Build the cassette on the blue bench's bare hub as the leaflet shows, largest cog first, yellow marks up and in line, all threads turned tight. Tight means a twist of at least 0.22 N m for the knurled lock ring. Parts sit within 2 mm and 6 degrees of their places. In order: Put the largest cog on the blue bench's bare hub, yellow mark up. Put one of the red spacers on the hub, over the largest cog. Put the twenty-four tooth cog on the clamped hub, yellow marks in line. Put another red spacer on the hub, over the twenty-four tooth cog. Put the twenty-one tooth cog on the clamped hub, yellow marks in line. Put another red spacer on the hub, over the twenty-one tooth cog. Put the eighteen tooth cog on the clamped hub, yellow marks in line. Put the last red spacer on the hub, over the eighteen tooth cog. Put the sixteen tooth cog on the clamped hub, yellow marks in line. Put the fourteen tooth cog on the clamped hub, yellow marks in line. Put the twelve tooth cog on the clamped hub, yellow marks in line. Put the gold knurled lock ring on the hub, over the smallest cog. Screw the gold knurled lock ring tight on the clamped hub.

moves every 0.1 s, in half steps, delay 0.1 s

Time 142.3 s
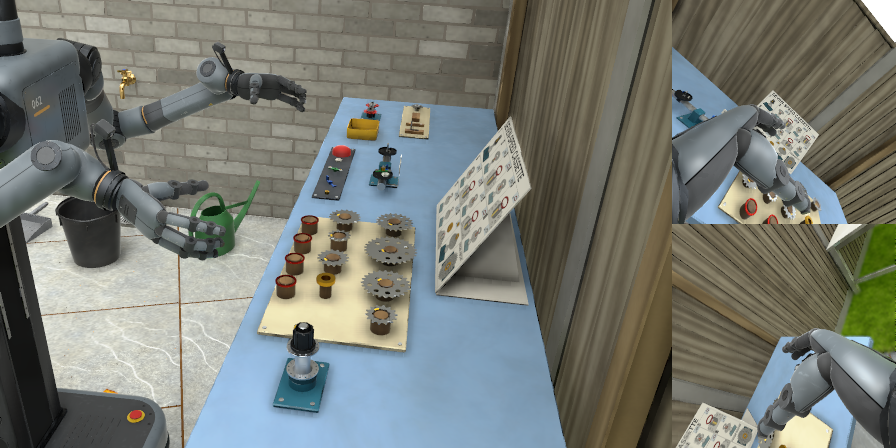C528 R453621484590518540534529410096t517487622i529606624m506607625r482607621e329641450 L469621628539514409408501460096t517513622i529394624m506393625r482393621e351660668

hold
B505500495
B517500481
R504502499 B532499462
R511506495 L513506494 B544498447
B552497440
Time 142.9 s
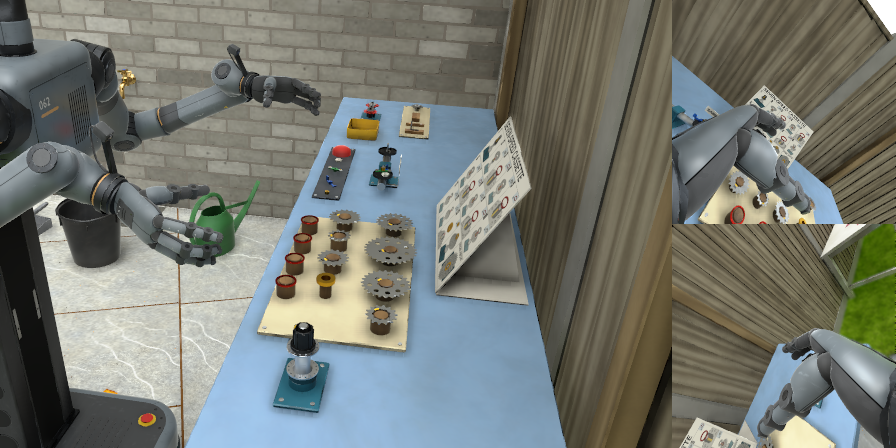C528 R456621471594518531525528407096t517487622i529606624m506607625r482607621e330641449 L486621613531513406405501469096t517513622i529394624m506393625r482393621e373660664

R505504495 B553497440
R496500498 L498498498 B548497446
B538498459
R494496503 B524499476
R495496505 L493496507
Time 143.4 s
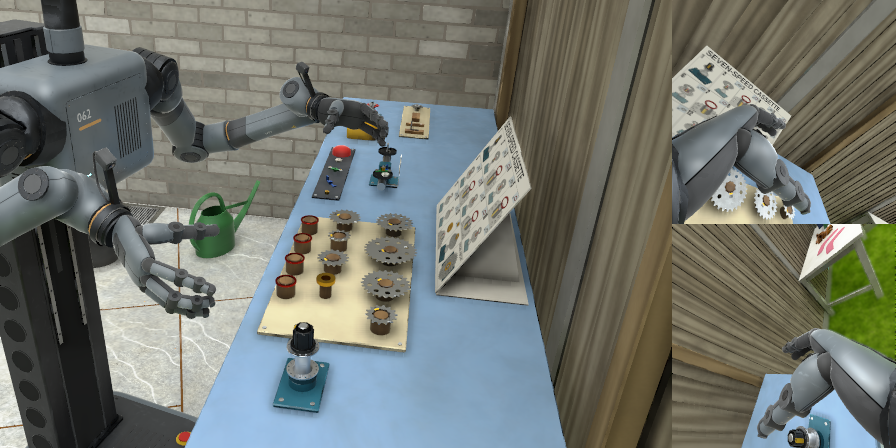C528 R460622445597518513508529405096t517487622i529606623m506607625r482607621e331641448 L516622579512514402401500487096t517513622i529394623m506393625r482393621e413660651

R495494507
hold
hold
hold
R504504497
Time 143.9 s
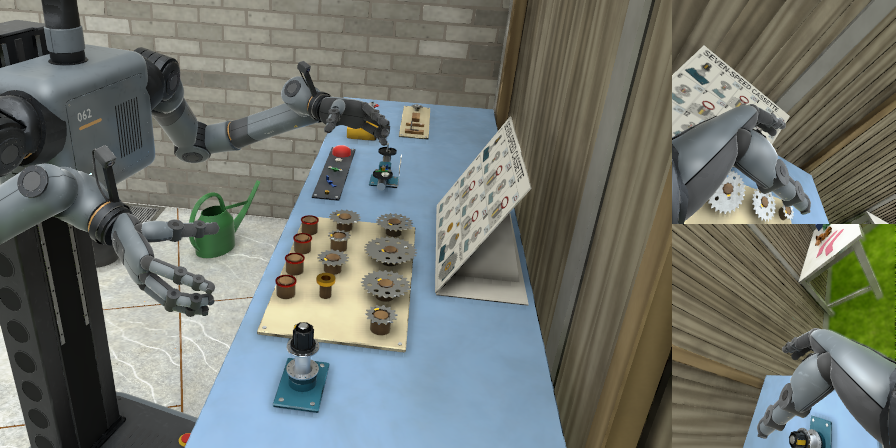C528 R460621446597518514508529405096t517487622i529606623m506607625r482607621e332641447 L515621581513514402401501487096t517513622i529394623m506393625r482393621e412660651

hold
hold
hold
hold
hold
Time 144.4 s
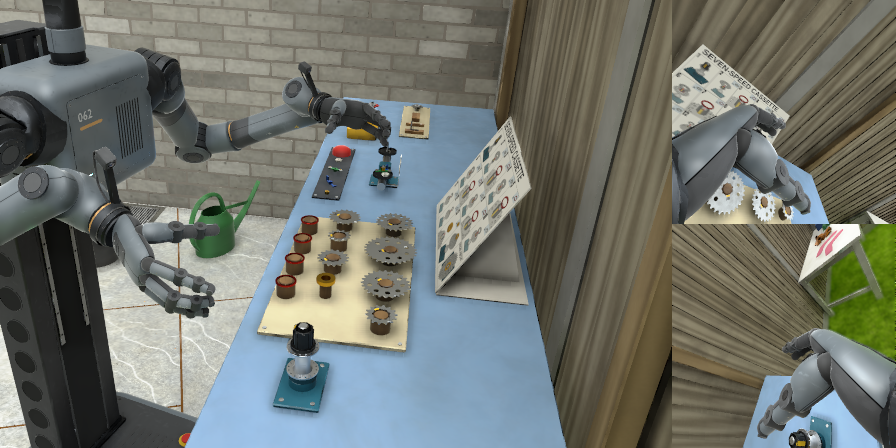C528 R460621446597518514508529405096t517487622i529606623m506607625r482607621e331641447 L515621580513514402401501487096t517513622i529394623m506393625r482393621e412660651

L500496498498500502500
L498486498491502505500
L497476496483502508500e503496504
L495466495472504513500e503492508
L493456493465506518500e507492509
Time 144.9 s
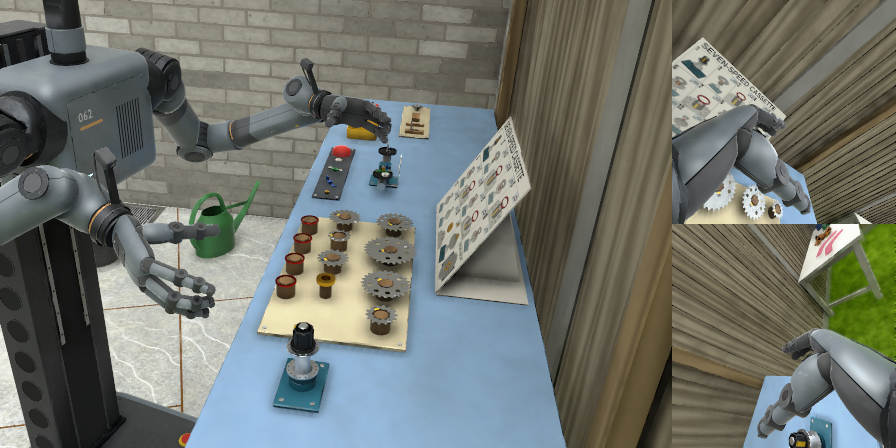C528 R460621446597518514508529405096t517487622i529606623m506607625r482607621e331641447 L514616579511502401401493489096t517513622i529394623m506393625r482393621e413659652

L495446493459508523500e511490509
L495438495450510528500e513488512
L496434499443512533500e513488512
L498432504438514540500e515486512
L501430508435518548500e516482514
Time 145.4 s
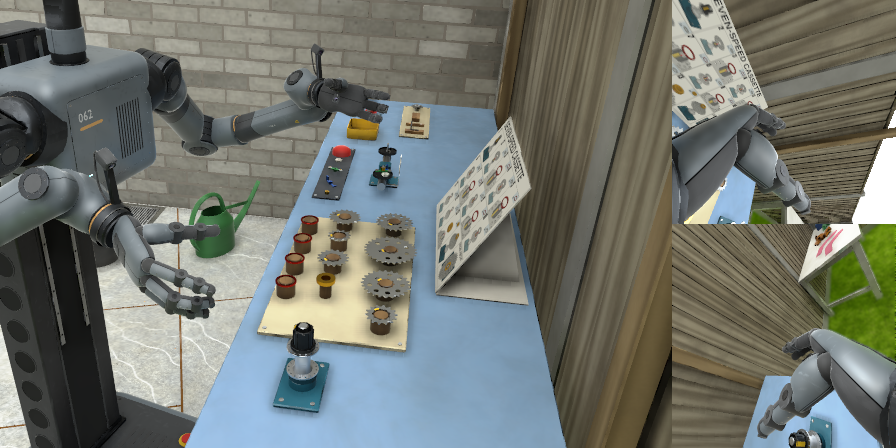C528 R460622446597518514508529405096t517487622i529606623m506607625r482607621e331641447 L513597579508457410408463510096t517513622i529394623m506393625r482393621e417655655

L507434511430522556500e518480514
L514436516424524561500e520478515
L524440519419526568500e523476513
L532448518418530574500e527474511
L538458515418532576500e529476510
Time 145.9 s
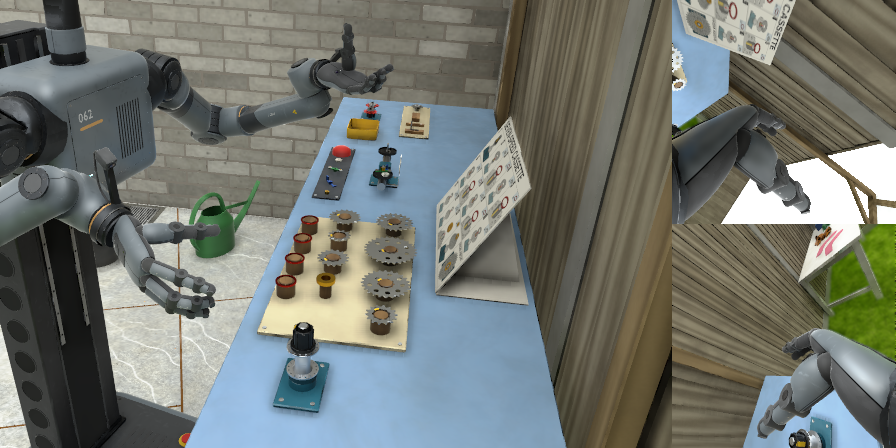C528 R460621446597518514508529405096t517487622i529606623m506607625r482607621e331641447 L519579585533417455448445565096t517513622i529394623m506393625r482393621e423649659

L543470512420532576500e531476506
L548484502424530577500e534476504
L549500492428528577500e534476502
L549518482433528582500
L544538469439528585500
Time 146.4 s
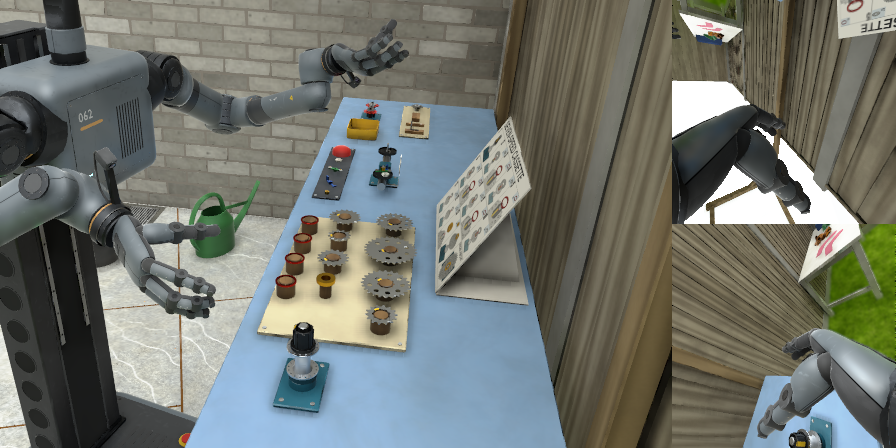C528 R460622446597518514508529405096t517487622i529606623m506607625r482607621e331641447 L534577586583445494500489599096t517513622i529394623m506393625r482393621e433642660

L536552458442526587500
L524566451448524590500e530472500
L513578443456522591500e528472500
L502590440461518596500e528468500
L493604441467510603500e531466498
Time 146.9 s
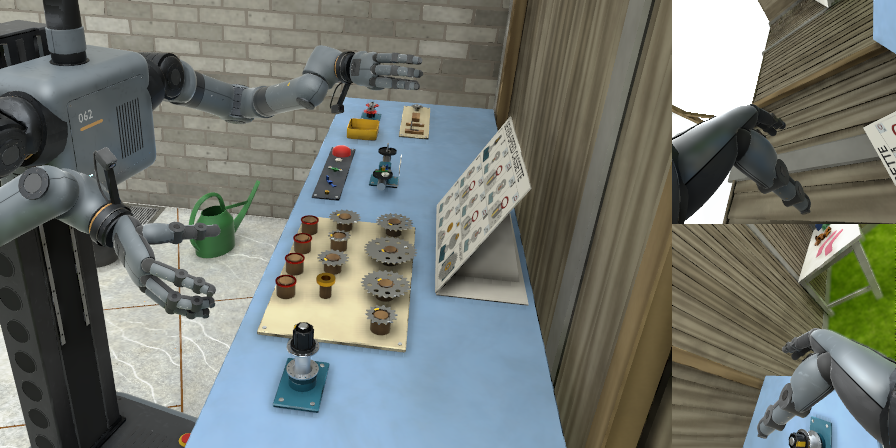C528 R460621446597518514508529404096t517487622i529606623m506607625r482607621e331641447 L541600571596523484505542591096t517513622i529394623m506393625r482393621e441635660

L488618450474500608500e535464494
L484622466482488607500e535464492
L482612484490478597500e531466492
L480596499497472584500e527470491
L477580507503470573500e525474491
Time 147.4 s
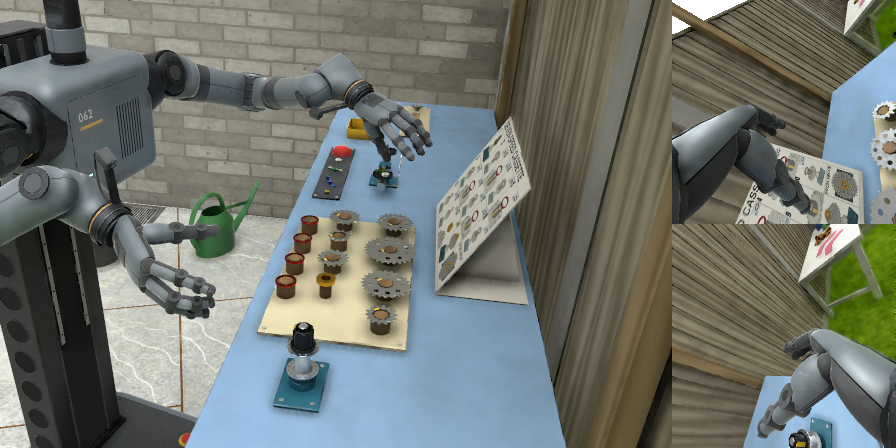C528 R460621446597518514508529405096t517487622i529606623m506607625r482607621e331641447 L534633564542590485451536579096t517513622i529394623m506393625r482393621e450626657

L476566511504470561500e521476493
L476552515506470551500e517480492
L478540515507474541500e513480496
L482530514506478533500e511484495
L486522512507482525500e511490493
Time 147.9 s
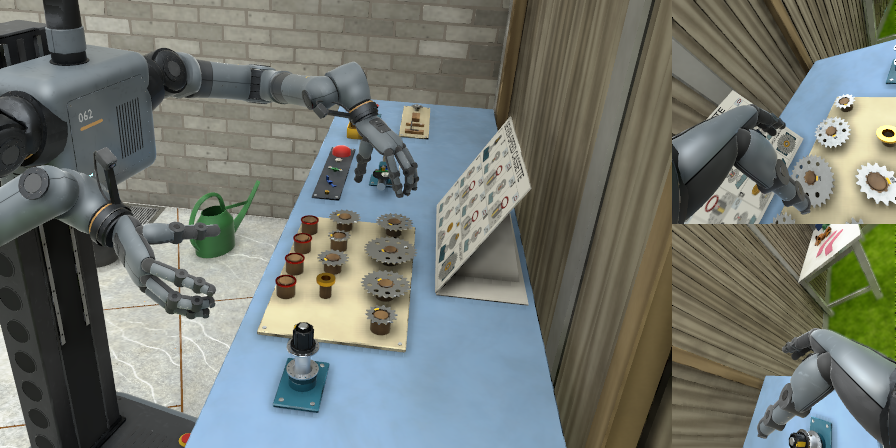C528 R460621446597518514508529405096t517487622i529606623m506607625r482607621e331641447 L526647568499600495422503562096t517513622i529394623m506393625r482393621e454621656

L491514509504488515500e504494499
L496506503503494506500
hold
hold
L500500500
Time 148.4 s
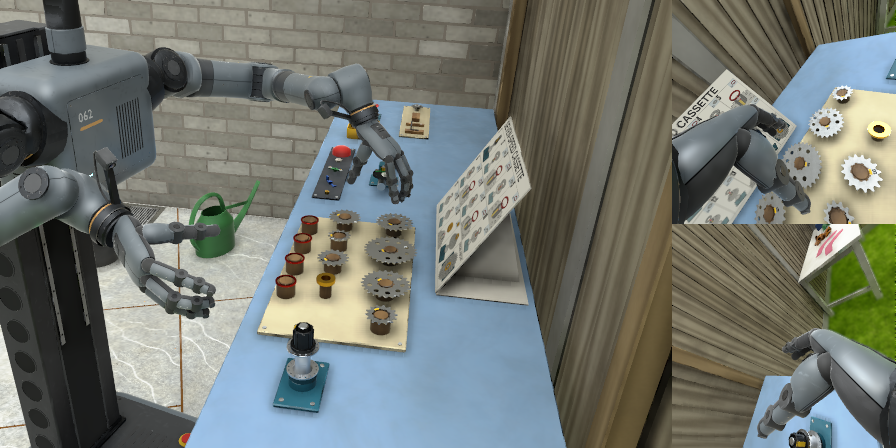C528 R460621446597518514508529405096t517487622i529606623m506607625r482607621e331641447 L525649569492600497418495558096t517513622i529394623m506393625r482393621e455620655

hold
R502502498 Lt500497501i500503501m500504500r500504500
R505506493498496502500 L500504500t500491502i499509501m500509500r501510500
R510510485496490503500 L502508500t500489501i499511501m500512500r501512500
R513514477491484505500 L502510498t500493501i499511500m500512500r501511500
R515516476489480505500 L504510499t500496500i500504500m500505500r500505500
R515518476487476504500 L504512501t500496500i500503500m500504500r500503500
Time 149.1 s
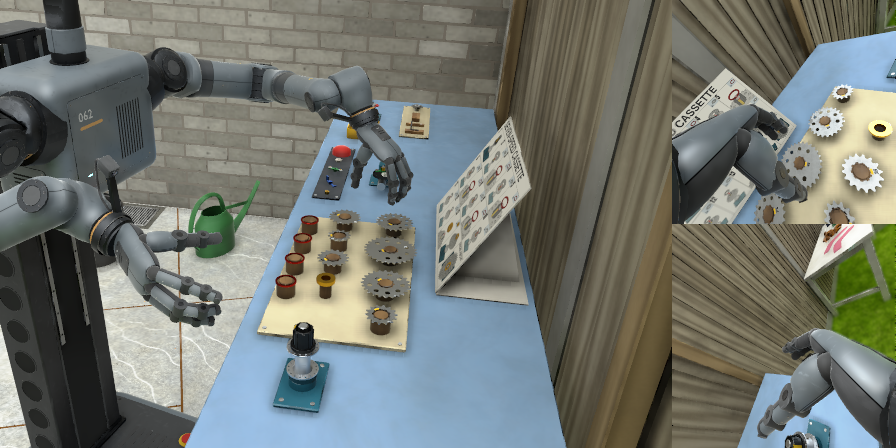C528 R462624443595521521516524404096t517487622i529606623m506607625r482607621e329636446 L525651569492600497418495558079t517502624i528407625m506407625r483407621e455621655

R515518476487476506500 L504514501
R515514476487476506500 L504516499t500499500m500501500
R515512478489476507500 L506518499t500493501i500505500m500503500
R515512480489476507500 L506520499t499500500i500501500m500501500
R512514481487476506500 L506520499498502500500t500495500i500502500m500502500
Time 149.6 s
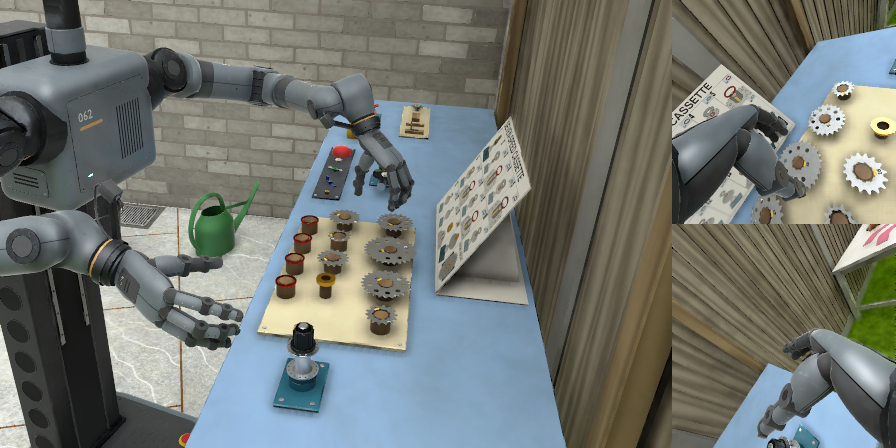C528 R467629437587530540537515408096t517487622i529606623m506607625r482607621e328620440 L527655569492600497418495558069t517496624i527411625m506410625r483408621e455623654

R512512481487476504500 L506522499t500502499i500498500m500499500
R513512479487478504500 L508524501
R515512476487478506500 L510526499
R515512476487476506500 L508526499m500499500
R515512480487476506500 L506526497
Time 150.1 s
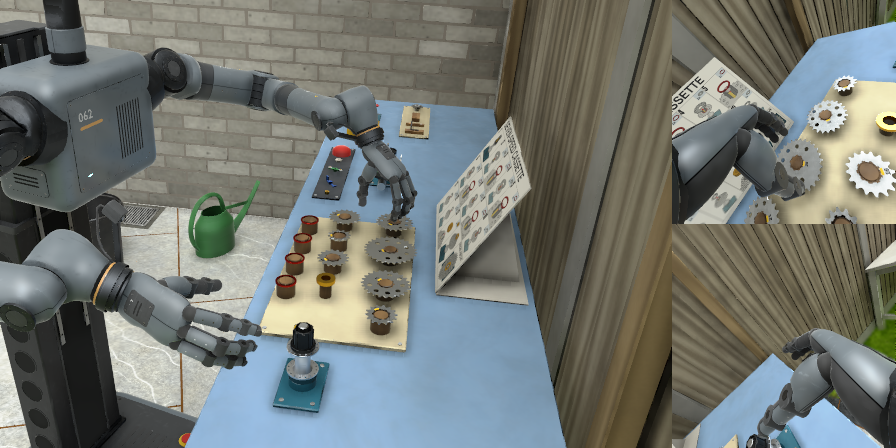C528 R470633432574541553556507417096t517487622i529606623m506607625r482607621e334616436 L529662569492600497419496559071t517497623i528410625m506410625r483408621e455626653

R514514482487476506500 L506524499
R516516482487476506500 L508522501
R516518482487476504500 L506520501
R516522482487476504500 L506518499
R514528484487478506500 L504516499
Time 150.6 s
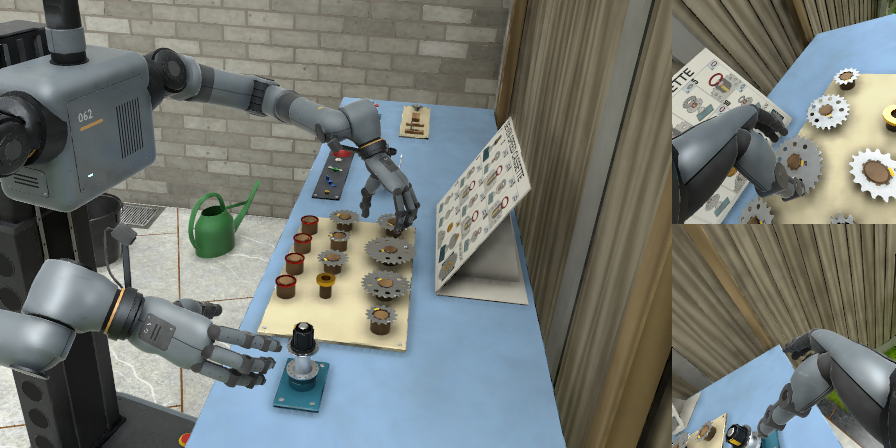C528 R474638427558552563573502432096t517487622i529606623m506607625r482607621e345629435 L531668568492600497419496558072t517498623i528410625m506409625r483408621e455628651

R510532487491482505500 L504514499
R505530493496490503500 L504512501
R502526498498496502500 L504510501
R500518500 L502508500
R500508500
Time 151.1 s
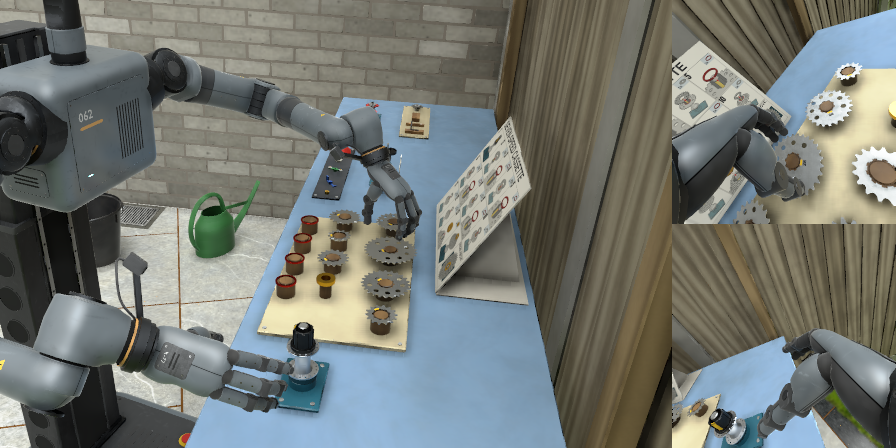C528 R476646424548557566581501441096t517487622i529606623m506607625r482607621e350633436 L532672568492600497419496558072t517498623i528410625m506409625r483408621e455630651

hold
hold
Li500497500m500497500r500496500
Li500495500m500485499r499489499
Li502484496m500483498r498484497
Li502484496m500483497r498484496
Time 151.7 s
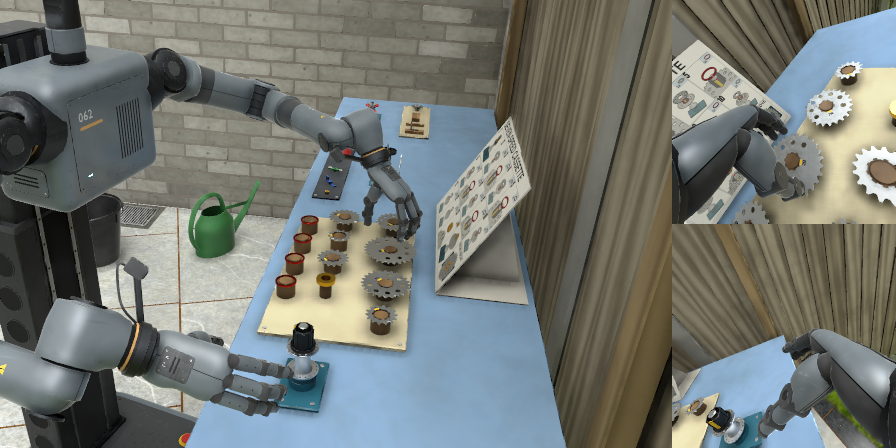C528 R476646424548557566581500441096t517487622i529606623m506607625r482607621e350633436 L532672568492600497419496558081t517498623i528403624m506397624r482398620e455630651

Li502484495m500483496r498484495
Li502485493m500486496r499488496
Li501487494m500490497r499491497
Lm500493498r499494498
Lm500495499r499494498
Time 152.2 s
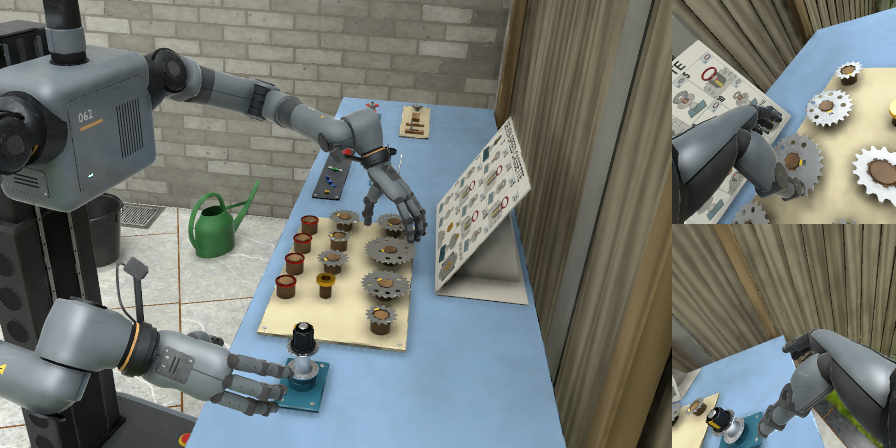C528 R476646424548557566581500441096t517487622i529606623m506607625r482607621e350633436 L532672568492600497419496558096t517498623i531379615m506377619r481379614e455630651

Li500496498m500495499r499495498
Lm500496499r500496498
Li500496498m500496499
L500502500i500499499m500498500
L496510501496500498500i500499499m500498500r500499500
L491520505493500493500m500498500
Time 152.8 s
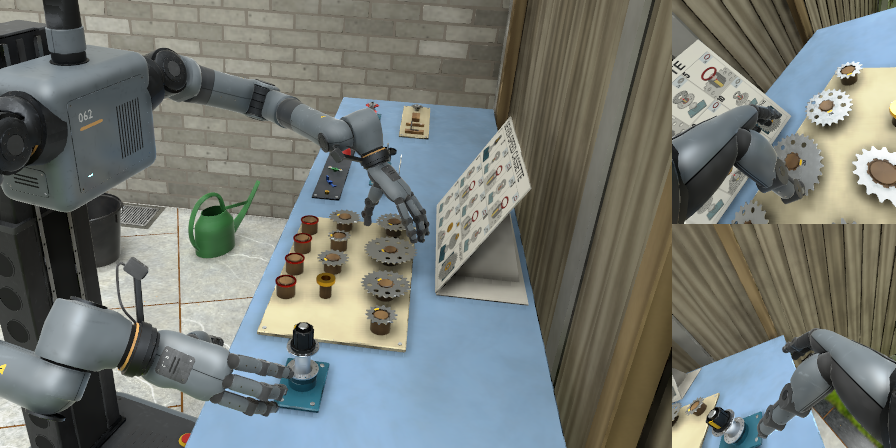C528 R476646424548557566581501441096t517487622i529606623m506607625r482607621e350633436 L532673568493600496419497559096t517498623i531374613m506370618r480373612e454630651

L489526511492500487500i500500501m500497499
L487528510490500483500
L487528508490500485500i500500501
L489526507491500489500
L496524503
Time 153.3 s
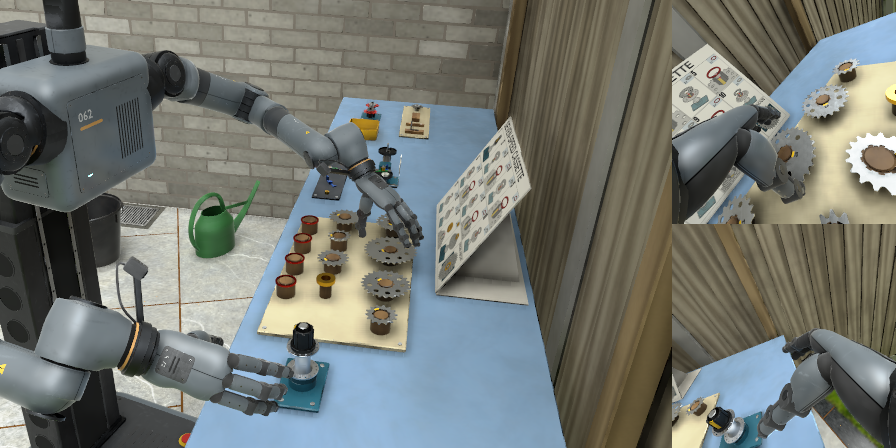C528 R476646424548557566581500441096t517487622i529606623m506607625r482607621e350633436 L529681570506599487420512558096t517498623i531374613m506367617r480373612e445635657

L500524500i500498498
L500524500
L502518498
L504510497
L509504493502500502500i500497498
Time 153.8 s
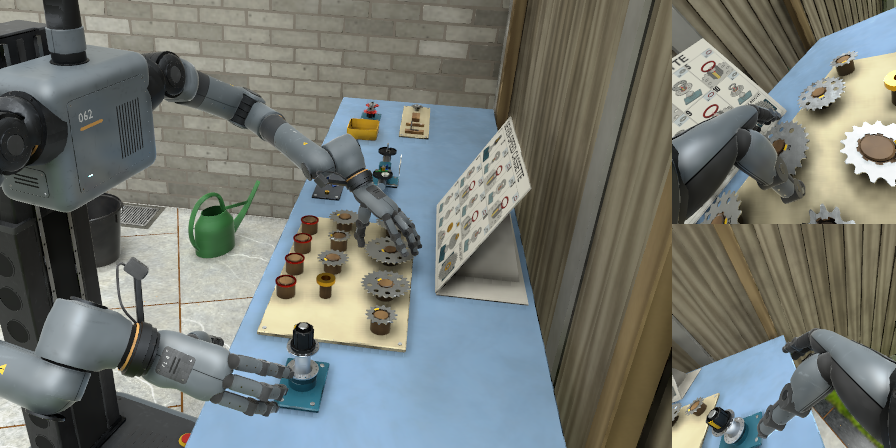C528 R476646424548557566581500441096t517487622i529606623m506607625r482607621e350633436 L529686570506599487420513558096t517498623i531376614m506367617r480373612e445638655

L511504491503500504500
L511504493505498509500
L509506495509498511500
L506506497510500513500
L504504497510502513500
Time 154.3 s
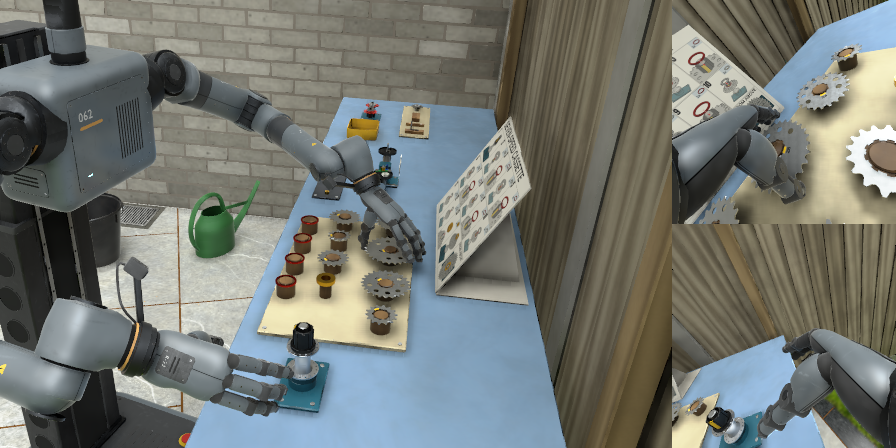C528 R476646424548557566581500441096t517487622i529606623m506607625r482607621e350633436 L531687569497600493419502558096t517499623i531373612m506367617r480373612e451637651

L502504498509500511500
hold
hold
hold
hold
Lm500502501
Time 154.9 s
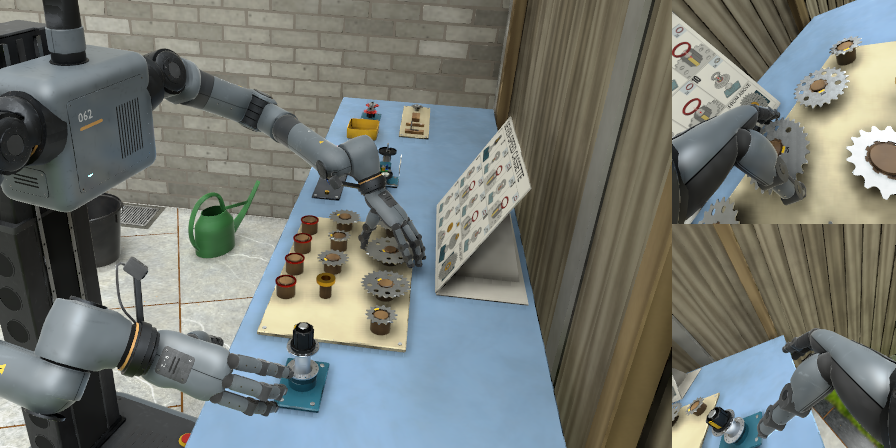C528 R476646424548557566581500441096t517487622i529606623m506607625r482607621e350633436 L531688568492600497419496558096t517500623i531373612m506367617r480373612e453636649

Lm500508504r501508504
hold
Lm500508504r501508504
Lm500508504r501508504
Lm500508504r501508504
Lm500508504r501508504
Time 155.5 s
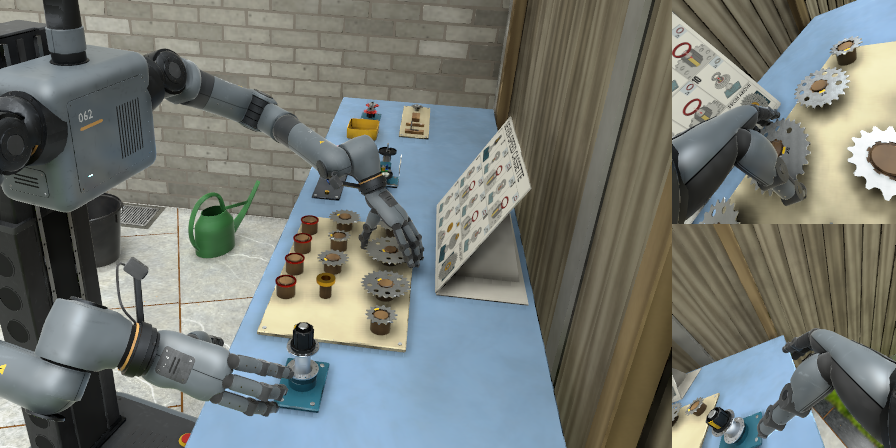C528 R476646424548557566581500441096t517487622i529606623m506607625r482607621e350633436 L532688568493600497419496558096t517502623i531373612m506375621r481380616e453636649

Lm500508503r501508503
L500502500m500508503r501508503
Lm500508503r501508503
Lm500506503r501508503
hold
hold
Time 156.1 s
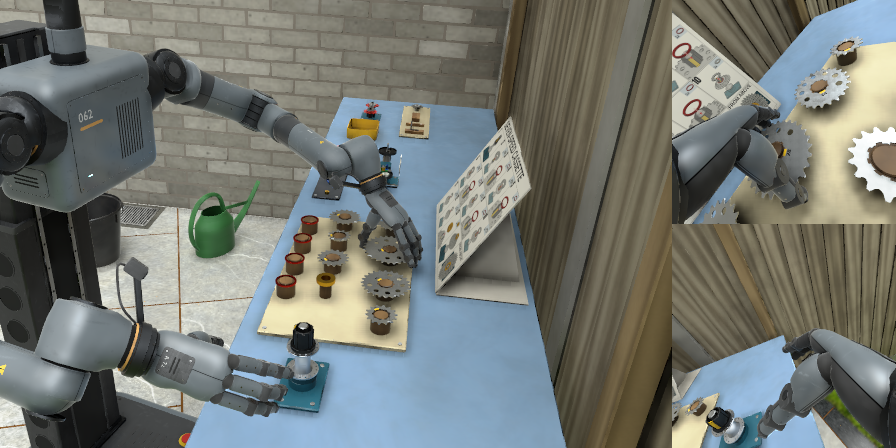C528 R476646424548557566581501441096t517487622i529606623m506607625r482607621e350633436 L532688568493600497419496558096t518505622i531373612m506379623r481385618e453636649

L500502500
L502502498
L502498498
L500496500
L500494500
L500490500
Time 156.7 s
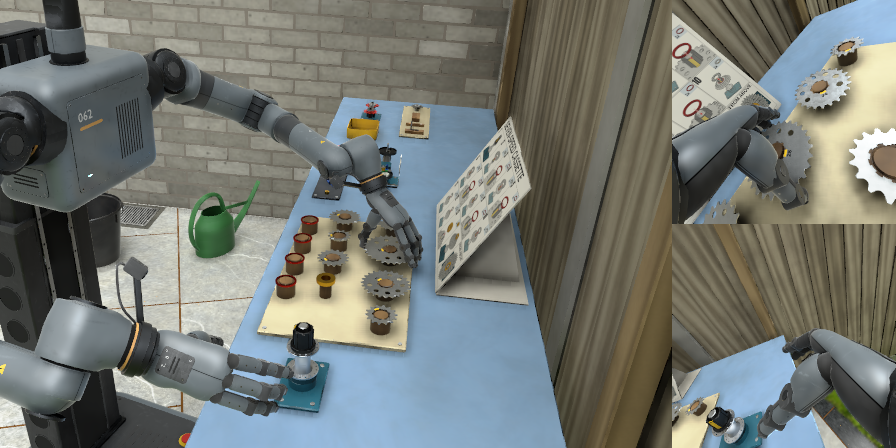C528 R476646424548557566581501441096t517487622i529606623m506607625r482607621e350633436 L532687568492600497419496558096t518506622i531373612m506380624r481386618e453636648

L500480500
L500470500
L500456500
L498444498e511472507
L495432489500502500500
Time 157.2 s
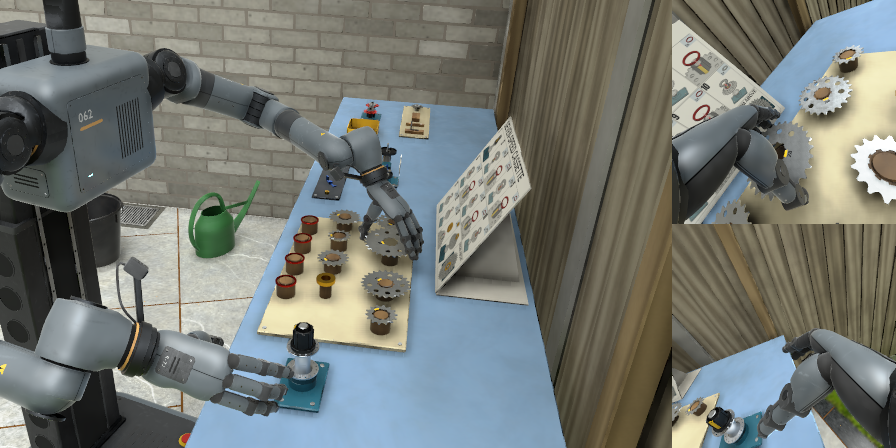C528 R476646424548557566581500441096t517487622i529606623m506607625r482607621e350633436 L532679568493600497419496558096t518506622i531373612m506380624r481386618e455632650

L489426478500504500500
R498500500 L480426455500506500500
L470436434500508500500
L462456417500510500500
L461472408498512500500
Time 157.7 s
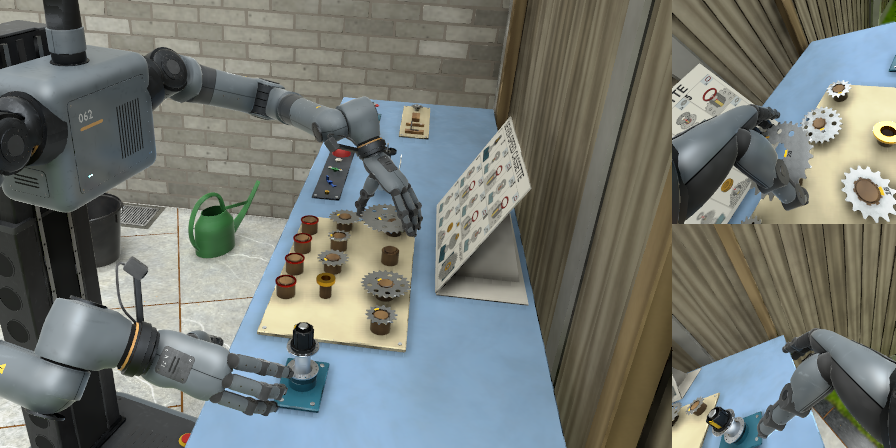C528 R476646424548557566581500441096t517487622i529606623m506607625r482607621e350633436 L527661556493600497422496562096t518506622i531373612m506380624r481386618e461629644

L458484406498514500500
L458490406498514500500
L458494404498514498500
L458494404498514498500
L458492404498514500500
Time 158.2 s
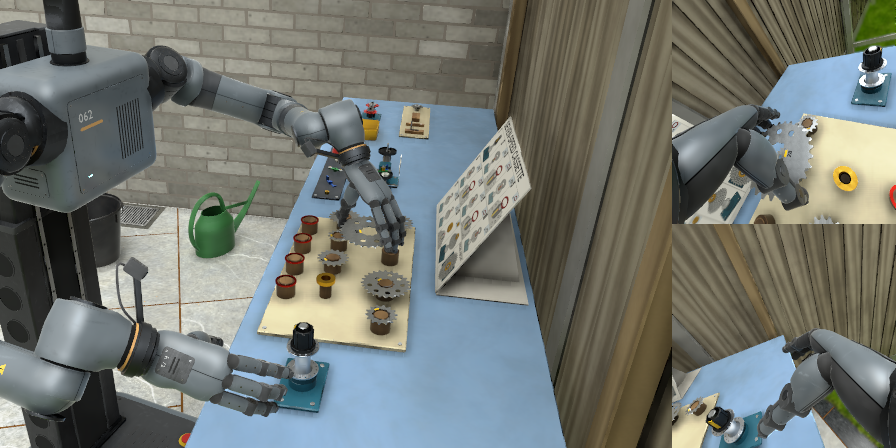C528 R476646424548557566581500441096t517487622i529606623m506607625r482607621e350633436 L516658530493600497431497572096t518506622i531373612m506380624r481386618e469632628

L458492406498514500500
L458492406498514498500
L456492406498514498500
L456492406498514500500e514490425
L458492404498514500500
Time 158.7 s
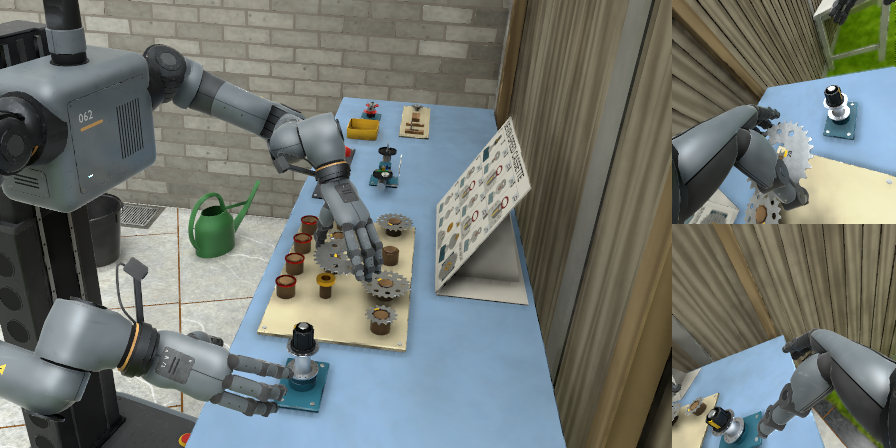C528 R476646424548557566581500441096t517487622i529606623m506607625r482607621e350633436 L504656503493600497441498581096t518506622i531373612m506380624r481386618e473632607

L458492406498512498500
L457492408498510498500
L463492415498510500500
L467494425498508500500
L472500438498506500500
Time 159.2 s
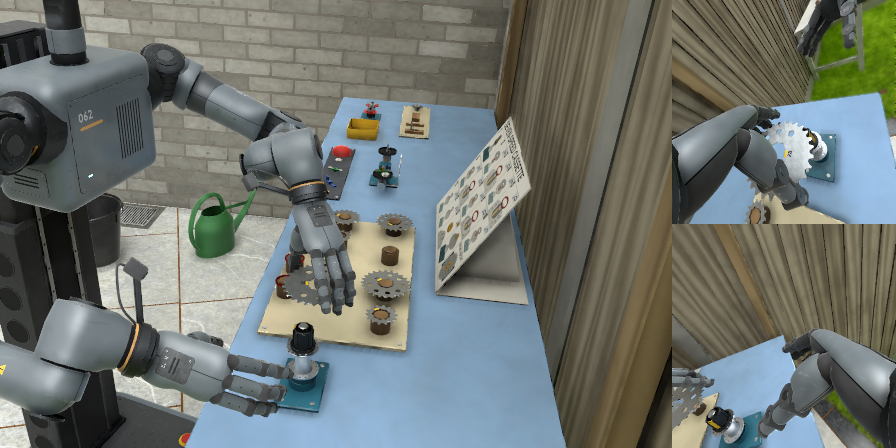C528 R476646424548557566581501441096t517487622i529606623m506607625r482607621e350633436 L493654478493600497450499587096t518506622i531373612m506380624r481386618e473629586

L478504451
L487510472
L493518489498502498500
L498514500
L500504502
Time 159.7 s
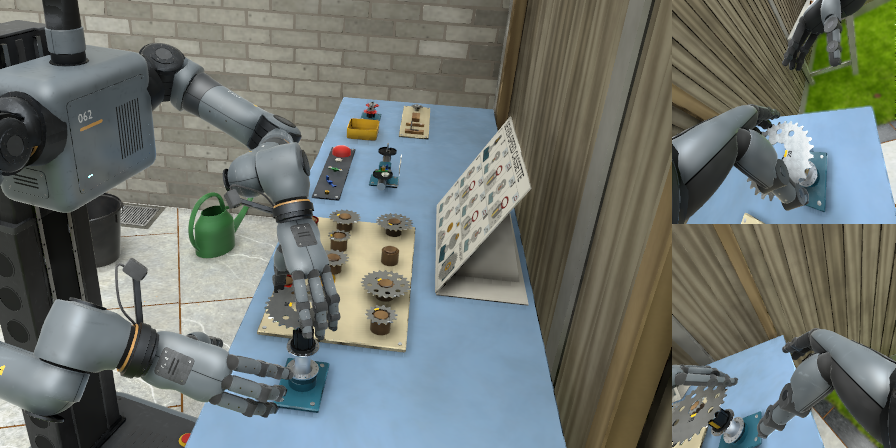C528 R476646424548557566581501441096t517487622i529606623m506607625r482607621e350633436 L488658468494600497453500588096t518506622i531373612m506380624r481386618e471629580

hold
hold
L504506501498500502500
L508514503498500504500
L506524503498500504500
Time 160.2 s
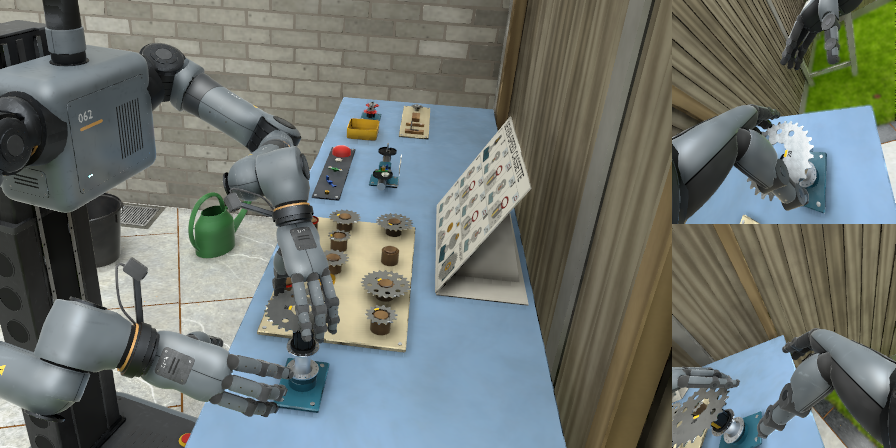C528 R476646424548557566581500441096t517487622i529606623m506607625r482607621e350633436 L489659469493600496453500588096t518506622i531373612m506380624r481386618e471630580

L502528502496500503500
L500526502
L500518500
L500510500
hold
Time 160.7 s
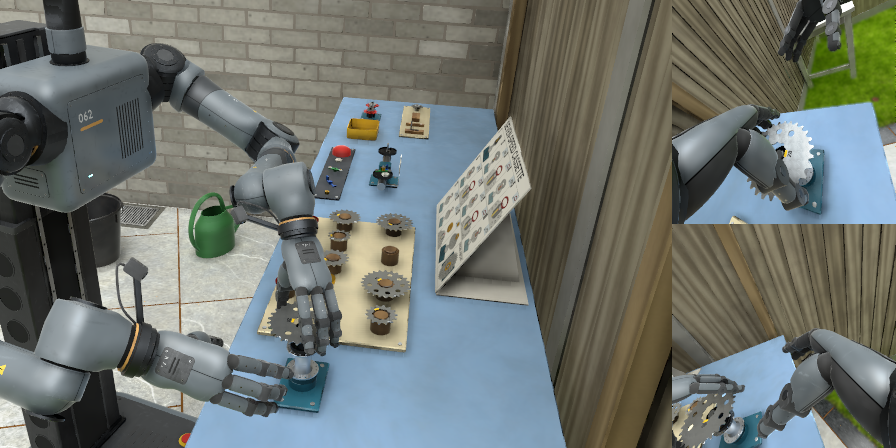C528 R476646424548557566581500441096t517487622i529606623m506607625r482607621e350633436 L490665469491599494453501588096t518506622i531373612m506380624r481386618e469633582

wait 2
L498500500
hold
L498502502500500502500
L500506502
L500508500
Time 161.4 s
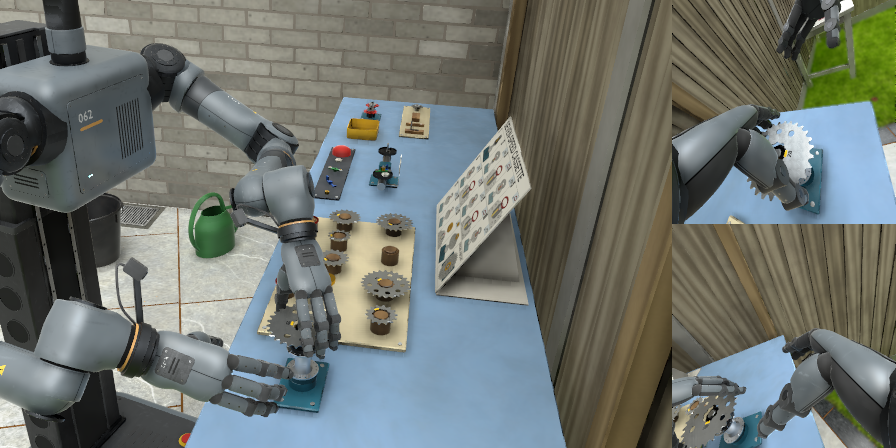C528 R476646424548557566581500441096t517487622i529606623m506607625r482607621e350633436 L489666469490599494453501588096t518506622i531373612m506380624r481386618e469634582

L500506500
L500506500
L500508500
L498508500
L500508500
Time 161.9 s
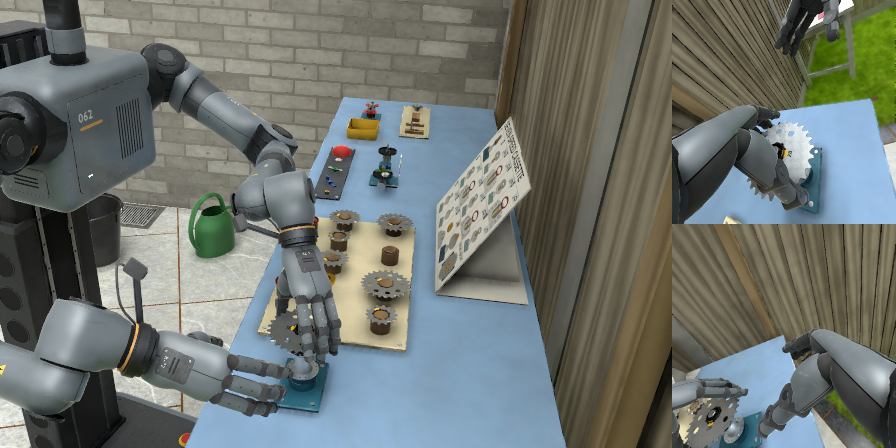C528 R476646424548557566581500441096t517487622i529606623m506607625r482607621e350633436 L489669469490599494453501588096t518506622i531373612m506381624r481386618e469635582

L500508500
L500510502
L500510500
L500508500
L500508500
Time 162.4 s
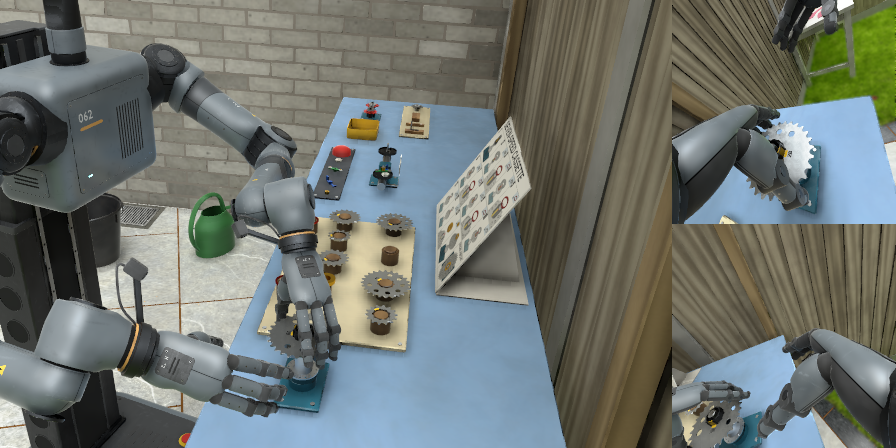C528 R476646424548557566581501441096t517487622i529606623m506607625r482607621e350633436 L489671469490599494453501588096t518507622i531373612m506381624r481386618e468636582

L500508500
L500508500e502496502
L500508500
L500508500
L500508500
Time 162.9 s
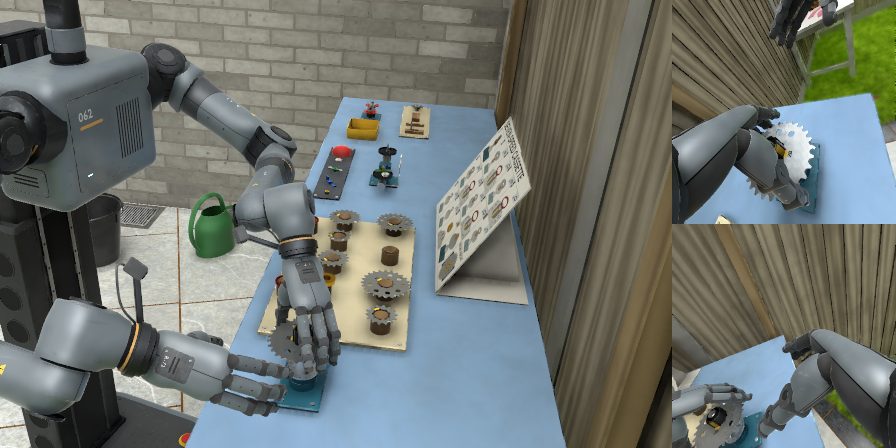C528 R476646424548557566581500441096t517487622i529606623m506607625r482607621e350633436 L489674469490599494453501588096t518507622i531373612m506381624r481386618e468636582

L500506500
hold
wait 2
Lt499496502i500499499m500503501
Lt499509499i500497497m500497496r500501500
Lt499522491i501495494m500493492r499494495
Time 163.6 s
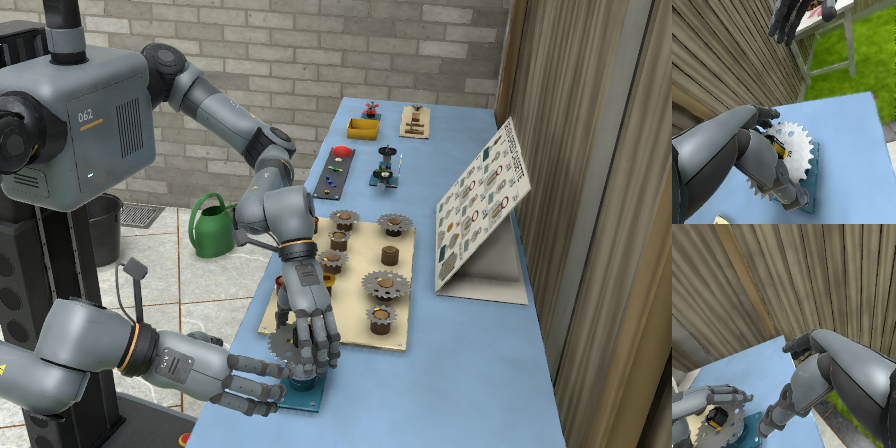C528 R476646424548557566581500441096t517487622i529606623m506607625r482607621e350633436 L489675469490599494453501588096t518508622i531373612m506381624r481387618e468636582

Lt500525486i501495494m500489486r498486489
Lt500519487i501496494r499488490
Lt500510492i500500498m500494491
Lt500504496r499494494
Lt500502498
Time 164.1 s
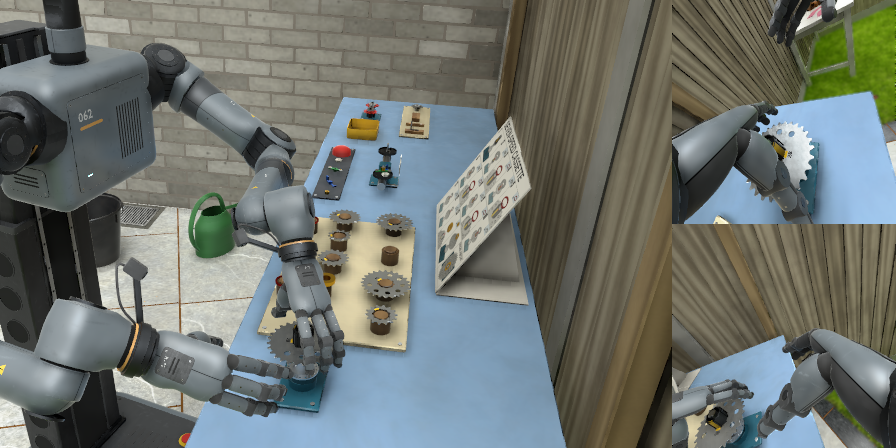C528 R476646424548557566581500441096t517487622i529606623m506607625r482607621e350633436 L489675469490599494453501588096t517536608i532369606m506370609r480374607e468636582

hold
L500498502t500497502i499504504m500503503r500502503
L500490502t500494507i499510508m500509508r501509508
L500482500t500488510i498514511m500512510r501511510
L500472500t500488507i498514510m500513509r501513509
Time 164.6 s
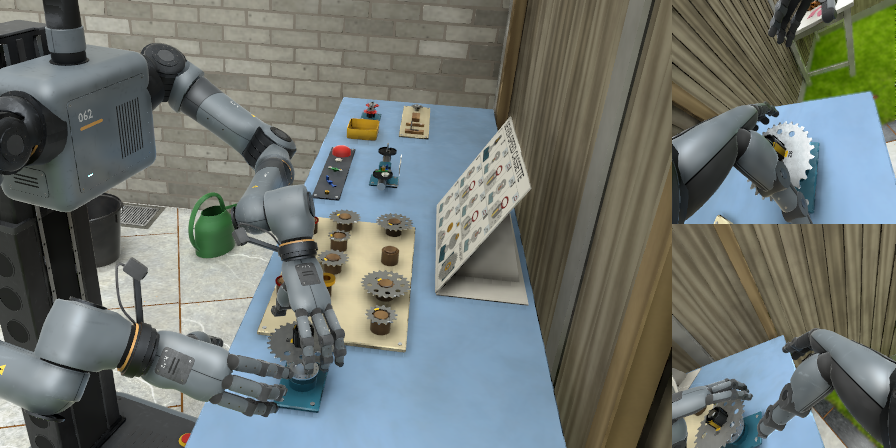C528 R476646424548557566581500441096t517487622i529606623m506607625r482607621e350633436 L489673469490599494453501588096t517532612i531376612m506375613r480375609e468636582

L500464502t500487506i498514508m500513508r501513508
L499456510i498514507m500513507r501513507
L495452520500500498500i499513505m500512505r501511505
L493456539500502498500t500498501i499511503m500512502r501511502
L491466557502504498500t500497502i499509501m500511501r501510501
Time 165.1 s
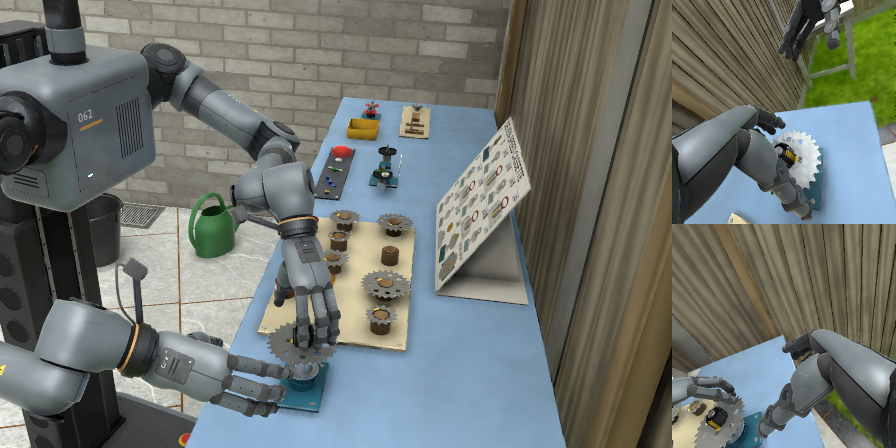C528 R476646424548557566581501441096t517487622i529606623m506607625r482607621e350633436 L489662472491599494453501588096t517517620i529398625m506395624r482394621e471633586

L491482571502504496500t500495503i499510500m500512500r501512500
L488498579502504496500t500491504i499510500m500512500r501512500
L487504583502506496500t500487503i499510500m500512500r501512500
L485506583502506496500t500488502i499509500m500511500r501511500
L485508583502506496500t500491500i500503500m500505500r500505500e494504582
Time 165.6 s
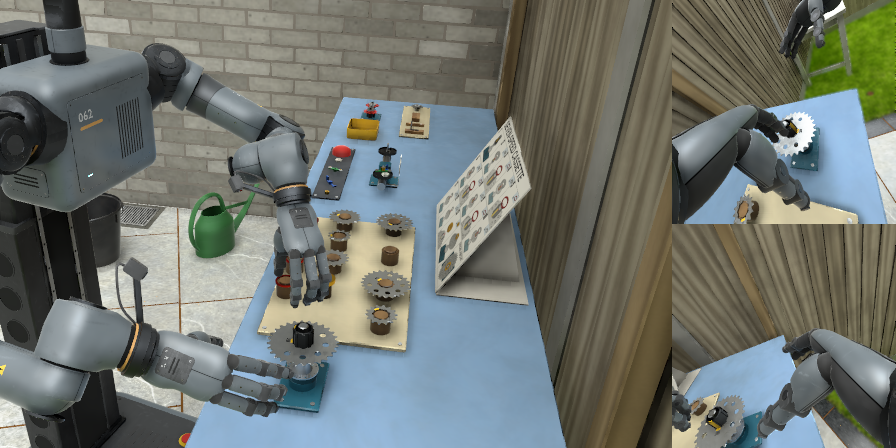C528 R476646424548557566581501441096t517487622i529606623m506607625r482607621e350633436 L486659492495600495457502590075t517505624i527414625m506414625r484413621e471636606

L487508583502506496500t500490500i500503500m500503500r500504500
L487508583502506498500t499490500
L485510583502506498500i500500499
L486508581502506496500t500493500i500506499m500504499
L488508577502504496500t500501500i500501500m500501500
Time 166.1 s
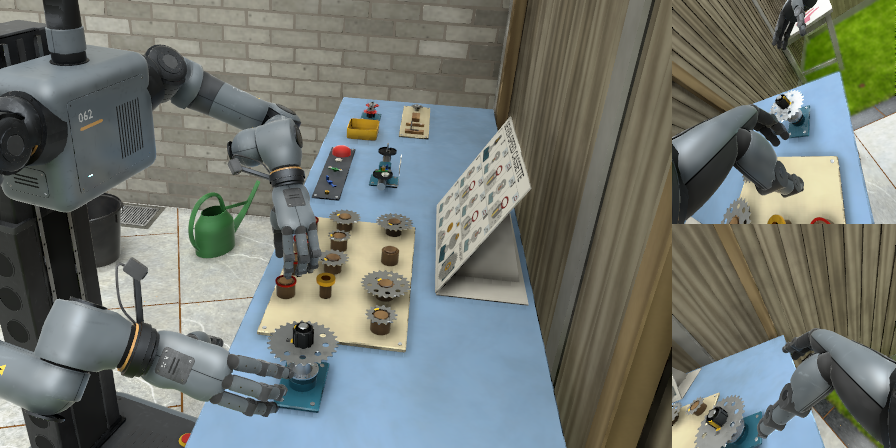C528 R476646424548557566581501441096t517487622i529606623m506607625r482607621e350633436 L482661515498600497462502592057t517491624i527418625m506418625r484418621e466636629

L489508569502504498500t500497499
L490510559t501489499i500505500m500502500
L492518545502502498500t500499500i500499500m500499500
L494526530t500501500
L498528516
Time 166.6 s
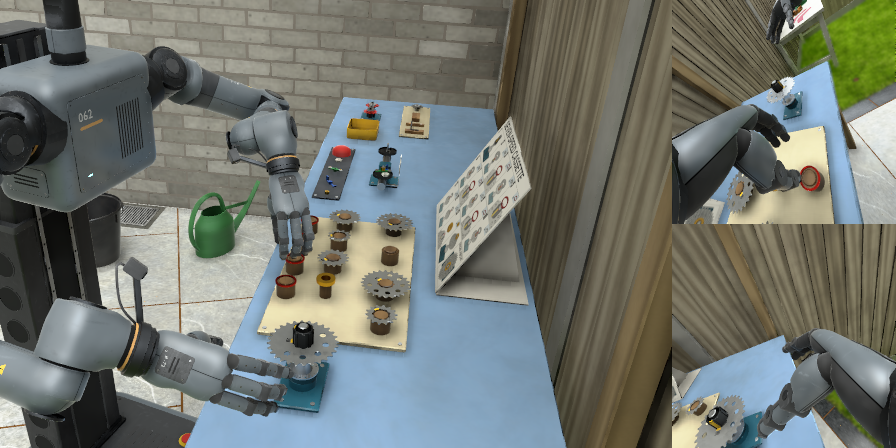C528 R476646424548557566581500441096t517487622i529606623m506607625r482607621e350633436 L480665531501600498464502593048t517485624i526421625m506420624r484419621e459634644

L499526506
L500516500
hold
hold
hold
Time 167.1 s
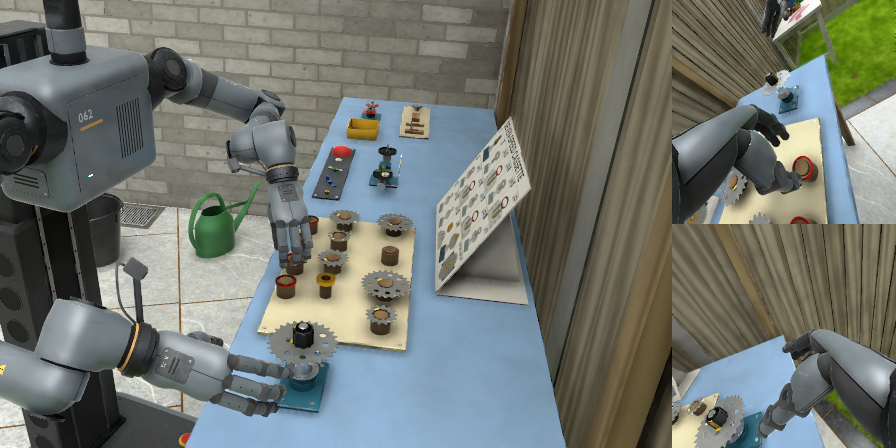C528 R476646424548557566581500441096t517487622i529606623m506607625r482607621e350633436 L479669533501600498464502593053t517488624i527419625m506419625r484419621e458635645

L502512500
L502528500
L504542502
L504548502
L504542502
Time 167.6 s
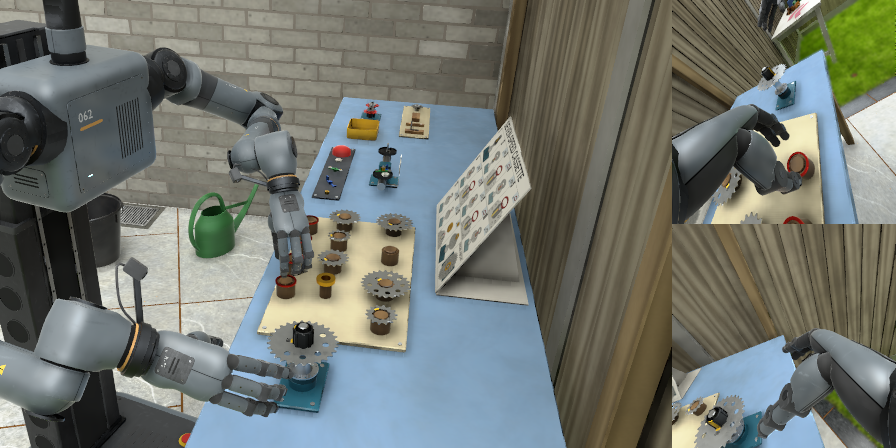C528 R476646424548557566581500441096t517487622i529606623m506607625r482607621e350633436 L480677533500600498464502593053t517488624i527419625m506419625r484419621e455638645

L502536502
L500526500
L500518500
L500512500
L500506500
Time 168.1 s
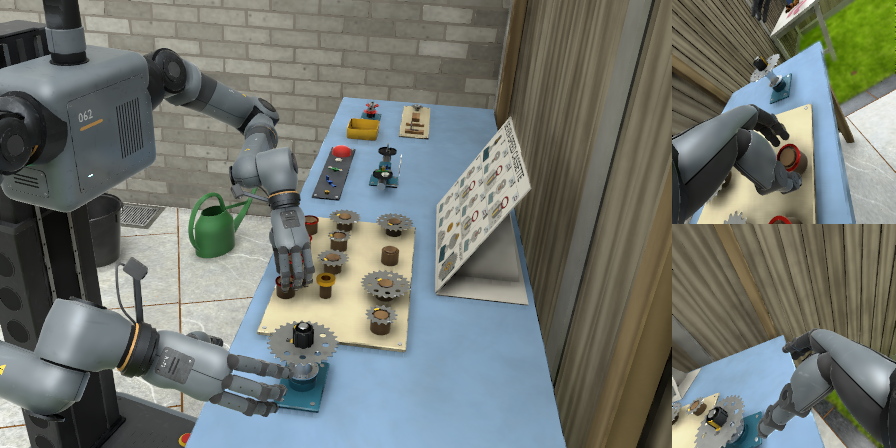C528 R476646424548557566581500441096t517487622i529606623m506607625r482607621e350633436 L480684533501600498464502593053t517488624i527419625m506419625r484419621e453641645

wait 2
Lt500497500i500503500m500503500r500503500
L500500502t500491500i499508500m500508500r501508500
L500502502t500488500i499512500m500512500r501512500
Lt500489500i499512500m500512500r501512500
Lt500500499i500500499m500499500r500504500
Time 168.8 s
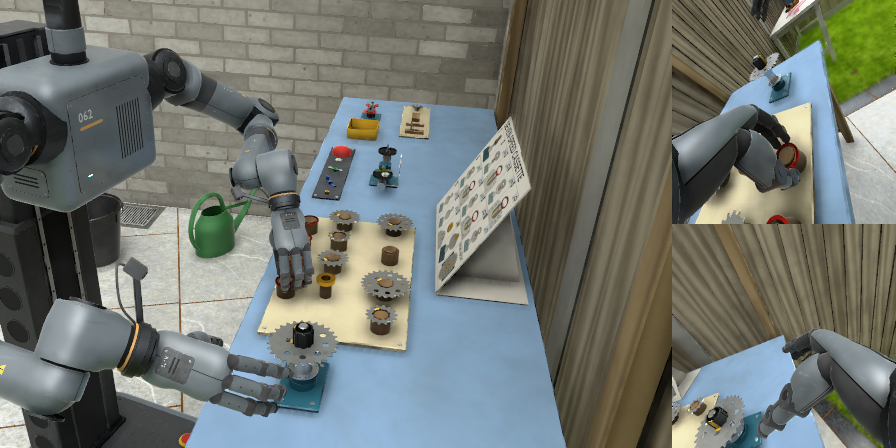C528 R476646424548557566581500441096t517487622i529606623m506607625r482607621e350633436 L480685533501600498465502593038t517481624i526427625m506427625r485428621e453641645

L500500500t501494499i500500499m500498499
Lt501489498i500502499m500500499
Li500505499m500502499
Li499507499m500505499r500502500
Lt501494499i500506499
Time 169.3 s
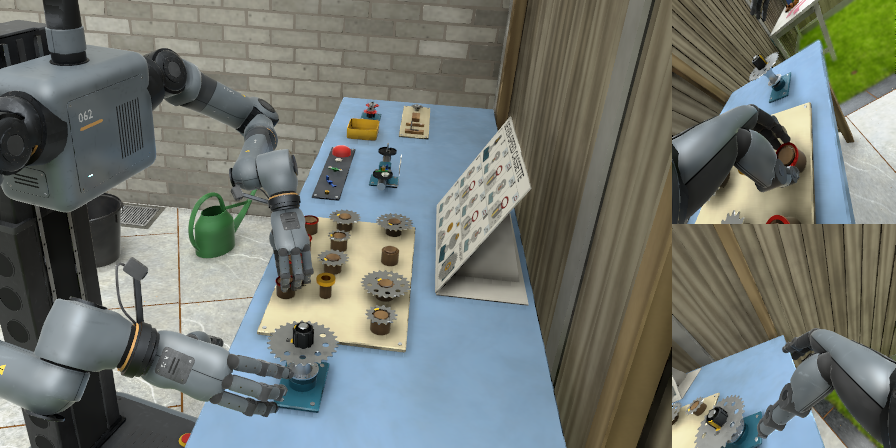C528 R476646424548557566581500441096t517487622i529606623m506607625r482607621e350633436 L480685533501600498464502593037t517479623i526426624m506425625r485430621e453641645

Lr500502500
Lt501493499m500504499
hold
L500498500
L500494500
L500484500
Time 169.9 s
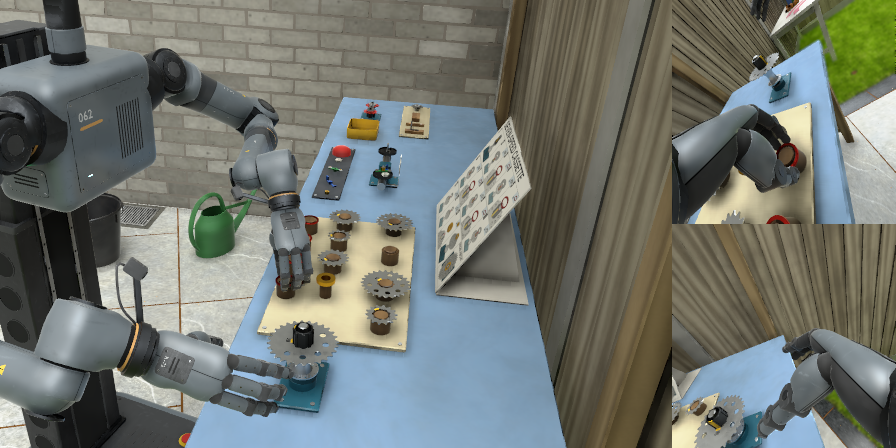C528 R476646424548557566581500441096t517487622i529606623m506607625r482607621e350633436 L480684533501600498465502593037t517480623i526427624m506426624r486432621e453641645

L500474500
L498462500
L500452500
L501440490
L505434478
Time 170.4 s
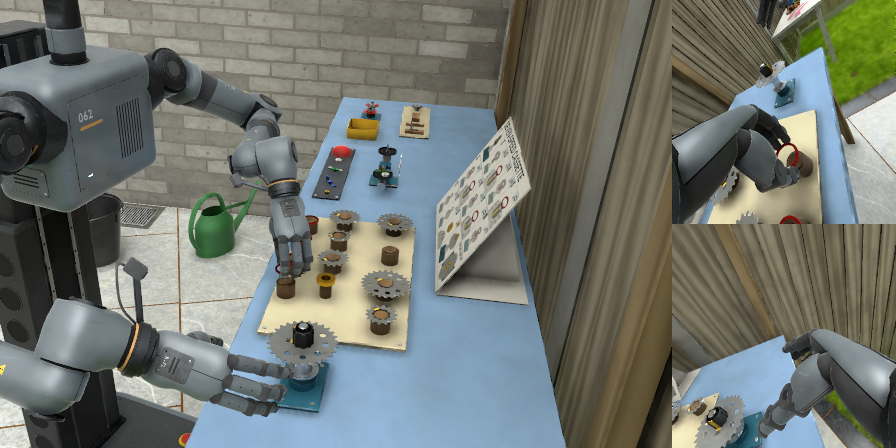C528 R476646424548557566581500441096t517487622i529606623m506607625r482607621e350633436 L480675533501600498464502593037t517480623i526427624m506426624r486432621e457637644

L508434453
L513444431
L517460415
L516474407
L516482403
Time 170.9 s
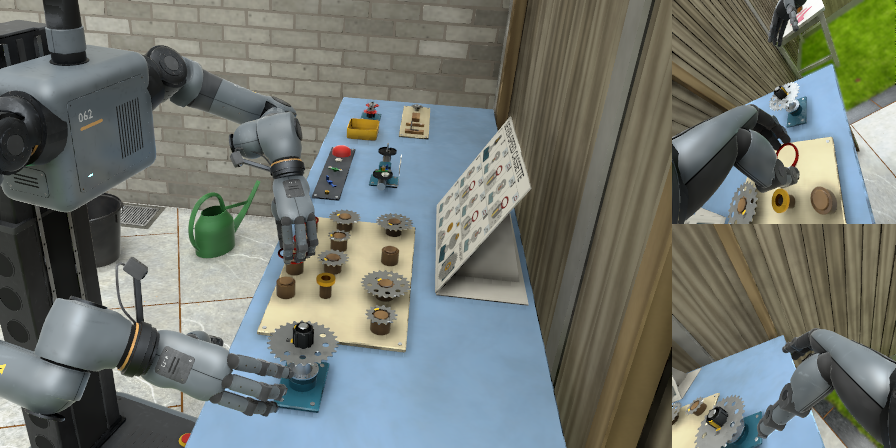C528 R476646424548557566581500441096t517487622i529606623m506607625r482607621e350633436 L484660516500600498464501593037t517480623i526427624m506426624r486432621e469635624

L518488404t501490498
L518490404t501489498i500506499m500504499
L518490404496500498500t501488498e515482411
L516492403
L518492406
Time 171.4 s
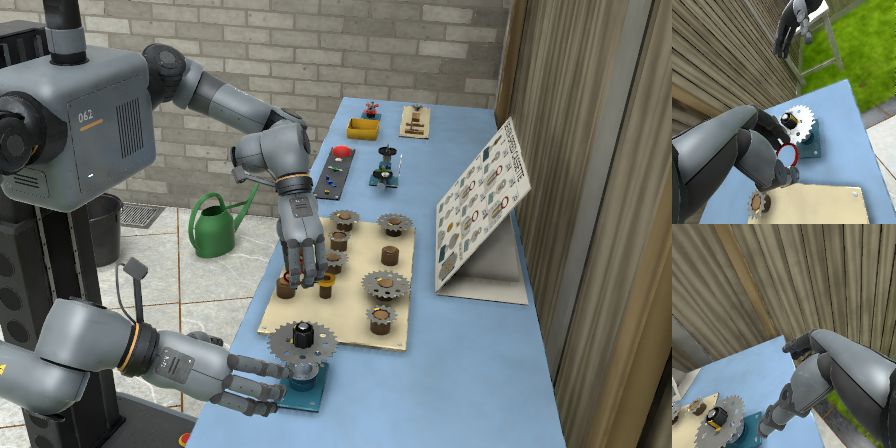C528 R476646424548557566580501441096t517487622i529606623m506607625r482607621e350633436 L489657489501600498465502594037t517480623i526427624m506426624r486432621e474631597

L517496415t501489498
L513502427
L511518449
L508530469
L505534489
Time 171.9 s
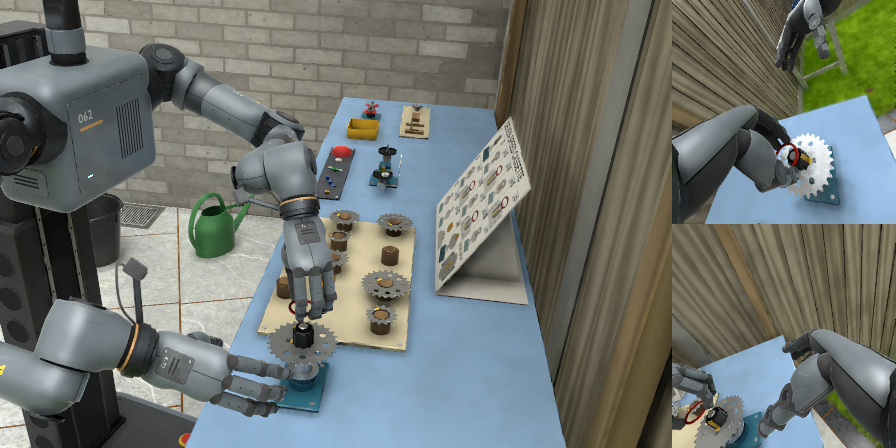C528 R476646424548557566580500441096t517487622i529606623m506607625r482607621e350633436 L492658469501600498465502594037t517480623i526427624m506426624r486432621e472628581

L502528498
L500516500
hold
hold
hold
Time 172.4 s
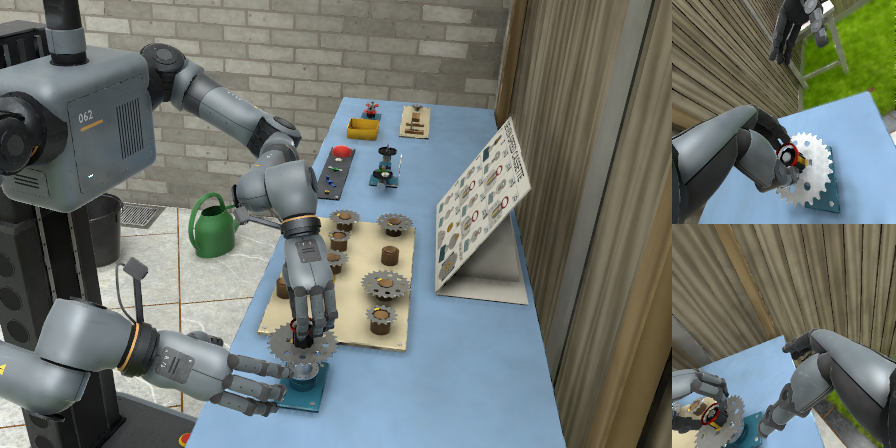C528 R476646424548557566581500441096t517487622i529606623m506607625r482607621e350633436 L492663468501600497465503593037t517480623i526427624m506426624r486432621e471630581

hold
L502500502
L502498502
hold
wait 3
L500500500500500498500
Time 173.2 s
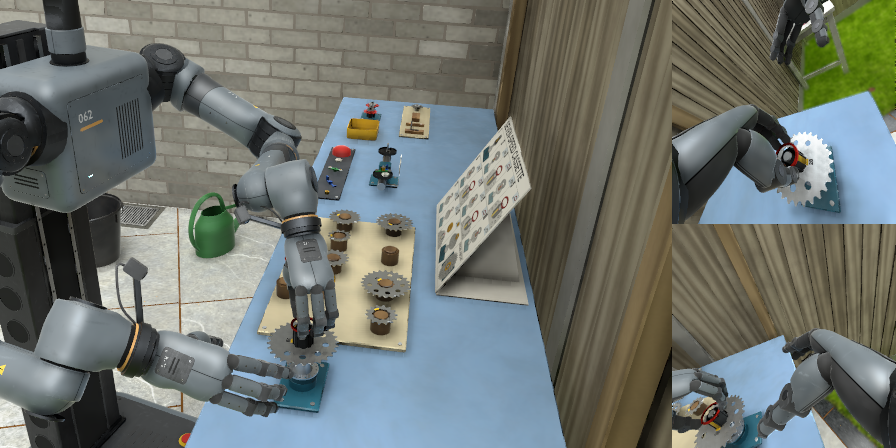C528 R476646424548557566581500441096t517487622i529606623m506607625r482607621e350633436 L492663468501600497465503593037t517480623i526427624m506426624r486432621e471630581

L498502500
L498504500
L500506502
L500508502
L500508500
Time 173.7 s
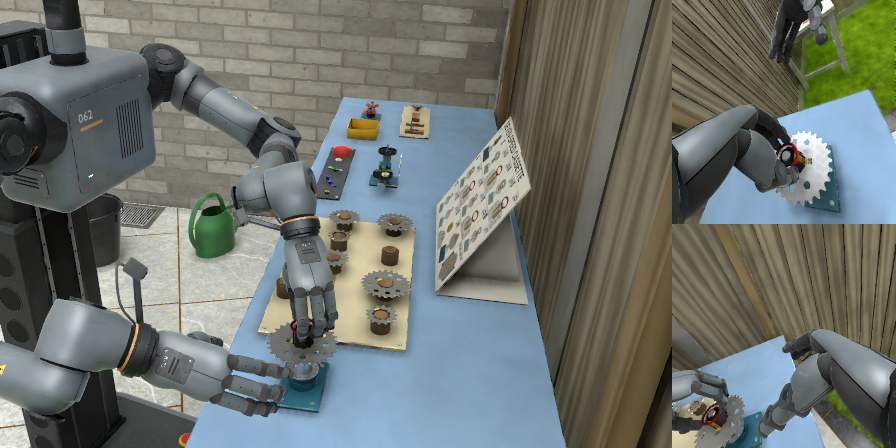C528 R476646424548557566581500441096t517487622i529606623m506607625r482607621e350633436 L492664469502600497465503593037t517480623i526427624m506426624r486432621e471630581

L500508500
L500508500
L500510500
L500510500
L500508502
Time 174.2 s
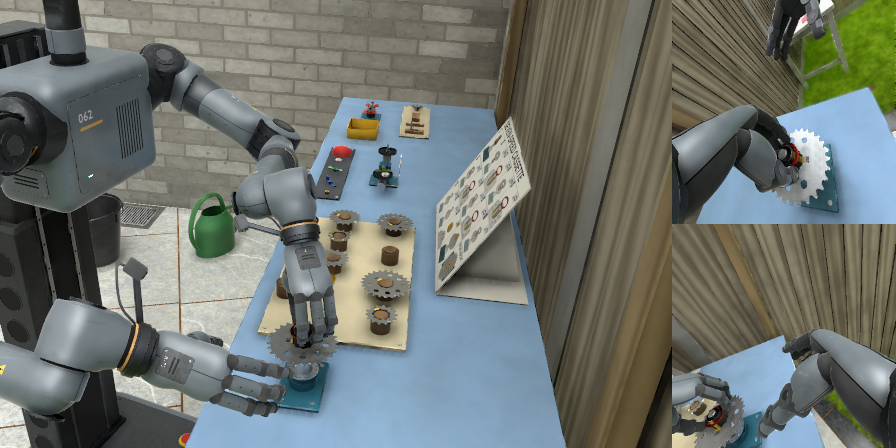C528 R476646424548557566581500441096t517487622i529606623m506607625r482607621e350633436 L492667468502600497465503593037t517480623i526427624m506426624r486432621e470631581

L500508502
L500508500
L500508500
L500508500
L500506500
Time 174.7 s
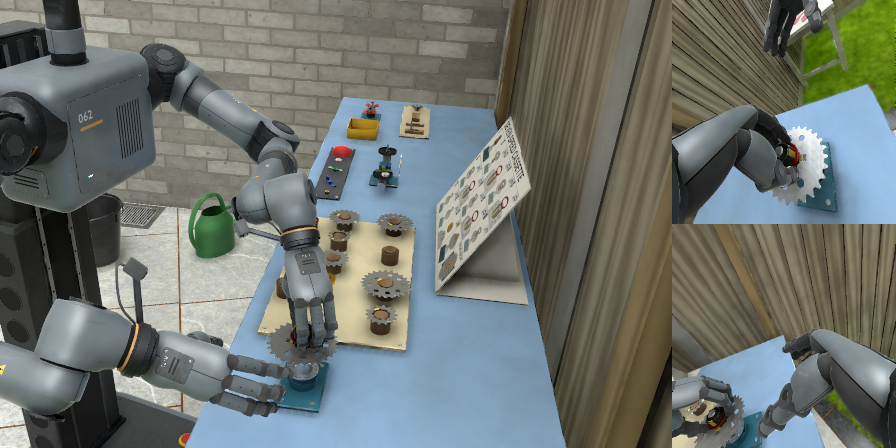C528 R476646424548557566581500441096t517487622i529606623m506607625r482607621e350633436 L492669468502600497465503593037t517480623i526427624m506426624r486432621e470632581

hold
hold
Lt500495499i500503499m500503499
Lt500501500i500501500m500501500
Li500499500m500499500r500499500
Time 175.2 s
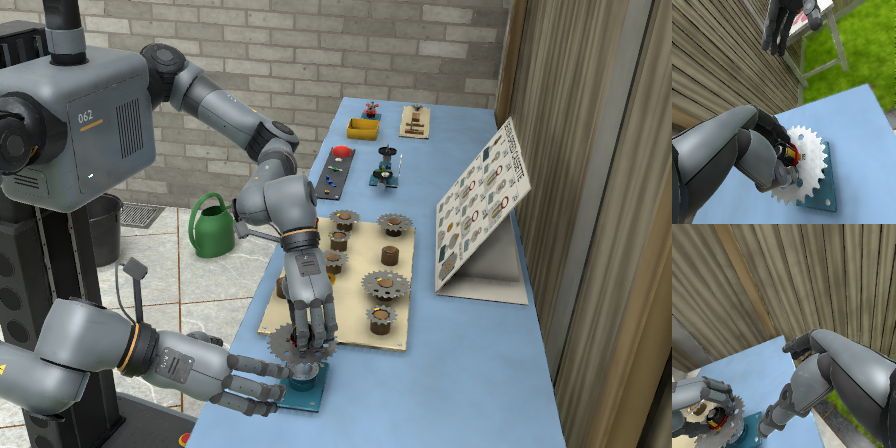C528 R476646424548557566581500441096t517487622i529606623m506607625r482607621e350633436 L492669468502600498465503593038t516481623i526427624m506426624r486432621e470633581

Lt500501500i500498500m500498500r500498500
Lt500502500i500497500m500497500r500497500
Lt500503500i500497500m500497500r500496500
Lt500510500i501492500m500492500r499488500
Lt500513500i501492500m500492500r499487500
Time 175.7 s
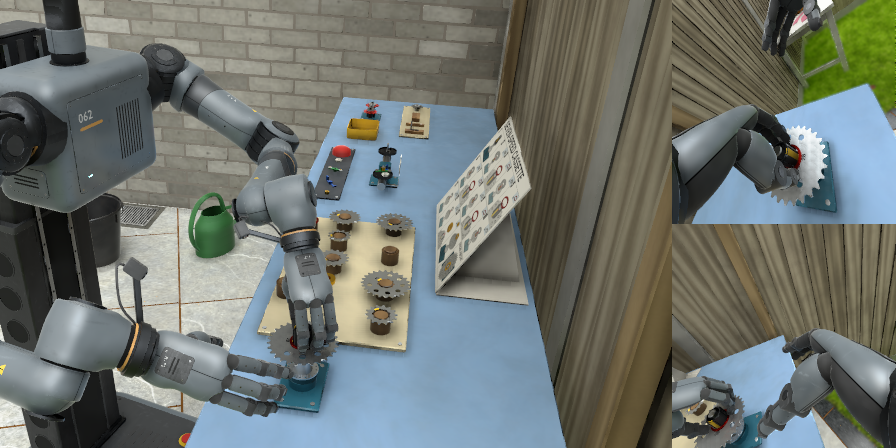C528 R476646424548557566581500441096t517487622i529606623m506607625r482607621e350633436 L492669468502600497465503593046t516484623i526422624m506421625r485426621e470633581

Lt501512500r499489500
Lt501509500i500497500
hold
Lt500502500
Lt500499500
hold
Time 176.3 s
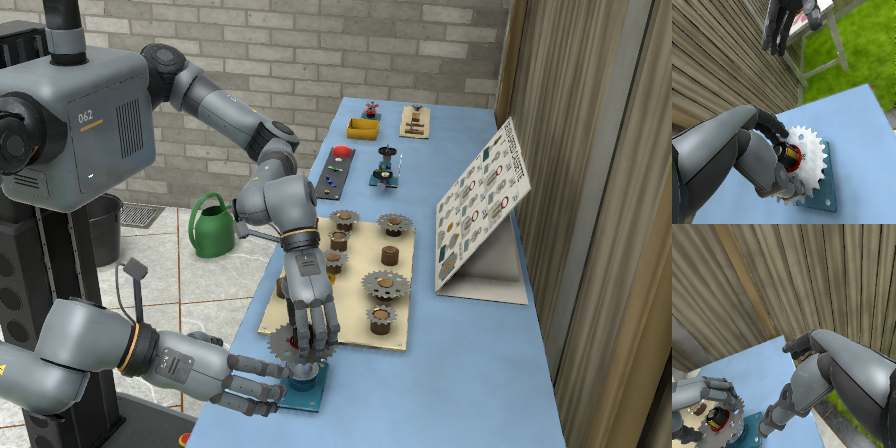C528 R476646424548557566581500441096t517487622i529606623m506607625r482607621e350633436 L492669468502600498465503593065t517497623i527415624m506415625r484415621e470633581

L500492500t500497500
L500480500t500496500
L501466504t499496500
L504456513
L516458530500502500500
L529470554502506500500e518486547
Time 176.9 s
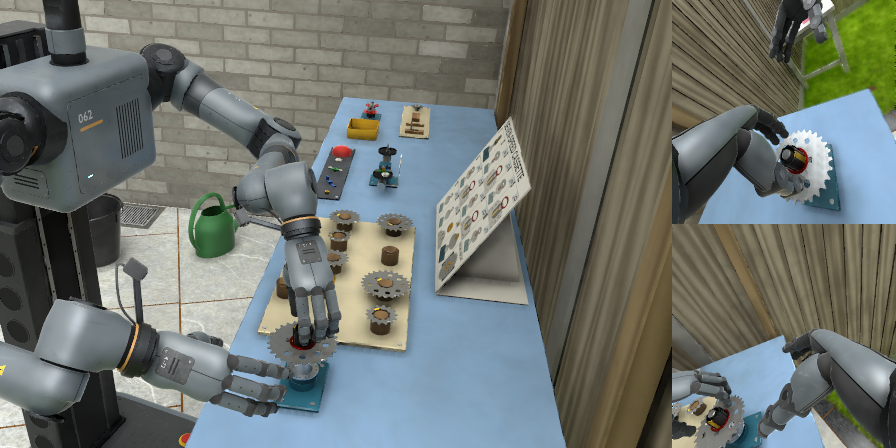C528 R476646424548557566581500441096t517487622i529606623m506607625r482607621e350633436 L493662470502600497465503594061t517492623i527415624m506415625r484415621e472630583

L541488576502508502500e518492567
L547502589499508504500e512500576
L551510593501508504500
L551512593502510502500
L551512593502512502500
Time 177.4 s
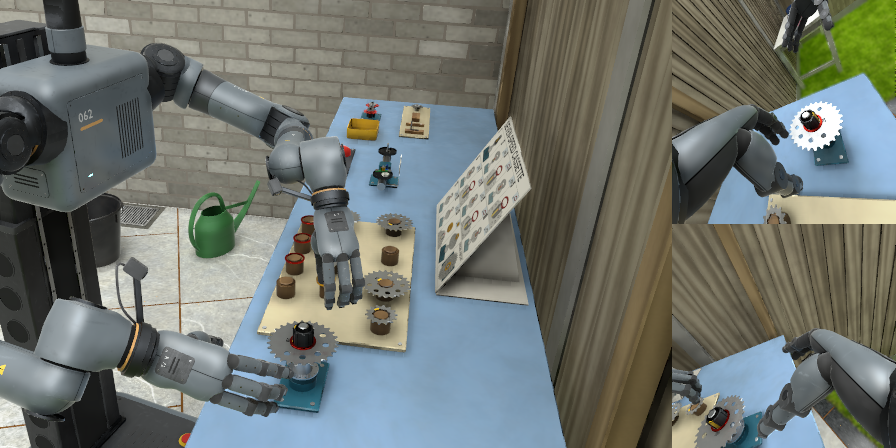C528 R476646424548557566581500441096t517487622i529606623m506607625r482607621e350633436 L505660493500600498472502596061t516492623i527415624m506415625r484415621e475629604

L551512593501512504500
L551510593501510504500
L550512595501510504500
L549512591501510504500
L548510585502508502500
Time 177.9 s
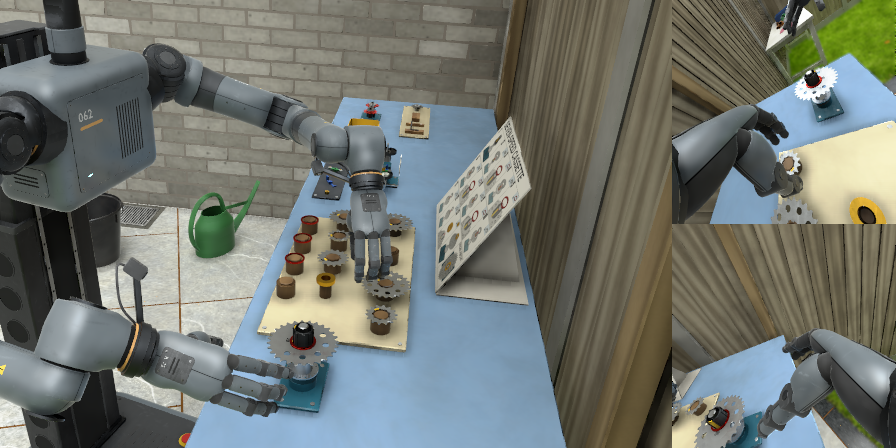C528 R476646424548557566581500441096t517487622i529606623m506607625r482607621e350633436 L519664519497600498482501598061t516492623i527415624m506415625r484415621e473628620

L543512574502506502500
L533520561502504502500
L521528541
L512532520500502500500
L503528506
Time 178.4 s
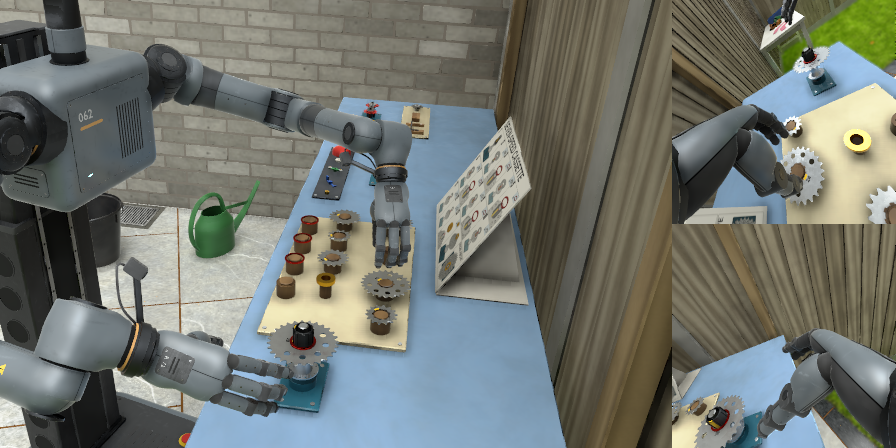C528 R476646424548557566581500441096t517487622i529606623m506607625r482607621e350633436 L528669535495600499487500599061t516492623i527415624m506415625r484415621e471629626

hold
hold
hold
hold
Li501492500m500492500r499492500
Li500495501m500483500r499486499
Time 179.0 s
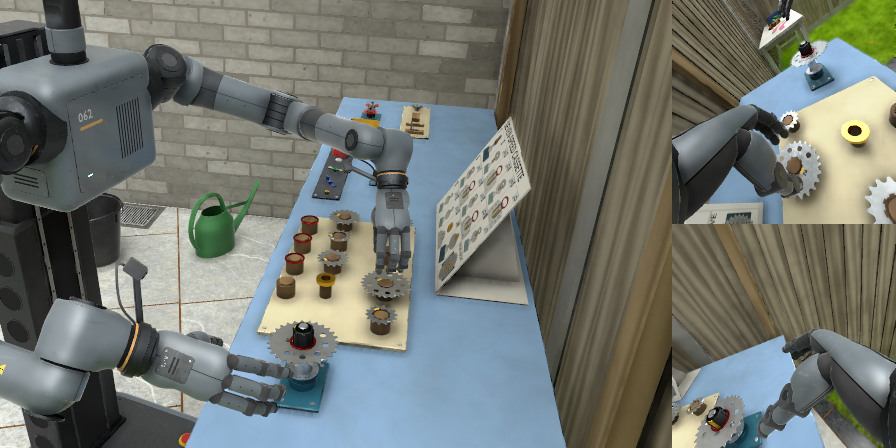C528 R476646424548557566581500441096t517487622i529606623m506607625r482607621e350633436 L528672535495600499487500599061t516492623i527415624m506415625r484415621e471629626

Li502484498m500483500r498484498
L500500500i501486497m500483498r498484497
Li501487497m500484497r499488498
Li501492498m500487497r499491499
Lm500491498r499494499
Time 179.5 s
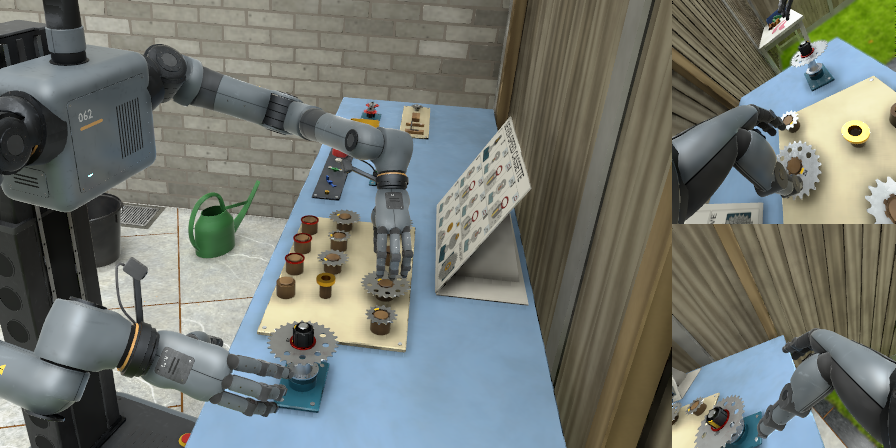C528 R476646424548557566581500441096t517487622i529606623m506607625r482607621e350633436 L528672535495600499487500599084t516492623i529395622m506388623r482392619e471629626

Li500496499m500494499r499494499
Li500497500m500495500r499494499
Li500497500m500496500r500495499
Li500496499
Li501494497
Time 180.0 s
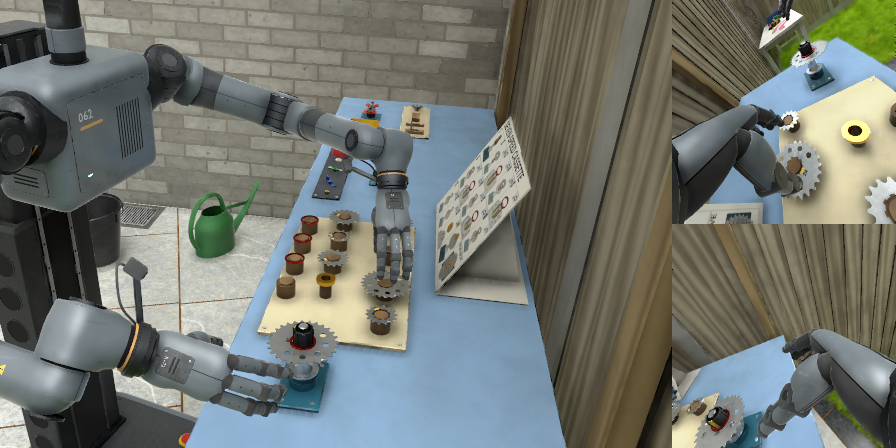C528 R476646424548557566581500441096t517487622i529606623m506607625r482607621e350633436 L528672535495600499487500599092t516492623i530389621m506378622r481383617e471629626

Li500495498
L499508506496500499500
L500520514490500499500
L501528520484500498500i500499500
L501530522480500497500
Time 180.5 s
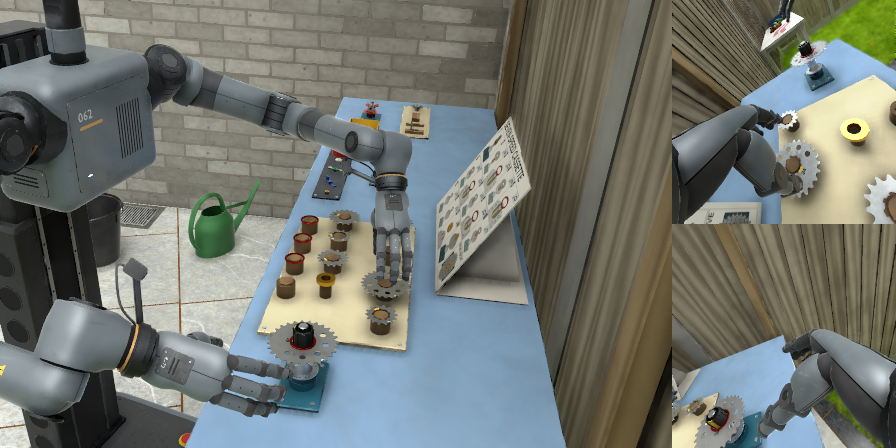C528 R476646424548557566581501441096t517487622i529606623m506607625r482607621e350633436 L528675537496600494487505599095t516492623i530383619m506378622r481382617e468632629

L501528520482500498500
L500526516486500498500e483512520
L499526508
R500500500 L500526502
L500524498
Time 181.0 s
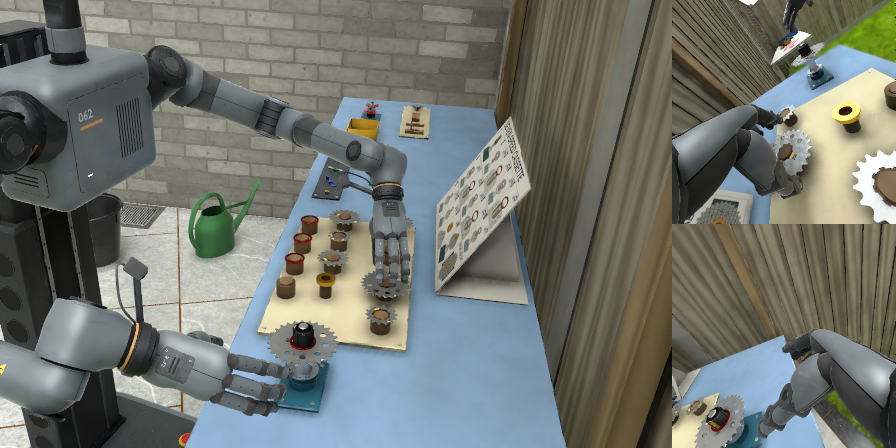C528 R476646424548557566581500441096t517487622i529606623m506607625r482607621e350633436 L528682540498598482488517598095t516492623i530384619m506378622r481382617e464636633

L501518496
L499510492
L501504490502500500500
L502502488506500501500
L502502488510500501500
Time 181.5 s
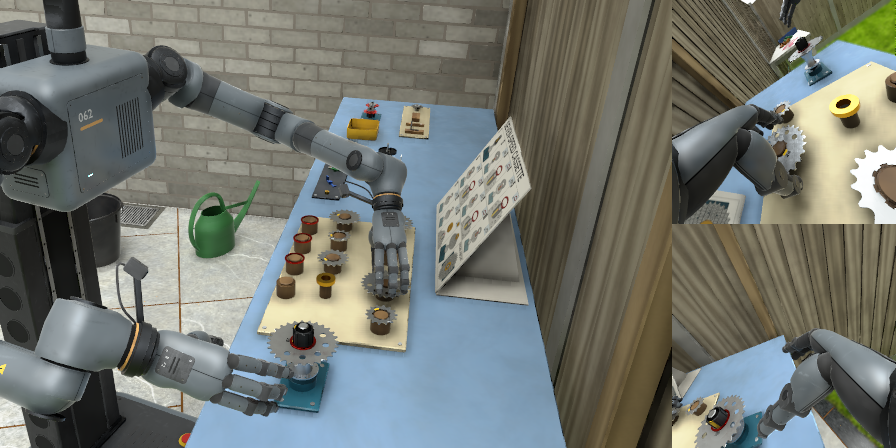C528 R476646424548557566581500441096t517487622i529606623m506607625r482607621e350633436 L529686539497599484488516598095t516492623i530384619m506378622r481382617e465637630

L502504488514500502500
L501504492516500502500
L501504494516500502500
L501504496514500502500
hold
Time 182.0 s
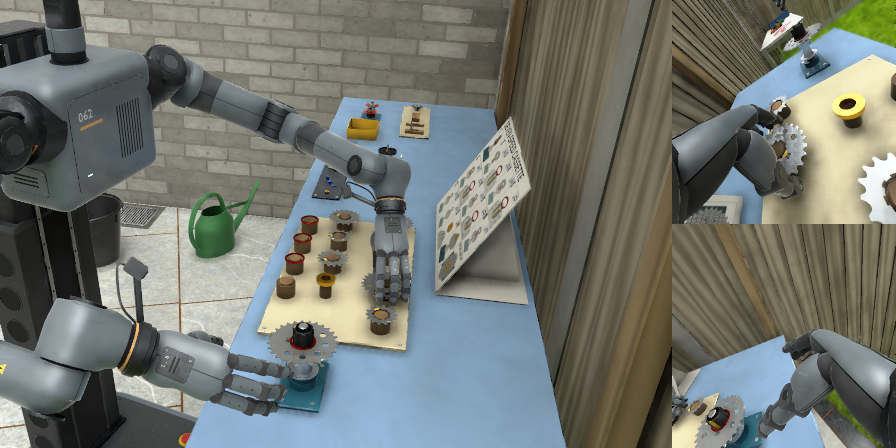C528 R476646424548557566581500441096t517487622i529606623m506607625r482607621e350633436 L529687537495600497487502599096t516494623i530384619m506378622r481382617e469634625

L500500498502500500500
hold
hold
Lm500508503r501508503
hold
Lm500508503r501508503
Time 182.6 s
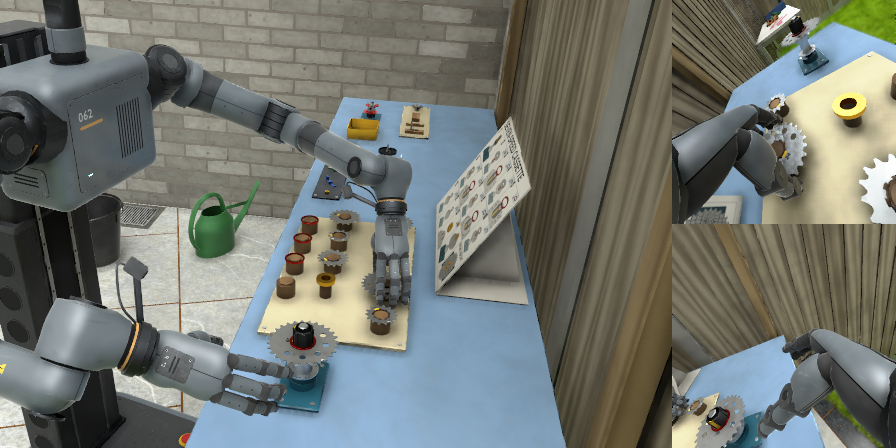C528 R476646424548557566581500441096t517487622i529606623m506607625r482607621e350633436 L529687537495600499487500599095t516494623i530384619m506382623r481386619e469634625

Lm500508502r501508503
Lm500509502r501508502
Lm500507502r501508502
Lt500494500m500503501r501508502
Lr501508502
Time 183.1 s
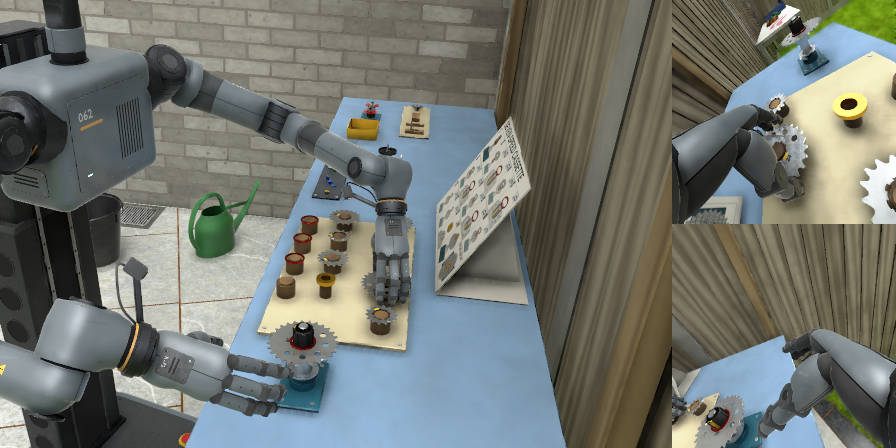C528 R476646424548557566581500441096t517487622i529606623m506607625r482607621e350633436 L529687537495600499488500599095t517497623i530384619m506389625r482395621e469634625

Lm500501500r501508502
hold
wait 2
Lm500508502
Lm500509502
hold
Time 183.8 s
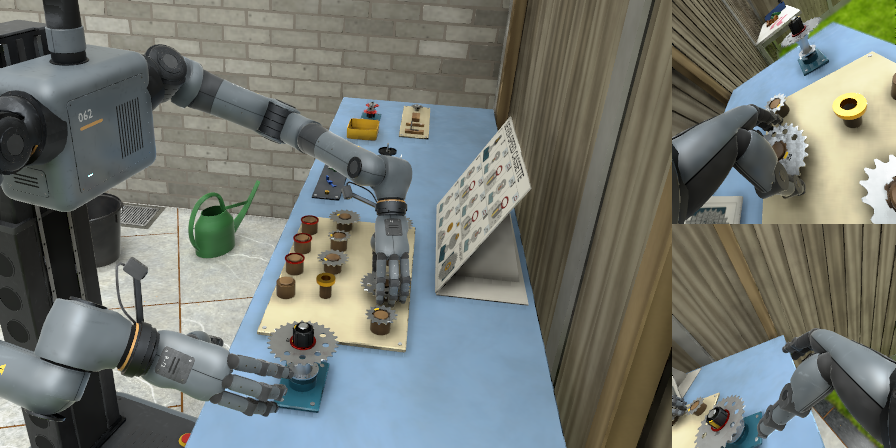C528 R476646424548557566581500441096t517487622i529606623m506607625r482607621e350633436 L529687537495600499487500599094t518497623i530384619m506389625r482395622e469634625

Lm500507501
hold
Lt498493499
hold
hold
hold
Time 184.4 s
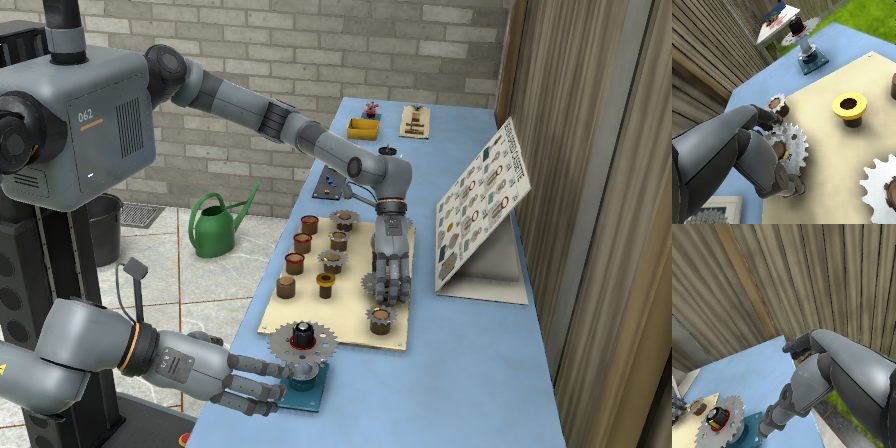C528 R476646424548557566581500441096t517487622i529606623m506607625r482607621e350633436 L529687537495600499487500599093t518496623i530384619m506389625r482395622e469634625

hold
hold
hold
L498500500
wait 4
L498496500
L498494500
L498492500
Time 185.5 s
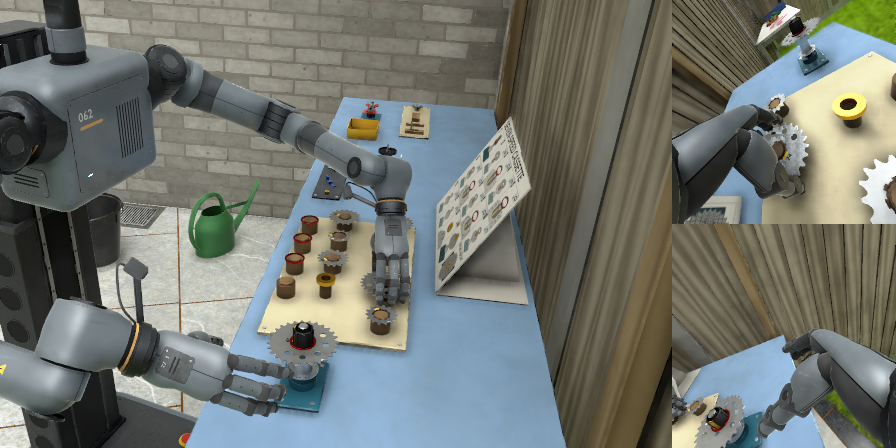C528 R476646424548557566581501441096t517487622i529606623m506607625r482607621e350633436 L529687537495600499487500599093t518496623i530384619m506389625r482395622e469634625

L498488500
L498480500
L500472502
L500462500
L500450498
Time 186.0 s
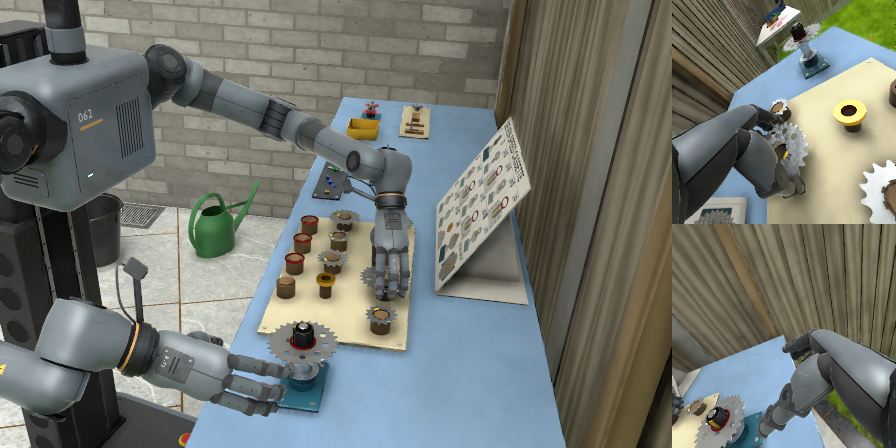C528 R476646424548557566581500441096t517487622i529606623m506607625r482607621e350633436 L528682537495600499488500599093t518496623i530384619m506389625r482395622e469632626

L495438491500496500500
L487432478500492500500
L473436456500488500500
L462446437500484500500
L453464423500478500500
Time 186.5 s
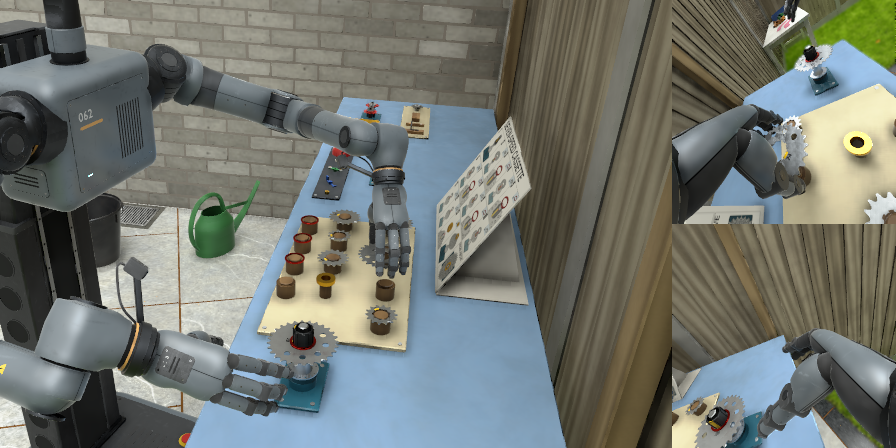C528 R476646424548557566581500441096t517487622i529606623m506607625r482607621e350633436 L524665530495600499480500598093t518496623i530384619m506389625r482395622e472628624

L450478417500476500500e511500465
L451486413500474500500
L451490413498472500500
L448492415498472500500
L448490415500472500500
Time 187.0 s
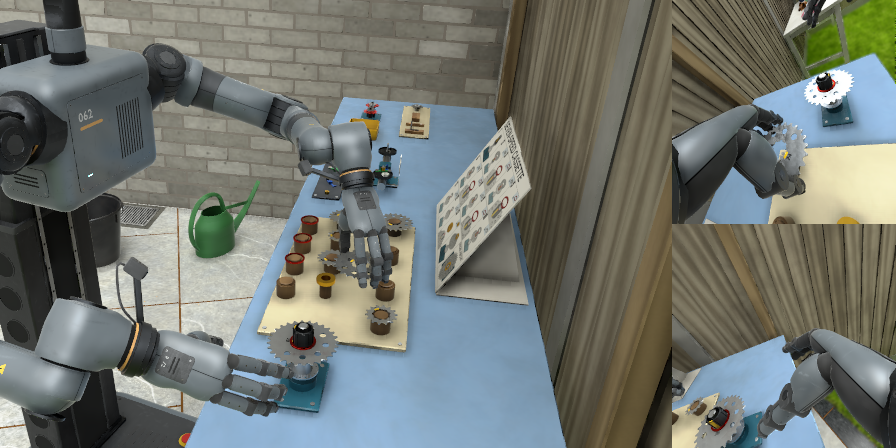C528 R476646424548557566581501441096t517487622i529606623m506607625r482607621e350633436 L511660506496600498457500590093t518496623i530384619m506389625r482395622e474630611

L449492413500472498500
L449492413498474498500
L450492415498476500500
L452492419500478500500
L455494426500482500500
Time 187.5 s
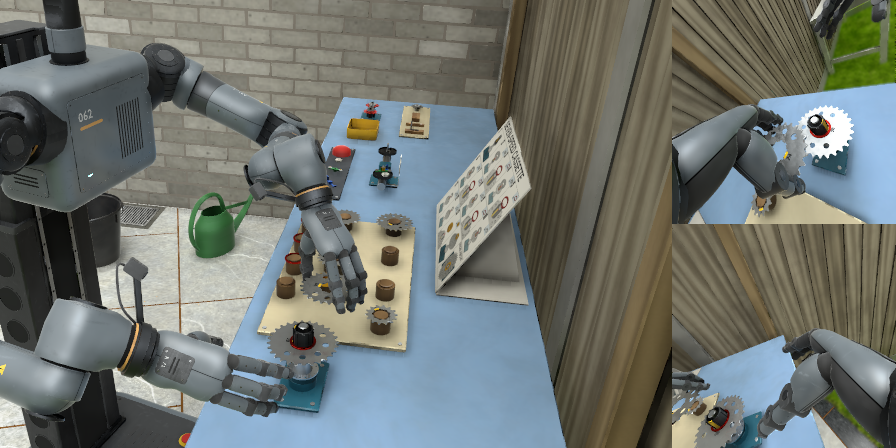C528 R476646424548557566581501441096t517487622i529606623m506607625r482607621e350633436 L497658482497600497436500577093t518496623i530384619m506389625r482395622e472631588

L462502435498486500500e486492436
L472518454498490500500e487498458
L483530474500494500500
L493532489
L498526498
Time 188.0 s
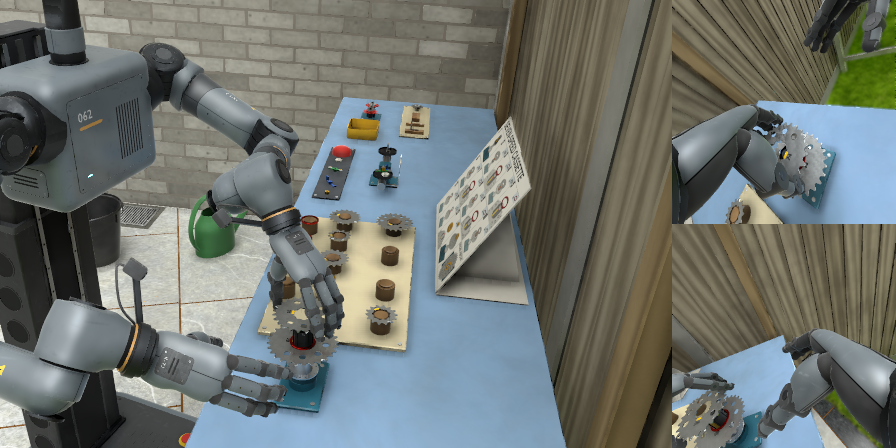C528 R476646424548557566581500441096t517487622i529606623m506607625r482607621e350633436 L489663469497600497428500569093t518496623i530384619m506389625r482395622e469631577

L500514502
L500504502
hold
hold
L500498500502500498500
L500498498504500497500
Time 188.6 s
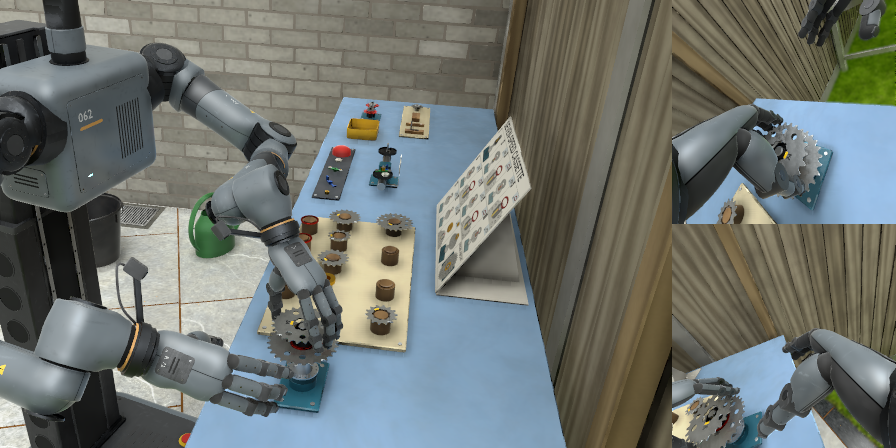C528 R476646424548557566581500441096t517487622i529606623m506607625r482607621e350633436 L489665469497600497428500570093t518496623i530384619m506389625r482395622e469632577

L500500498504500497500
L500506500
L500508500
L500508502
L500506502
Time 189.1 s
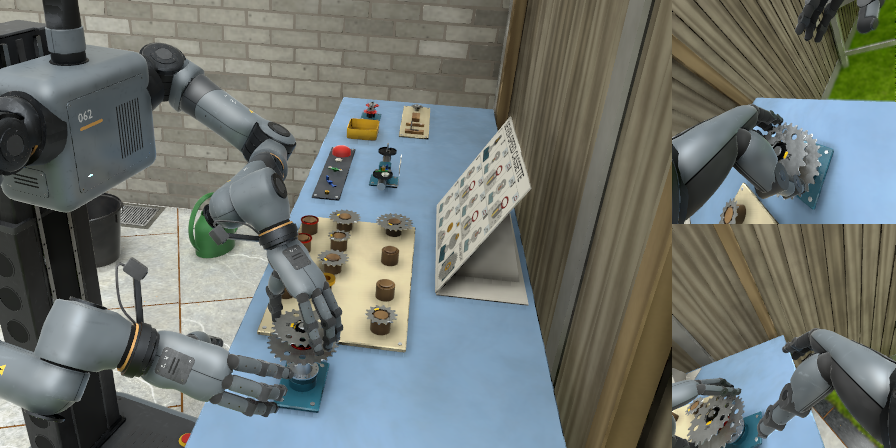C528 R476646424548557566581500441096t517487622i529606623m506607625r482607621e350633436 L489667469499600499428500570093t518496623i530384619m506389625r482395622e468632576

L500508500
L500510500
L500510500
L500508500
hold
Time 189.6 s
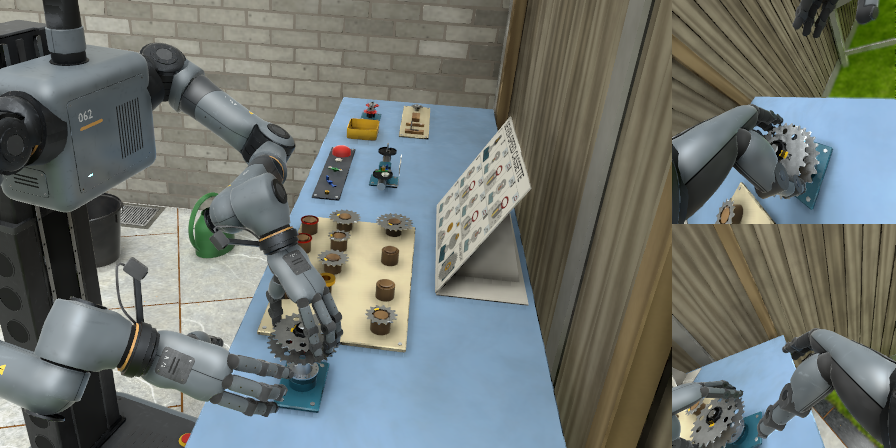C528 R476646424548557566581500441096t517487622i529606623m506607625r482607621e350633436 L489669469499600499428500570093t518496623i530384619m506389625r482395622e468633577

hold
hold
Lt499497500i500499500m500503501r500504501
Lt501500500m500500501r500501500
Lt500501500m500499500r500499500
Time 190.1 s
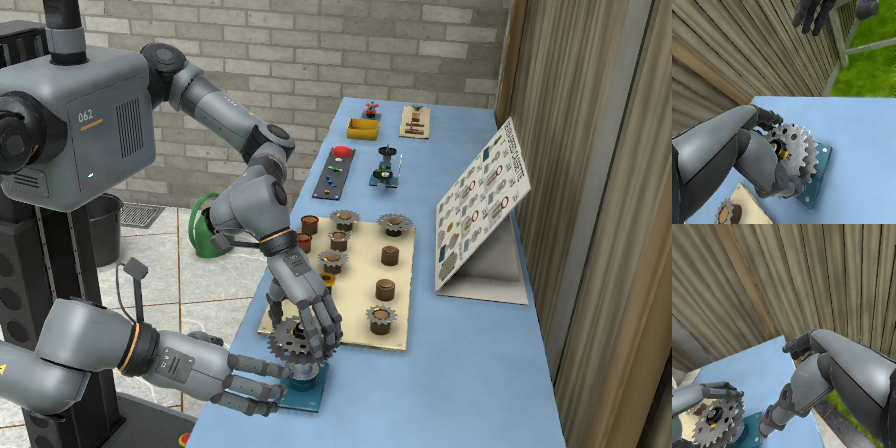C528 R476646424548557566581500441096t517487622i529606623m506607625r482607621e350633436 L489670469499600499428500570094t518496623i530384619m506388625r482395621e468633577

Lt500501500i500498499m500499499r500498499
Lt499502500i500497498m500498498r500498499
Lt500503500i500497498m500497498r500497498
Lt499510499i500496496m500494494r499493496
Lt499517497i501496495m500494493r499490494
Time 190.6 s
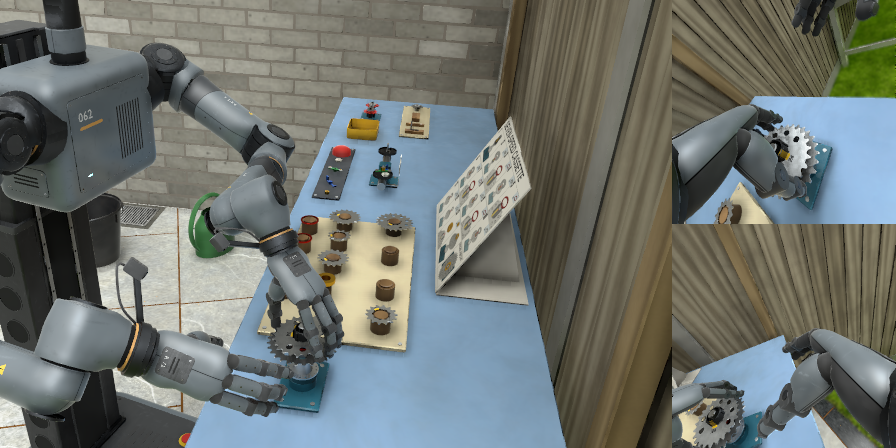C528 R476646424548557566581500441096t517487622i529606623m506607625r482607621e350633436 L489669469499600499428500570096t518500623i530383618m506385623r482391620e468633577

Lt499520494i502487489m500488489r498484489
Lt500517494i501489489m500488489r498484487
Lt500516491
L500496502t499500500i499510507m500507505r501507506
L500486502t500489505i498514511m500512510r501511509
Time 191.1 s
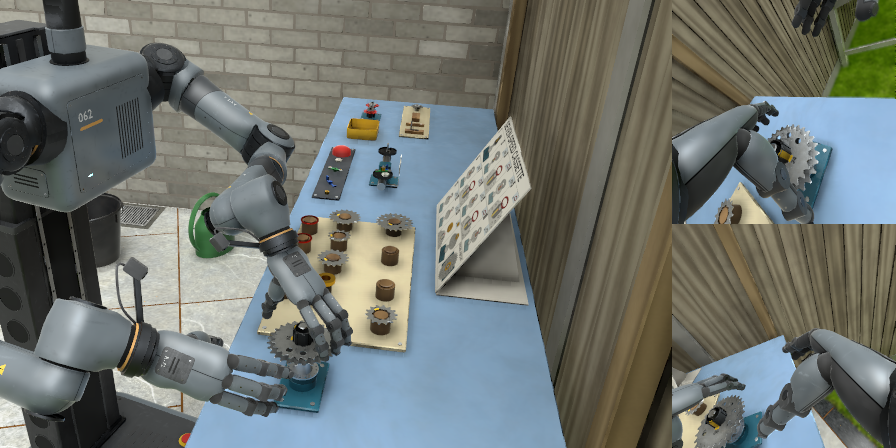C528 R476646424548557566581500441096t517487622i529606623m506607625r482607621e350633436 L489669469499600499428500570096t517526616i532370607m506371609r480371605e468633577

L500474502502502500500t500491504i498513510m500512509r501512509
L499462506t500495502i499512508m500512508r501511507
L498458516500502500500i499513507m500513507r501512507
L497462540500506500500t500501499i498515506m500512505r501512505
L496472562500510500500t500500499i499514503m500512502r501512502e520500561
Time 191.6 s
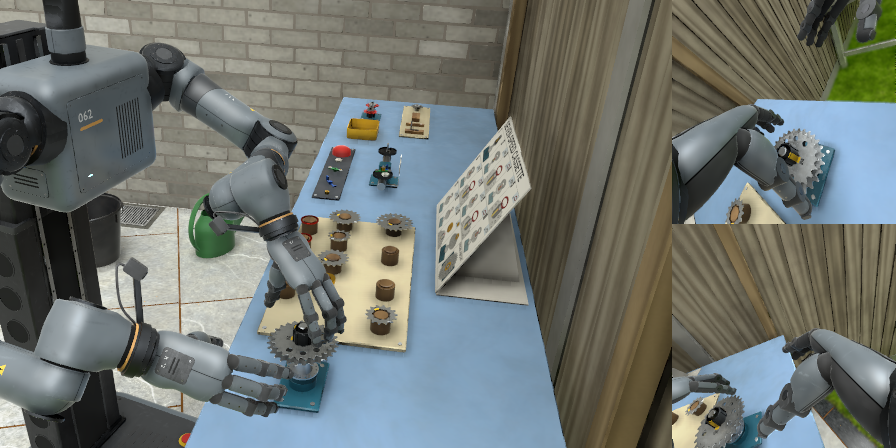C528 R476646424548557566581501441096t517487622i529606623m506607625r482607621e350633436 L489661471499600500430499571096t517516620i529392623m506391624r482391620e470631580

L496488582500512500500t500499500m500511500r501511500e518508581
L494502594500516500500t500496502i499509500m500512500r501512500e512516598
L492506596500518500500t500491504i499512500m500512500r501512500
L492508598500520500500t500491503i499512500m500512500r501513500
L492508598500522500500t500491502i500505500m500511500r501510500
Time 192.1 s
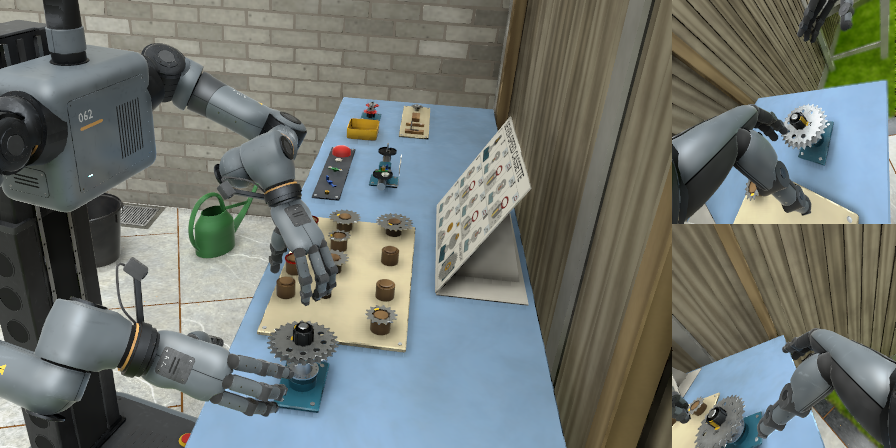C528 R476646424548557566581501441096t517487622i529606623m506607625r482607621e350633436 L487659495500600499440501580084t517511622i527412625m506410624r484410621e473634606

L493508598500522500500t500493500i500505500m500505500r500505500
L493508598502522500500t499490500m500503500r500503500
L492508598502522500500t499488500
L492508598500522500500t500488500
L491508600500522500500t500495501i500504500m500502500
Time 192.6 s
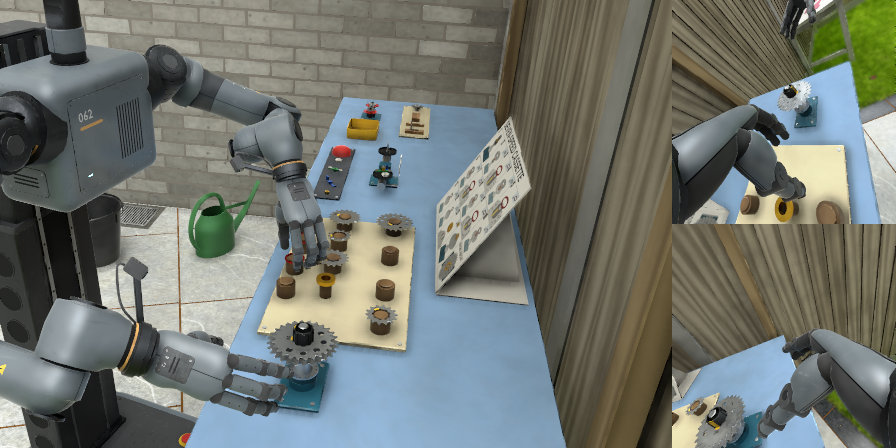C528 R476646424548557566581500441096t517487622i529606623m506607625r482607621e350633436 L485661521501600499458501591060t517495624i527418625m506418625r484418621e465632635

L493508598500520500500t501500500i500501500m500501500
L494506594500518502500t500497500
L493506588502516502500t500489499i500505499m500503499
L494510578502512500500t500501500i500499500m500499500e451436566
L496518562500508500500t500499500m500499500
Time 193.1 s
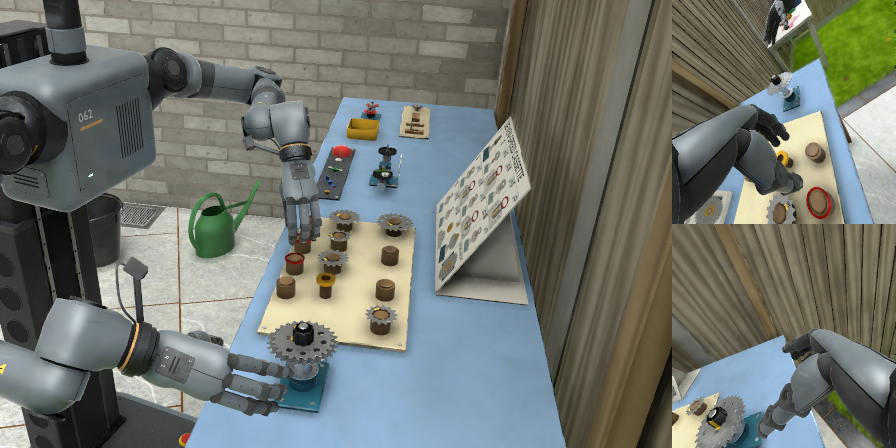C528 R476646424548557566581500441096t517487622i529606623m506607625r482607621e350633436 L483662547501600498475502597048t517486624i526423624m506420624r484419621e451618659

L496526544500506500500t500502500
L499530522
L501528506
hold
L500504500
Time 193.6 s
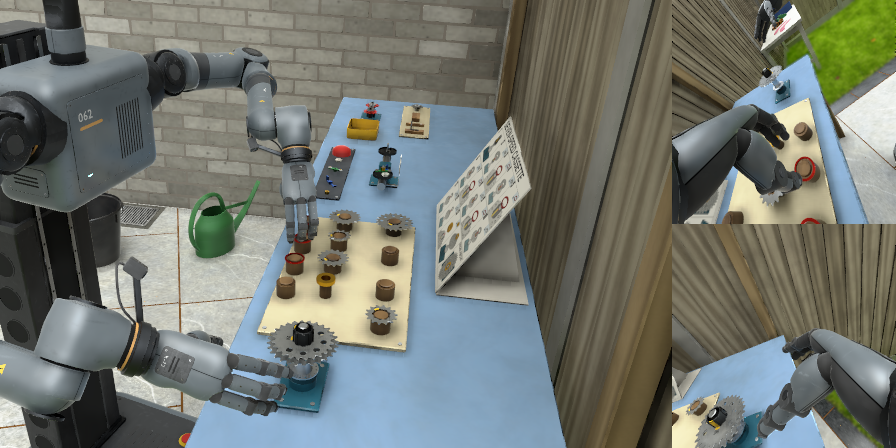C528 R476646424548557566581500441096t517487622i529606623m506607625r482607621e350633436 L483669555501600498478502598052t517488624i527419625m506419624r484419621e447615663

hold
hold
L500514500
L502530500
L502540502
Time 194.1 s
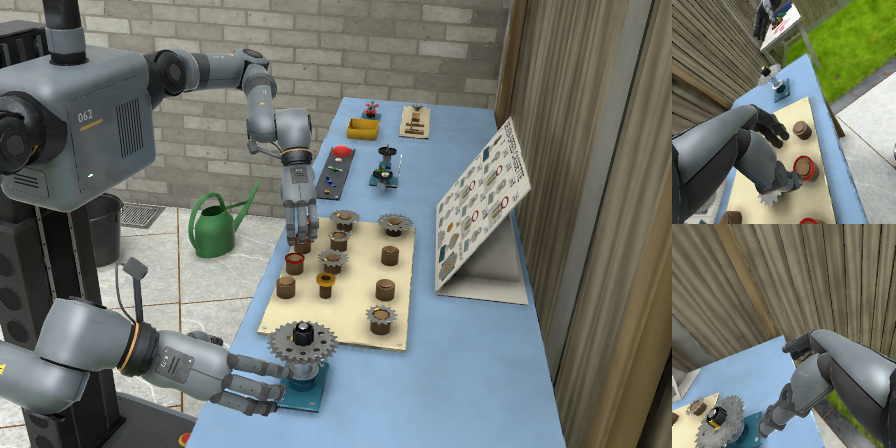C528 R476646424548557566581500441096t517487622i529606623m506607625r482607621e350633436 L483671555501600498478502598053t517488624i527419625m506419624r484419621e447617663

L501546504
L502542502
L500536500
L500526500
L500518500
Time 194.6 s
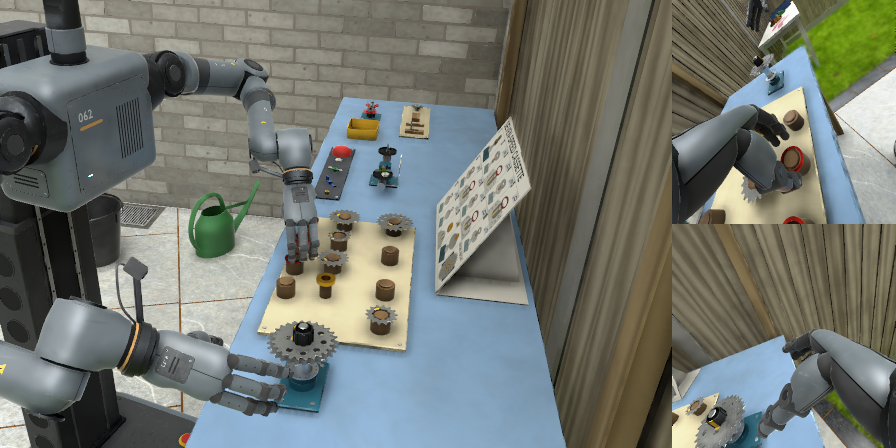C528 R476646424548557566581500441096t517487622i529606623m506607625r482607621e350633436 L483683556500600498478502598053t517488624i527419625m506419624r484419621e445623662

L500510500
L500506500
hold
hold
hold
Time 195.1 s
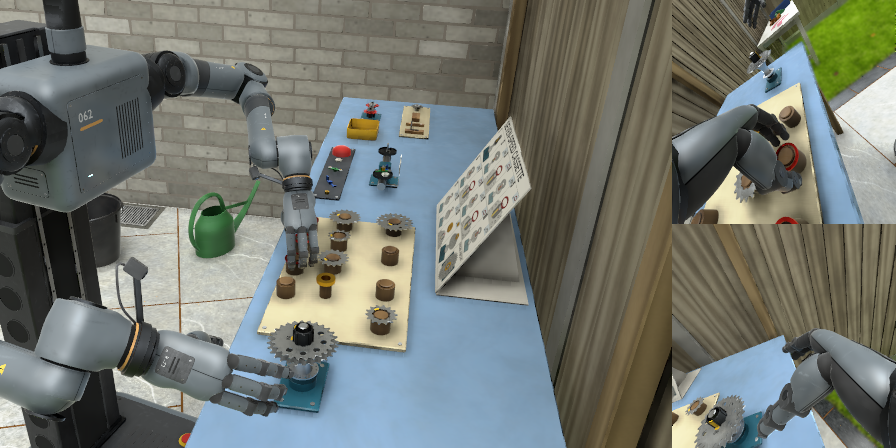C528 R476646424548557566581500441096t517487622i529606623m506607625r482607621e350633436 L483685556501600498478502598053t517488624i527419625m506419624r484419621e445624662

Lt500494500i499506500m500505500r501506500
Lt500488500i499511500m500511500r501511500
Lt500488500i499512500m500512500r501512500
Lt500496500i500501500m500504500r501506500
Lt500496499i500501499m500498499
Lt501491498i500503499m500499499
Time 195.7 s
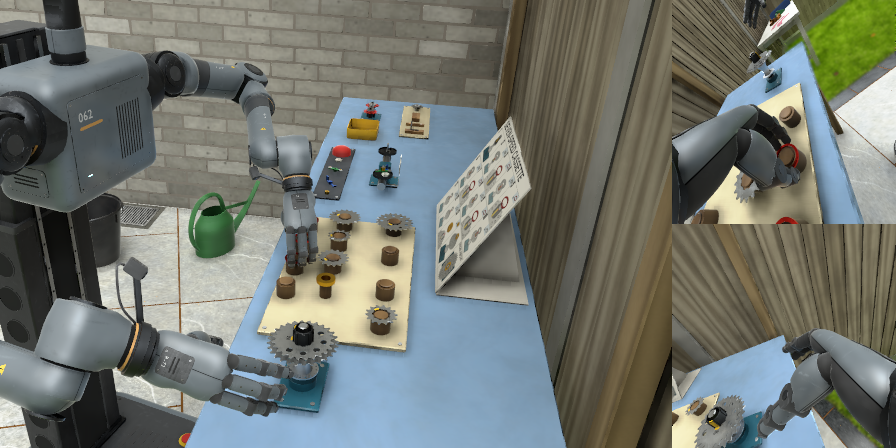C528 R476646424548557566581500441096t517487622i529606623m506607625r482607621e350633436 L483685556501600498478502598038t517481624i526427625m506426625r485431621e445624662

Lt501489498i500506499m500502499
Lt501491498
Lt500494499m500505500r500502500
hold
hold
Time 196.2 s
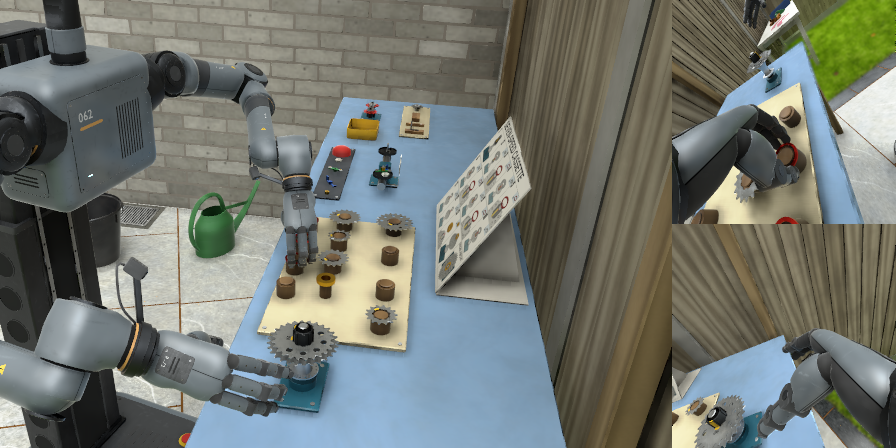C528 R476646424548557566581500441096t517487622i529606623m506607625r482607621e350633436 L483685556501600498478502598037t517480623i526427625m506426625r486432621e445624662

Lt501492499m500503499
hold
L500498500
L500490502
L500478502
L500464500
L500450498
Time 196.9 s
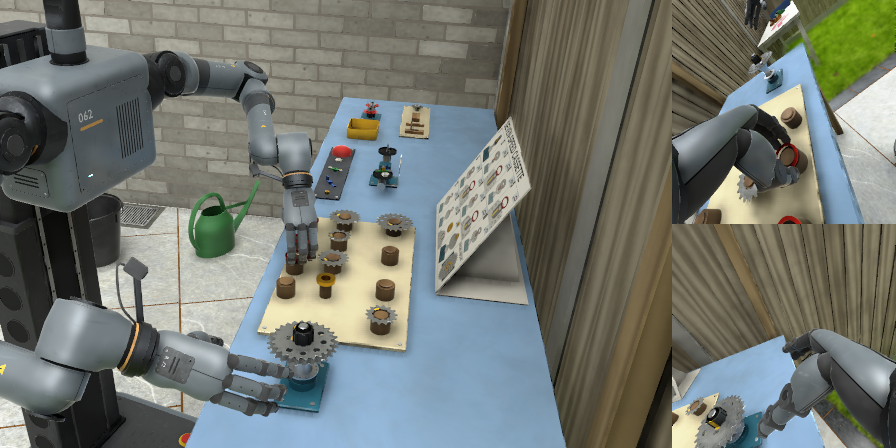C528 R476646424548557566581500441096t517487622i529606623m506607625r482607621e350633436 L483681556501600498478502598037t517480624i526427625m506426625r486432621e446621663

L499438490
L501428476
L504430452500498502500
L507444426500496502500
L512460407500496500500
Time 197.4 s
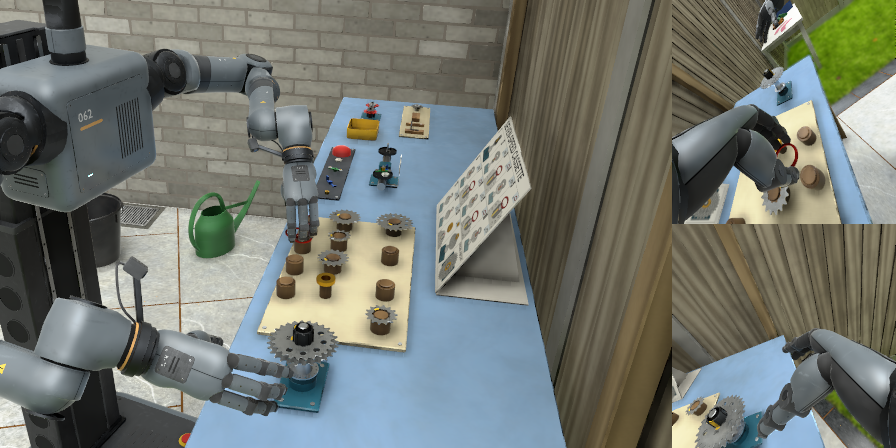C528 R476646424548557566581500441096t517487622i529606623m506607625r482607621e350633436 L484664548500600498477502597037t517480624i526427625m506426625r486432621e454621656

L511476397500496498500
L510486392500494498500
L510490392498494500500t501490498i500506499m500504499
L510492394498494500500t501489498
L510494394498494498500t501488498i499507499
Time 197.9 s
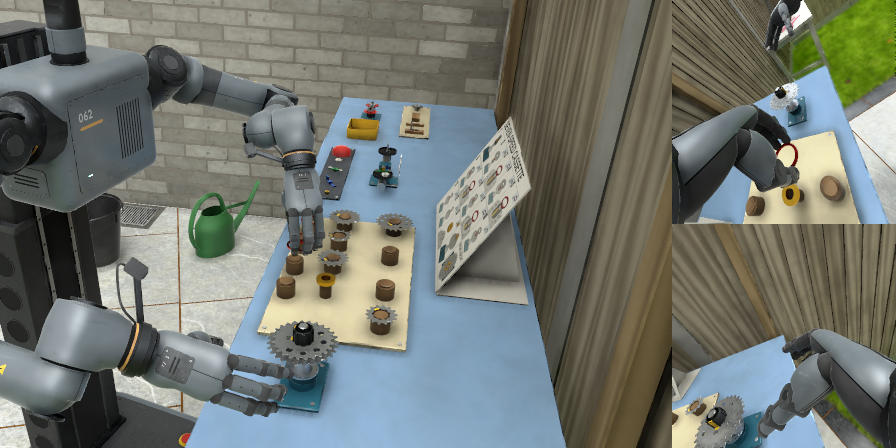C528 R476646424548557566580500441096t517487622i529606623m506607625r482607621e350633436 L487658519500600498472502596037t517480623i526427625m506426625r486432621e470630627

L510494392498494498500t501489498
L512492393
L511492395498496500500
L511494395498494500500
L511496401498494498500
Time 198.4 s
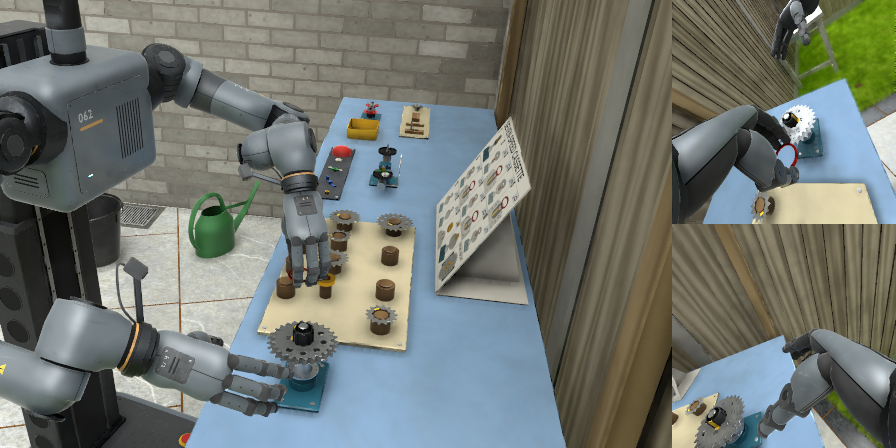C528 R476646424548557566580500441096t517487622i529606623m506607625r482607621e350633436 L490656489500600499468501595036t517480623i526428625m506426625r486432621e475629598

L510496408
L509508427
L507526448498498500500
L506536472
L505534491496498499500
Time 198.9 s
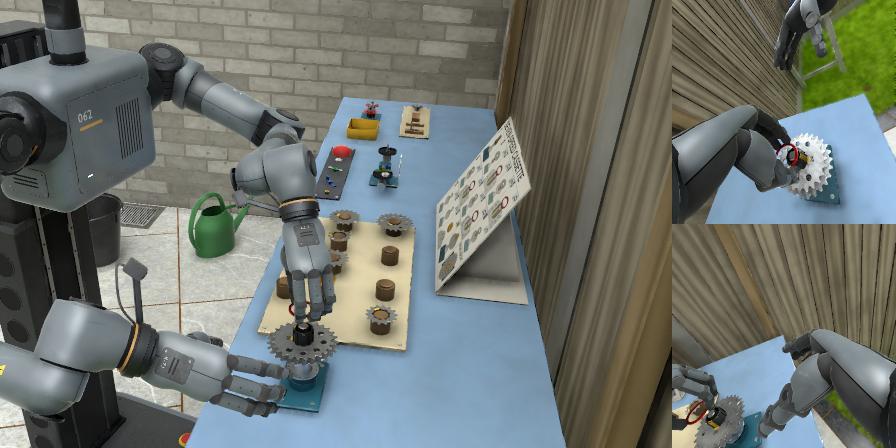C528 R476646424548557566580500441096t517487622i529606623m506607625r482607621e350633436 L491659469501600499466501594036t517480623i526428625m506426625r486432621e472627580

L502524500
L500510502e501500504
hold
hold
hold
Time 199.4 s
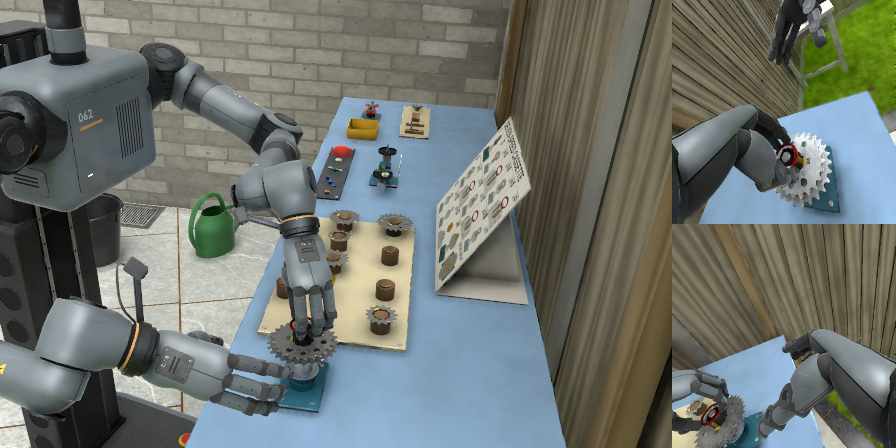C528 R476646424548557566581500441096t517487622i529606623m506607625r482607621e350633436 L492663468502600498465503594036t517480623i526428625m506426625r486432621e472628581

hold
L500500502498500498500
L500502502497500496500
L500504500498500498500
L500506500
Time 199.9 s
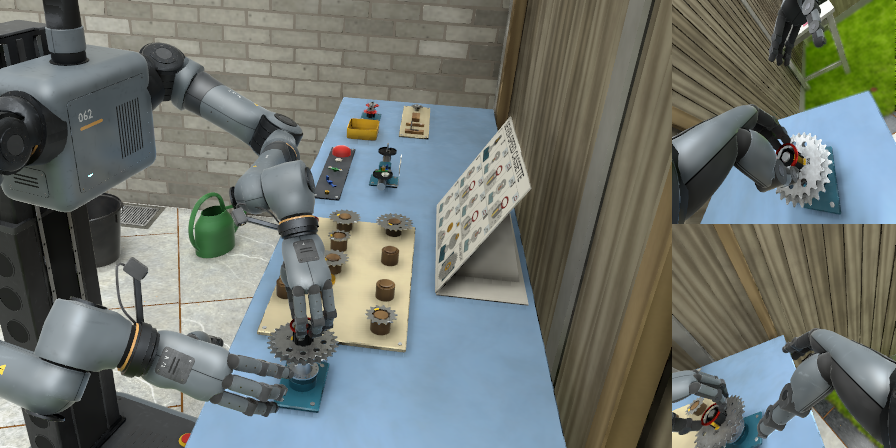C528 R476646424548557566581500441096t517487622i529606623m506607625r482607621e350633436 L492664468503600496465505594036t517480623i526428625m506426625r486432621e472629582

L500508500
L500510500
L500508500
L500508500
L500510500
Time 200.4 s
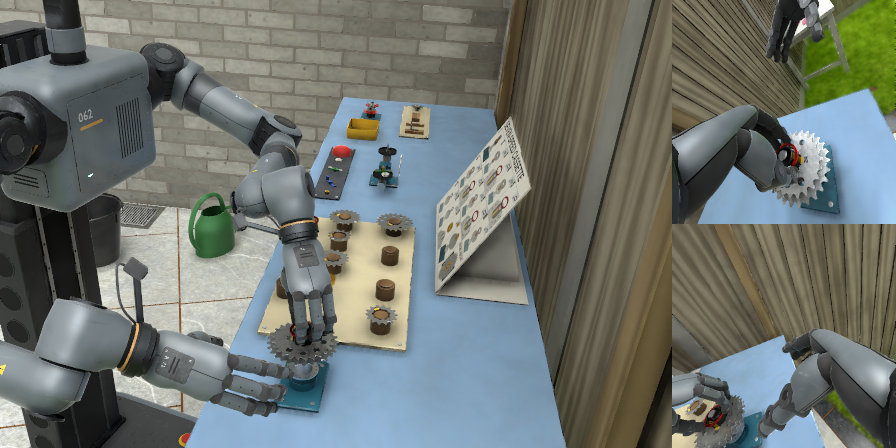C528 R476646424548557566581500441096t517487622i529606623m506607625r482607621e350633436 L492666468503600496465505594036t517480623i526428625m506426625r486432621e471630582

L500510500
L500510500
hold
L500502502
hold
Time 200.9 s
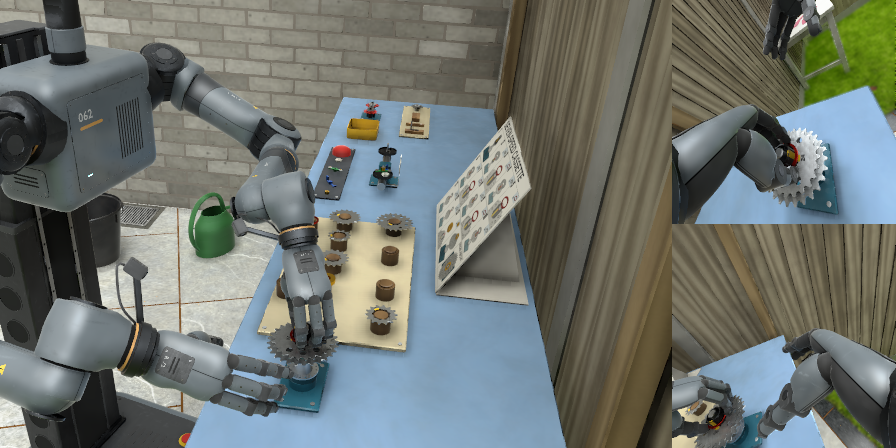C528 R476646424548557566581500441096t517487622i529606623m506607625r482607621e350633436 L492668468503600496465505594036t517479623i526428625m506426625r486432621e471631582

hold
Lt502492499i500505499
Lt501497500i500502500m500501500
Lt500501500i500499500m500499500r500499500
Li500499500m500498500r500498500
Lt500502500i500498500m500498500r500497500
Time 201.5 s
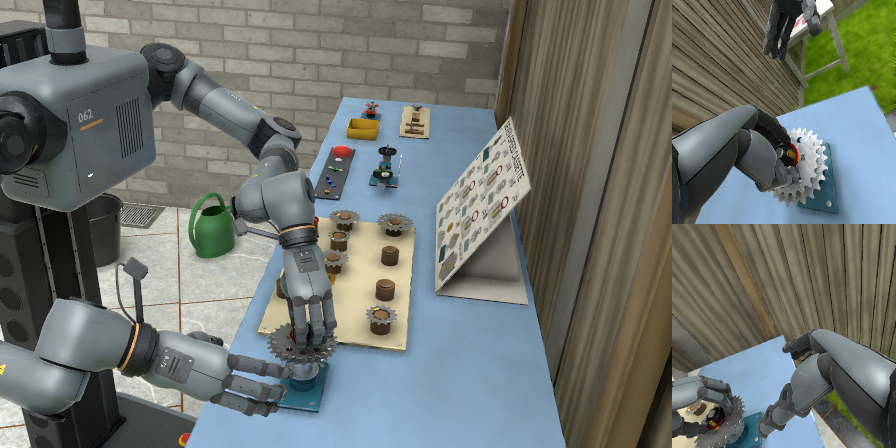C528 R476646424548557566581500441096t517487622i529606623m506607625r482607621e350633436 L492668468503600496465505594039t517481624i526426625m506425625r485431621e471631582

Lt500503500i500498500m500498500r500497500
Lt500506500i501494500m500495500r499493500
Lt500508500i501494500r499489500
Lt500507500
Lt500506500
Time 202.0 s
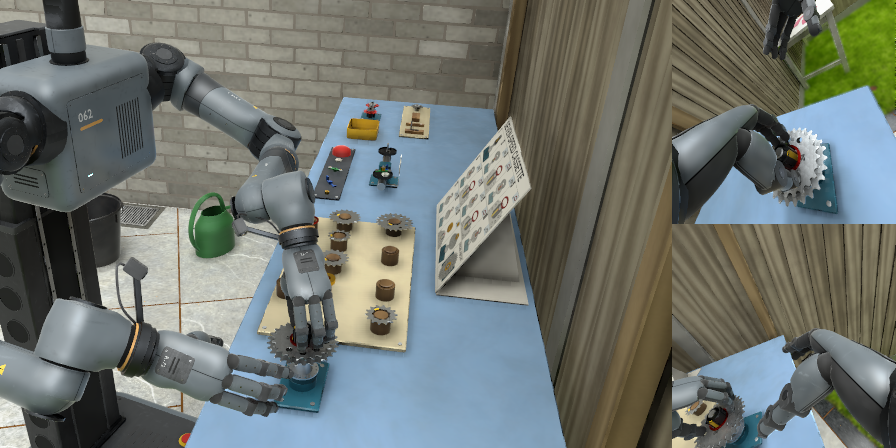C528 R476646424548557566581500441096t517487622i529606623m506607625r482607621e350633436 L492668468503600496465505594052t517488623i527419625m506419625r484420621e471631582

hold
hold
L500498500t500501500
L500488500t500499500
L500476502
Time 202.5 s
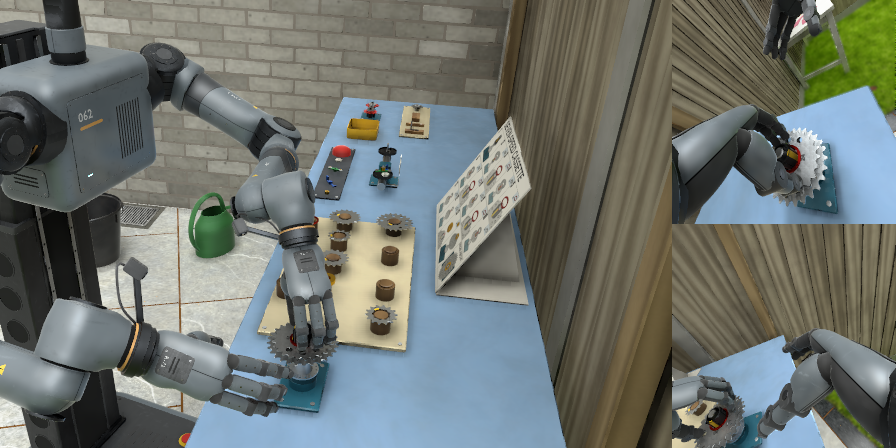C528 R476646424548557566581500441096t517487622i529606623m506607625r482607621e350633436 L492667468503600496465505594055t517491623i527419625m506419625r484419621e471630582

L503464508500498500500t500497500
L506456519500496500500
L515466542500494500500
L524480566500490500500
L530494584500486502500
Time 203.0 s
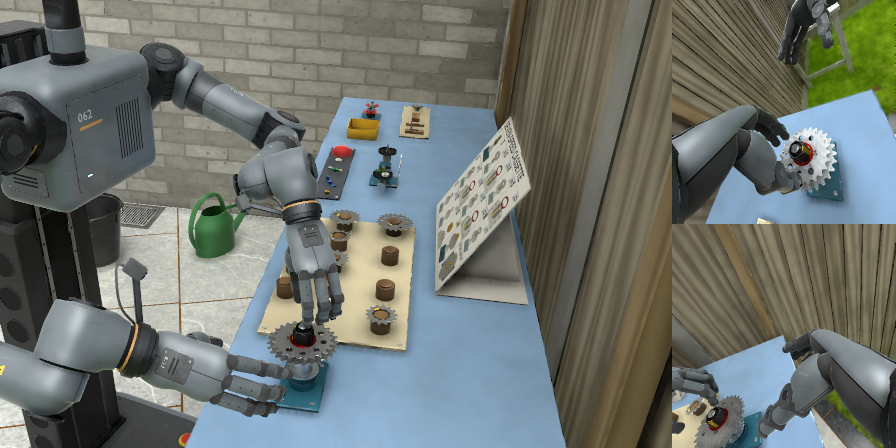C528 R476646424548557566581501441096t517487622i529606623m506607625r482607621e350633436 L495658477503600496460505592053t517488623i527419625m506419625r484419621e474629590

L532502595498484502500e505512585
L534506597498480502500e501510589
L534506595500480502500
L534506595500478502500
L534506597500476502500
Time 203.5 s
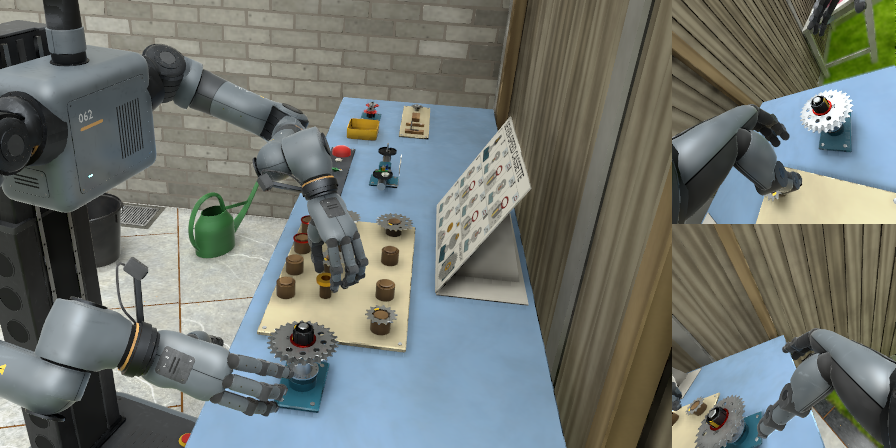C528 R476646424548557566581500441096t517487622i529606623m506607625r482607621e350633436 L504659504503600495444506582053t517488623i527419625m506419625r484419621e473632613

L534506597500476502500
L534506597500476502500
L534506597500474502500
L534506595500474502500e473488569
L534506595500474502500e471484567
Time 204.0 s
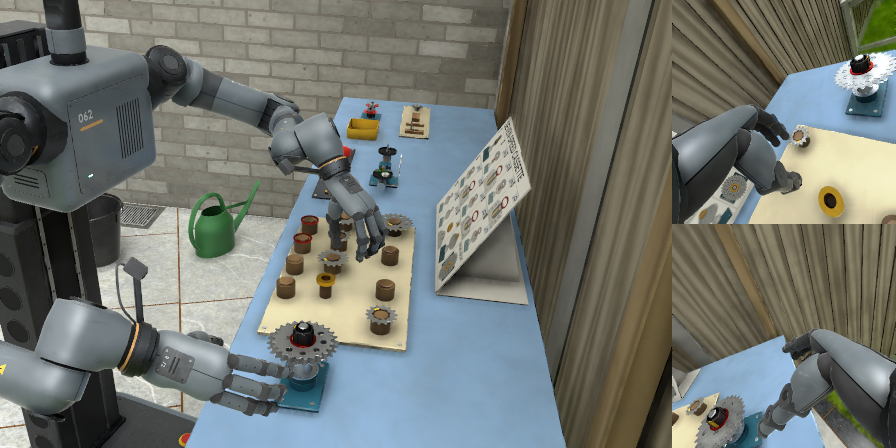C528 R476646424548557566581500441096t517487622i529606623m506607625r482607621e350633436 L514661530503600494425506566053t517488623i527419625m506419625r484419621e466632634

L534506595500474502500e467486566
L532506597500474502500e466484560
L534506597500474502500e464482558
L534506595500474502500e465478554
L534506595500474500500
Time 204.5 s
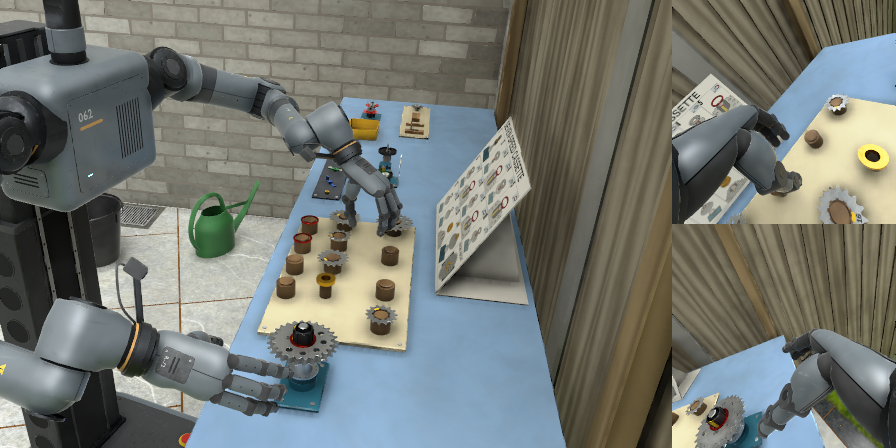C528 R476646424548557566581500441096t517487622i529606623m506607625r482607621e350633436 L523663557502600494411505546053t517488623i527419625m506419625r484419621e456627651

L534504595500476500500
L534506597498478502500
L534506597498480502500
L534506595500482500500
L533506591500482500500
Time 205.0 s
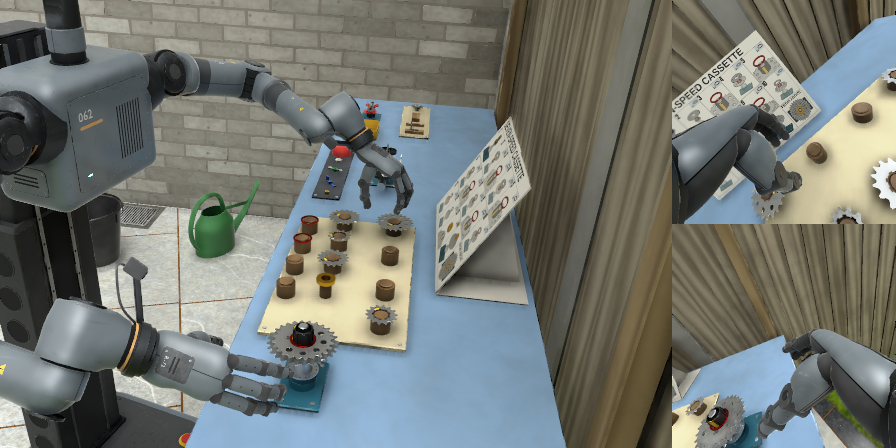C528 R476646424548557566581500441096t517487622i529606623m506607625r482607621e350633436 L533664584503600493404505526053t517488623i527419625m506419625r484419621e447620662

L530508582500486502500e479468522
L524514568500490502500
L518522551500492500500
L510530530
L505528511
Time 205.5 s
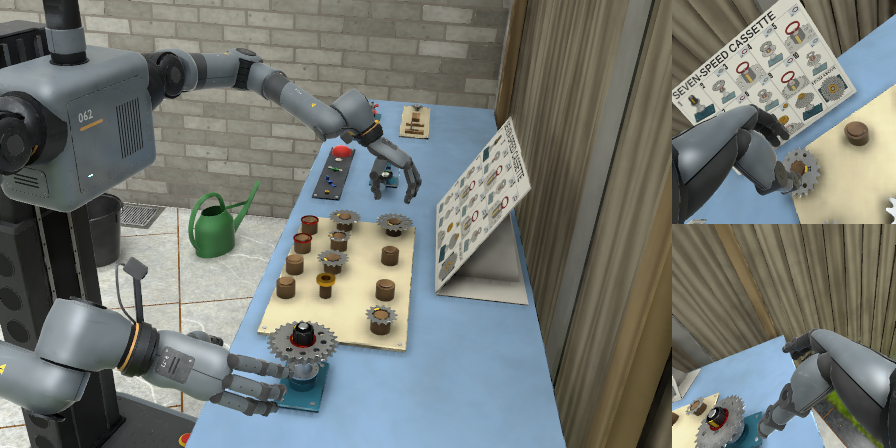C528 R476646424548557566581500441096t517487622i529606623m506607625r482607621e350633436 L539669601503600492402504517053t517488623i527419625m506419625r484419621e442616666

L500520500502498500500
hold
L500500500
hold
Li501491500m500491500r499491500
Li501493501m500483501r499484500
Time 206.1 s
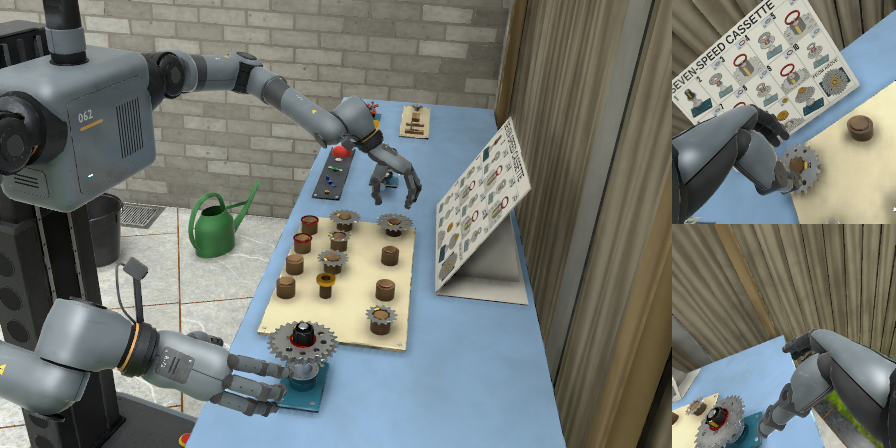C528 R476646424548557566581500441096t517487622i529606623m506607625r482607621e350633436 L539672601503600493401504517053t517488623i527419625m506419625r484418621e443617665

Li501485499m500483500r498484499
Li501487498m500483499r499485498
Li501488498m500483497r499489498
Li501492499m500486498r499492499
Lm500490498r499494500
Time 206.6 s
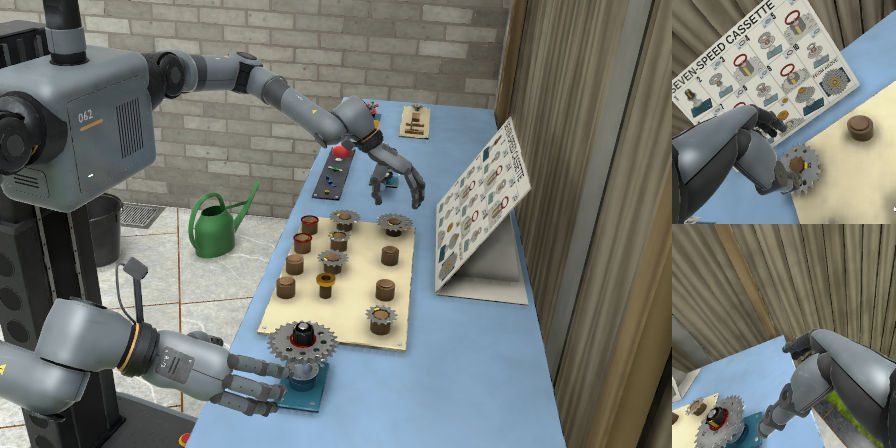C528 R476646424548557566581500441096t517487622i529606623m506607625r482607621e350633436 L539672601503600493401504517077t517488623i529399624m506391624r482395619e443617665

Li501495499m500494500r500495500
Li501494498m500497500r500495500
Li501494498r500496499
Li501495498
Li500496499
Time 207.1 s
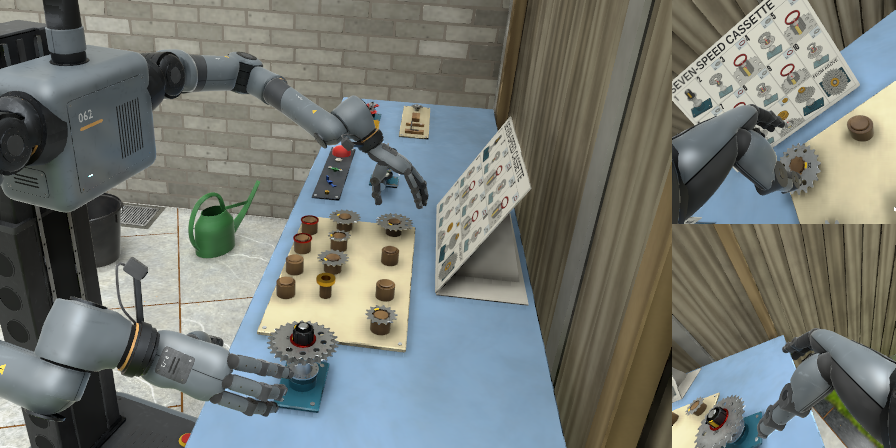C528 R476646424548557566581500441096t517487622i529606623m506607625r482607621e350633436 L539672601503600493401504517085t517488624i530390622m506383623r481387619e443617665

hold
L498502500
L494510501499500496500
L490518501497500490500
L484526500496500483500
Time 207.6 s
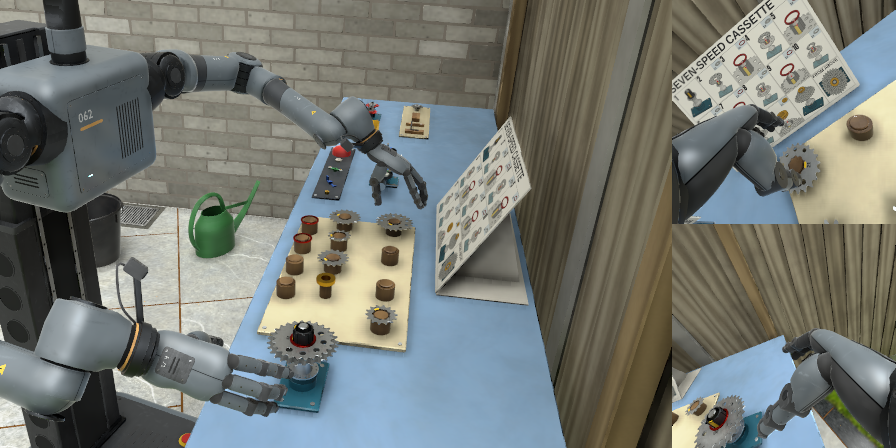C528 R476646424548557566581501441096t517487622i529606623m506607625r482607621e350633436 L538673601505600493402507517085t517488624i530389621m506383623r481386618e441619666

L480532499497500479500
L482530500496500481500
L486526500498500488500
L494524501499500494500
L498526500
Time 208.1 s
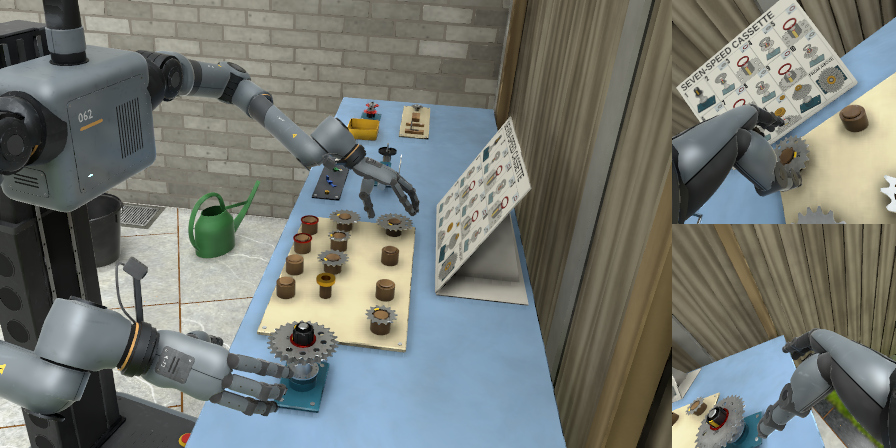C528 R476646424548557566581500441096t517487622i529606623m506607625r482607621e350633436 L534681601520597490404521516085t517488624i530389621m506383623r481386618e433627668

L500524500
L504518501
L506510499
L510504497500500502500
L512502498501500506500
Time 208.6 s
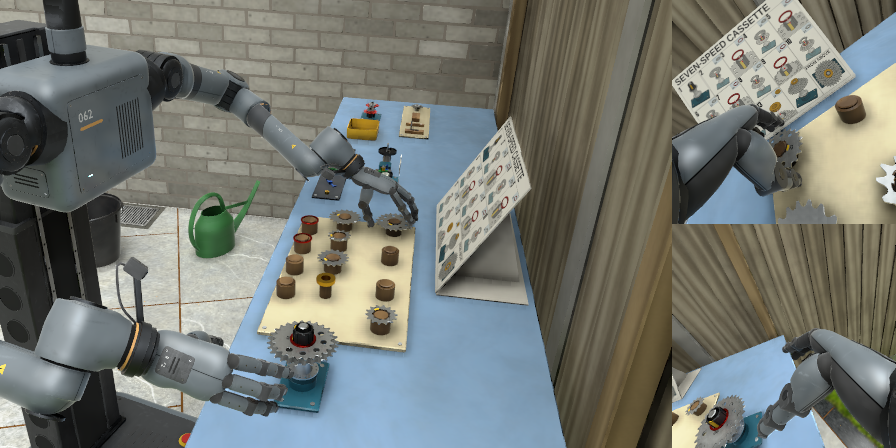C528 R476646424548557566581500441096t517487622i529606623m506607625r482607621e350633436 L535685601520597490404521516085t517488624i530389621m506383623r481386618e433630666

L514502498503500510500
L512504500502500514500
L508504499502500516500
L504502499504500515500e525480493
L504502501502500512500
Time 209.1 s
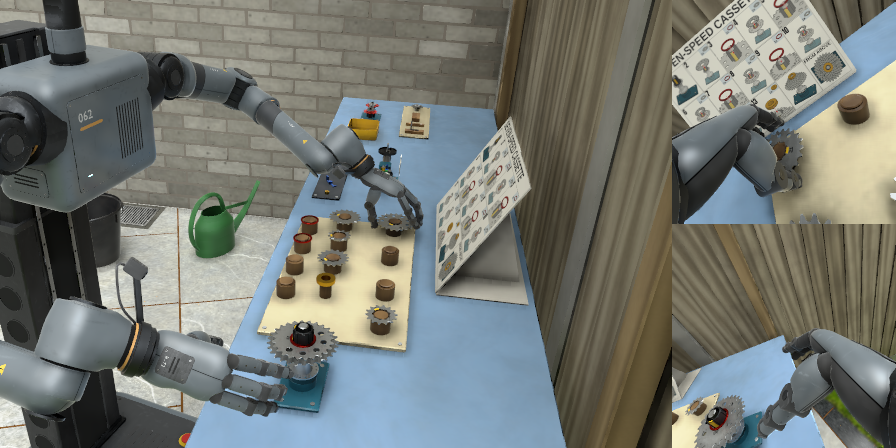C528 R476646424548557566581500441096t517487622i529606623m506607625r482607621e350633436 L537686600508599492402510517087t517489623i530389621m506383623r481386618e440626664

L502502500501500508500
hold
hold
Lm500507502r501508503
Lm500508502
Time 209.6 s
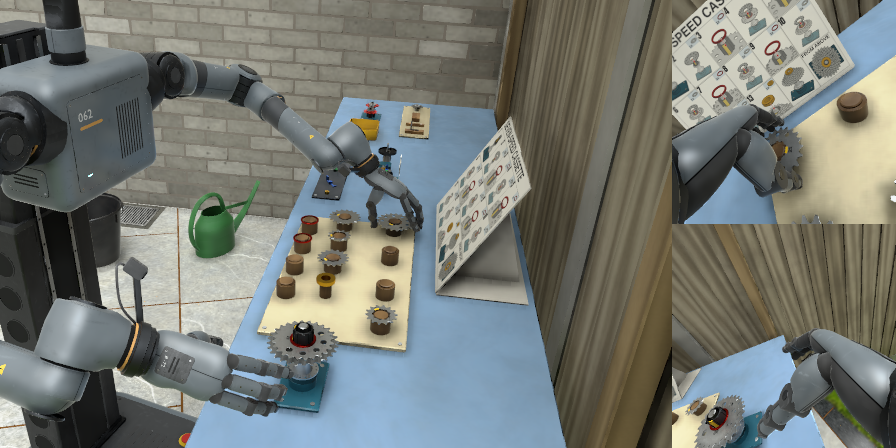C528 R476646424548557566581500441096t517487622i529606623m506607625r482607621e350633436 L537687600503600493402505517087t517490623i530389621m506385624r482388619e442625664

Lm500508502r501508503
Lm500508502r501508502
Lm500508501r501508502
Lm500509501r501508502
Lm500509501r501508501
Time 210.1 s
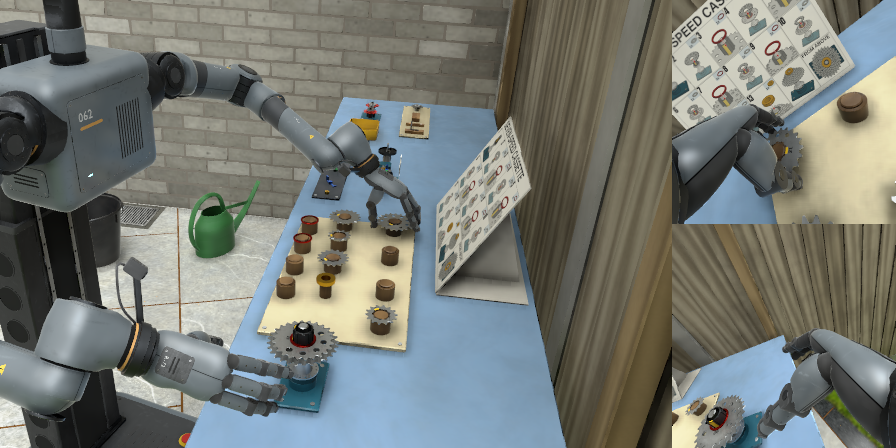C528 R476646424548557566581500441096t517487622i529606623m506607625r482607621e350633436 L538687600503600493402505517083t517491623i530389621m506395626r483400623e442625664

Lm500509501r501508501
Lm500509501r501508501
Lr501508501
Lm500509501r501508501
hold
L498498500
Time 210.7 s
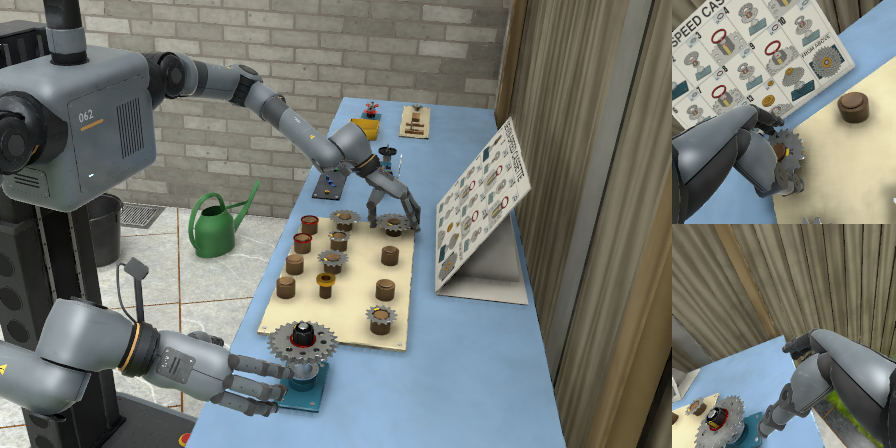C528 R476646424548557566581501441096t517487622i529606623m506607625r482607621e350633436 L538687600503600493402505517083t518494623i530389621m506399626r483405624e442625664

L500498500
L504498499
L504496499
L502494500
L500492500
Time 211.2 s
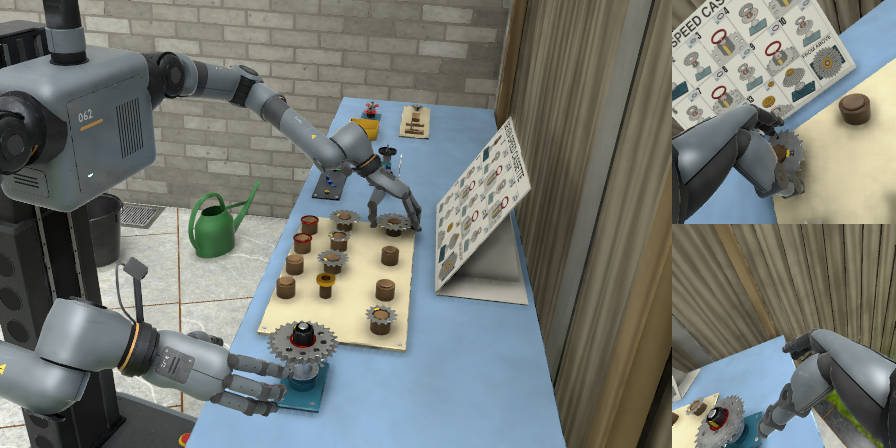C528 R476646424548557566581500441096t517487622i529606623m506607625r482607621e350633436 L539686600503600493401504517084t517495623i530389621m506401627r483407624e442625663

L500490500
L500482500
L500472500
L498460500
L498448498
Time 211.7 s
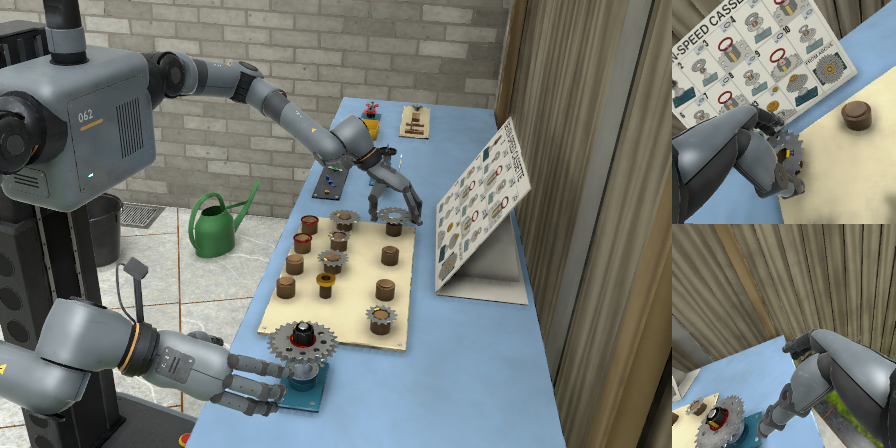C528 R476646424548557566581500441096t517487622i529606623m506607625r482607621e350633436 L539680600503600493401505517084t517496623i530389621m506401627r483407624e443622664

L494436485500504500500
L487430472500508500500
L481436447500512500500
L473450424500514500500
L467470411500518500500e527512479
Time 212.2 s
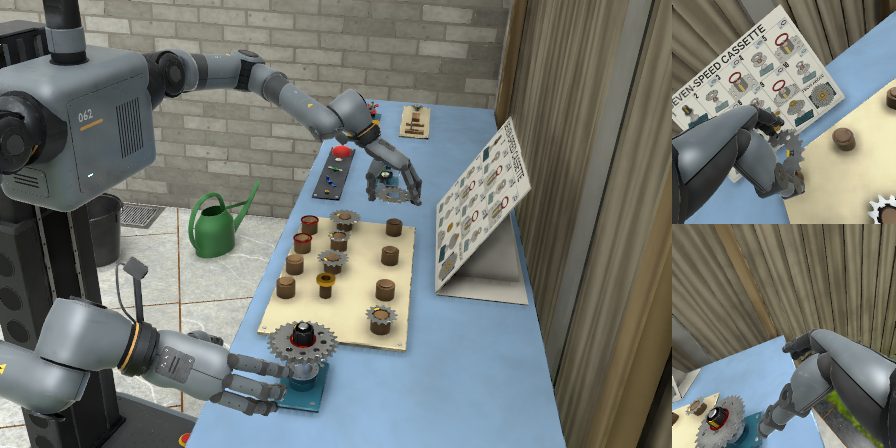C528 R476646424548557566581500441096t517487622i529606623m506607625r482607621e350633436 L534664589503600493403505525084t517496623i530388621m506402627r483407624e446616664

L466484405500520502500e532518474
L464492403500520502500e535528466
L464494405500522500500e533530464
L464494403500524500500e536528458
L464494403500526500500e536526454
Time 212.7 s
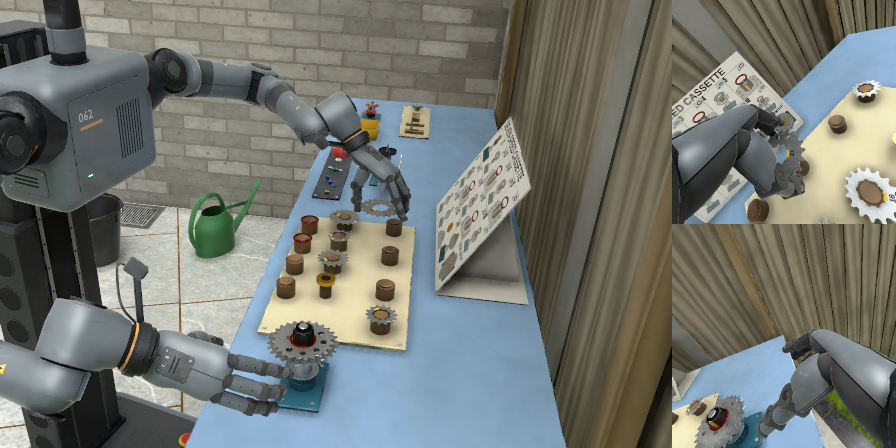C528 R476646424548557566581500441096t517487622i529606623m506607625r482607621e350633436 L525661562501600493410504544084t517496623i530388621m506402627r483407624e455623654

L464494403498526500500e534524452
L466496405498526500500
L466494405500526500500
L464494405500526500500
L464494403498528500500
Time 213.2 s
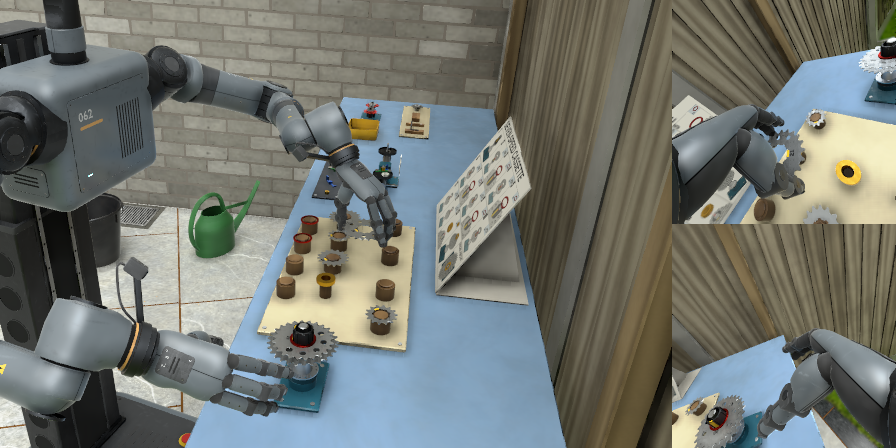C528 R476646424548557566581500441096t517487622i529606623m506607625r482607621e350633436 L515660535499600493424504565084t517496623i530388621m506402627r483407624e465629638

L464494403498528500500
L464494405498526500500
L464494405500526500500
L464494405500526500500
L464494405498524500500
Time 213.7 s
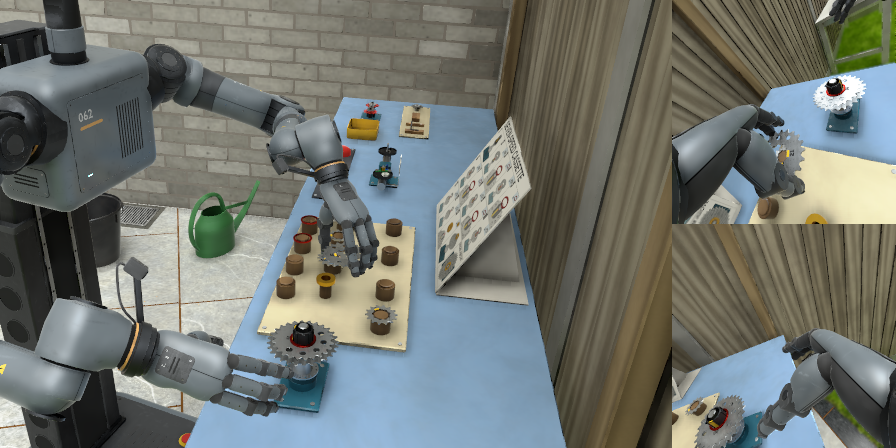C528 R476646424548557566581500441096t517487622i529606623m506607625r482607621e350633436 L505658508497600493443504582084t517496623i530388621m506402627r483407624e472631618

L464496405498522500500e516492421
L464494403498520500500e512486419
L466494405498520500500
L466494407498518498500
L469498415500514500500
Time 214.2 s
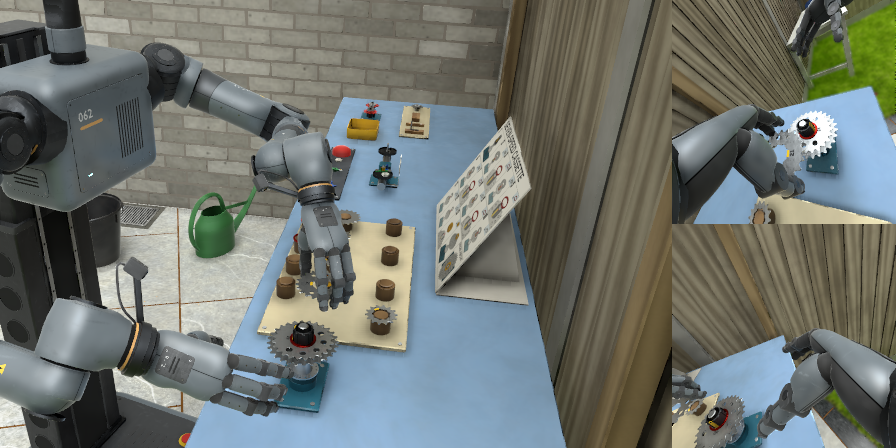C528 R476646424548557566581500441096t517487622i529606623m506607625r482607621e350633436 L495657481496600493461504592084t517496623i530388621m506402627r483407624e475628595

L473502426500512500500
L481518447498508500500
L486532468498504500500
L496534487498502500500
L500526498
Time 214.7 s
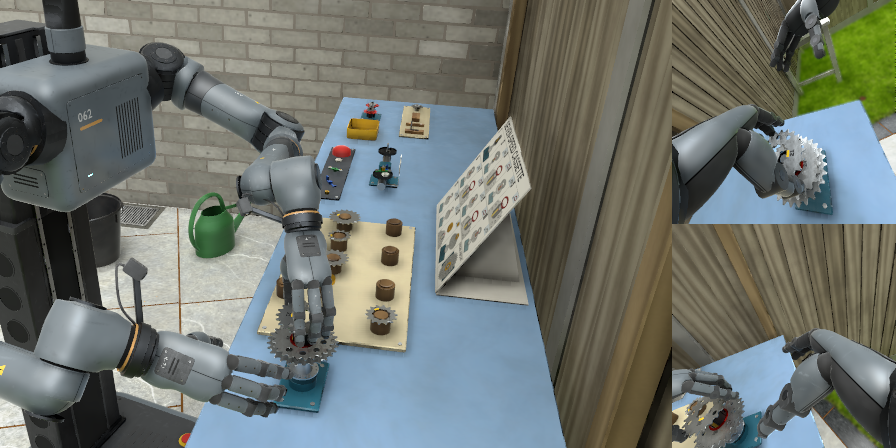C528 R476646424548557566581501441096t517487622i529606623m506607625r482607621e350633436 L490663468495600494468504594084t517496623i530388621m506402627r483407624e472628583

L500514500
hold
hold
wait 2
L500500502
L500500502500500498500
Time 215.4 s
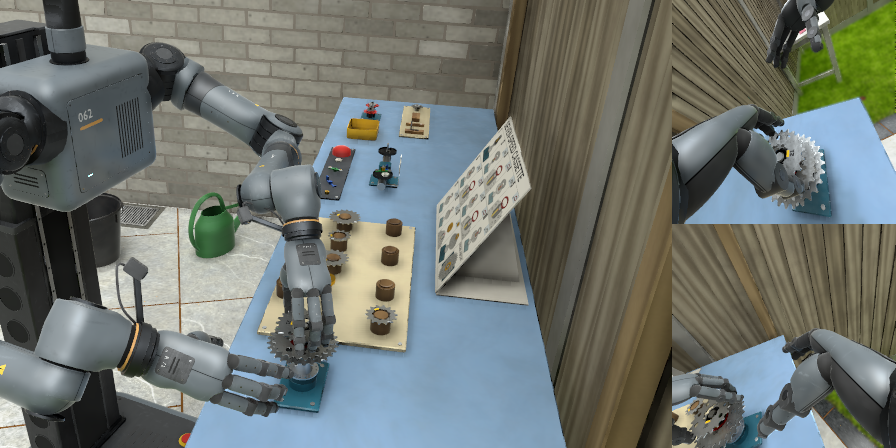C528 R476646424548557566581500441096t517487622i529606623m506607625r482607621e350633436 L490665468495600493467505594084t517496623i530388621m506402627r483407624e472629583

L500502502
L500504502500500498500
L500506502
L500508502
L500508502
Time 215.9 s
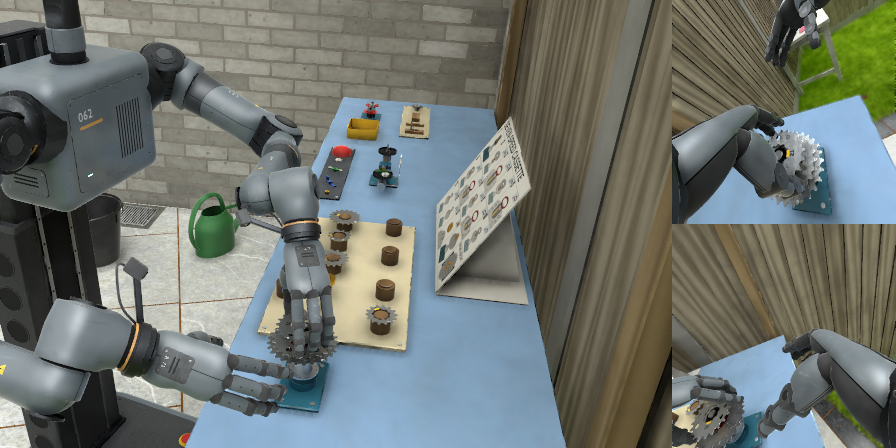C528 R476646424548557566581500441096t517487622i529606623m506607625r482607621e350633436 L490666469496600494468505594084t517496623i530388621m506402627r483407624e471630583

L500506500
L500506500
L500506500
L500506500
hold
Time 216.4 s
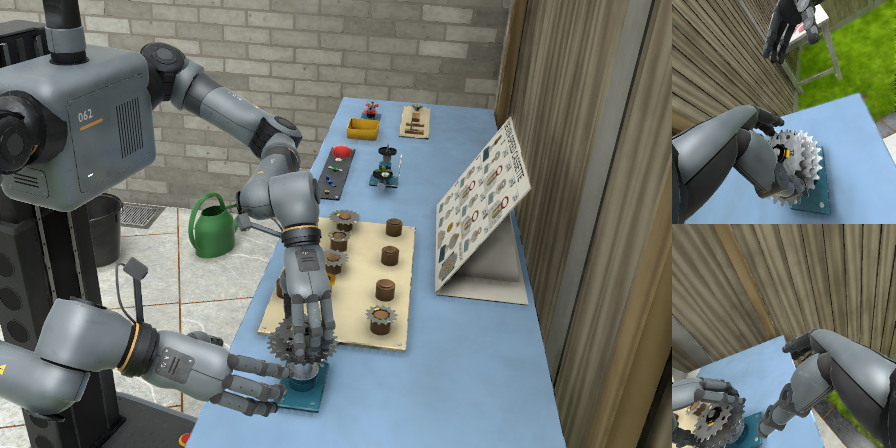C528 R476646424548557566581500441096t517487622i529606623m506607625r482607621e350633436 L490668469496600494468505594084t517496623i530388621m506402627r483407624e471631583

hold
hold
Lt500496500m500503500r500502500
Lt500501500i500499500m500501500r500501500
Lm500499500r500499500
Lt500501500i500498499m500498500r500498500
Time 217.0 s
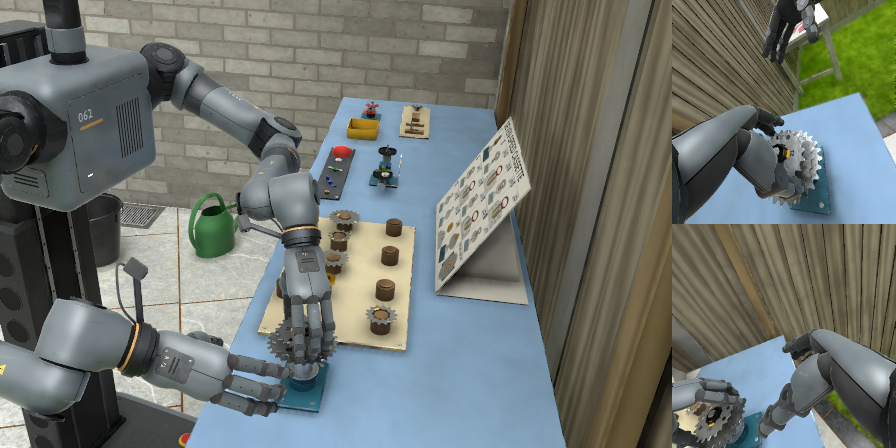C528 R476646424548557566581500441096t517487622i529606623m506607625r482607621e350633436 L490668469496600494468505594087t518497623i530388621m506401627r483406624e471631583

Lt500501500i500497498m500497500r500497501
Lt500502500i500497498m500497500r500497501
Lt500512499i501495496m500490496r499490497
Lt500519497i501491493m500485492r498481491
Lt500520494i501489491m500478487r498479489
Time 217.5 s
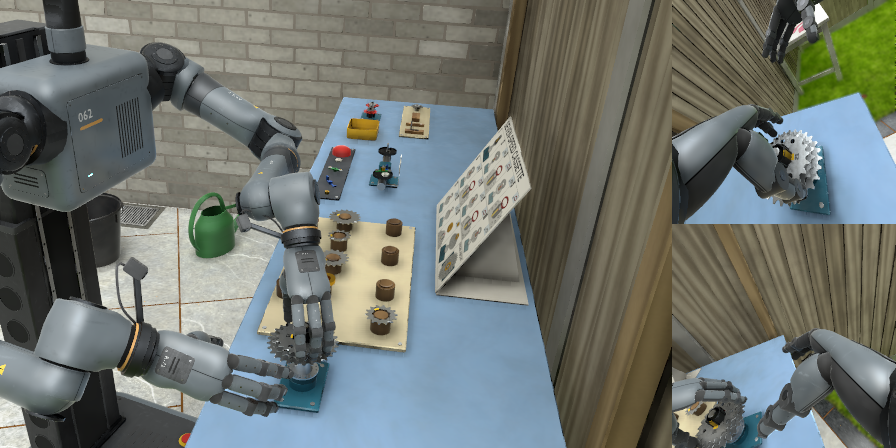C528 R476646424548557566581500441096t517487622i529606623m506607625r482607621e350633436 L490668469496600494468505594096t518509622i530382616m506390623r482394621e471631583

Lt500517494i501489491m500482487r498478486
Lt499516490i501493493r499487491
L500496502t499494503i499508506m500509507r501508505
L498484502t500484507i499512510m500512509
L499470504t500490504i499512509m500512508r501513508
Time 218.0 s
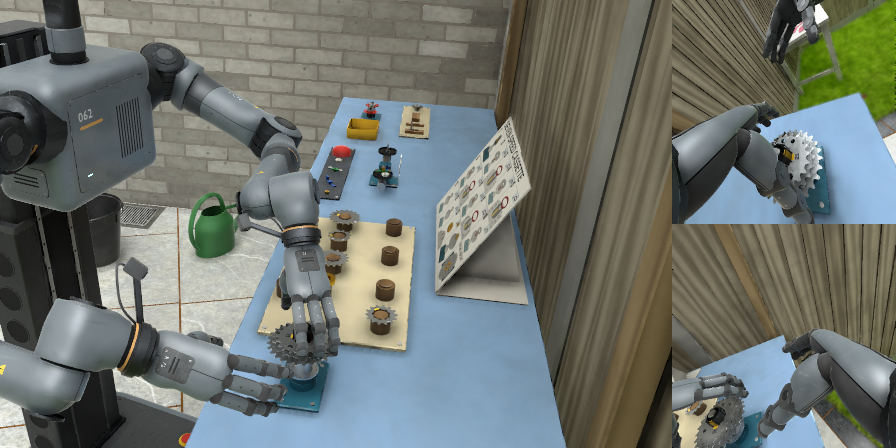C528 R476646424548557566581500441096t517487622i529606623m506607625r482607621e350633436 L490667469496600494467505594096t517518620i531379614m506381618r481384616e471630584

L498458512t500495502i499511507m500511506r501511505
L498458530502502500500t500494502i499513507m500512504r501511503
L497472556502502498500t500502499i499512506m500512503r501510502
L498486580t500499500i499513504m500511501r501509501e512504576
L498498596500502500500t500496501i499510501m500511500r501511500e508506592
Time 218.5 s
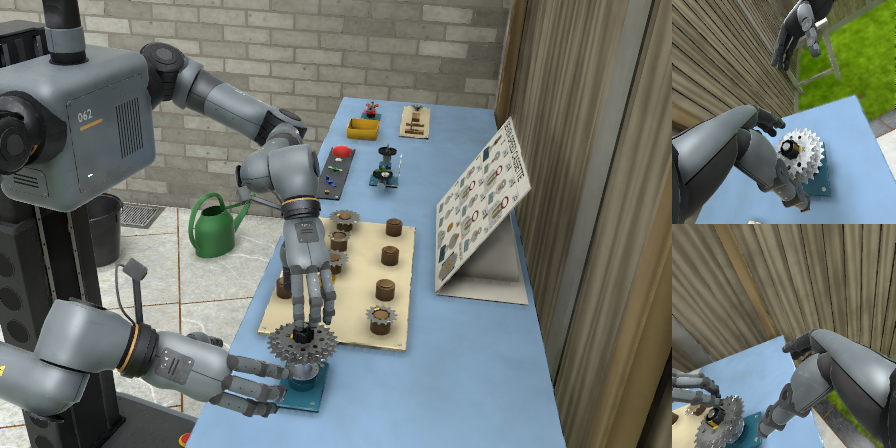C528 R476646424548557566581501441096t517487622i529606623m506607625r482607621e350633436 L490658480497600494468505595096t517513621i529398624m506399624r483400621e474629594

L497504604502504500500t500491502i499510500m500512500r501513500
L495506604502504500500t500492502i499511500m500512500r501512500
L495506604502504500500t500494500i499512500m500512500r501506500
L495506604502504500500t500491500i499511500m500505500r500505500
L496506606502504498500t500488500i500505500m500505500r500504500
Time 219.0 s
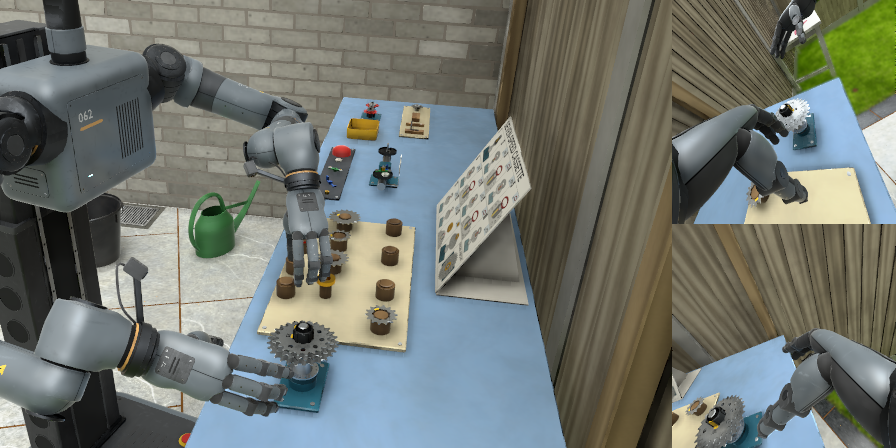C528 R476646424548557566581500441096t517487622i529606623m506607625r482607621e350633436 L489659509498600495471505596069t517501623i527416625m506416624r484415621e471630622

L496506606504504499500t500487500i500503500
L496506606t500493501i500505500m500503500r500502500
L494506606502504500500t500499500i500501500m500501500
L495508604502504500500t500497500
L497508604502504500500t500488499i500505500m500503500e442438587
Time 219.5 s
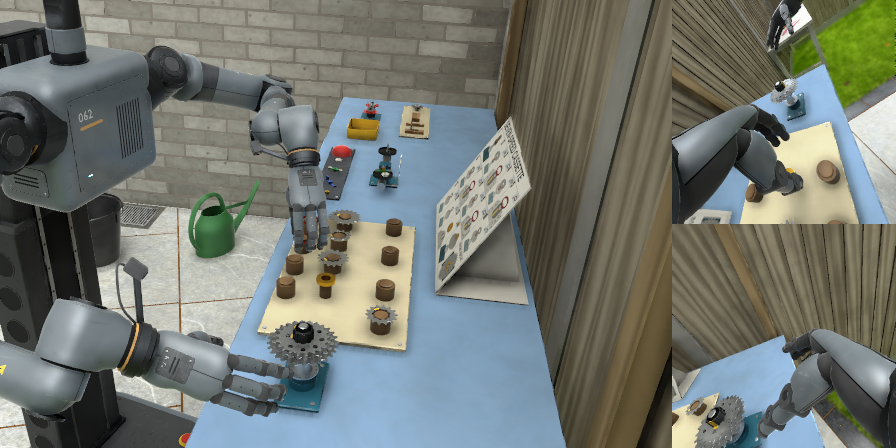C528 R476646424548557566581500441096t517487622i529606623m506607625r482607621e350633436 L487661538499600496475503597055t517491624i527420625m506419624r484418621e459623650

L496506606502504500500t500499500i500499500m500499500
L496506606502502500500t500501500m500499500
L497506602502502500500
L495506598502502500500
L495510586502502500500
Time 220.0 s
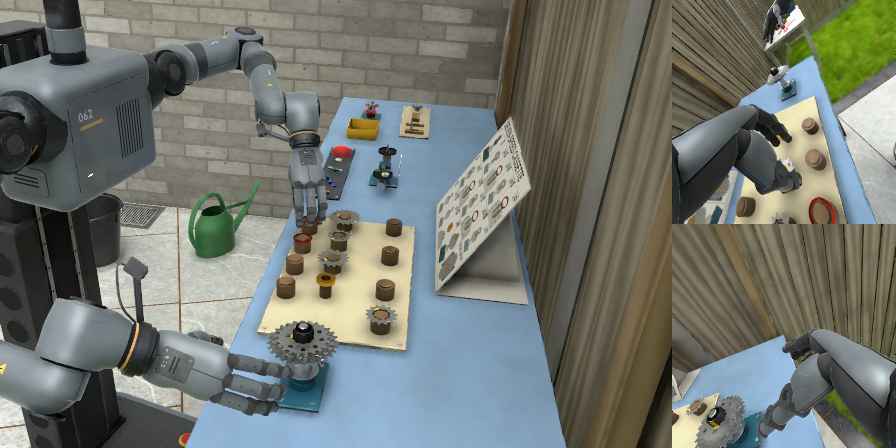C528 R476646424548557566581500441096t517487622i529606623m506607625r482607621e350633436 L486662567500600497477503597052t517488624i527419625m506419624r484418621e440594668

L497516568
L502522551502500500500
L502530529
L501530510
hold
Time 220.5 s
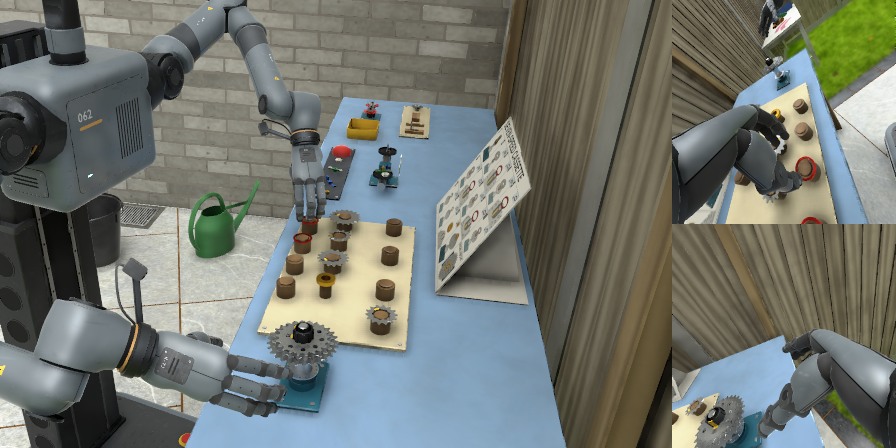C528 R476646424548557566581501441096t517487622i529606623m506607625r482607621e350633436 L486669578500600498478502597053t517488624i527419625m506419624r484418621e435580666

hold
hold
L498500500
hold
hold
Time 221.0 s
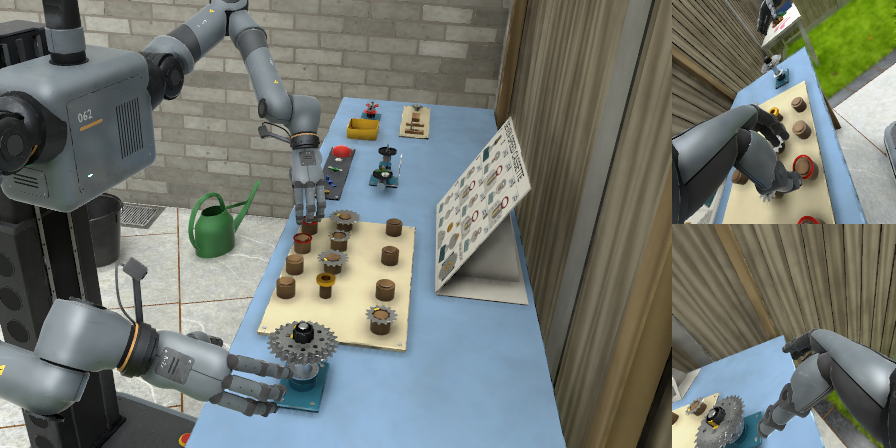C528 R476646424548557566581500441096t517487622i529606623m506607625r482607621e350633436 L486669578500600498478502597053t517488624i527419625m506419624r484418621e435580666

hold
L502514500
L502528498
L502540498
L504546501
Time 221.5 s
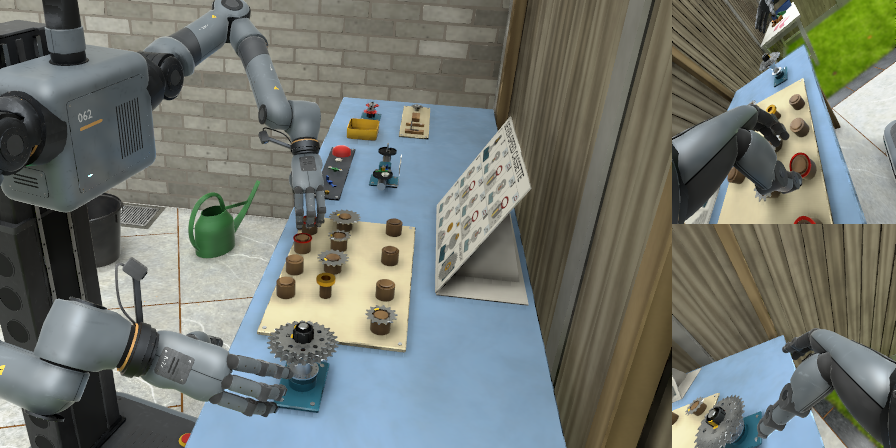C528 R476646424548557566581500441096t517487622i529606623m506607625r482607621e350633436 L486675578500600498478502597053t517488624i527419625m506419624r484418621e436589668

L502542500
L502534500
L502524500
L500518500
L500510500
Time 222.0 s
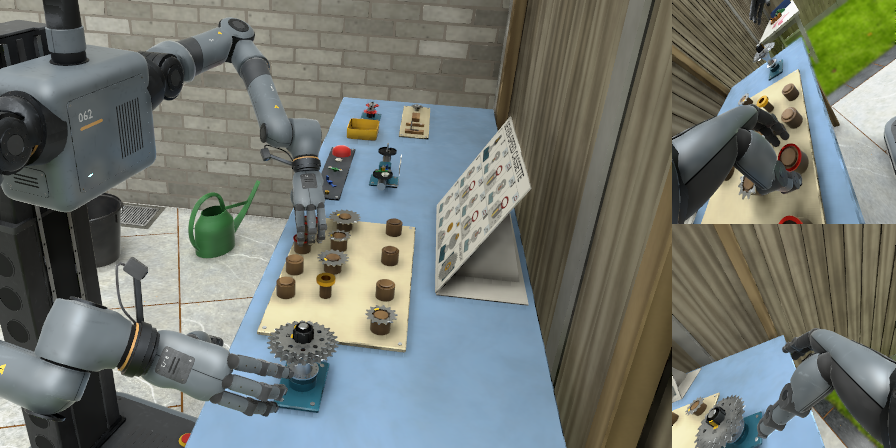C528 R476646424548557566581500441096t517487622i529606623m506607625r482607621e350633436 L487684578500600498478502597053t517488624i527419625m506419624r484418621e437599670

L500506500
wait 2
L500500500
hold
Lt500497500i500503500m500503500r500503500
Lt500492500i499508500m500508500r501508500
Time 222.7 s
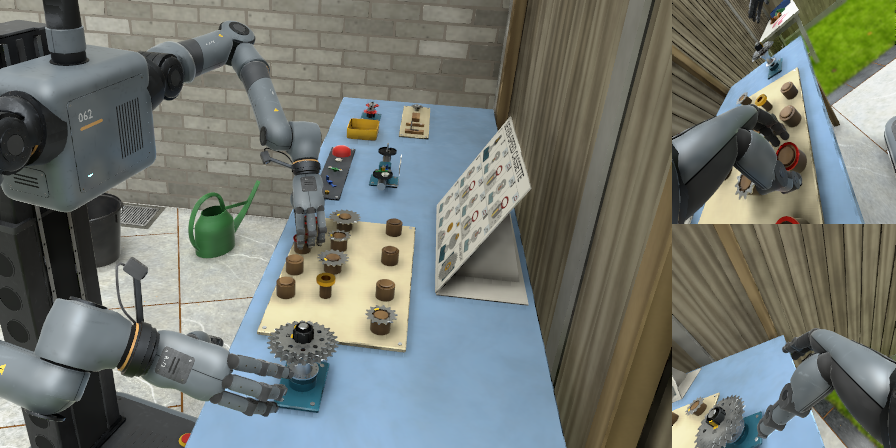C528 R476646424548557566581500441096t517487622i529606623m506607625r482607621e350633436 L487685578500600498478502597052t517487624i527419625m506419624r484419621e437600670

Lt500488500i499512500m500512500r501512500
Lt500489500i499512500m500512500r501512500
Lt500499500i500501500m500499500r500505500
Lt500494498i500501499m500498499
Lt501489498i500503499m500499499
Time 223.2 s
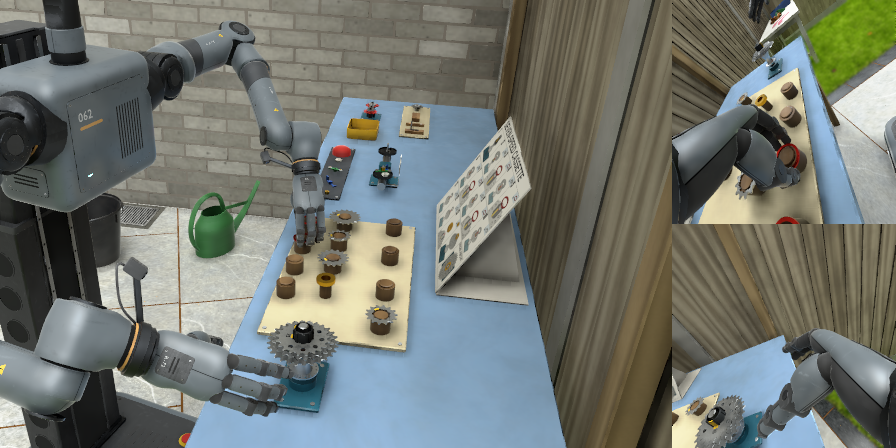C528 R476646424548557566581500441096t517487622i529606623m506607625r482607621e350633436 L487684578500600498478502597039t517481624i526427625m506426625r485431621e437600670

Lt501489498i500505499m500502499
Li499507499m500505499r500501500
Lt501493499r500502500
hold
Li500506499
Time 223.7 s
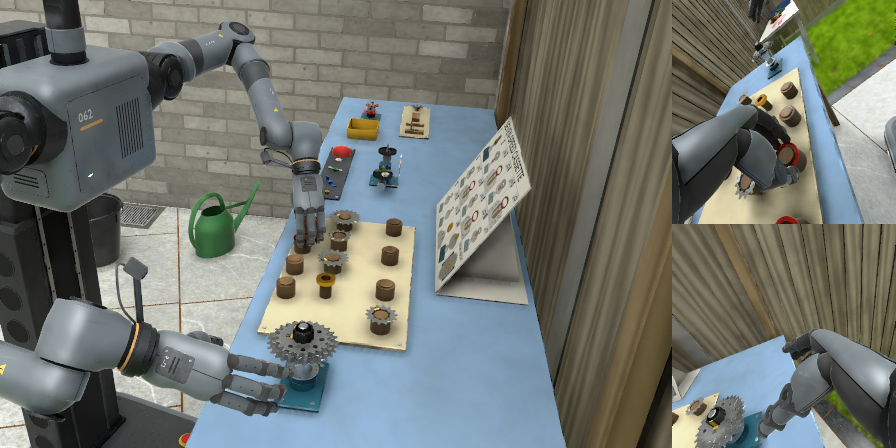C528 R476646424548557566581500441096t517487622i529606623m506607625r482607621e350633436 L487685578500600498478502597037t517480623i526427625m506427624r486432621e437600670

Lm500503500
L498498500
L498494500
L500484500
L500472500
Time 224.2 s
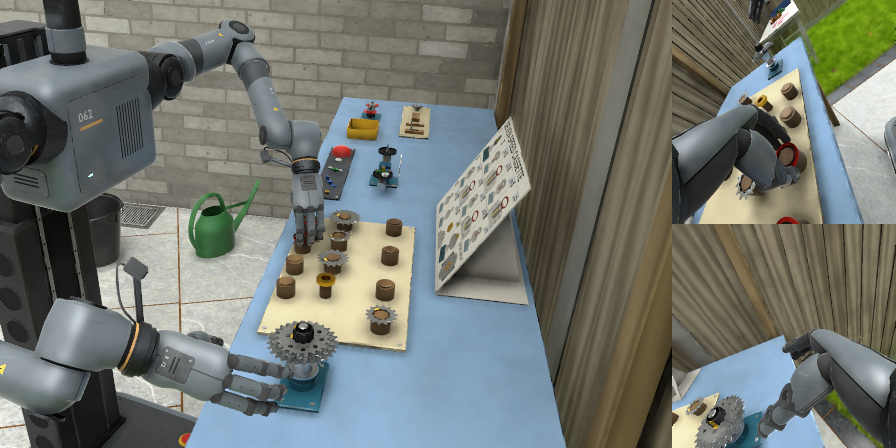C528 R476646424548557566581500441096t517487622i529606623m506607625r482607621e350633436 L487683578500600498478502597037t517480624i526427625m506427625r486433621e437598670

L500458500
L498448498
L500436484
L500428466
L504436440e520542501
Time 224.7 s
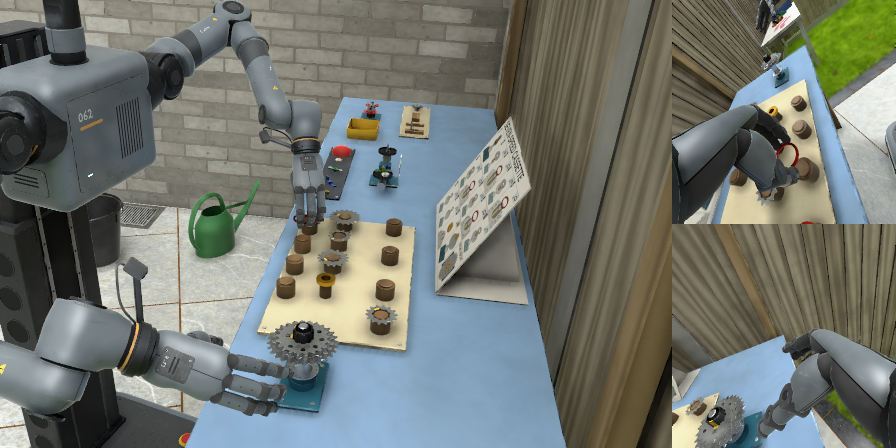C528 R476646424548557566581500441096t517487622i529606623m506607625r482607621e350633436 L487667574500600498478502597037t517480624i526427625m506427625r486433621e437587668

L507452416500498500500e547604492
L507470402500496500500
L507484396500496500500
L506490394498496498500
L504492392498496498500t501490499m500504499
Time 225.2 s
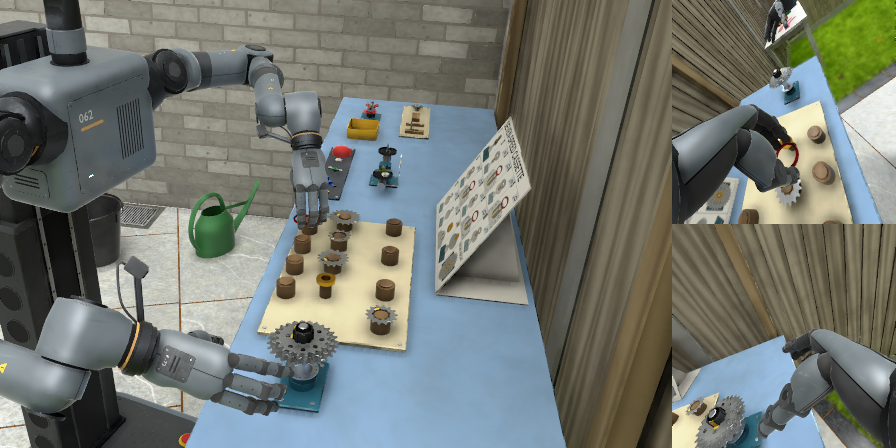C528 R476646424548557566581500441096t517487622i529606623m506607625r482607621e350633436 L488660548500600498475502597037t517480624i526427625m506427625r486433621e454616657

L504494394500496500500t501489498i500507498
L505494396498496500500t501488498
L505494396498496500500
L506494394498496498500
L506494394498494498500
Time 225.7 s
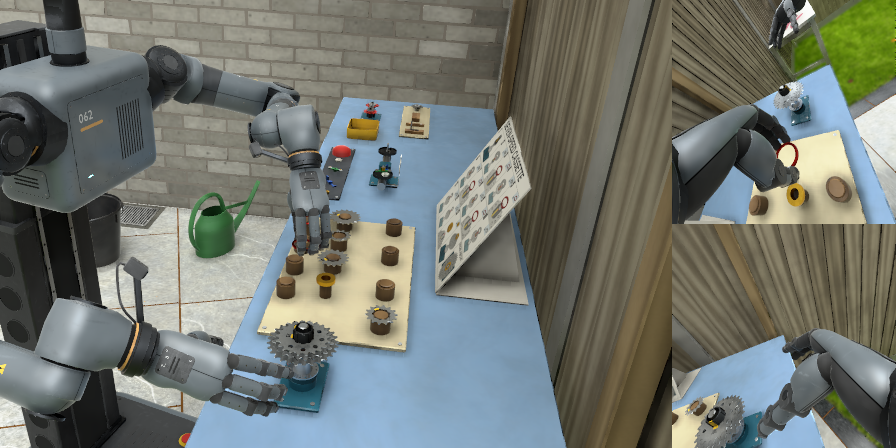C528 R476646424548557566580500441096t517487622i529606623m506607625r482607621e350633436 L490658518500600499471501596037t517480624i526427624m506427625r486433621e470628629

L505494396498494500500
L505494396498496500500
L507496396498496500500
L507496396498496500500
L507496398
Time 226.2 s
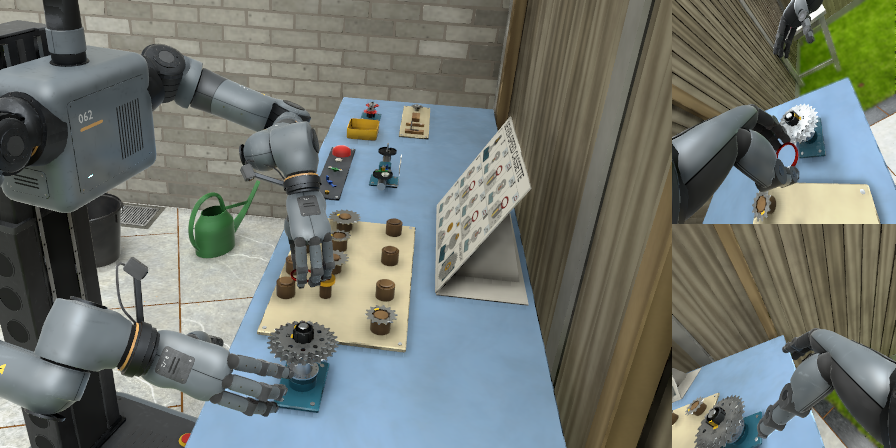C528 R476646424548557566581500441096t517487622i529606623m506607625r482607621e350633436 L491656489500600499467501594037t517480624i526427624m506427625r486433621e475628600

L506498406498498500500
L506502418498496500500
L506518440
L507532465
L506536485
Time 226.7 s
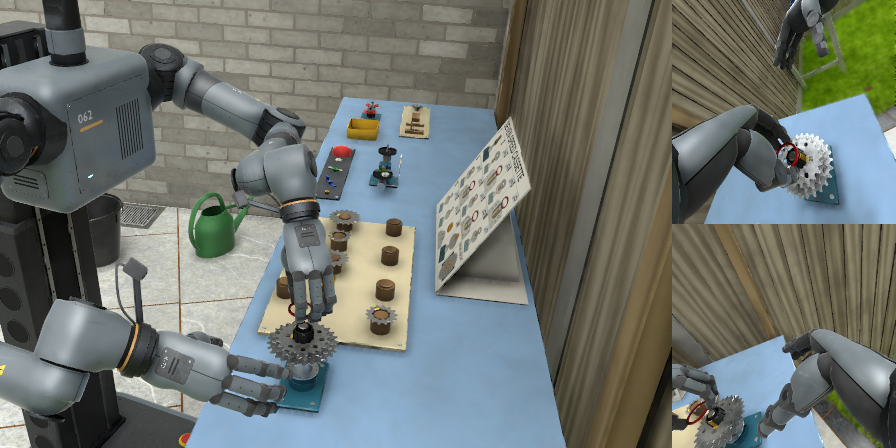C528 R476646424548557566580500441096t517487622i529606623m506607625r482607621e350633436 L492659469501600499465501594037t517480624i526427624m506427625r486433621e473626581

L504530499t502491498i500506499m500504498e498506504
L502516502t501493499i500505500
L502506502498500500500
Lt501492499
Lm500503500
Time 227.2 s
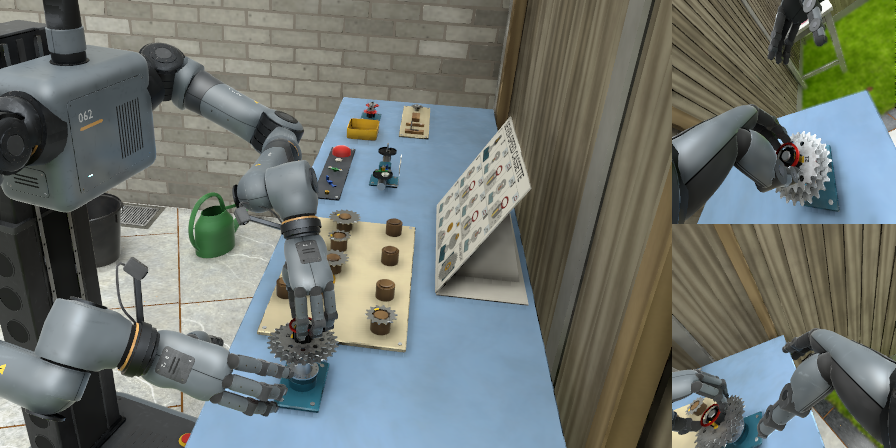C528 R476646424548557566581500441096t517487622i529606623m506607625r482607621e350633436 L492664469501600498465502594037t517481624i526427625m506427624r486433621e472627581

L500498500
hold
L500498500500500502500
L502498498499500506500
L504500499499500508500
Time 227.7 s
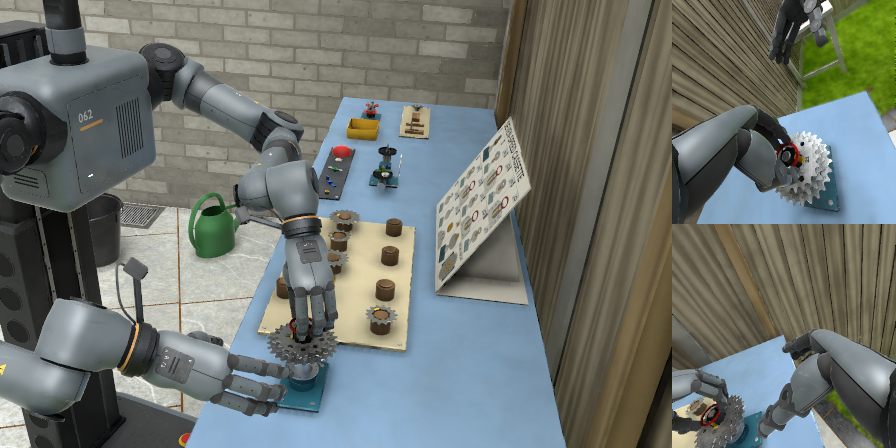C528 R476646424548557566581500441096t517487622i529606623m506607625r482607621e350633436 L492663468499600498465502594037t517481624i526427625m506427625r486433621e472627581

L502502500
L500504500
L500506500
L500508500
L500508500
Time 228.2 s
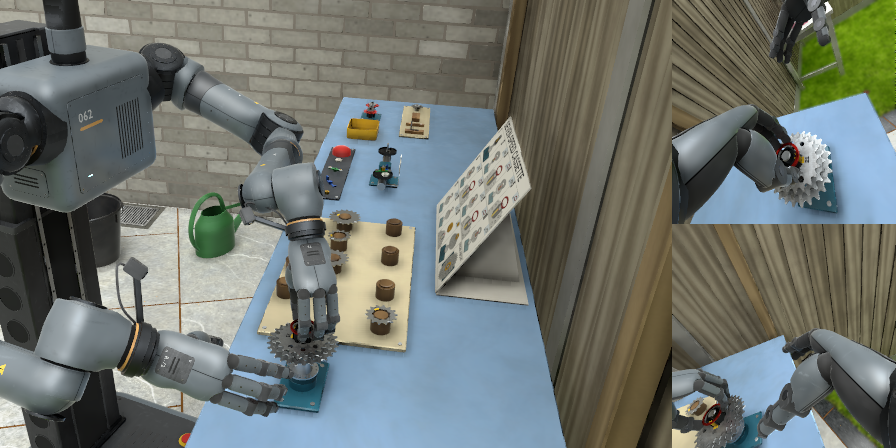C528 R476646424548557566581500441096t517487622i529606623m506607625r482607621e350633436 L493665468497600497465501594037t517481624i526427625m506427625r486433621e472627581

L500508500
L500508500
L500508500
L500506500
L500506500
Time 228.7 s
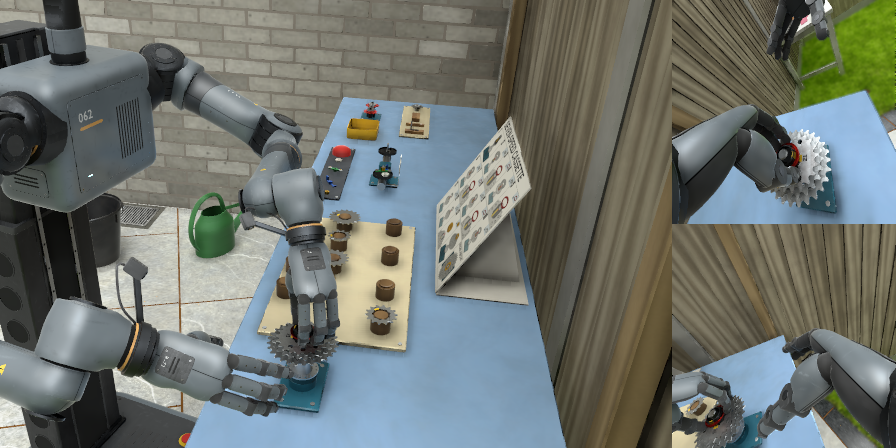C528 R476646424548557566581500441096t517487622i529606623m506607625r482607621e350633436 L493667468497600497465501594037t517481624i526427625m506427625r486433621e472628581

hold
hold
L500500500t500490499m500503499
hold
hold
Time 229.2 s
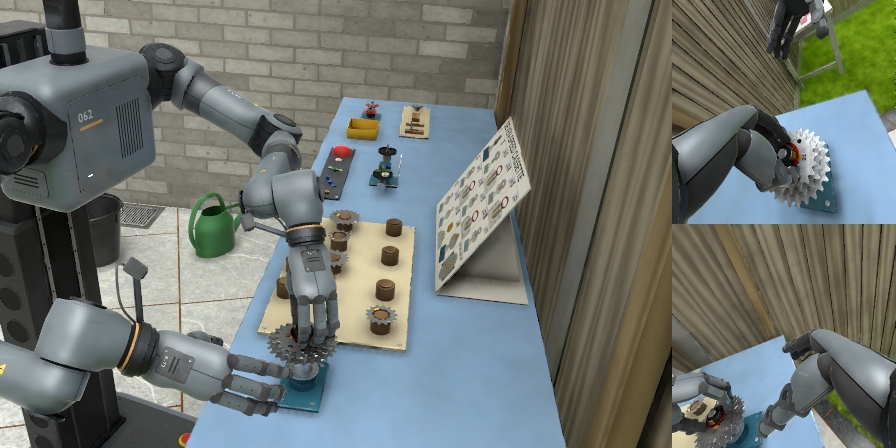C528 R476646424548557566581500441096t517487622i529606623m506607625r482607621e350633436 L493667468497600497465501594037t517481624i526427625m506427624r486433621e471628581

hold
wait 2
Lt500495499i500503499m500502499
Lt500499500i500501500m500501500
L500500500t500501500i500499500m500499500r500499500
Lt500501500i500498500m500498500r500498500
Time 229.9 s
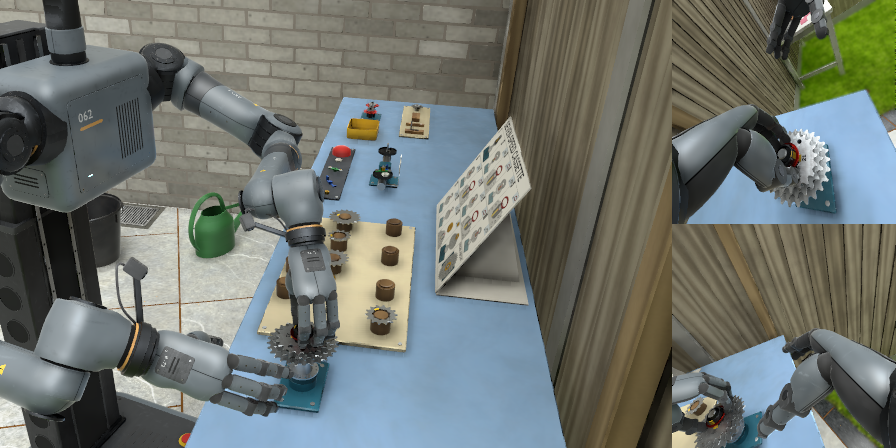C528 R476646424548557566581500441096t517487622i529606623m506607625r482607621e350633436 L493667468497600497465501594039t517482624i526427625m506427625r486433621e471628581

Lt500502500i500498500m500497500r500497500
Lt500503500i500497500m500497500r500497500
Lt500508500i501493500m500493500r499488500
Lt500514499i501488500m500488500r498483500
L500500502t500515499i501489500
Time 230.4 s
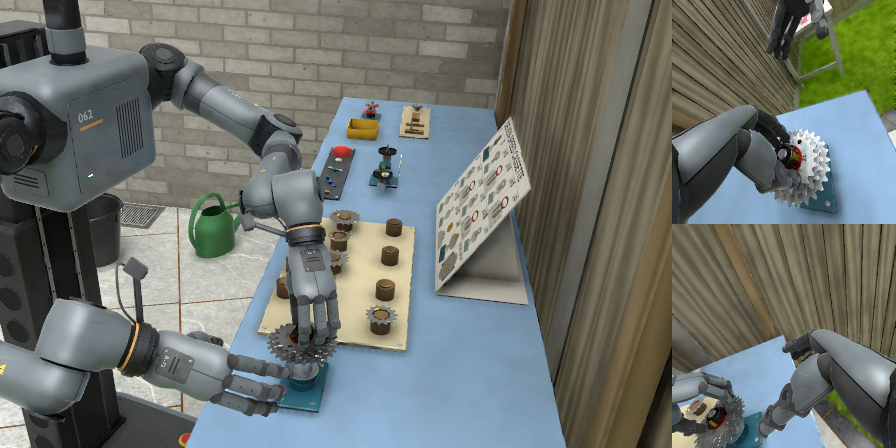C528 R476646424548557566581500441096t517487622i529606623m506607625r482607621e350633436 L493667468497600497465501594055t517490624i527418625m506418625r484420621e471628581

Lt500509499r499491500
Lt500501500
Lt500497501
hold
Lt500498500
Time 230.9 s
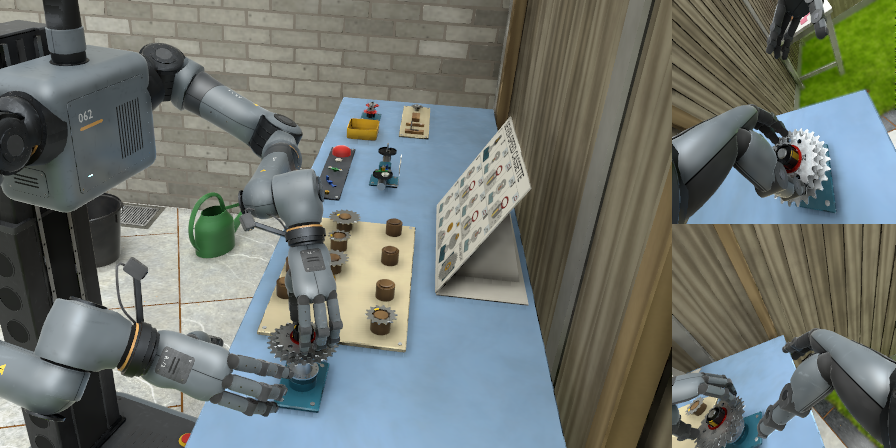C528 R476646424548557566581500441096t517487622i529606623m506607625r482607621e350633436 L493667468497600497465501594067t517496624i527412625m506412624r484412621e471629581

L500494500
L500484500
L499472506
L502460514
L504462533
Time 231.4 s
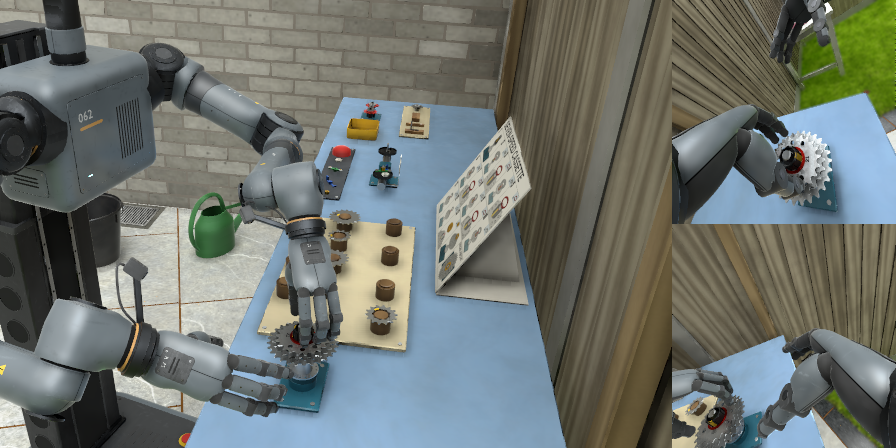C528 R476646424548557566581501441096t517487622i529606623m506607625r482607621e350633436 L493661470497600497465501594066t517495623i527412625m506412624r484411621e473627582

L507476557
L510490578502500500500
L512498592
L514504599
L513504601500498500500
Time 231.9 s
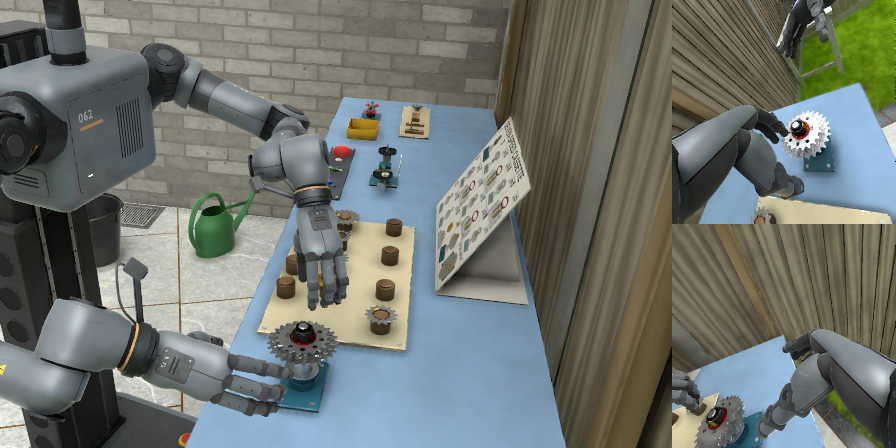C528 R476646424548557566581500441096t517487622i529606623m506607625r482607621e350633436 L496658491497600498465501594067t517495623i527412625m506412624r484411621e475629602

L513504601e492500596
L513504602502500500500
L513504602502500500500
L513506601
L513504601502500500500
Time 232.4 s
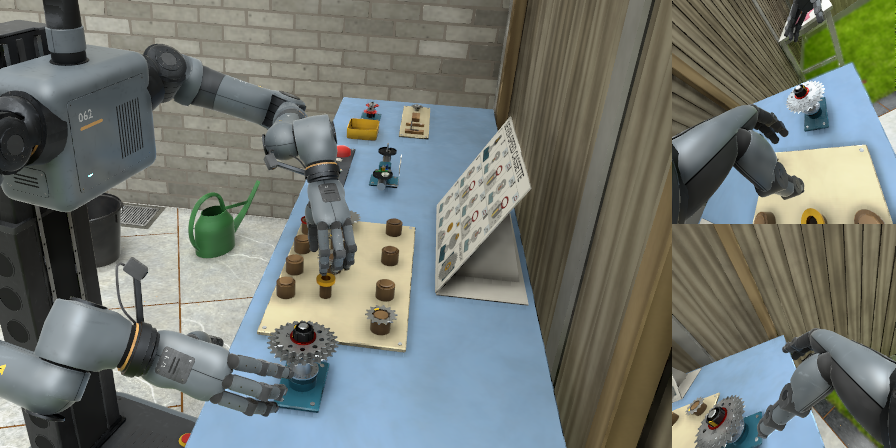C528 R476646424548557566581500441096t517487622i529606623m506607625r482607621e350633436 L499659519498600498464502593067t517495623i527412625m506412624r484411621e470628628

L511504600
L511504600502498500500
L513504601
L513504601
L513504601500500498500e448446572
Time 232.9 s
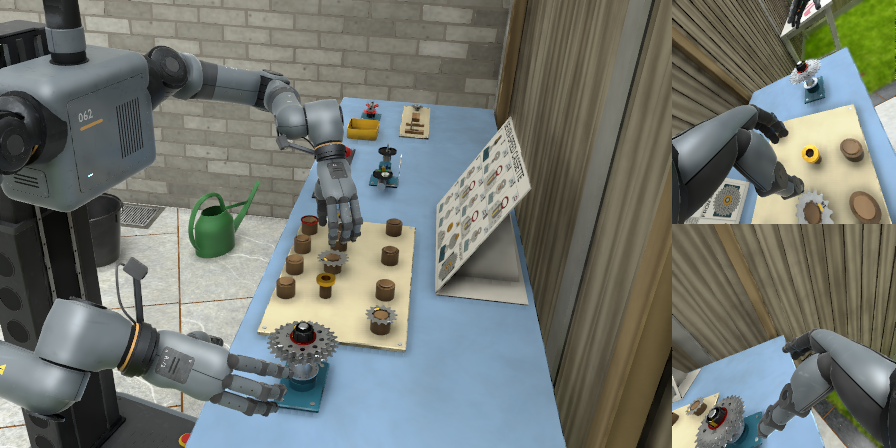C528 R476646424548557566581500441096t517487622i529606623m506607625r482607621e350633436 L503660547499600498463501593067t517495623i527412625m506412624r484411621e458621652

L513504601
L513504601
L513504601502498500500
L513504601
L513506601
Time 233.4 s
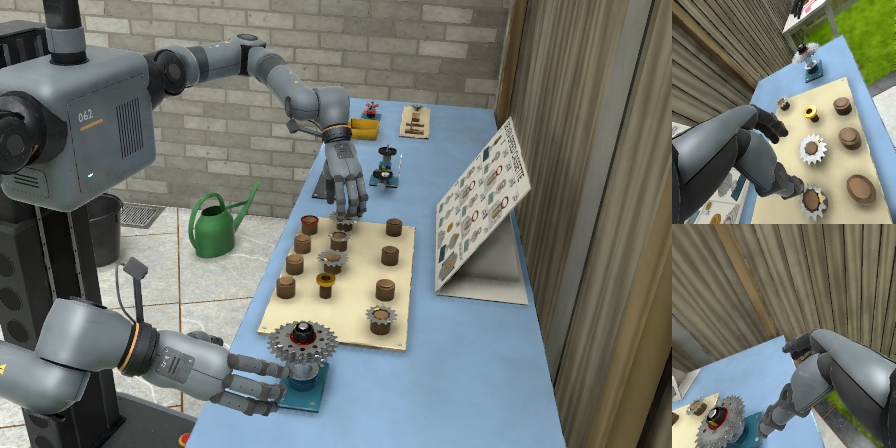C528 R476646424548557566581500441096t517487622i529606623m506607625r482607621e350633436 L507661575500600498463502593067t517495623i527412625m506412624r484411621e443601667

L513506601
L512504598
L511504590
L510506578e489426476
L508514564502498500500
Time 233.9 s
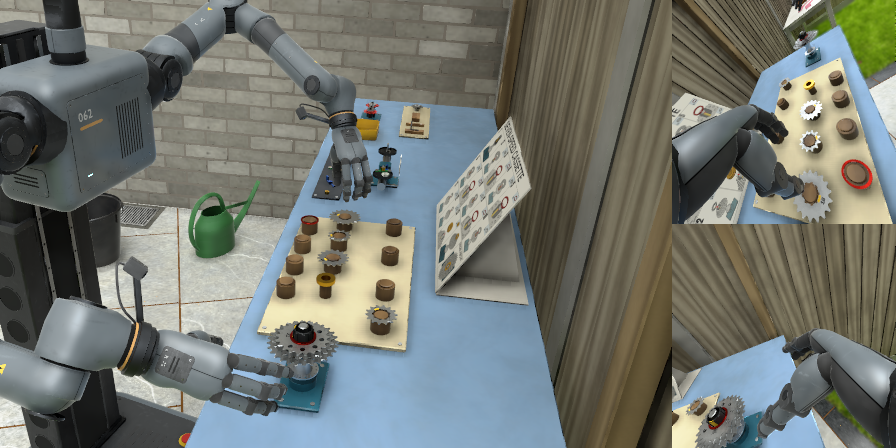C528 R476646424548557566581500441096t517487622i529606623m506607625r482607621e350633436 L510663600501600498462502593067t517495623i527412625m506412624r484411621e435576665

L504524545
L501532522
L499526508
L500512502
hold
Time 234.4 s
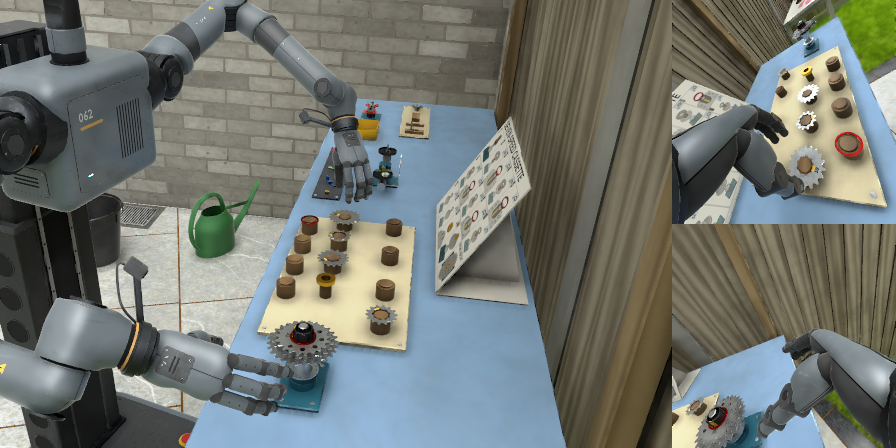C528 R476646424548557566581500441096t517487622i529606623m506607625r482607621e350633436 L511669607500600499462501592067t517495623i527412625m506412624r484411621e435578665

hold
hold
L500514500
L500530498
L500540498
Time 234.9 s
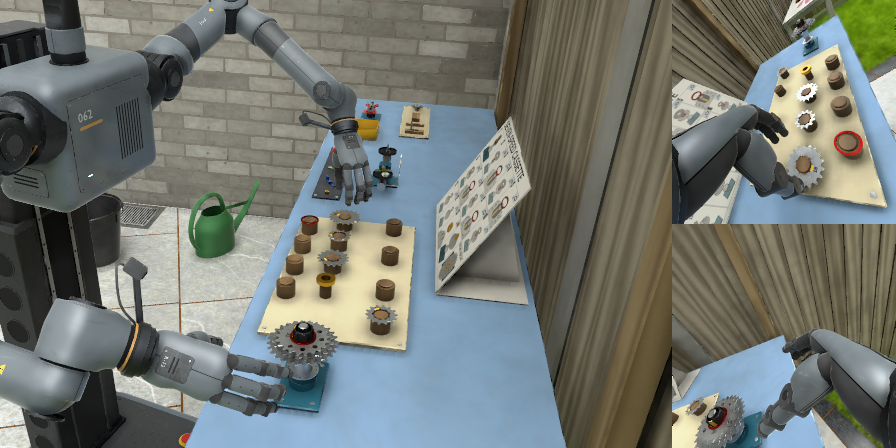C528 R476646424548557566581500441096t517487622i529606623m506607625r482607621e350633436 L511672606500600499462501592067t517495623i527412625m506412624r484411621e435582667

L500544498
L500542498
L498534498
L498524500
L500518500
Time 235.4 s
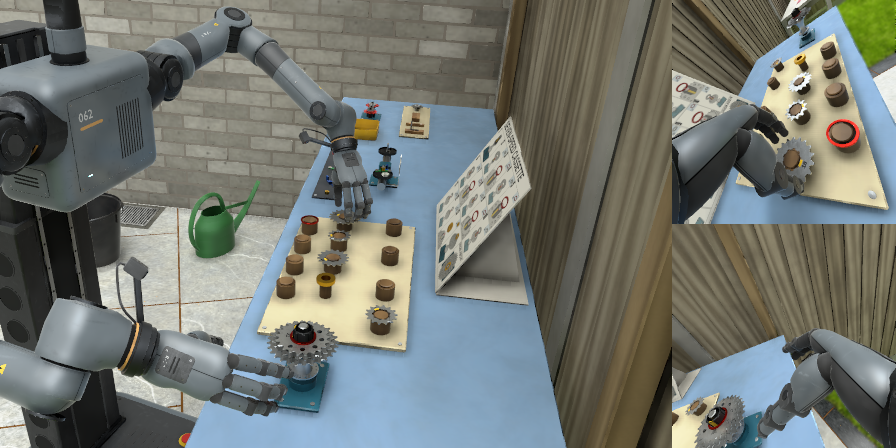C528 R476646424548557566581500441096t517487622i529606623m506607625r482607621e350633436 L511682606500600499462501592067t517495623i527412625m506412624r484411621e436593669

L500510500
L500506500
hold
hold
Lt500495500i500501500m500501500r500503500
Lt500491500i500503500m500502500r501506500
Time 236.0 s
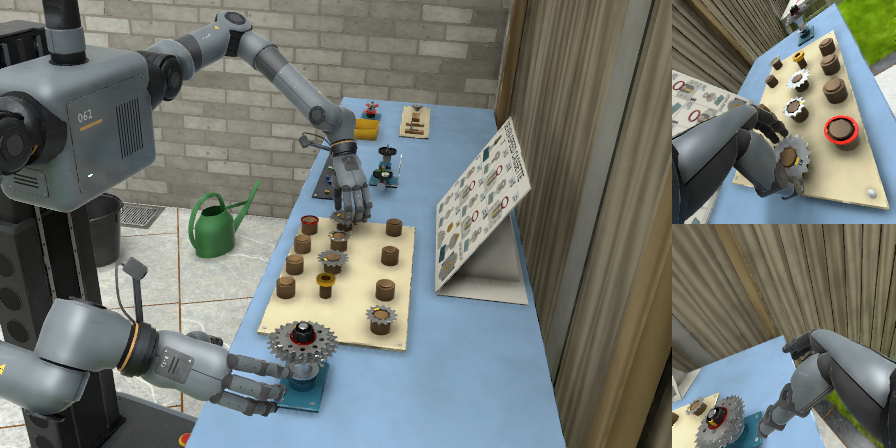C528 R476646424548557566581500441096t517487622i529606623m506607625r482607621e350633436 L511683606501600499462501592067t517495623i527411625m506412624r484412621e436594670

Li500504500
Lm500503500
Li500504500m500504500r500502500
Lt501493500
hold
Lt501491500i500504500r500501500
hold
L500502502t501489500i500505500m500504500r500501500
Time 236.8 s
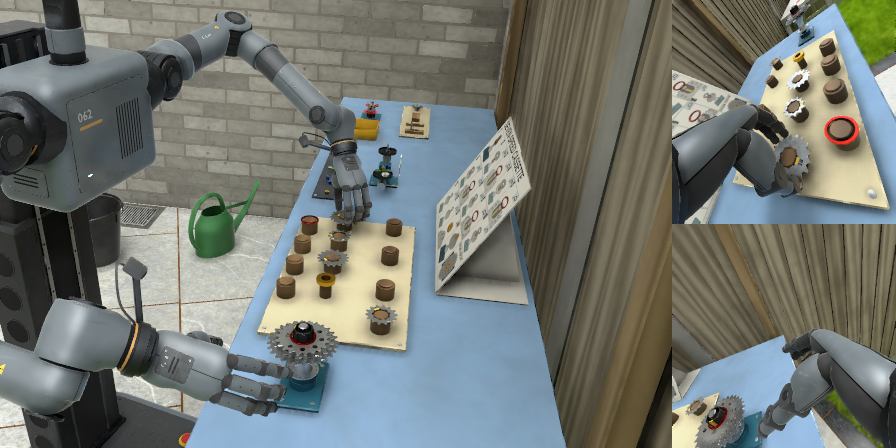C528 R475646424548557566581500441096t517487622i529606623m506607625r482607621e350633436 L511683606501600499462501592060t517491623i527414625m506413625r484419621e436594669

Lt501489500i500506500m500505500r500502500
L498502500t501490500i500506500m500505500
L498500500t501490499m500506499
Lt501489499i500505500
L500498500t501488499i500506500
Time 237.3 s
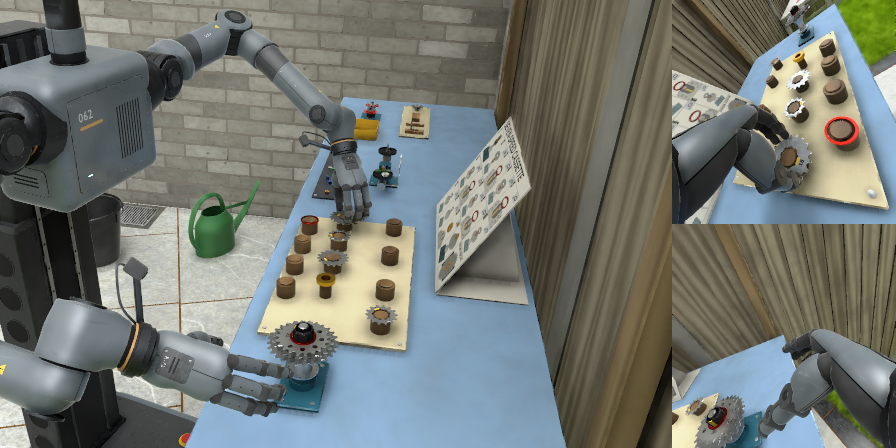C528 R476646424548557566581500441096t517487622i529606623m506607625r482607621e350633436 L511683606500600499462501592054t517486624i527417625m506414625r484420621e436593669

L500496500
L500494500t501486498i500507499m500507499
hold
Lt501484498i499508500m500508499
Lt502483498i499509500
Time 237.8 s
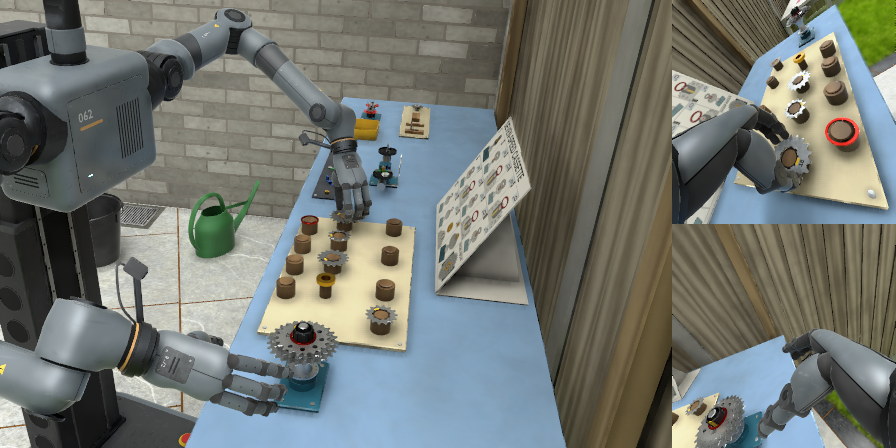C528 R476646424548557566581500441096t517487622i529606623m506607625r482607621e350633436 L511682606500600499462501592054t516486624i527417625m506414625r484420621e436593669

Lt502481497
L500498500
L500488500
L500474500
L500460502
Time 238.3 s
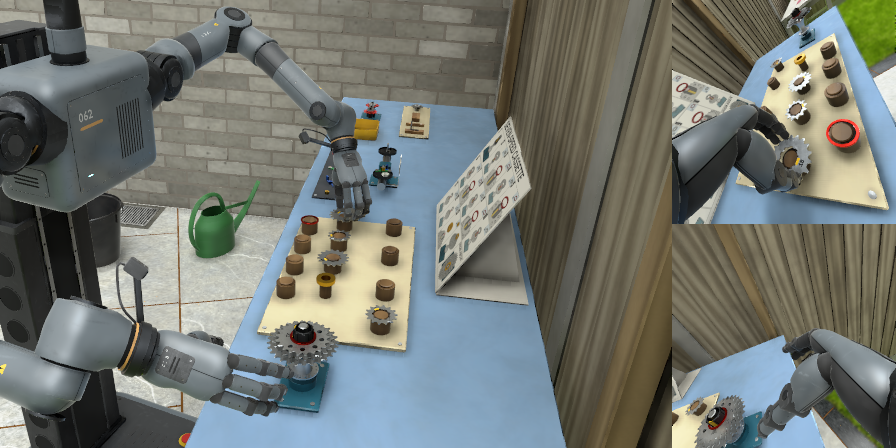C528 R476646424548557566581500441096t517487622i529606623m506607625r482607621e350633436 L511679606500600499462501592054t516486624i527417625m506414625r484420621e436590669

L498448498
L496438485
L494432469500498500500
L493440445500496500500
L490452422500496500500
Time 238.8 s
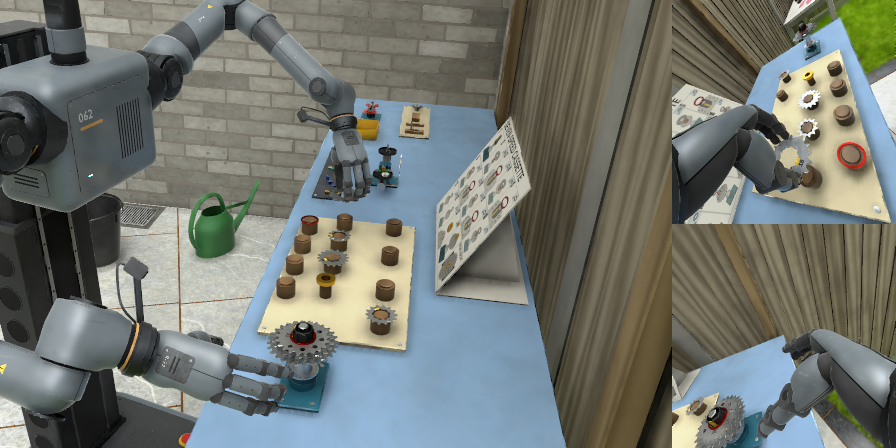C528 R476646424548557566581500441096t517487622i529606623m506607625r482607621e350633436 L510663599501600499460501592054t516486624i527417625m506414625r484420621e435576664

L487472410500496502500e511578526
L488486406498494500500e523622527
L488492402498492500500e537620507
L489494400498492500500
L489492394498492498500
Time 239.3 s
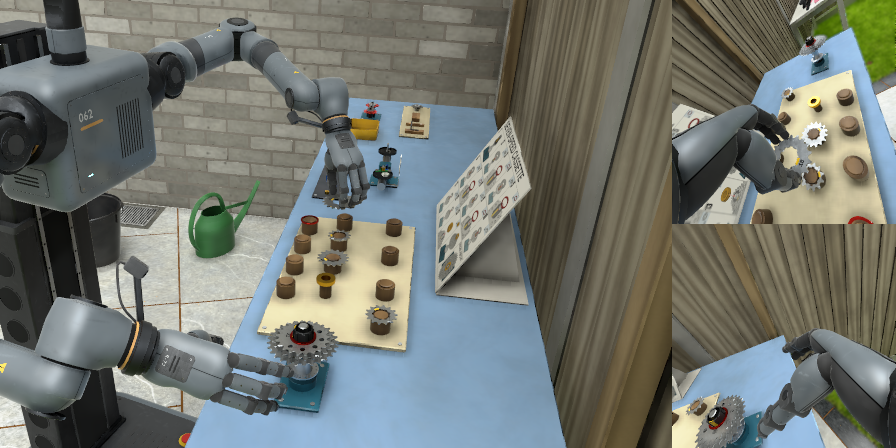C528 R476646425548557566581500441096t517487622i529606623m506607625r482607621e350633436 L506658573500600499455501589054t516486624i527417625m506414625r484420621e443603667

L487492396500490498500
L485494397500490498500
L487494399498492498500
L486494401498492500500
L487494399498490500500
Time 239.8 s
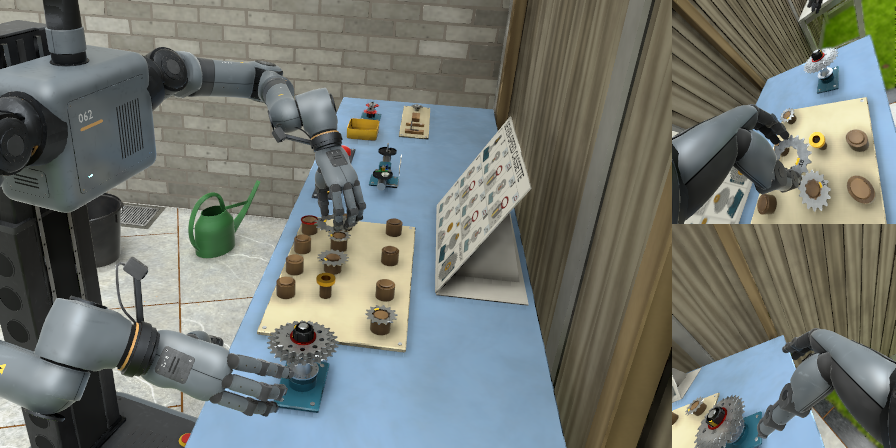C528 R476646424548557566581500441096t517487622i529606623m506607625r482607621e350633436 L502657544500600499448501585054t516486624i527417625m506414625r484420621e460622650

L487494399500490500500
L487494399500492500500
L485496399498492498500
L485496399498492498500
L487494399498492500500
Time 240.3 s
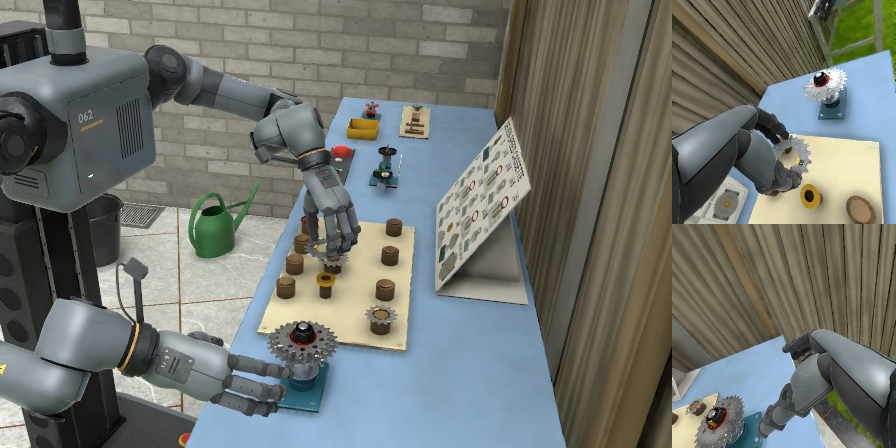C528 R476646424548557566581500441096t517487622i529606623m506607625r482607621e350633436 L499656516501600499440501580054t516486624i527417625m506414625r484420621e472630623

L487494399498492500500
L487494399500492500500
L487494399500492500500
L487496399498494498500e502484404
L486496401498494498500
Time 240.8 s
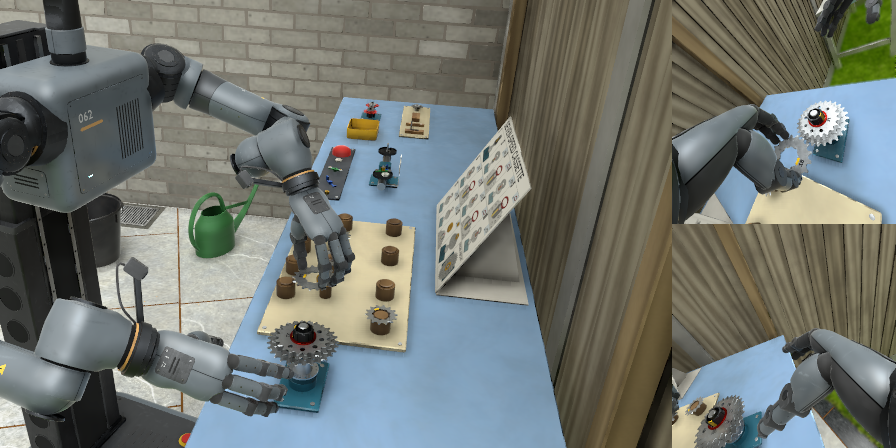C528 R476646424548557566581500441096t517487622i529606623m506607625r482607621e350633436 L495655488501600500435501576054t516486624i527417625m506414625r484420621e475628595

L487496412
L490502422498496500500
L493518443
L496532465498498500500
L500534486
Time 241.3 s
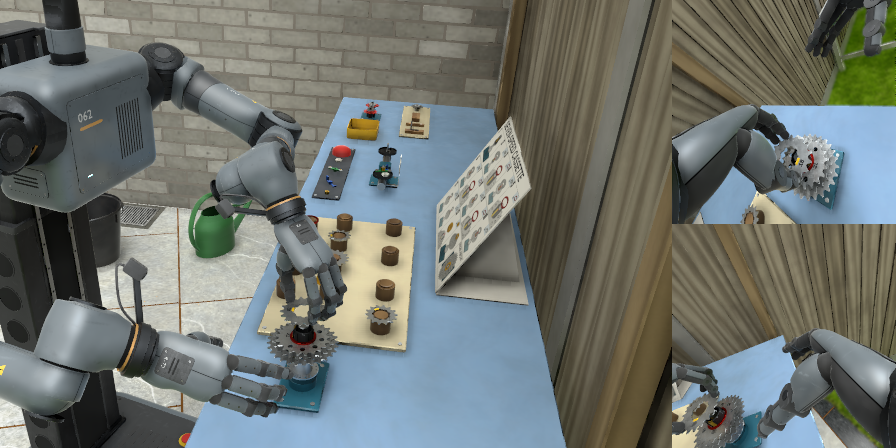C528 R476646424548557566580501441096t517487622i529606623m506607625r482607621e350633436 L492658469502600500432501573054t516486624i527417625m506414625r484420621e471626577

L502528496
L502516502
L500506502
hold
hold
L500498502500500502500
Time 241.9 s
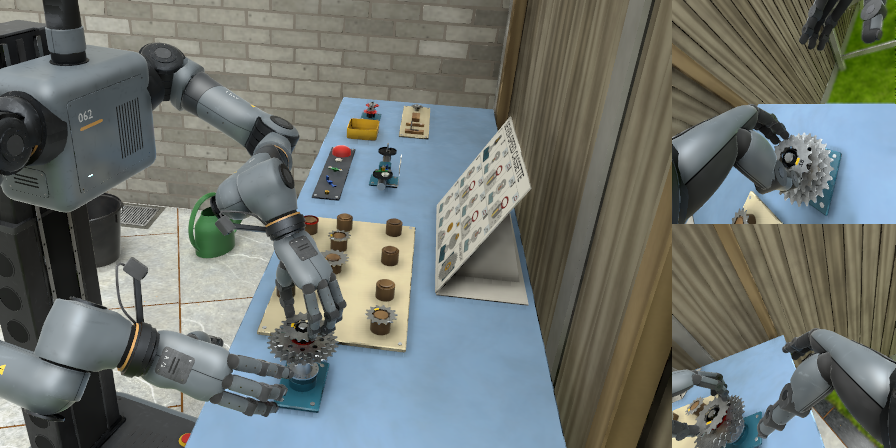C528 R476646424548557566581500441096t517487622i529606623m506607625r482607621e350633436 L492662468502600499432502573054t516486624i527417625m506414625r484420621e470628577

L500498502497498506500
L500498502497498506500
L500500500
L500504500
L500506500
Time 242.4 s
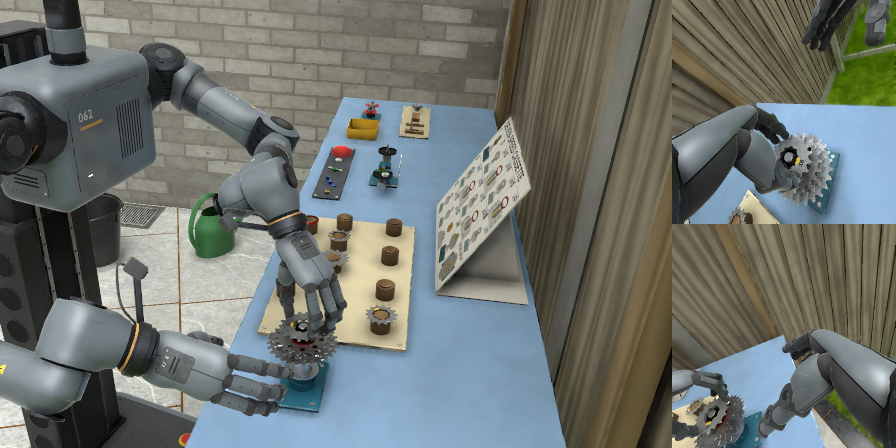C528 R476646424548557566581500441096t517487622i529606623m506607625r482607621e350633436 L492662468498600498431501573054t516486624i527417625m506414625r484420621e470629577

L500506500
L500508500
L500508502
L500508502
L500508500
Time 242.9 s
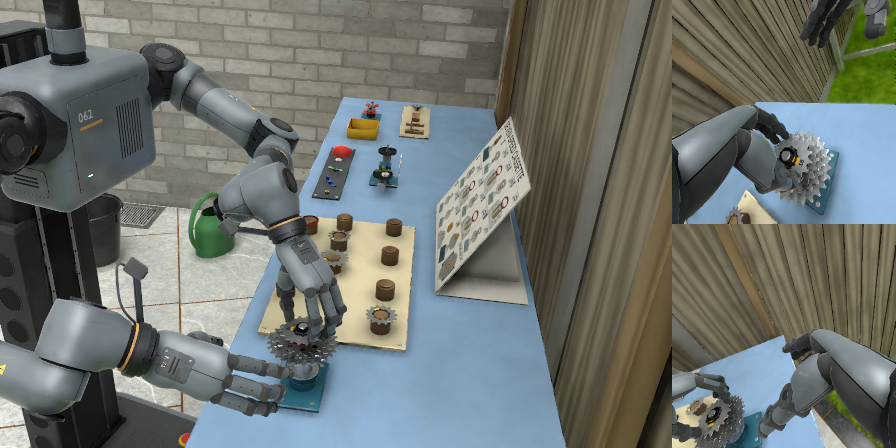C528 R476646424548557566581500441096t517487622i529606623m506607625r482607621e350633436 L492664468499600498431501573054t516486624i527417625m506414625r484420621e470630577

L500508500
L500508500
L500508500
L500506500
hold
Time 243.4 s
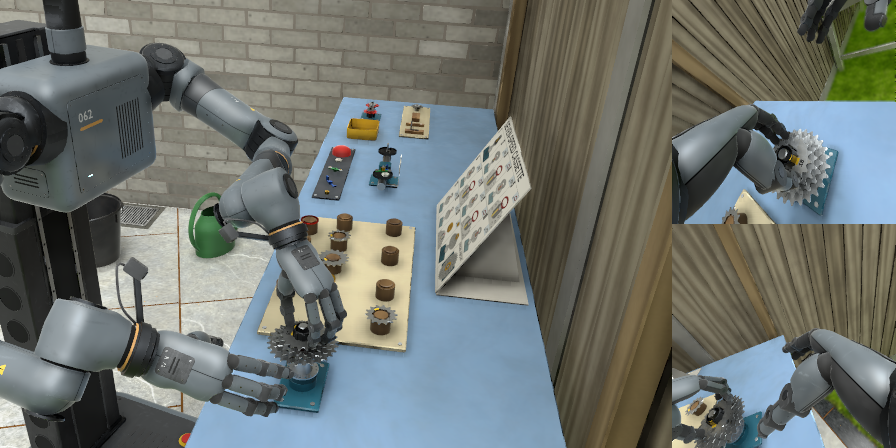C528 R476646424548557566581500441096t517487622i529606623m506607625r482607621e350633436 L492666468499600498431501573054t516486624i527417625m506414625r484420621e469631577

hold
Lt502484498m500508499
Lt501493499i500503499m500504499r500496500
Lt501505500i500496500m500499500r499492500
Lt501510500i501494500m500497500r499491500
Lt501511500i501493500
Lt500510500i500496500m500497500
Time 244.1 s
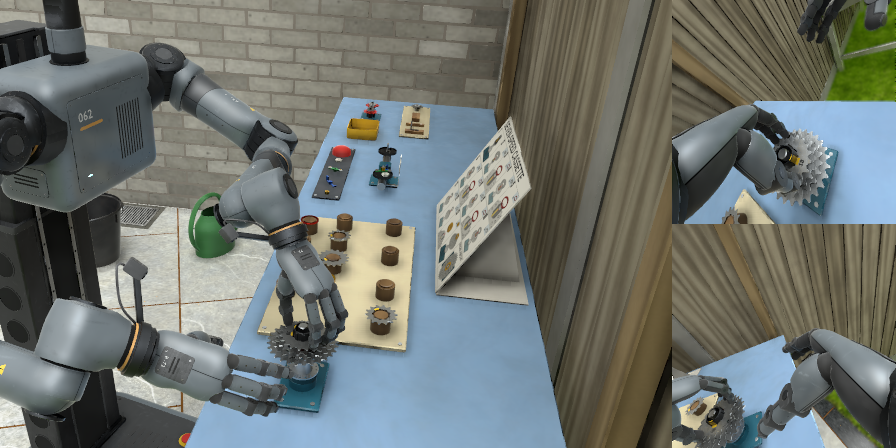C528 R476646424548557566581500441096t517487622i529606623m506607625r482607621e350633436 L492666468499600498431500573065t517494624i527412625m506411625r484412621e469631577

Lt500505500i500499500
Lt499500500
Lt500498500
hold
L500498502
L500496502
L500492500
L500484500
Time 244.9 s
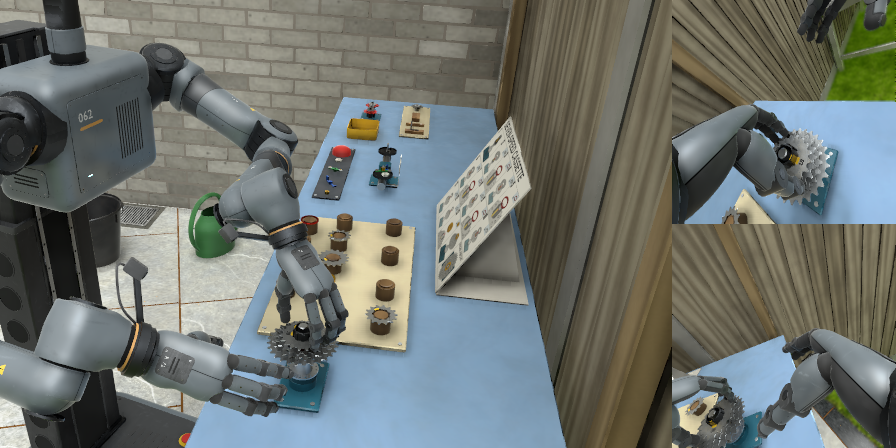C528 R476646424548557566581500441096t517487622i529606623m506607625r482607621e350633436 L492666469499600498431501573069t517496624i527411625m506410625r484411621e469630577

L499474506e509484505
L500464518
L499466536500502500500
L498478560500504500500
L498492582500506500500
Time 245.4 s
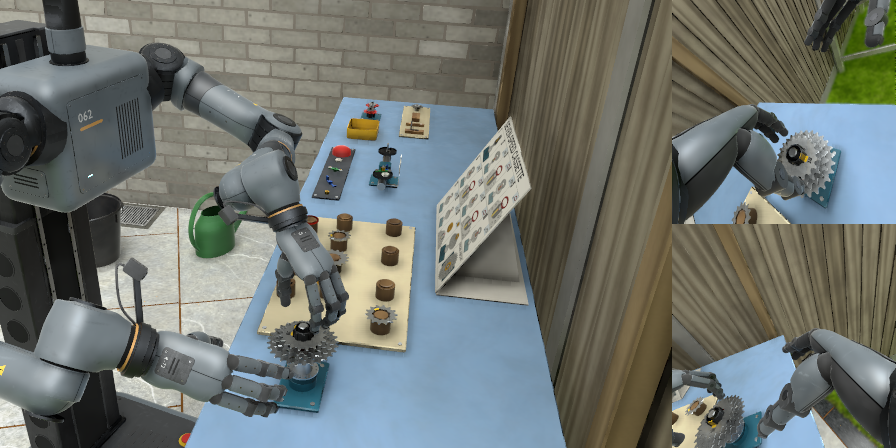C528 R476646424548557566581501441096t517487622i529606623m506607625r482607621e350633436 L492658474499600498432501573069t517496624i527411625m506410625r484411621e473629585

L498502596500508500500
L499504601502508500500
L499506603502508500500
L497506604502508500500e492502606
L497506604502510500500e486494609
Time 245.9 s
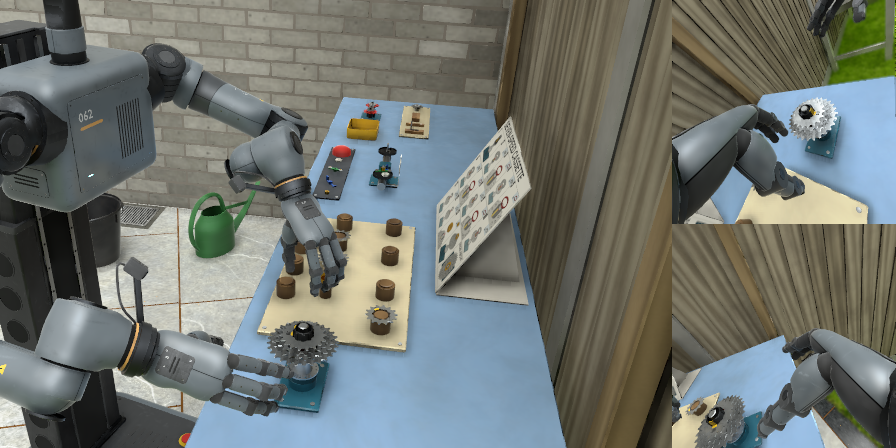C528 R476646424548557566581500441096t517487622i529606623m506607625r482607621e350633436 L492659501499600498437502578069t517496624i527411625m506410625r484411621e473633612

L497504604502512500500
L499504605500510500500
L499506605500510500500
L497506604502512500500
L497506602502512500500
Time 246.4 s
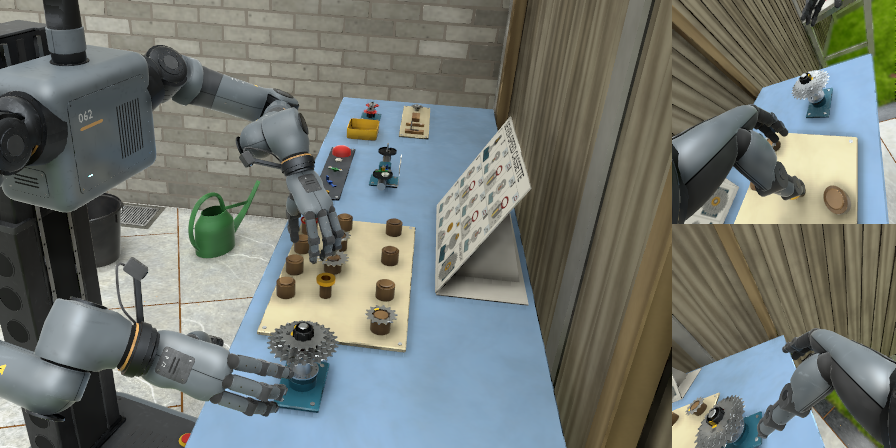C528 R476646424548557566581500441096t517487622i529606623m506607625r482607621e350633436 L491660529500600498445502584069t517496624i527411625m506410625r484411621e463628642

L499506603502510500500
L499506603502510500500
L497506602500510500500
L497506602500510502500e427380569
L497506602502510502500e428348543
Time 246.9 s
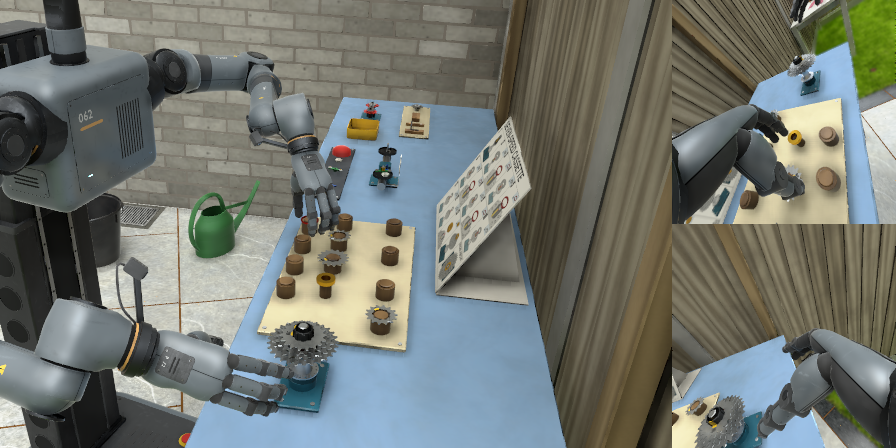C528 R476646424548557566581500441096t517487622i529606623m506607625r482607621e350633436 L490661558500600498454502589069t517496624i527411625m506410625r484411621e444605666

L498504596502508500500
L496506582502508500500
L499504574502508500500e460372463
L502502579e458428481
L503502587500504500500
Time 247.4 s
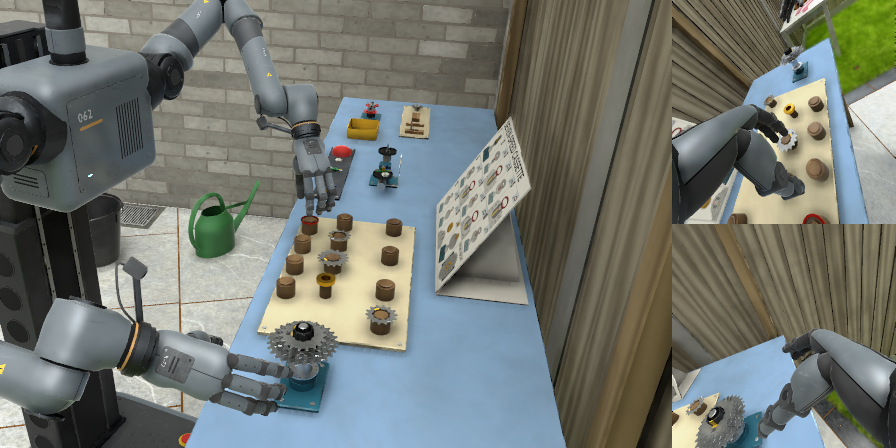C528 R475646424548557566581501441096t517487622i529606623m506607625r482607621e350633436 L490663582501600498462502592069t517496624i527411625m506410625r484411621e430567662

L499508583500506500500
L498516566
L497526542
L498532516502502502500
L499526504
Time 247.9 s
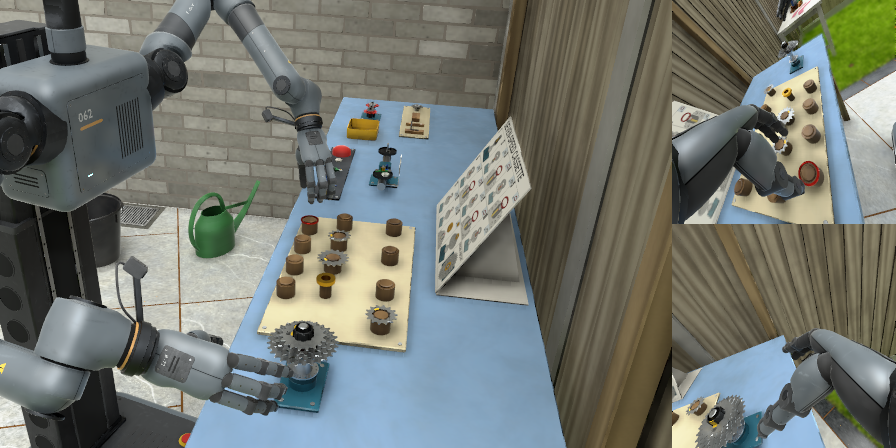C528 R476646424548557566581500441096t517487622i529606623m506607625r482607621e350633436 L489667599501600498464502593069t517496624i527411625m506410625r484411621e426566663

hold
hold
hold
L498502500i500499500
L500514500t500496500i500504500m500505500r500505500
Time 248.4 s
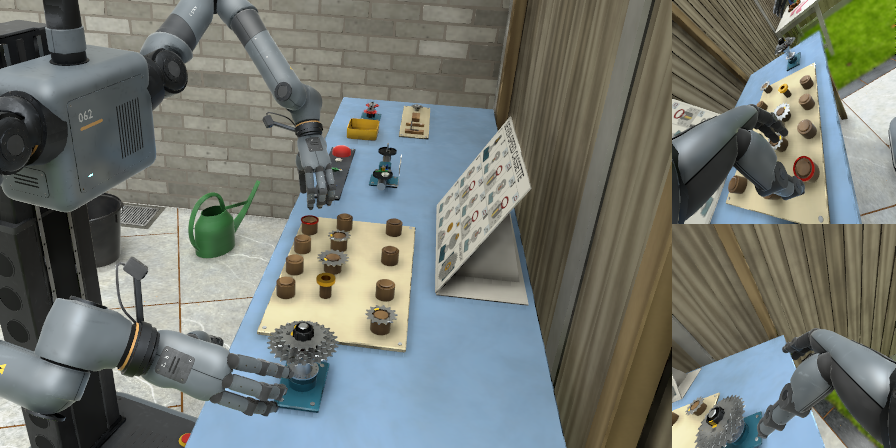C528 R476646424548557566581500441096t517487622i529606623m506607625r482607621e350633436 L489669599501600498465502594069t517496624i527411625m506410625r484411621e426567664

L502528502
L501540504t500496500m500505500r500505500
L501546504t500496500i500504500m500505500r500504500
L501542504t500496500i500504500
L500534502t500500499i500499500m500501500
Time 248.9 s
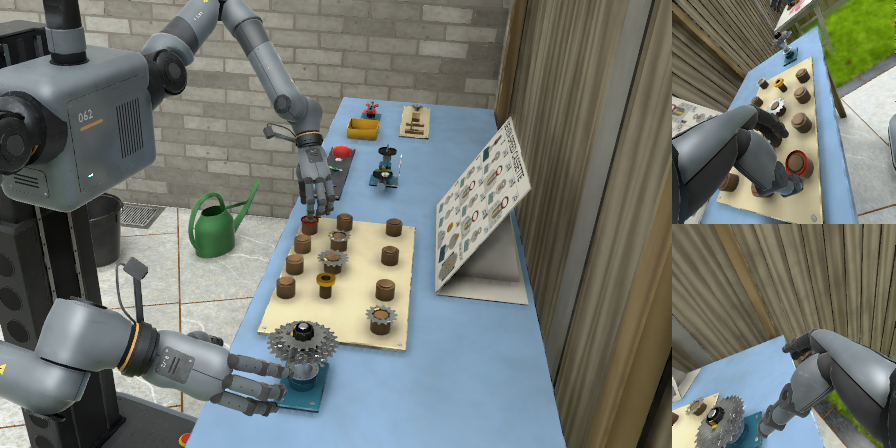C528 R476646424548557566581500441096t517487622i529606623m506607625r482607621e350633436 L490679600500600498465502594058t517491624i527416625m506417625r484417621e431574665

L500524502t500492500i500504500m500503500
L500516500t500498500i500502500m500501500
L500510500t500494500i500504499m500503499
L500506500t500502500i500500499m500499500
Lt500502500i500499500m500499500
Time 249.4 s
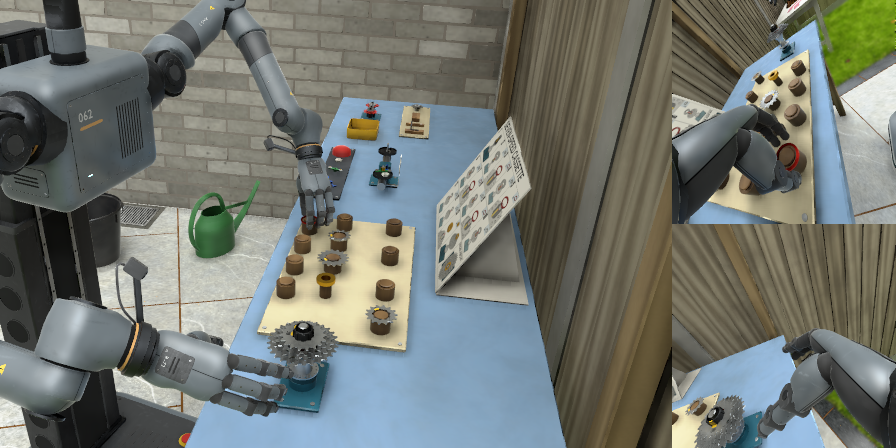C528 R476646424548557566581500441096t517487622i529606623m506607625r482607621e350633436 L490684600500600499465501594049t517485623i527420624m506420624r484418621e433577666

hold
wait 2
Lt500494500i499506500m500506500r501506500
Lt500489500i499511500m500511500r501511500
Lt500488500i499512500m500512500r501512500
Lt500490500i499507500m500505500r500506500
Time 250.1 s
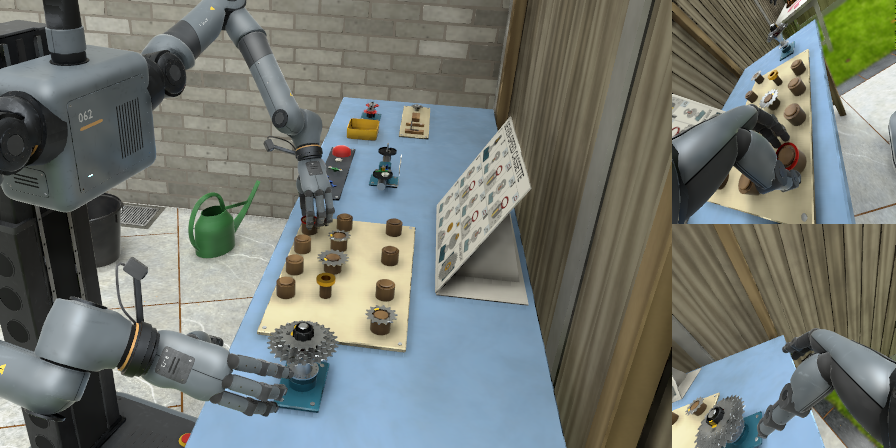C528 R476646424548557566581500441096t517487622i529606623m506607625r482607621e350633436 L490684600500600499465501594039t517481624i526426625m506426625r485426621e433577666

Lt500499499i500501499m500500499r500504500
Lt501494499i500502499m500501499
L500502500t501489498i500505499m500503499
Lt501488498i500506499m500504499
Lt501488498i499508499m500506499r500502500
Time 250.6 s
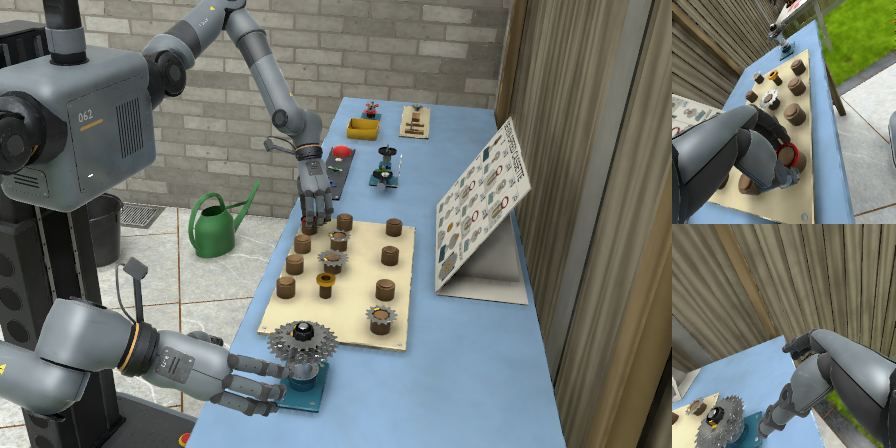C528 R476646424548557566581500441096t517487622i529606623m506607625r482607621e350633436 L490685600500600499465501594037t517480624i526427625m506426625r486432621e433577666

hold
hold
hold
L500498502
L500496502
L500490500
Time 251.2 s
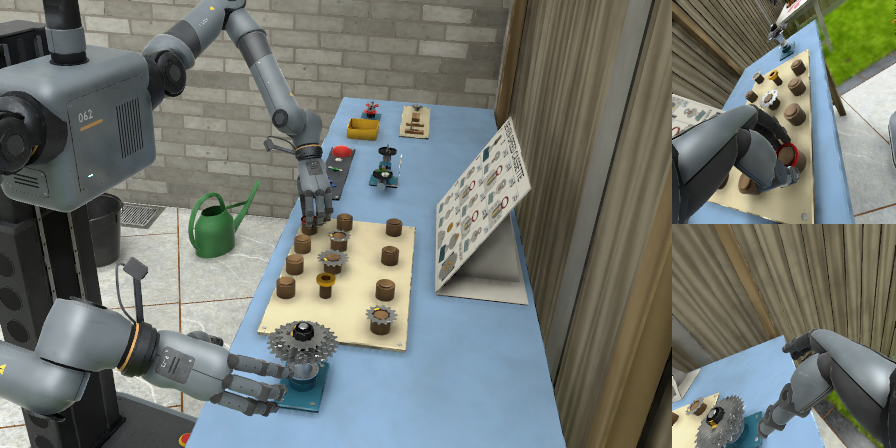C528 R476646424548557566581500441096t517487622i529606623m506607625r482607621e350633436 L490684600500600499465501594036t517480624i526428625m506427625r486434621e433577666

L500480500
L500466500
L498452500
L499440490
L499432476
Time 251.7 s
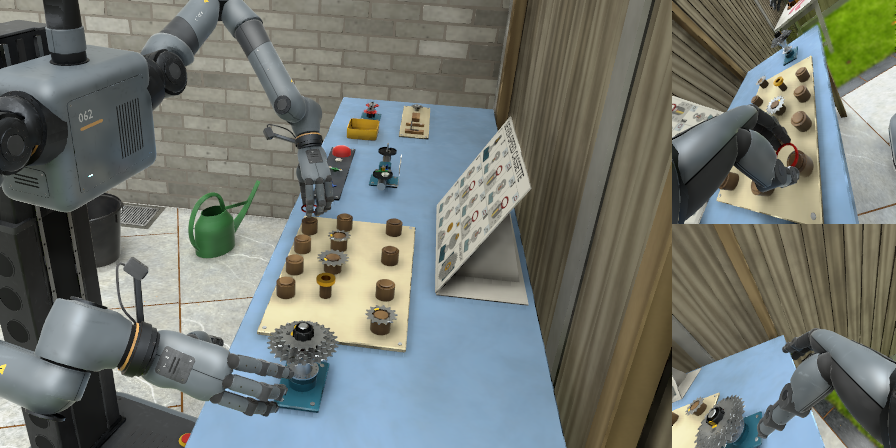C528 R476646424548557566581500441096t517487622i529606623m506607625r482607621e350633436 L490673599501600498465502594036t517480624i526428625m506427625r486434621e428569664

L502434456
L501444430
L502462409
L501480397500502500500
L501490397
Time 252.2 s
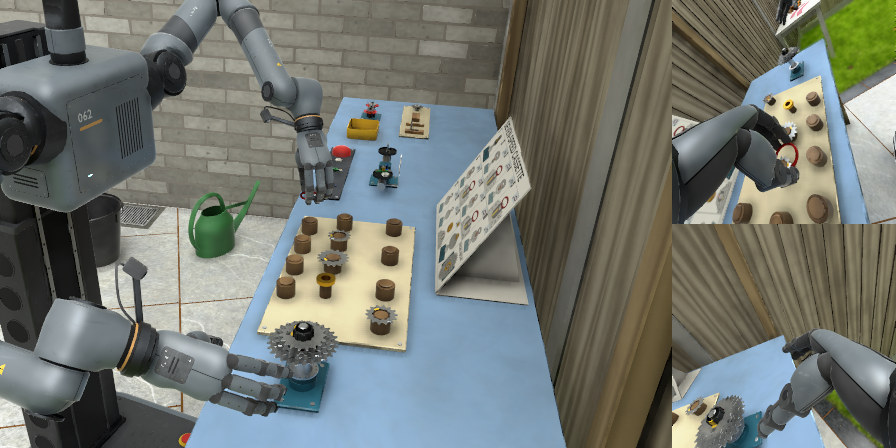C528 R475646424548557566581500441096t517487622i529606623m506607625r482607621e350633436 L490660579500600500466500594036t517480624i526428625m506427625r486434621e432573664

L504492404496498499500
L506492404
L505494398
L502494391500500498500
L500494391
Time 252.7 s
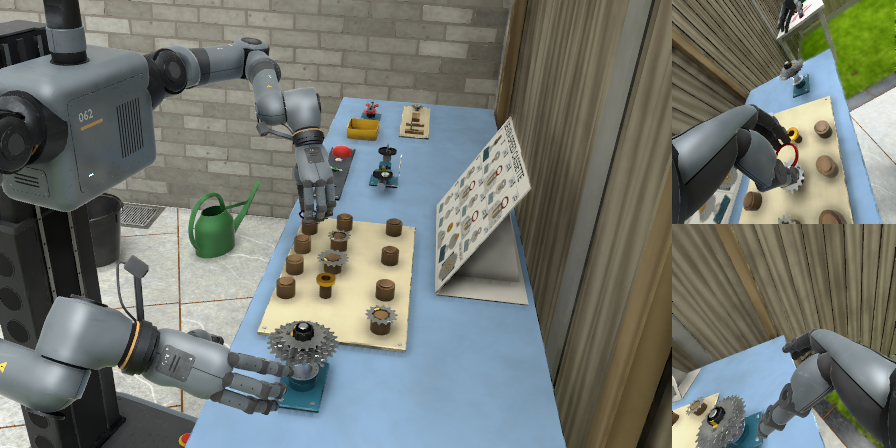C528 R476646425548557566581500441096t517487622i529606623m506607625r482607621e350633436 L491659551500600499465501593036t517480624i526428625m506427625r486434621e452614659

L500494393
L499494395
L501494395
L501494395
L501494395
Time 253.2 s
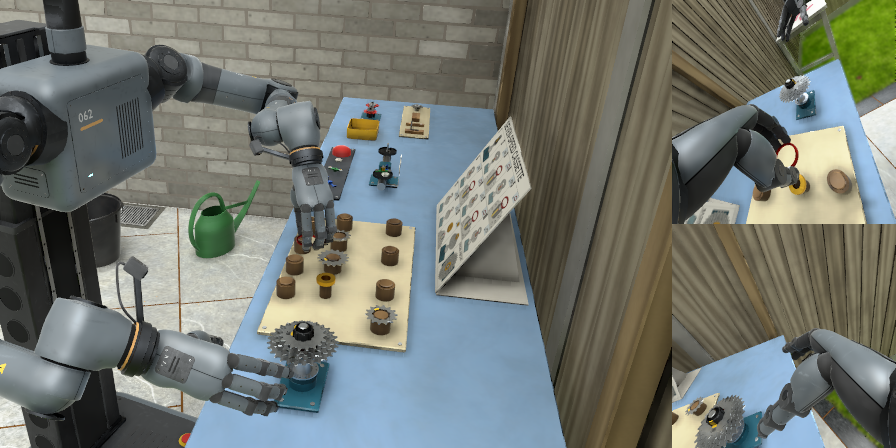C528 R476646424548557566580500441096t517487622i529606623m506607625r482607621e350633436 L491657522500600499465501594036t517480624i526428625m506427625r486434621e469627632

L501494395
L501494395
L501496395
L501496395
L503496398
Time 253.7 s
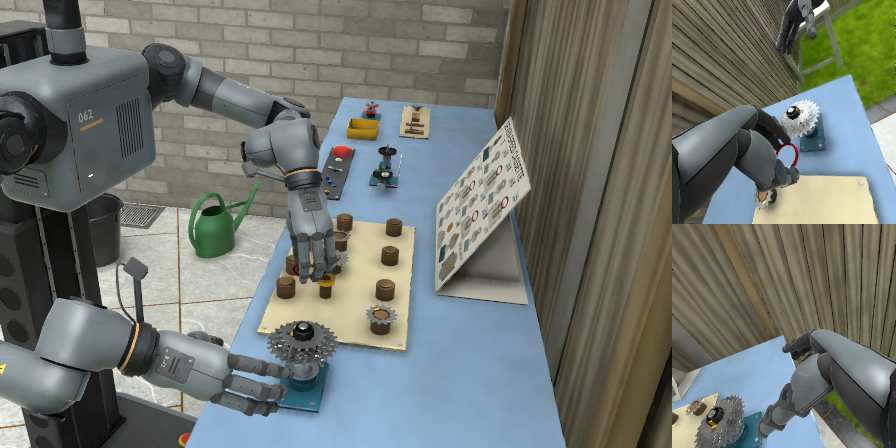C528 R476646424548557566581500441096t517487622i529606623m506607625r482607621e350633436 L491656492500600499465501594036t517480624i526428625m506427625r486434621e475628603

L503496402
L504498410e495480417
L504506424
L503522448
L502534470
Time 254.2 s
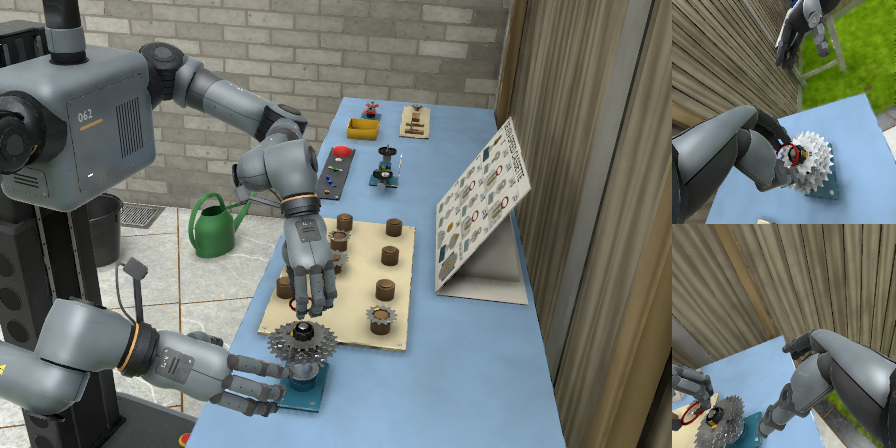C528 R476646424548557566580500441096t517487622i529606623m506607625r482607621e350633436 L491658470500600500465501594036t517480624i526428625m506427625r486434621e473624582

L503534490
L504526501
hold
hold
L500500500
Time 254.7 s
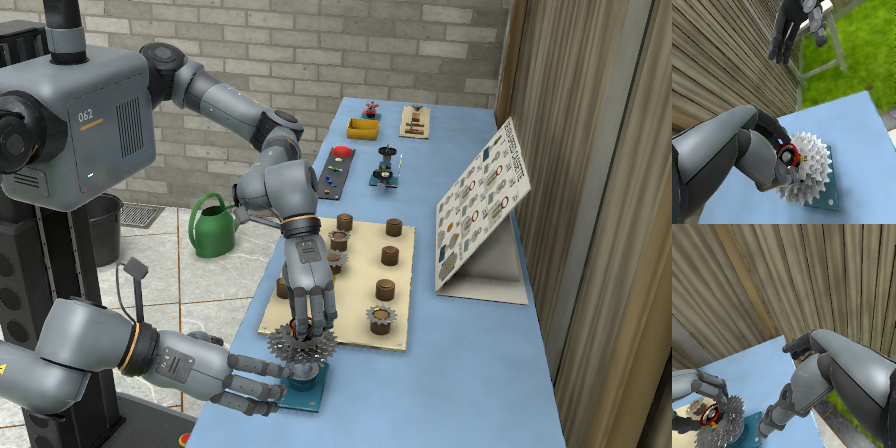C528 R476646424548557566581500441096t517487622i529606623m506607625r482607621e350633436 L492663468501600499465502594036t517480624i526428625m506427625r486434621e472626581

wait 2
L502502500498500498500
hold
L500504502
L500506502
L500506500
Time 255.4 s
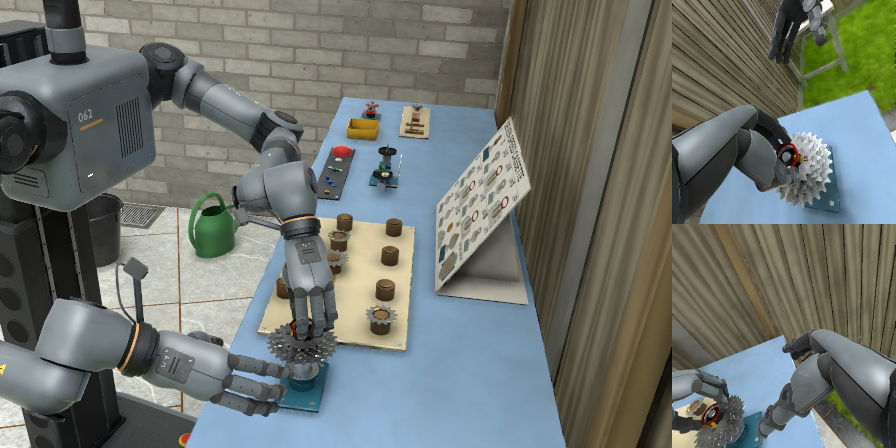C528 R476646424548557566581500441096t517487622i529606623m506607625r482607621e350633436 L492664468502600498465503594036t517480624i526428625m506427625r486434621e472627581

L500506500
L500506500
L500506500
L500506500
L500504500
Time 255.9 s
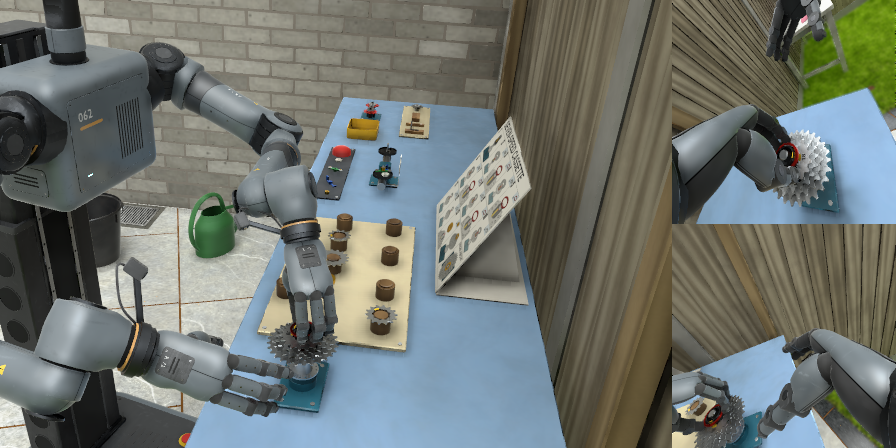C528 R476646424548557566581500441096t517487622i529606623m506607625r482607621e350633436 L492666468502600498465503594036t517480624i526428625m506427625r486434621e472628581

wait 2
Lt501493499i500504499m500503499
Lt500499500i500501500m500501500
Lt500501500i500499500m500499500r500499500
Lt500502500i500499500m500498500r500498500
Lt500502500i500498500m500498500r500497500
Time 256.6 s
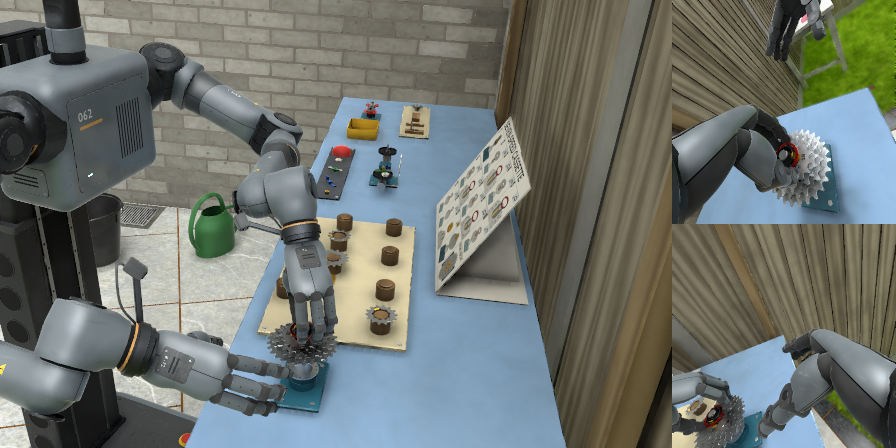C528 R476646424548557566581500441096t517487622i529606623m506607625r482607621e350633436 L492666468502600498465502594039t516482624i526426625m506426625r486433621e472628581

Lt500503500i500497500m500497500r500497500
Lt500508500i501492500m500492500r499490500
Lt501515500i501488500m500486499r499487500
Lt501516500m500486499r499487500
Lt500510499m500492499r499490500
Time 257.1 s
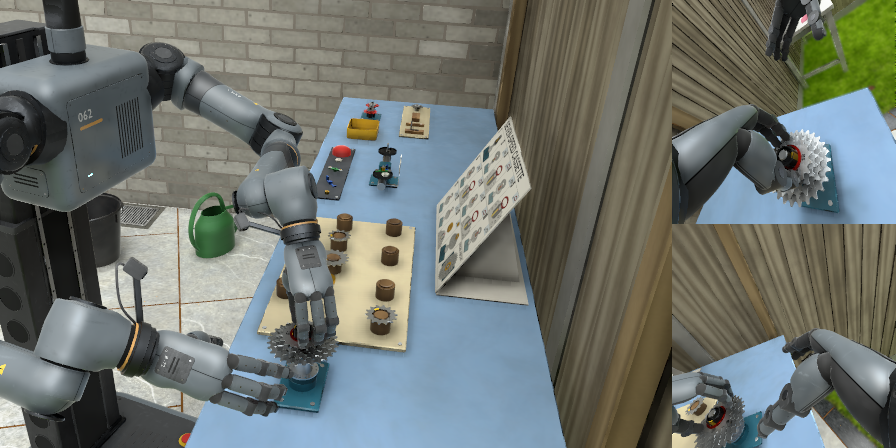C528 R476646424548557566581500441096t517487622i529606623m506607625r482607621e350633436 L492666468502600498465502594060t517492624i527416625m506414625r485421621e472628581

Lt500502500m500499500
Lt500497500m500503501
hold
Lt500497500m500502500
hold
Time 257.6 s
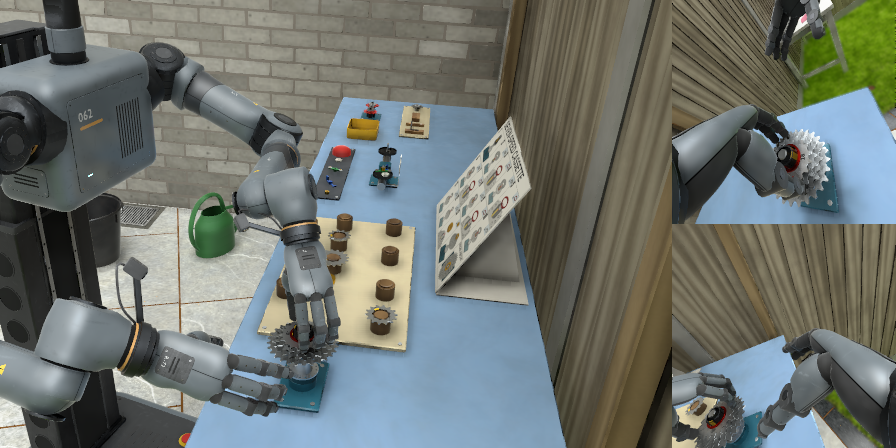C528 R476646424548557566581500441096t517487622i529606623m506607625r482607621e350633436 L492666468502600498465503594065t517494623i527413625m506413625r484413621e472628581

hold
L500494502
L500484502
L501472506
L502464518500498500500
L505466539500494500500
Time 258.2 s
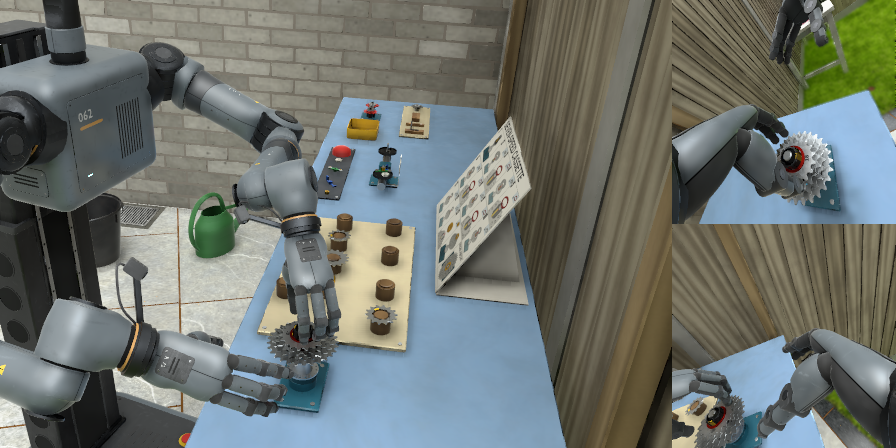C528 R476646424548557566581501441096t517487622i529606623m506607625r482607621e350633436 L492661470502600498464503593065t517494623i527413625m506413625r484413621e473626583

L508482566500490500500
L511496586500486500500e512510578
L512504598500484502500
L513506604500482502500
L515506607502478502500
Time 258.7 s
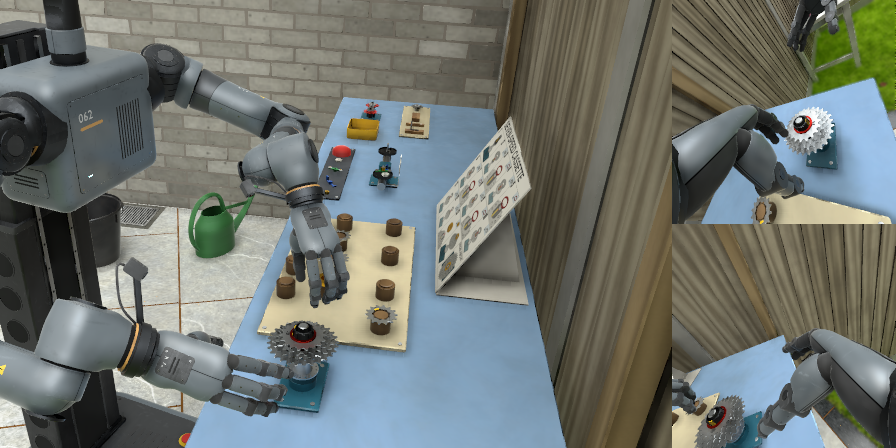C528 R476646424548557566581500441096t517487622i529606623m506607625r482607621e350633436 L496659493502600497452503588065t517494623i527413625m506413625r484413621e475630605

L513506604502476502500
L513506606502476500500
L515508607502476500500
L515508607502476502500e472488591
L515506607502476502500
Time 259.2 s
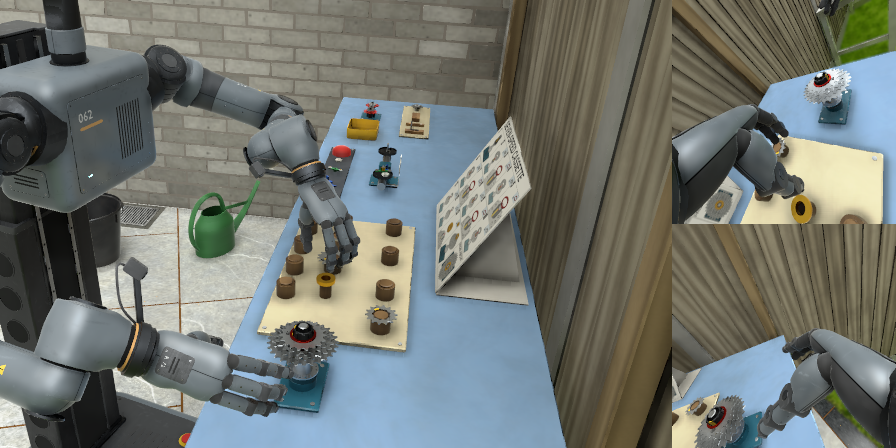C528 R476646424548557566581500441096t517487622i529606623m506607625r482607621e350633436 L499661523502600498433503574065t517494623i527413625m506413625r484413621e469631630

L515506607502478502500
L513508604502480500500
L512506598502482500500
L511508588502486502500
L509516572500490502500
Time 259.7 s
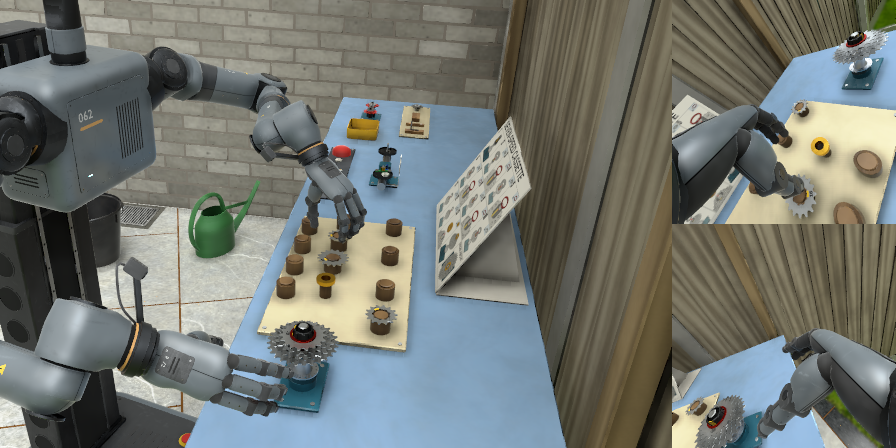C528 R476646424548557566581500441096t517487622i529606623m506607625r482607621e350633436 L503662550501600499421502561065t517494623i527413625m506413625r484413621e456624653

L508524551500492500500
L505530527
L503528508
L500518500
hold
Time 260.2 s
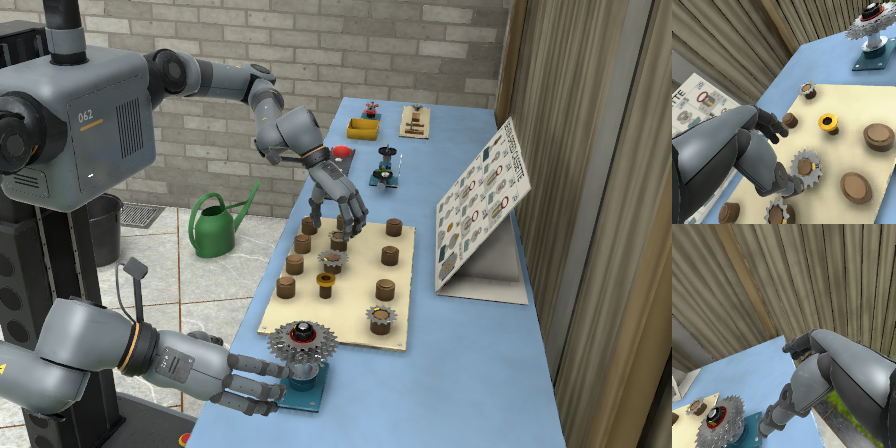C528 R476646424548557566581501441096t517487622i529606623m506607625r482607621e350633436 L504669557501600499419502558065t517494623i527413625m506413625r484413621e451623658

L500500500
hold
L500504500
L500518500
L500532500
L500542502
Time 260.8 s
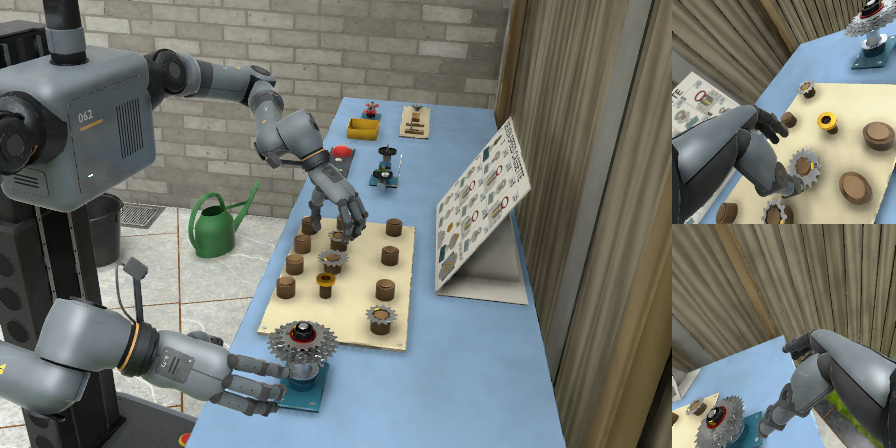C528 R476646424548557566581500441096t517487622i529606623m506607625r482607621e350633436 L504671557501600499419501558065t517494623i527413625m506413625r484413621e451625657

L502544502
L502540500
L500532500
L500524500
L500516500
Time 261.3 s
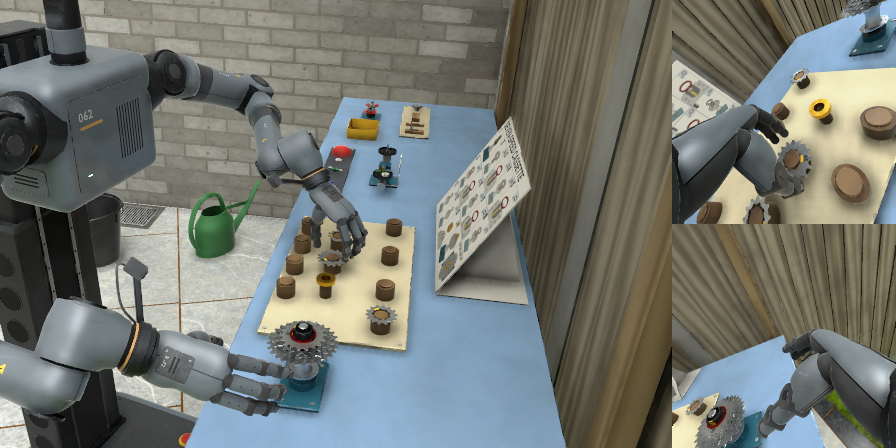C528 R476646424548557566581500441096t517487622i529606623m506607625r482607621e350633436 L504682558501600499419501558065t517494623i527413625m506413625r484413621e449630656

L500510500e502498500
hold
hold
L500502500t500498500i500501500m500502500r500501500
Lt500494500i500504500m500505500r500504500
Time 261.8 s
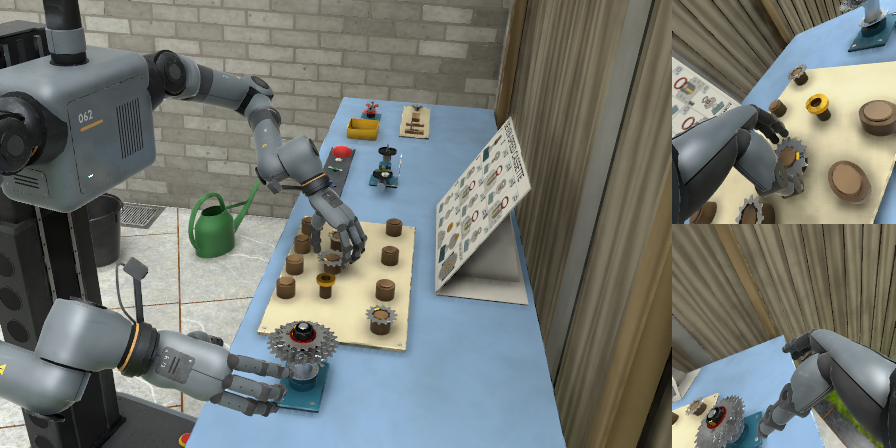C528 R476646424548557566581500441096t517487622i529606623m506607625r482607621e350633436 L504684558501600499419502558065t517494623i527413625m506413625r484413621e449630656

Lr500505500
Lt499500500i500499500m500499500r500505500
Lt500492500i500502500m500501500
hold
L500500500t501493500i500503500m500503500
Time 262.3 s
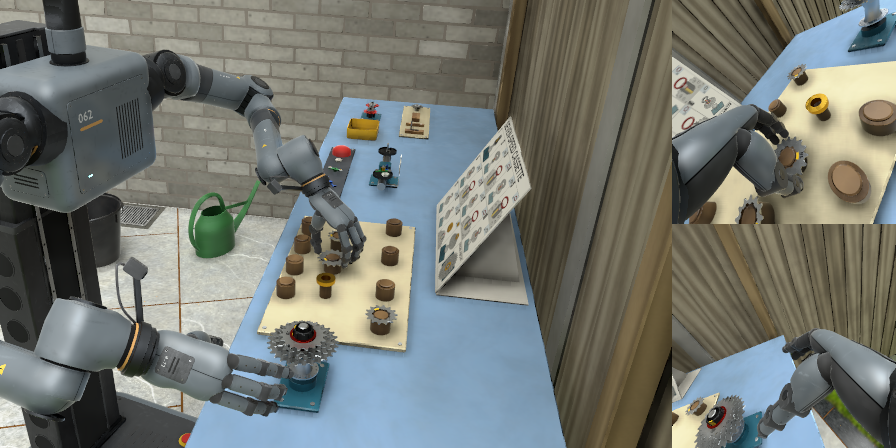C528 R476646424548557566581500441096t517487622i529606623m506607625r482607621e350633436 L504684558501600499419502558060t517491624i527414625m506414625r484419621e449630656

L500498500t501494500i500504500m500504500r500501500
L500498500
L500498500t500494500i500504500m500504500r500502500
Lt500493500i500503500
L500498500i500503500m500503500r500502500
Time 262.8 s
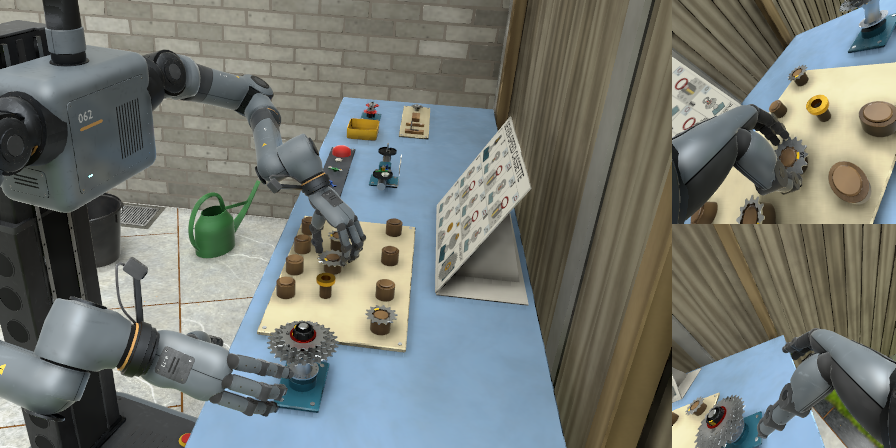C528 R476646424548557566581500441096t517487622i529606623m506607625r482607621e350633436 L504683557501600499419502558054t517487624i527418625m506417625r485421621e449630656

Lt500493499i500504499m500504499r500502500
L500498500t500493499
L500496502t500494499
L500494500t501493499i500502500m500504499
Lt501492499i500503500
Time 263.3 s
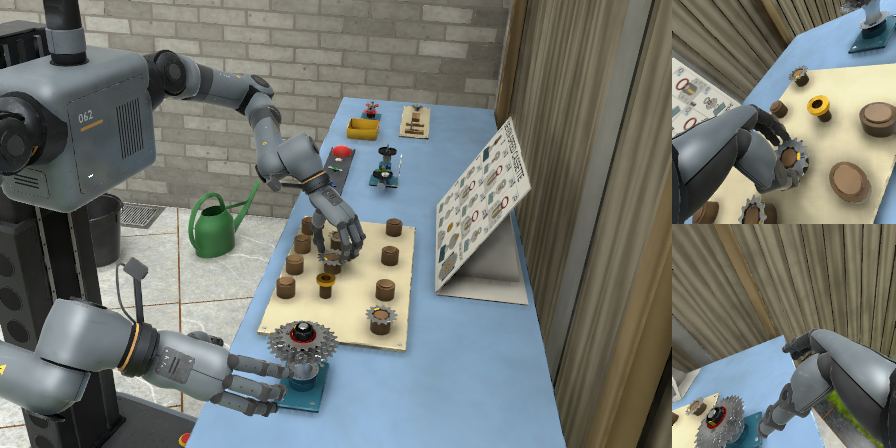C528 R476646424548557566581500441096t517487622i529606623m506607625r482607621e350633436 L504682558501600499419501558048t517483623i527421624m506417625r485423621e449629657

Lt501491499i500504500
Lt501490499m500505499
Lt501489499i500505500
L500496502t501488498m500506499
L500488502t501487498i500506499
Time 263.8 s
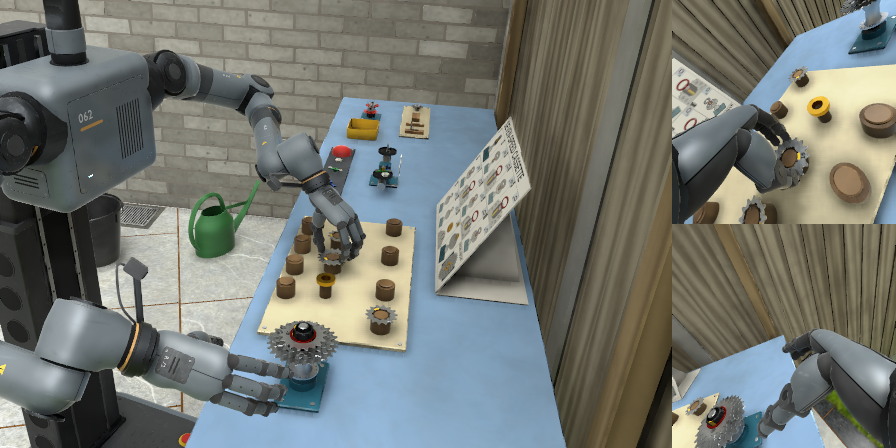C528 R476646424548557566581500441096t517487622i529606623m506607625r482607621e350633436 L504682558501600499419501558047t517483623i526421625m506417624r485423621e449629657

L498476500t501486497i500507499m500507499
L498460498t501485497
L500450498
L499440490500502500500t502483497i499508499m500508499
L497432473500506500500
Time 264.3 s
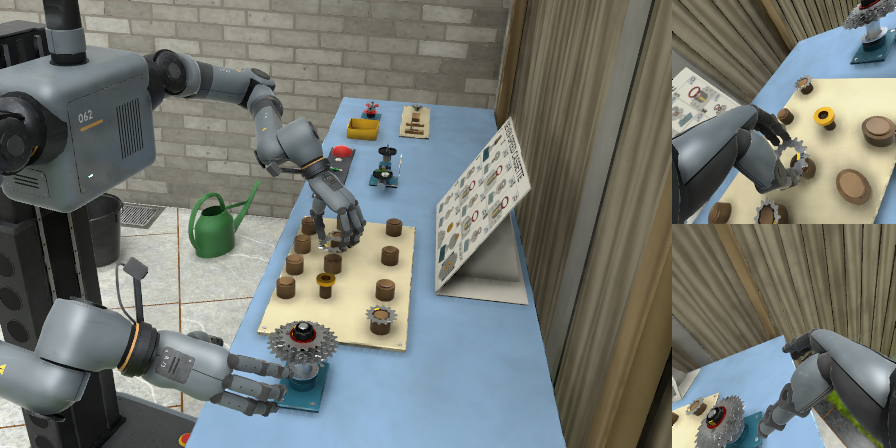C528 R476646424548557566581500441096t517487622i529606623m506607625r482607621e350633436 L504671557501600499419502559047t516483623i527421624m506417625r485423621e451624657

L492436449500510500500
L489448426500514500500
L489466412500516500500
L488480404500518500500
L488488402500520500500
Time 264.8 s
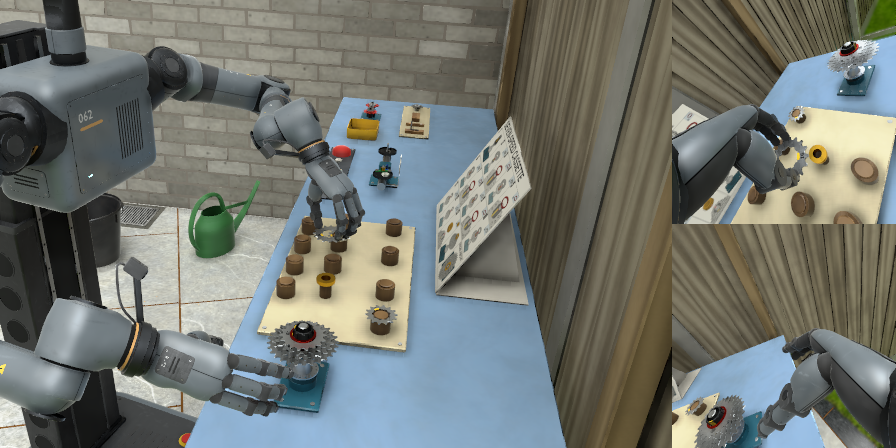C528 R476646424548557566581500441096t517487622i529606623m506607625r482607621e350633436 L501658536501600499428501569047t516483623i527421624m506417625r485423621e464627641

L486490401500522500500
L486492401498522498500
L486492401498522498500e531498419
L486492401498522500500
L486492401498522500500
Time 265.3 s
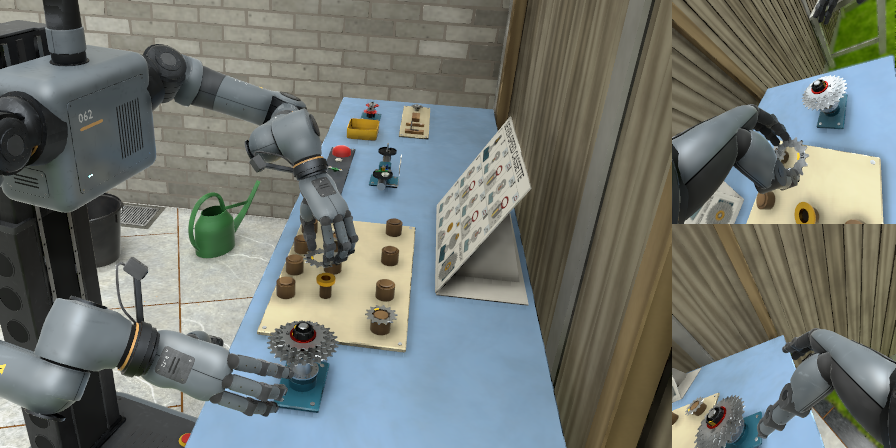C528 R476646424548557566580500441096t517487622i529606623m506607625r482607621e350633436 L498656508501600499444502583047t516483623i527421624m506417625r485423621e474628617

L486492401498522500500
L488492402498520500500
L488492404498518500500
L488494406498516498500
L489496414498514498500
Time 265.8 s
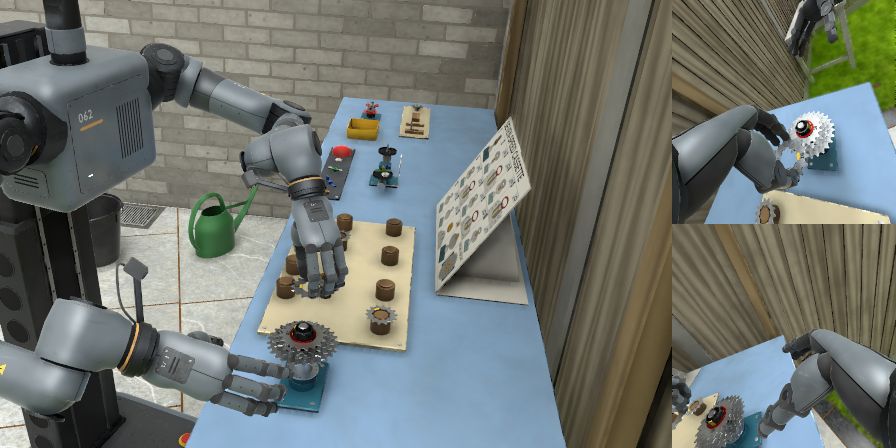C528 R476646424548557566581500441096t517487622i529606623m506607625r482607621e350633436 L494654481501600499460502592047t516483623i527421624m506417625r485423621e476625593

L491502426498510500500
L495518447498506500500
L498532469498504500500
L502534488498502500500
L502526498
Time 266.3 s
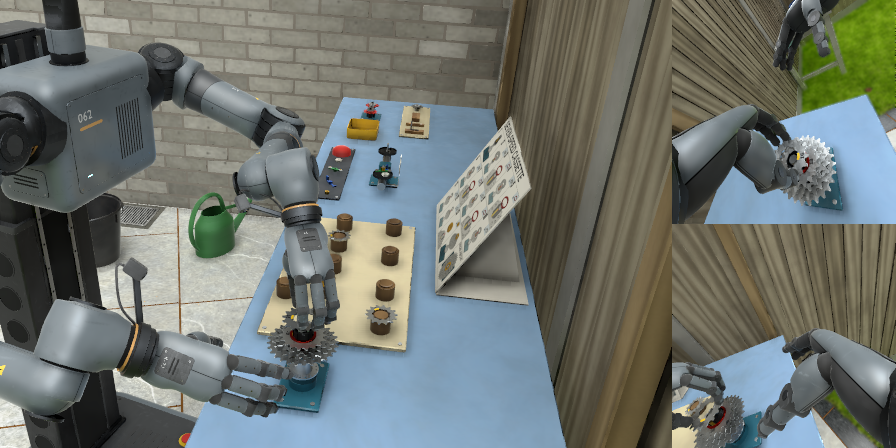C528 R476646424548557566581500441096t517487622i529606623m506607625r482607621e350633436 L492660468501600498467502594047t516483623i527421624m506417625r485423621e473625581

L502514500
hold
hold
L500500502
hold
L500498502502500502500
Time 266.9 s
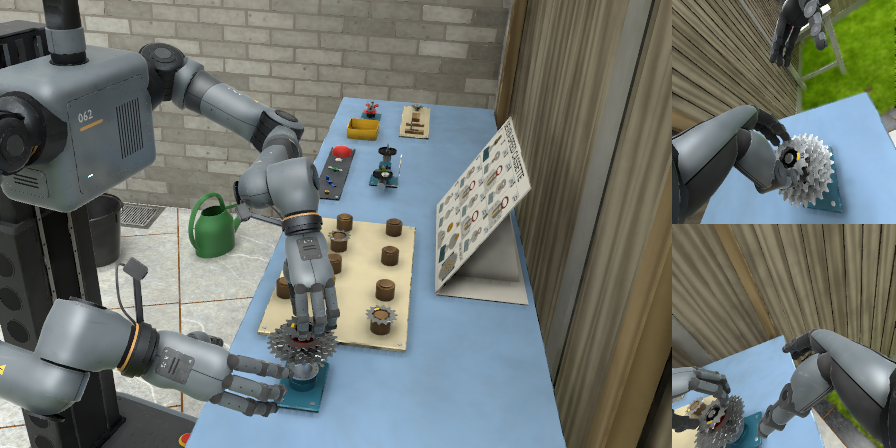C528 R476646424548557566581500441096t517487622i529606623m506607625r482607621e350633436 L492662468501600498466503594047t516483623i527421624m506417625r485423621e472626581

L500496502502502502500
L498498502502502502500
L500504502
L500506500
L500508500
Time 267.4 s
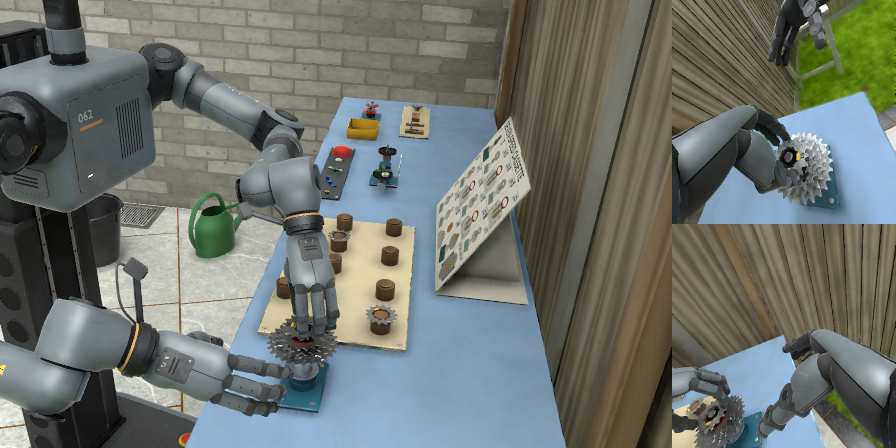C528 R476646424548557566581500441096t517487622i529606623m506607625r482607621e350633436 L492662469499600499467501594047t516483623i526421624m506417625r485423621e472626581

L500508500
L498510500
L498510500
L500510500
hold
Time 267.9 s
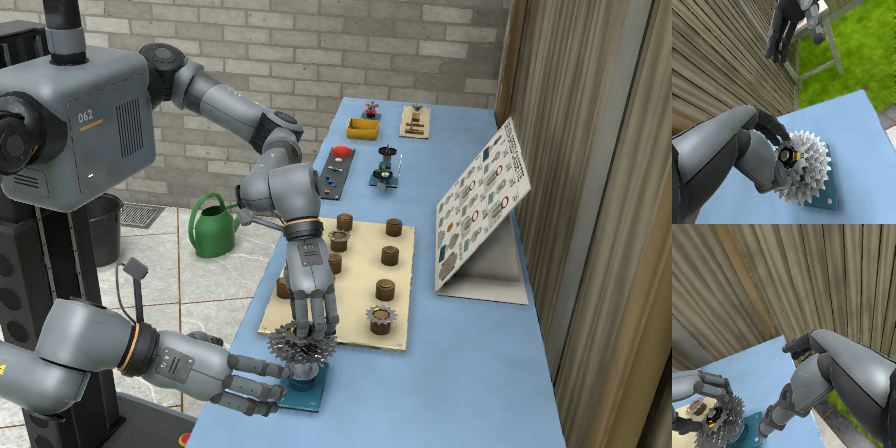C528 R476646424548557566581500441096t517487622i529606623m506607625r482607621e350633436 L492665468499600499467501594047t516483623i527421624m506417625r485423621e472627581

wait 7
Lt502485498m500507499
Lt501494499i500503500m500504499r500497500
Lt501505500i500497500m500499499r499493500
Lt501509500i501494500m500498500r499492500
L500498500t501510500i501493500m500497500
Lt500509500i500496500
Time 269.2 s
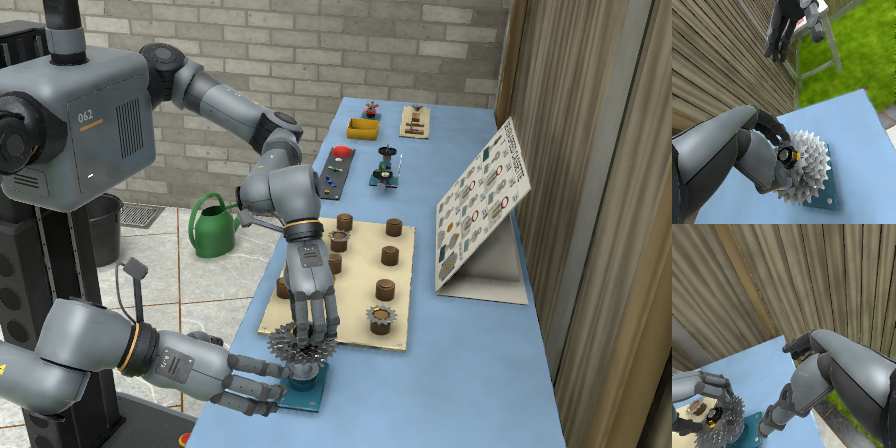C528 R476646424548557566581500441096t517487622i529606623m506607625r482607621e350633436 L492665468499600499467501594055t517488623i527417625m506416624r484416621e472627581

Lt500504500i500499500m500499500
L500500502t499500500
Lt500499500
hold
Lt500499500
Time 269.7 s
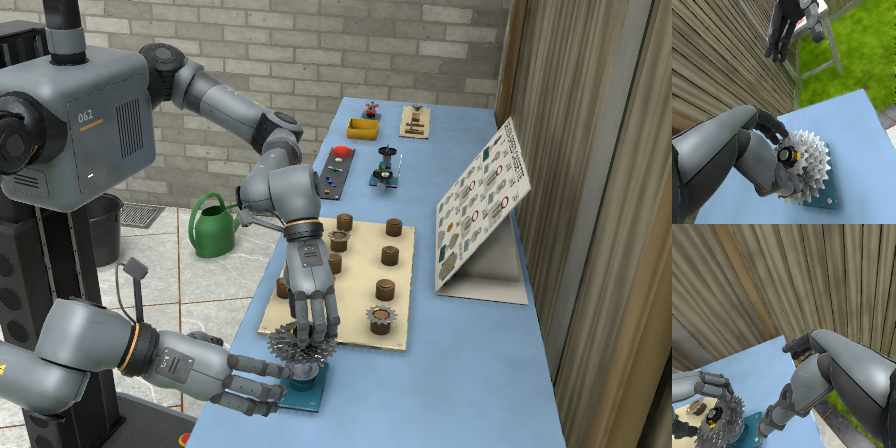C528 R476646424548557566581500441096t517487622i529606623m506607625r482607621e350633436 L492665469499600499467501594062t517492623i527415625m506414625r484414621e472627581

L500498500
L500492500
L500484500
L503474506500502500500
L514468516500504500500
L528472530500508500500
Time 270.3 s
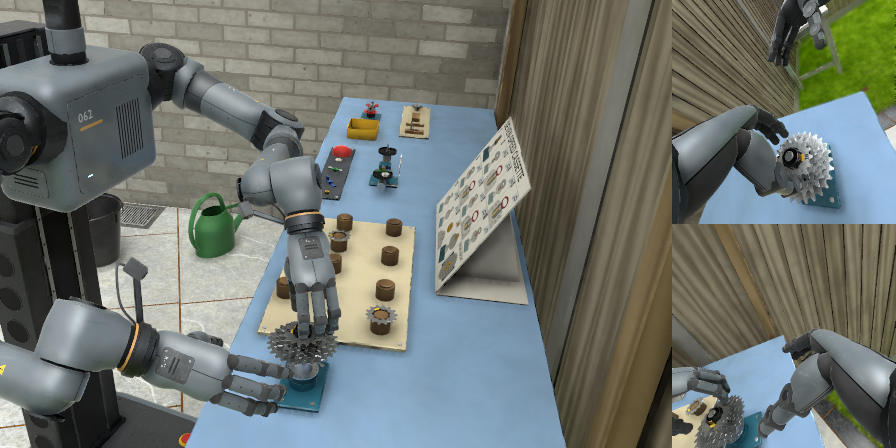C528 R476646424548557566581500441096t517487622i529606623m506607625r482607621e350633436 L494660470499600499469501595061t517492623i527415625m506414625r484414621e473625582

L543488546500514500500
L557500560500520500500
L564506569500526500500
L569508573498528500500
L571508574500530500500
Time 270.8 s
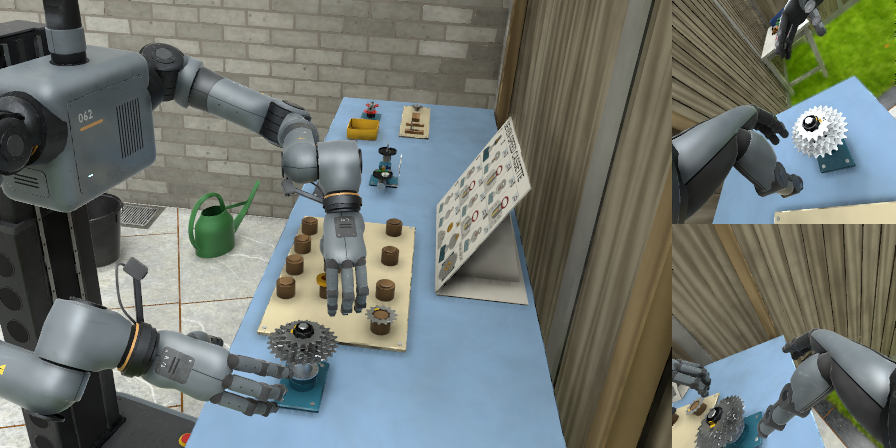C528 R476646424548557566581500441096t517487622i529606623m506607625r482607621e350633436 L509659486500600498489502599061t517492623i527415625m506414625r484414621e476624594

L569508573500530498500
L564508567500526498500
L555512559500520500500
L544518548500516500500
L530526532500510498500
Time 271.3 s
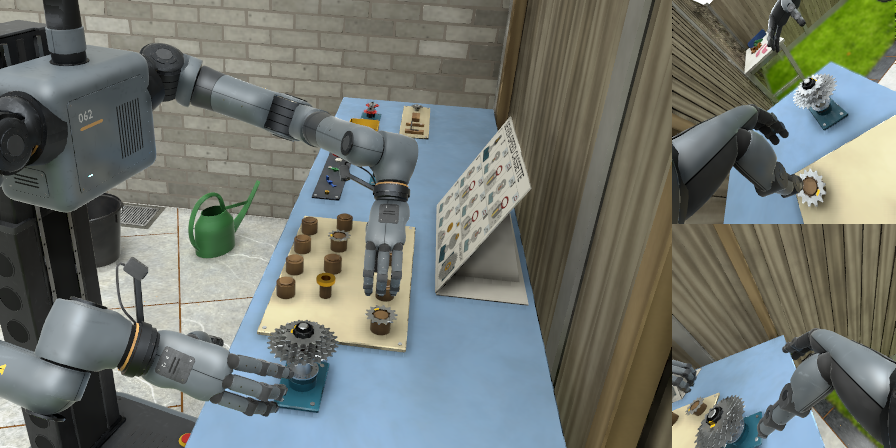C528 R476646424548557566581500441096t517487622i529606623m506607625r482607621e350633436 L525663504499600498511502599061t517492623i527415625m506414625r484414621e477622598

L514530514
L505526505502502500500
L500514502
L500504500
hold
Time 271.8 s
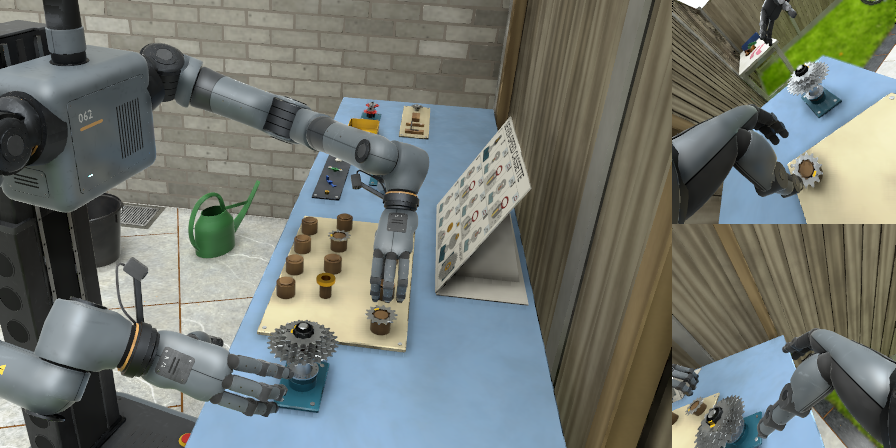C528 R476646424548557566581500441096t517487622i529606623m506607625r482607621e350633436 L527668506500600498513502599061t517492623i527415625m506414625r484414621e477624598

hold
L500512502t500498500i500502500r500502500
L500528502t500492500i500505500m500502500
L499542504t500497500i500502500m500501500
L499546506t501491500i500505500m500504500e496514503
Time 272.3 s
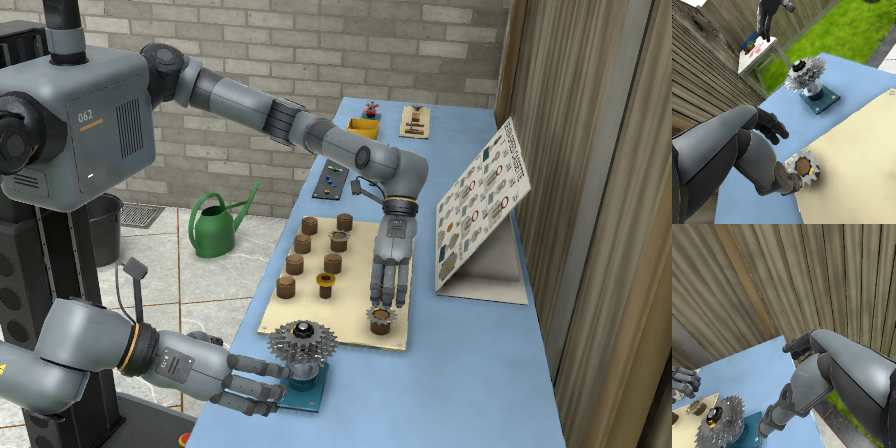C528 R476646424548557566581500441096t517487622i529606623m506607625r482607621e350633436 L527673506500600499513501599054t517487623i527418625m506416625r484416621e476626597

L499544504t500502500i500499500m500501500e494512503
L501536504t500503500e494512497
L500526502e496508498
L500516500
L500510500
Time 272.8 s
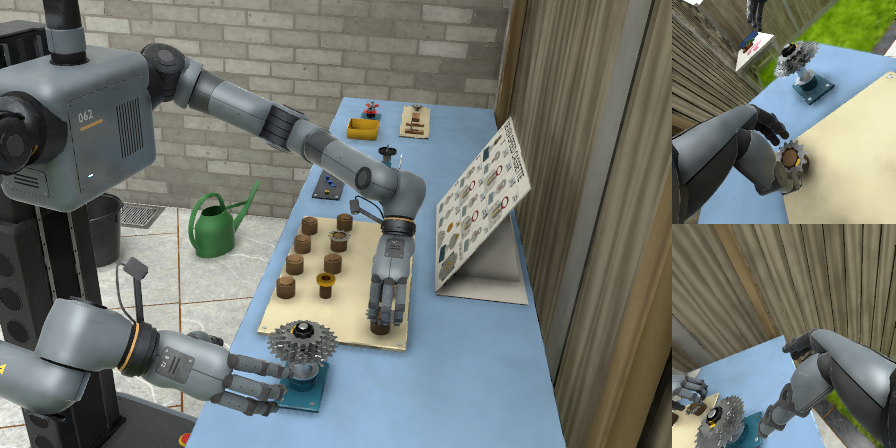C528 R476646424548557566581500441096t517487622i529606623m506607625r482607621e350633436 L527682507500600499513501599056t517489623i527417625m506417625r484416621e475628597

L500506500
hold
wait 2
L500500500t500495500i500505500m500505500r500505500
hold
Lt500499500i500505500m500501500r500505500
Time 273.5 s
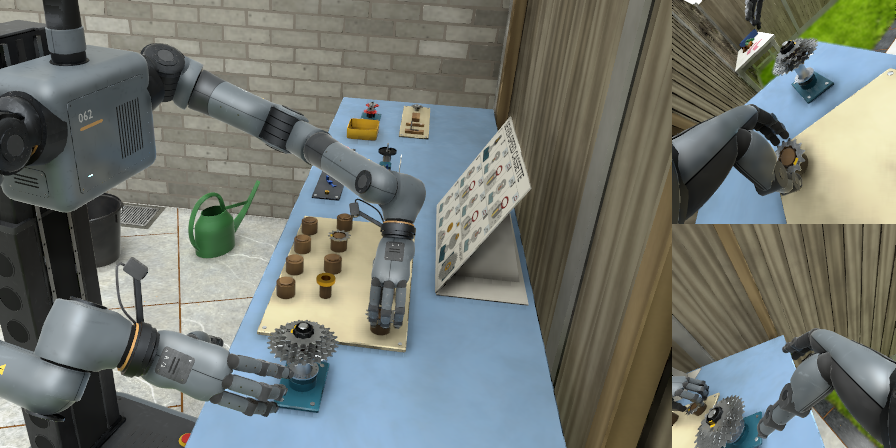C528 R476646424548557566581500441096t517487622i529606623m506607625r482607621e350633436 L527683507500600499513501599053t517488623i527419625m506418625r484419621e475629597

Lt500493500i500503500m500501500r500504500
Li500502500
Lt501492500i500502500m500502500r500503499
L500502500i500503500
Lm500503499r500501500
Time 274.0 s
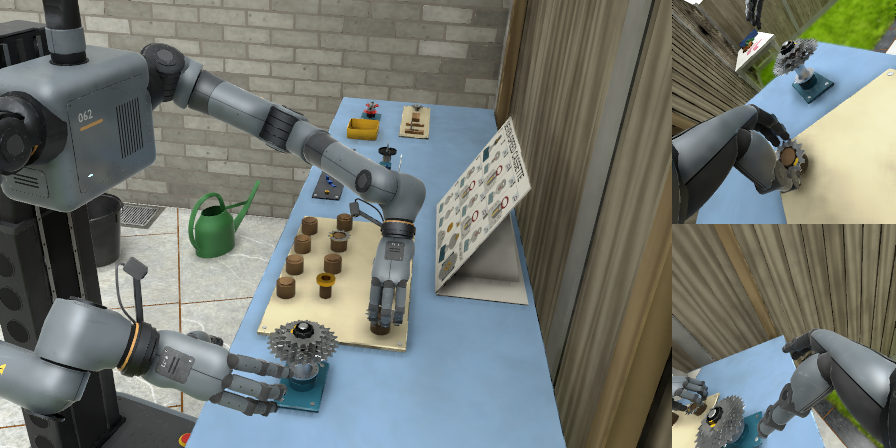C528 R476646424548557566581500441096t517487622i529606623m506607625r482607621e350633436 L527683507500600499513501599050t517486624i527420625m506419624r485425621e475629597

hold
L500500500
hold
L500500500t501493499i500504499m500502500r500501500
L500500500
L500498500t500493499i500504500m500503500r500502500
Lt500494499
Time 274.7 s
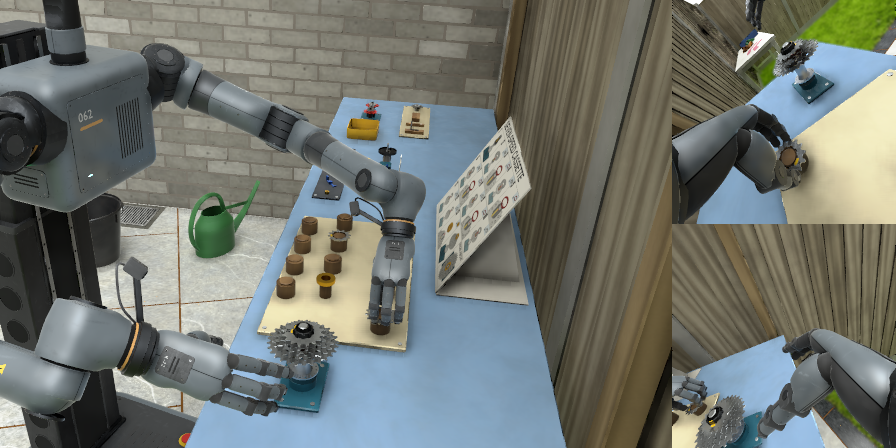C528 R476646424548557566581500441096t517487622i529606623m506607625r482607621e350633436 L527682507500600499513501599044t517482623i526423624m506420624r485425621e475629597

L500498500t500495500i500503500
L500496500t500495500
L500494500t500494499i500503499m500503499
L500488500t501493499
L500478500t501492499i500504500
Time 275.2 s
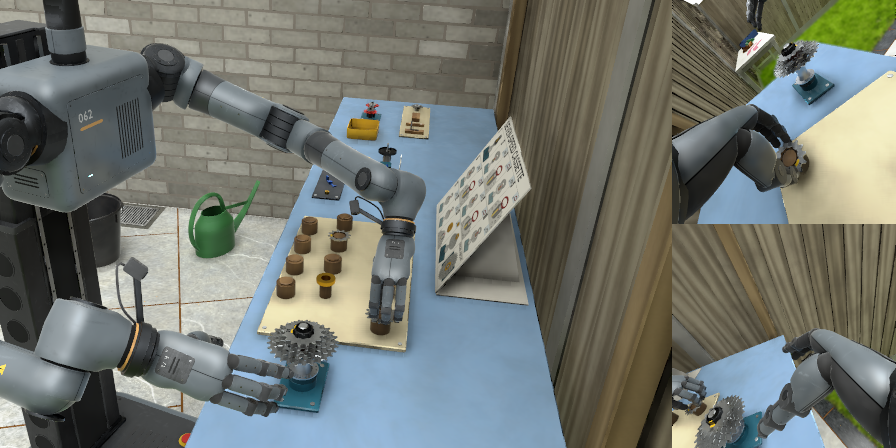C528 R476646424548557566581501441096t517487622i529606623m506607625r482607621e350633436 L527682507500600499513501599040t517480623i526425624m506421624r485427621e475628597

L500464500t501491499m500504500
L498450500t501490498i500505500
L491438493500494500500t501489498i500506499
L482428484500484500500t501488498m500505499
L471432472500476500500t501487497i499507498
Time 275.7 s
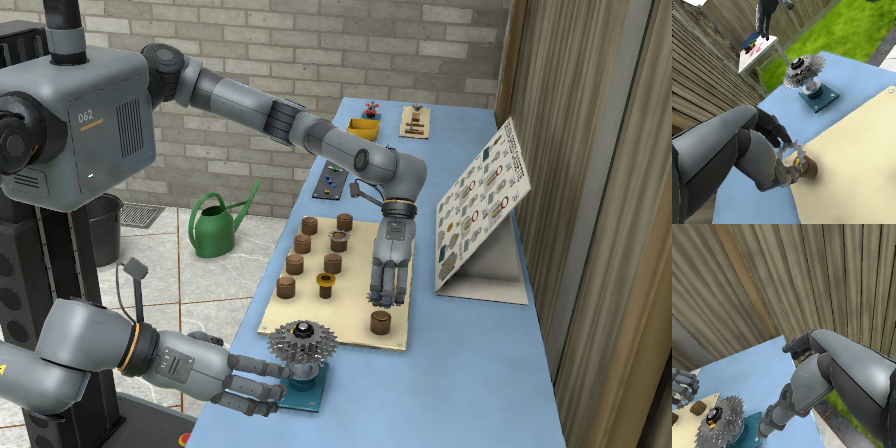C528 R476646424548557566581501441096t517487622i529606623m506607625r482607621e350633436 L526669506500600499510501600040t517479623i526425625m506421625r485427621e477624600

L463444461500470500500t501486497i499508499m500506499
L457462454500466500500t502485496
L456476452498464500500t502484496i499509498
L456484452498464500500e499500490
L457490454500464502500
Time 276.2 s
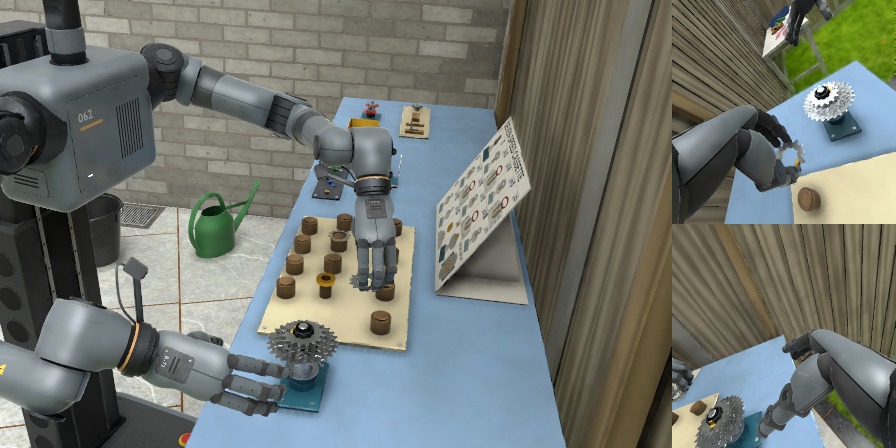C528 R476646424548557566581501441096t517487622i529606623m506607625r482607621e350633436 L516657494501600498479502598040t516479623i526424625m506421625r485427621e477623600

L457490454500464502500
L457492454500464500500
L457492454500464500500
L456492452500464500500
L452492449498464500500
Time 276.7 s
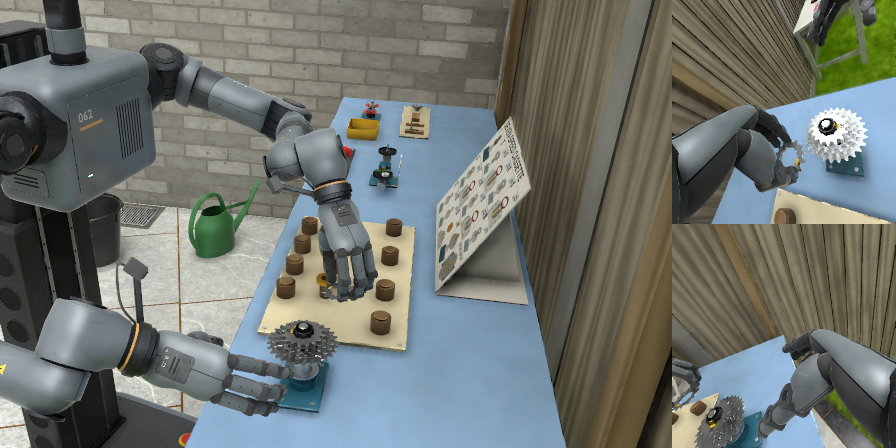C528 R476646424548557566581500441096t517487622i529606623m506607625r482607621e350633436 L504654482501600499447501585040t516479623i526424624m506421625r485427621e475624589

L449494445498464500500
L454506450500470500500
L464522463500480500500
L480532479500488500500
L493532493
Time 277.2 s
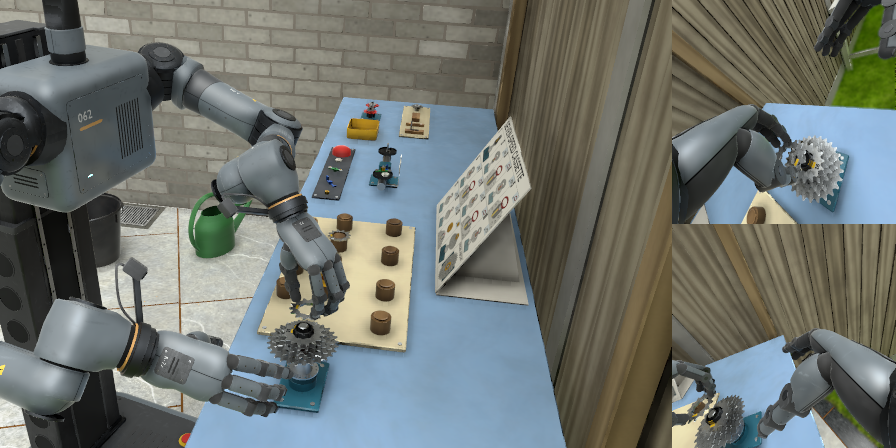C528 R475646424548557566581500441096t517487622i529606623m506607625r482607621e350633436 L492657469502600499427502568040t516479623i526424624m506421625r485427621e471626576

L500524500
hold
hold
hold
L498498500502500498500
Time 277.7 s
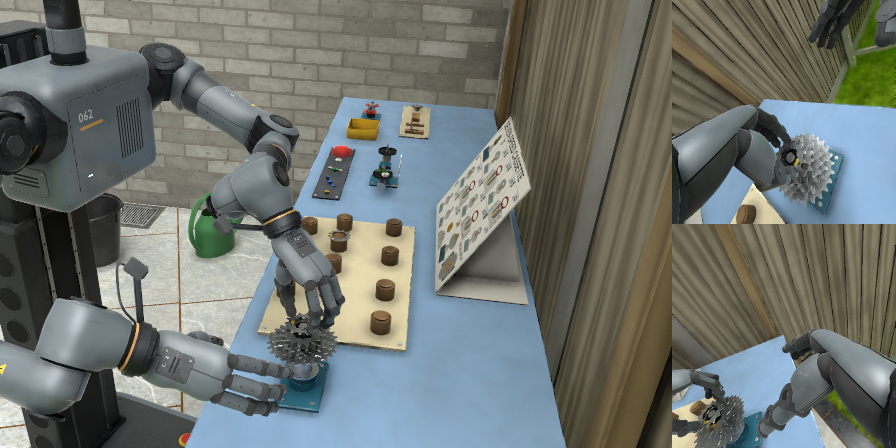C528 R476646424548557566581500441096t517487622i529606623m506607625r482607621e350633436 L492661468502600499426502567040t516479623i526424624m506421625r485427621e470627576

L498498498505498495500e501486490
L498500498505496495500
L498504498
L500506500502500500500
L502506500
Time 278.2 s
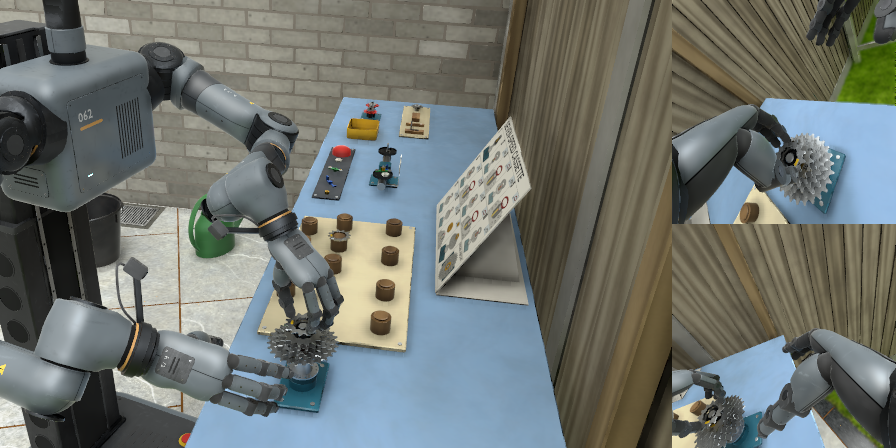C528 R476646424548557566581500441096t517487622i529606623m506607625r482607621e350633436 L492661468504600502425502566040t516479623i526424624m506421625r485427621e470625574

L500508500
L498508500
L500508502
L500508502
L500506500
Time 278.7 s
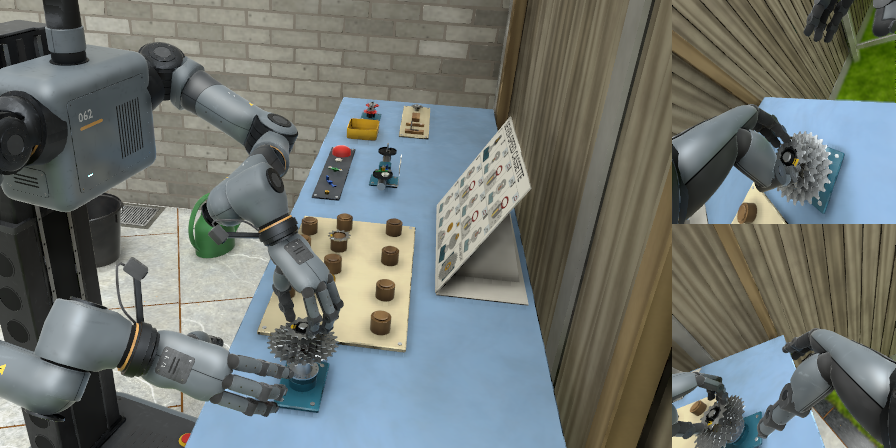C528 R476646424548557566581500441096t517487622i529606623m506607625r482607621e350633436 L492663468504600503425501566040t516479623i526424624m506421625r485427621e470626574

L500504500
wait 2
Lt502486497i499508499m500506498r500499500
Lt502495499i500503500m500503499r500496500
Lt501505500i500497500m500500499r499493500
Lt501509500i500495500m500498499r499493500
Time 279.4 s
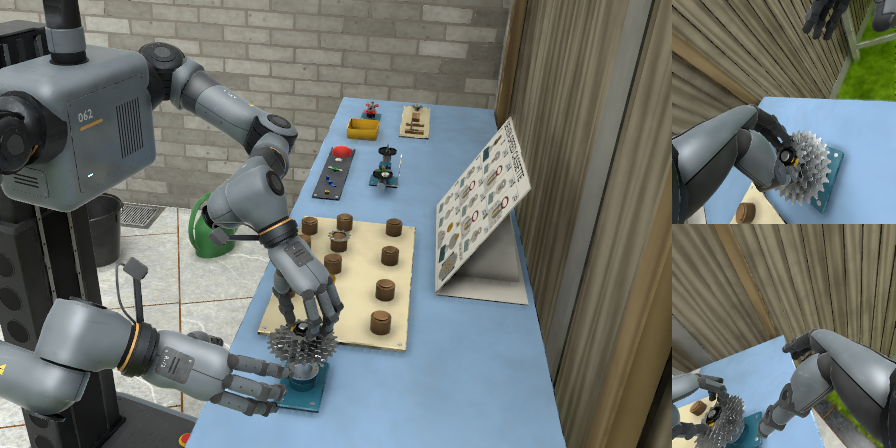C528 R476646424548557566581500441096t517487622i529606623m506607625r482607621e350633436 L492664468504600503425501566040t516479623i526424625m506420625r485424621e469627574

Lt500510501i501494500m500498500
Lt500509500i500497500
Lt500503500
Lt500499500
Lt500498500
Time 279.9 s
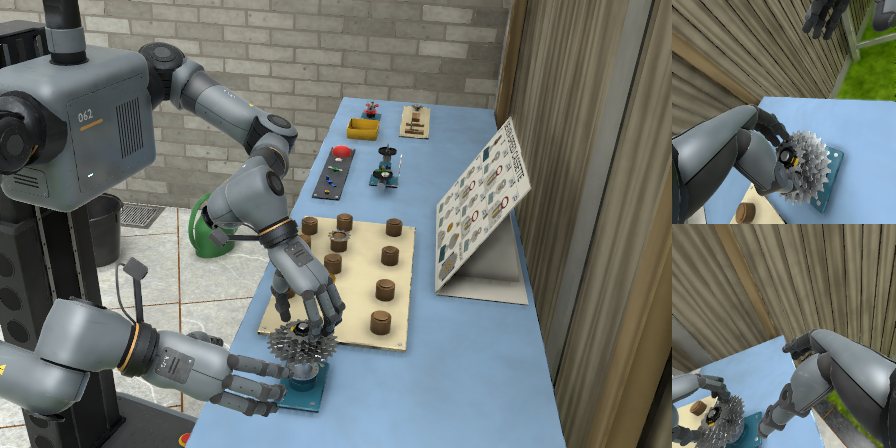C528 R476646424548557566581500441096t517487622i529606623m506607625r482607621e350633436 L492664468504600503425501566053t517488623i527419624m506418625r484419621e469627574

hold
L500498500
L500496500
L500490502
L500482502
L502476512
L504472529
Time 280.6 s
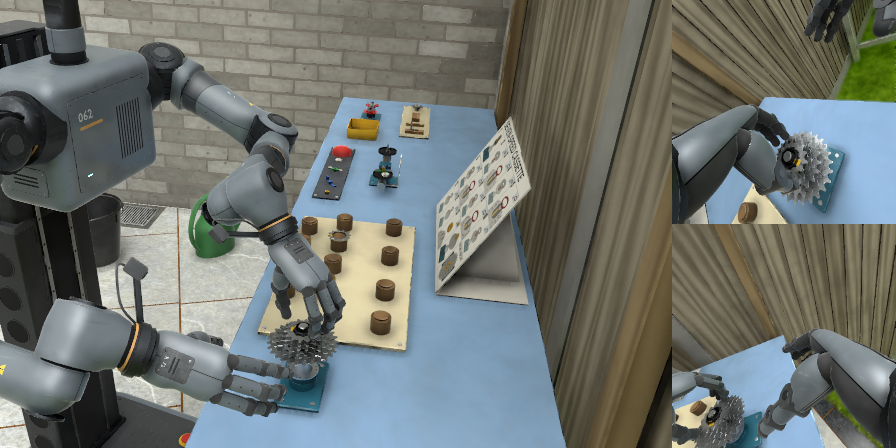C528 R476646424548557566581500441096t517487622i529606623m506607625r482607621e350633436 L492661468504600503425501566053t517488623i527419624m506418625r484419621e470626575

L506478551
L509492574500502500500
L513500588e519514589
L514504599500504502500e514512599
L513504604500504502500e505514605
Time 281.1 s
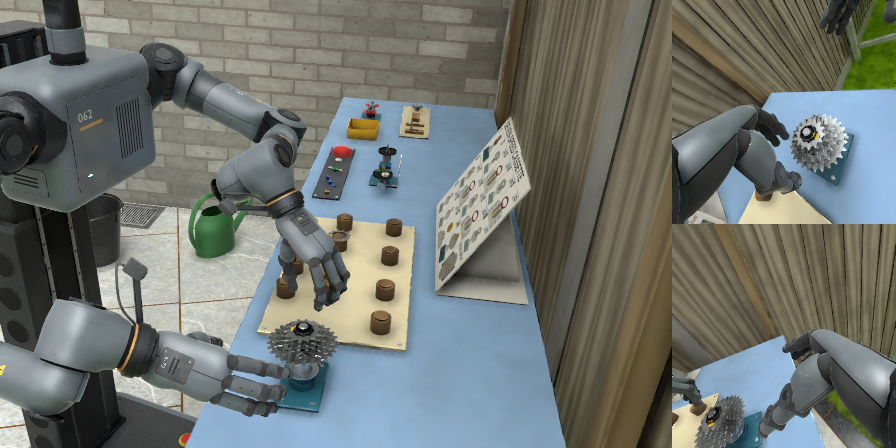C528 R476646424548557566581501441096t517487622i529606623m506607625r482607621e350633436 L494658487505600502426502567053t517488623i527419624m506418625r484419621e475629595

L515504607500504502500e498510609
L515506607500504502500e490504608
L515504607500504502500e482498607
L515504607500504502500e476492608
L515506605500504502500e468488605
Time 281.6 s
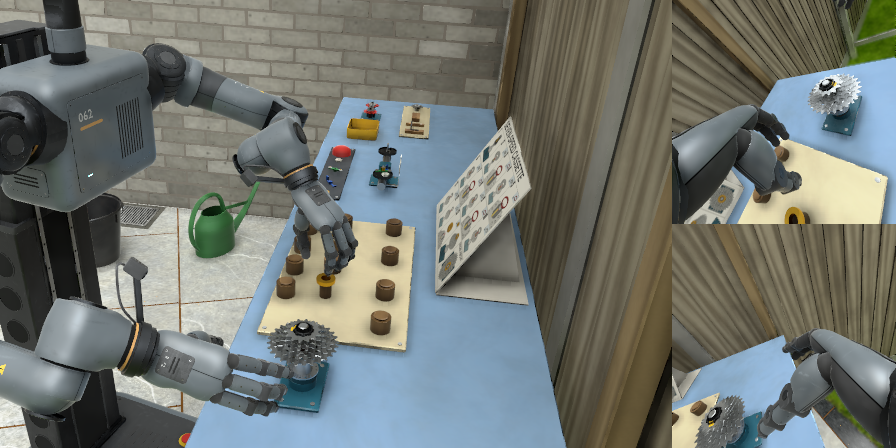C528 R476646424548557566581500441096t517487622i529606623m506607625r482607621e350633436 L498659516503600500428502570053t517488623i527419624m506418625r484419621e471629625

L513504604500504502500e460480604
L513504604500504502500e455468601
L515504605500504502500e449458596
L515504605e444446590
L513504604500504500500
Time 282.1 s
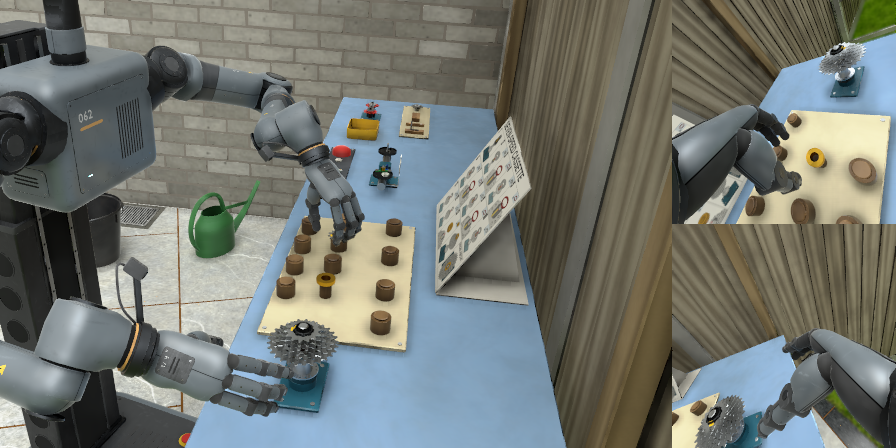C528 R476646424548557566581500441096t517487622i529606623m506607625r482607621e350633436 L502660545502600499431502573053t517488623i527419624m506418625r484419621e458619653

L513506604
L513506602500502502500
L514504597500502502500
L513508584500502502500
L509516568
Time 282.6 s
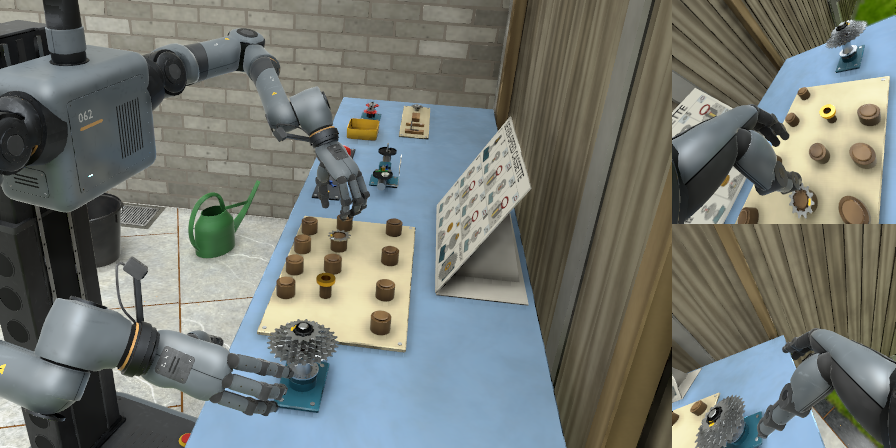C528 R476646424548557566581500441096t517487622i529606623m506607625r482607621e350633436 L506661573502600498433503574053t517488623i527419624m506418625r484419621e441595667

L506524545
L503532523
L503528508
L502514502
hold
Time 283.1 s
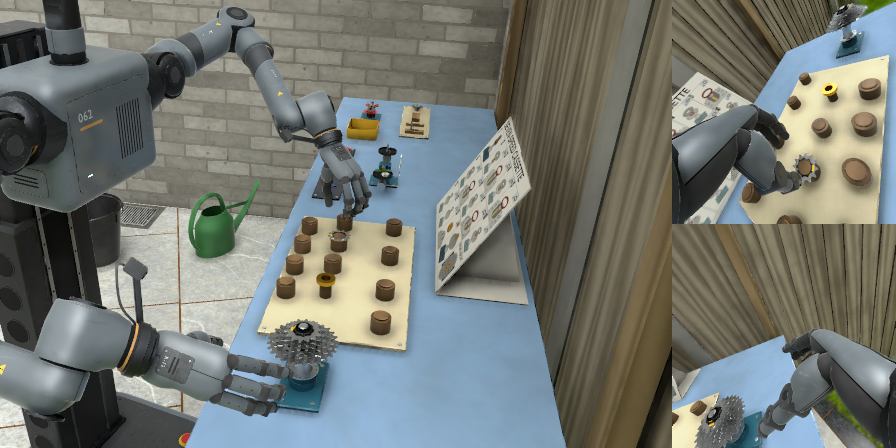C528 R476646424548557566581500441096t517487622i529606623m506607625r482607621e350633436 L507668581501600498433502575053t517488623i527419624m506418625r484419621e438592668

hold
hold
L500512500500502500500t500498500i500501500m500501500r500502500
L500528500t500492500i500505500m500502500
L500540500500500500500t500497500i500502500m500501500
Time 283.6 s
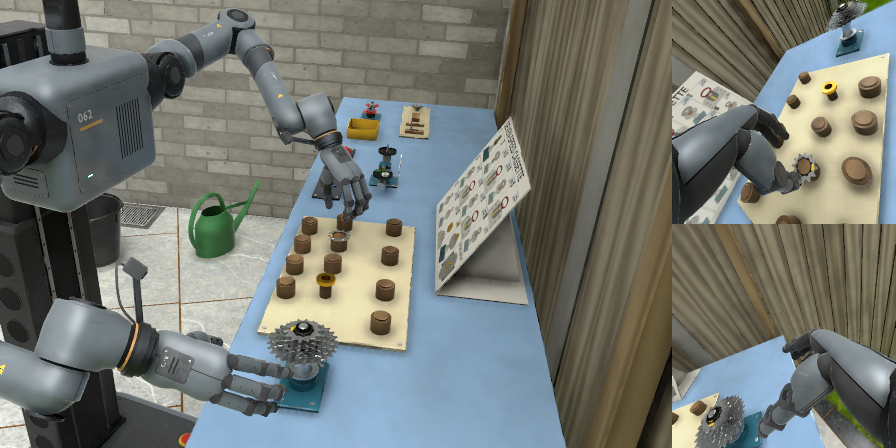C528 R476646424548557566581500441096t517487622i529606623m506607625r482607621e350633436 L507670581501600498434502575051t517487623i527419624m506419625r484420621e439595668

L502544500t501491499i500505499m500503499
L500540500t500503500i500499500m500501500
L498534500
L500526502
L500518500
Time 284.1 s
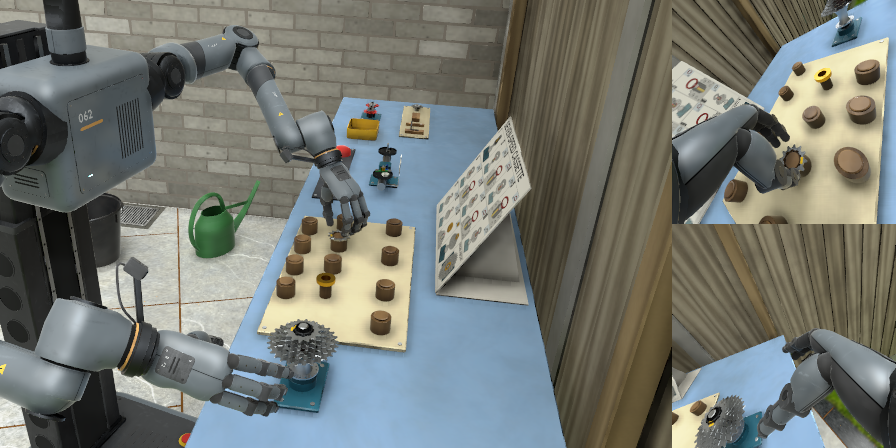C528 R476646424548557566581500441096t517487622i529606623m506607625r482607621e350633436 L507681581501600498434502575047t517484623i526422624m506421625r484420621e440604669

L500510500
L500506500
hold
hold
hold
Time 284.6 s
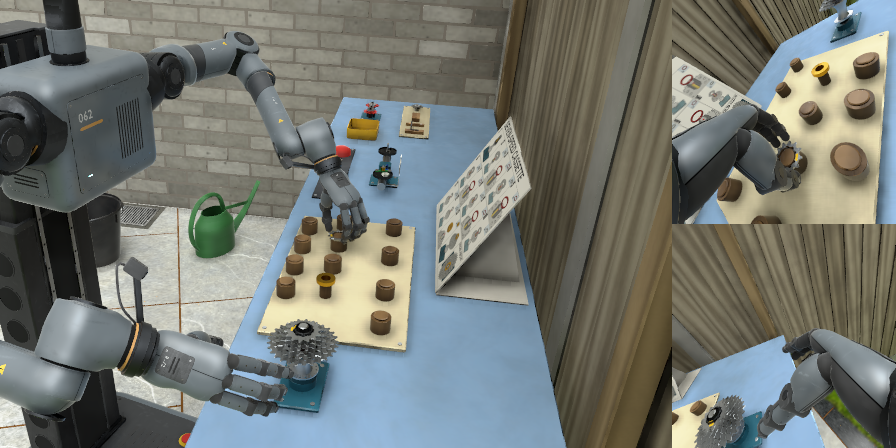C528 R476646424548557566581500441096t517487622i529606623m506607625r482607621e350633436 L507683581501600498434502575048t517485623i526421624m506421625r484420621e440606669

Lt500495500i500505500m500505500r500505500
L500500500
Lm500505500r500505500
Li500501500m500501500r500505500
Lt501493499i500502499m500501499
Lt501492499i500503500m500502499r500503500
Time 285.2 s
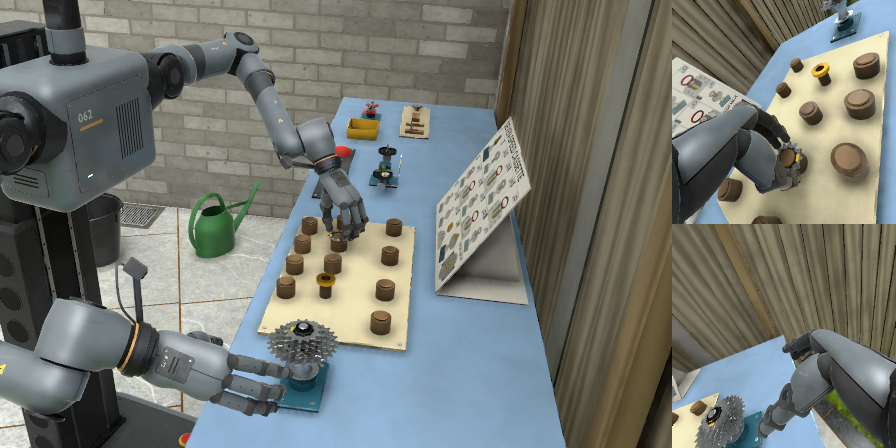C528 R476646424548557566581500441096t517487622i529606623m506607625r482607621e350633436 L507683581501600498434502575042t517483623i526425624m506423625r485429621e440606669

hold
Lm500503500
Li500504500m500503500r500501500
Lt500494500
hold
Lt500493499i500504499m500503499r500502500
L500502500t501491499i500505499m500505499
hold
L500500502t501491498i500505499r500501500
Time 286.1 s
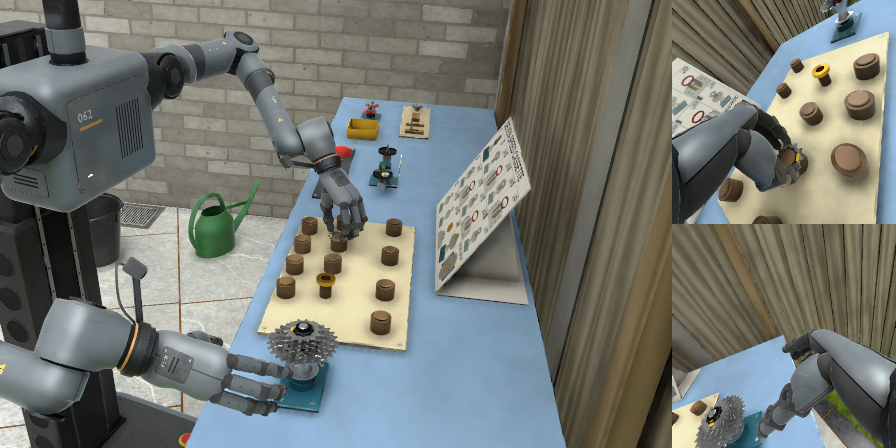C528 R476646424548557566581500441096t517487622i529606623m506607625r482607621e350633436 L507682581501600498434502575033t517476623i526429624m506426624r486432621e440606669

L500500502
Lt501490498i500505499m500505499
L500498500
L500496500t501488498i499507499
L500494500t501487497m500506499
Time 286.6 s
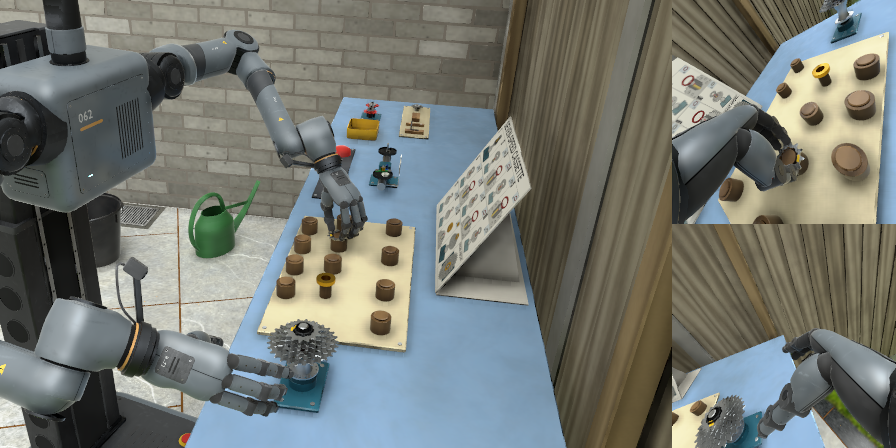C528 R476646424548557566581500441096t517487622i529606623m506607625r482607621e350633436 L507682581501600499434502575033t517476623i526429624m506426625r486432621e440605669

L500488500
L498480500t502485496i499508498
L498468500
L500456498t502483496i499510498m500507498
L499442492
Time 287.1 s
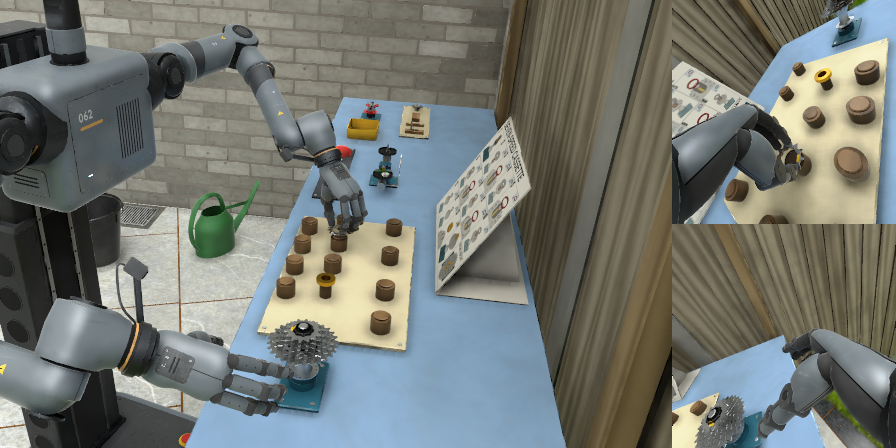C528 R476646424548557566581500441096t517487622i529606623m506607625r482607621e350633436 L507676581501600498434502575032t517476623i526429625m506426625r486432621e439599669

L496434481500502500500
L495434461
L490444436502504500500
L489458416500506500500
L488476406500506500500e561580461
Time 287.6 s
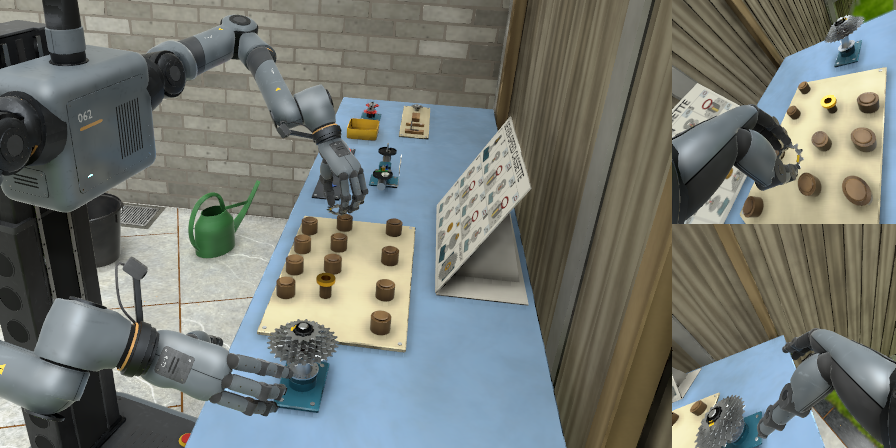C528 R475646424548557566581500441096t517487622i529606623m506607625r482607621e350633436 L505660570502600499436502577032t516476623i526429625m506426625r486432621e445602665

L488486402500506500500
L489490398498506500500
L487494398498506500500
L487494399500508498500
L486494401500508498500
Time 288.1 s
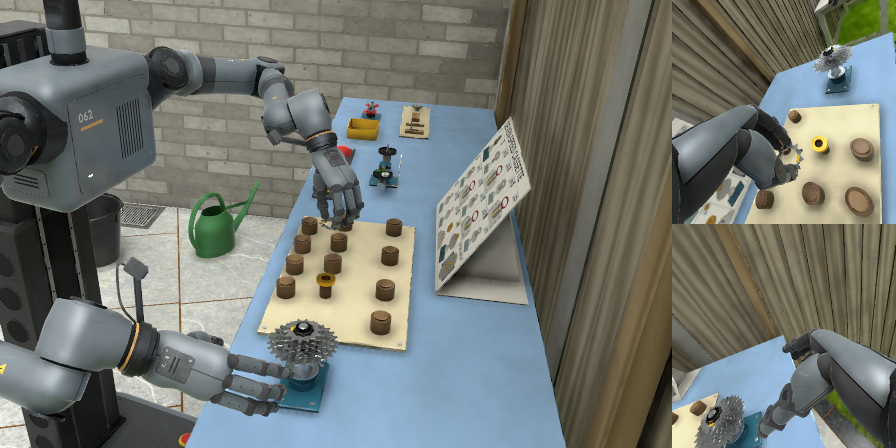C528 R476646424548557566581500441096t517487622i529606623m506607625r482607621e350633436 L502657542501600498440502580032t516476623i526429625m506426625r486432621e463621647

L486494401498508500500
L486494401498508500500
L486494401498508500500
L487494399498508500500
L487494399498508500500
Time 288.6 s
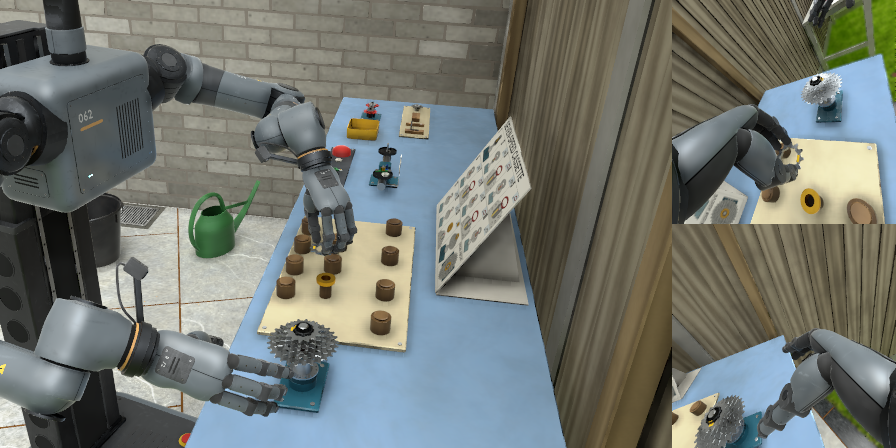C528 R476646424548557566580500441096t517487622i529606623m506607625r482607621e350633436 L498655515501600498447502585032t516476623i526429625m506426625r486432621e473627622

L486494401498506498500
L486492401498506498500e514490407
L486492401498506500500e510484408
L486494401498506500500
L488498408498504500500
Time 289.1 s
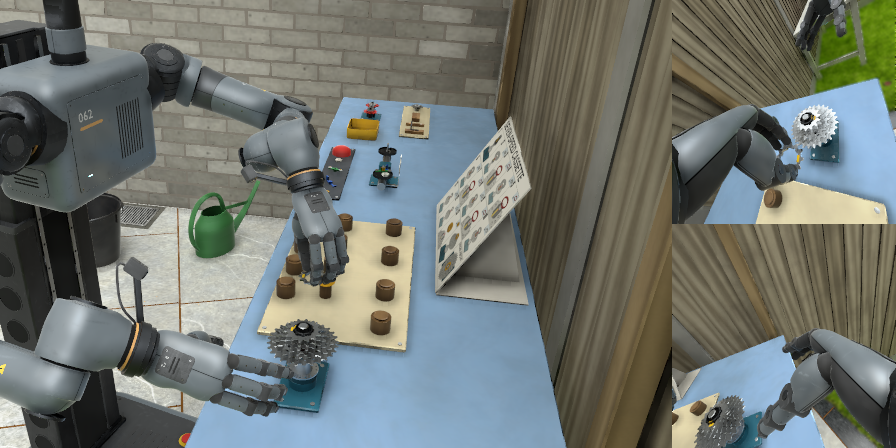C528 R476646424548557566581500441096t517487622i529606623m506607625r482607621e350633436 L495654487501600498452502588032t516476623i526429625m506426625r486432621e476624595

L490498418498504500500
L492510436
L495526457498502500500
L499534478
L501530494
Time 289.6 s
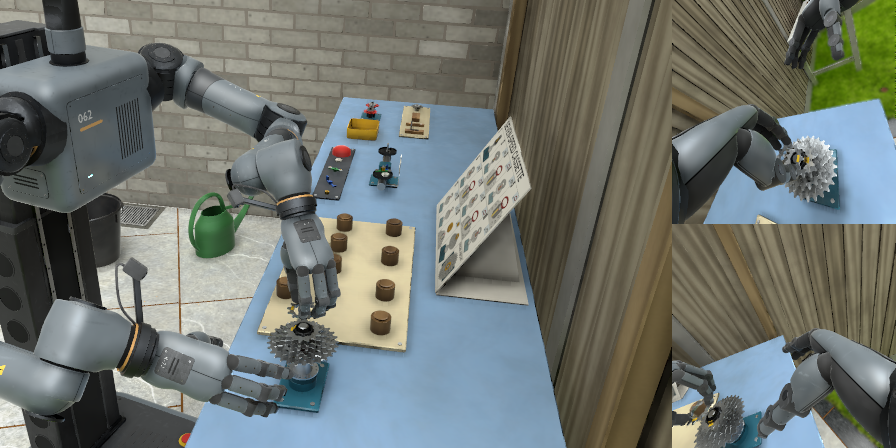C528 R476646424548557566581500441096t517487622i529606623m506607625r482607621e350633436 L492657469501600498455502589032t516476623i526429625m506426625r486432621e473624581

L500520500
hold
L500502502
hold
hold
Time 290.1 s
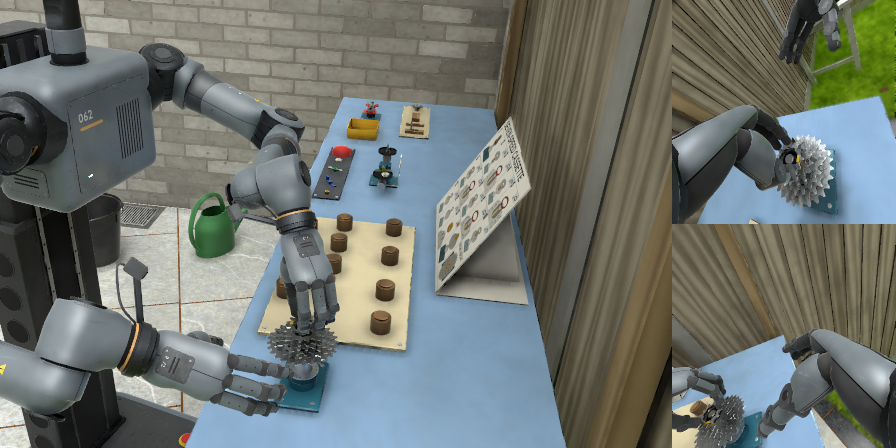C528 R476646424548557566581500441096t517487622i529606623m506607625r482607621e350633436 L492661468501600497455503589032t516476623i526429625m506426625r486432621e473626581

L502498500502500500500
L502498498504500502500
L502500498
L500504500502500502500
L500506502
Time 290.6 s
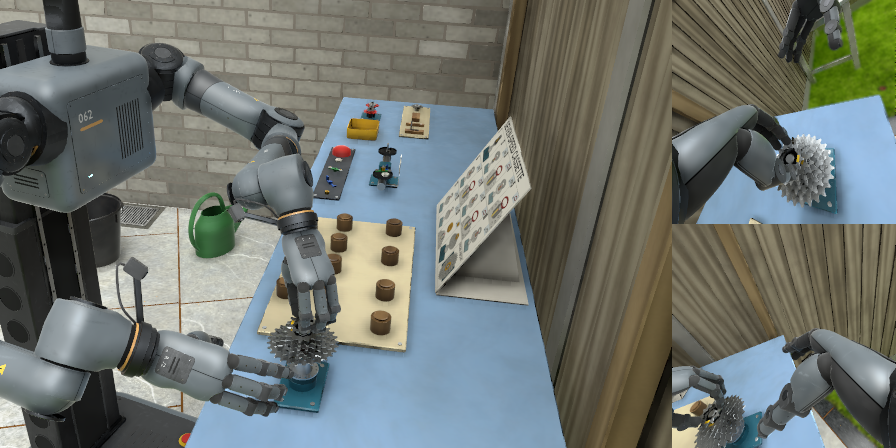C528 R476646424548557566581500441096t517487622i529606623m506607625r482607621e350633436 L492661468500600499455501589032t516476623i526429625m506426625r486432621e473625580

L500506500
L500508500
L500506500
L500504500
hold
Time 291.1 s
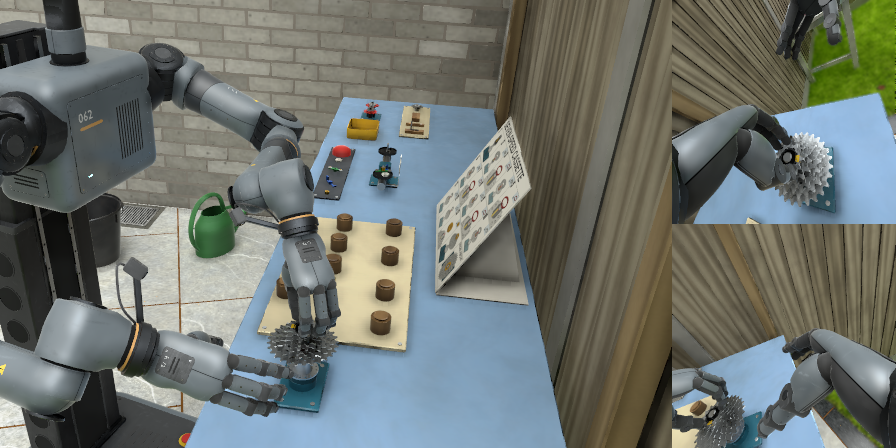C528 R476646424548557566581500441096t517487622i529606623m506607625r482607621e350633436 L492663468499600499455500589032t516476623i526429625m506426625r486432621e472626580

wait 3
L500502500
hold
hold
Lt502485496i499508498r500499500
Lt501494499i500503499m500503499r500496500
Lt501504500i500496500m500499499r499492500
Lt501507500i501494500m500497499r499492500
Lt501509500i501493500
Lt500508500m500498500
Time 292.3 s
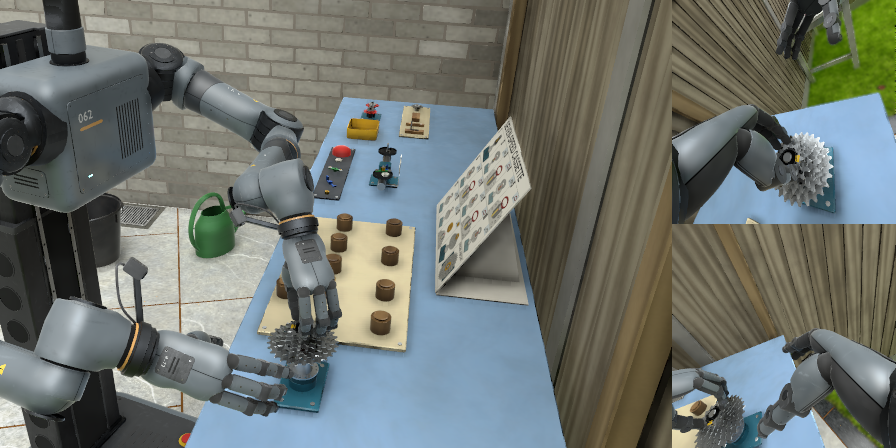C528 R476646424548557566581500441096t517487622i529606623m506607625r482607621e350633436 L492663468499600499455500589038t517479623i526425625m506424624r485424621e472626580

Lt500506500i500499500
Lt500502500
Lt500499500
hold
Lt500498500
L500498500
L500492502
L500482502
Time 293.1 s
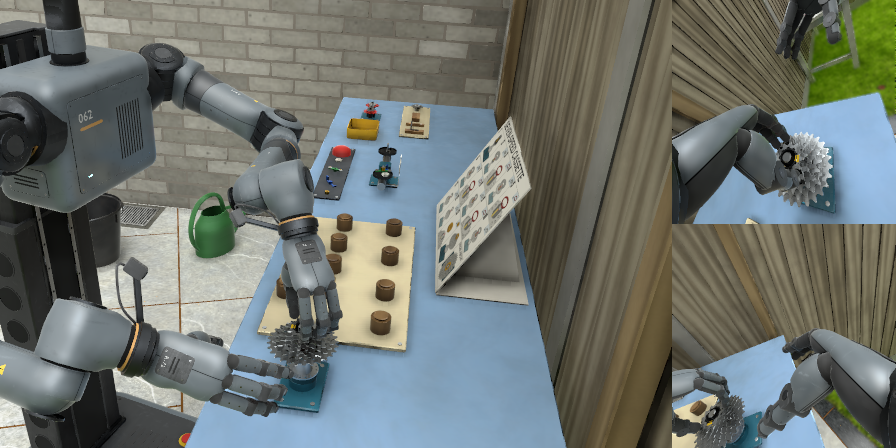C528 R476646424548557566581500441096t517487622i529606623m506607625r482607621e350633436 L492663468499600499455500589045t517484623i526423625m506423624r485423621e472625580

L502476514500498500500
L504478533500496500500
L505486555500492500500
L507494573500488500500e513506568
L507500588500484500500
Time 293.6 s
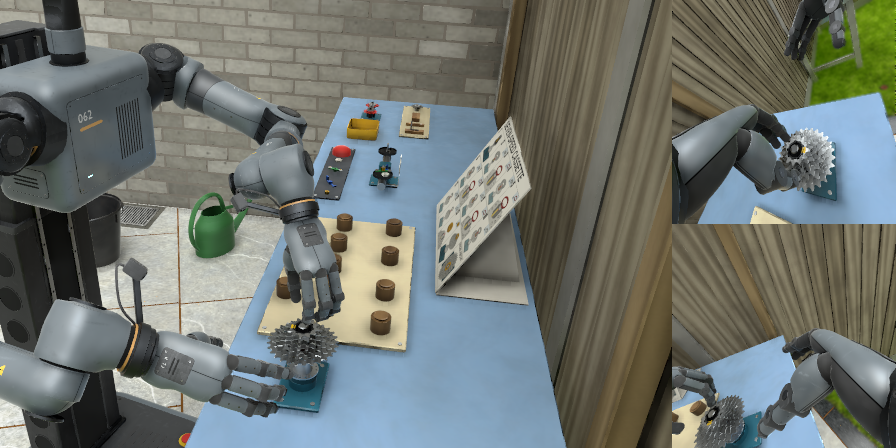C528 R476646424548557566581501441096t517487622i529606623m506607625r482607621e350633436 L493658477500600499451501587045t517484623i526423625m506423624r485423621e475626590

L508504598500480500500
L509504604500478500500
L511504604500476500500
L509504604500476500500
L509504606500476500500e480500592
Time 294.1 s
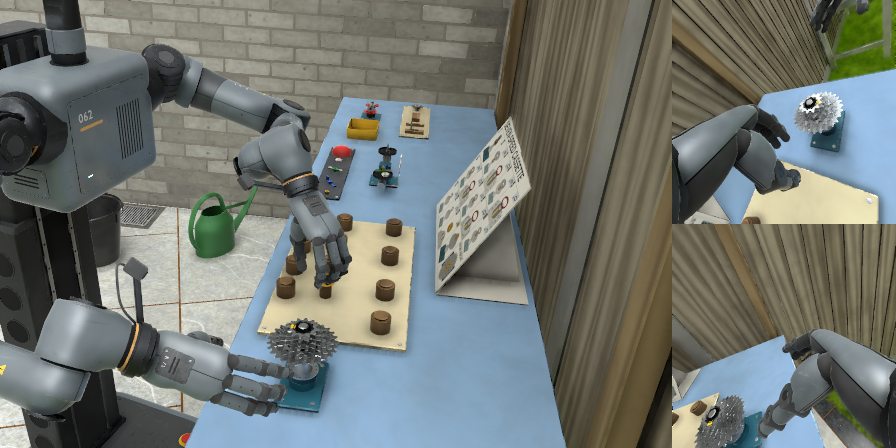C528 R476646424548557566581500441096t517487622i529606623m506607625r482607621e350633436 L496659504501600498434502575045t517484623i526423625m506423624r485423621e473630615

L509504604500478500500e476494590
L510504596502480498500e473492583
L507510584502484500500
L505518567500490500500
L504524545500494500500
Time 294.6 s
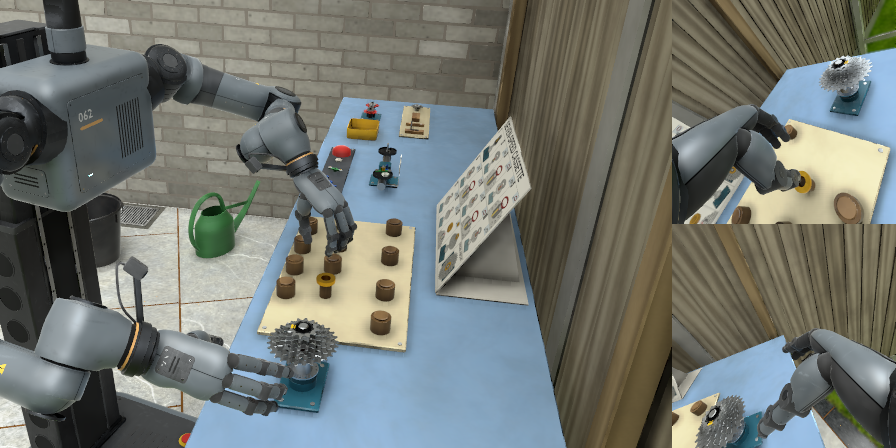C528 R476646424548557566581500441096t517487622i529606623m506607625r482607621e350633436 L498660530502600498422503562045t517484623i526423625m506423624r485423621e466629637

L503530523
L503526506502498500500
L500514500
hold
hold
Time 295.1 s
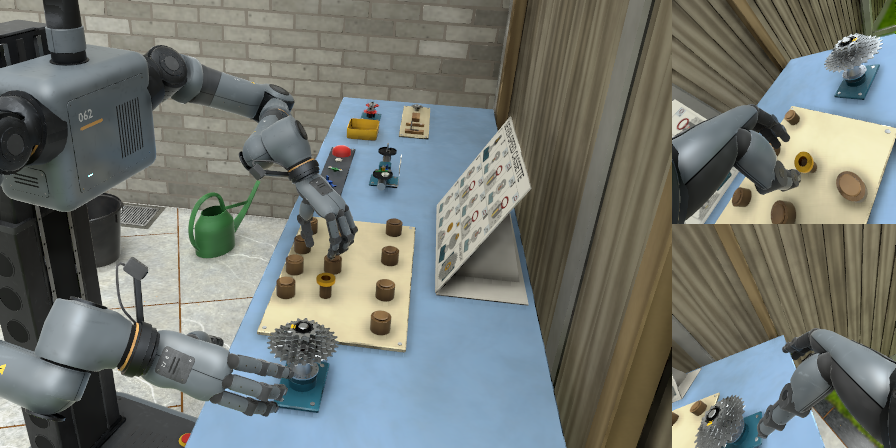C528 R476646424548557566581501441096t517487622i529606623m506607625r482607621e350633436 L498666534502600499420503561045t517484623i526423625m506423624r485423621e464630640

hold
hold
L502514498t500498500i500503500m500502500r500503500
L504530497t500496500i500502500m500501500r500504500
L506542497t501484498i499508499m500504500
L509546495t500497500i500502500
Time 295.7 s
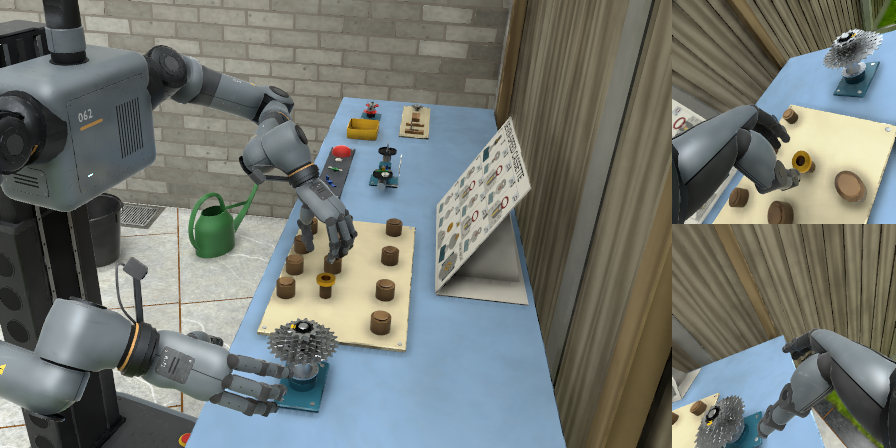C528 R476646424548557566581500441096t517487622i529606623m506607625r482607621e350633436 L499670534502600499421503561040t517481623i526425625m506424624r485426621e463633639

L507544495t500490498i499507499m500504499
L504534497t499505501i500498500m500501500
L502526498
L500518500i500497501m500499501
L500512500
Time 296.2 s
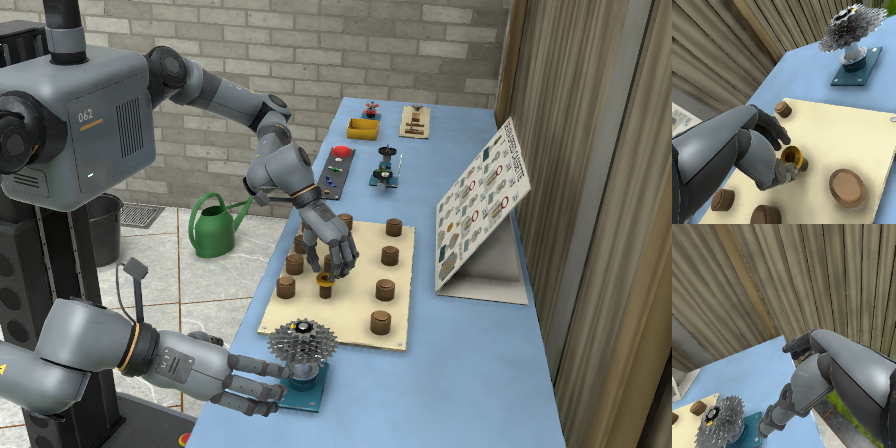C528 R476646424548557566581500441096t517487622i529606623m506607625r482607621e350633436 L500680533502600499421502561034t517478623i526428624m506427624r485427621e461636638

L500506500
Lt500501500
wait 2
Lt500495500i499506500m500505500r500505500
hold
Lt500501500i500501500m500502500r500505500
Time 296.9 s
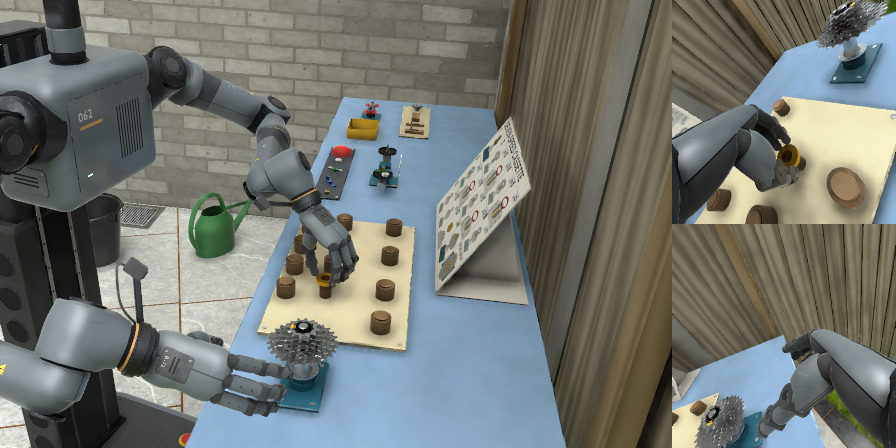C528 R476646424548557566581500441096t517487622i529606623m506607625r482607621e350633436 L500681533502600499421503561033t516478623i526429625m506428625r485429621e461637638

Lt501494499i500504499m500501499r500504500
hold
Lt501492499i500505499m500502499r500503500
Lm500503499
hold
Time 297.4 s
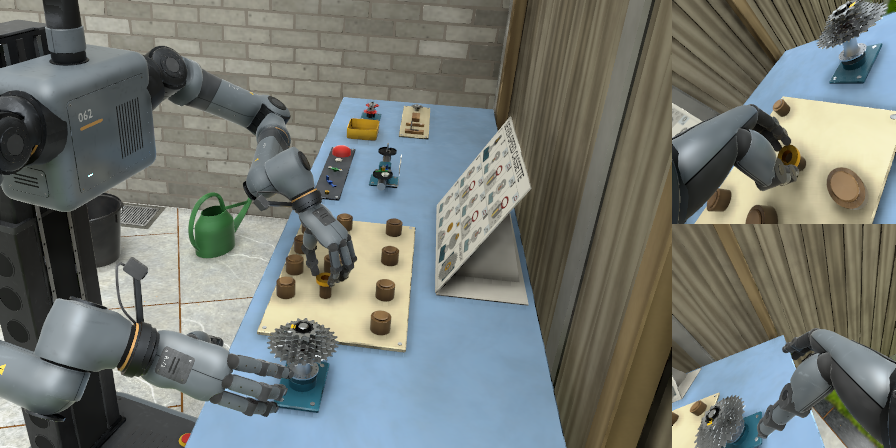C528 R476646424548557566581500441096t517487622i529606623m506607625r482607621e350633436 L500681533502600499421503561031t517477624i526430625m506429624r486436621e461637638

hold
L500500500
L500498500
hold
L500498500
L500496500
hold
L500498502t500495499i500503499m500503500r500501500
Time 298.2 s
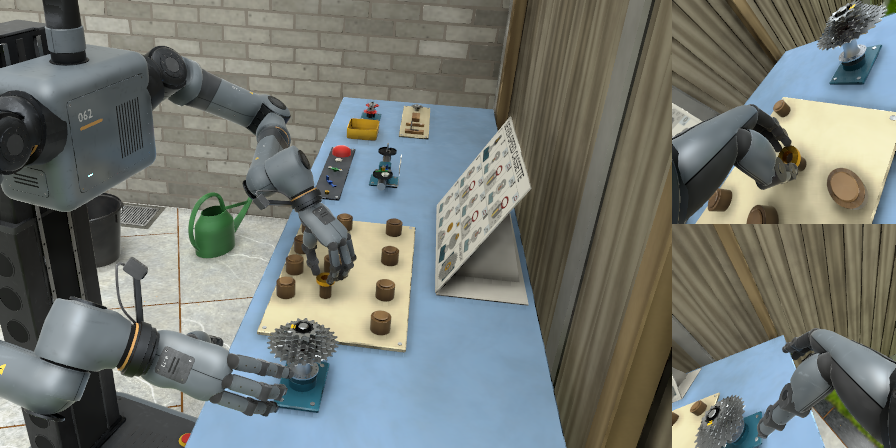C528 R476646424548557566581500441096t517487622i529606623m506607625r482607621e350633436 L500680533502600499421503561025t517473623i525433624m506430624r486436621e461637638

L500496502t500496499i500503499
L500496500t500496499i500503499
L500490500t500496499i500504499m500503499e506490503
L500480502t500496499
L500468502t500494499i500504500m500503500r500502500
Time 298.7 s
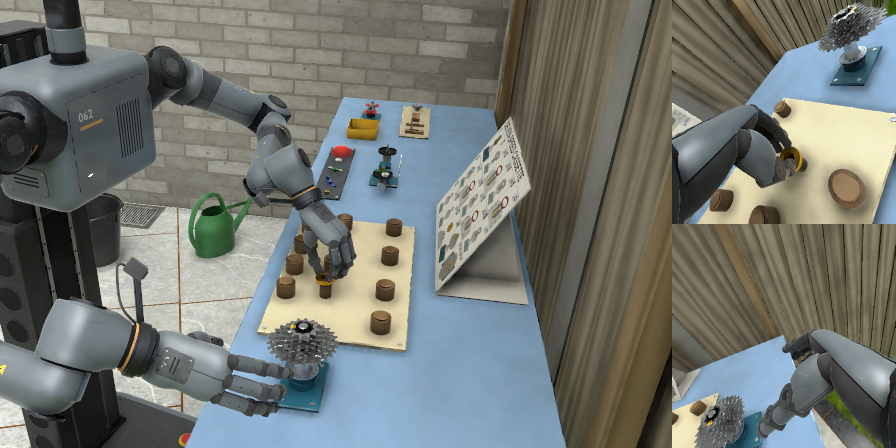C528 R476646424548557566581501441096t517487622i529606623m506607625r482607621e350633436 L500679533502600499420503561016t517467622i525437623m506433624r486437621e462635638

L498458500t499506502i500496502m500499501r500501500
L500470498t499503503i500500502m500503501r500505500
L500490500t500501502i500502501m500504501r500505500
Lt500496500i499506500m500505500r500505500
L500500500t500494500i499506500m500506500r500506500
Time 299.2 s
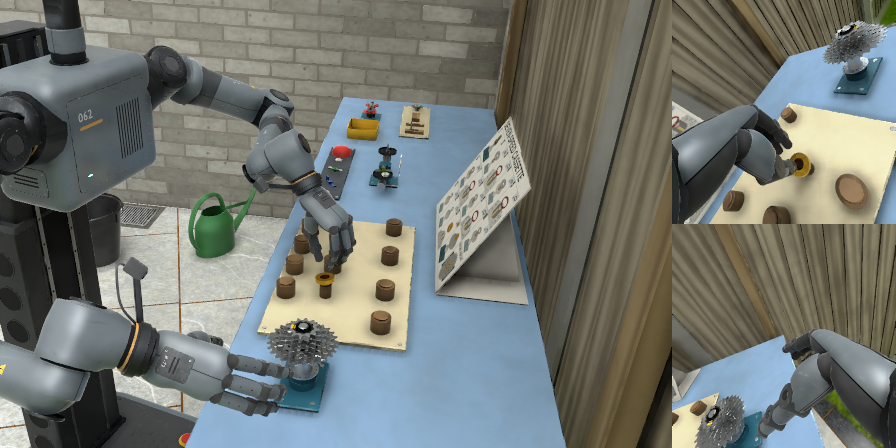C528 R476646424548557566581500441096t517487622i529606623m506607625r482607621e350633436 L500672533502600499421503561014t517468624i525438625m506437625r486442621e463633638

Lt500495500i499506500m500506500r500505500
Lt500496500i499506500m500506500r500505500
Lt500495500i499506500m500506500
L500502500t500506500i501493500m500495500r499492499
L500504502t500513500i501487500m500487500r499485500
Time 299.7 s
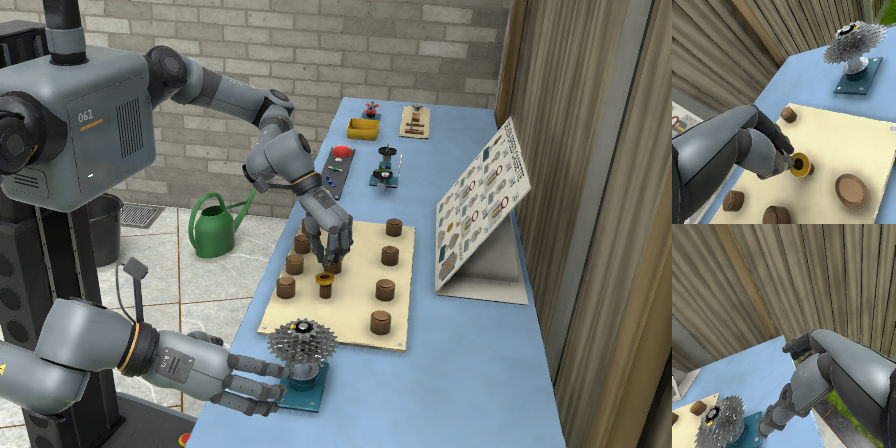C528 R476646424548557566581500441096t517487622i529606623m506607625r482607621e350633436 L500672533502600499421503561000t517461624i524447626m506445625r487448621e463633638

L500508502498500498500t500518500i502482500m500484499r498481500
L498508502496500498500t500519500i502481500m500483500r498482500
L498510502496500498500i501486499m500487500r499486500
L498510502496500498500
L498512502495500495500
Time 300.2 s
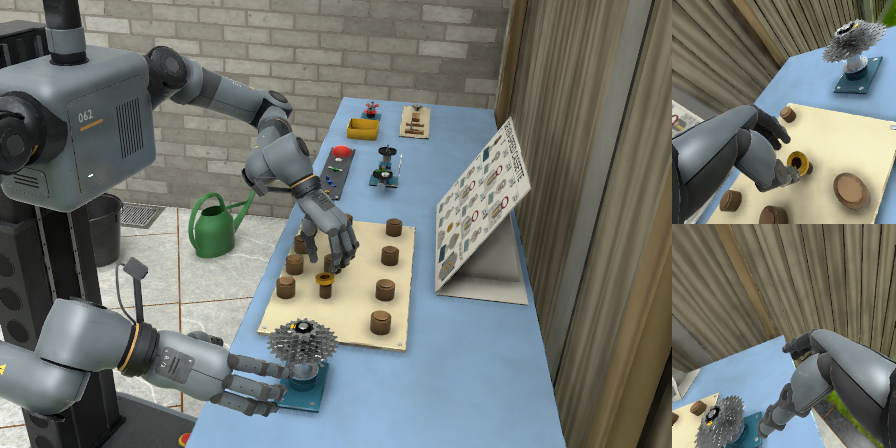C528 R476646424548557566581500441096t517487622i529606623m506607625r482607621e350633436 L500674533504600496421505561045t517484624i526422625m506422625r485423621e462634639

L498514504493500495500
L500514502495500495500
L500512502494500497500
L498512502494500497500
L498510502496500498500
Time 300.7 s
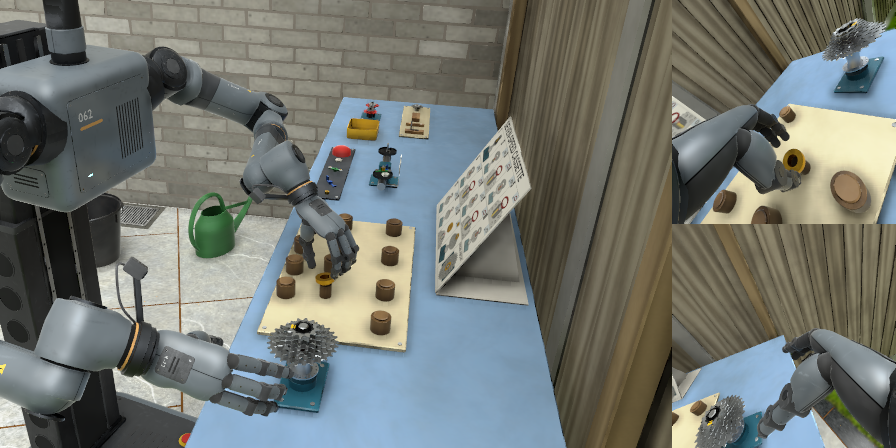C528 R476646424548557566581500441096t517487622i529606623m506607625r482607621e350633436 L500678534508599491421512560049t517486624i527421625m506421625r485421621e458637642

L498508500496500498500
L500508502
L500510502
L500512500
L500514498
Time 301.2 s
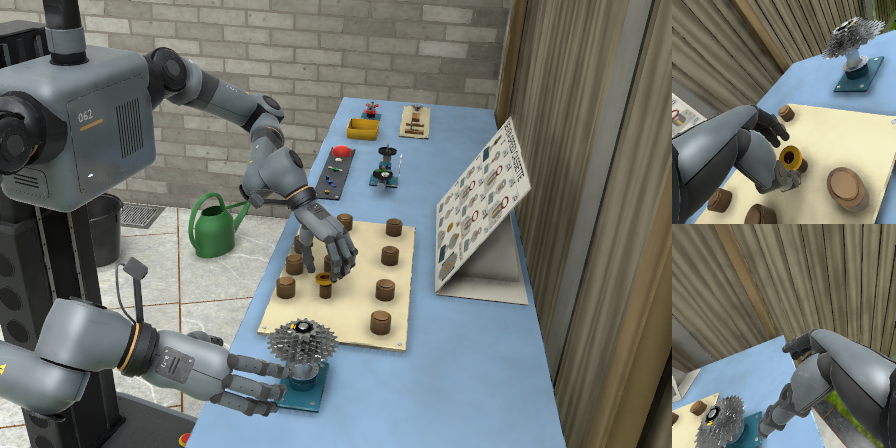C528 R476646424548557566581500441096t517487622i529606623m506607625r482607621e350633436 L500681534509599489421514560049t517486624i527421625m506421625r485421621e457638643

L502510498
hold
L500502500
hold
hold
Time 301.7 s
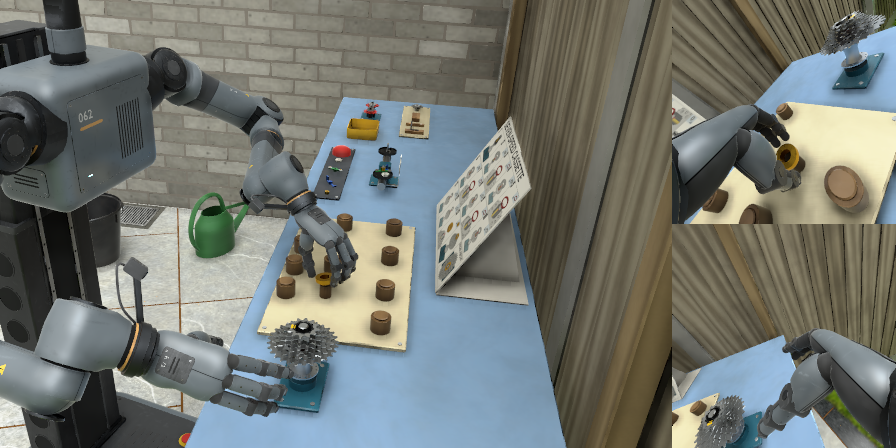C528 R476646424548557566581500441096t517487622i529606623m506607625r482607621e350633436 L500683534509599489421514560049t517486624i527421625m506421625r485421621e456639642

hold
hold
L500498500
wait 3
Lt500493500i499505500m500506500r501506500
L500500502500500498500t500487500i499511500m500511500r501511500
Lt500487500i499512500m500512500r501512500
L498500500t500499500i500502500m500501500r500505500
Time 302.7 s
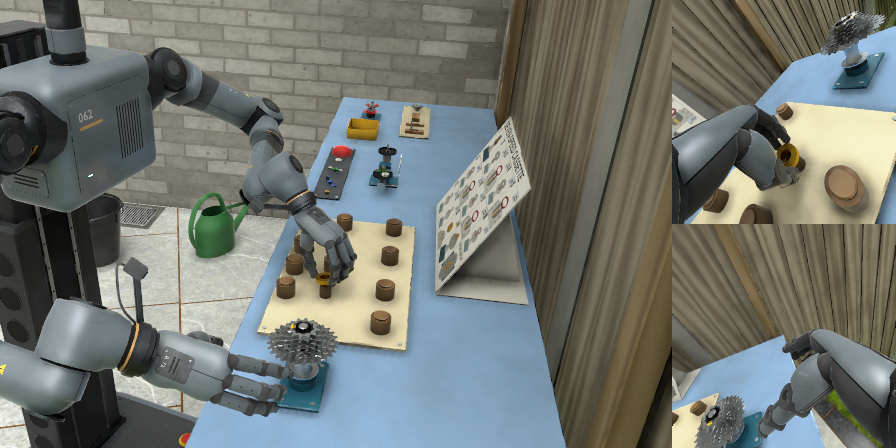C528 R476646424548557566581500441096t517487622i529606623m506607625r482607621e350633436 L500682534510599489421515560034t516478624i526428625m506428625r485430621e456639643

Lt501495498i500501499m500500499r500501500
Lt501488497i500504499m500502498
L500498502t502485496i500507498m500504498
L500494502t501487497
L500484500t501486497i499509498m500507498r500502500
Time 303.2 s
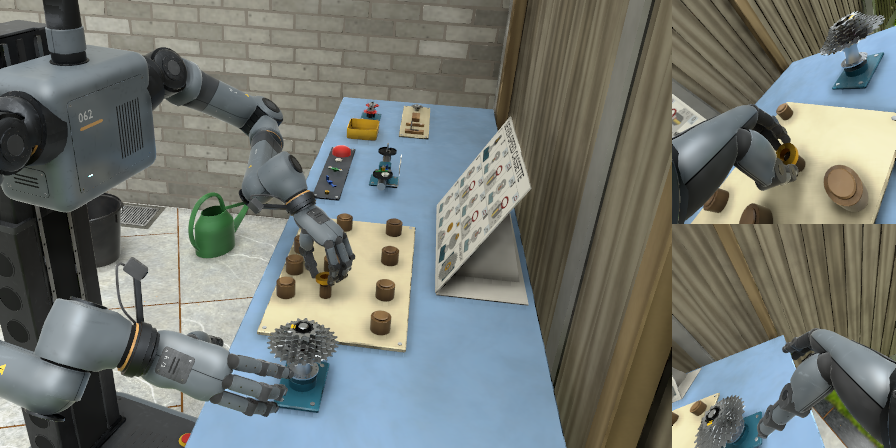C528 R476646424548557566581500441096t517487622i529606623m506607625r482607621e350633436 L500682534510599489421515560032t517476623i526428624m506427624r485431621e456639643

L500474500
L500462500t501491498i500506499m500506499
L498450498m500505499
L497438492500498500500e521474495
L497432479500496502500
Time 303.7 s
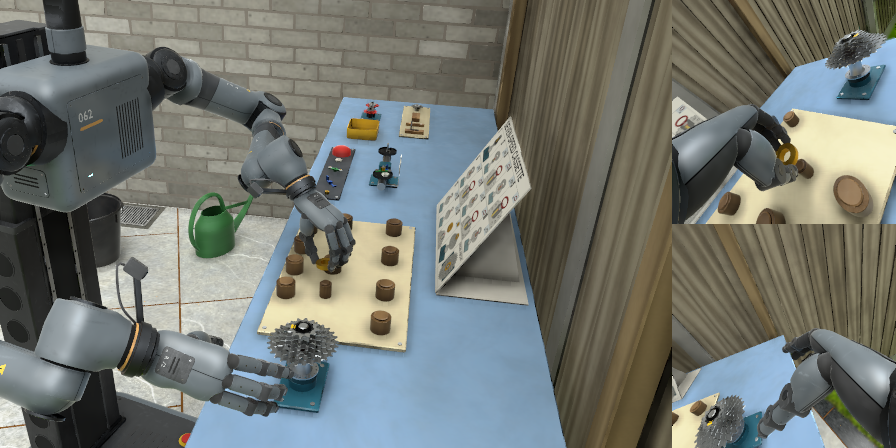C528 R476646424548557566581500441096t517487622i529606623m506607625r482607621e350633436 L499670533510599489421515559033t516477623i526428624m506427625r486433621e459635642

L496432455502494502500
L493440433504492502500
L491456414503490504500
L490470404503488504500t502488498i499507499m500505499
L488482402505488505500e533492383
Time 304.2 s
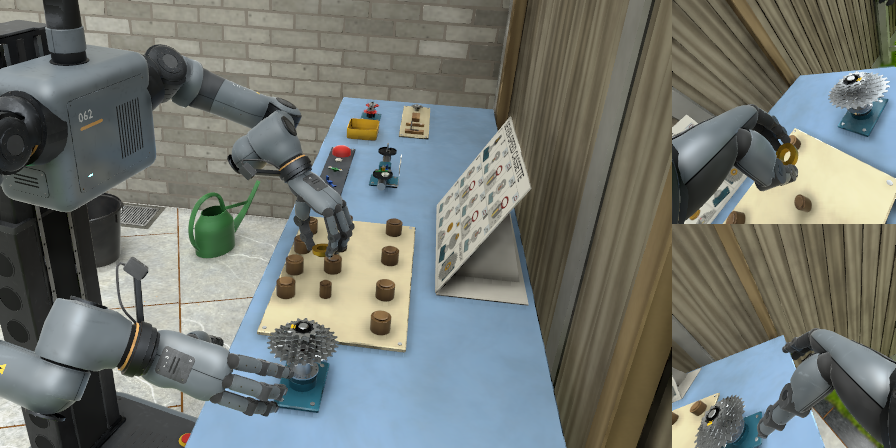C528 R476646424548557566581501441096t517487622i529606623m506607625r482607621e350633436 L497656514507599492416510553033t516477623i526428624m506427625r486433621e471634619

L488488402503488504500t502486497i499508499m500506499e523486384
L488488402503488504500t502485497
L488490402503486504500m500506498
L488490402504488502500
L490492404502490502500
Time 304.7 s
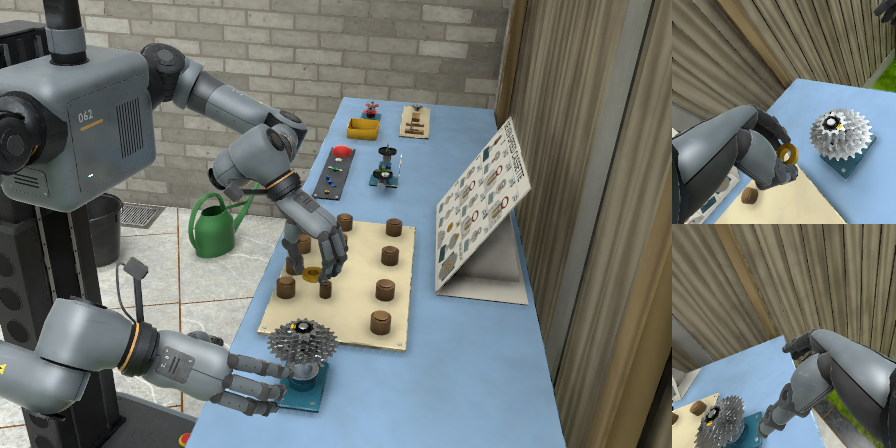C528 R476646424548557566581500441096t517487622i529606623m506607625r482607621e350633436 L494653487503600498409504542032t517476623i526428625m506428625r486433621e473629587

L491494414500490502500
L491500426500492502500e479474427
L494516449500496502500
L498530469500498500500
L500534488
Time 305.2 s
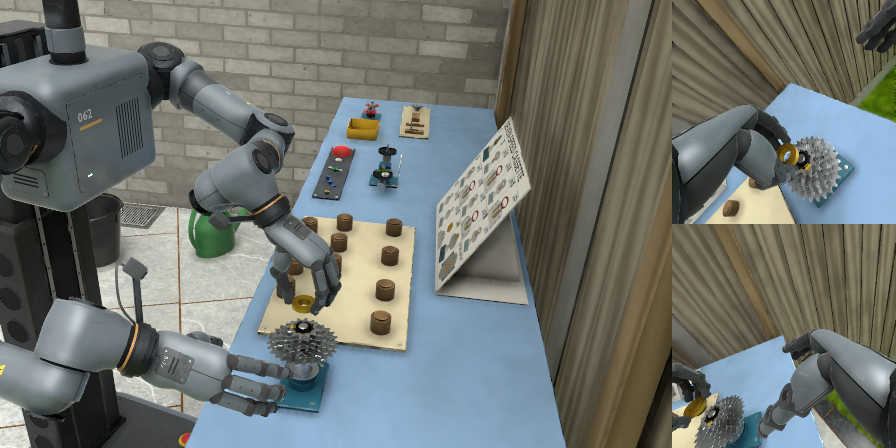C528 R476646424548557566581500441096t517487622i529606623m506607625r482607621e350633436 L492656469502600500407502537032t517476623i526428625m506428625r486433621e467625569

L502526496498500500500
L502516500
L500504502
hold
hold
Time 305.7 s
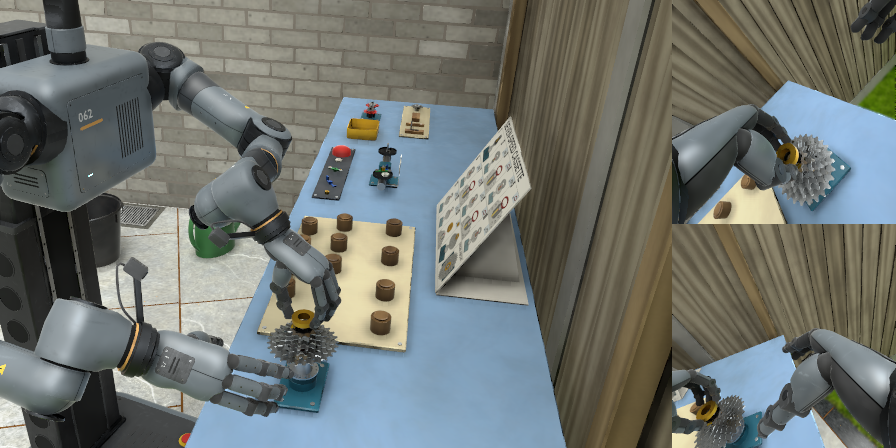C528 R476646424548557566581500441096t517487622i529606623m506607625r482607621e350633436 L492660469502600499407502536032t517476623i526428625m506428625r486433621e467626569

L500500500
L500502500498500498500
L500502500496500498500
L500504502496500498500
L500506502
L500506500
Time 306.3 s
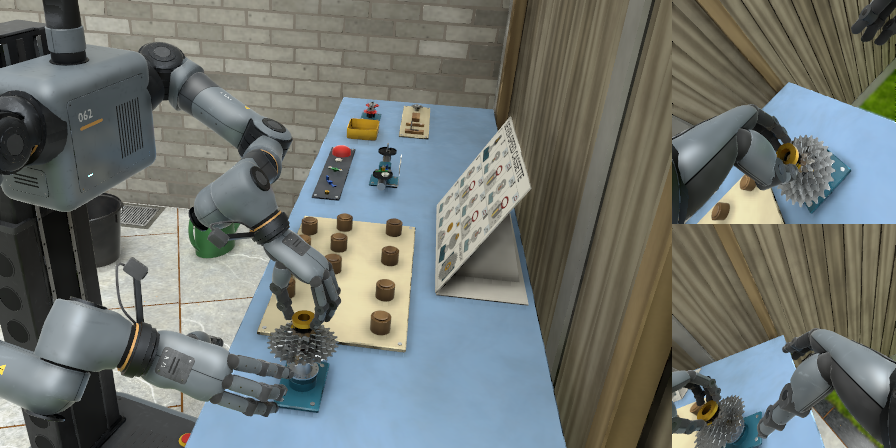C528 R476646424548557566581500441096t517487622i529606623m506607625r482607621e350633436 L492661468504600497407505536032t517476623i526428625m506428625r486433621e467628570

L500506500
L500506500
L500506500
L500504502
L500502502
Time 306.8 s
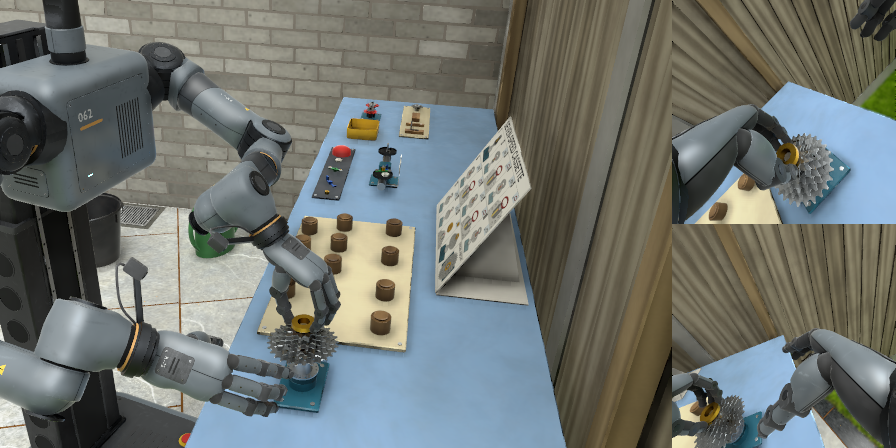C528 R476646424548557566581500441096t517487622i529606623m506607625r482607621e350633436 L492662468504600497407504536032t517476623i526428625m506428624r486433621e467628570

hold
hold
L502502500500538500500
L502502500500578500500e531496558
L502502502500592500500
L502502500500592500500
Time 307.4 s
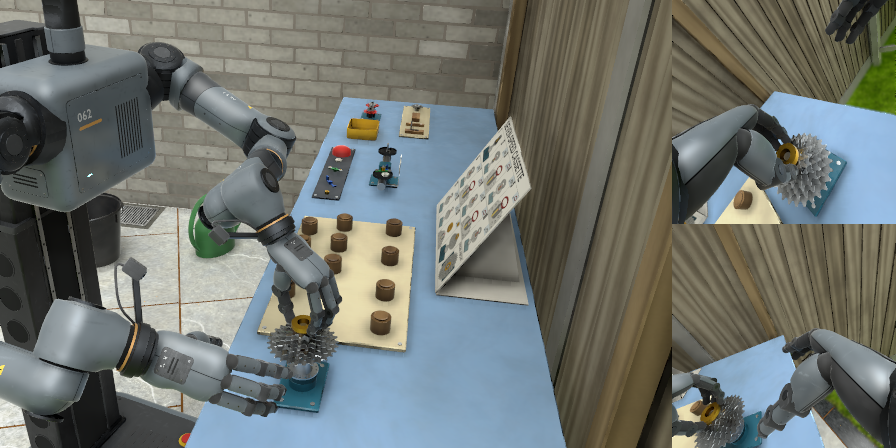C528 R475646424548557566581500441096t517487622i529606623m506607625r482607621e350633436 L492662469502600496427504568032t517476623i526428625m506428624r486433621e471627579

L502502500500592500500
L502502500500592500500
L502502498500592500500
L502502498500592500500
L502502498500590500500t500486497i499509498
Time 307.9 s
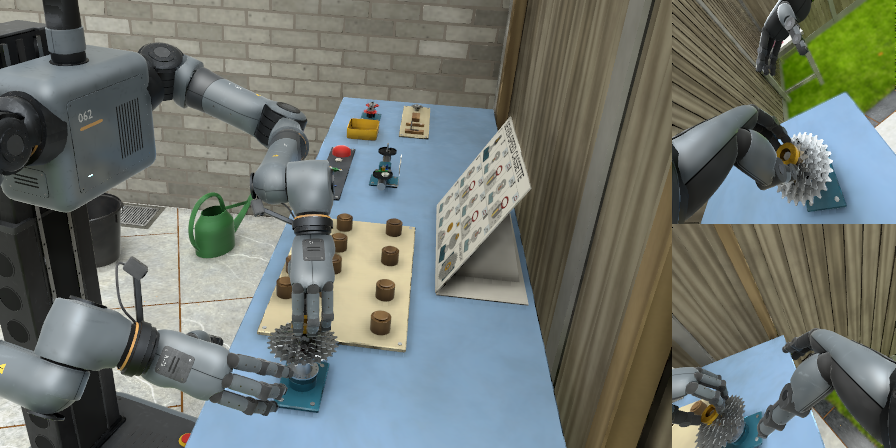C528 R476646425548557566581500441096t517487622i529606623m506607625r482607621e350633436 L493662469498600497504503600032t517476624i526428625m506428624r486433621e474620579

L501502496500584502500
L499502496500556502500
hold
L498502498500504500500
hold
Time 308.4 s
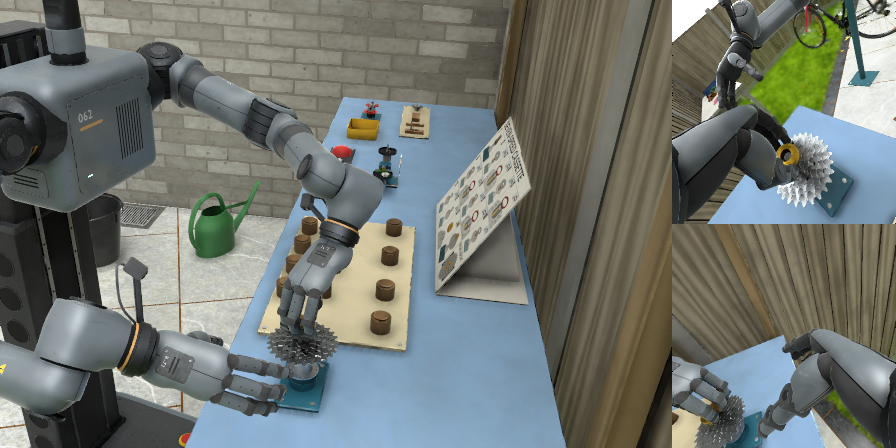C528 R476646424548557566581500441096t517487622i529606623m506607625r482607621e350633436 L493662469496600497552504585032t517477624i526429624m506429624r486433621e470616567

hold
Lt500488498i500506499m500503500
Lt500496500i500502500m500501500
Lt500501500i500499500m500499500r500499500
Lt500501500i500499500r500498500
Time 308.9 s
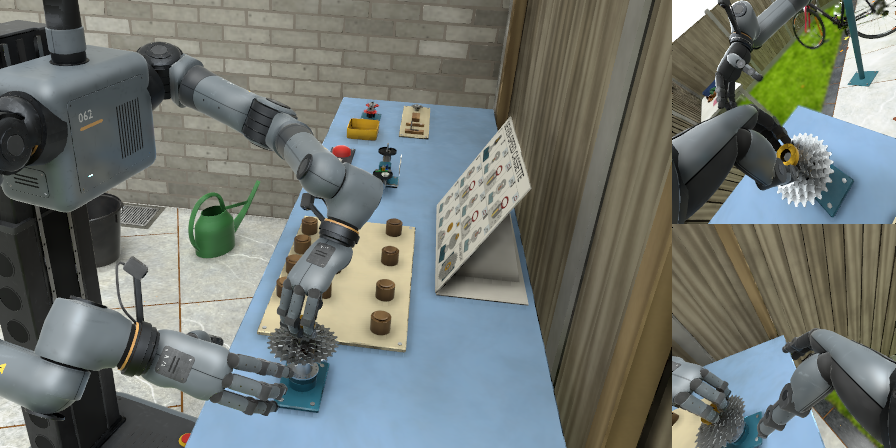C528 R476646424548557566581500441096t517487622i529606623m506607625r482607621e350633436 L493662468496600497552504585034t517479624i526428625m506428624r486433621e470616567

Lt500501500i500498500m500498500r500497500
Lt500501500i500497500m500497500r500497500
Lt500503500i500497500m500496500r500497500
hold
Lm500499500
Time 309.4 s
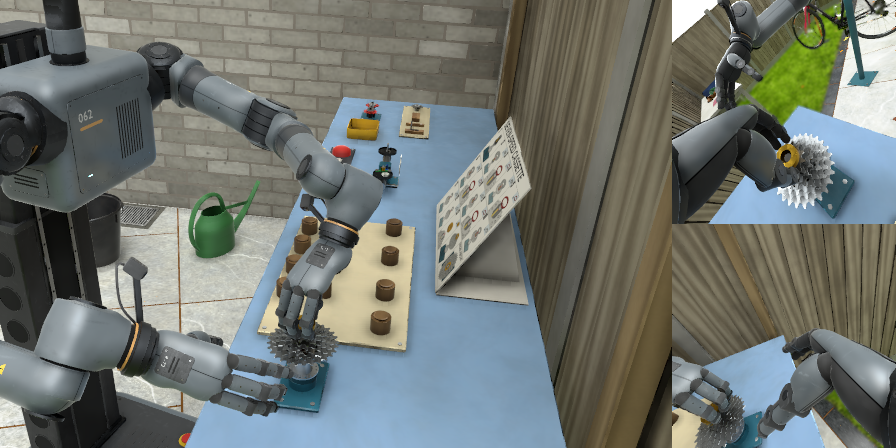C528 R476646424548557566581500441096t517487622i529606623m506607625r482607621e350633436 L492663468496600497552504585041t517482624i526425625m506424624r485429621e470616567

Lm500501500
Lt500501499
hold
L498500500
L490496499502494496500
L480494495505490493500
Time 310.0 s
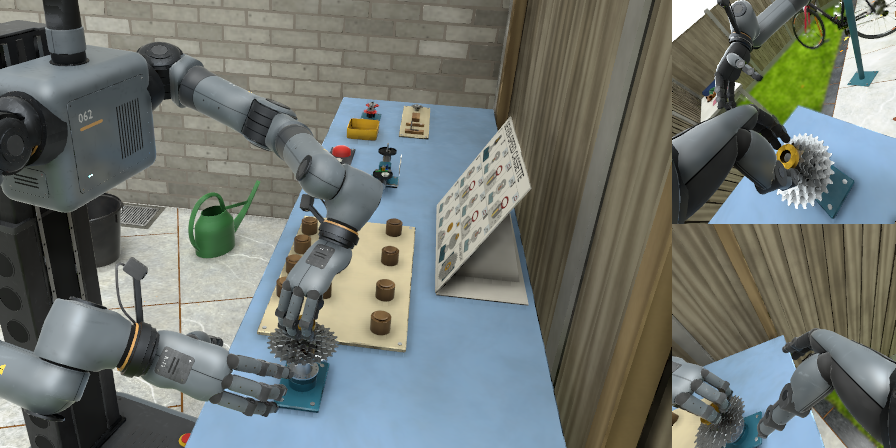C528 R476646424548557566581501441096t517487622i529606623m506607625r482607621e350633436 L492663468496600498551504586042t517483623i526425625m506425624r485429621e470616568

L486496484505488495500
L501496476502488498500t500498501
L519498474500488498500t500495501
L535500478498488500500t499491500
L539500495498490500500t499488500
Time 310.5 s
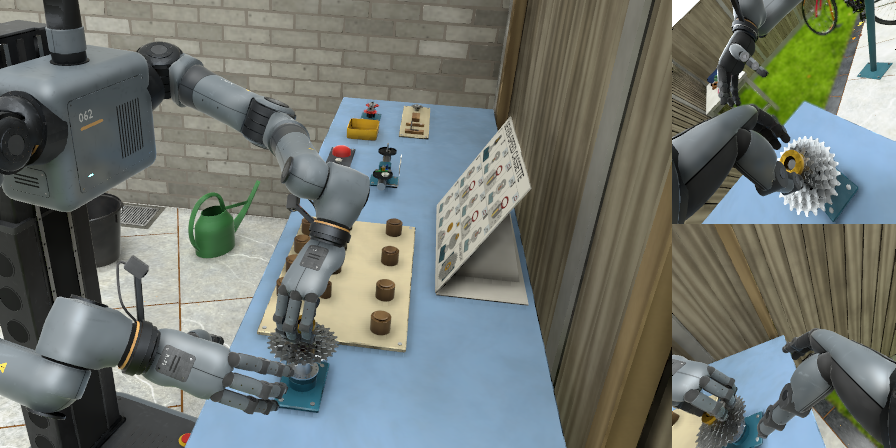C528 R476646425548557566581500441096t517487622i529606623m506607625r482607621e350633436 L493662465500600501541499591049t517490624i526425625m506425624r485429621e468614564

L530500514500490500500t500490499
L516498530500488500500t500497500r500499500
L499498538498486500500t500502500m500499500r500495500
L479500538498488500500e530516568
L464502532500490500500t500503500
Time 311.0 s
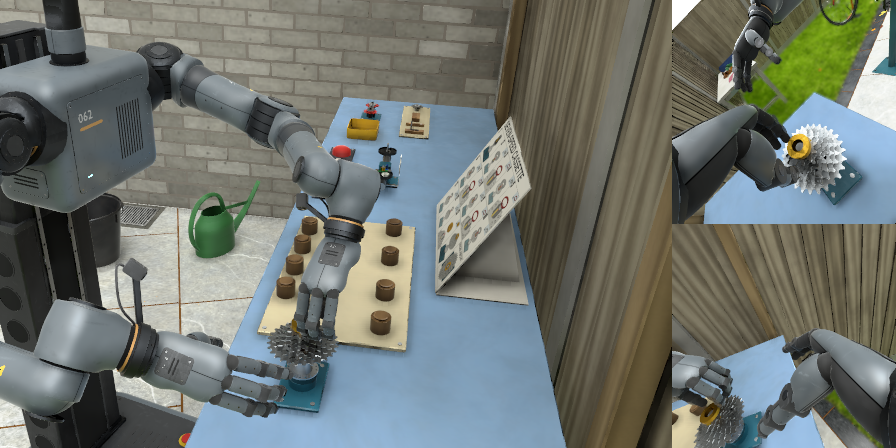C528 R476646424548557566580501441096t517487622i529606623m506607625r482607621e350633436 L498661469500600499530500595042t517481624i527419625m506425624r485426621e473617575

L453502520502488500500
R499498504 L450504512502488502500i499510500
L458504499502490502500i499507499m500507499
L472502480502488500500i500501500m500508499
L488502466502488500500m500506499
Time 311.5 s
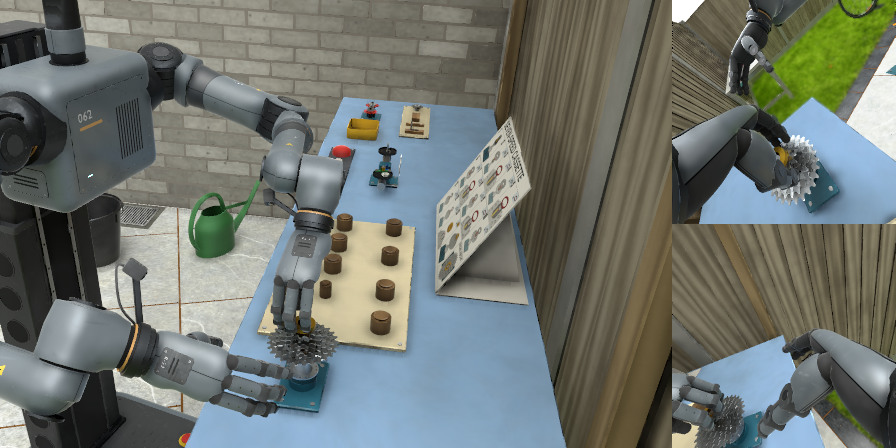C528 R476646425548557566581500441096t517487622i529606623m506607625r482607621e350633436 L487661471500600500519500598042t517483624i526427624m506423624r485423621e475619581

R499500496 L507502461500490500500i500498500m500501500
L526500467500490500500m500499500
L541498479500488500500i500499500m500498501
L551498494498488500500t497496499
L558500505498488498500t494492499
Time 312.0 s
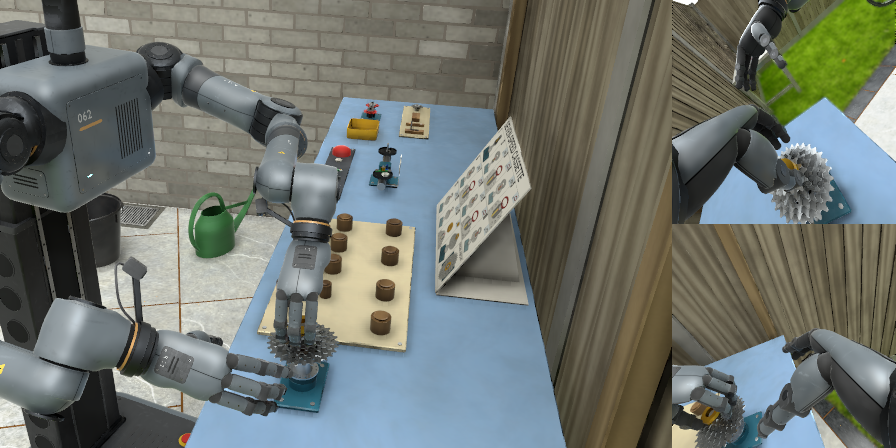C528 R475646425549557566581500441096t517487622i529606623m506607625r482607621e350633436 L491662464499600501508499600051t523492624i526425625m506425625r485423621e472617573

L549502514498488498500t493487499
L527502526500488500500t496488499
L502498534500488500500t499496500
L483496536500490500500t501501500e514502546
L466500528500490500500
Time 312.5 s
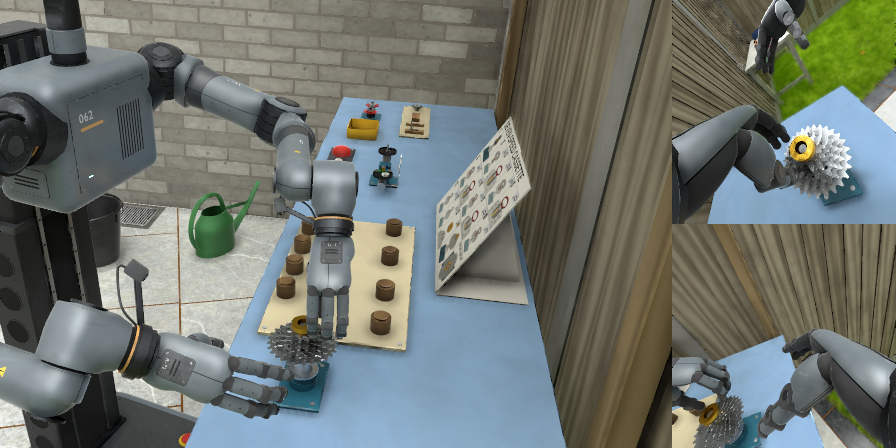C528 R476646424548557566581501441096t517487622i529606623m506607625r482607621e350633436 L498662470500600500496500600039t515480623i526424625m506424625r485424621e475618581

L454502514500488500500
L447504501502488500500i499510500
L449504491502490502500t501501500i499512499m500503499
L458504481502490502500i499509499m500508498
L478504471502490500500i500501500m500509499
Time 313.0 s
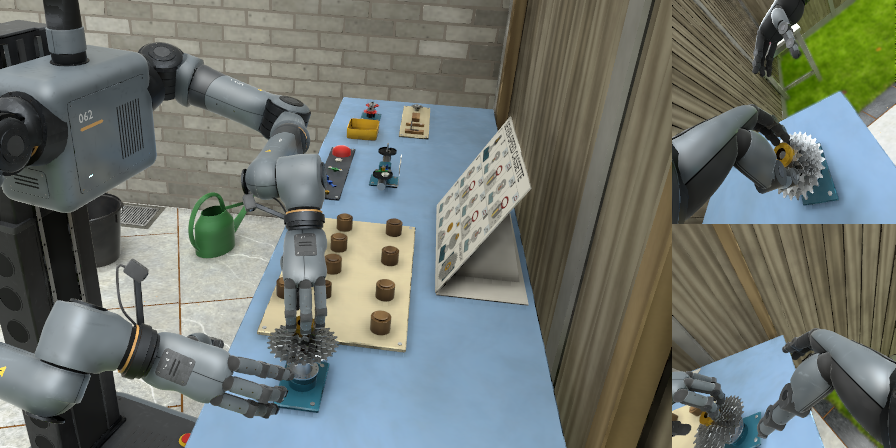C528 R476646424548557566581501441096t517487622i529606623m506607625r482607621e350633436 L487661470500600499485501599043t517482623i526426624m506419625r485423621e475620583

L502504466502490500500i500498500m500505499
L522502469500488500500i500497500m500501500
L537500481500488500500i500498500m500498500
L545498496500488500500
L551498513498488500500t497497500
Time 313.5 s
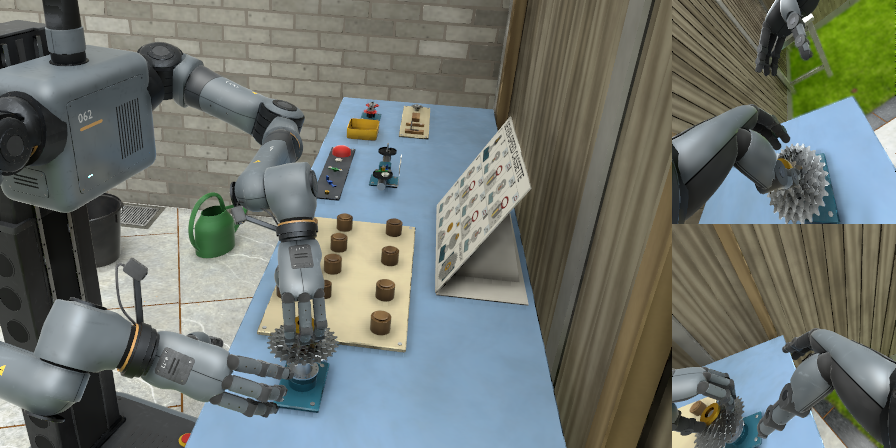C528 R475646424548557566581500441096t517487622i529606623m506607625r482607621e350633436 L490662463499600501474499597045t521486624i526424624m506425624r485424621e473619575

L553500527498488498500
L544504534500488498500t493489500
L520506535500488500500t495489499
L492500533500488500500t498496500
L470498528500488500500t501501500e508504531
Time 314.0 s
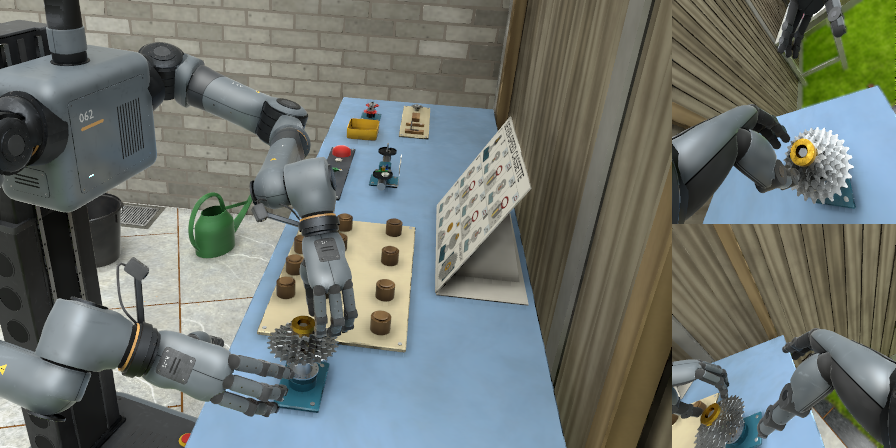C528 R476646424548557566581501441096t517487622i529606623m506607625r482607621e350633436 L499662471500600500462500593040t515480623i526424625m506424624r485424621e475621583

L458498513500490500500
L450500496500490500500
L448504481502490500500i499510499
L453506472502490502500t500501500i499511500m500502500
L466508463502490502500i499509500m500507500
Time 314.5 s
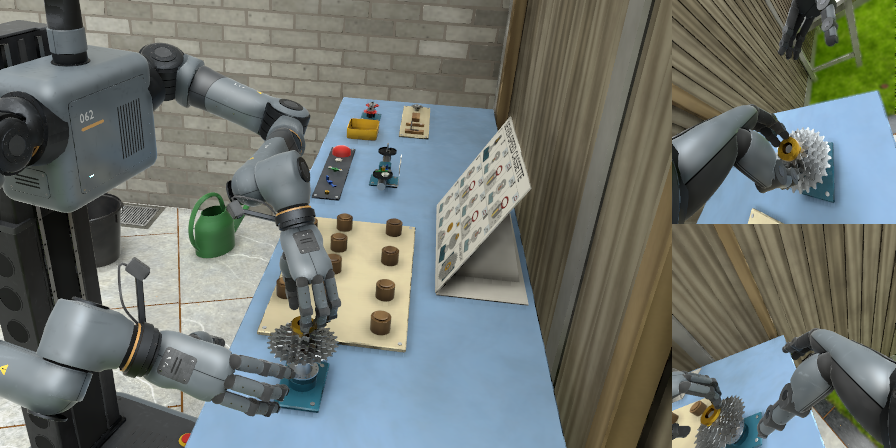C528 R476646424548557566581501441096t517487622i529606623m506607625r482607621e350633436 L489661470501600499452501588045t517482623i526423624m506418625r485424621e474622582

R498500500 L489510462502490502500i500501500m500507500
L514506470502488502500i500498500m500505500
L533500480502488500500m500501500
L541498497500488500500i500498500m500499500
L543498514498488500500m500498500
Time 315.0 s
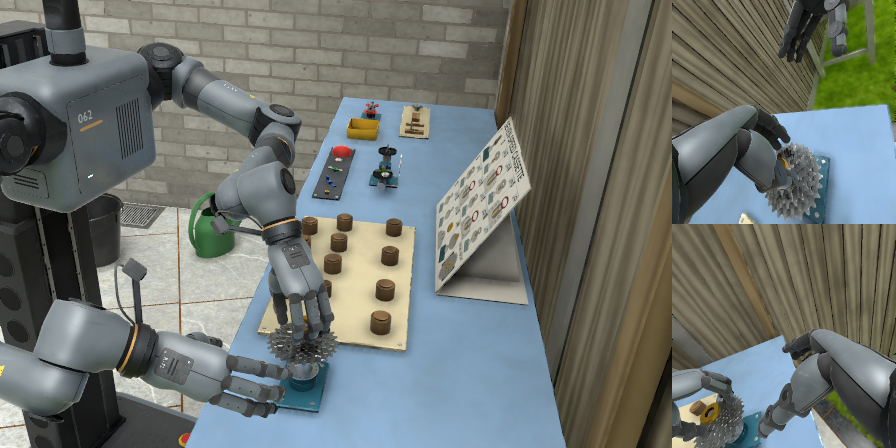C528 R475646424548557566580501441096t517487622i529606623m506607625r482607621e350633436 L491662462500600501443499582041t517483624i526425625m506426625r485424621e471621573

L543500530500488498500t498498500
R504500502 L543502542500488498500t495495500
R508502503 L530502546500488500500t494490499e515500542
L507504541500488500500t496490499
L480500528500488500500t499497500
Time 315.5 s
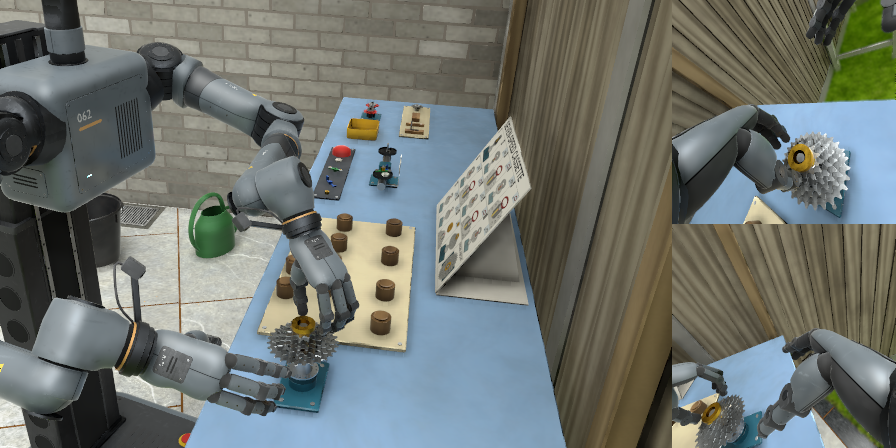C528 R476646424548557566581501441096t517487622i529606623m506607625r482607621e350633436 L499662471500600500433500575042t516482624i526424625m506424625r485424621e474621581

R494498497 L462498511500490500500t501501500
L454498494500490500500
L454502478500488500500
R498500500 L456504462502490502500i499508500
L465506455502490502500i499510500
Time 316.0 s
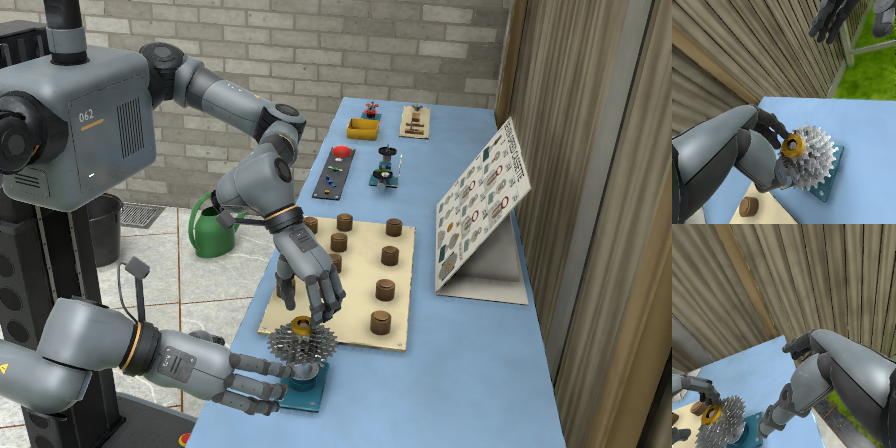C528 R476646425548557566581501441096t517487622i529606623m506607625r482607621e350633436 L491661471501600499424501565046t516482623i527418625m506421625r485424621e472623577

R496500498 L478508453502492502500
L501510462502490502500i500501500m500506500
L525506477502488502500i500498500m500504500
R504500502 L539500495500488500500m500501500
L543498514498488500500m500499500
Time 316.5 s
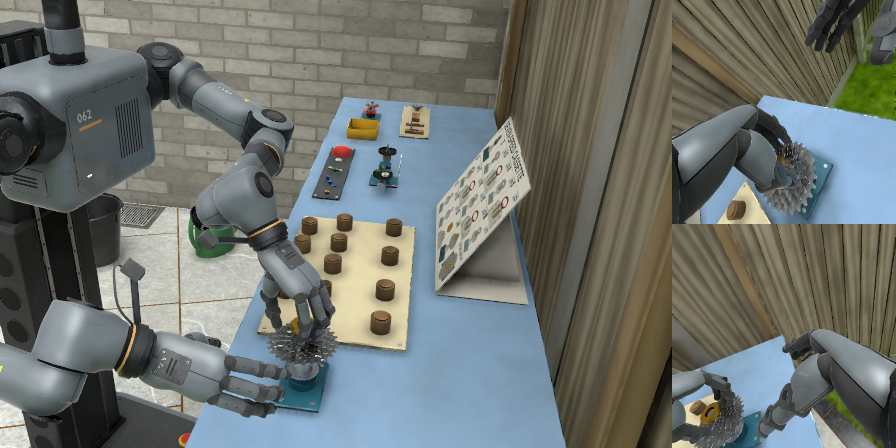C528 R475646424549557566580501441096t517487622i529606623m506607625r482607621e350633436 L490662462500600501418499558040t516482623i526425625m506425625r485424621e468621567

R501498504 L538498531500488500500e512496518
L531500544500488498500e518500533
R504500502 L526502552500488498500
L510508550500488500500t496495500
L493508539500488500500t497497500
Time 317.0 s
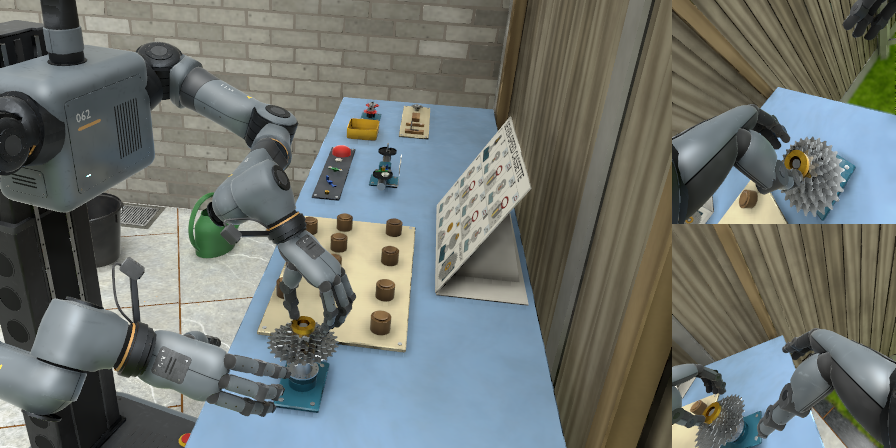C528 R475646424549557566580500441096t517487622i529606623m506607625r482607621e350633436 L497661471500600500412500548043t517483623i526424625m506424625r485424621e472622575

L487502521t499499500
R494498497 L490498503t501501500
hold
hold
R500500500
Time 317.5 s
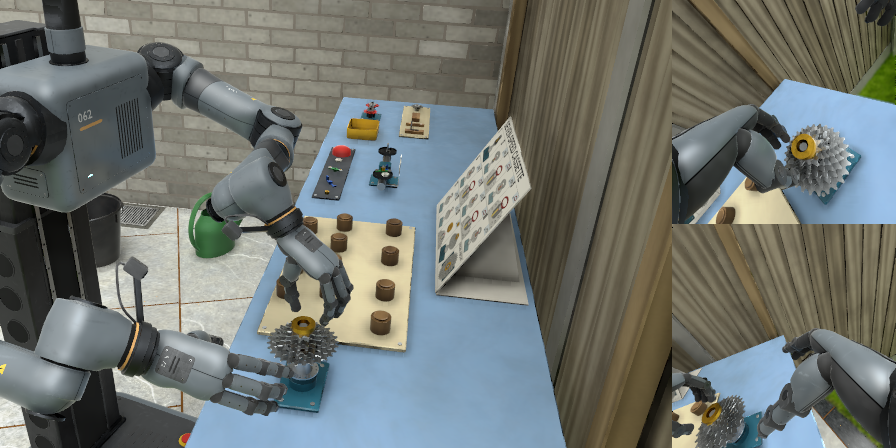C528 R476646424548557566581500441096t517487622i529606623m506607625r482607621e350633436 L496662475500600500410500544042t517482623i526424625m506424625r485424621e472624577

R500500500
L490498501
L474498499
L467500490
L465502475
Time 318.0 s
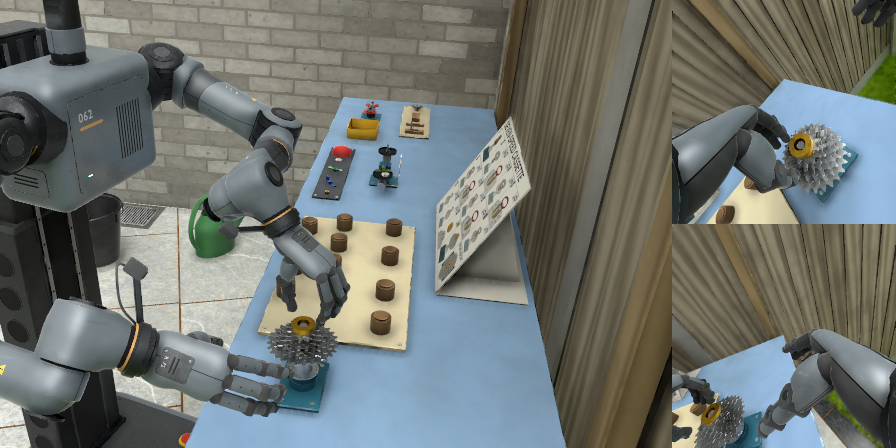C528 R476646424548557566581500441096t517487622i529606623m506607625r482607621e350633436 L493662475501600500410501544043t517483623i526422625m506424625r485424621e471624576

L465502461
L472504452i499509499
L482506449i499510499
R496500498 L497508457m500506499
L515508474i500500501m500505500e491486477
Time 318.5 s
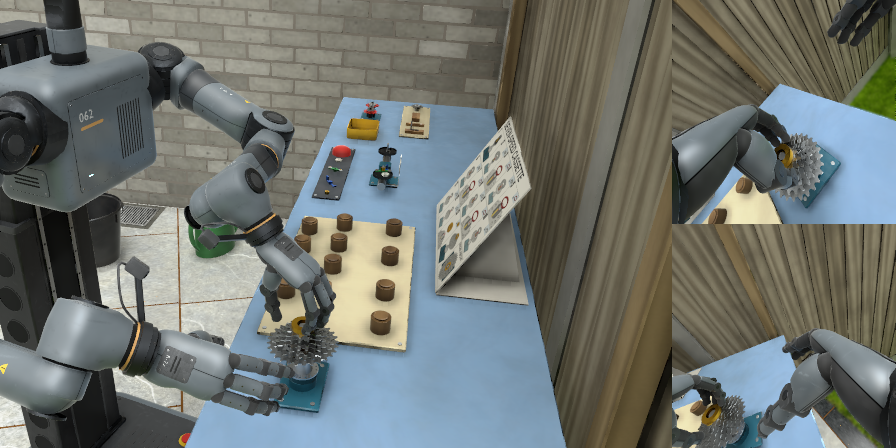C528 R475646424548557566581500441096t517487622i529606623m506607625r482607621e350633436 L488661464501600500410501544042t517483623i526426624m506422624r485424621e466622565

R504500502 L533502492i500498501
L539498511m500500501
L537498527m500499500
R500498502 L527498538
L524500549t496497500
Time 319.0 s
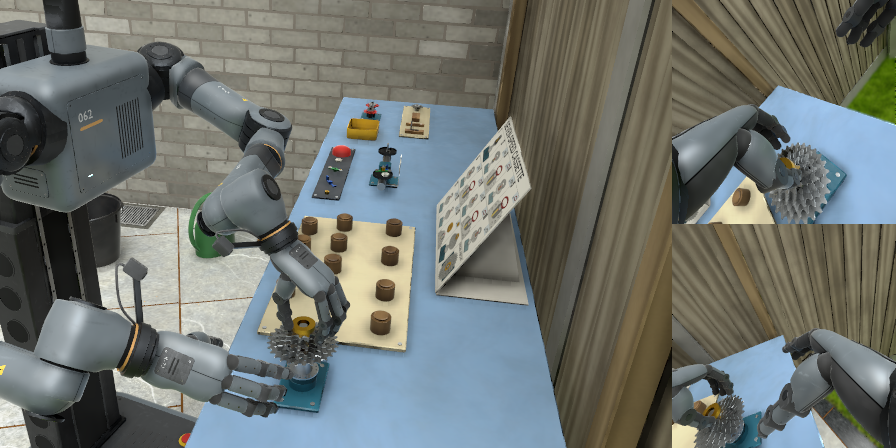C528 R475646424549557566580500441096t517487622i529606623m506607625r482607621e350633436 L495662464500600500410500545046t521487624i526424625m506424625r485424621e469621568

R504500502 L515502552t494493500
L502504545t495492499
L483502526t499496499
L465500508t501500500
R494498497 L459500489e498496488
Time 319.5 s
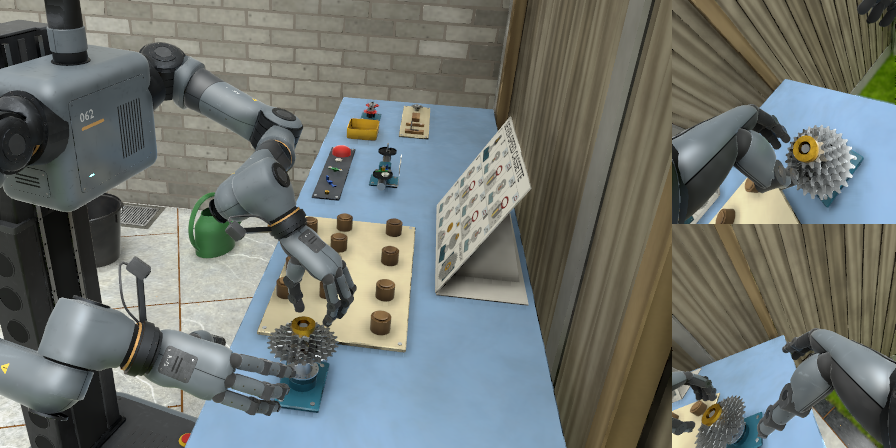C528 R476646425548557566581501441096t517487622i529606623m506607625r482607621e350633436 L495662475500600500410500544040t515481623i526424625m506424624r485424621e472625577

L463498473
R498500498 L465500457i500504499
L470504450i499509499
L480506451502504502500i499509499
L497508457m500506500
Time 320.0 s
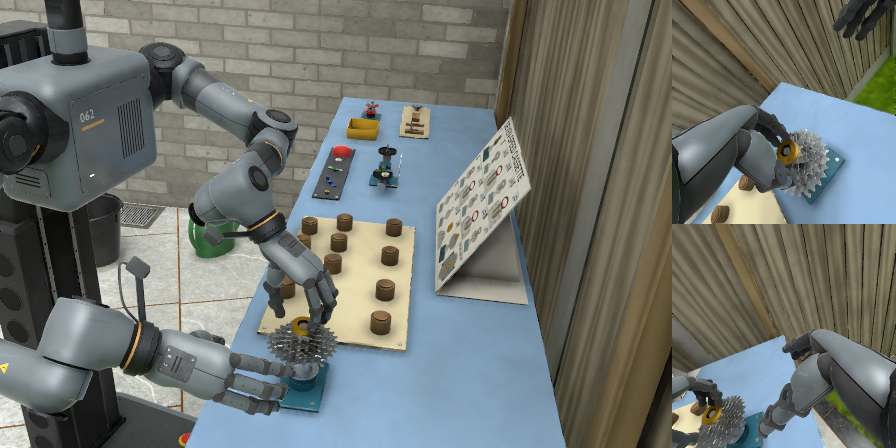C528 R476646424548557566581500441096t517487622i529606623m506607625r482607621e350633436 L488661466501600500410501543045t516482624i526424625m506419624r485424621e468622567

L515506480i500500501m500506500
L523500511498500498500i500498500m500502500
R503500504 L520496531497500496500i500498500
L512496534m500499500
R501498504 L505498525
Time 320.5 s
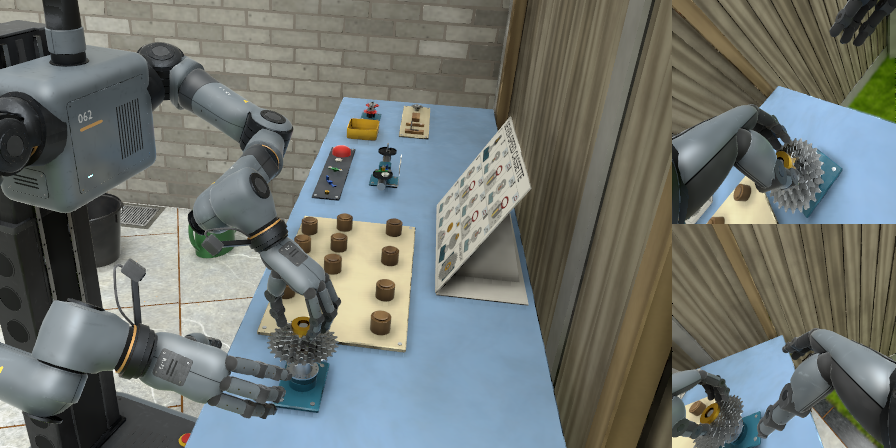C528 R475646424548557566580501441096t517487622i529606623m506607625r482607621e350633436 L491661466502600499411502545041t516482624i526424625m506425624r485424621e469623570

L501498510
hold
R498500498 L498500498
hold
L500500500t500495500i500505500m500505500r500505500
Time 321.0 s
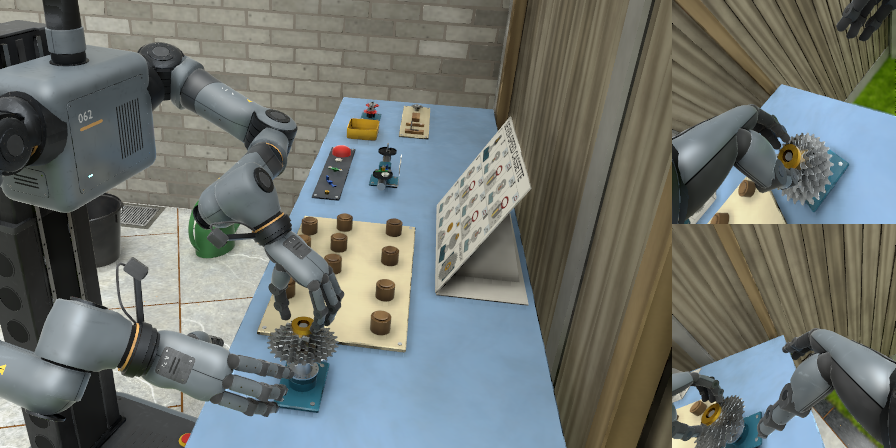C528 R476646424548557566581501441096t517487622i529606623m506607625r482607621e350633436 L492661468502600499411502545042t516482624i526424625m506424624r485424621e470623571

L502502498
Lt500495500i500505500m500505500r500505500
Lt500496500i500504500m500505500r500505500
Lt500496500i500504500m500499500r500505500
Lt501494498m500502499r500505500
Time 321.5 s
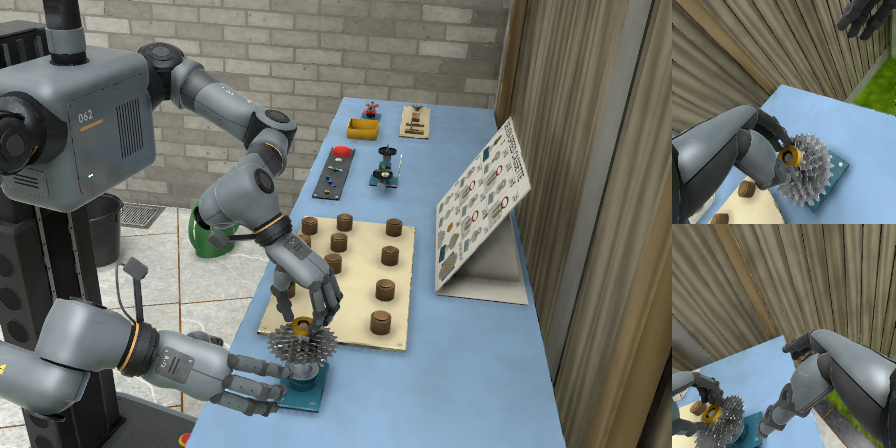C528 R476646424548557566581501441096t517487622i529606623m506607625r482607621e350633436 L492661468502600499410502544031t516477624i526430625m506430625r485431621e469623571

Li500502499
Lt501493499i500504499m500504499r500503500
L500504500t500495500
L500506500m500504500
L500508502500502500500t500495499i500503500m500503500
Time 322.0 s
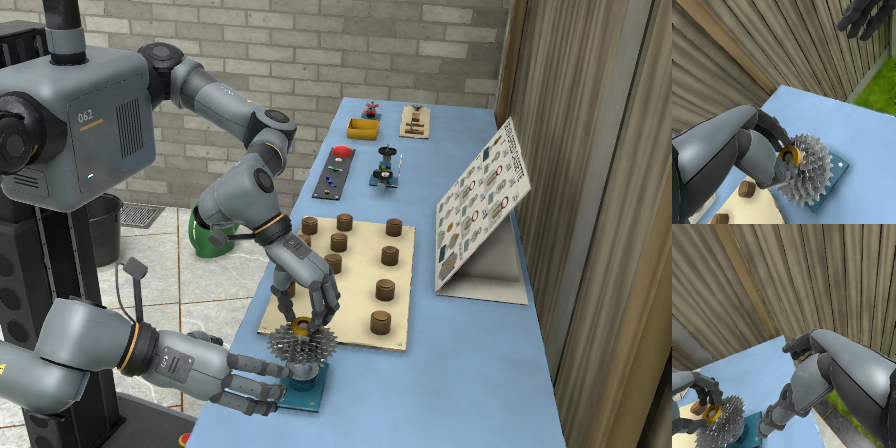C528 R475646424548557566581500441096t517487622i529606623m506607625r482607621e350633436 L492661468503600499410503545027t517474623i525432624m506430624r486436621e469623571

L500510502500506500500t501493498
L500512500500508502500t501493498i500504499m500504499
L500514500500508502500t501492498
L500514500502510500500t500492498i500505499
L500514500502510500500t500491498m500504499
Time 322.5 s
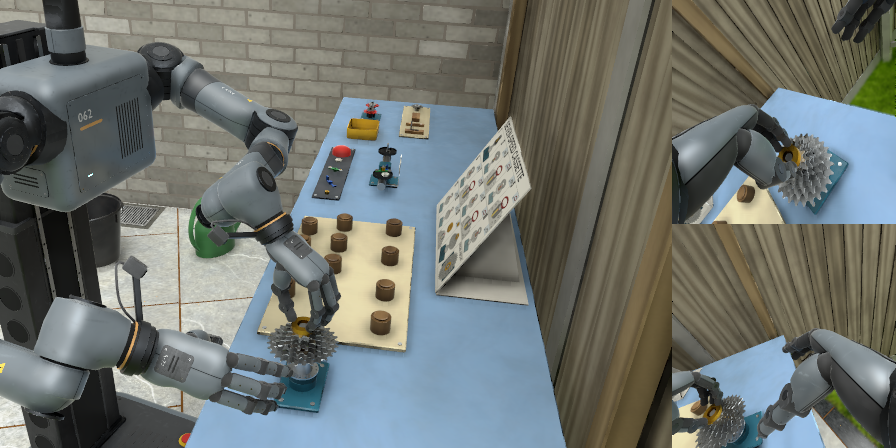C528 R475646425548557566581500441096t517487622i529606623m506607625r482607621e350633436 L492661468503600498414503551024t518472623i525433624m506430625r486436621e470623573

L500514500502510502500t500490498i500505499m500505499e505498509
L500514500502510502500e505496509
L500514498502510502500t501491498i500506499
L500516498500510500500t501490497i499507498m500506498
L500516498500510500500t501488497
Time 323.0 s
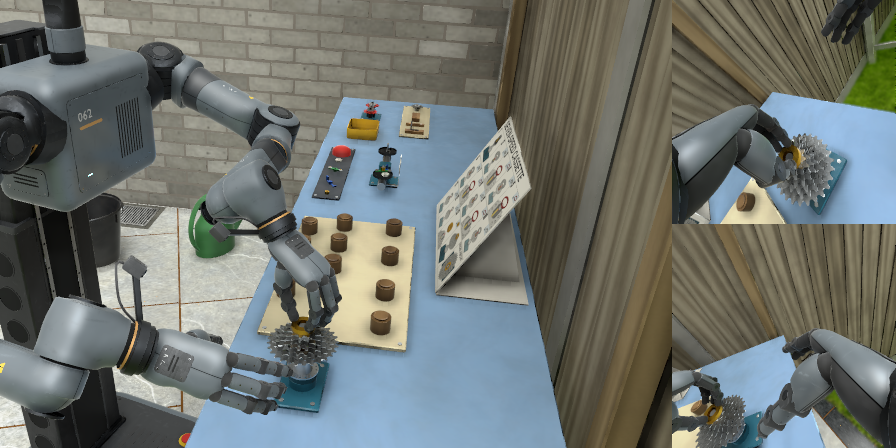C528 R475646425548557566581500441096t517487622i529606623m506607625r482607621e350633436 L492661468503600498418503558021t518470622i525434624m506431625r486436621e471622574

L498516500502510502500
L500516498502510502500t501486496i499508498
L500516498500510500500
L498516498500510500500t501484495i499509497m500507498
L500516498502510500500
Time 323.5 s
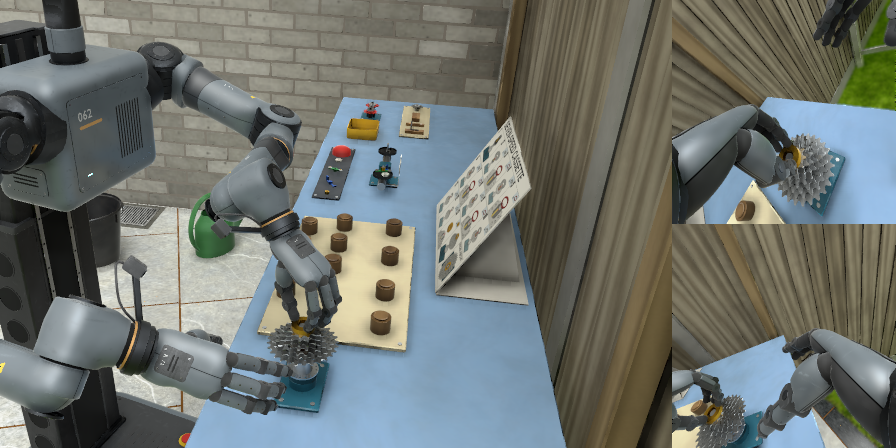C528 R475646425548557566581500441096t517487622i529606623m506607625r482607621e350633436 L492661468502600498424503565021t518469622i525433624m506430625r486436621e472622576

L500516498502514500500t501483494i499511497
L500514498500524500500t502482494m500508498
L500514498500526502500t502481493m500508497
L500514498500520502500t502480493i499512496m500509497
L498514498500514500500t502479492i499513496
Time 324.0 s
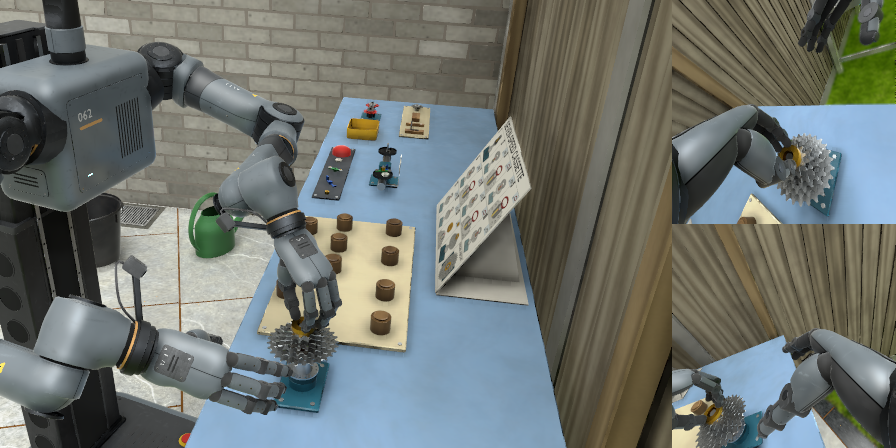C528 R475646425548557566581500441096t517487622i529606623m506607625r482607621e350633436 L492661468502600498436503577021t518469622i525434624m506430625r486436621e473622579

L498514498502512500500
L498514498502512500500t502477492i499514496
L498514498500512500500t502476491m500510497
L500514498500518500500t503475490i499515495
L500516498502526502500
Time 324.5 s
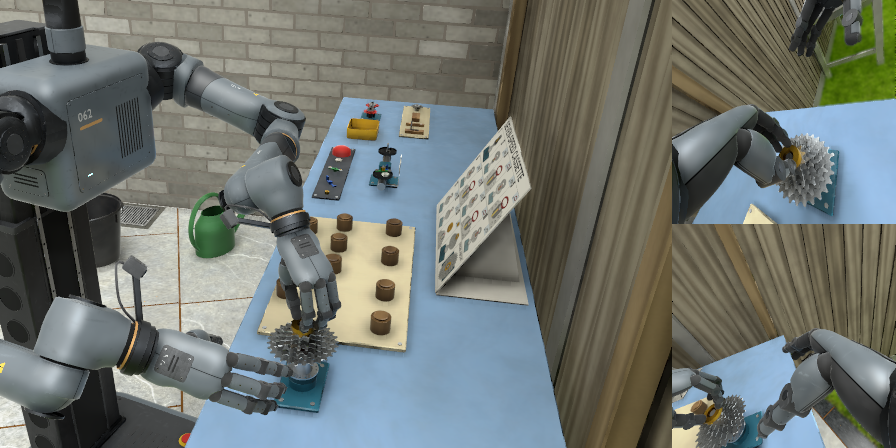C528 R475646425548557566581500441096t517487622i529606623m506607625r482607621e350633436 L492661468502600498446503584021t517469622i525434624m506431625r486436621e474621580

L500514498502526502500t503473489i499516494m500510496
L498514500500520500500
L498514500500514500500t503471488i499517494m500511496
L498514498502512500500
L498514498502512500500t503470487i499518494
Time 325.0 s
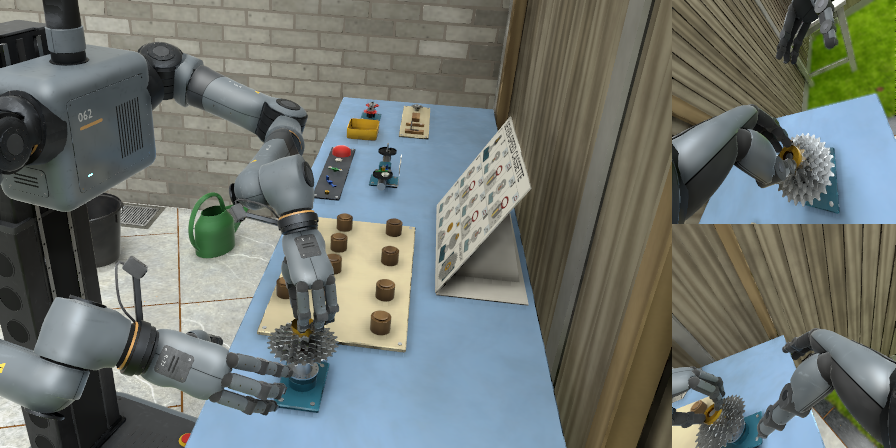C528 R475646425548557566581500441096t517487622i529606623m506607625r482607621e350633436 L492661468501600498460503592021t518469622i525434624m506431625r486436621e475620582

L498514498500512500500
L500514498500512502500
L500514498500512502500
L498514498502512500500e502494502
L498514498502512500500
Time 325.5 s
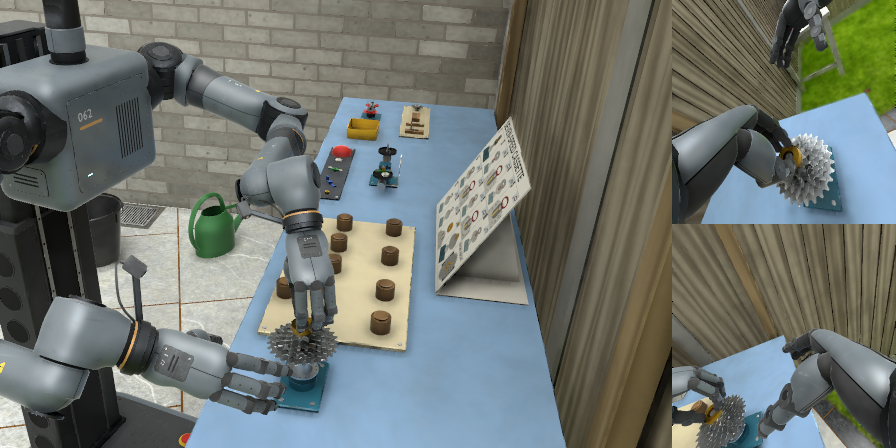C528 R475646425548557566581500441096t517487622i529606623m506607625r482607621e350633436 L492661469501600497469503595020t517469622i525434624m506431625r486436621e475619582

L498514498500512500500
L498514500500514500500
L500514498502518500500
L500516498502526500500
L500516500500532500500
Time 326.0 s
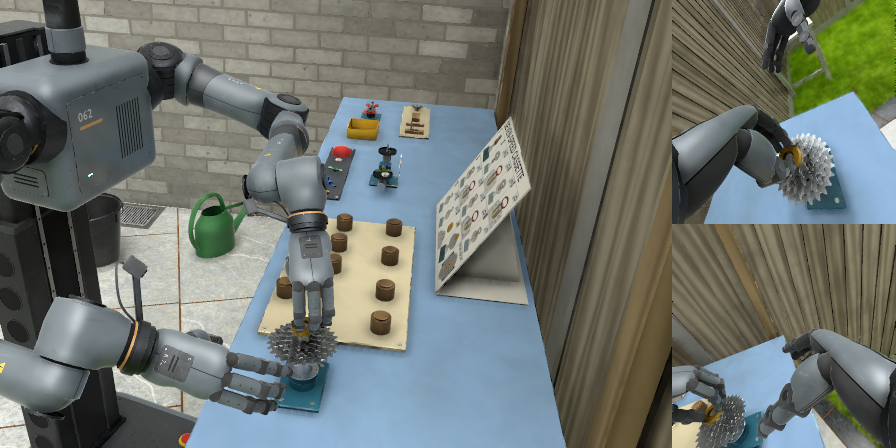C528 R475646425548557566581500441096t517487622i529606623m506607625r482607621e350633436 L492661469501600497484503599020t518469622i525434624m506431625r486436621e475618582

L500516498502534502500
L500516498502534500500
L498516498500534500500
L500516498502534500500
L500516498502534500500
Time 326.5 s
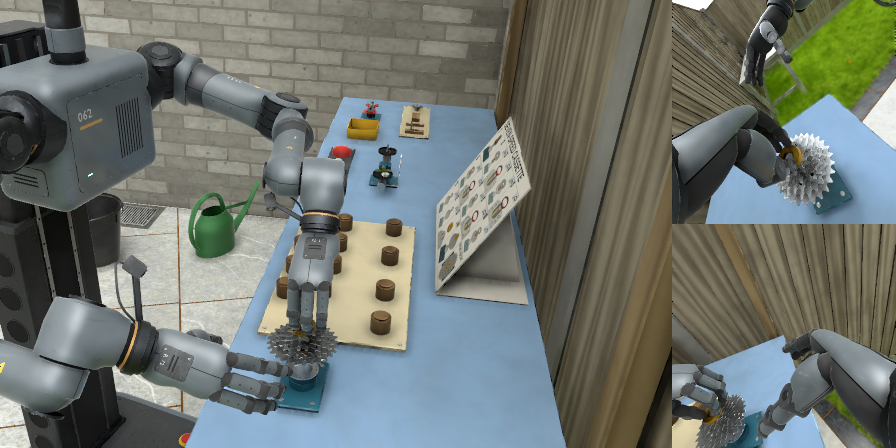C528 R475646425548557566581500441096t517487622i529606623m506607625r482607621e350633436 L493661469500600497514503599020t519469623i525434624m506431625r486436621e475617579

L500516500502530500500
L498516500502522500500
L498516500502516500500
L498516500500514500500
L498516500500512500500
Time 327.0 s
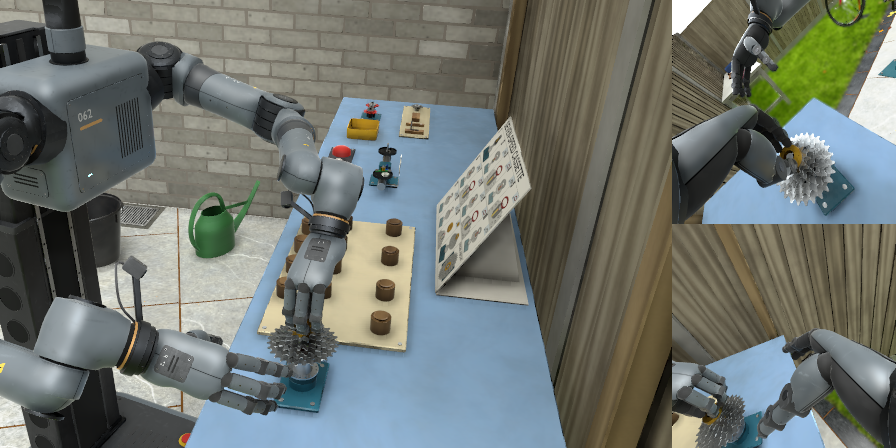C528 R475646425548557566581500441096t517487622i529606623m506607625r482607621e350633436 L493661469499600497532503595020t519469623i525434624m506431625r486436621e473616575

L498516500502512500500
L498516498502512500500
hold
R502502498 L498516500
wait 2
R501500494 L498508500t501474489i499515495m500508497r500498500
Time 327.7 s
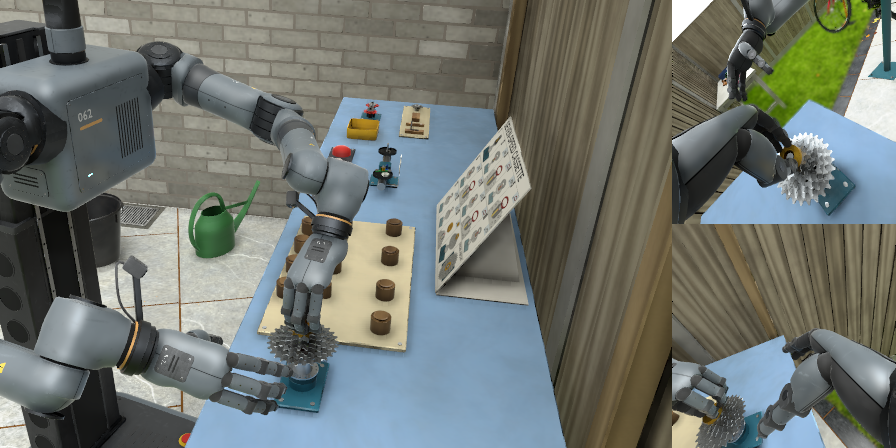C528 R475646425548557566581500441096t517487622i529606623m506607625r482607621e350633436 L493661469499600497537503593020t520469623i525434624m506431625r486436621e473616574

R499498492 L498502500t498494498i500500499m500497499r499488501
R497496490 L498500500t497518501i502483501m500485500r498482501
R495494489 L498498500t497527501i502477500m500485500r498479500
R494492487 L498492500t497531500i502477500m500483500r499484499
R494492485 L498482500t499517500i501490500
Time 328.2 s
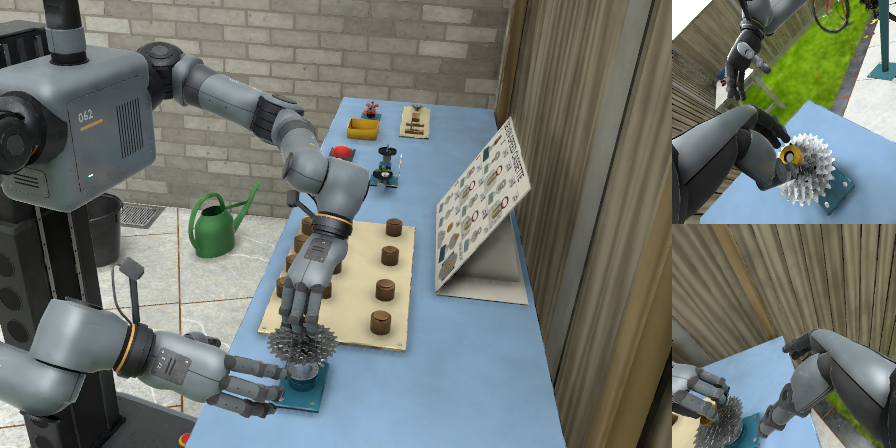C528 R475645422548557566581500441096t517487622i529606623m506607625r482607621e350632436 L493661468499600498538502593055t517488624i527416625m506418625r484416622e473615573

R494492483 L500466502500498500500t500505500
R492490483 L499456504500494500500i500501500e509476511
R492488481 L497454508500482500500t500498500e515474524
R491488479 L492458513502470500500
R492490481 L492464519502466500500t500499500
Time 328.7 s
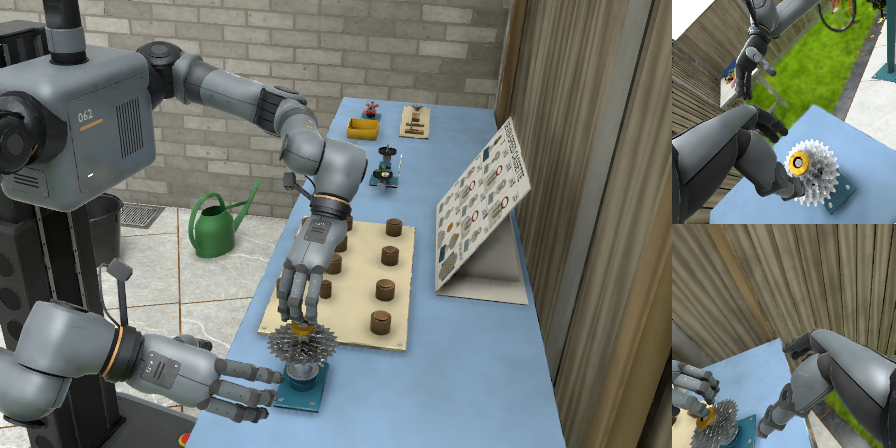C528 R473642417549557566581500441096t517487622i529606623m506607625r482607621e350631435 L492651470499600498528502596070t517497624i527410625m506410624r484410621e476610579

R492490483 L492472519502466500500
R494490483 L489476521500466500500
R494492485 L487478523500466500500
R494494487 L487480527502466500500
R495494489 L488478529502468500500
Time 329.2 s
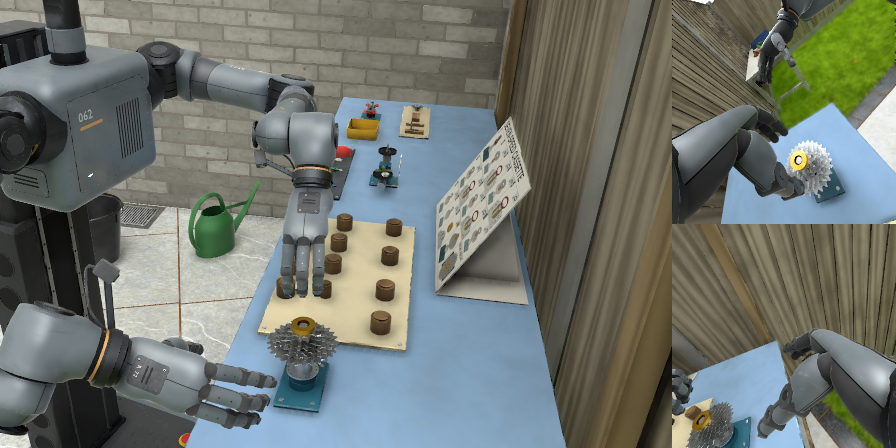C528 R471640412548557566581501441096t517487622i529606623m506607625r482607621e351630435 L489643475500600499496501600070t517496624i527410625m506410624r484410621e479607589

R497494492 L489478527502472502500
R499496494 L489482525502478502500
L494490515500488500500
hold
R500500500 L500500500
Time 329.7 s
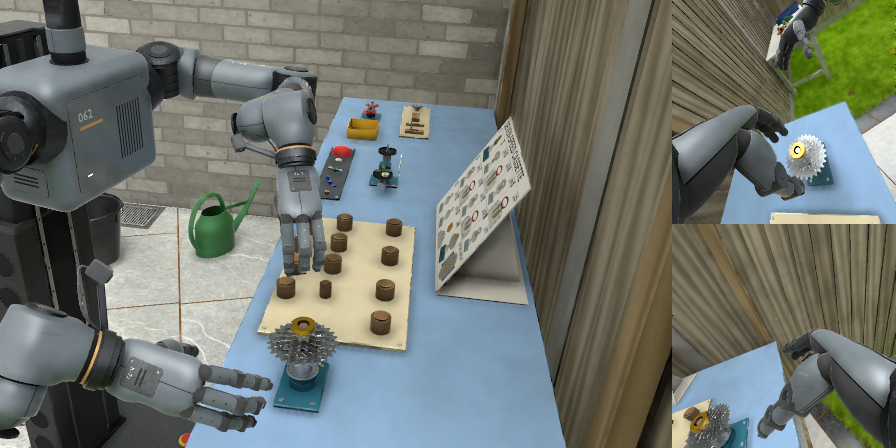C528 R470639410548557566581500441096t517487622i529606623m506607625r482607621e351630434 L487639481500600500476500597070t517496624i527410625m506410624r484410621e480606594

hold
hold
hold
hold
hold
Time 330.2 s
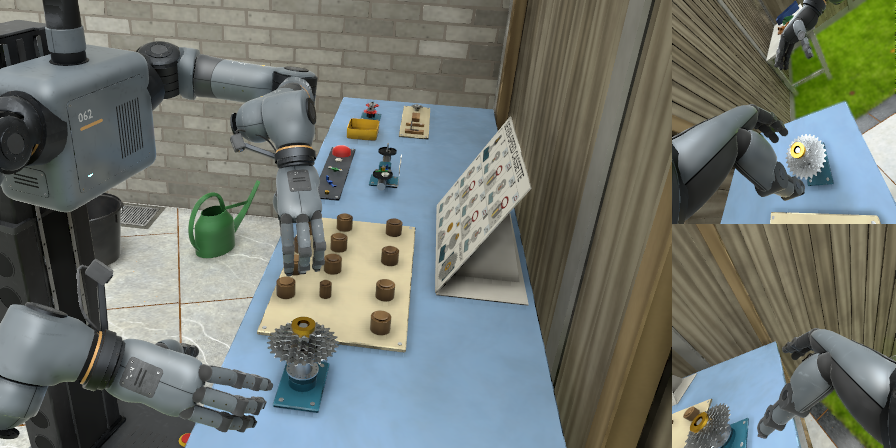C528 R470639410548557566581500441096t517487622i529606623m506607625r482607621e351630434 L487639481500600500476500597070t517496624i527410625m506410624r484410621e480606594

hold
hold
hold
hold
hold
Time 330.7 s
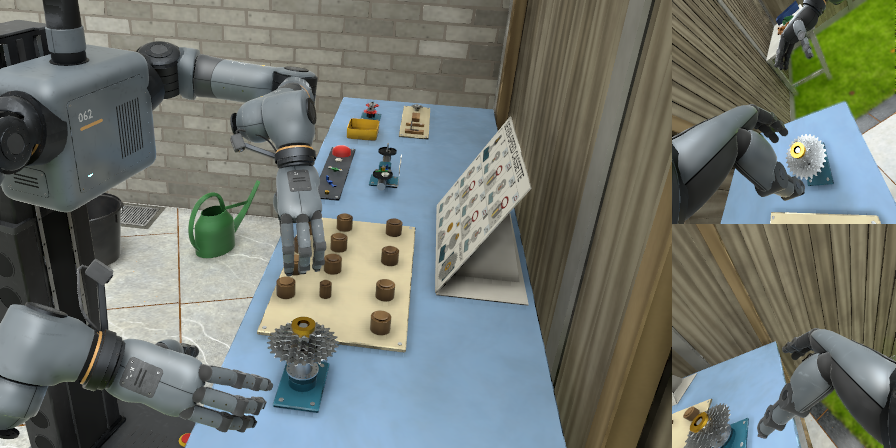C528 R470639410548557566581500441096t517487622i529606623m506607625r482607621e351630434 L487639481500600500476500597070t517496624i527410625m506410624r484410621e480606594

done
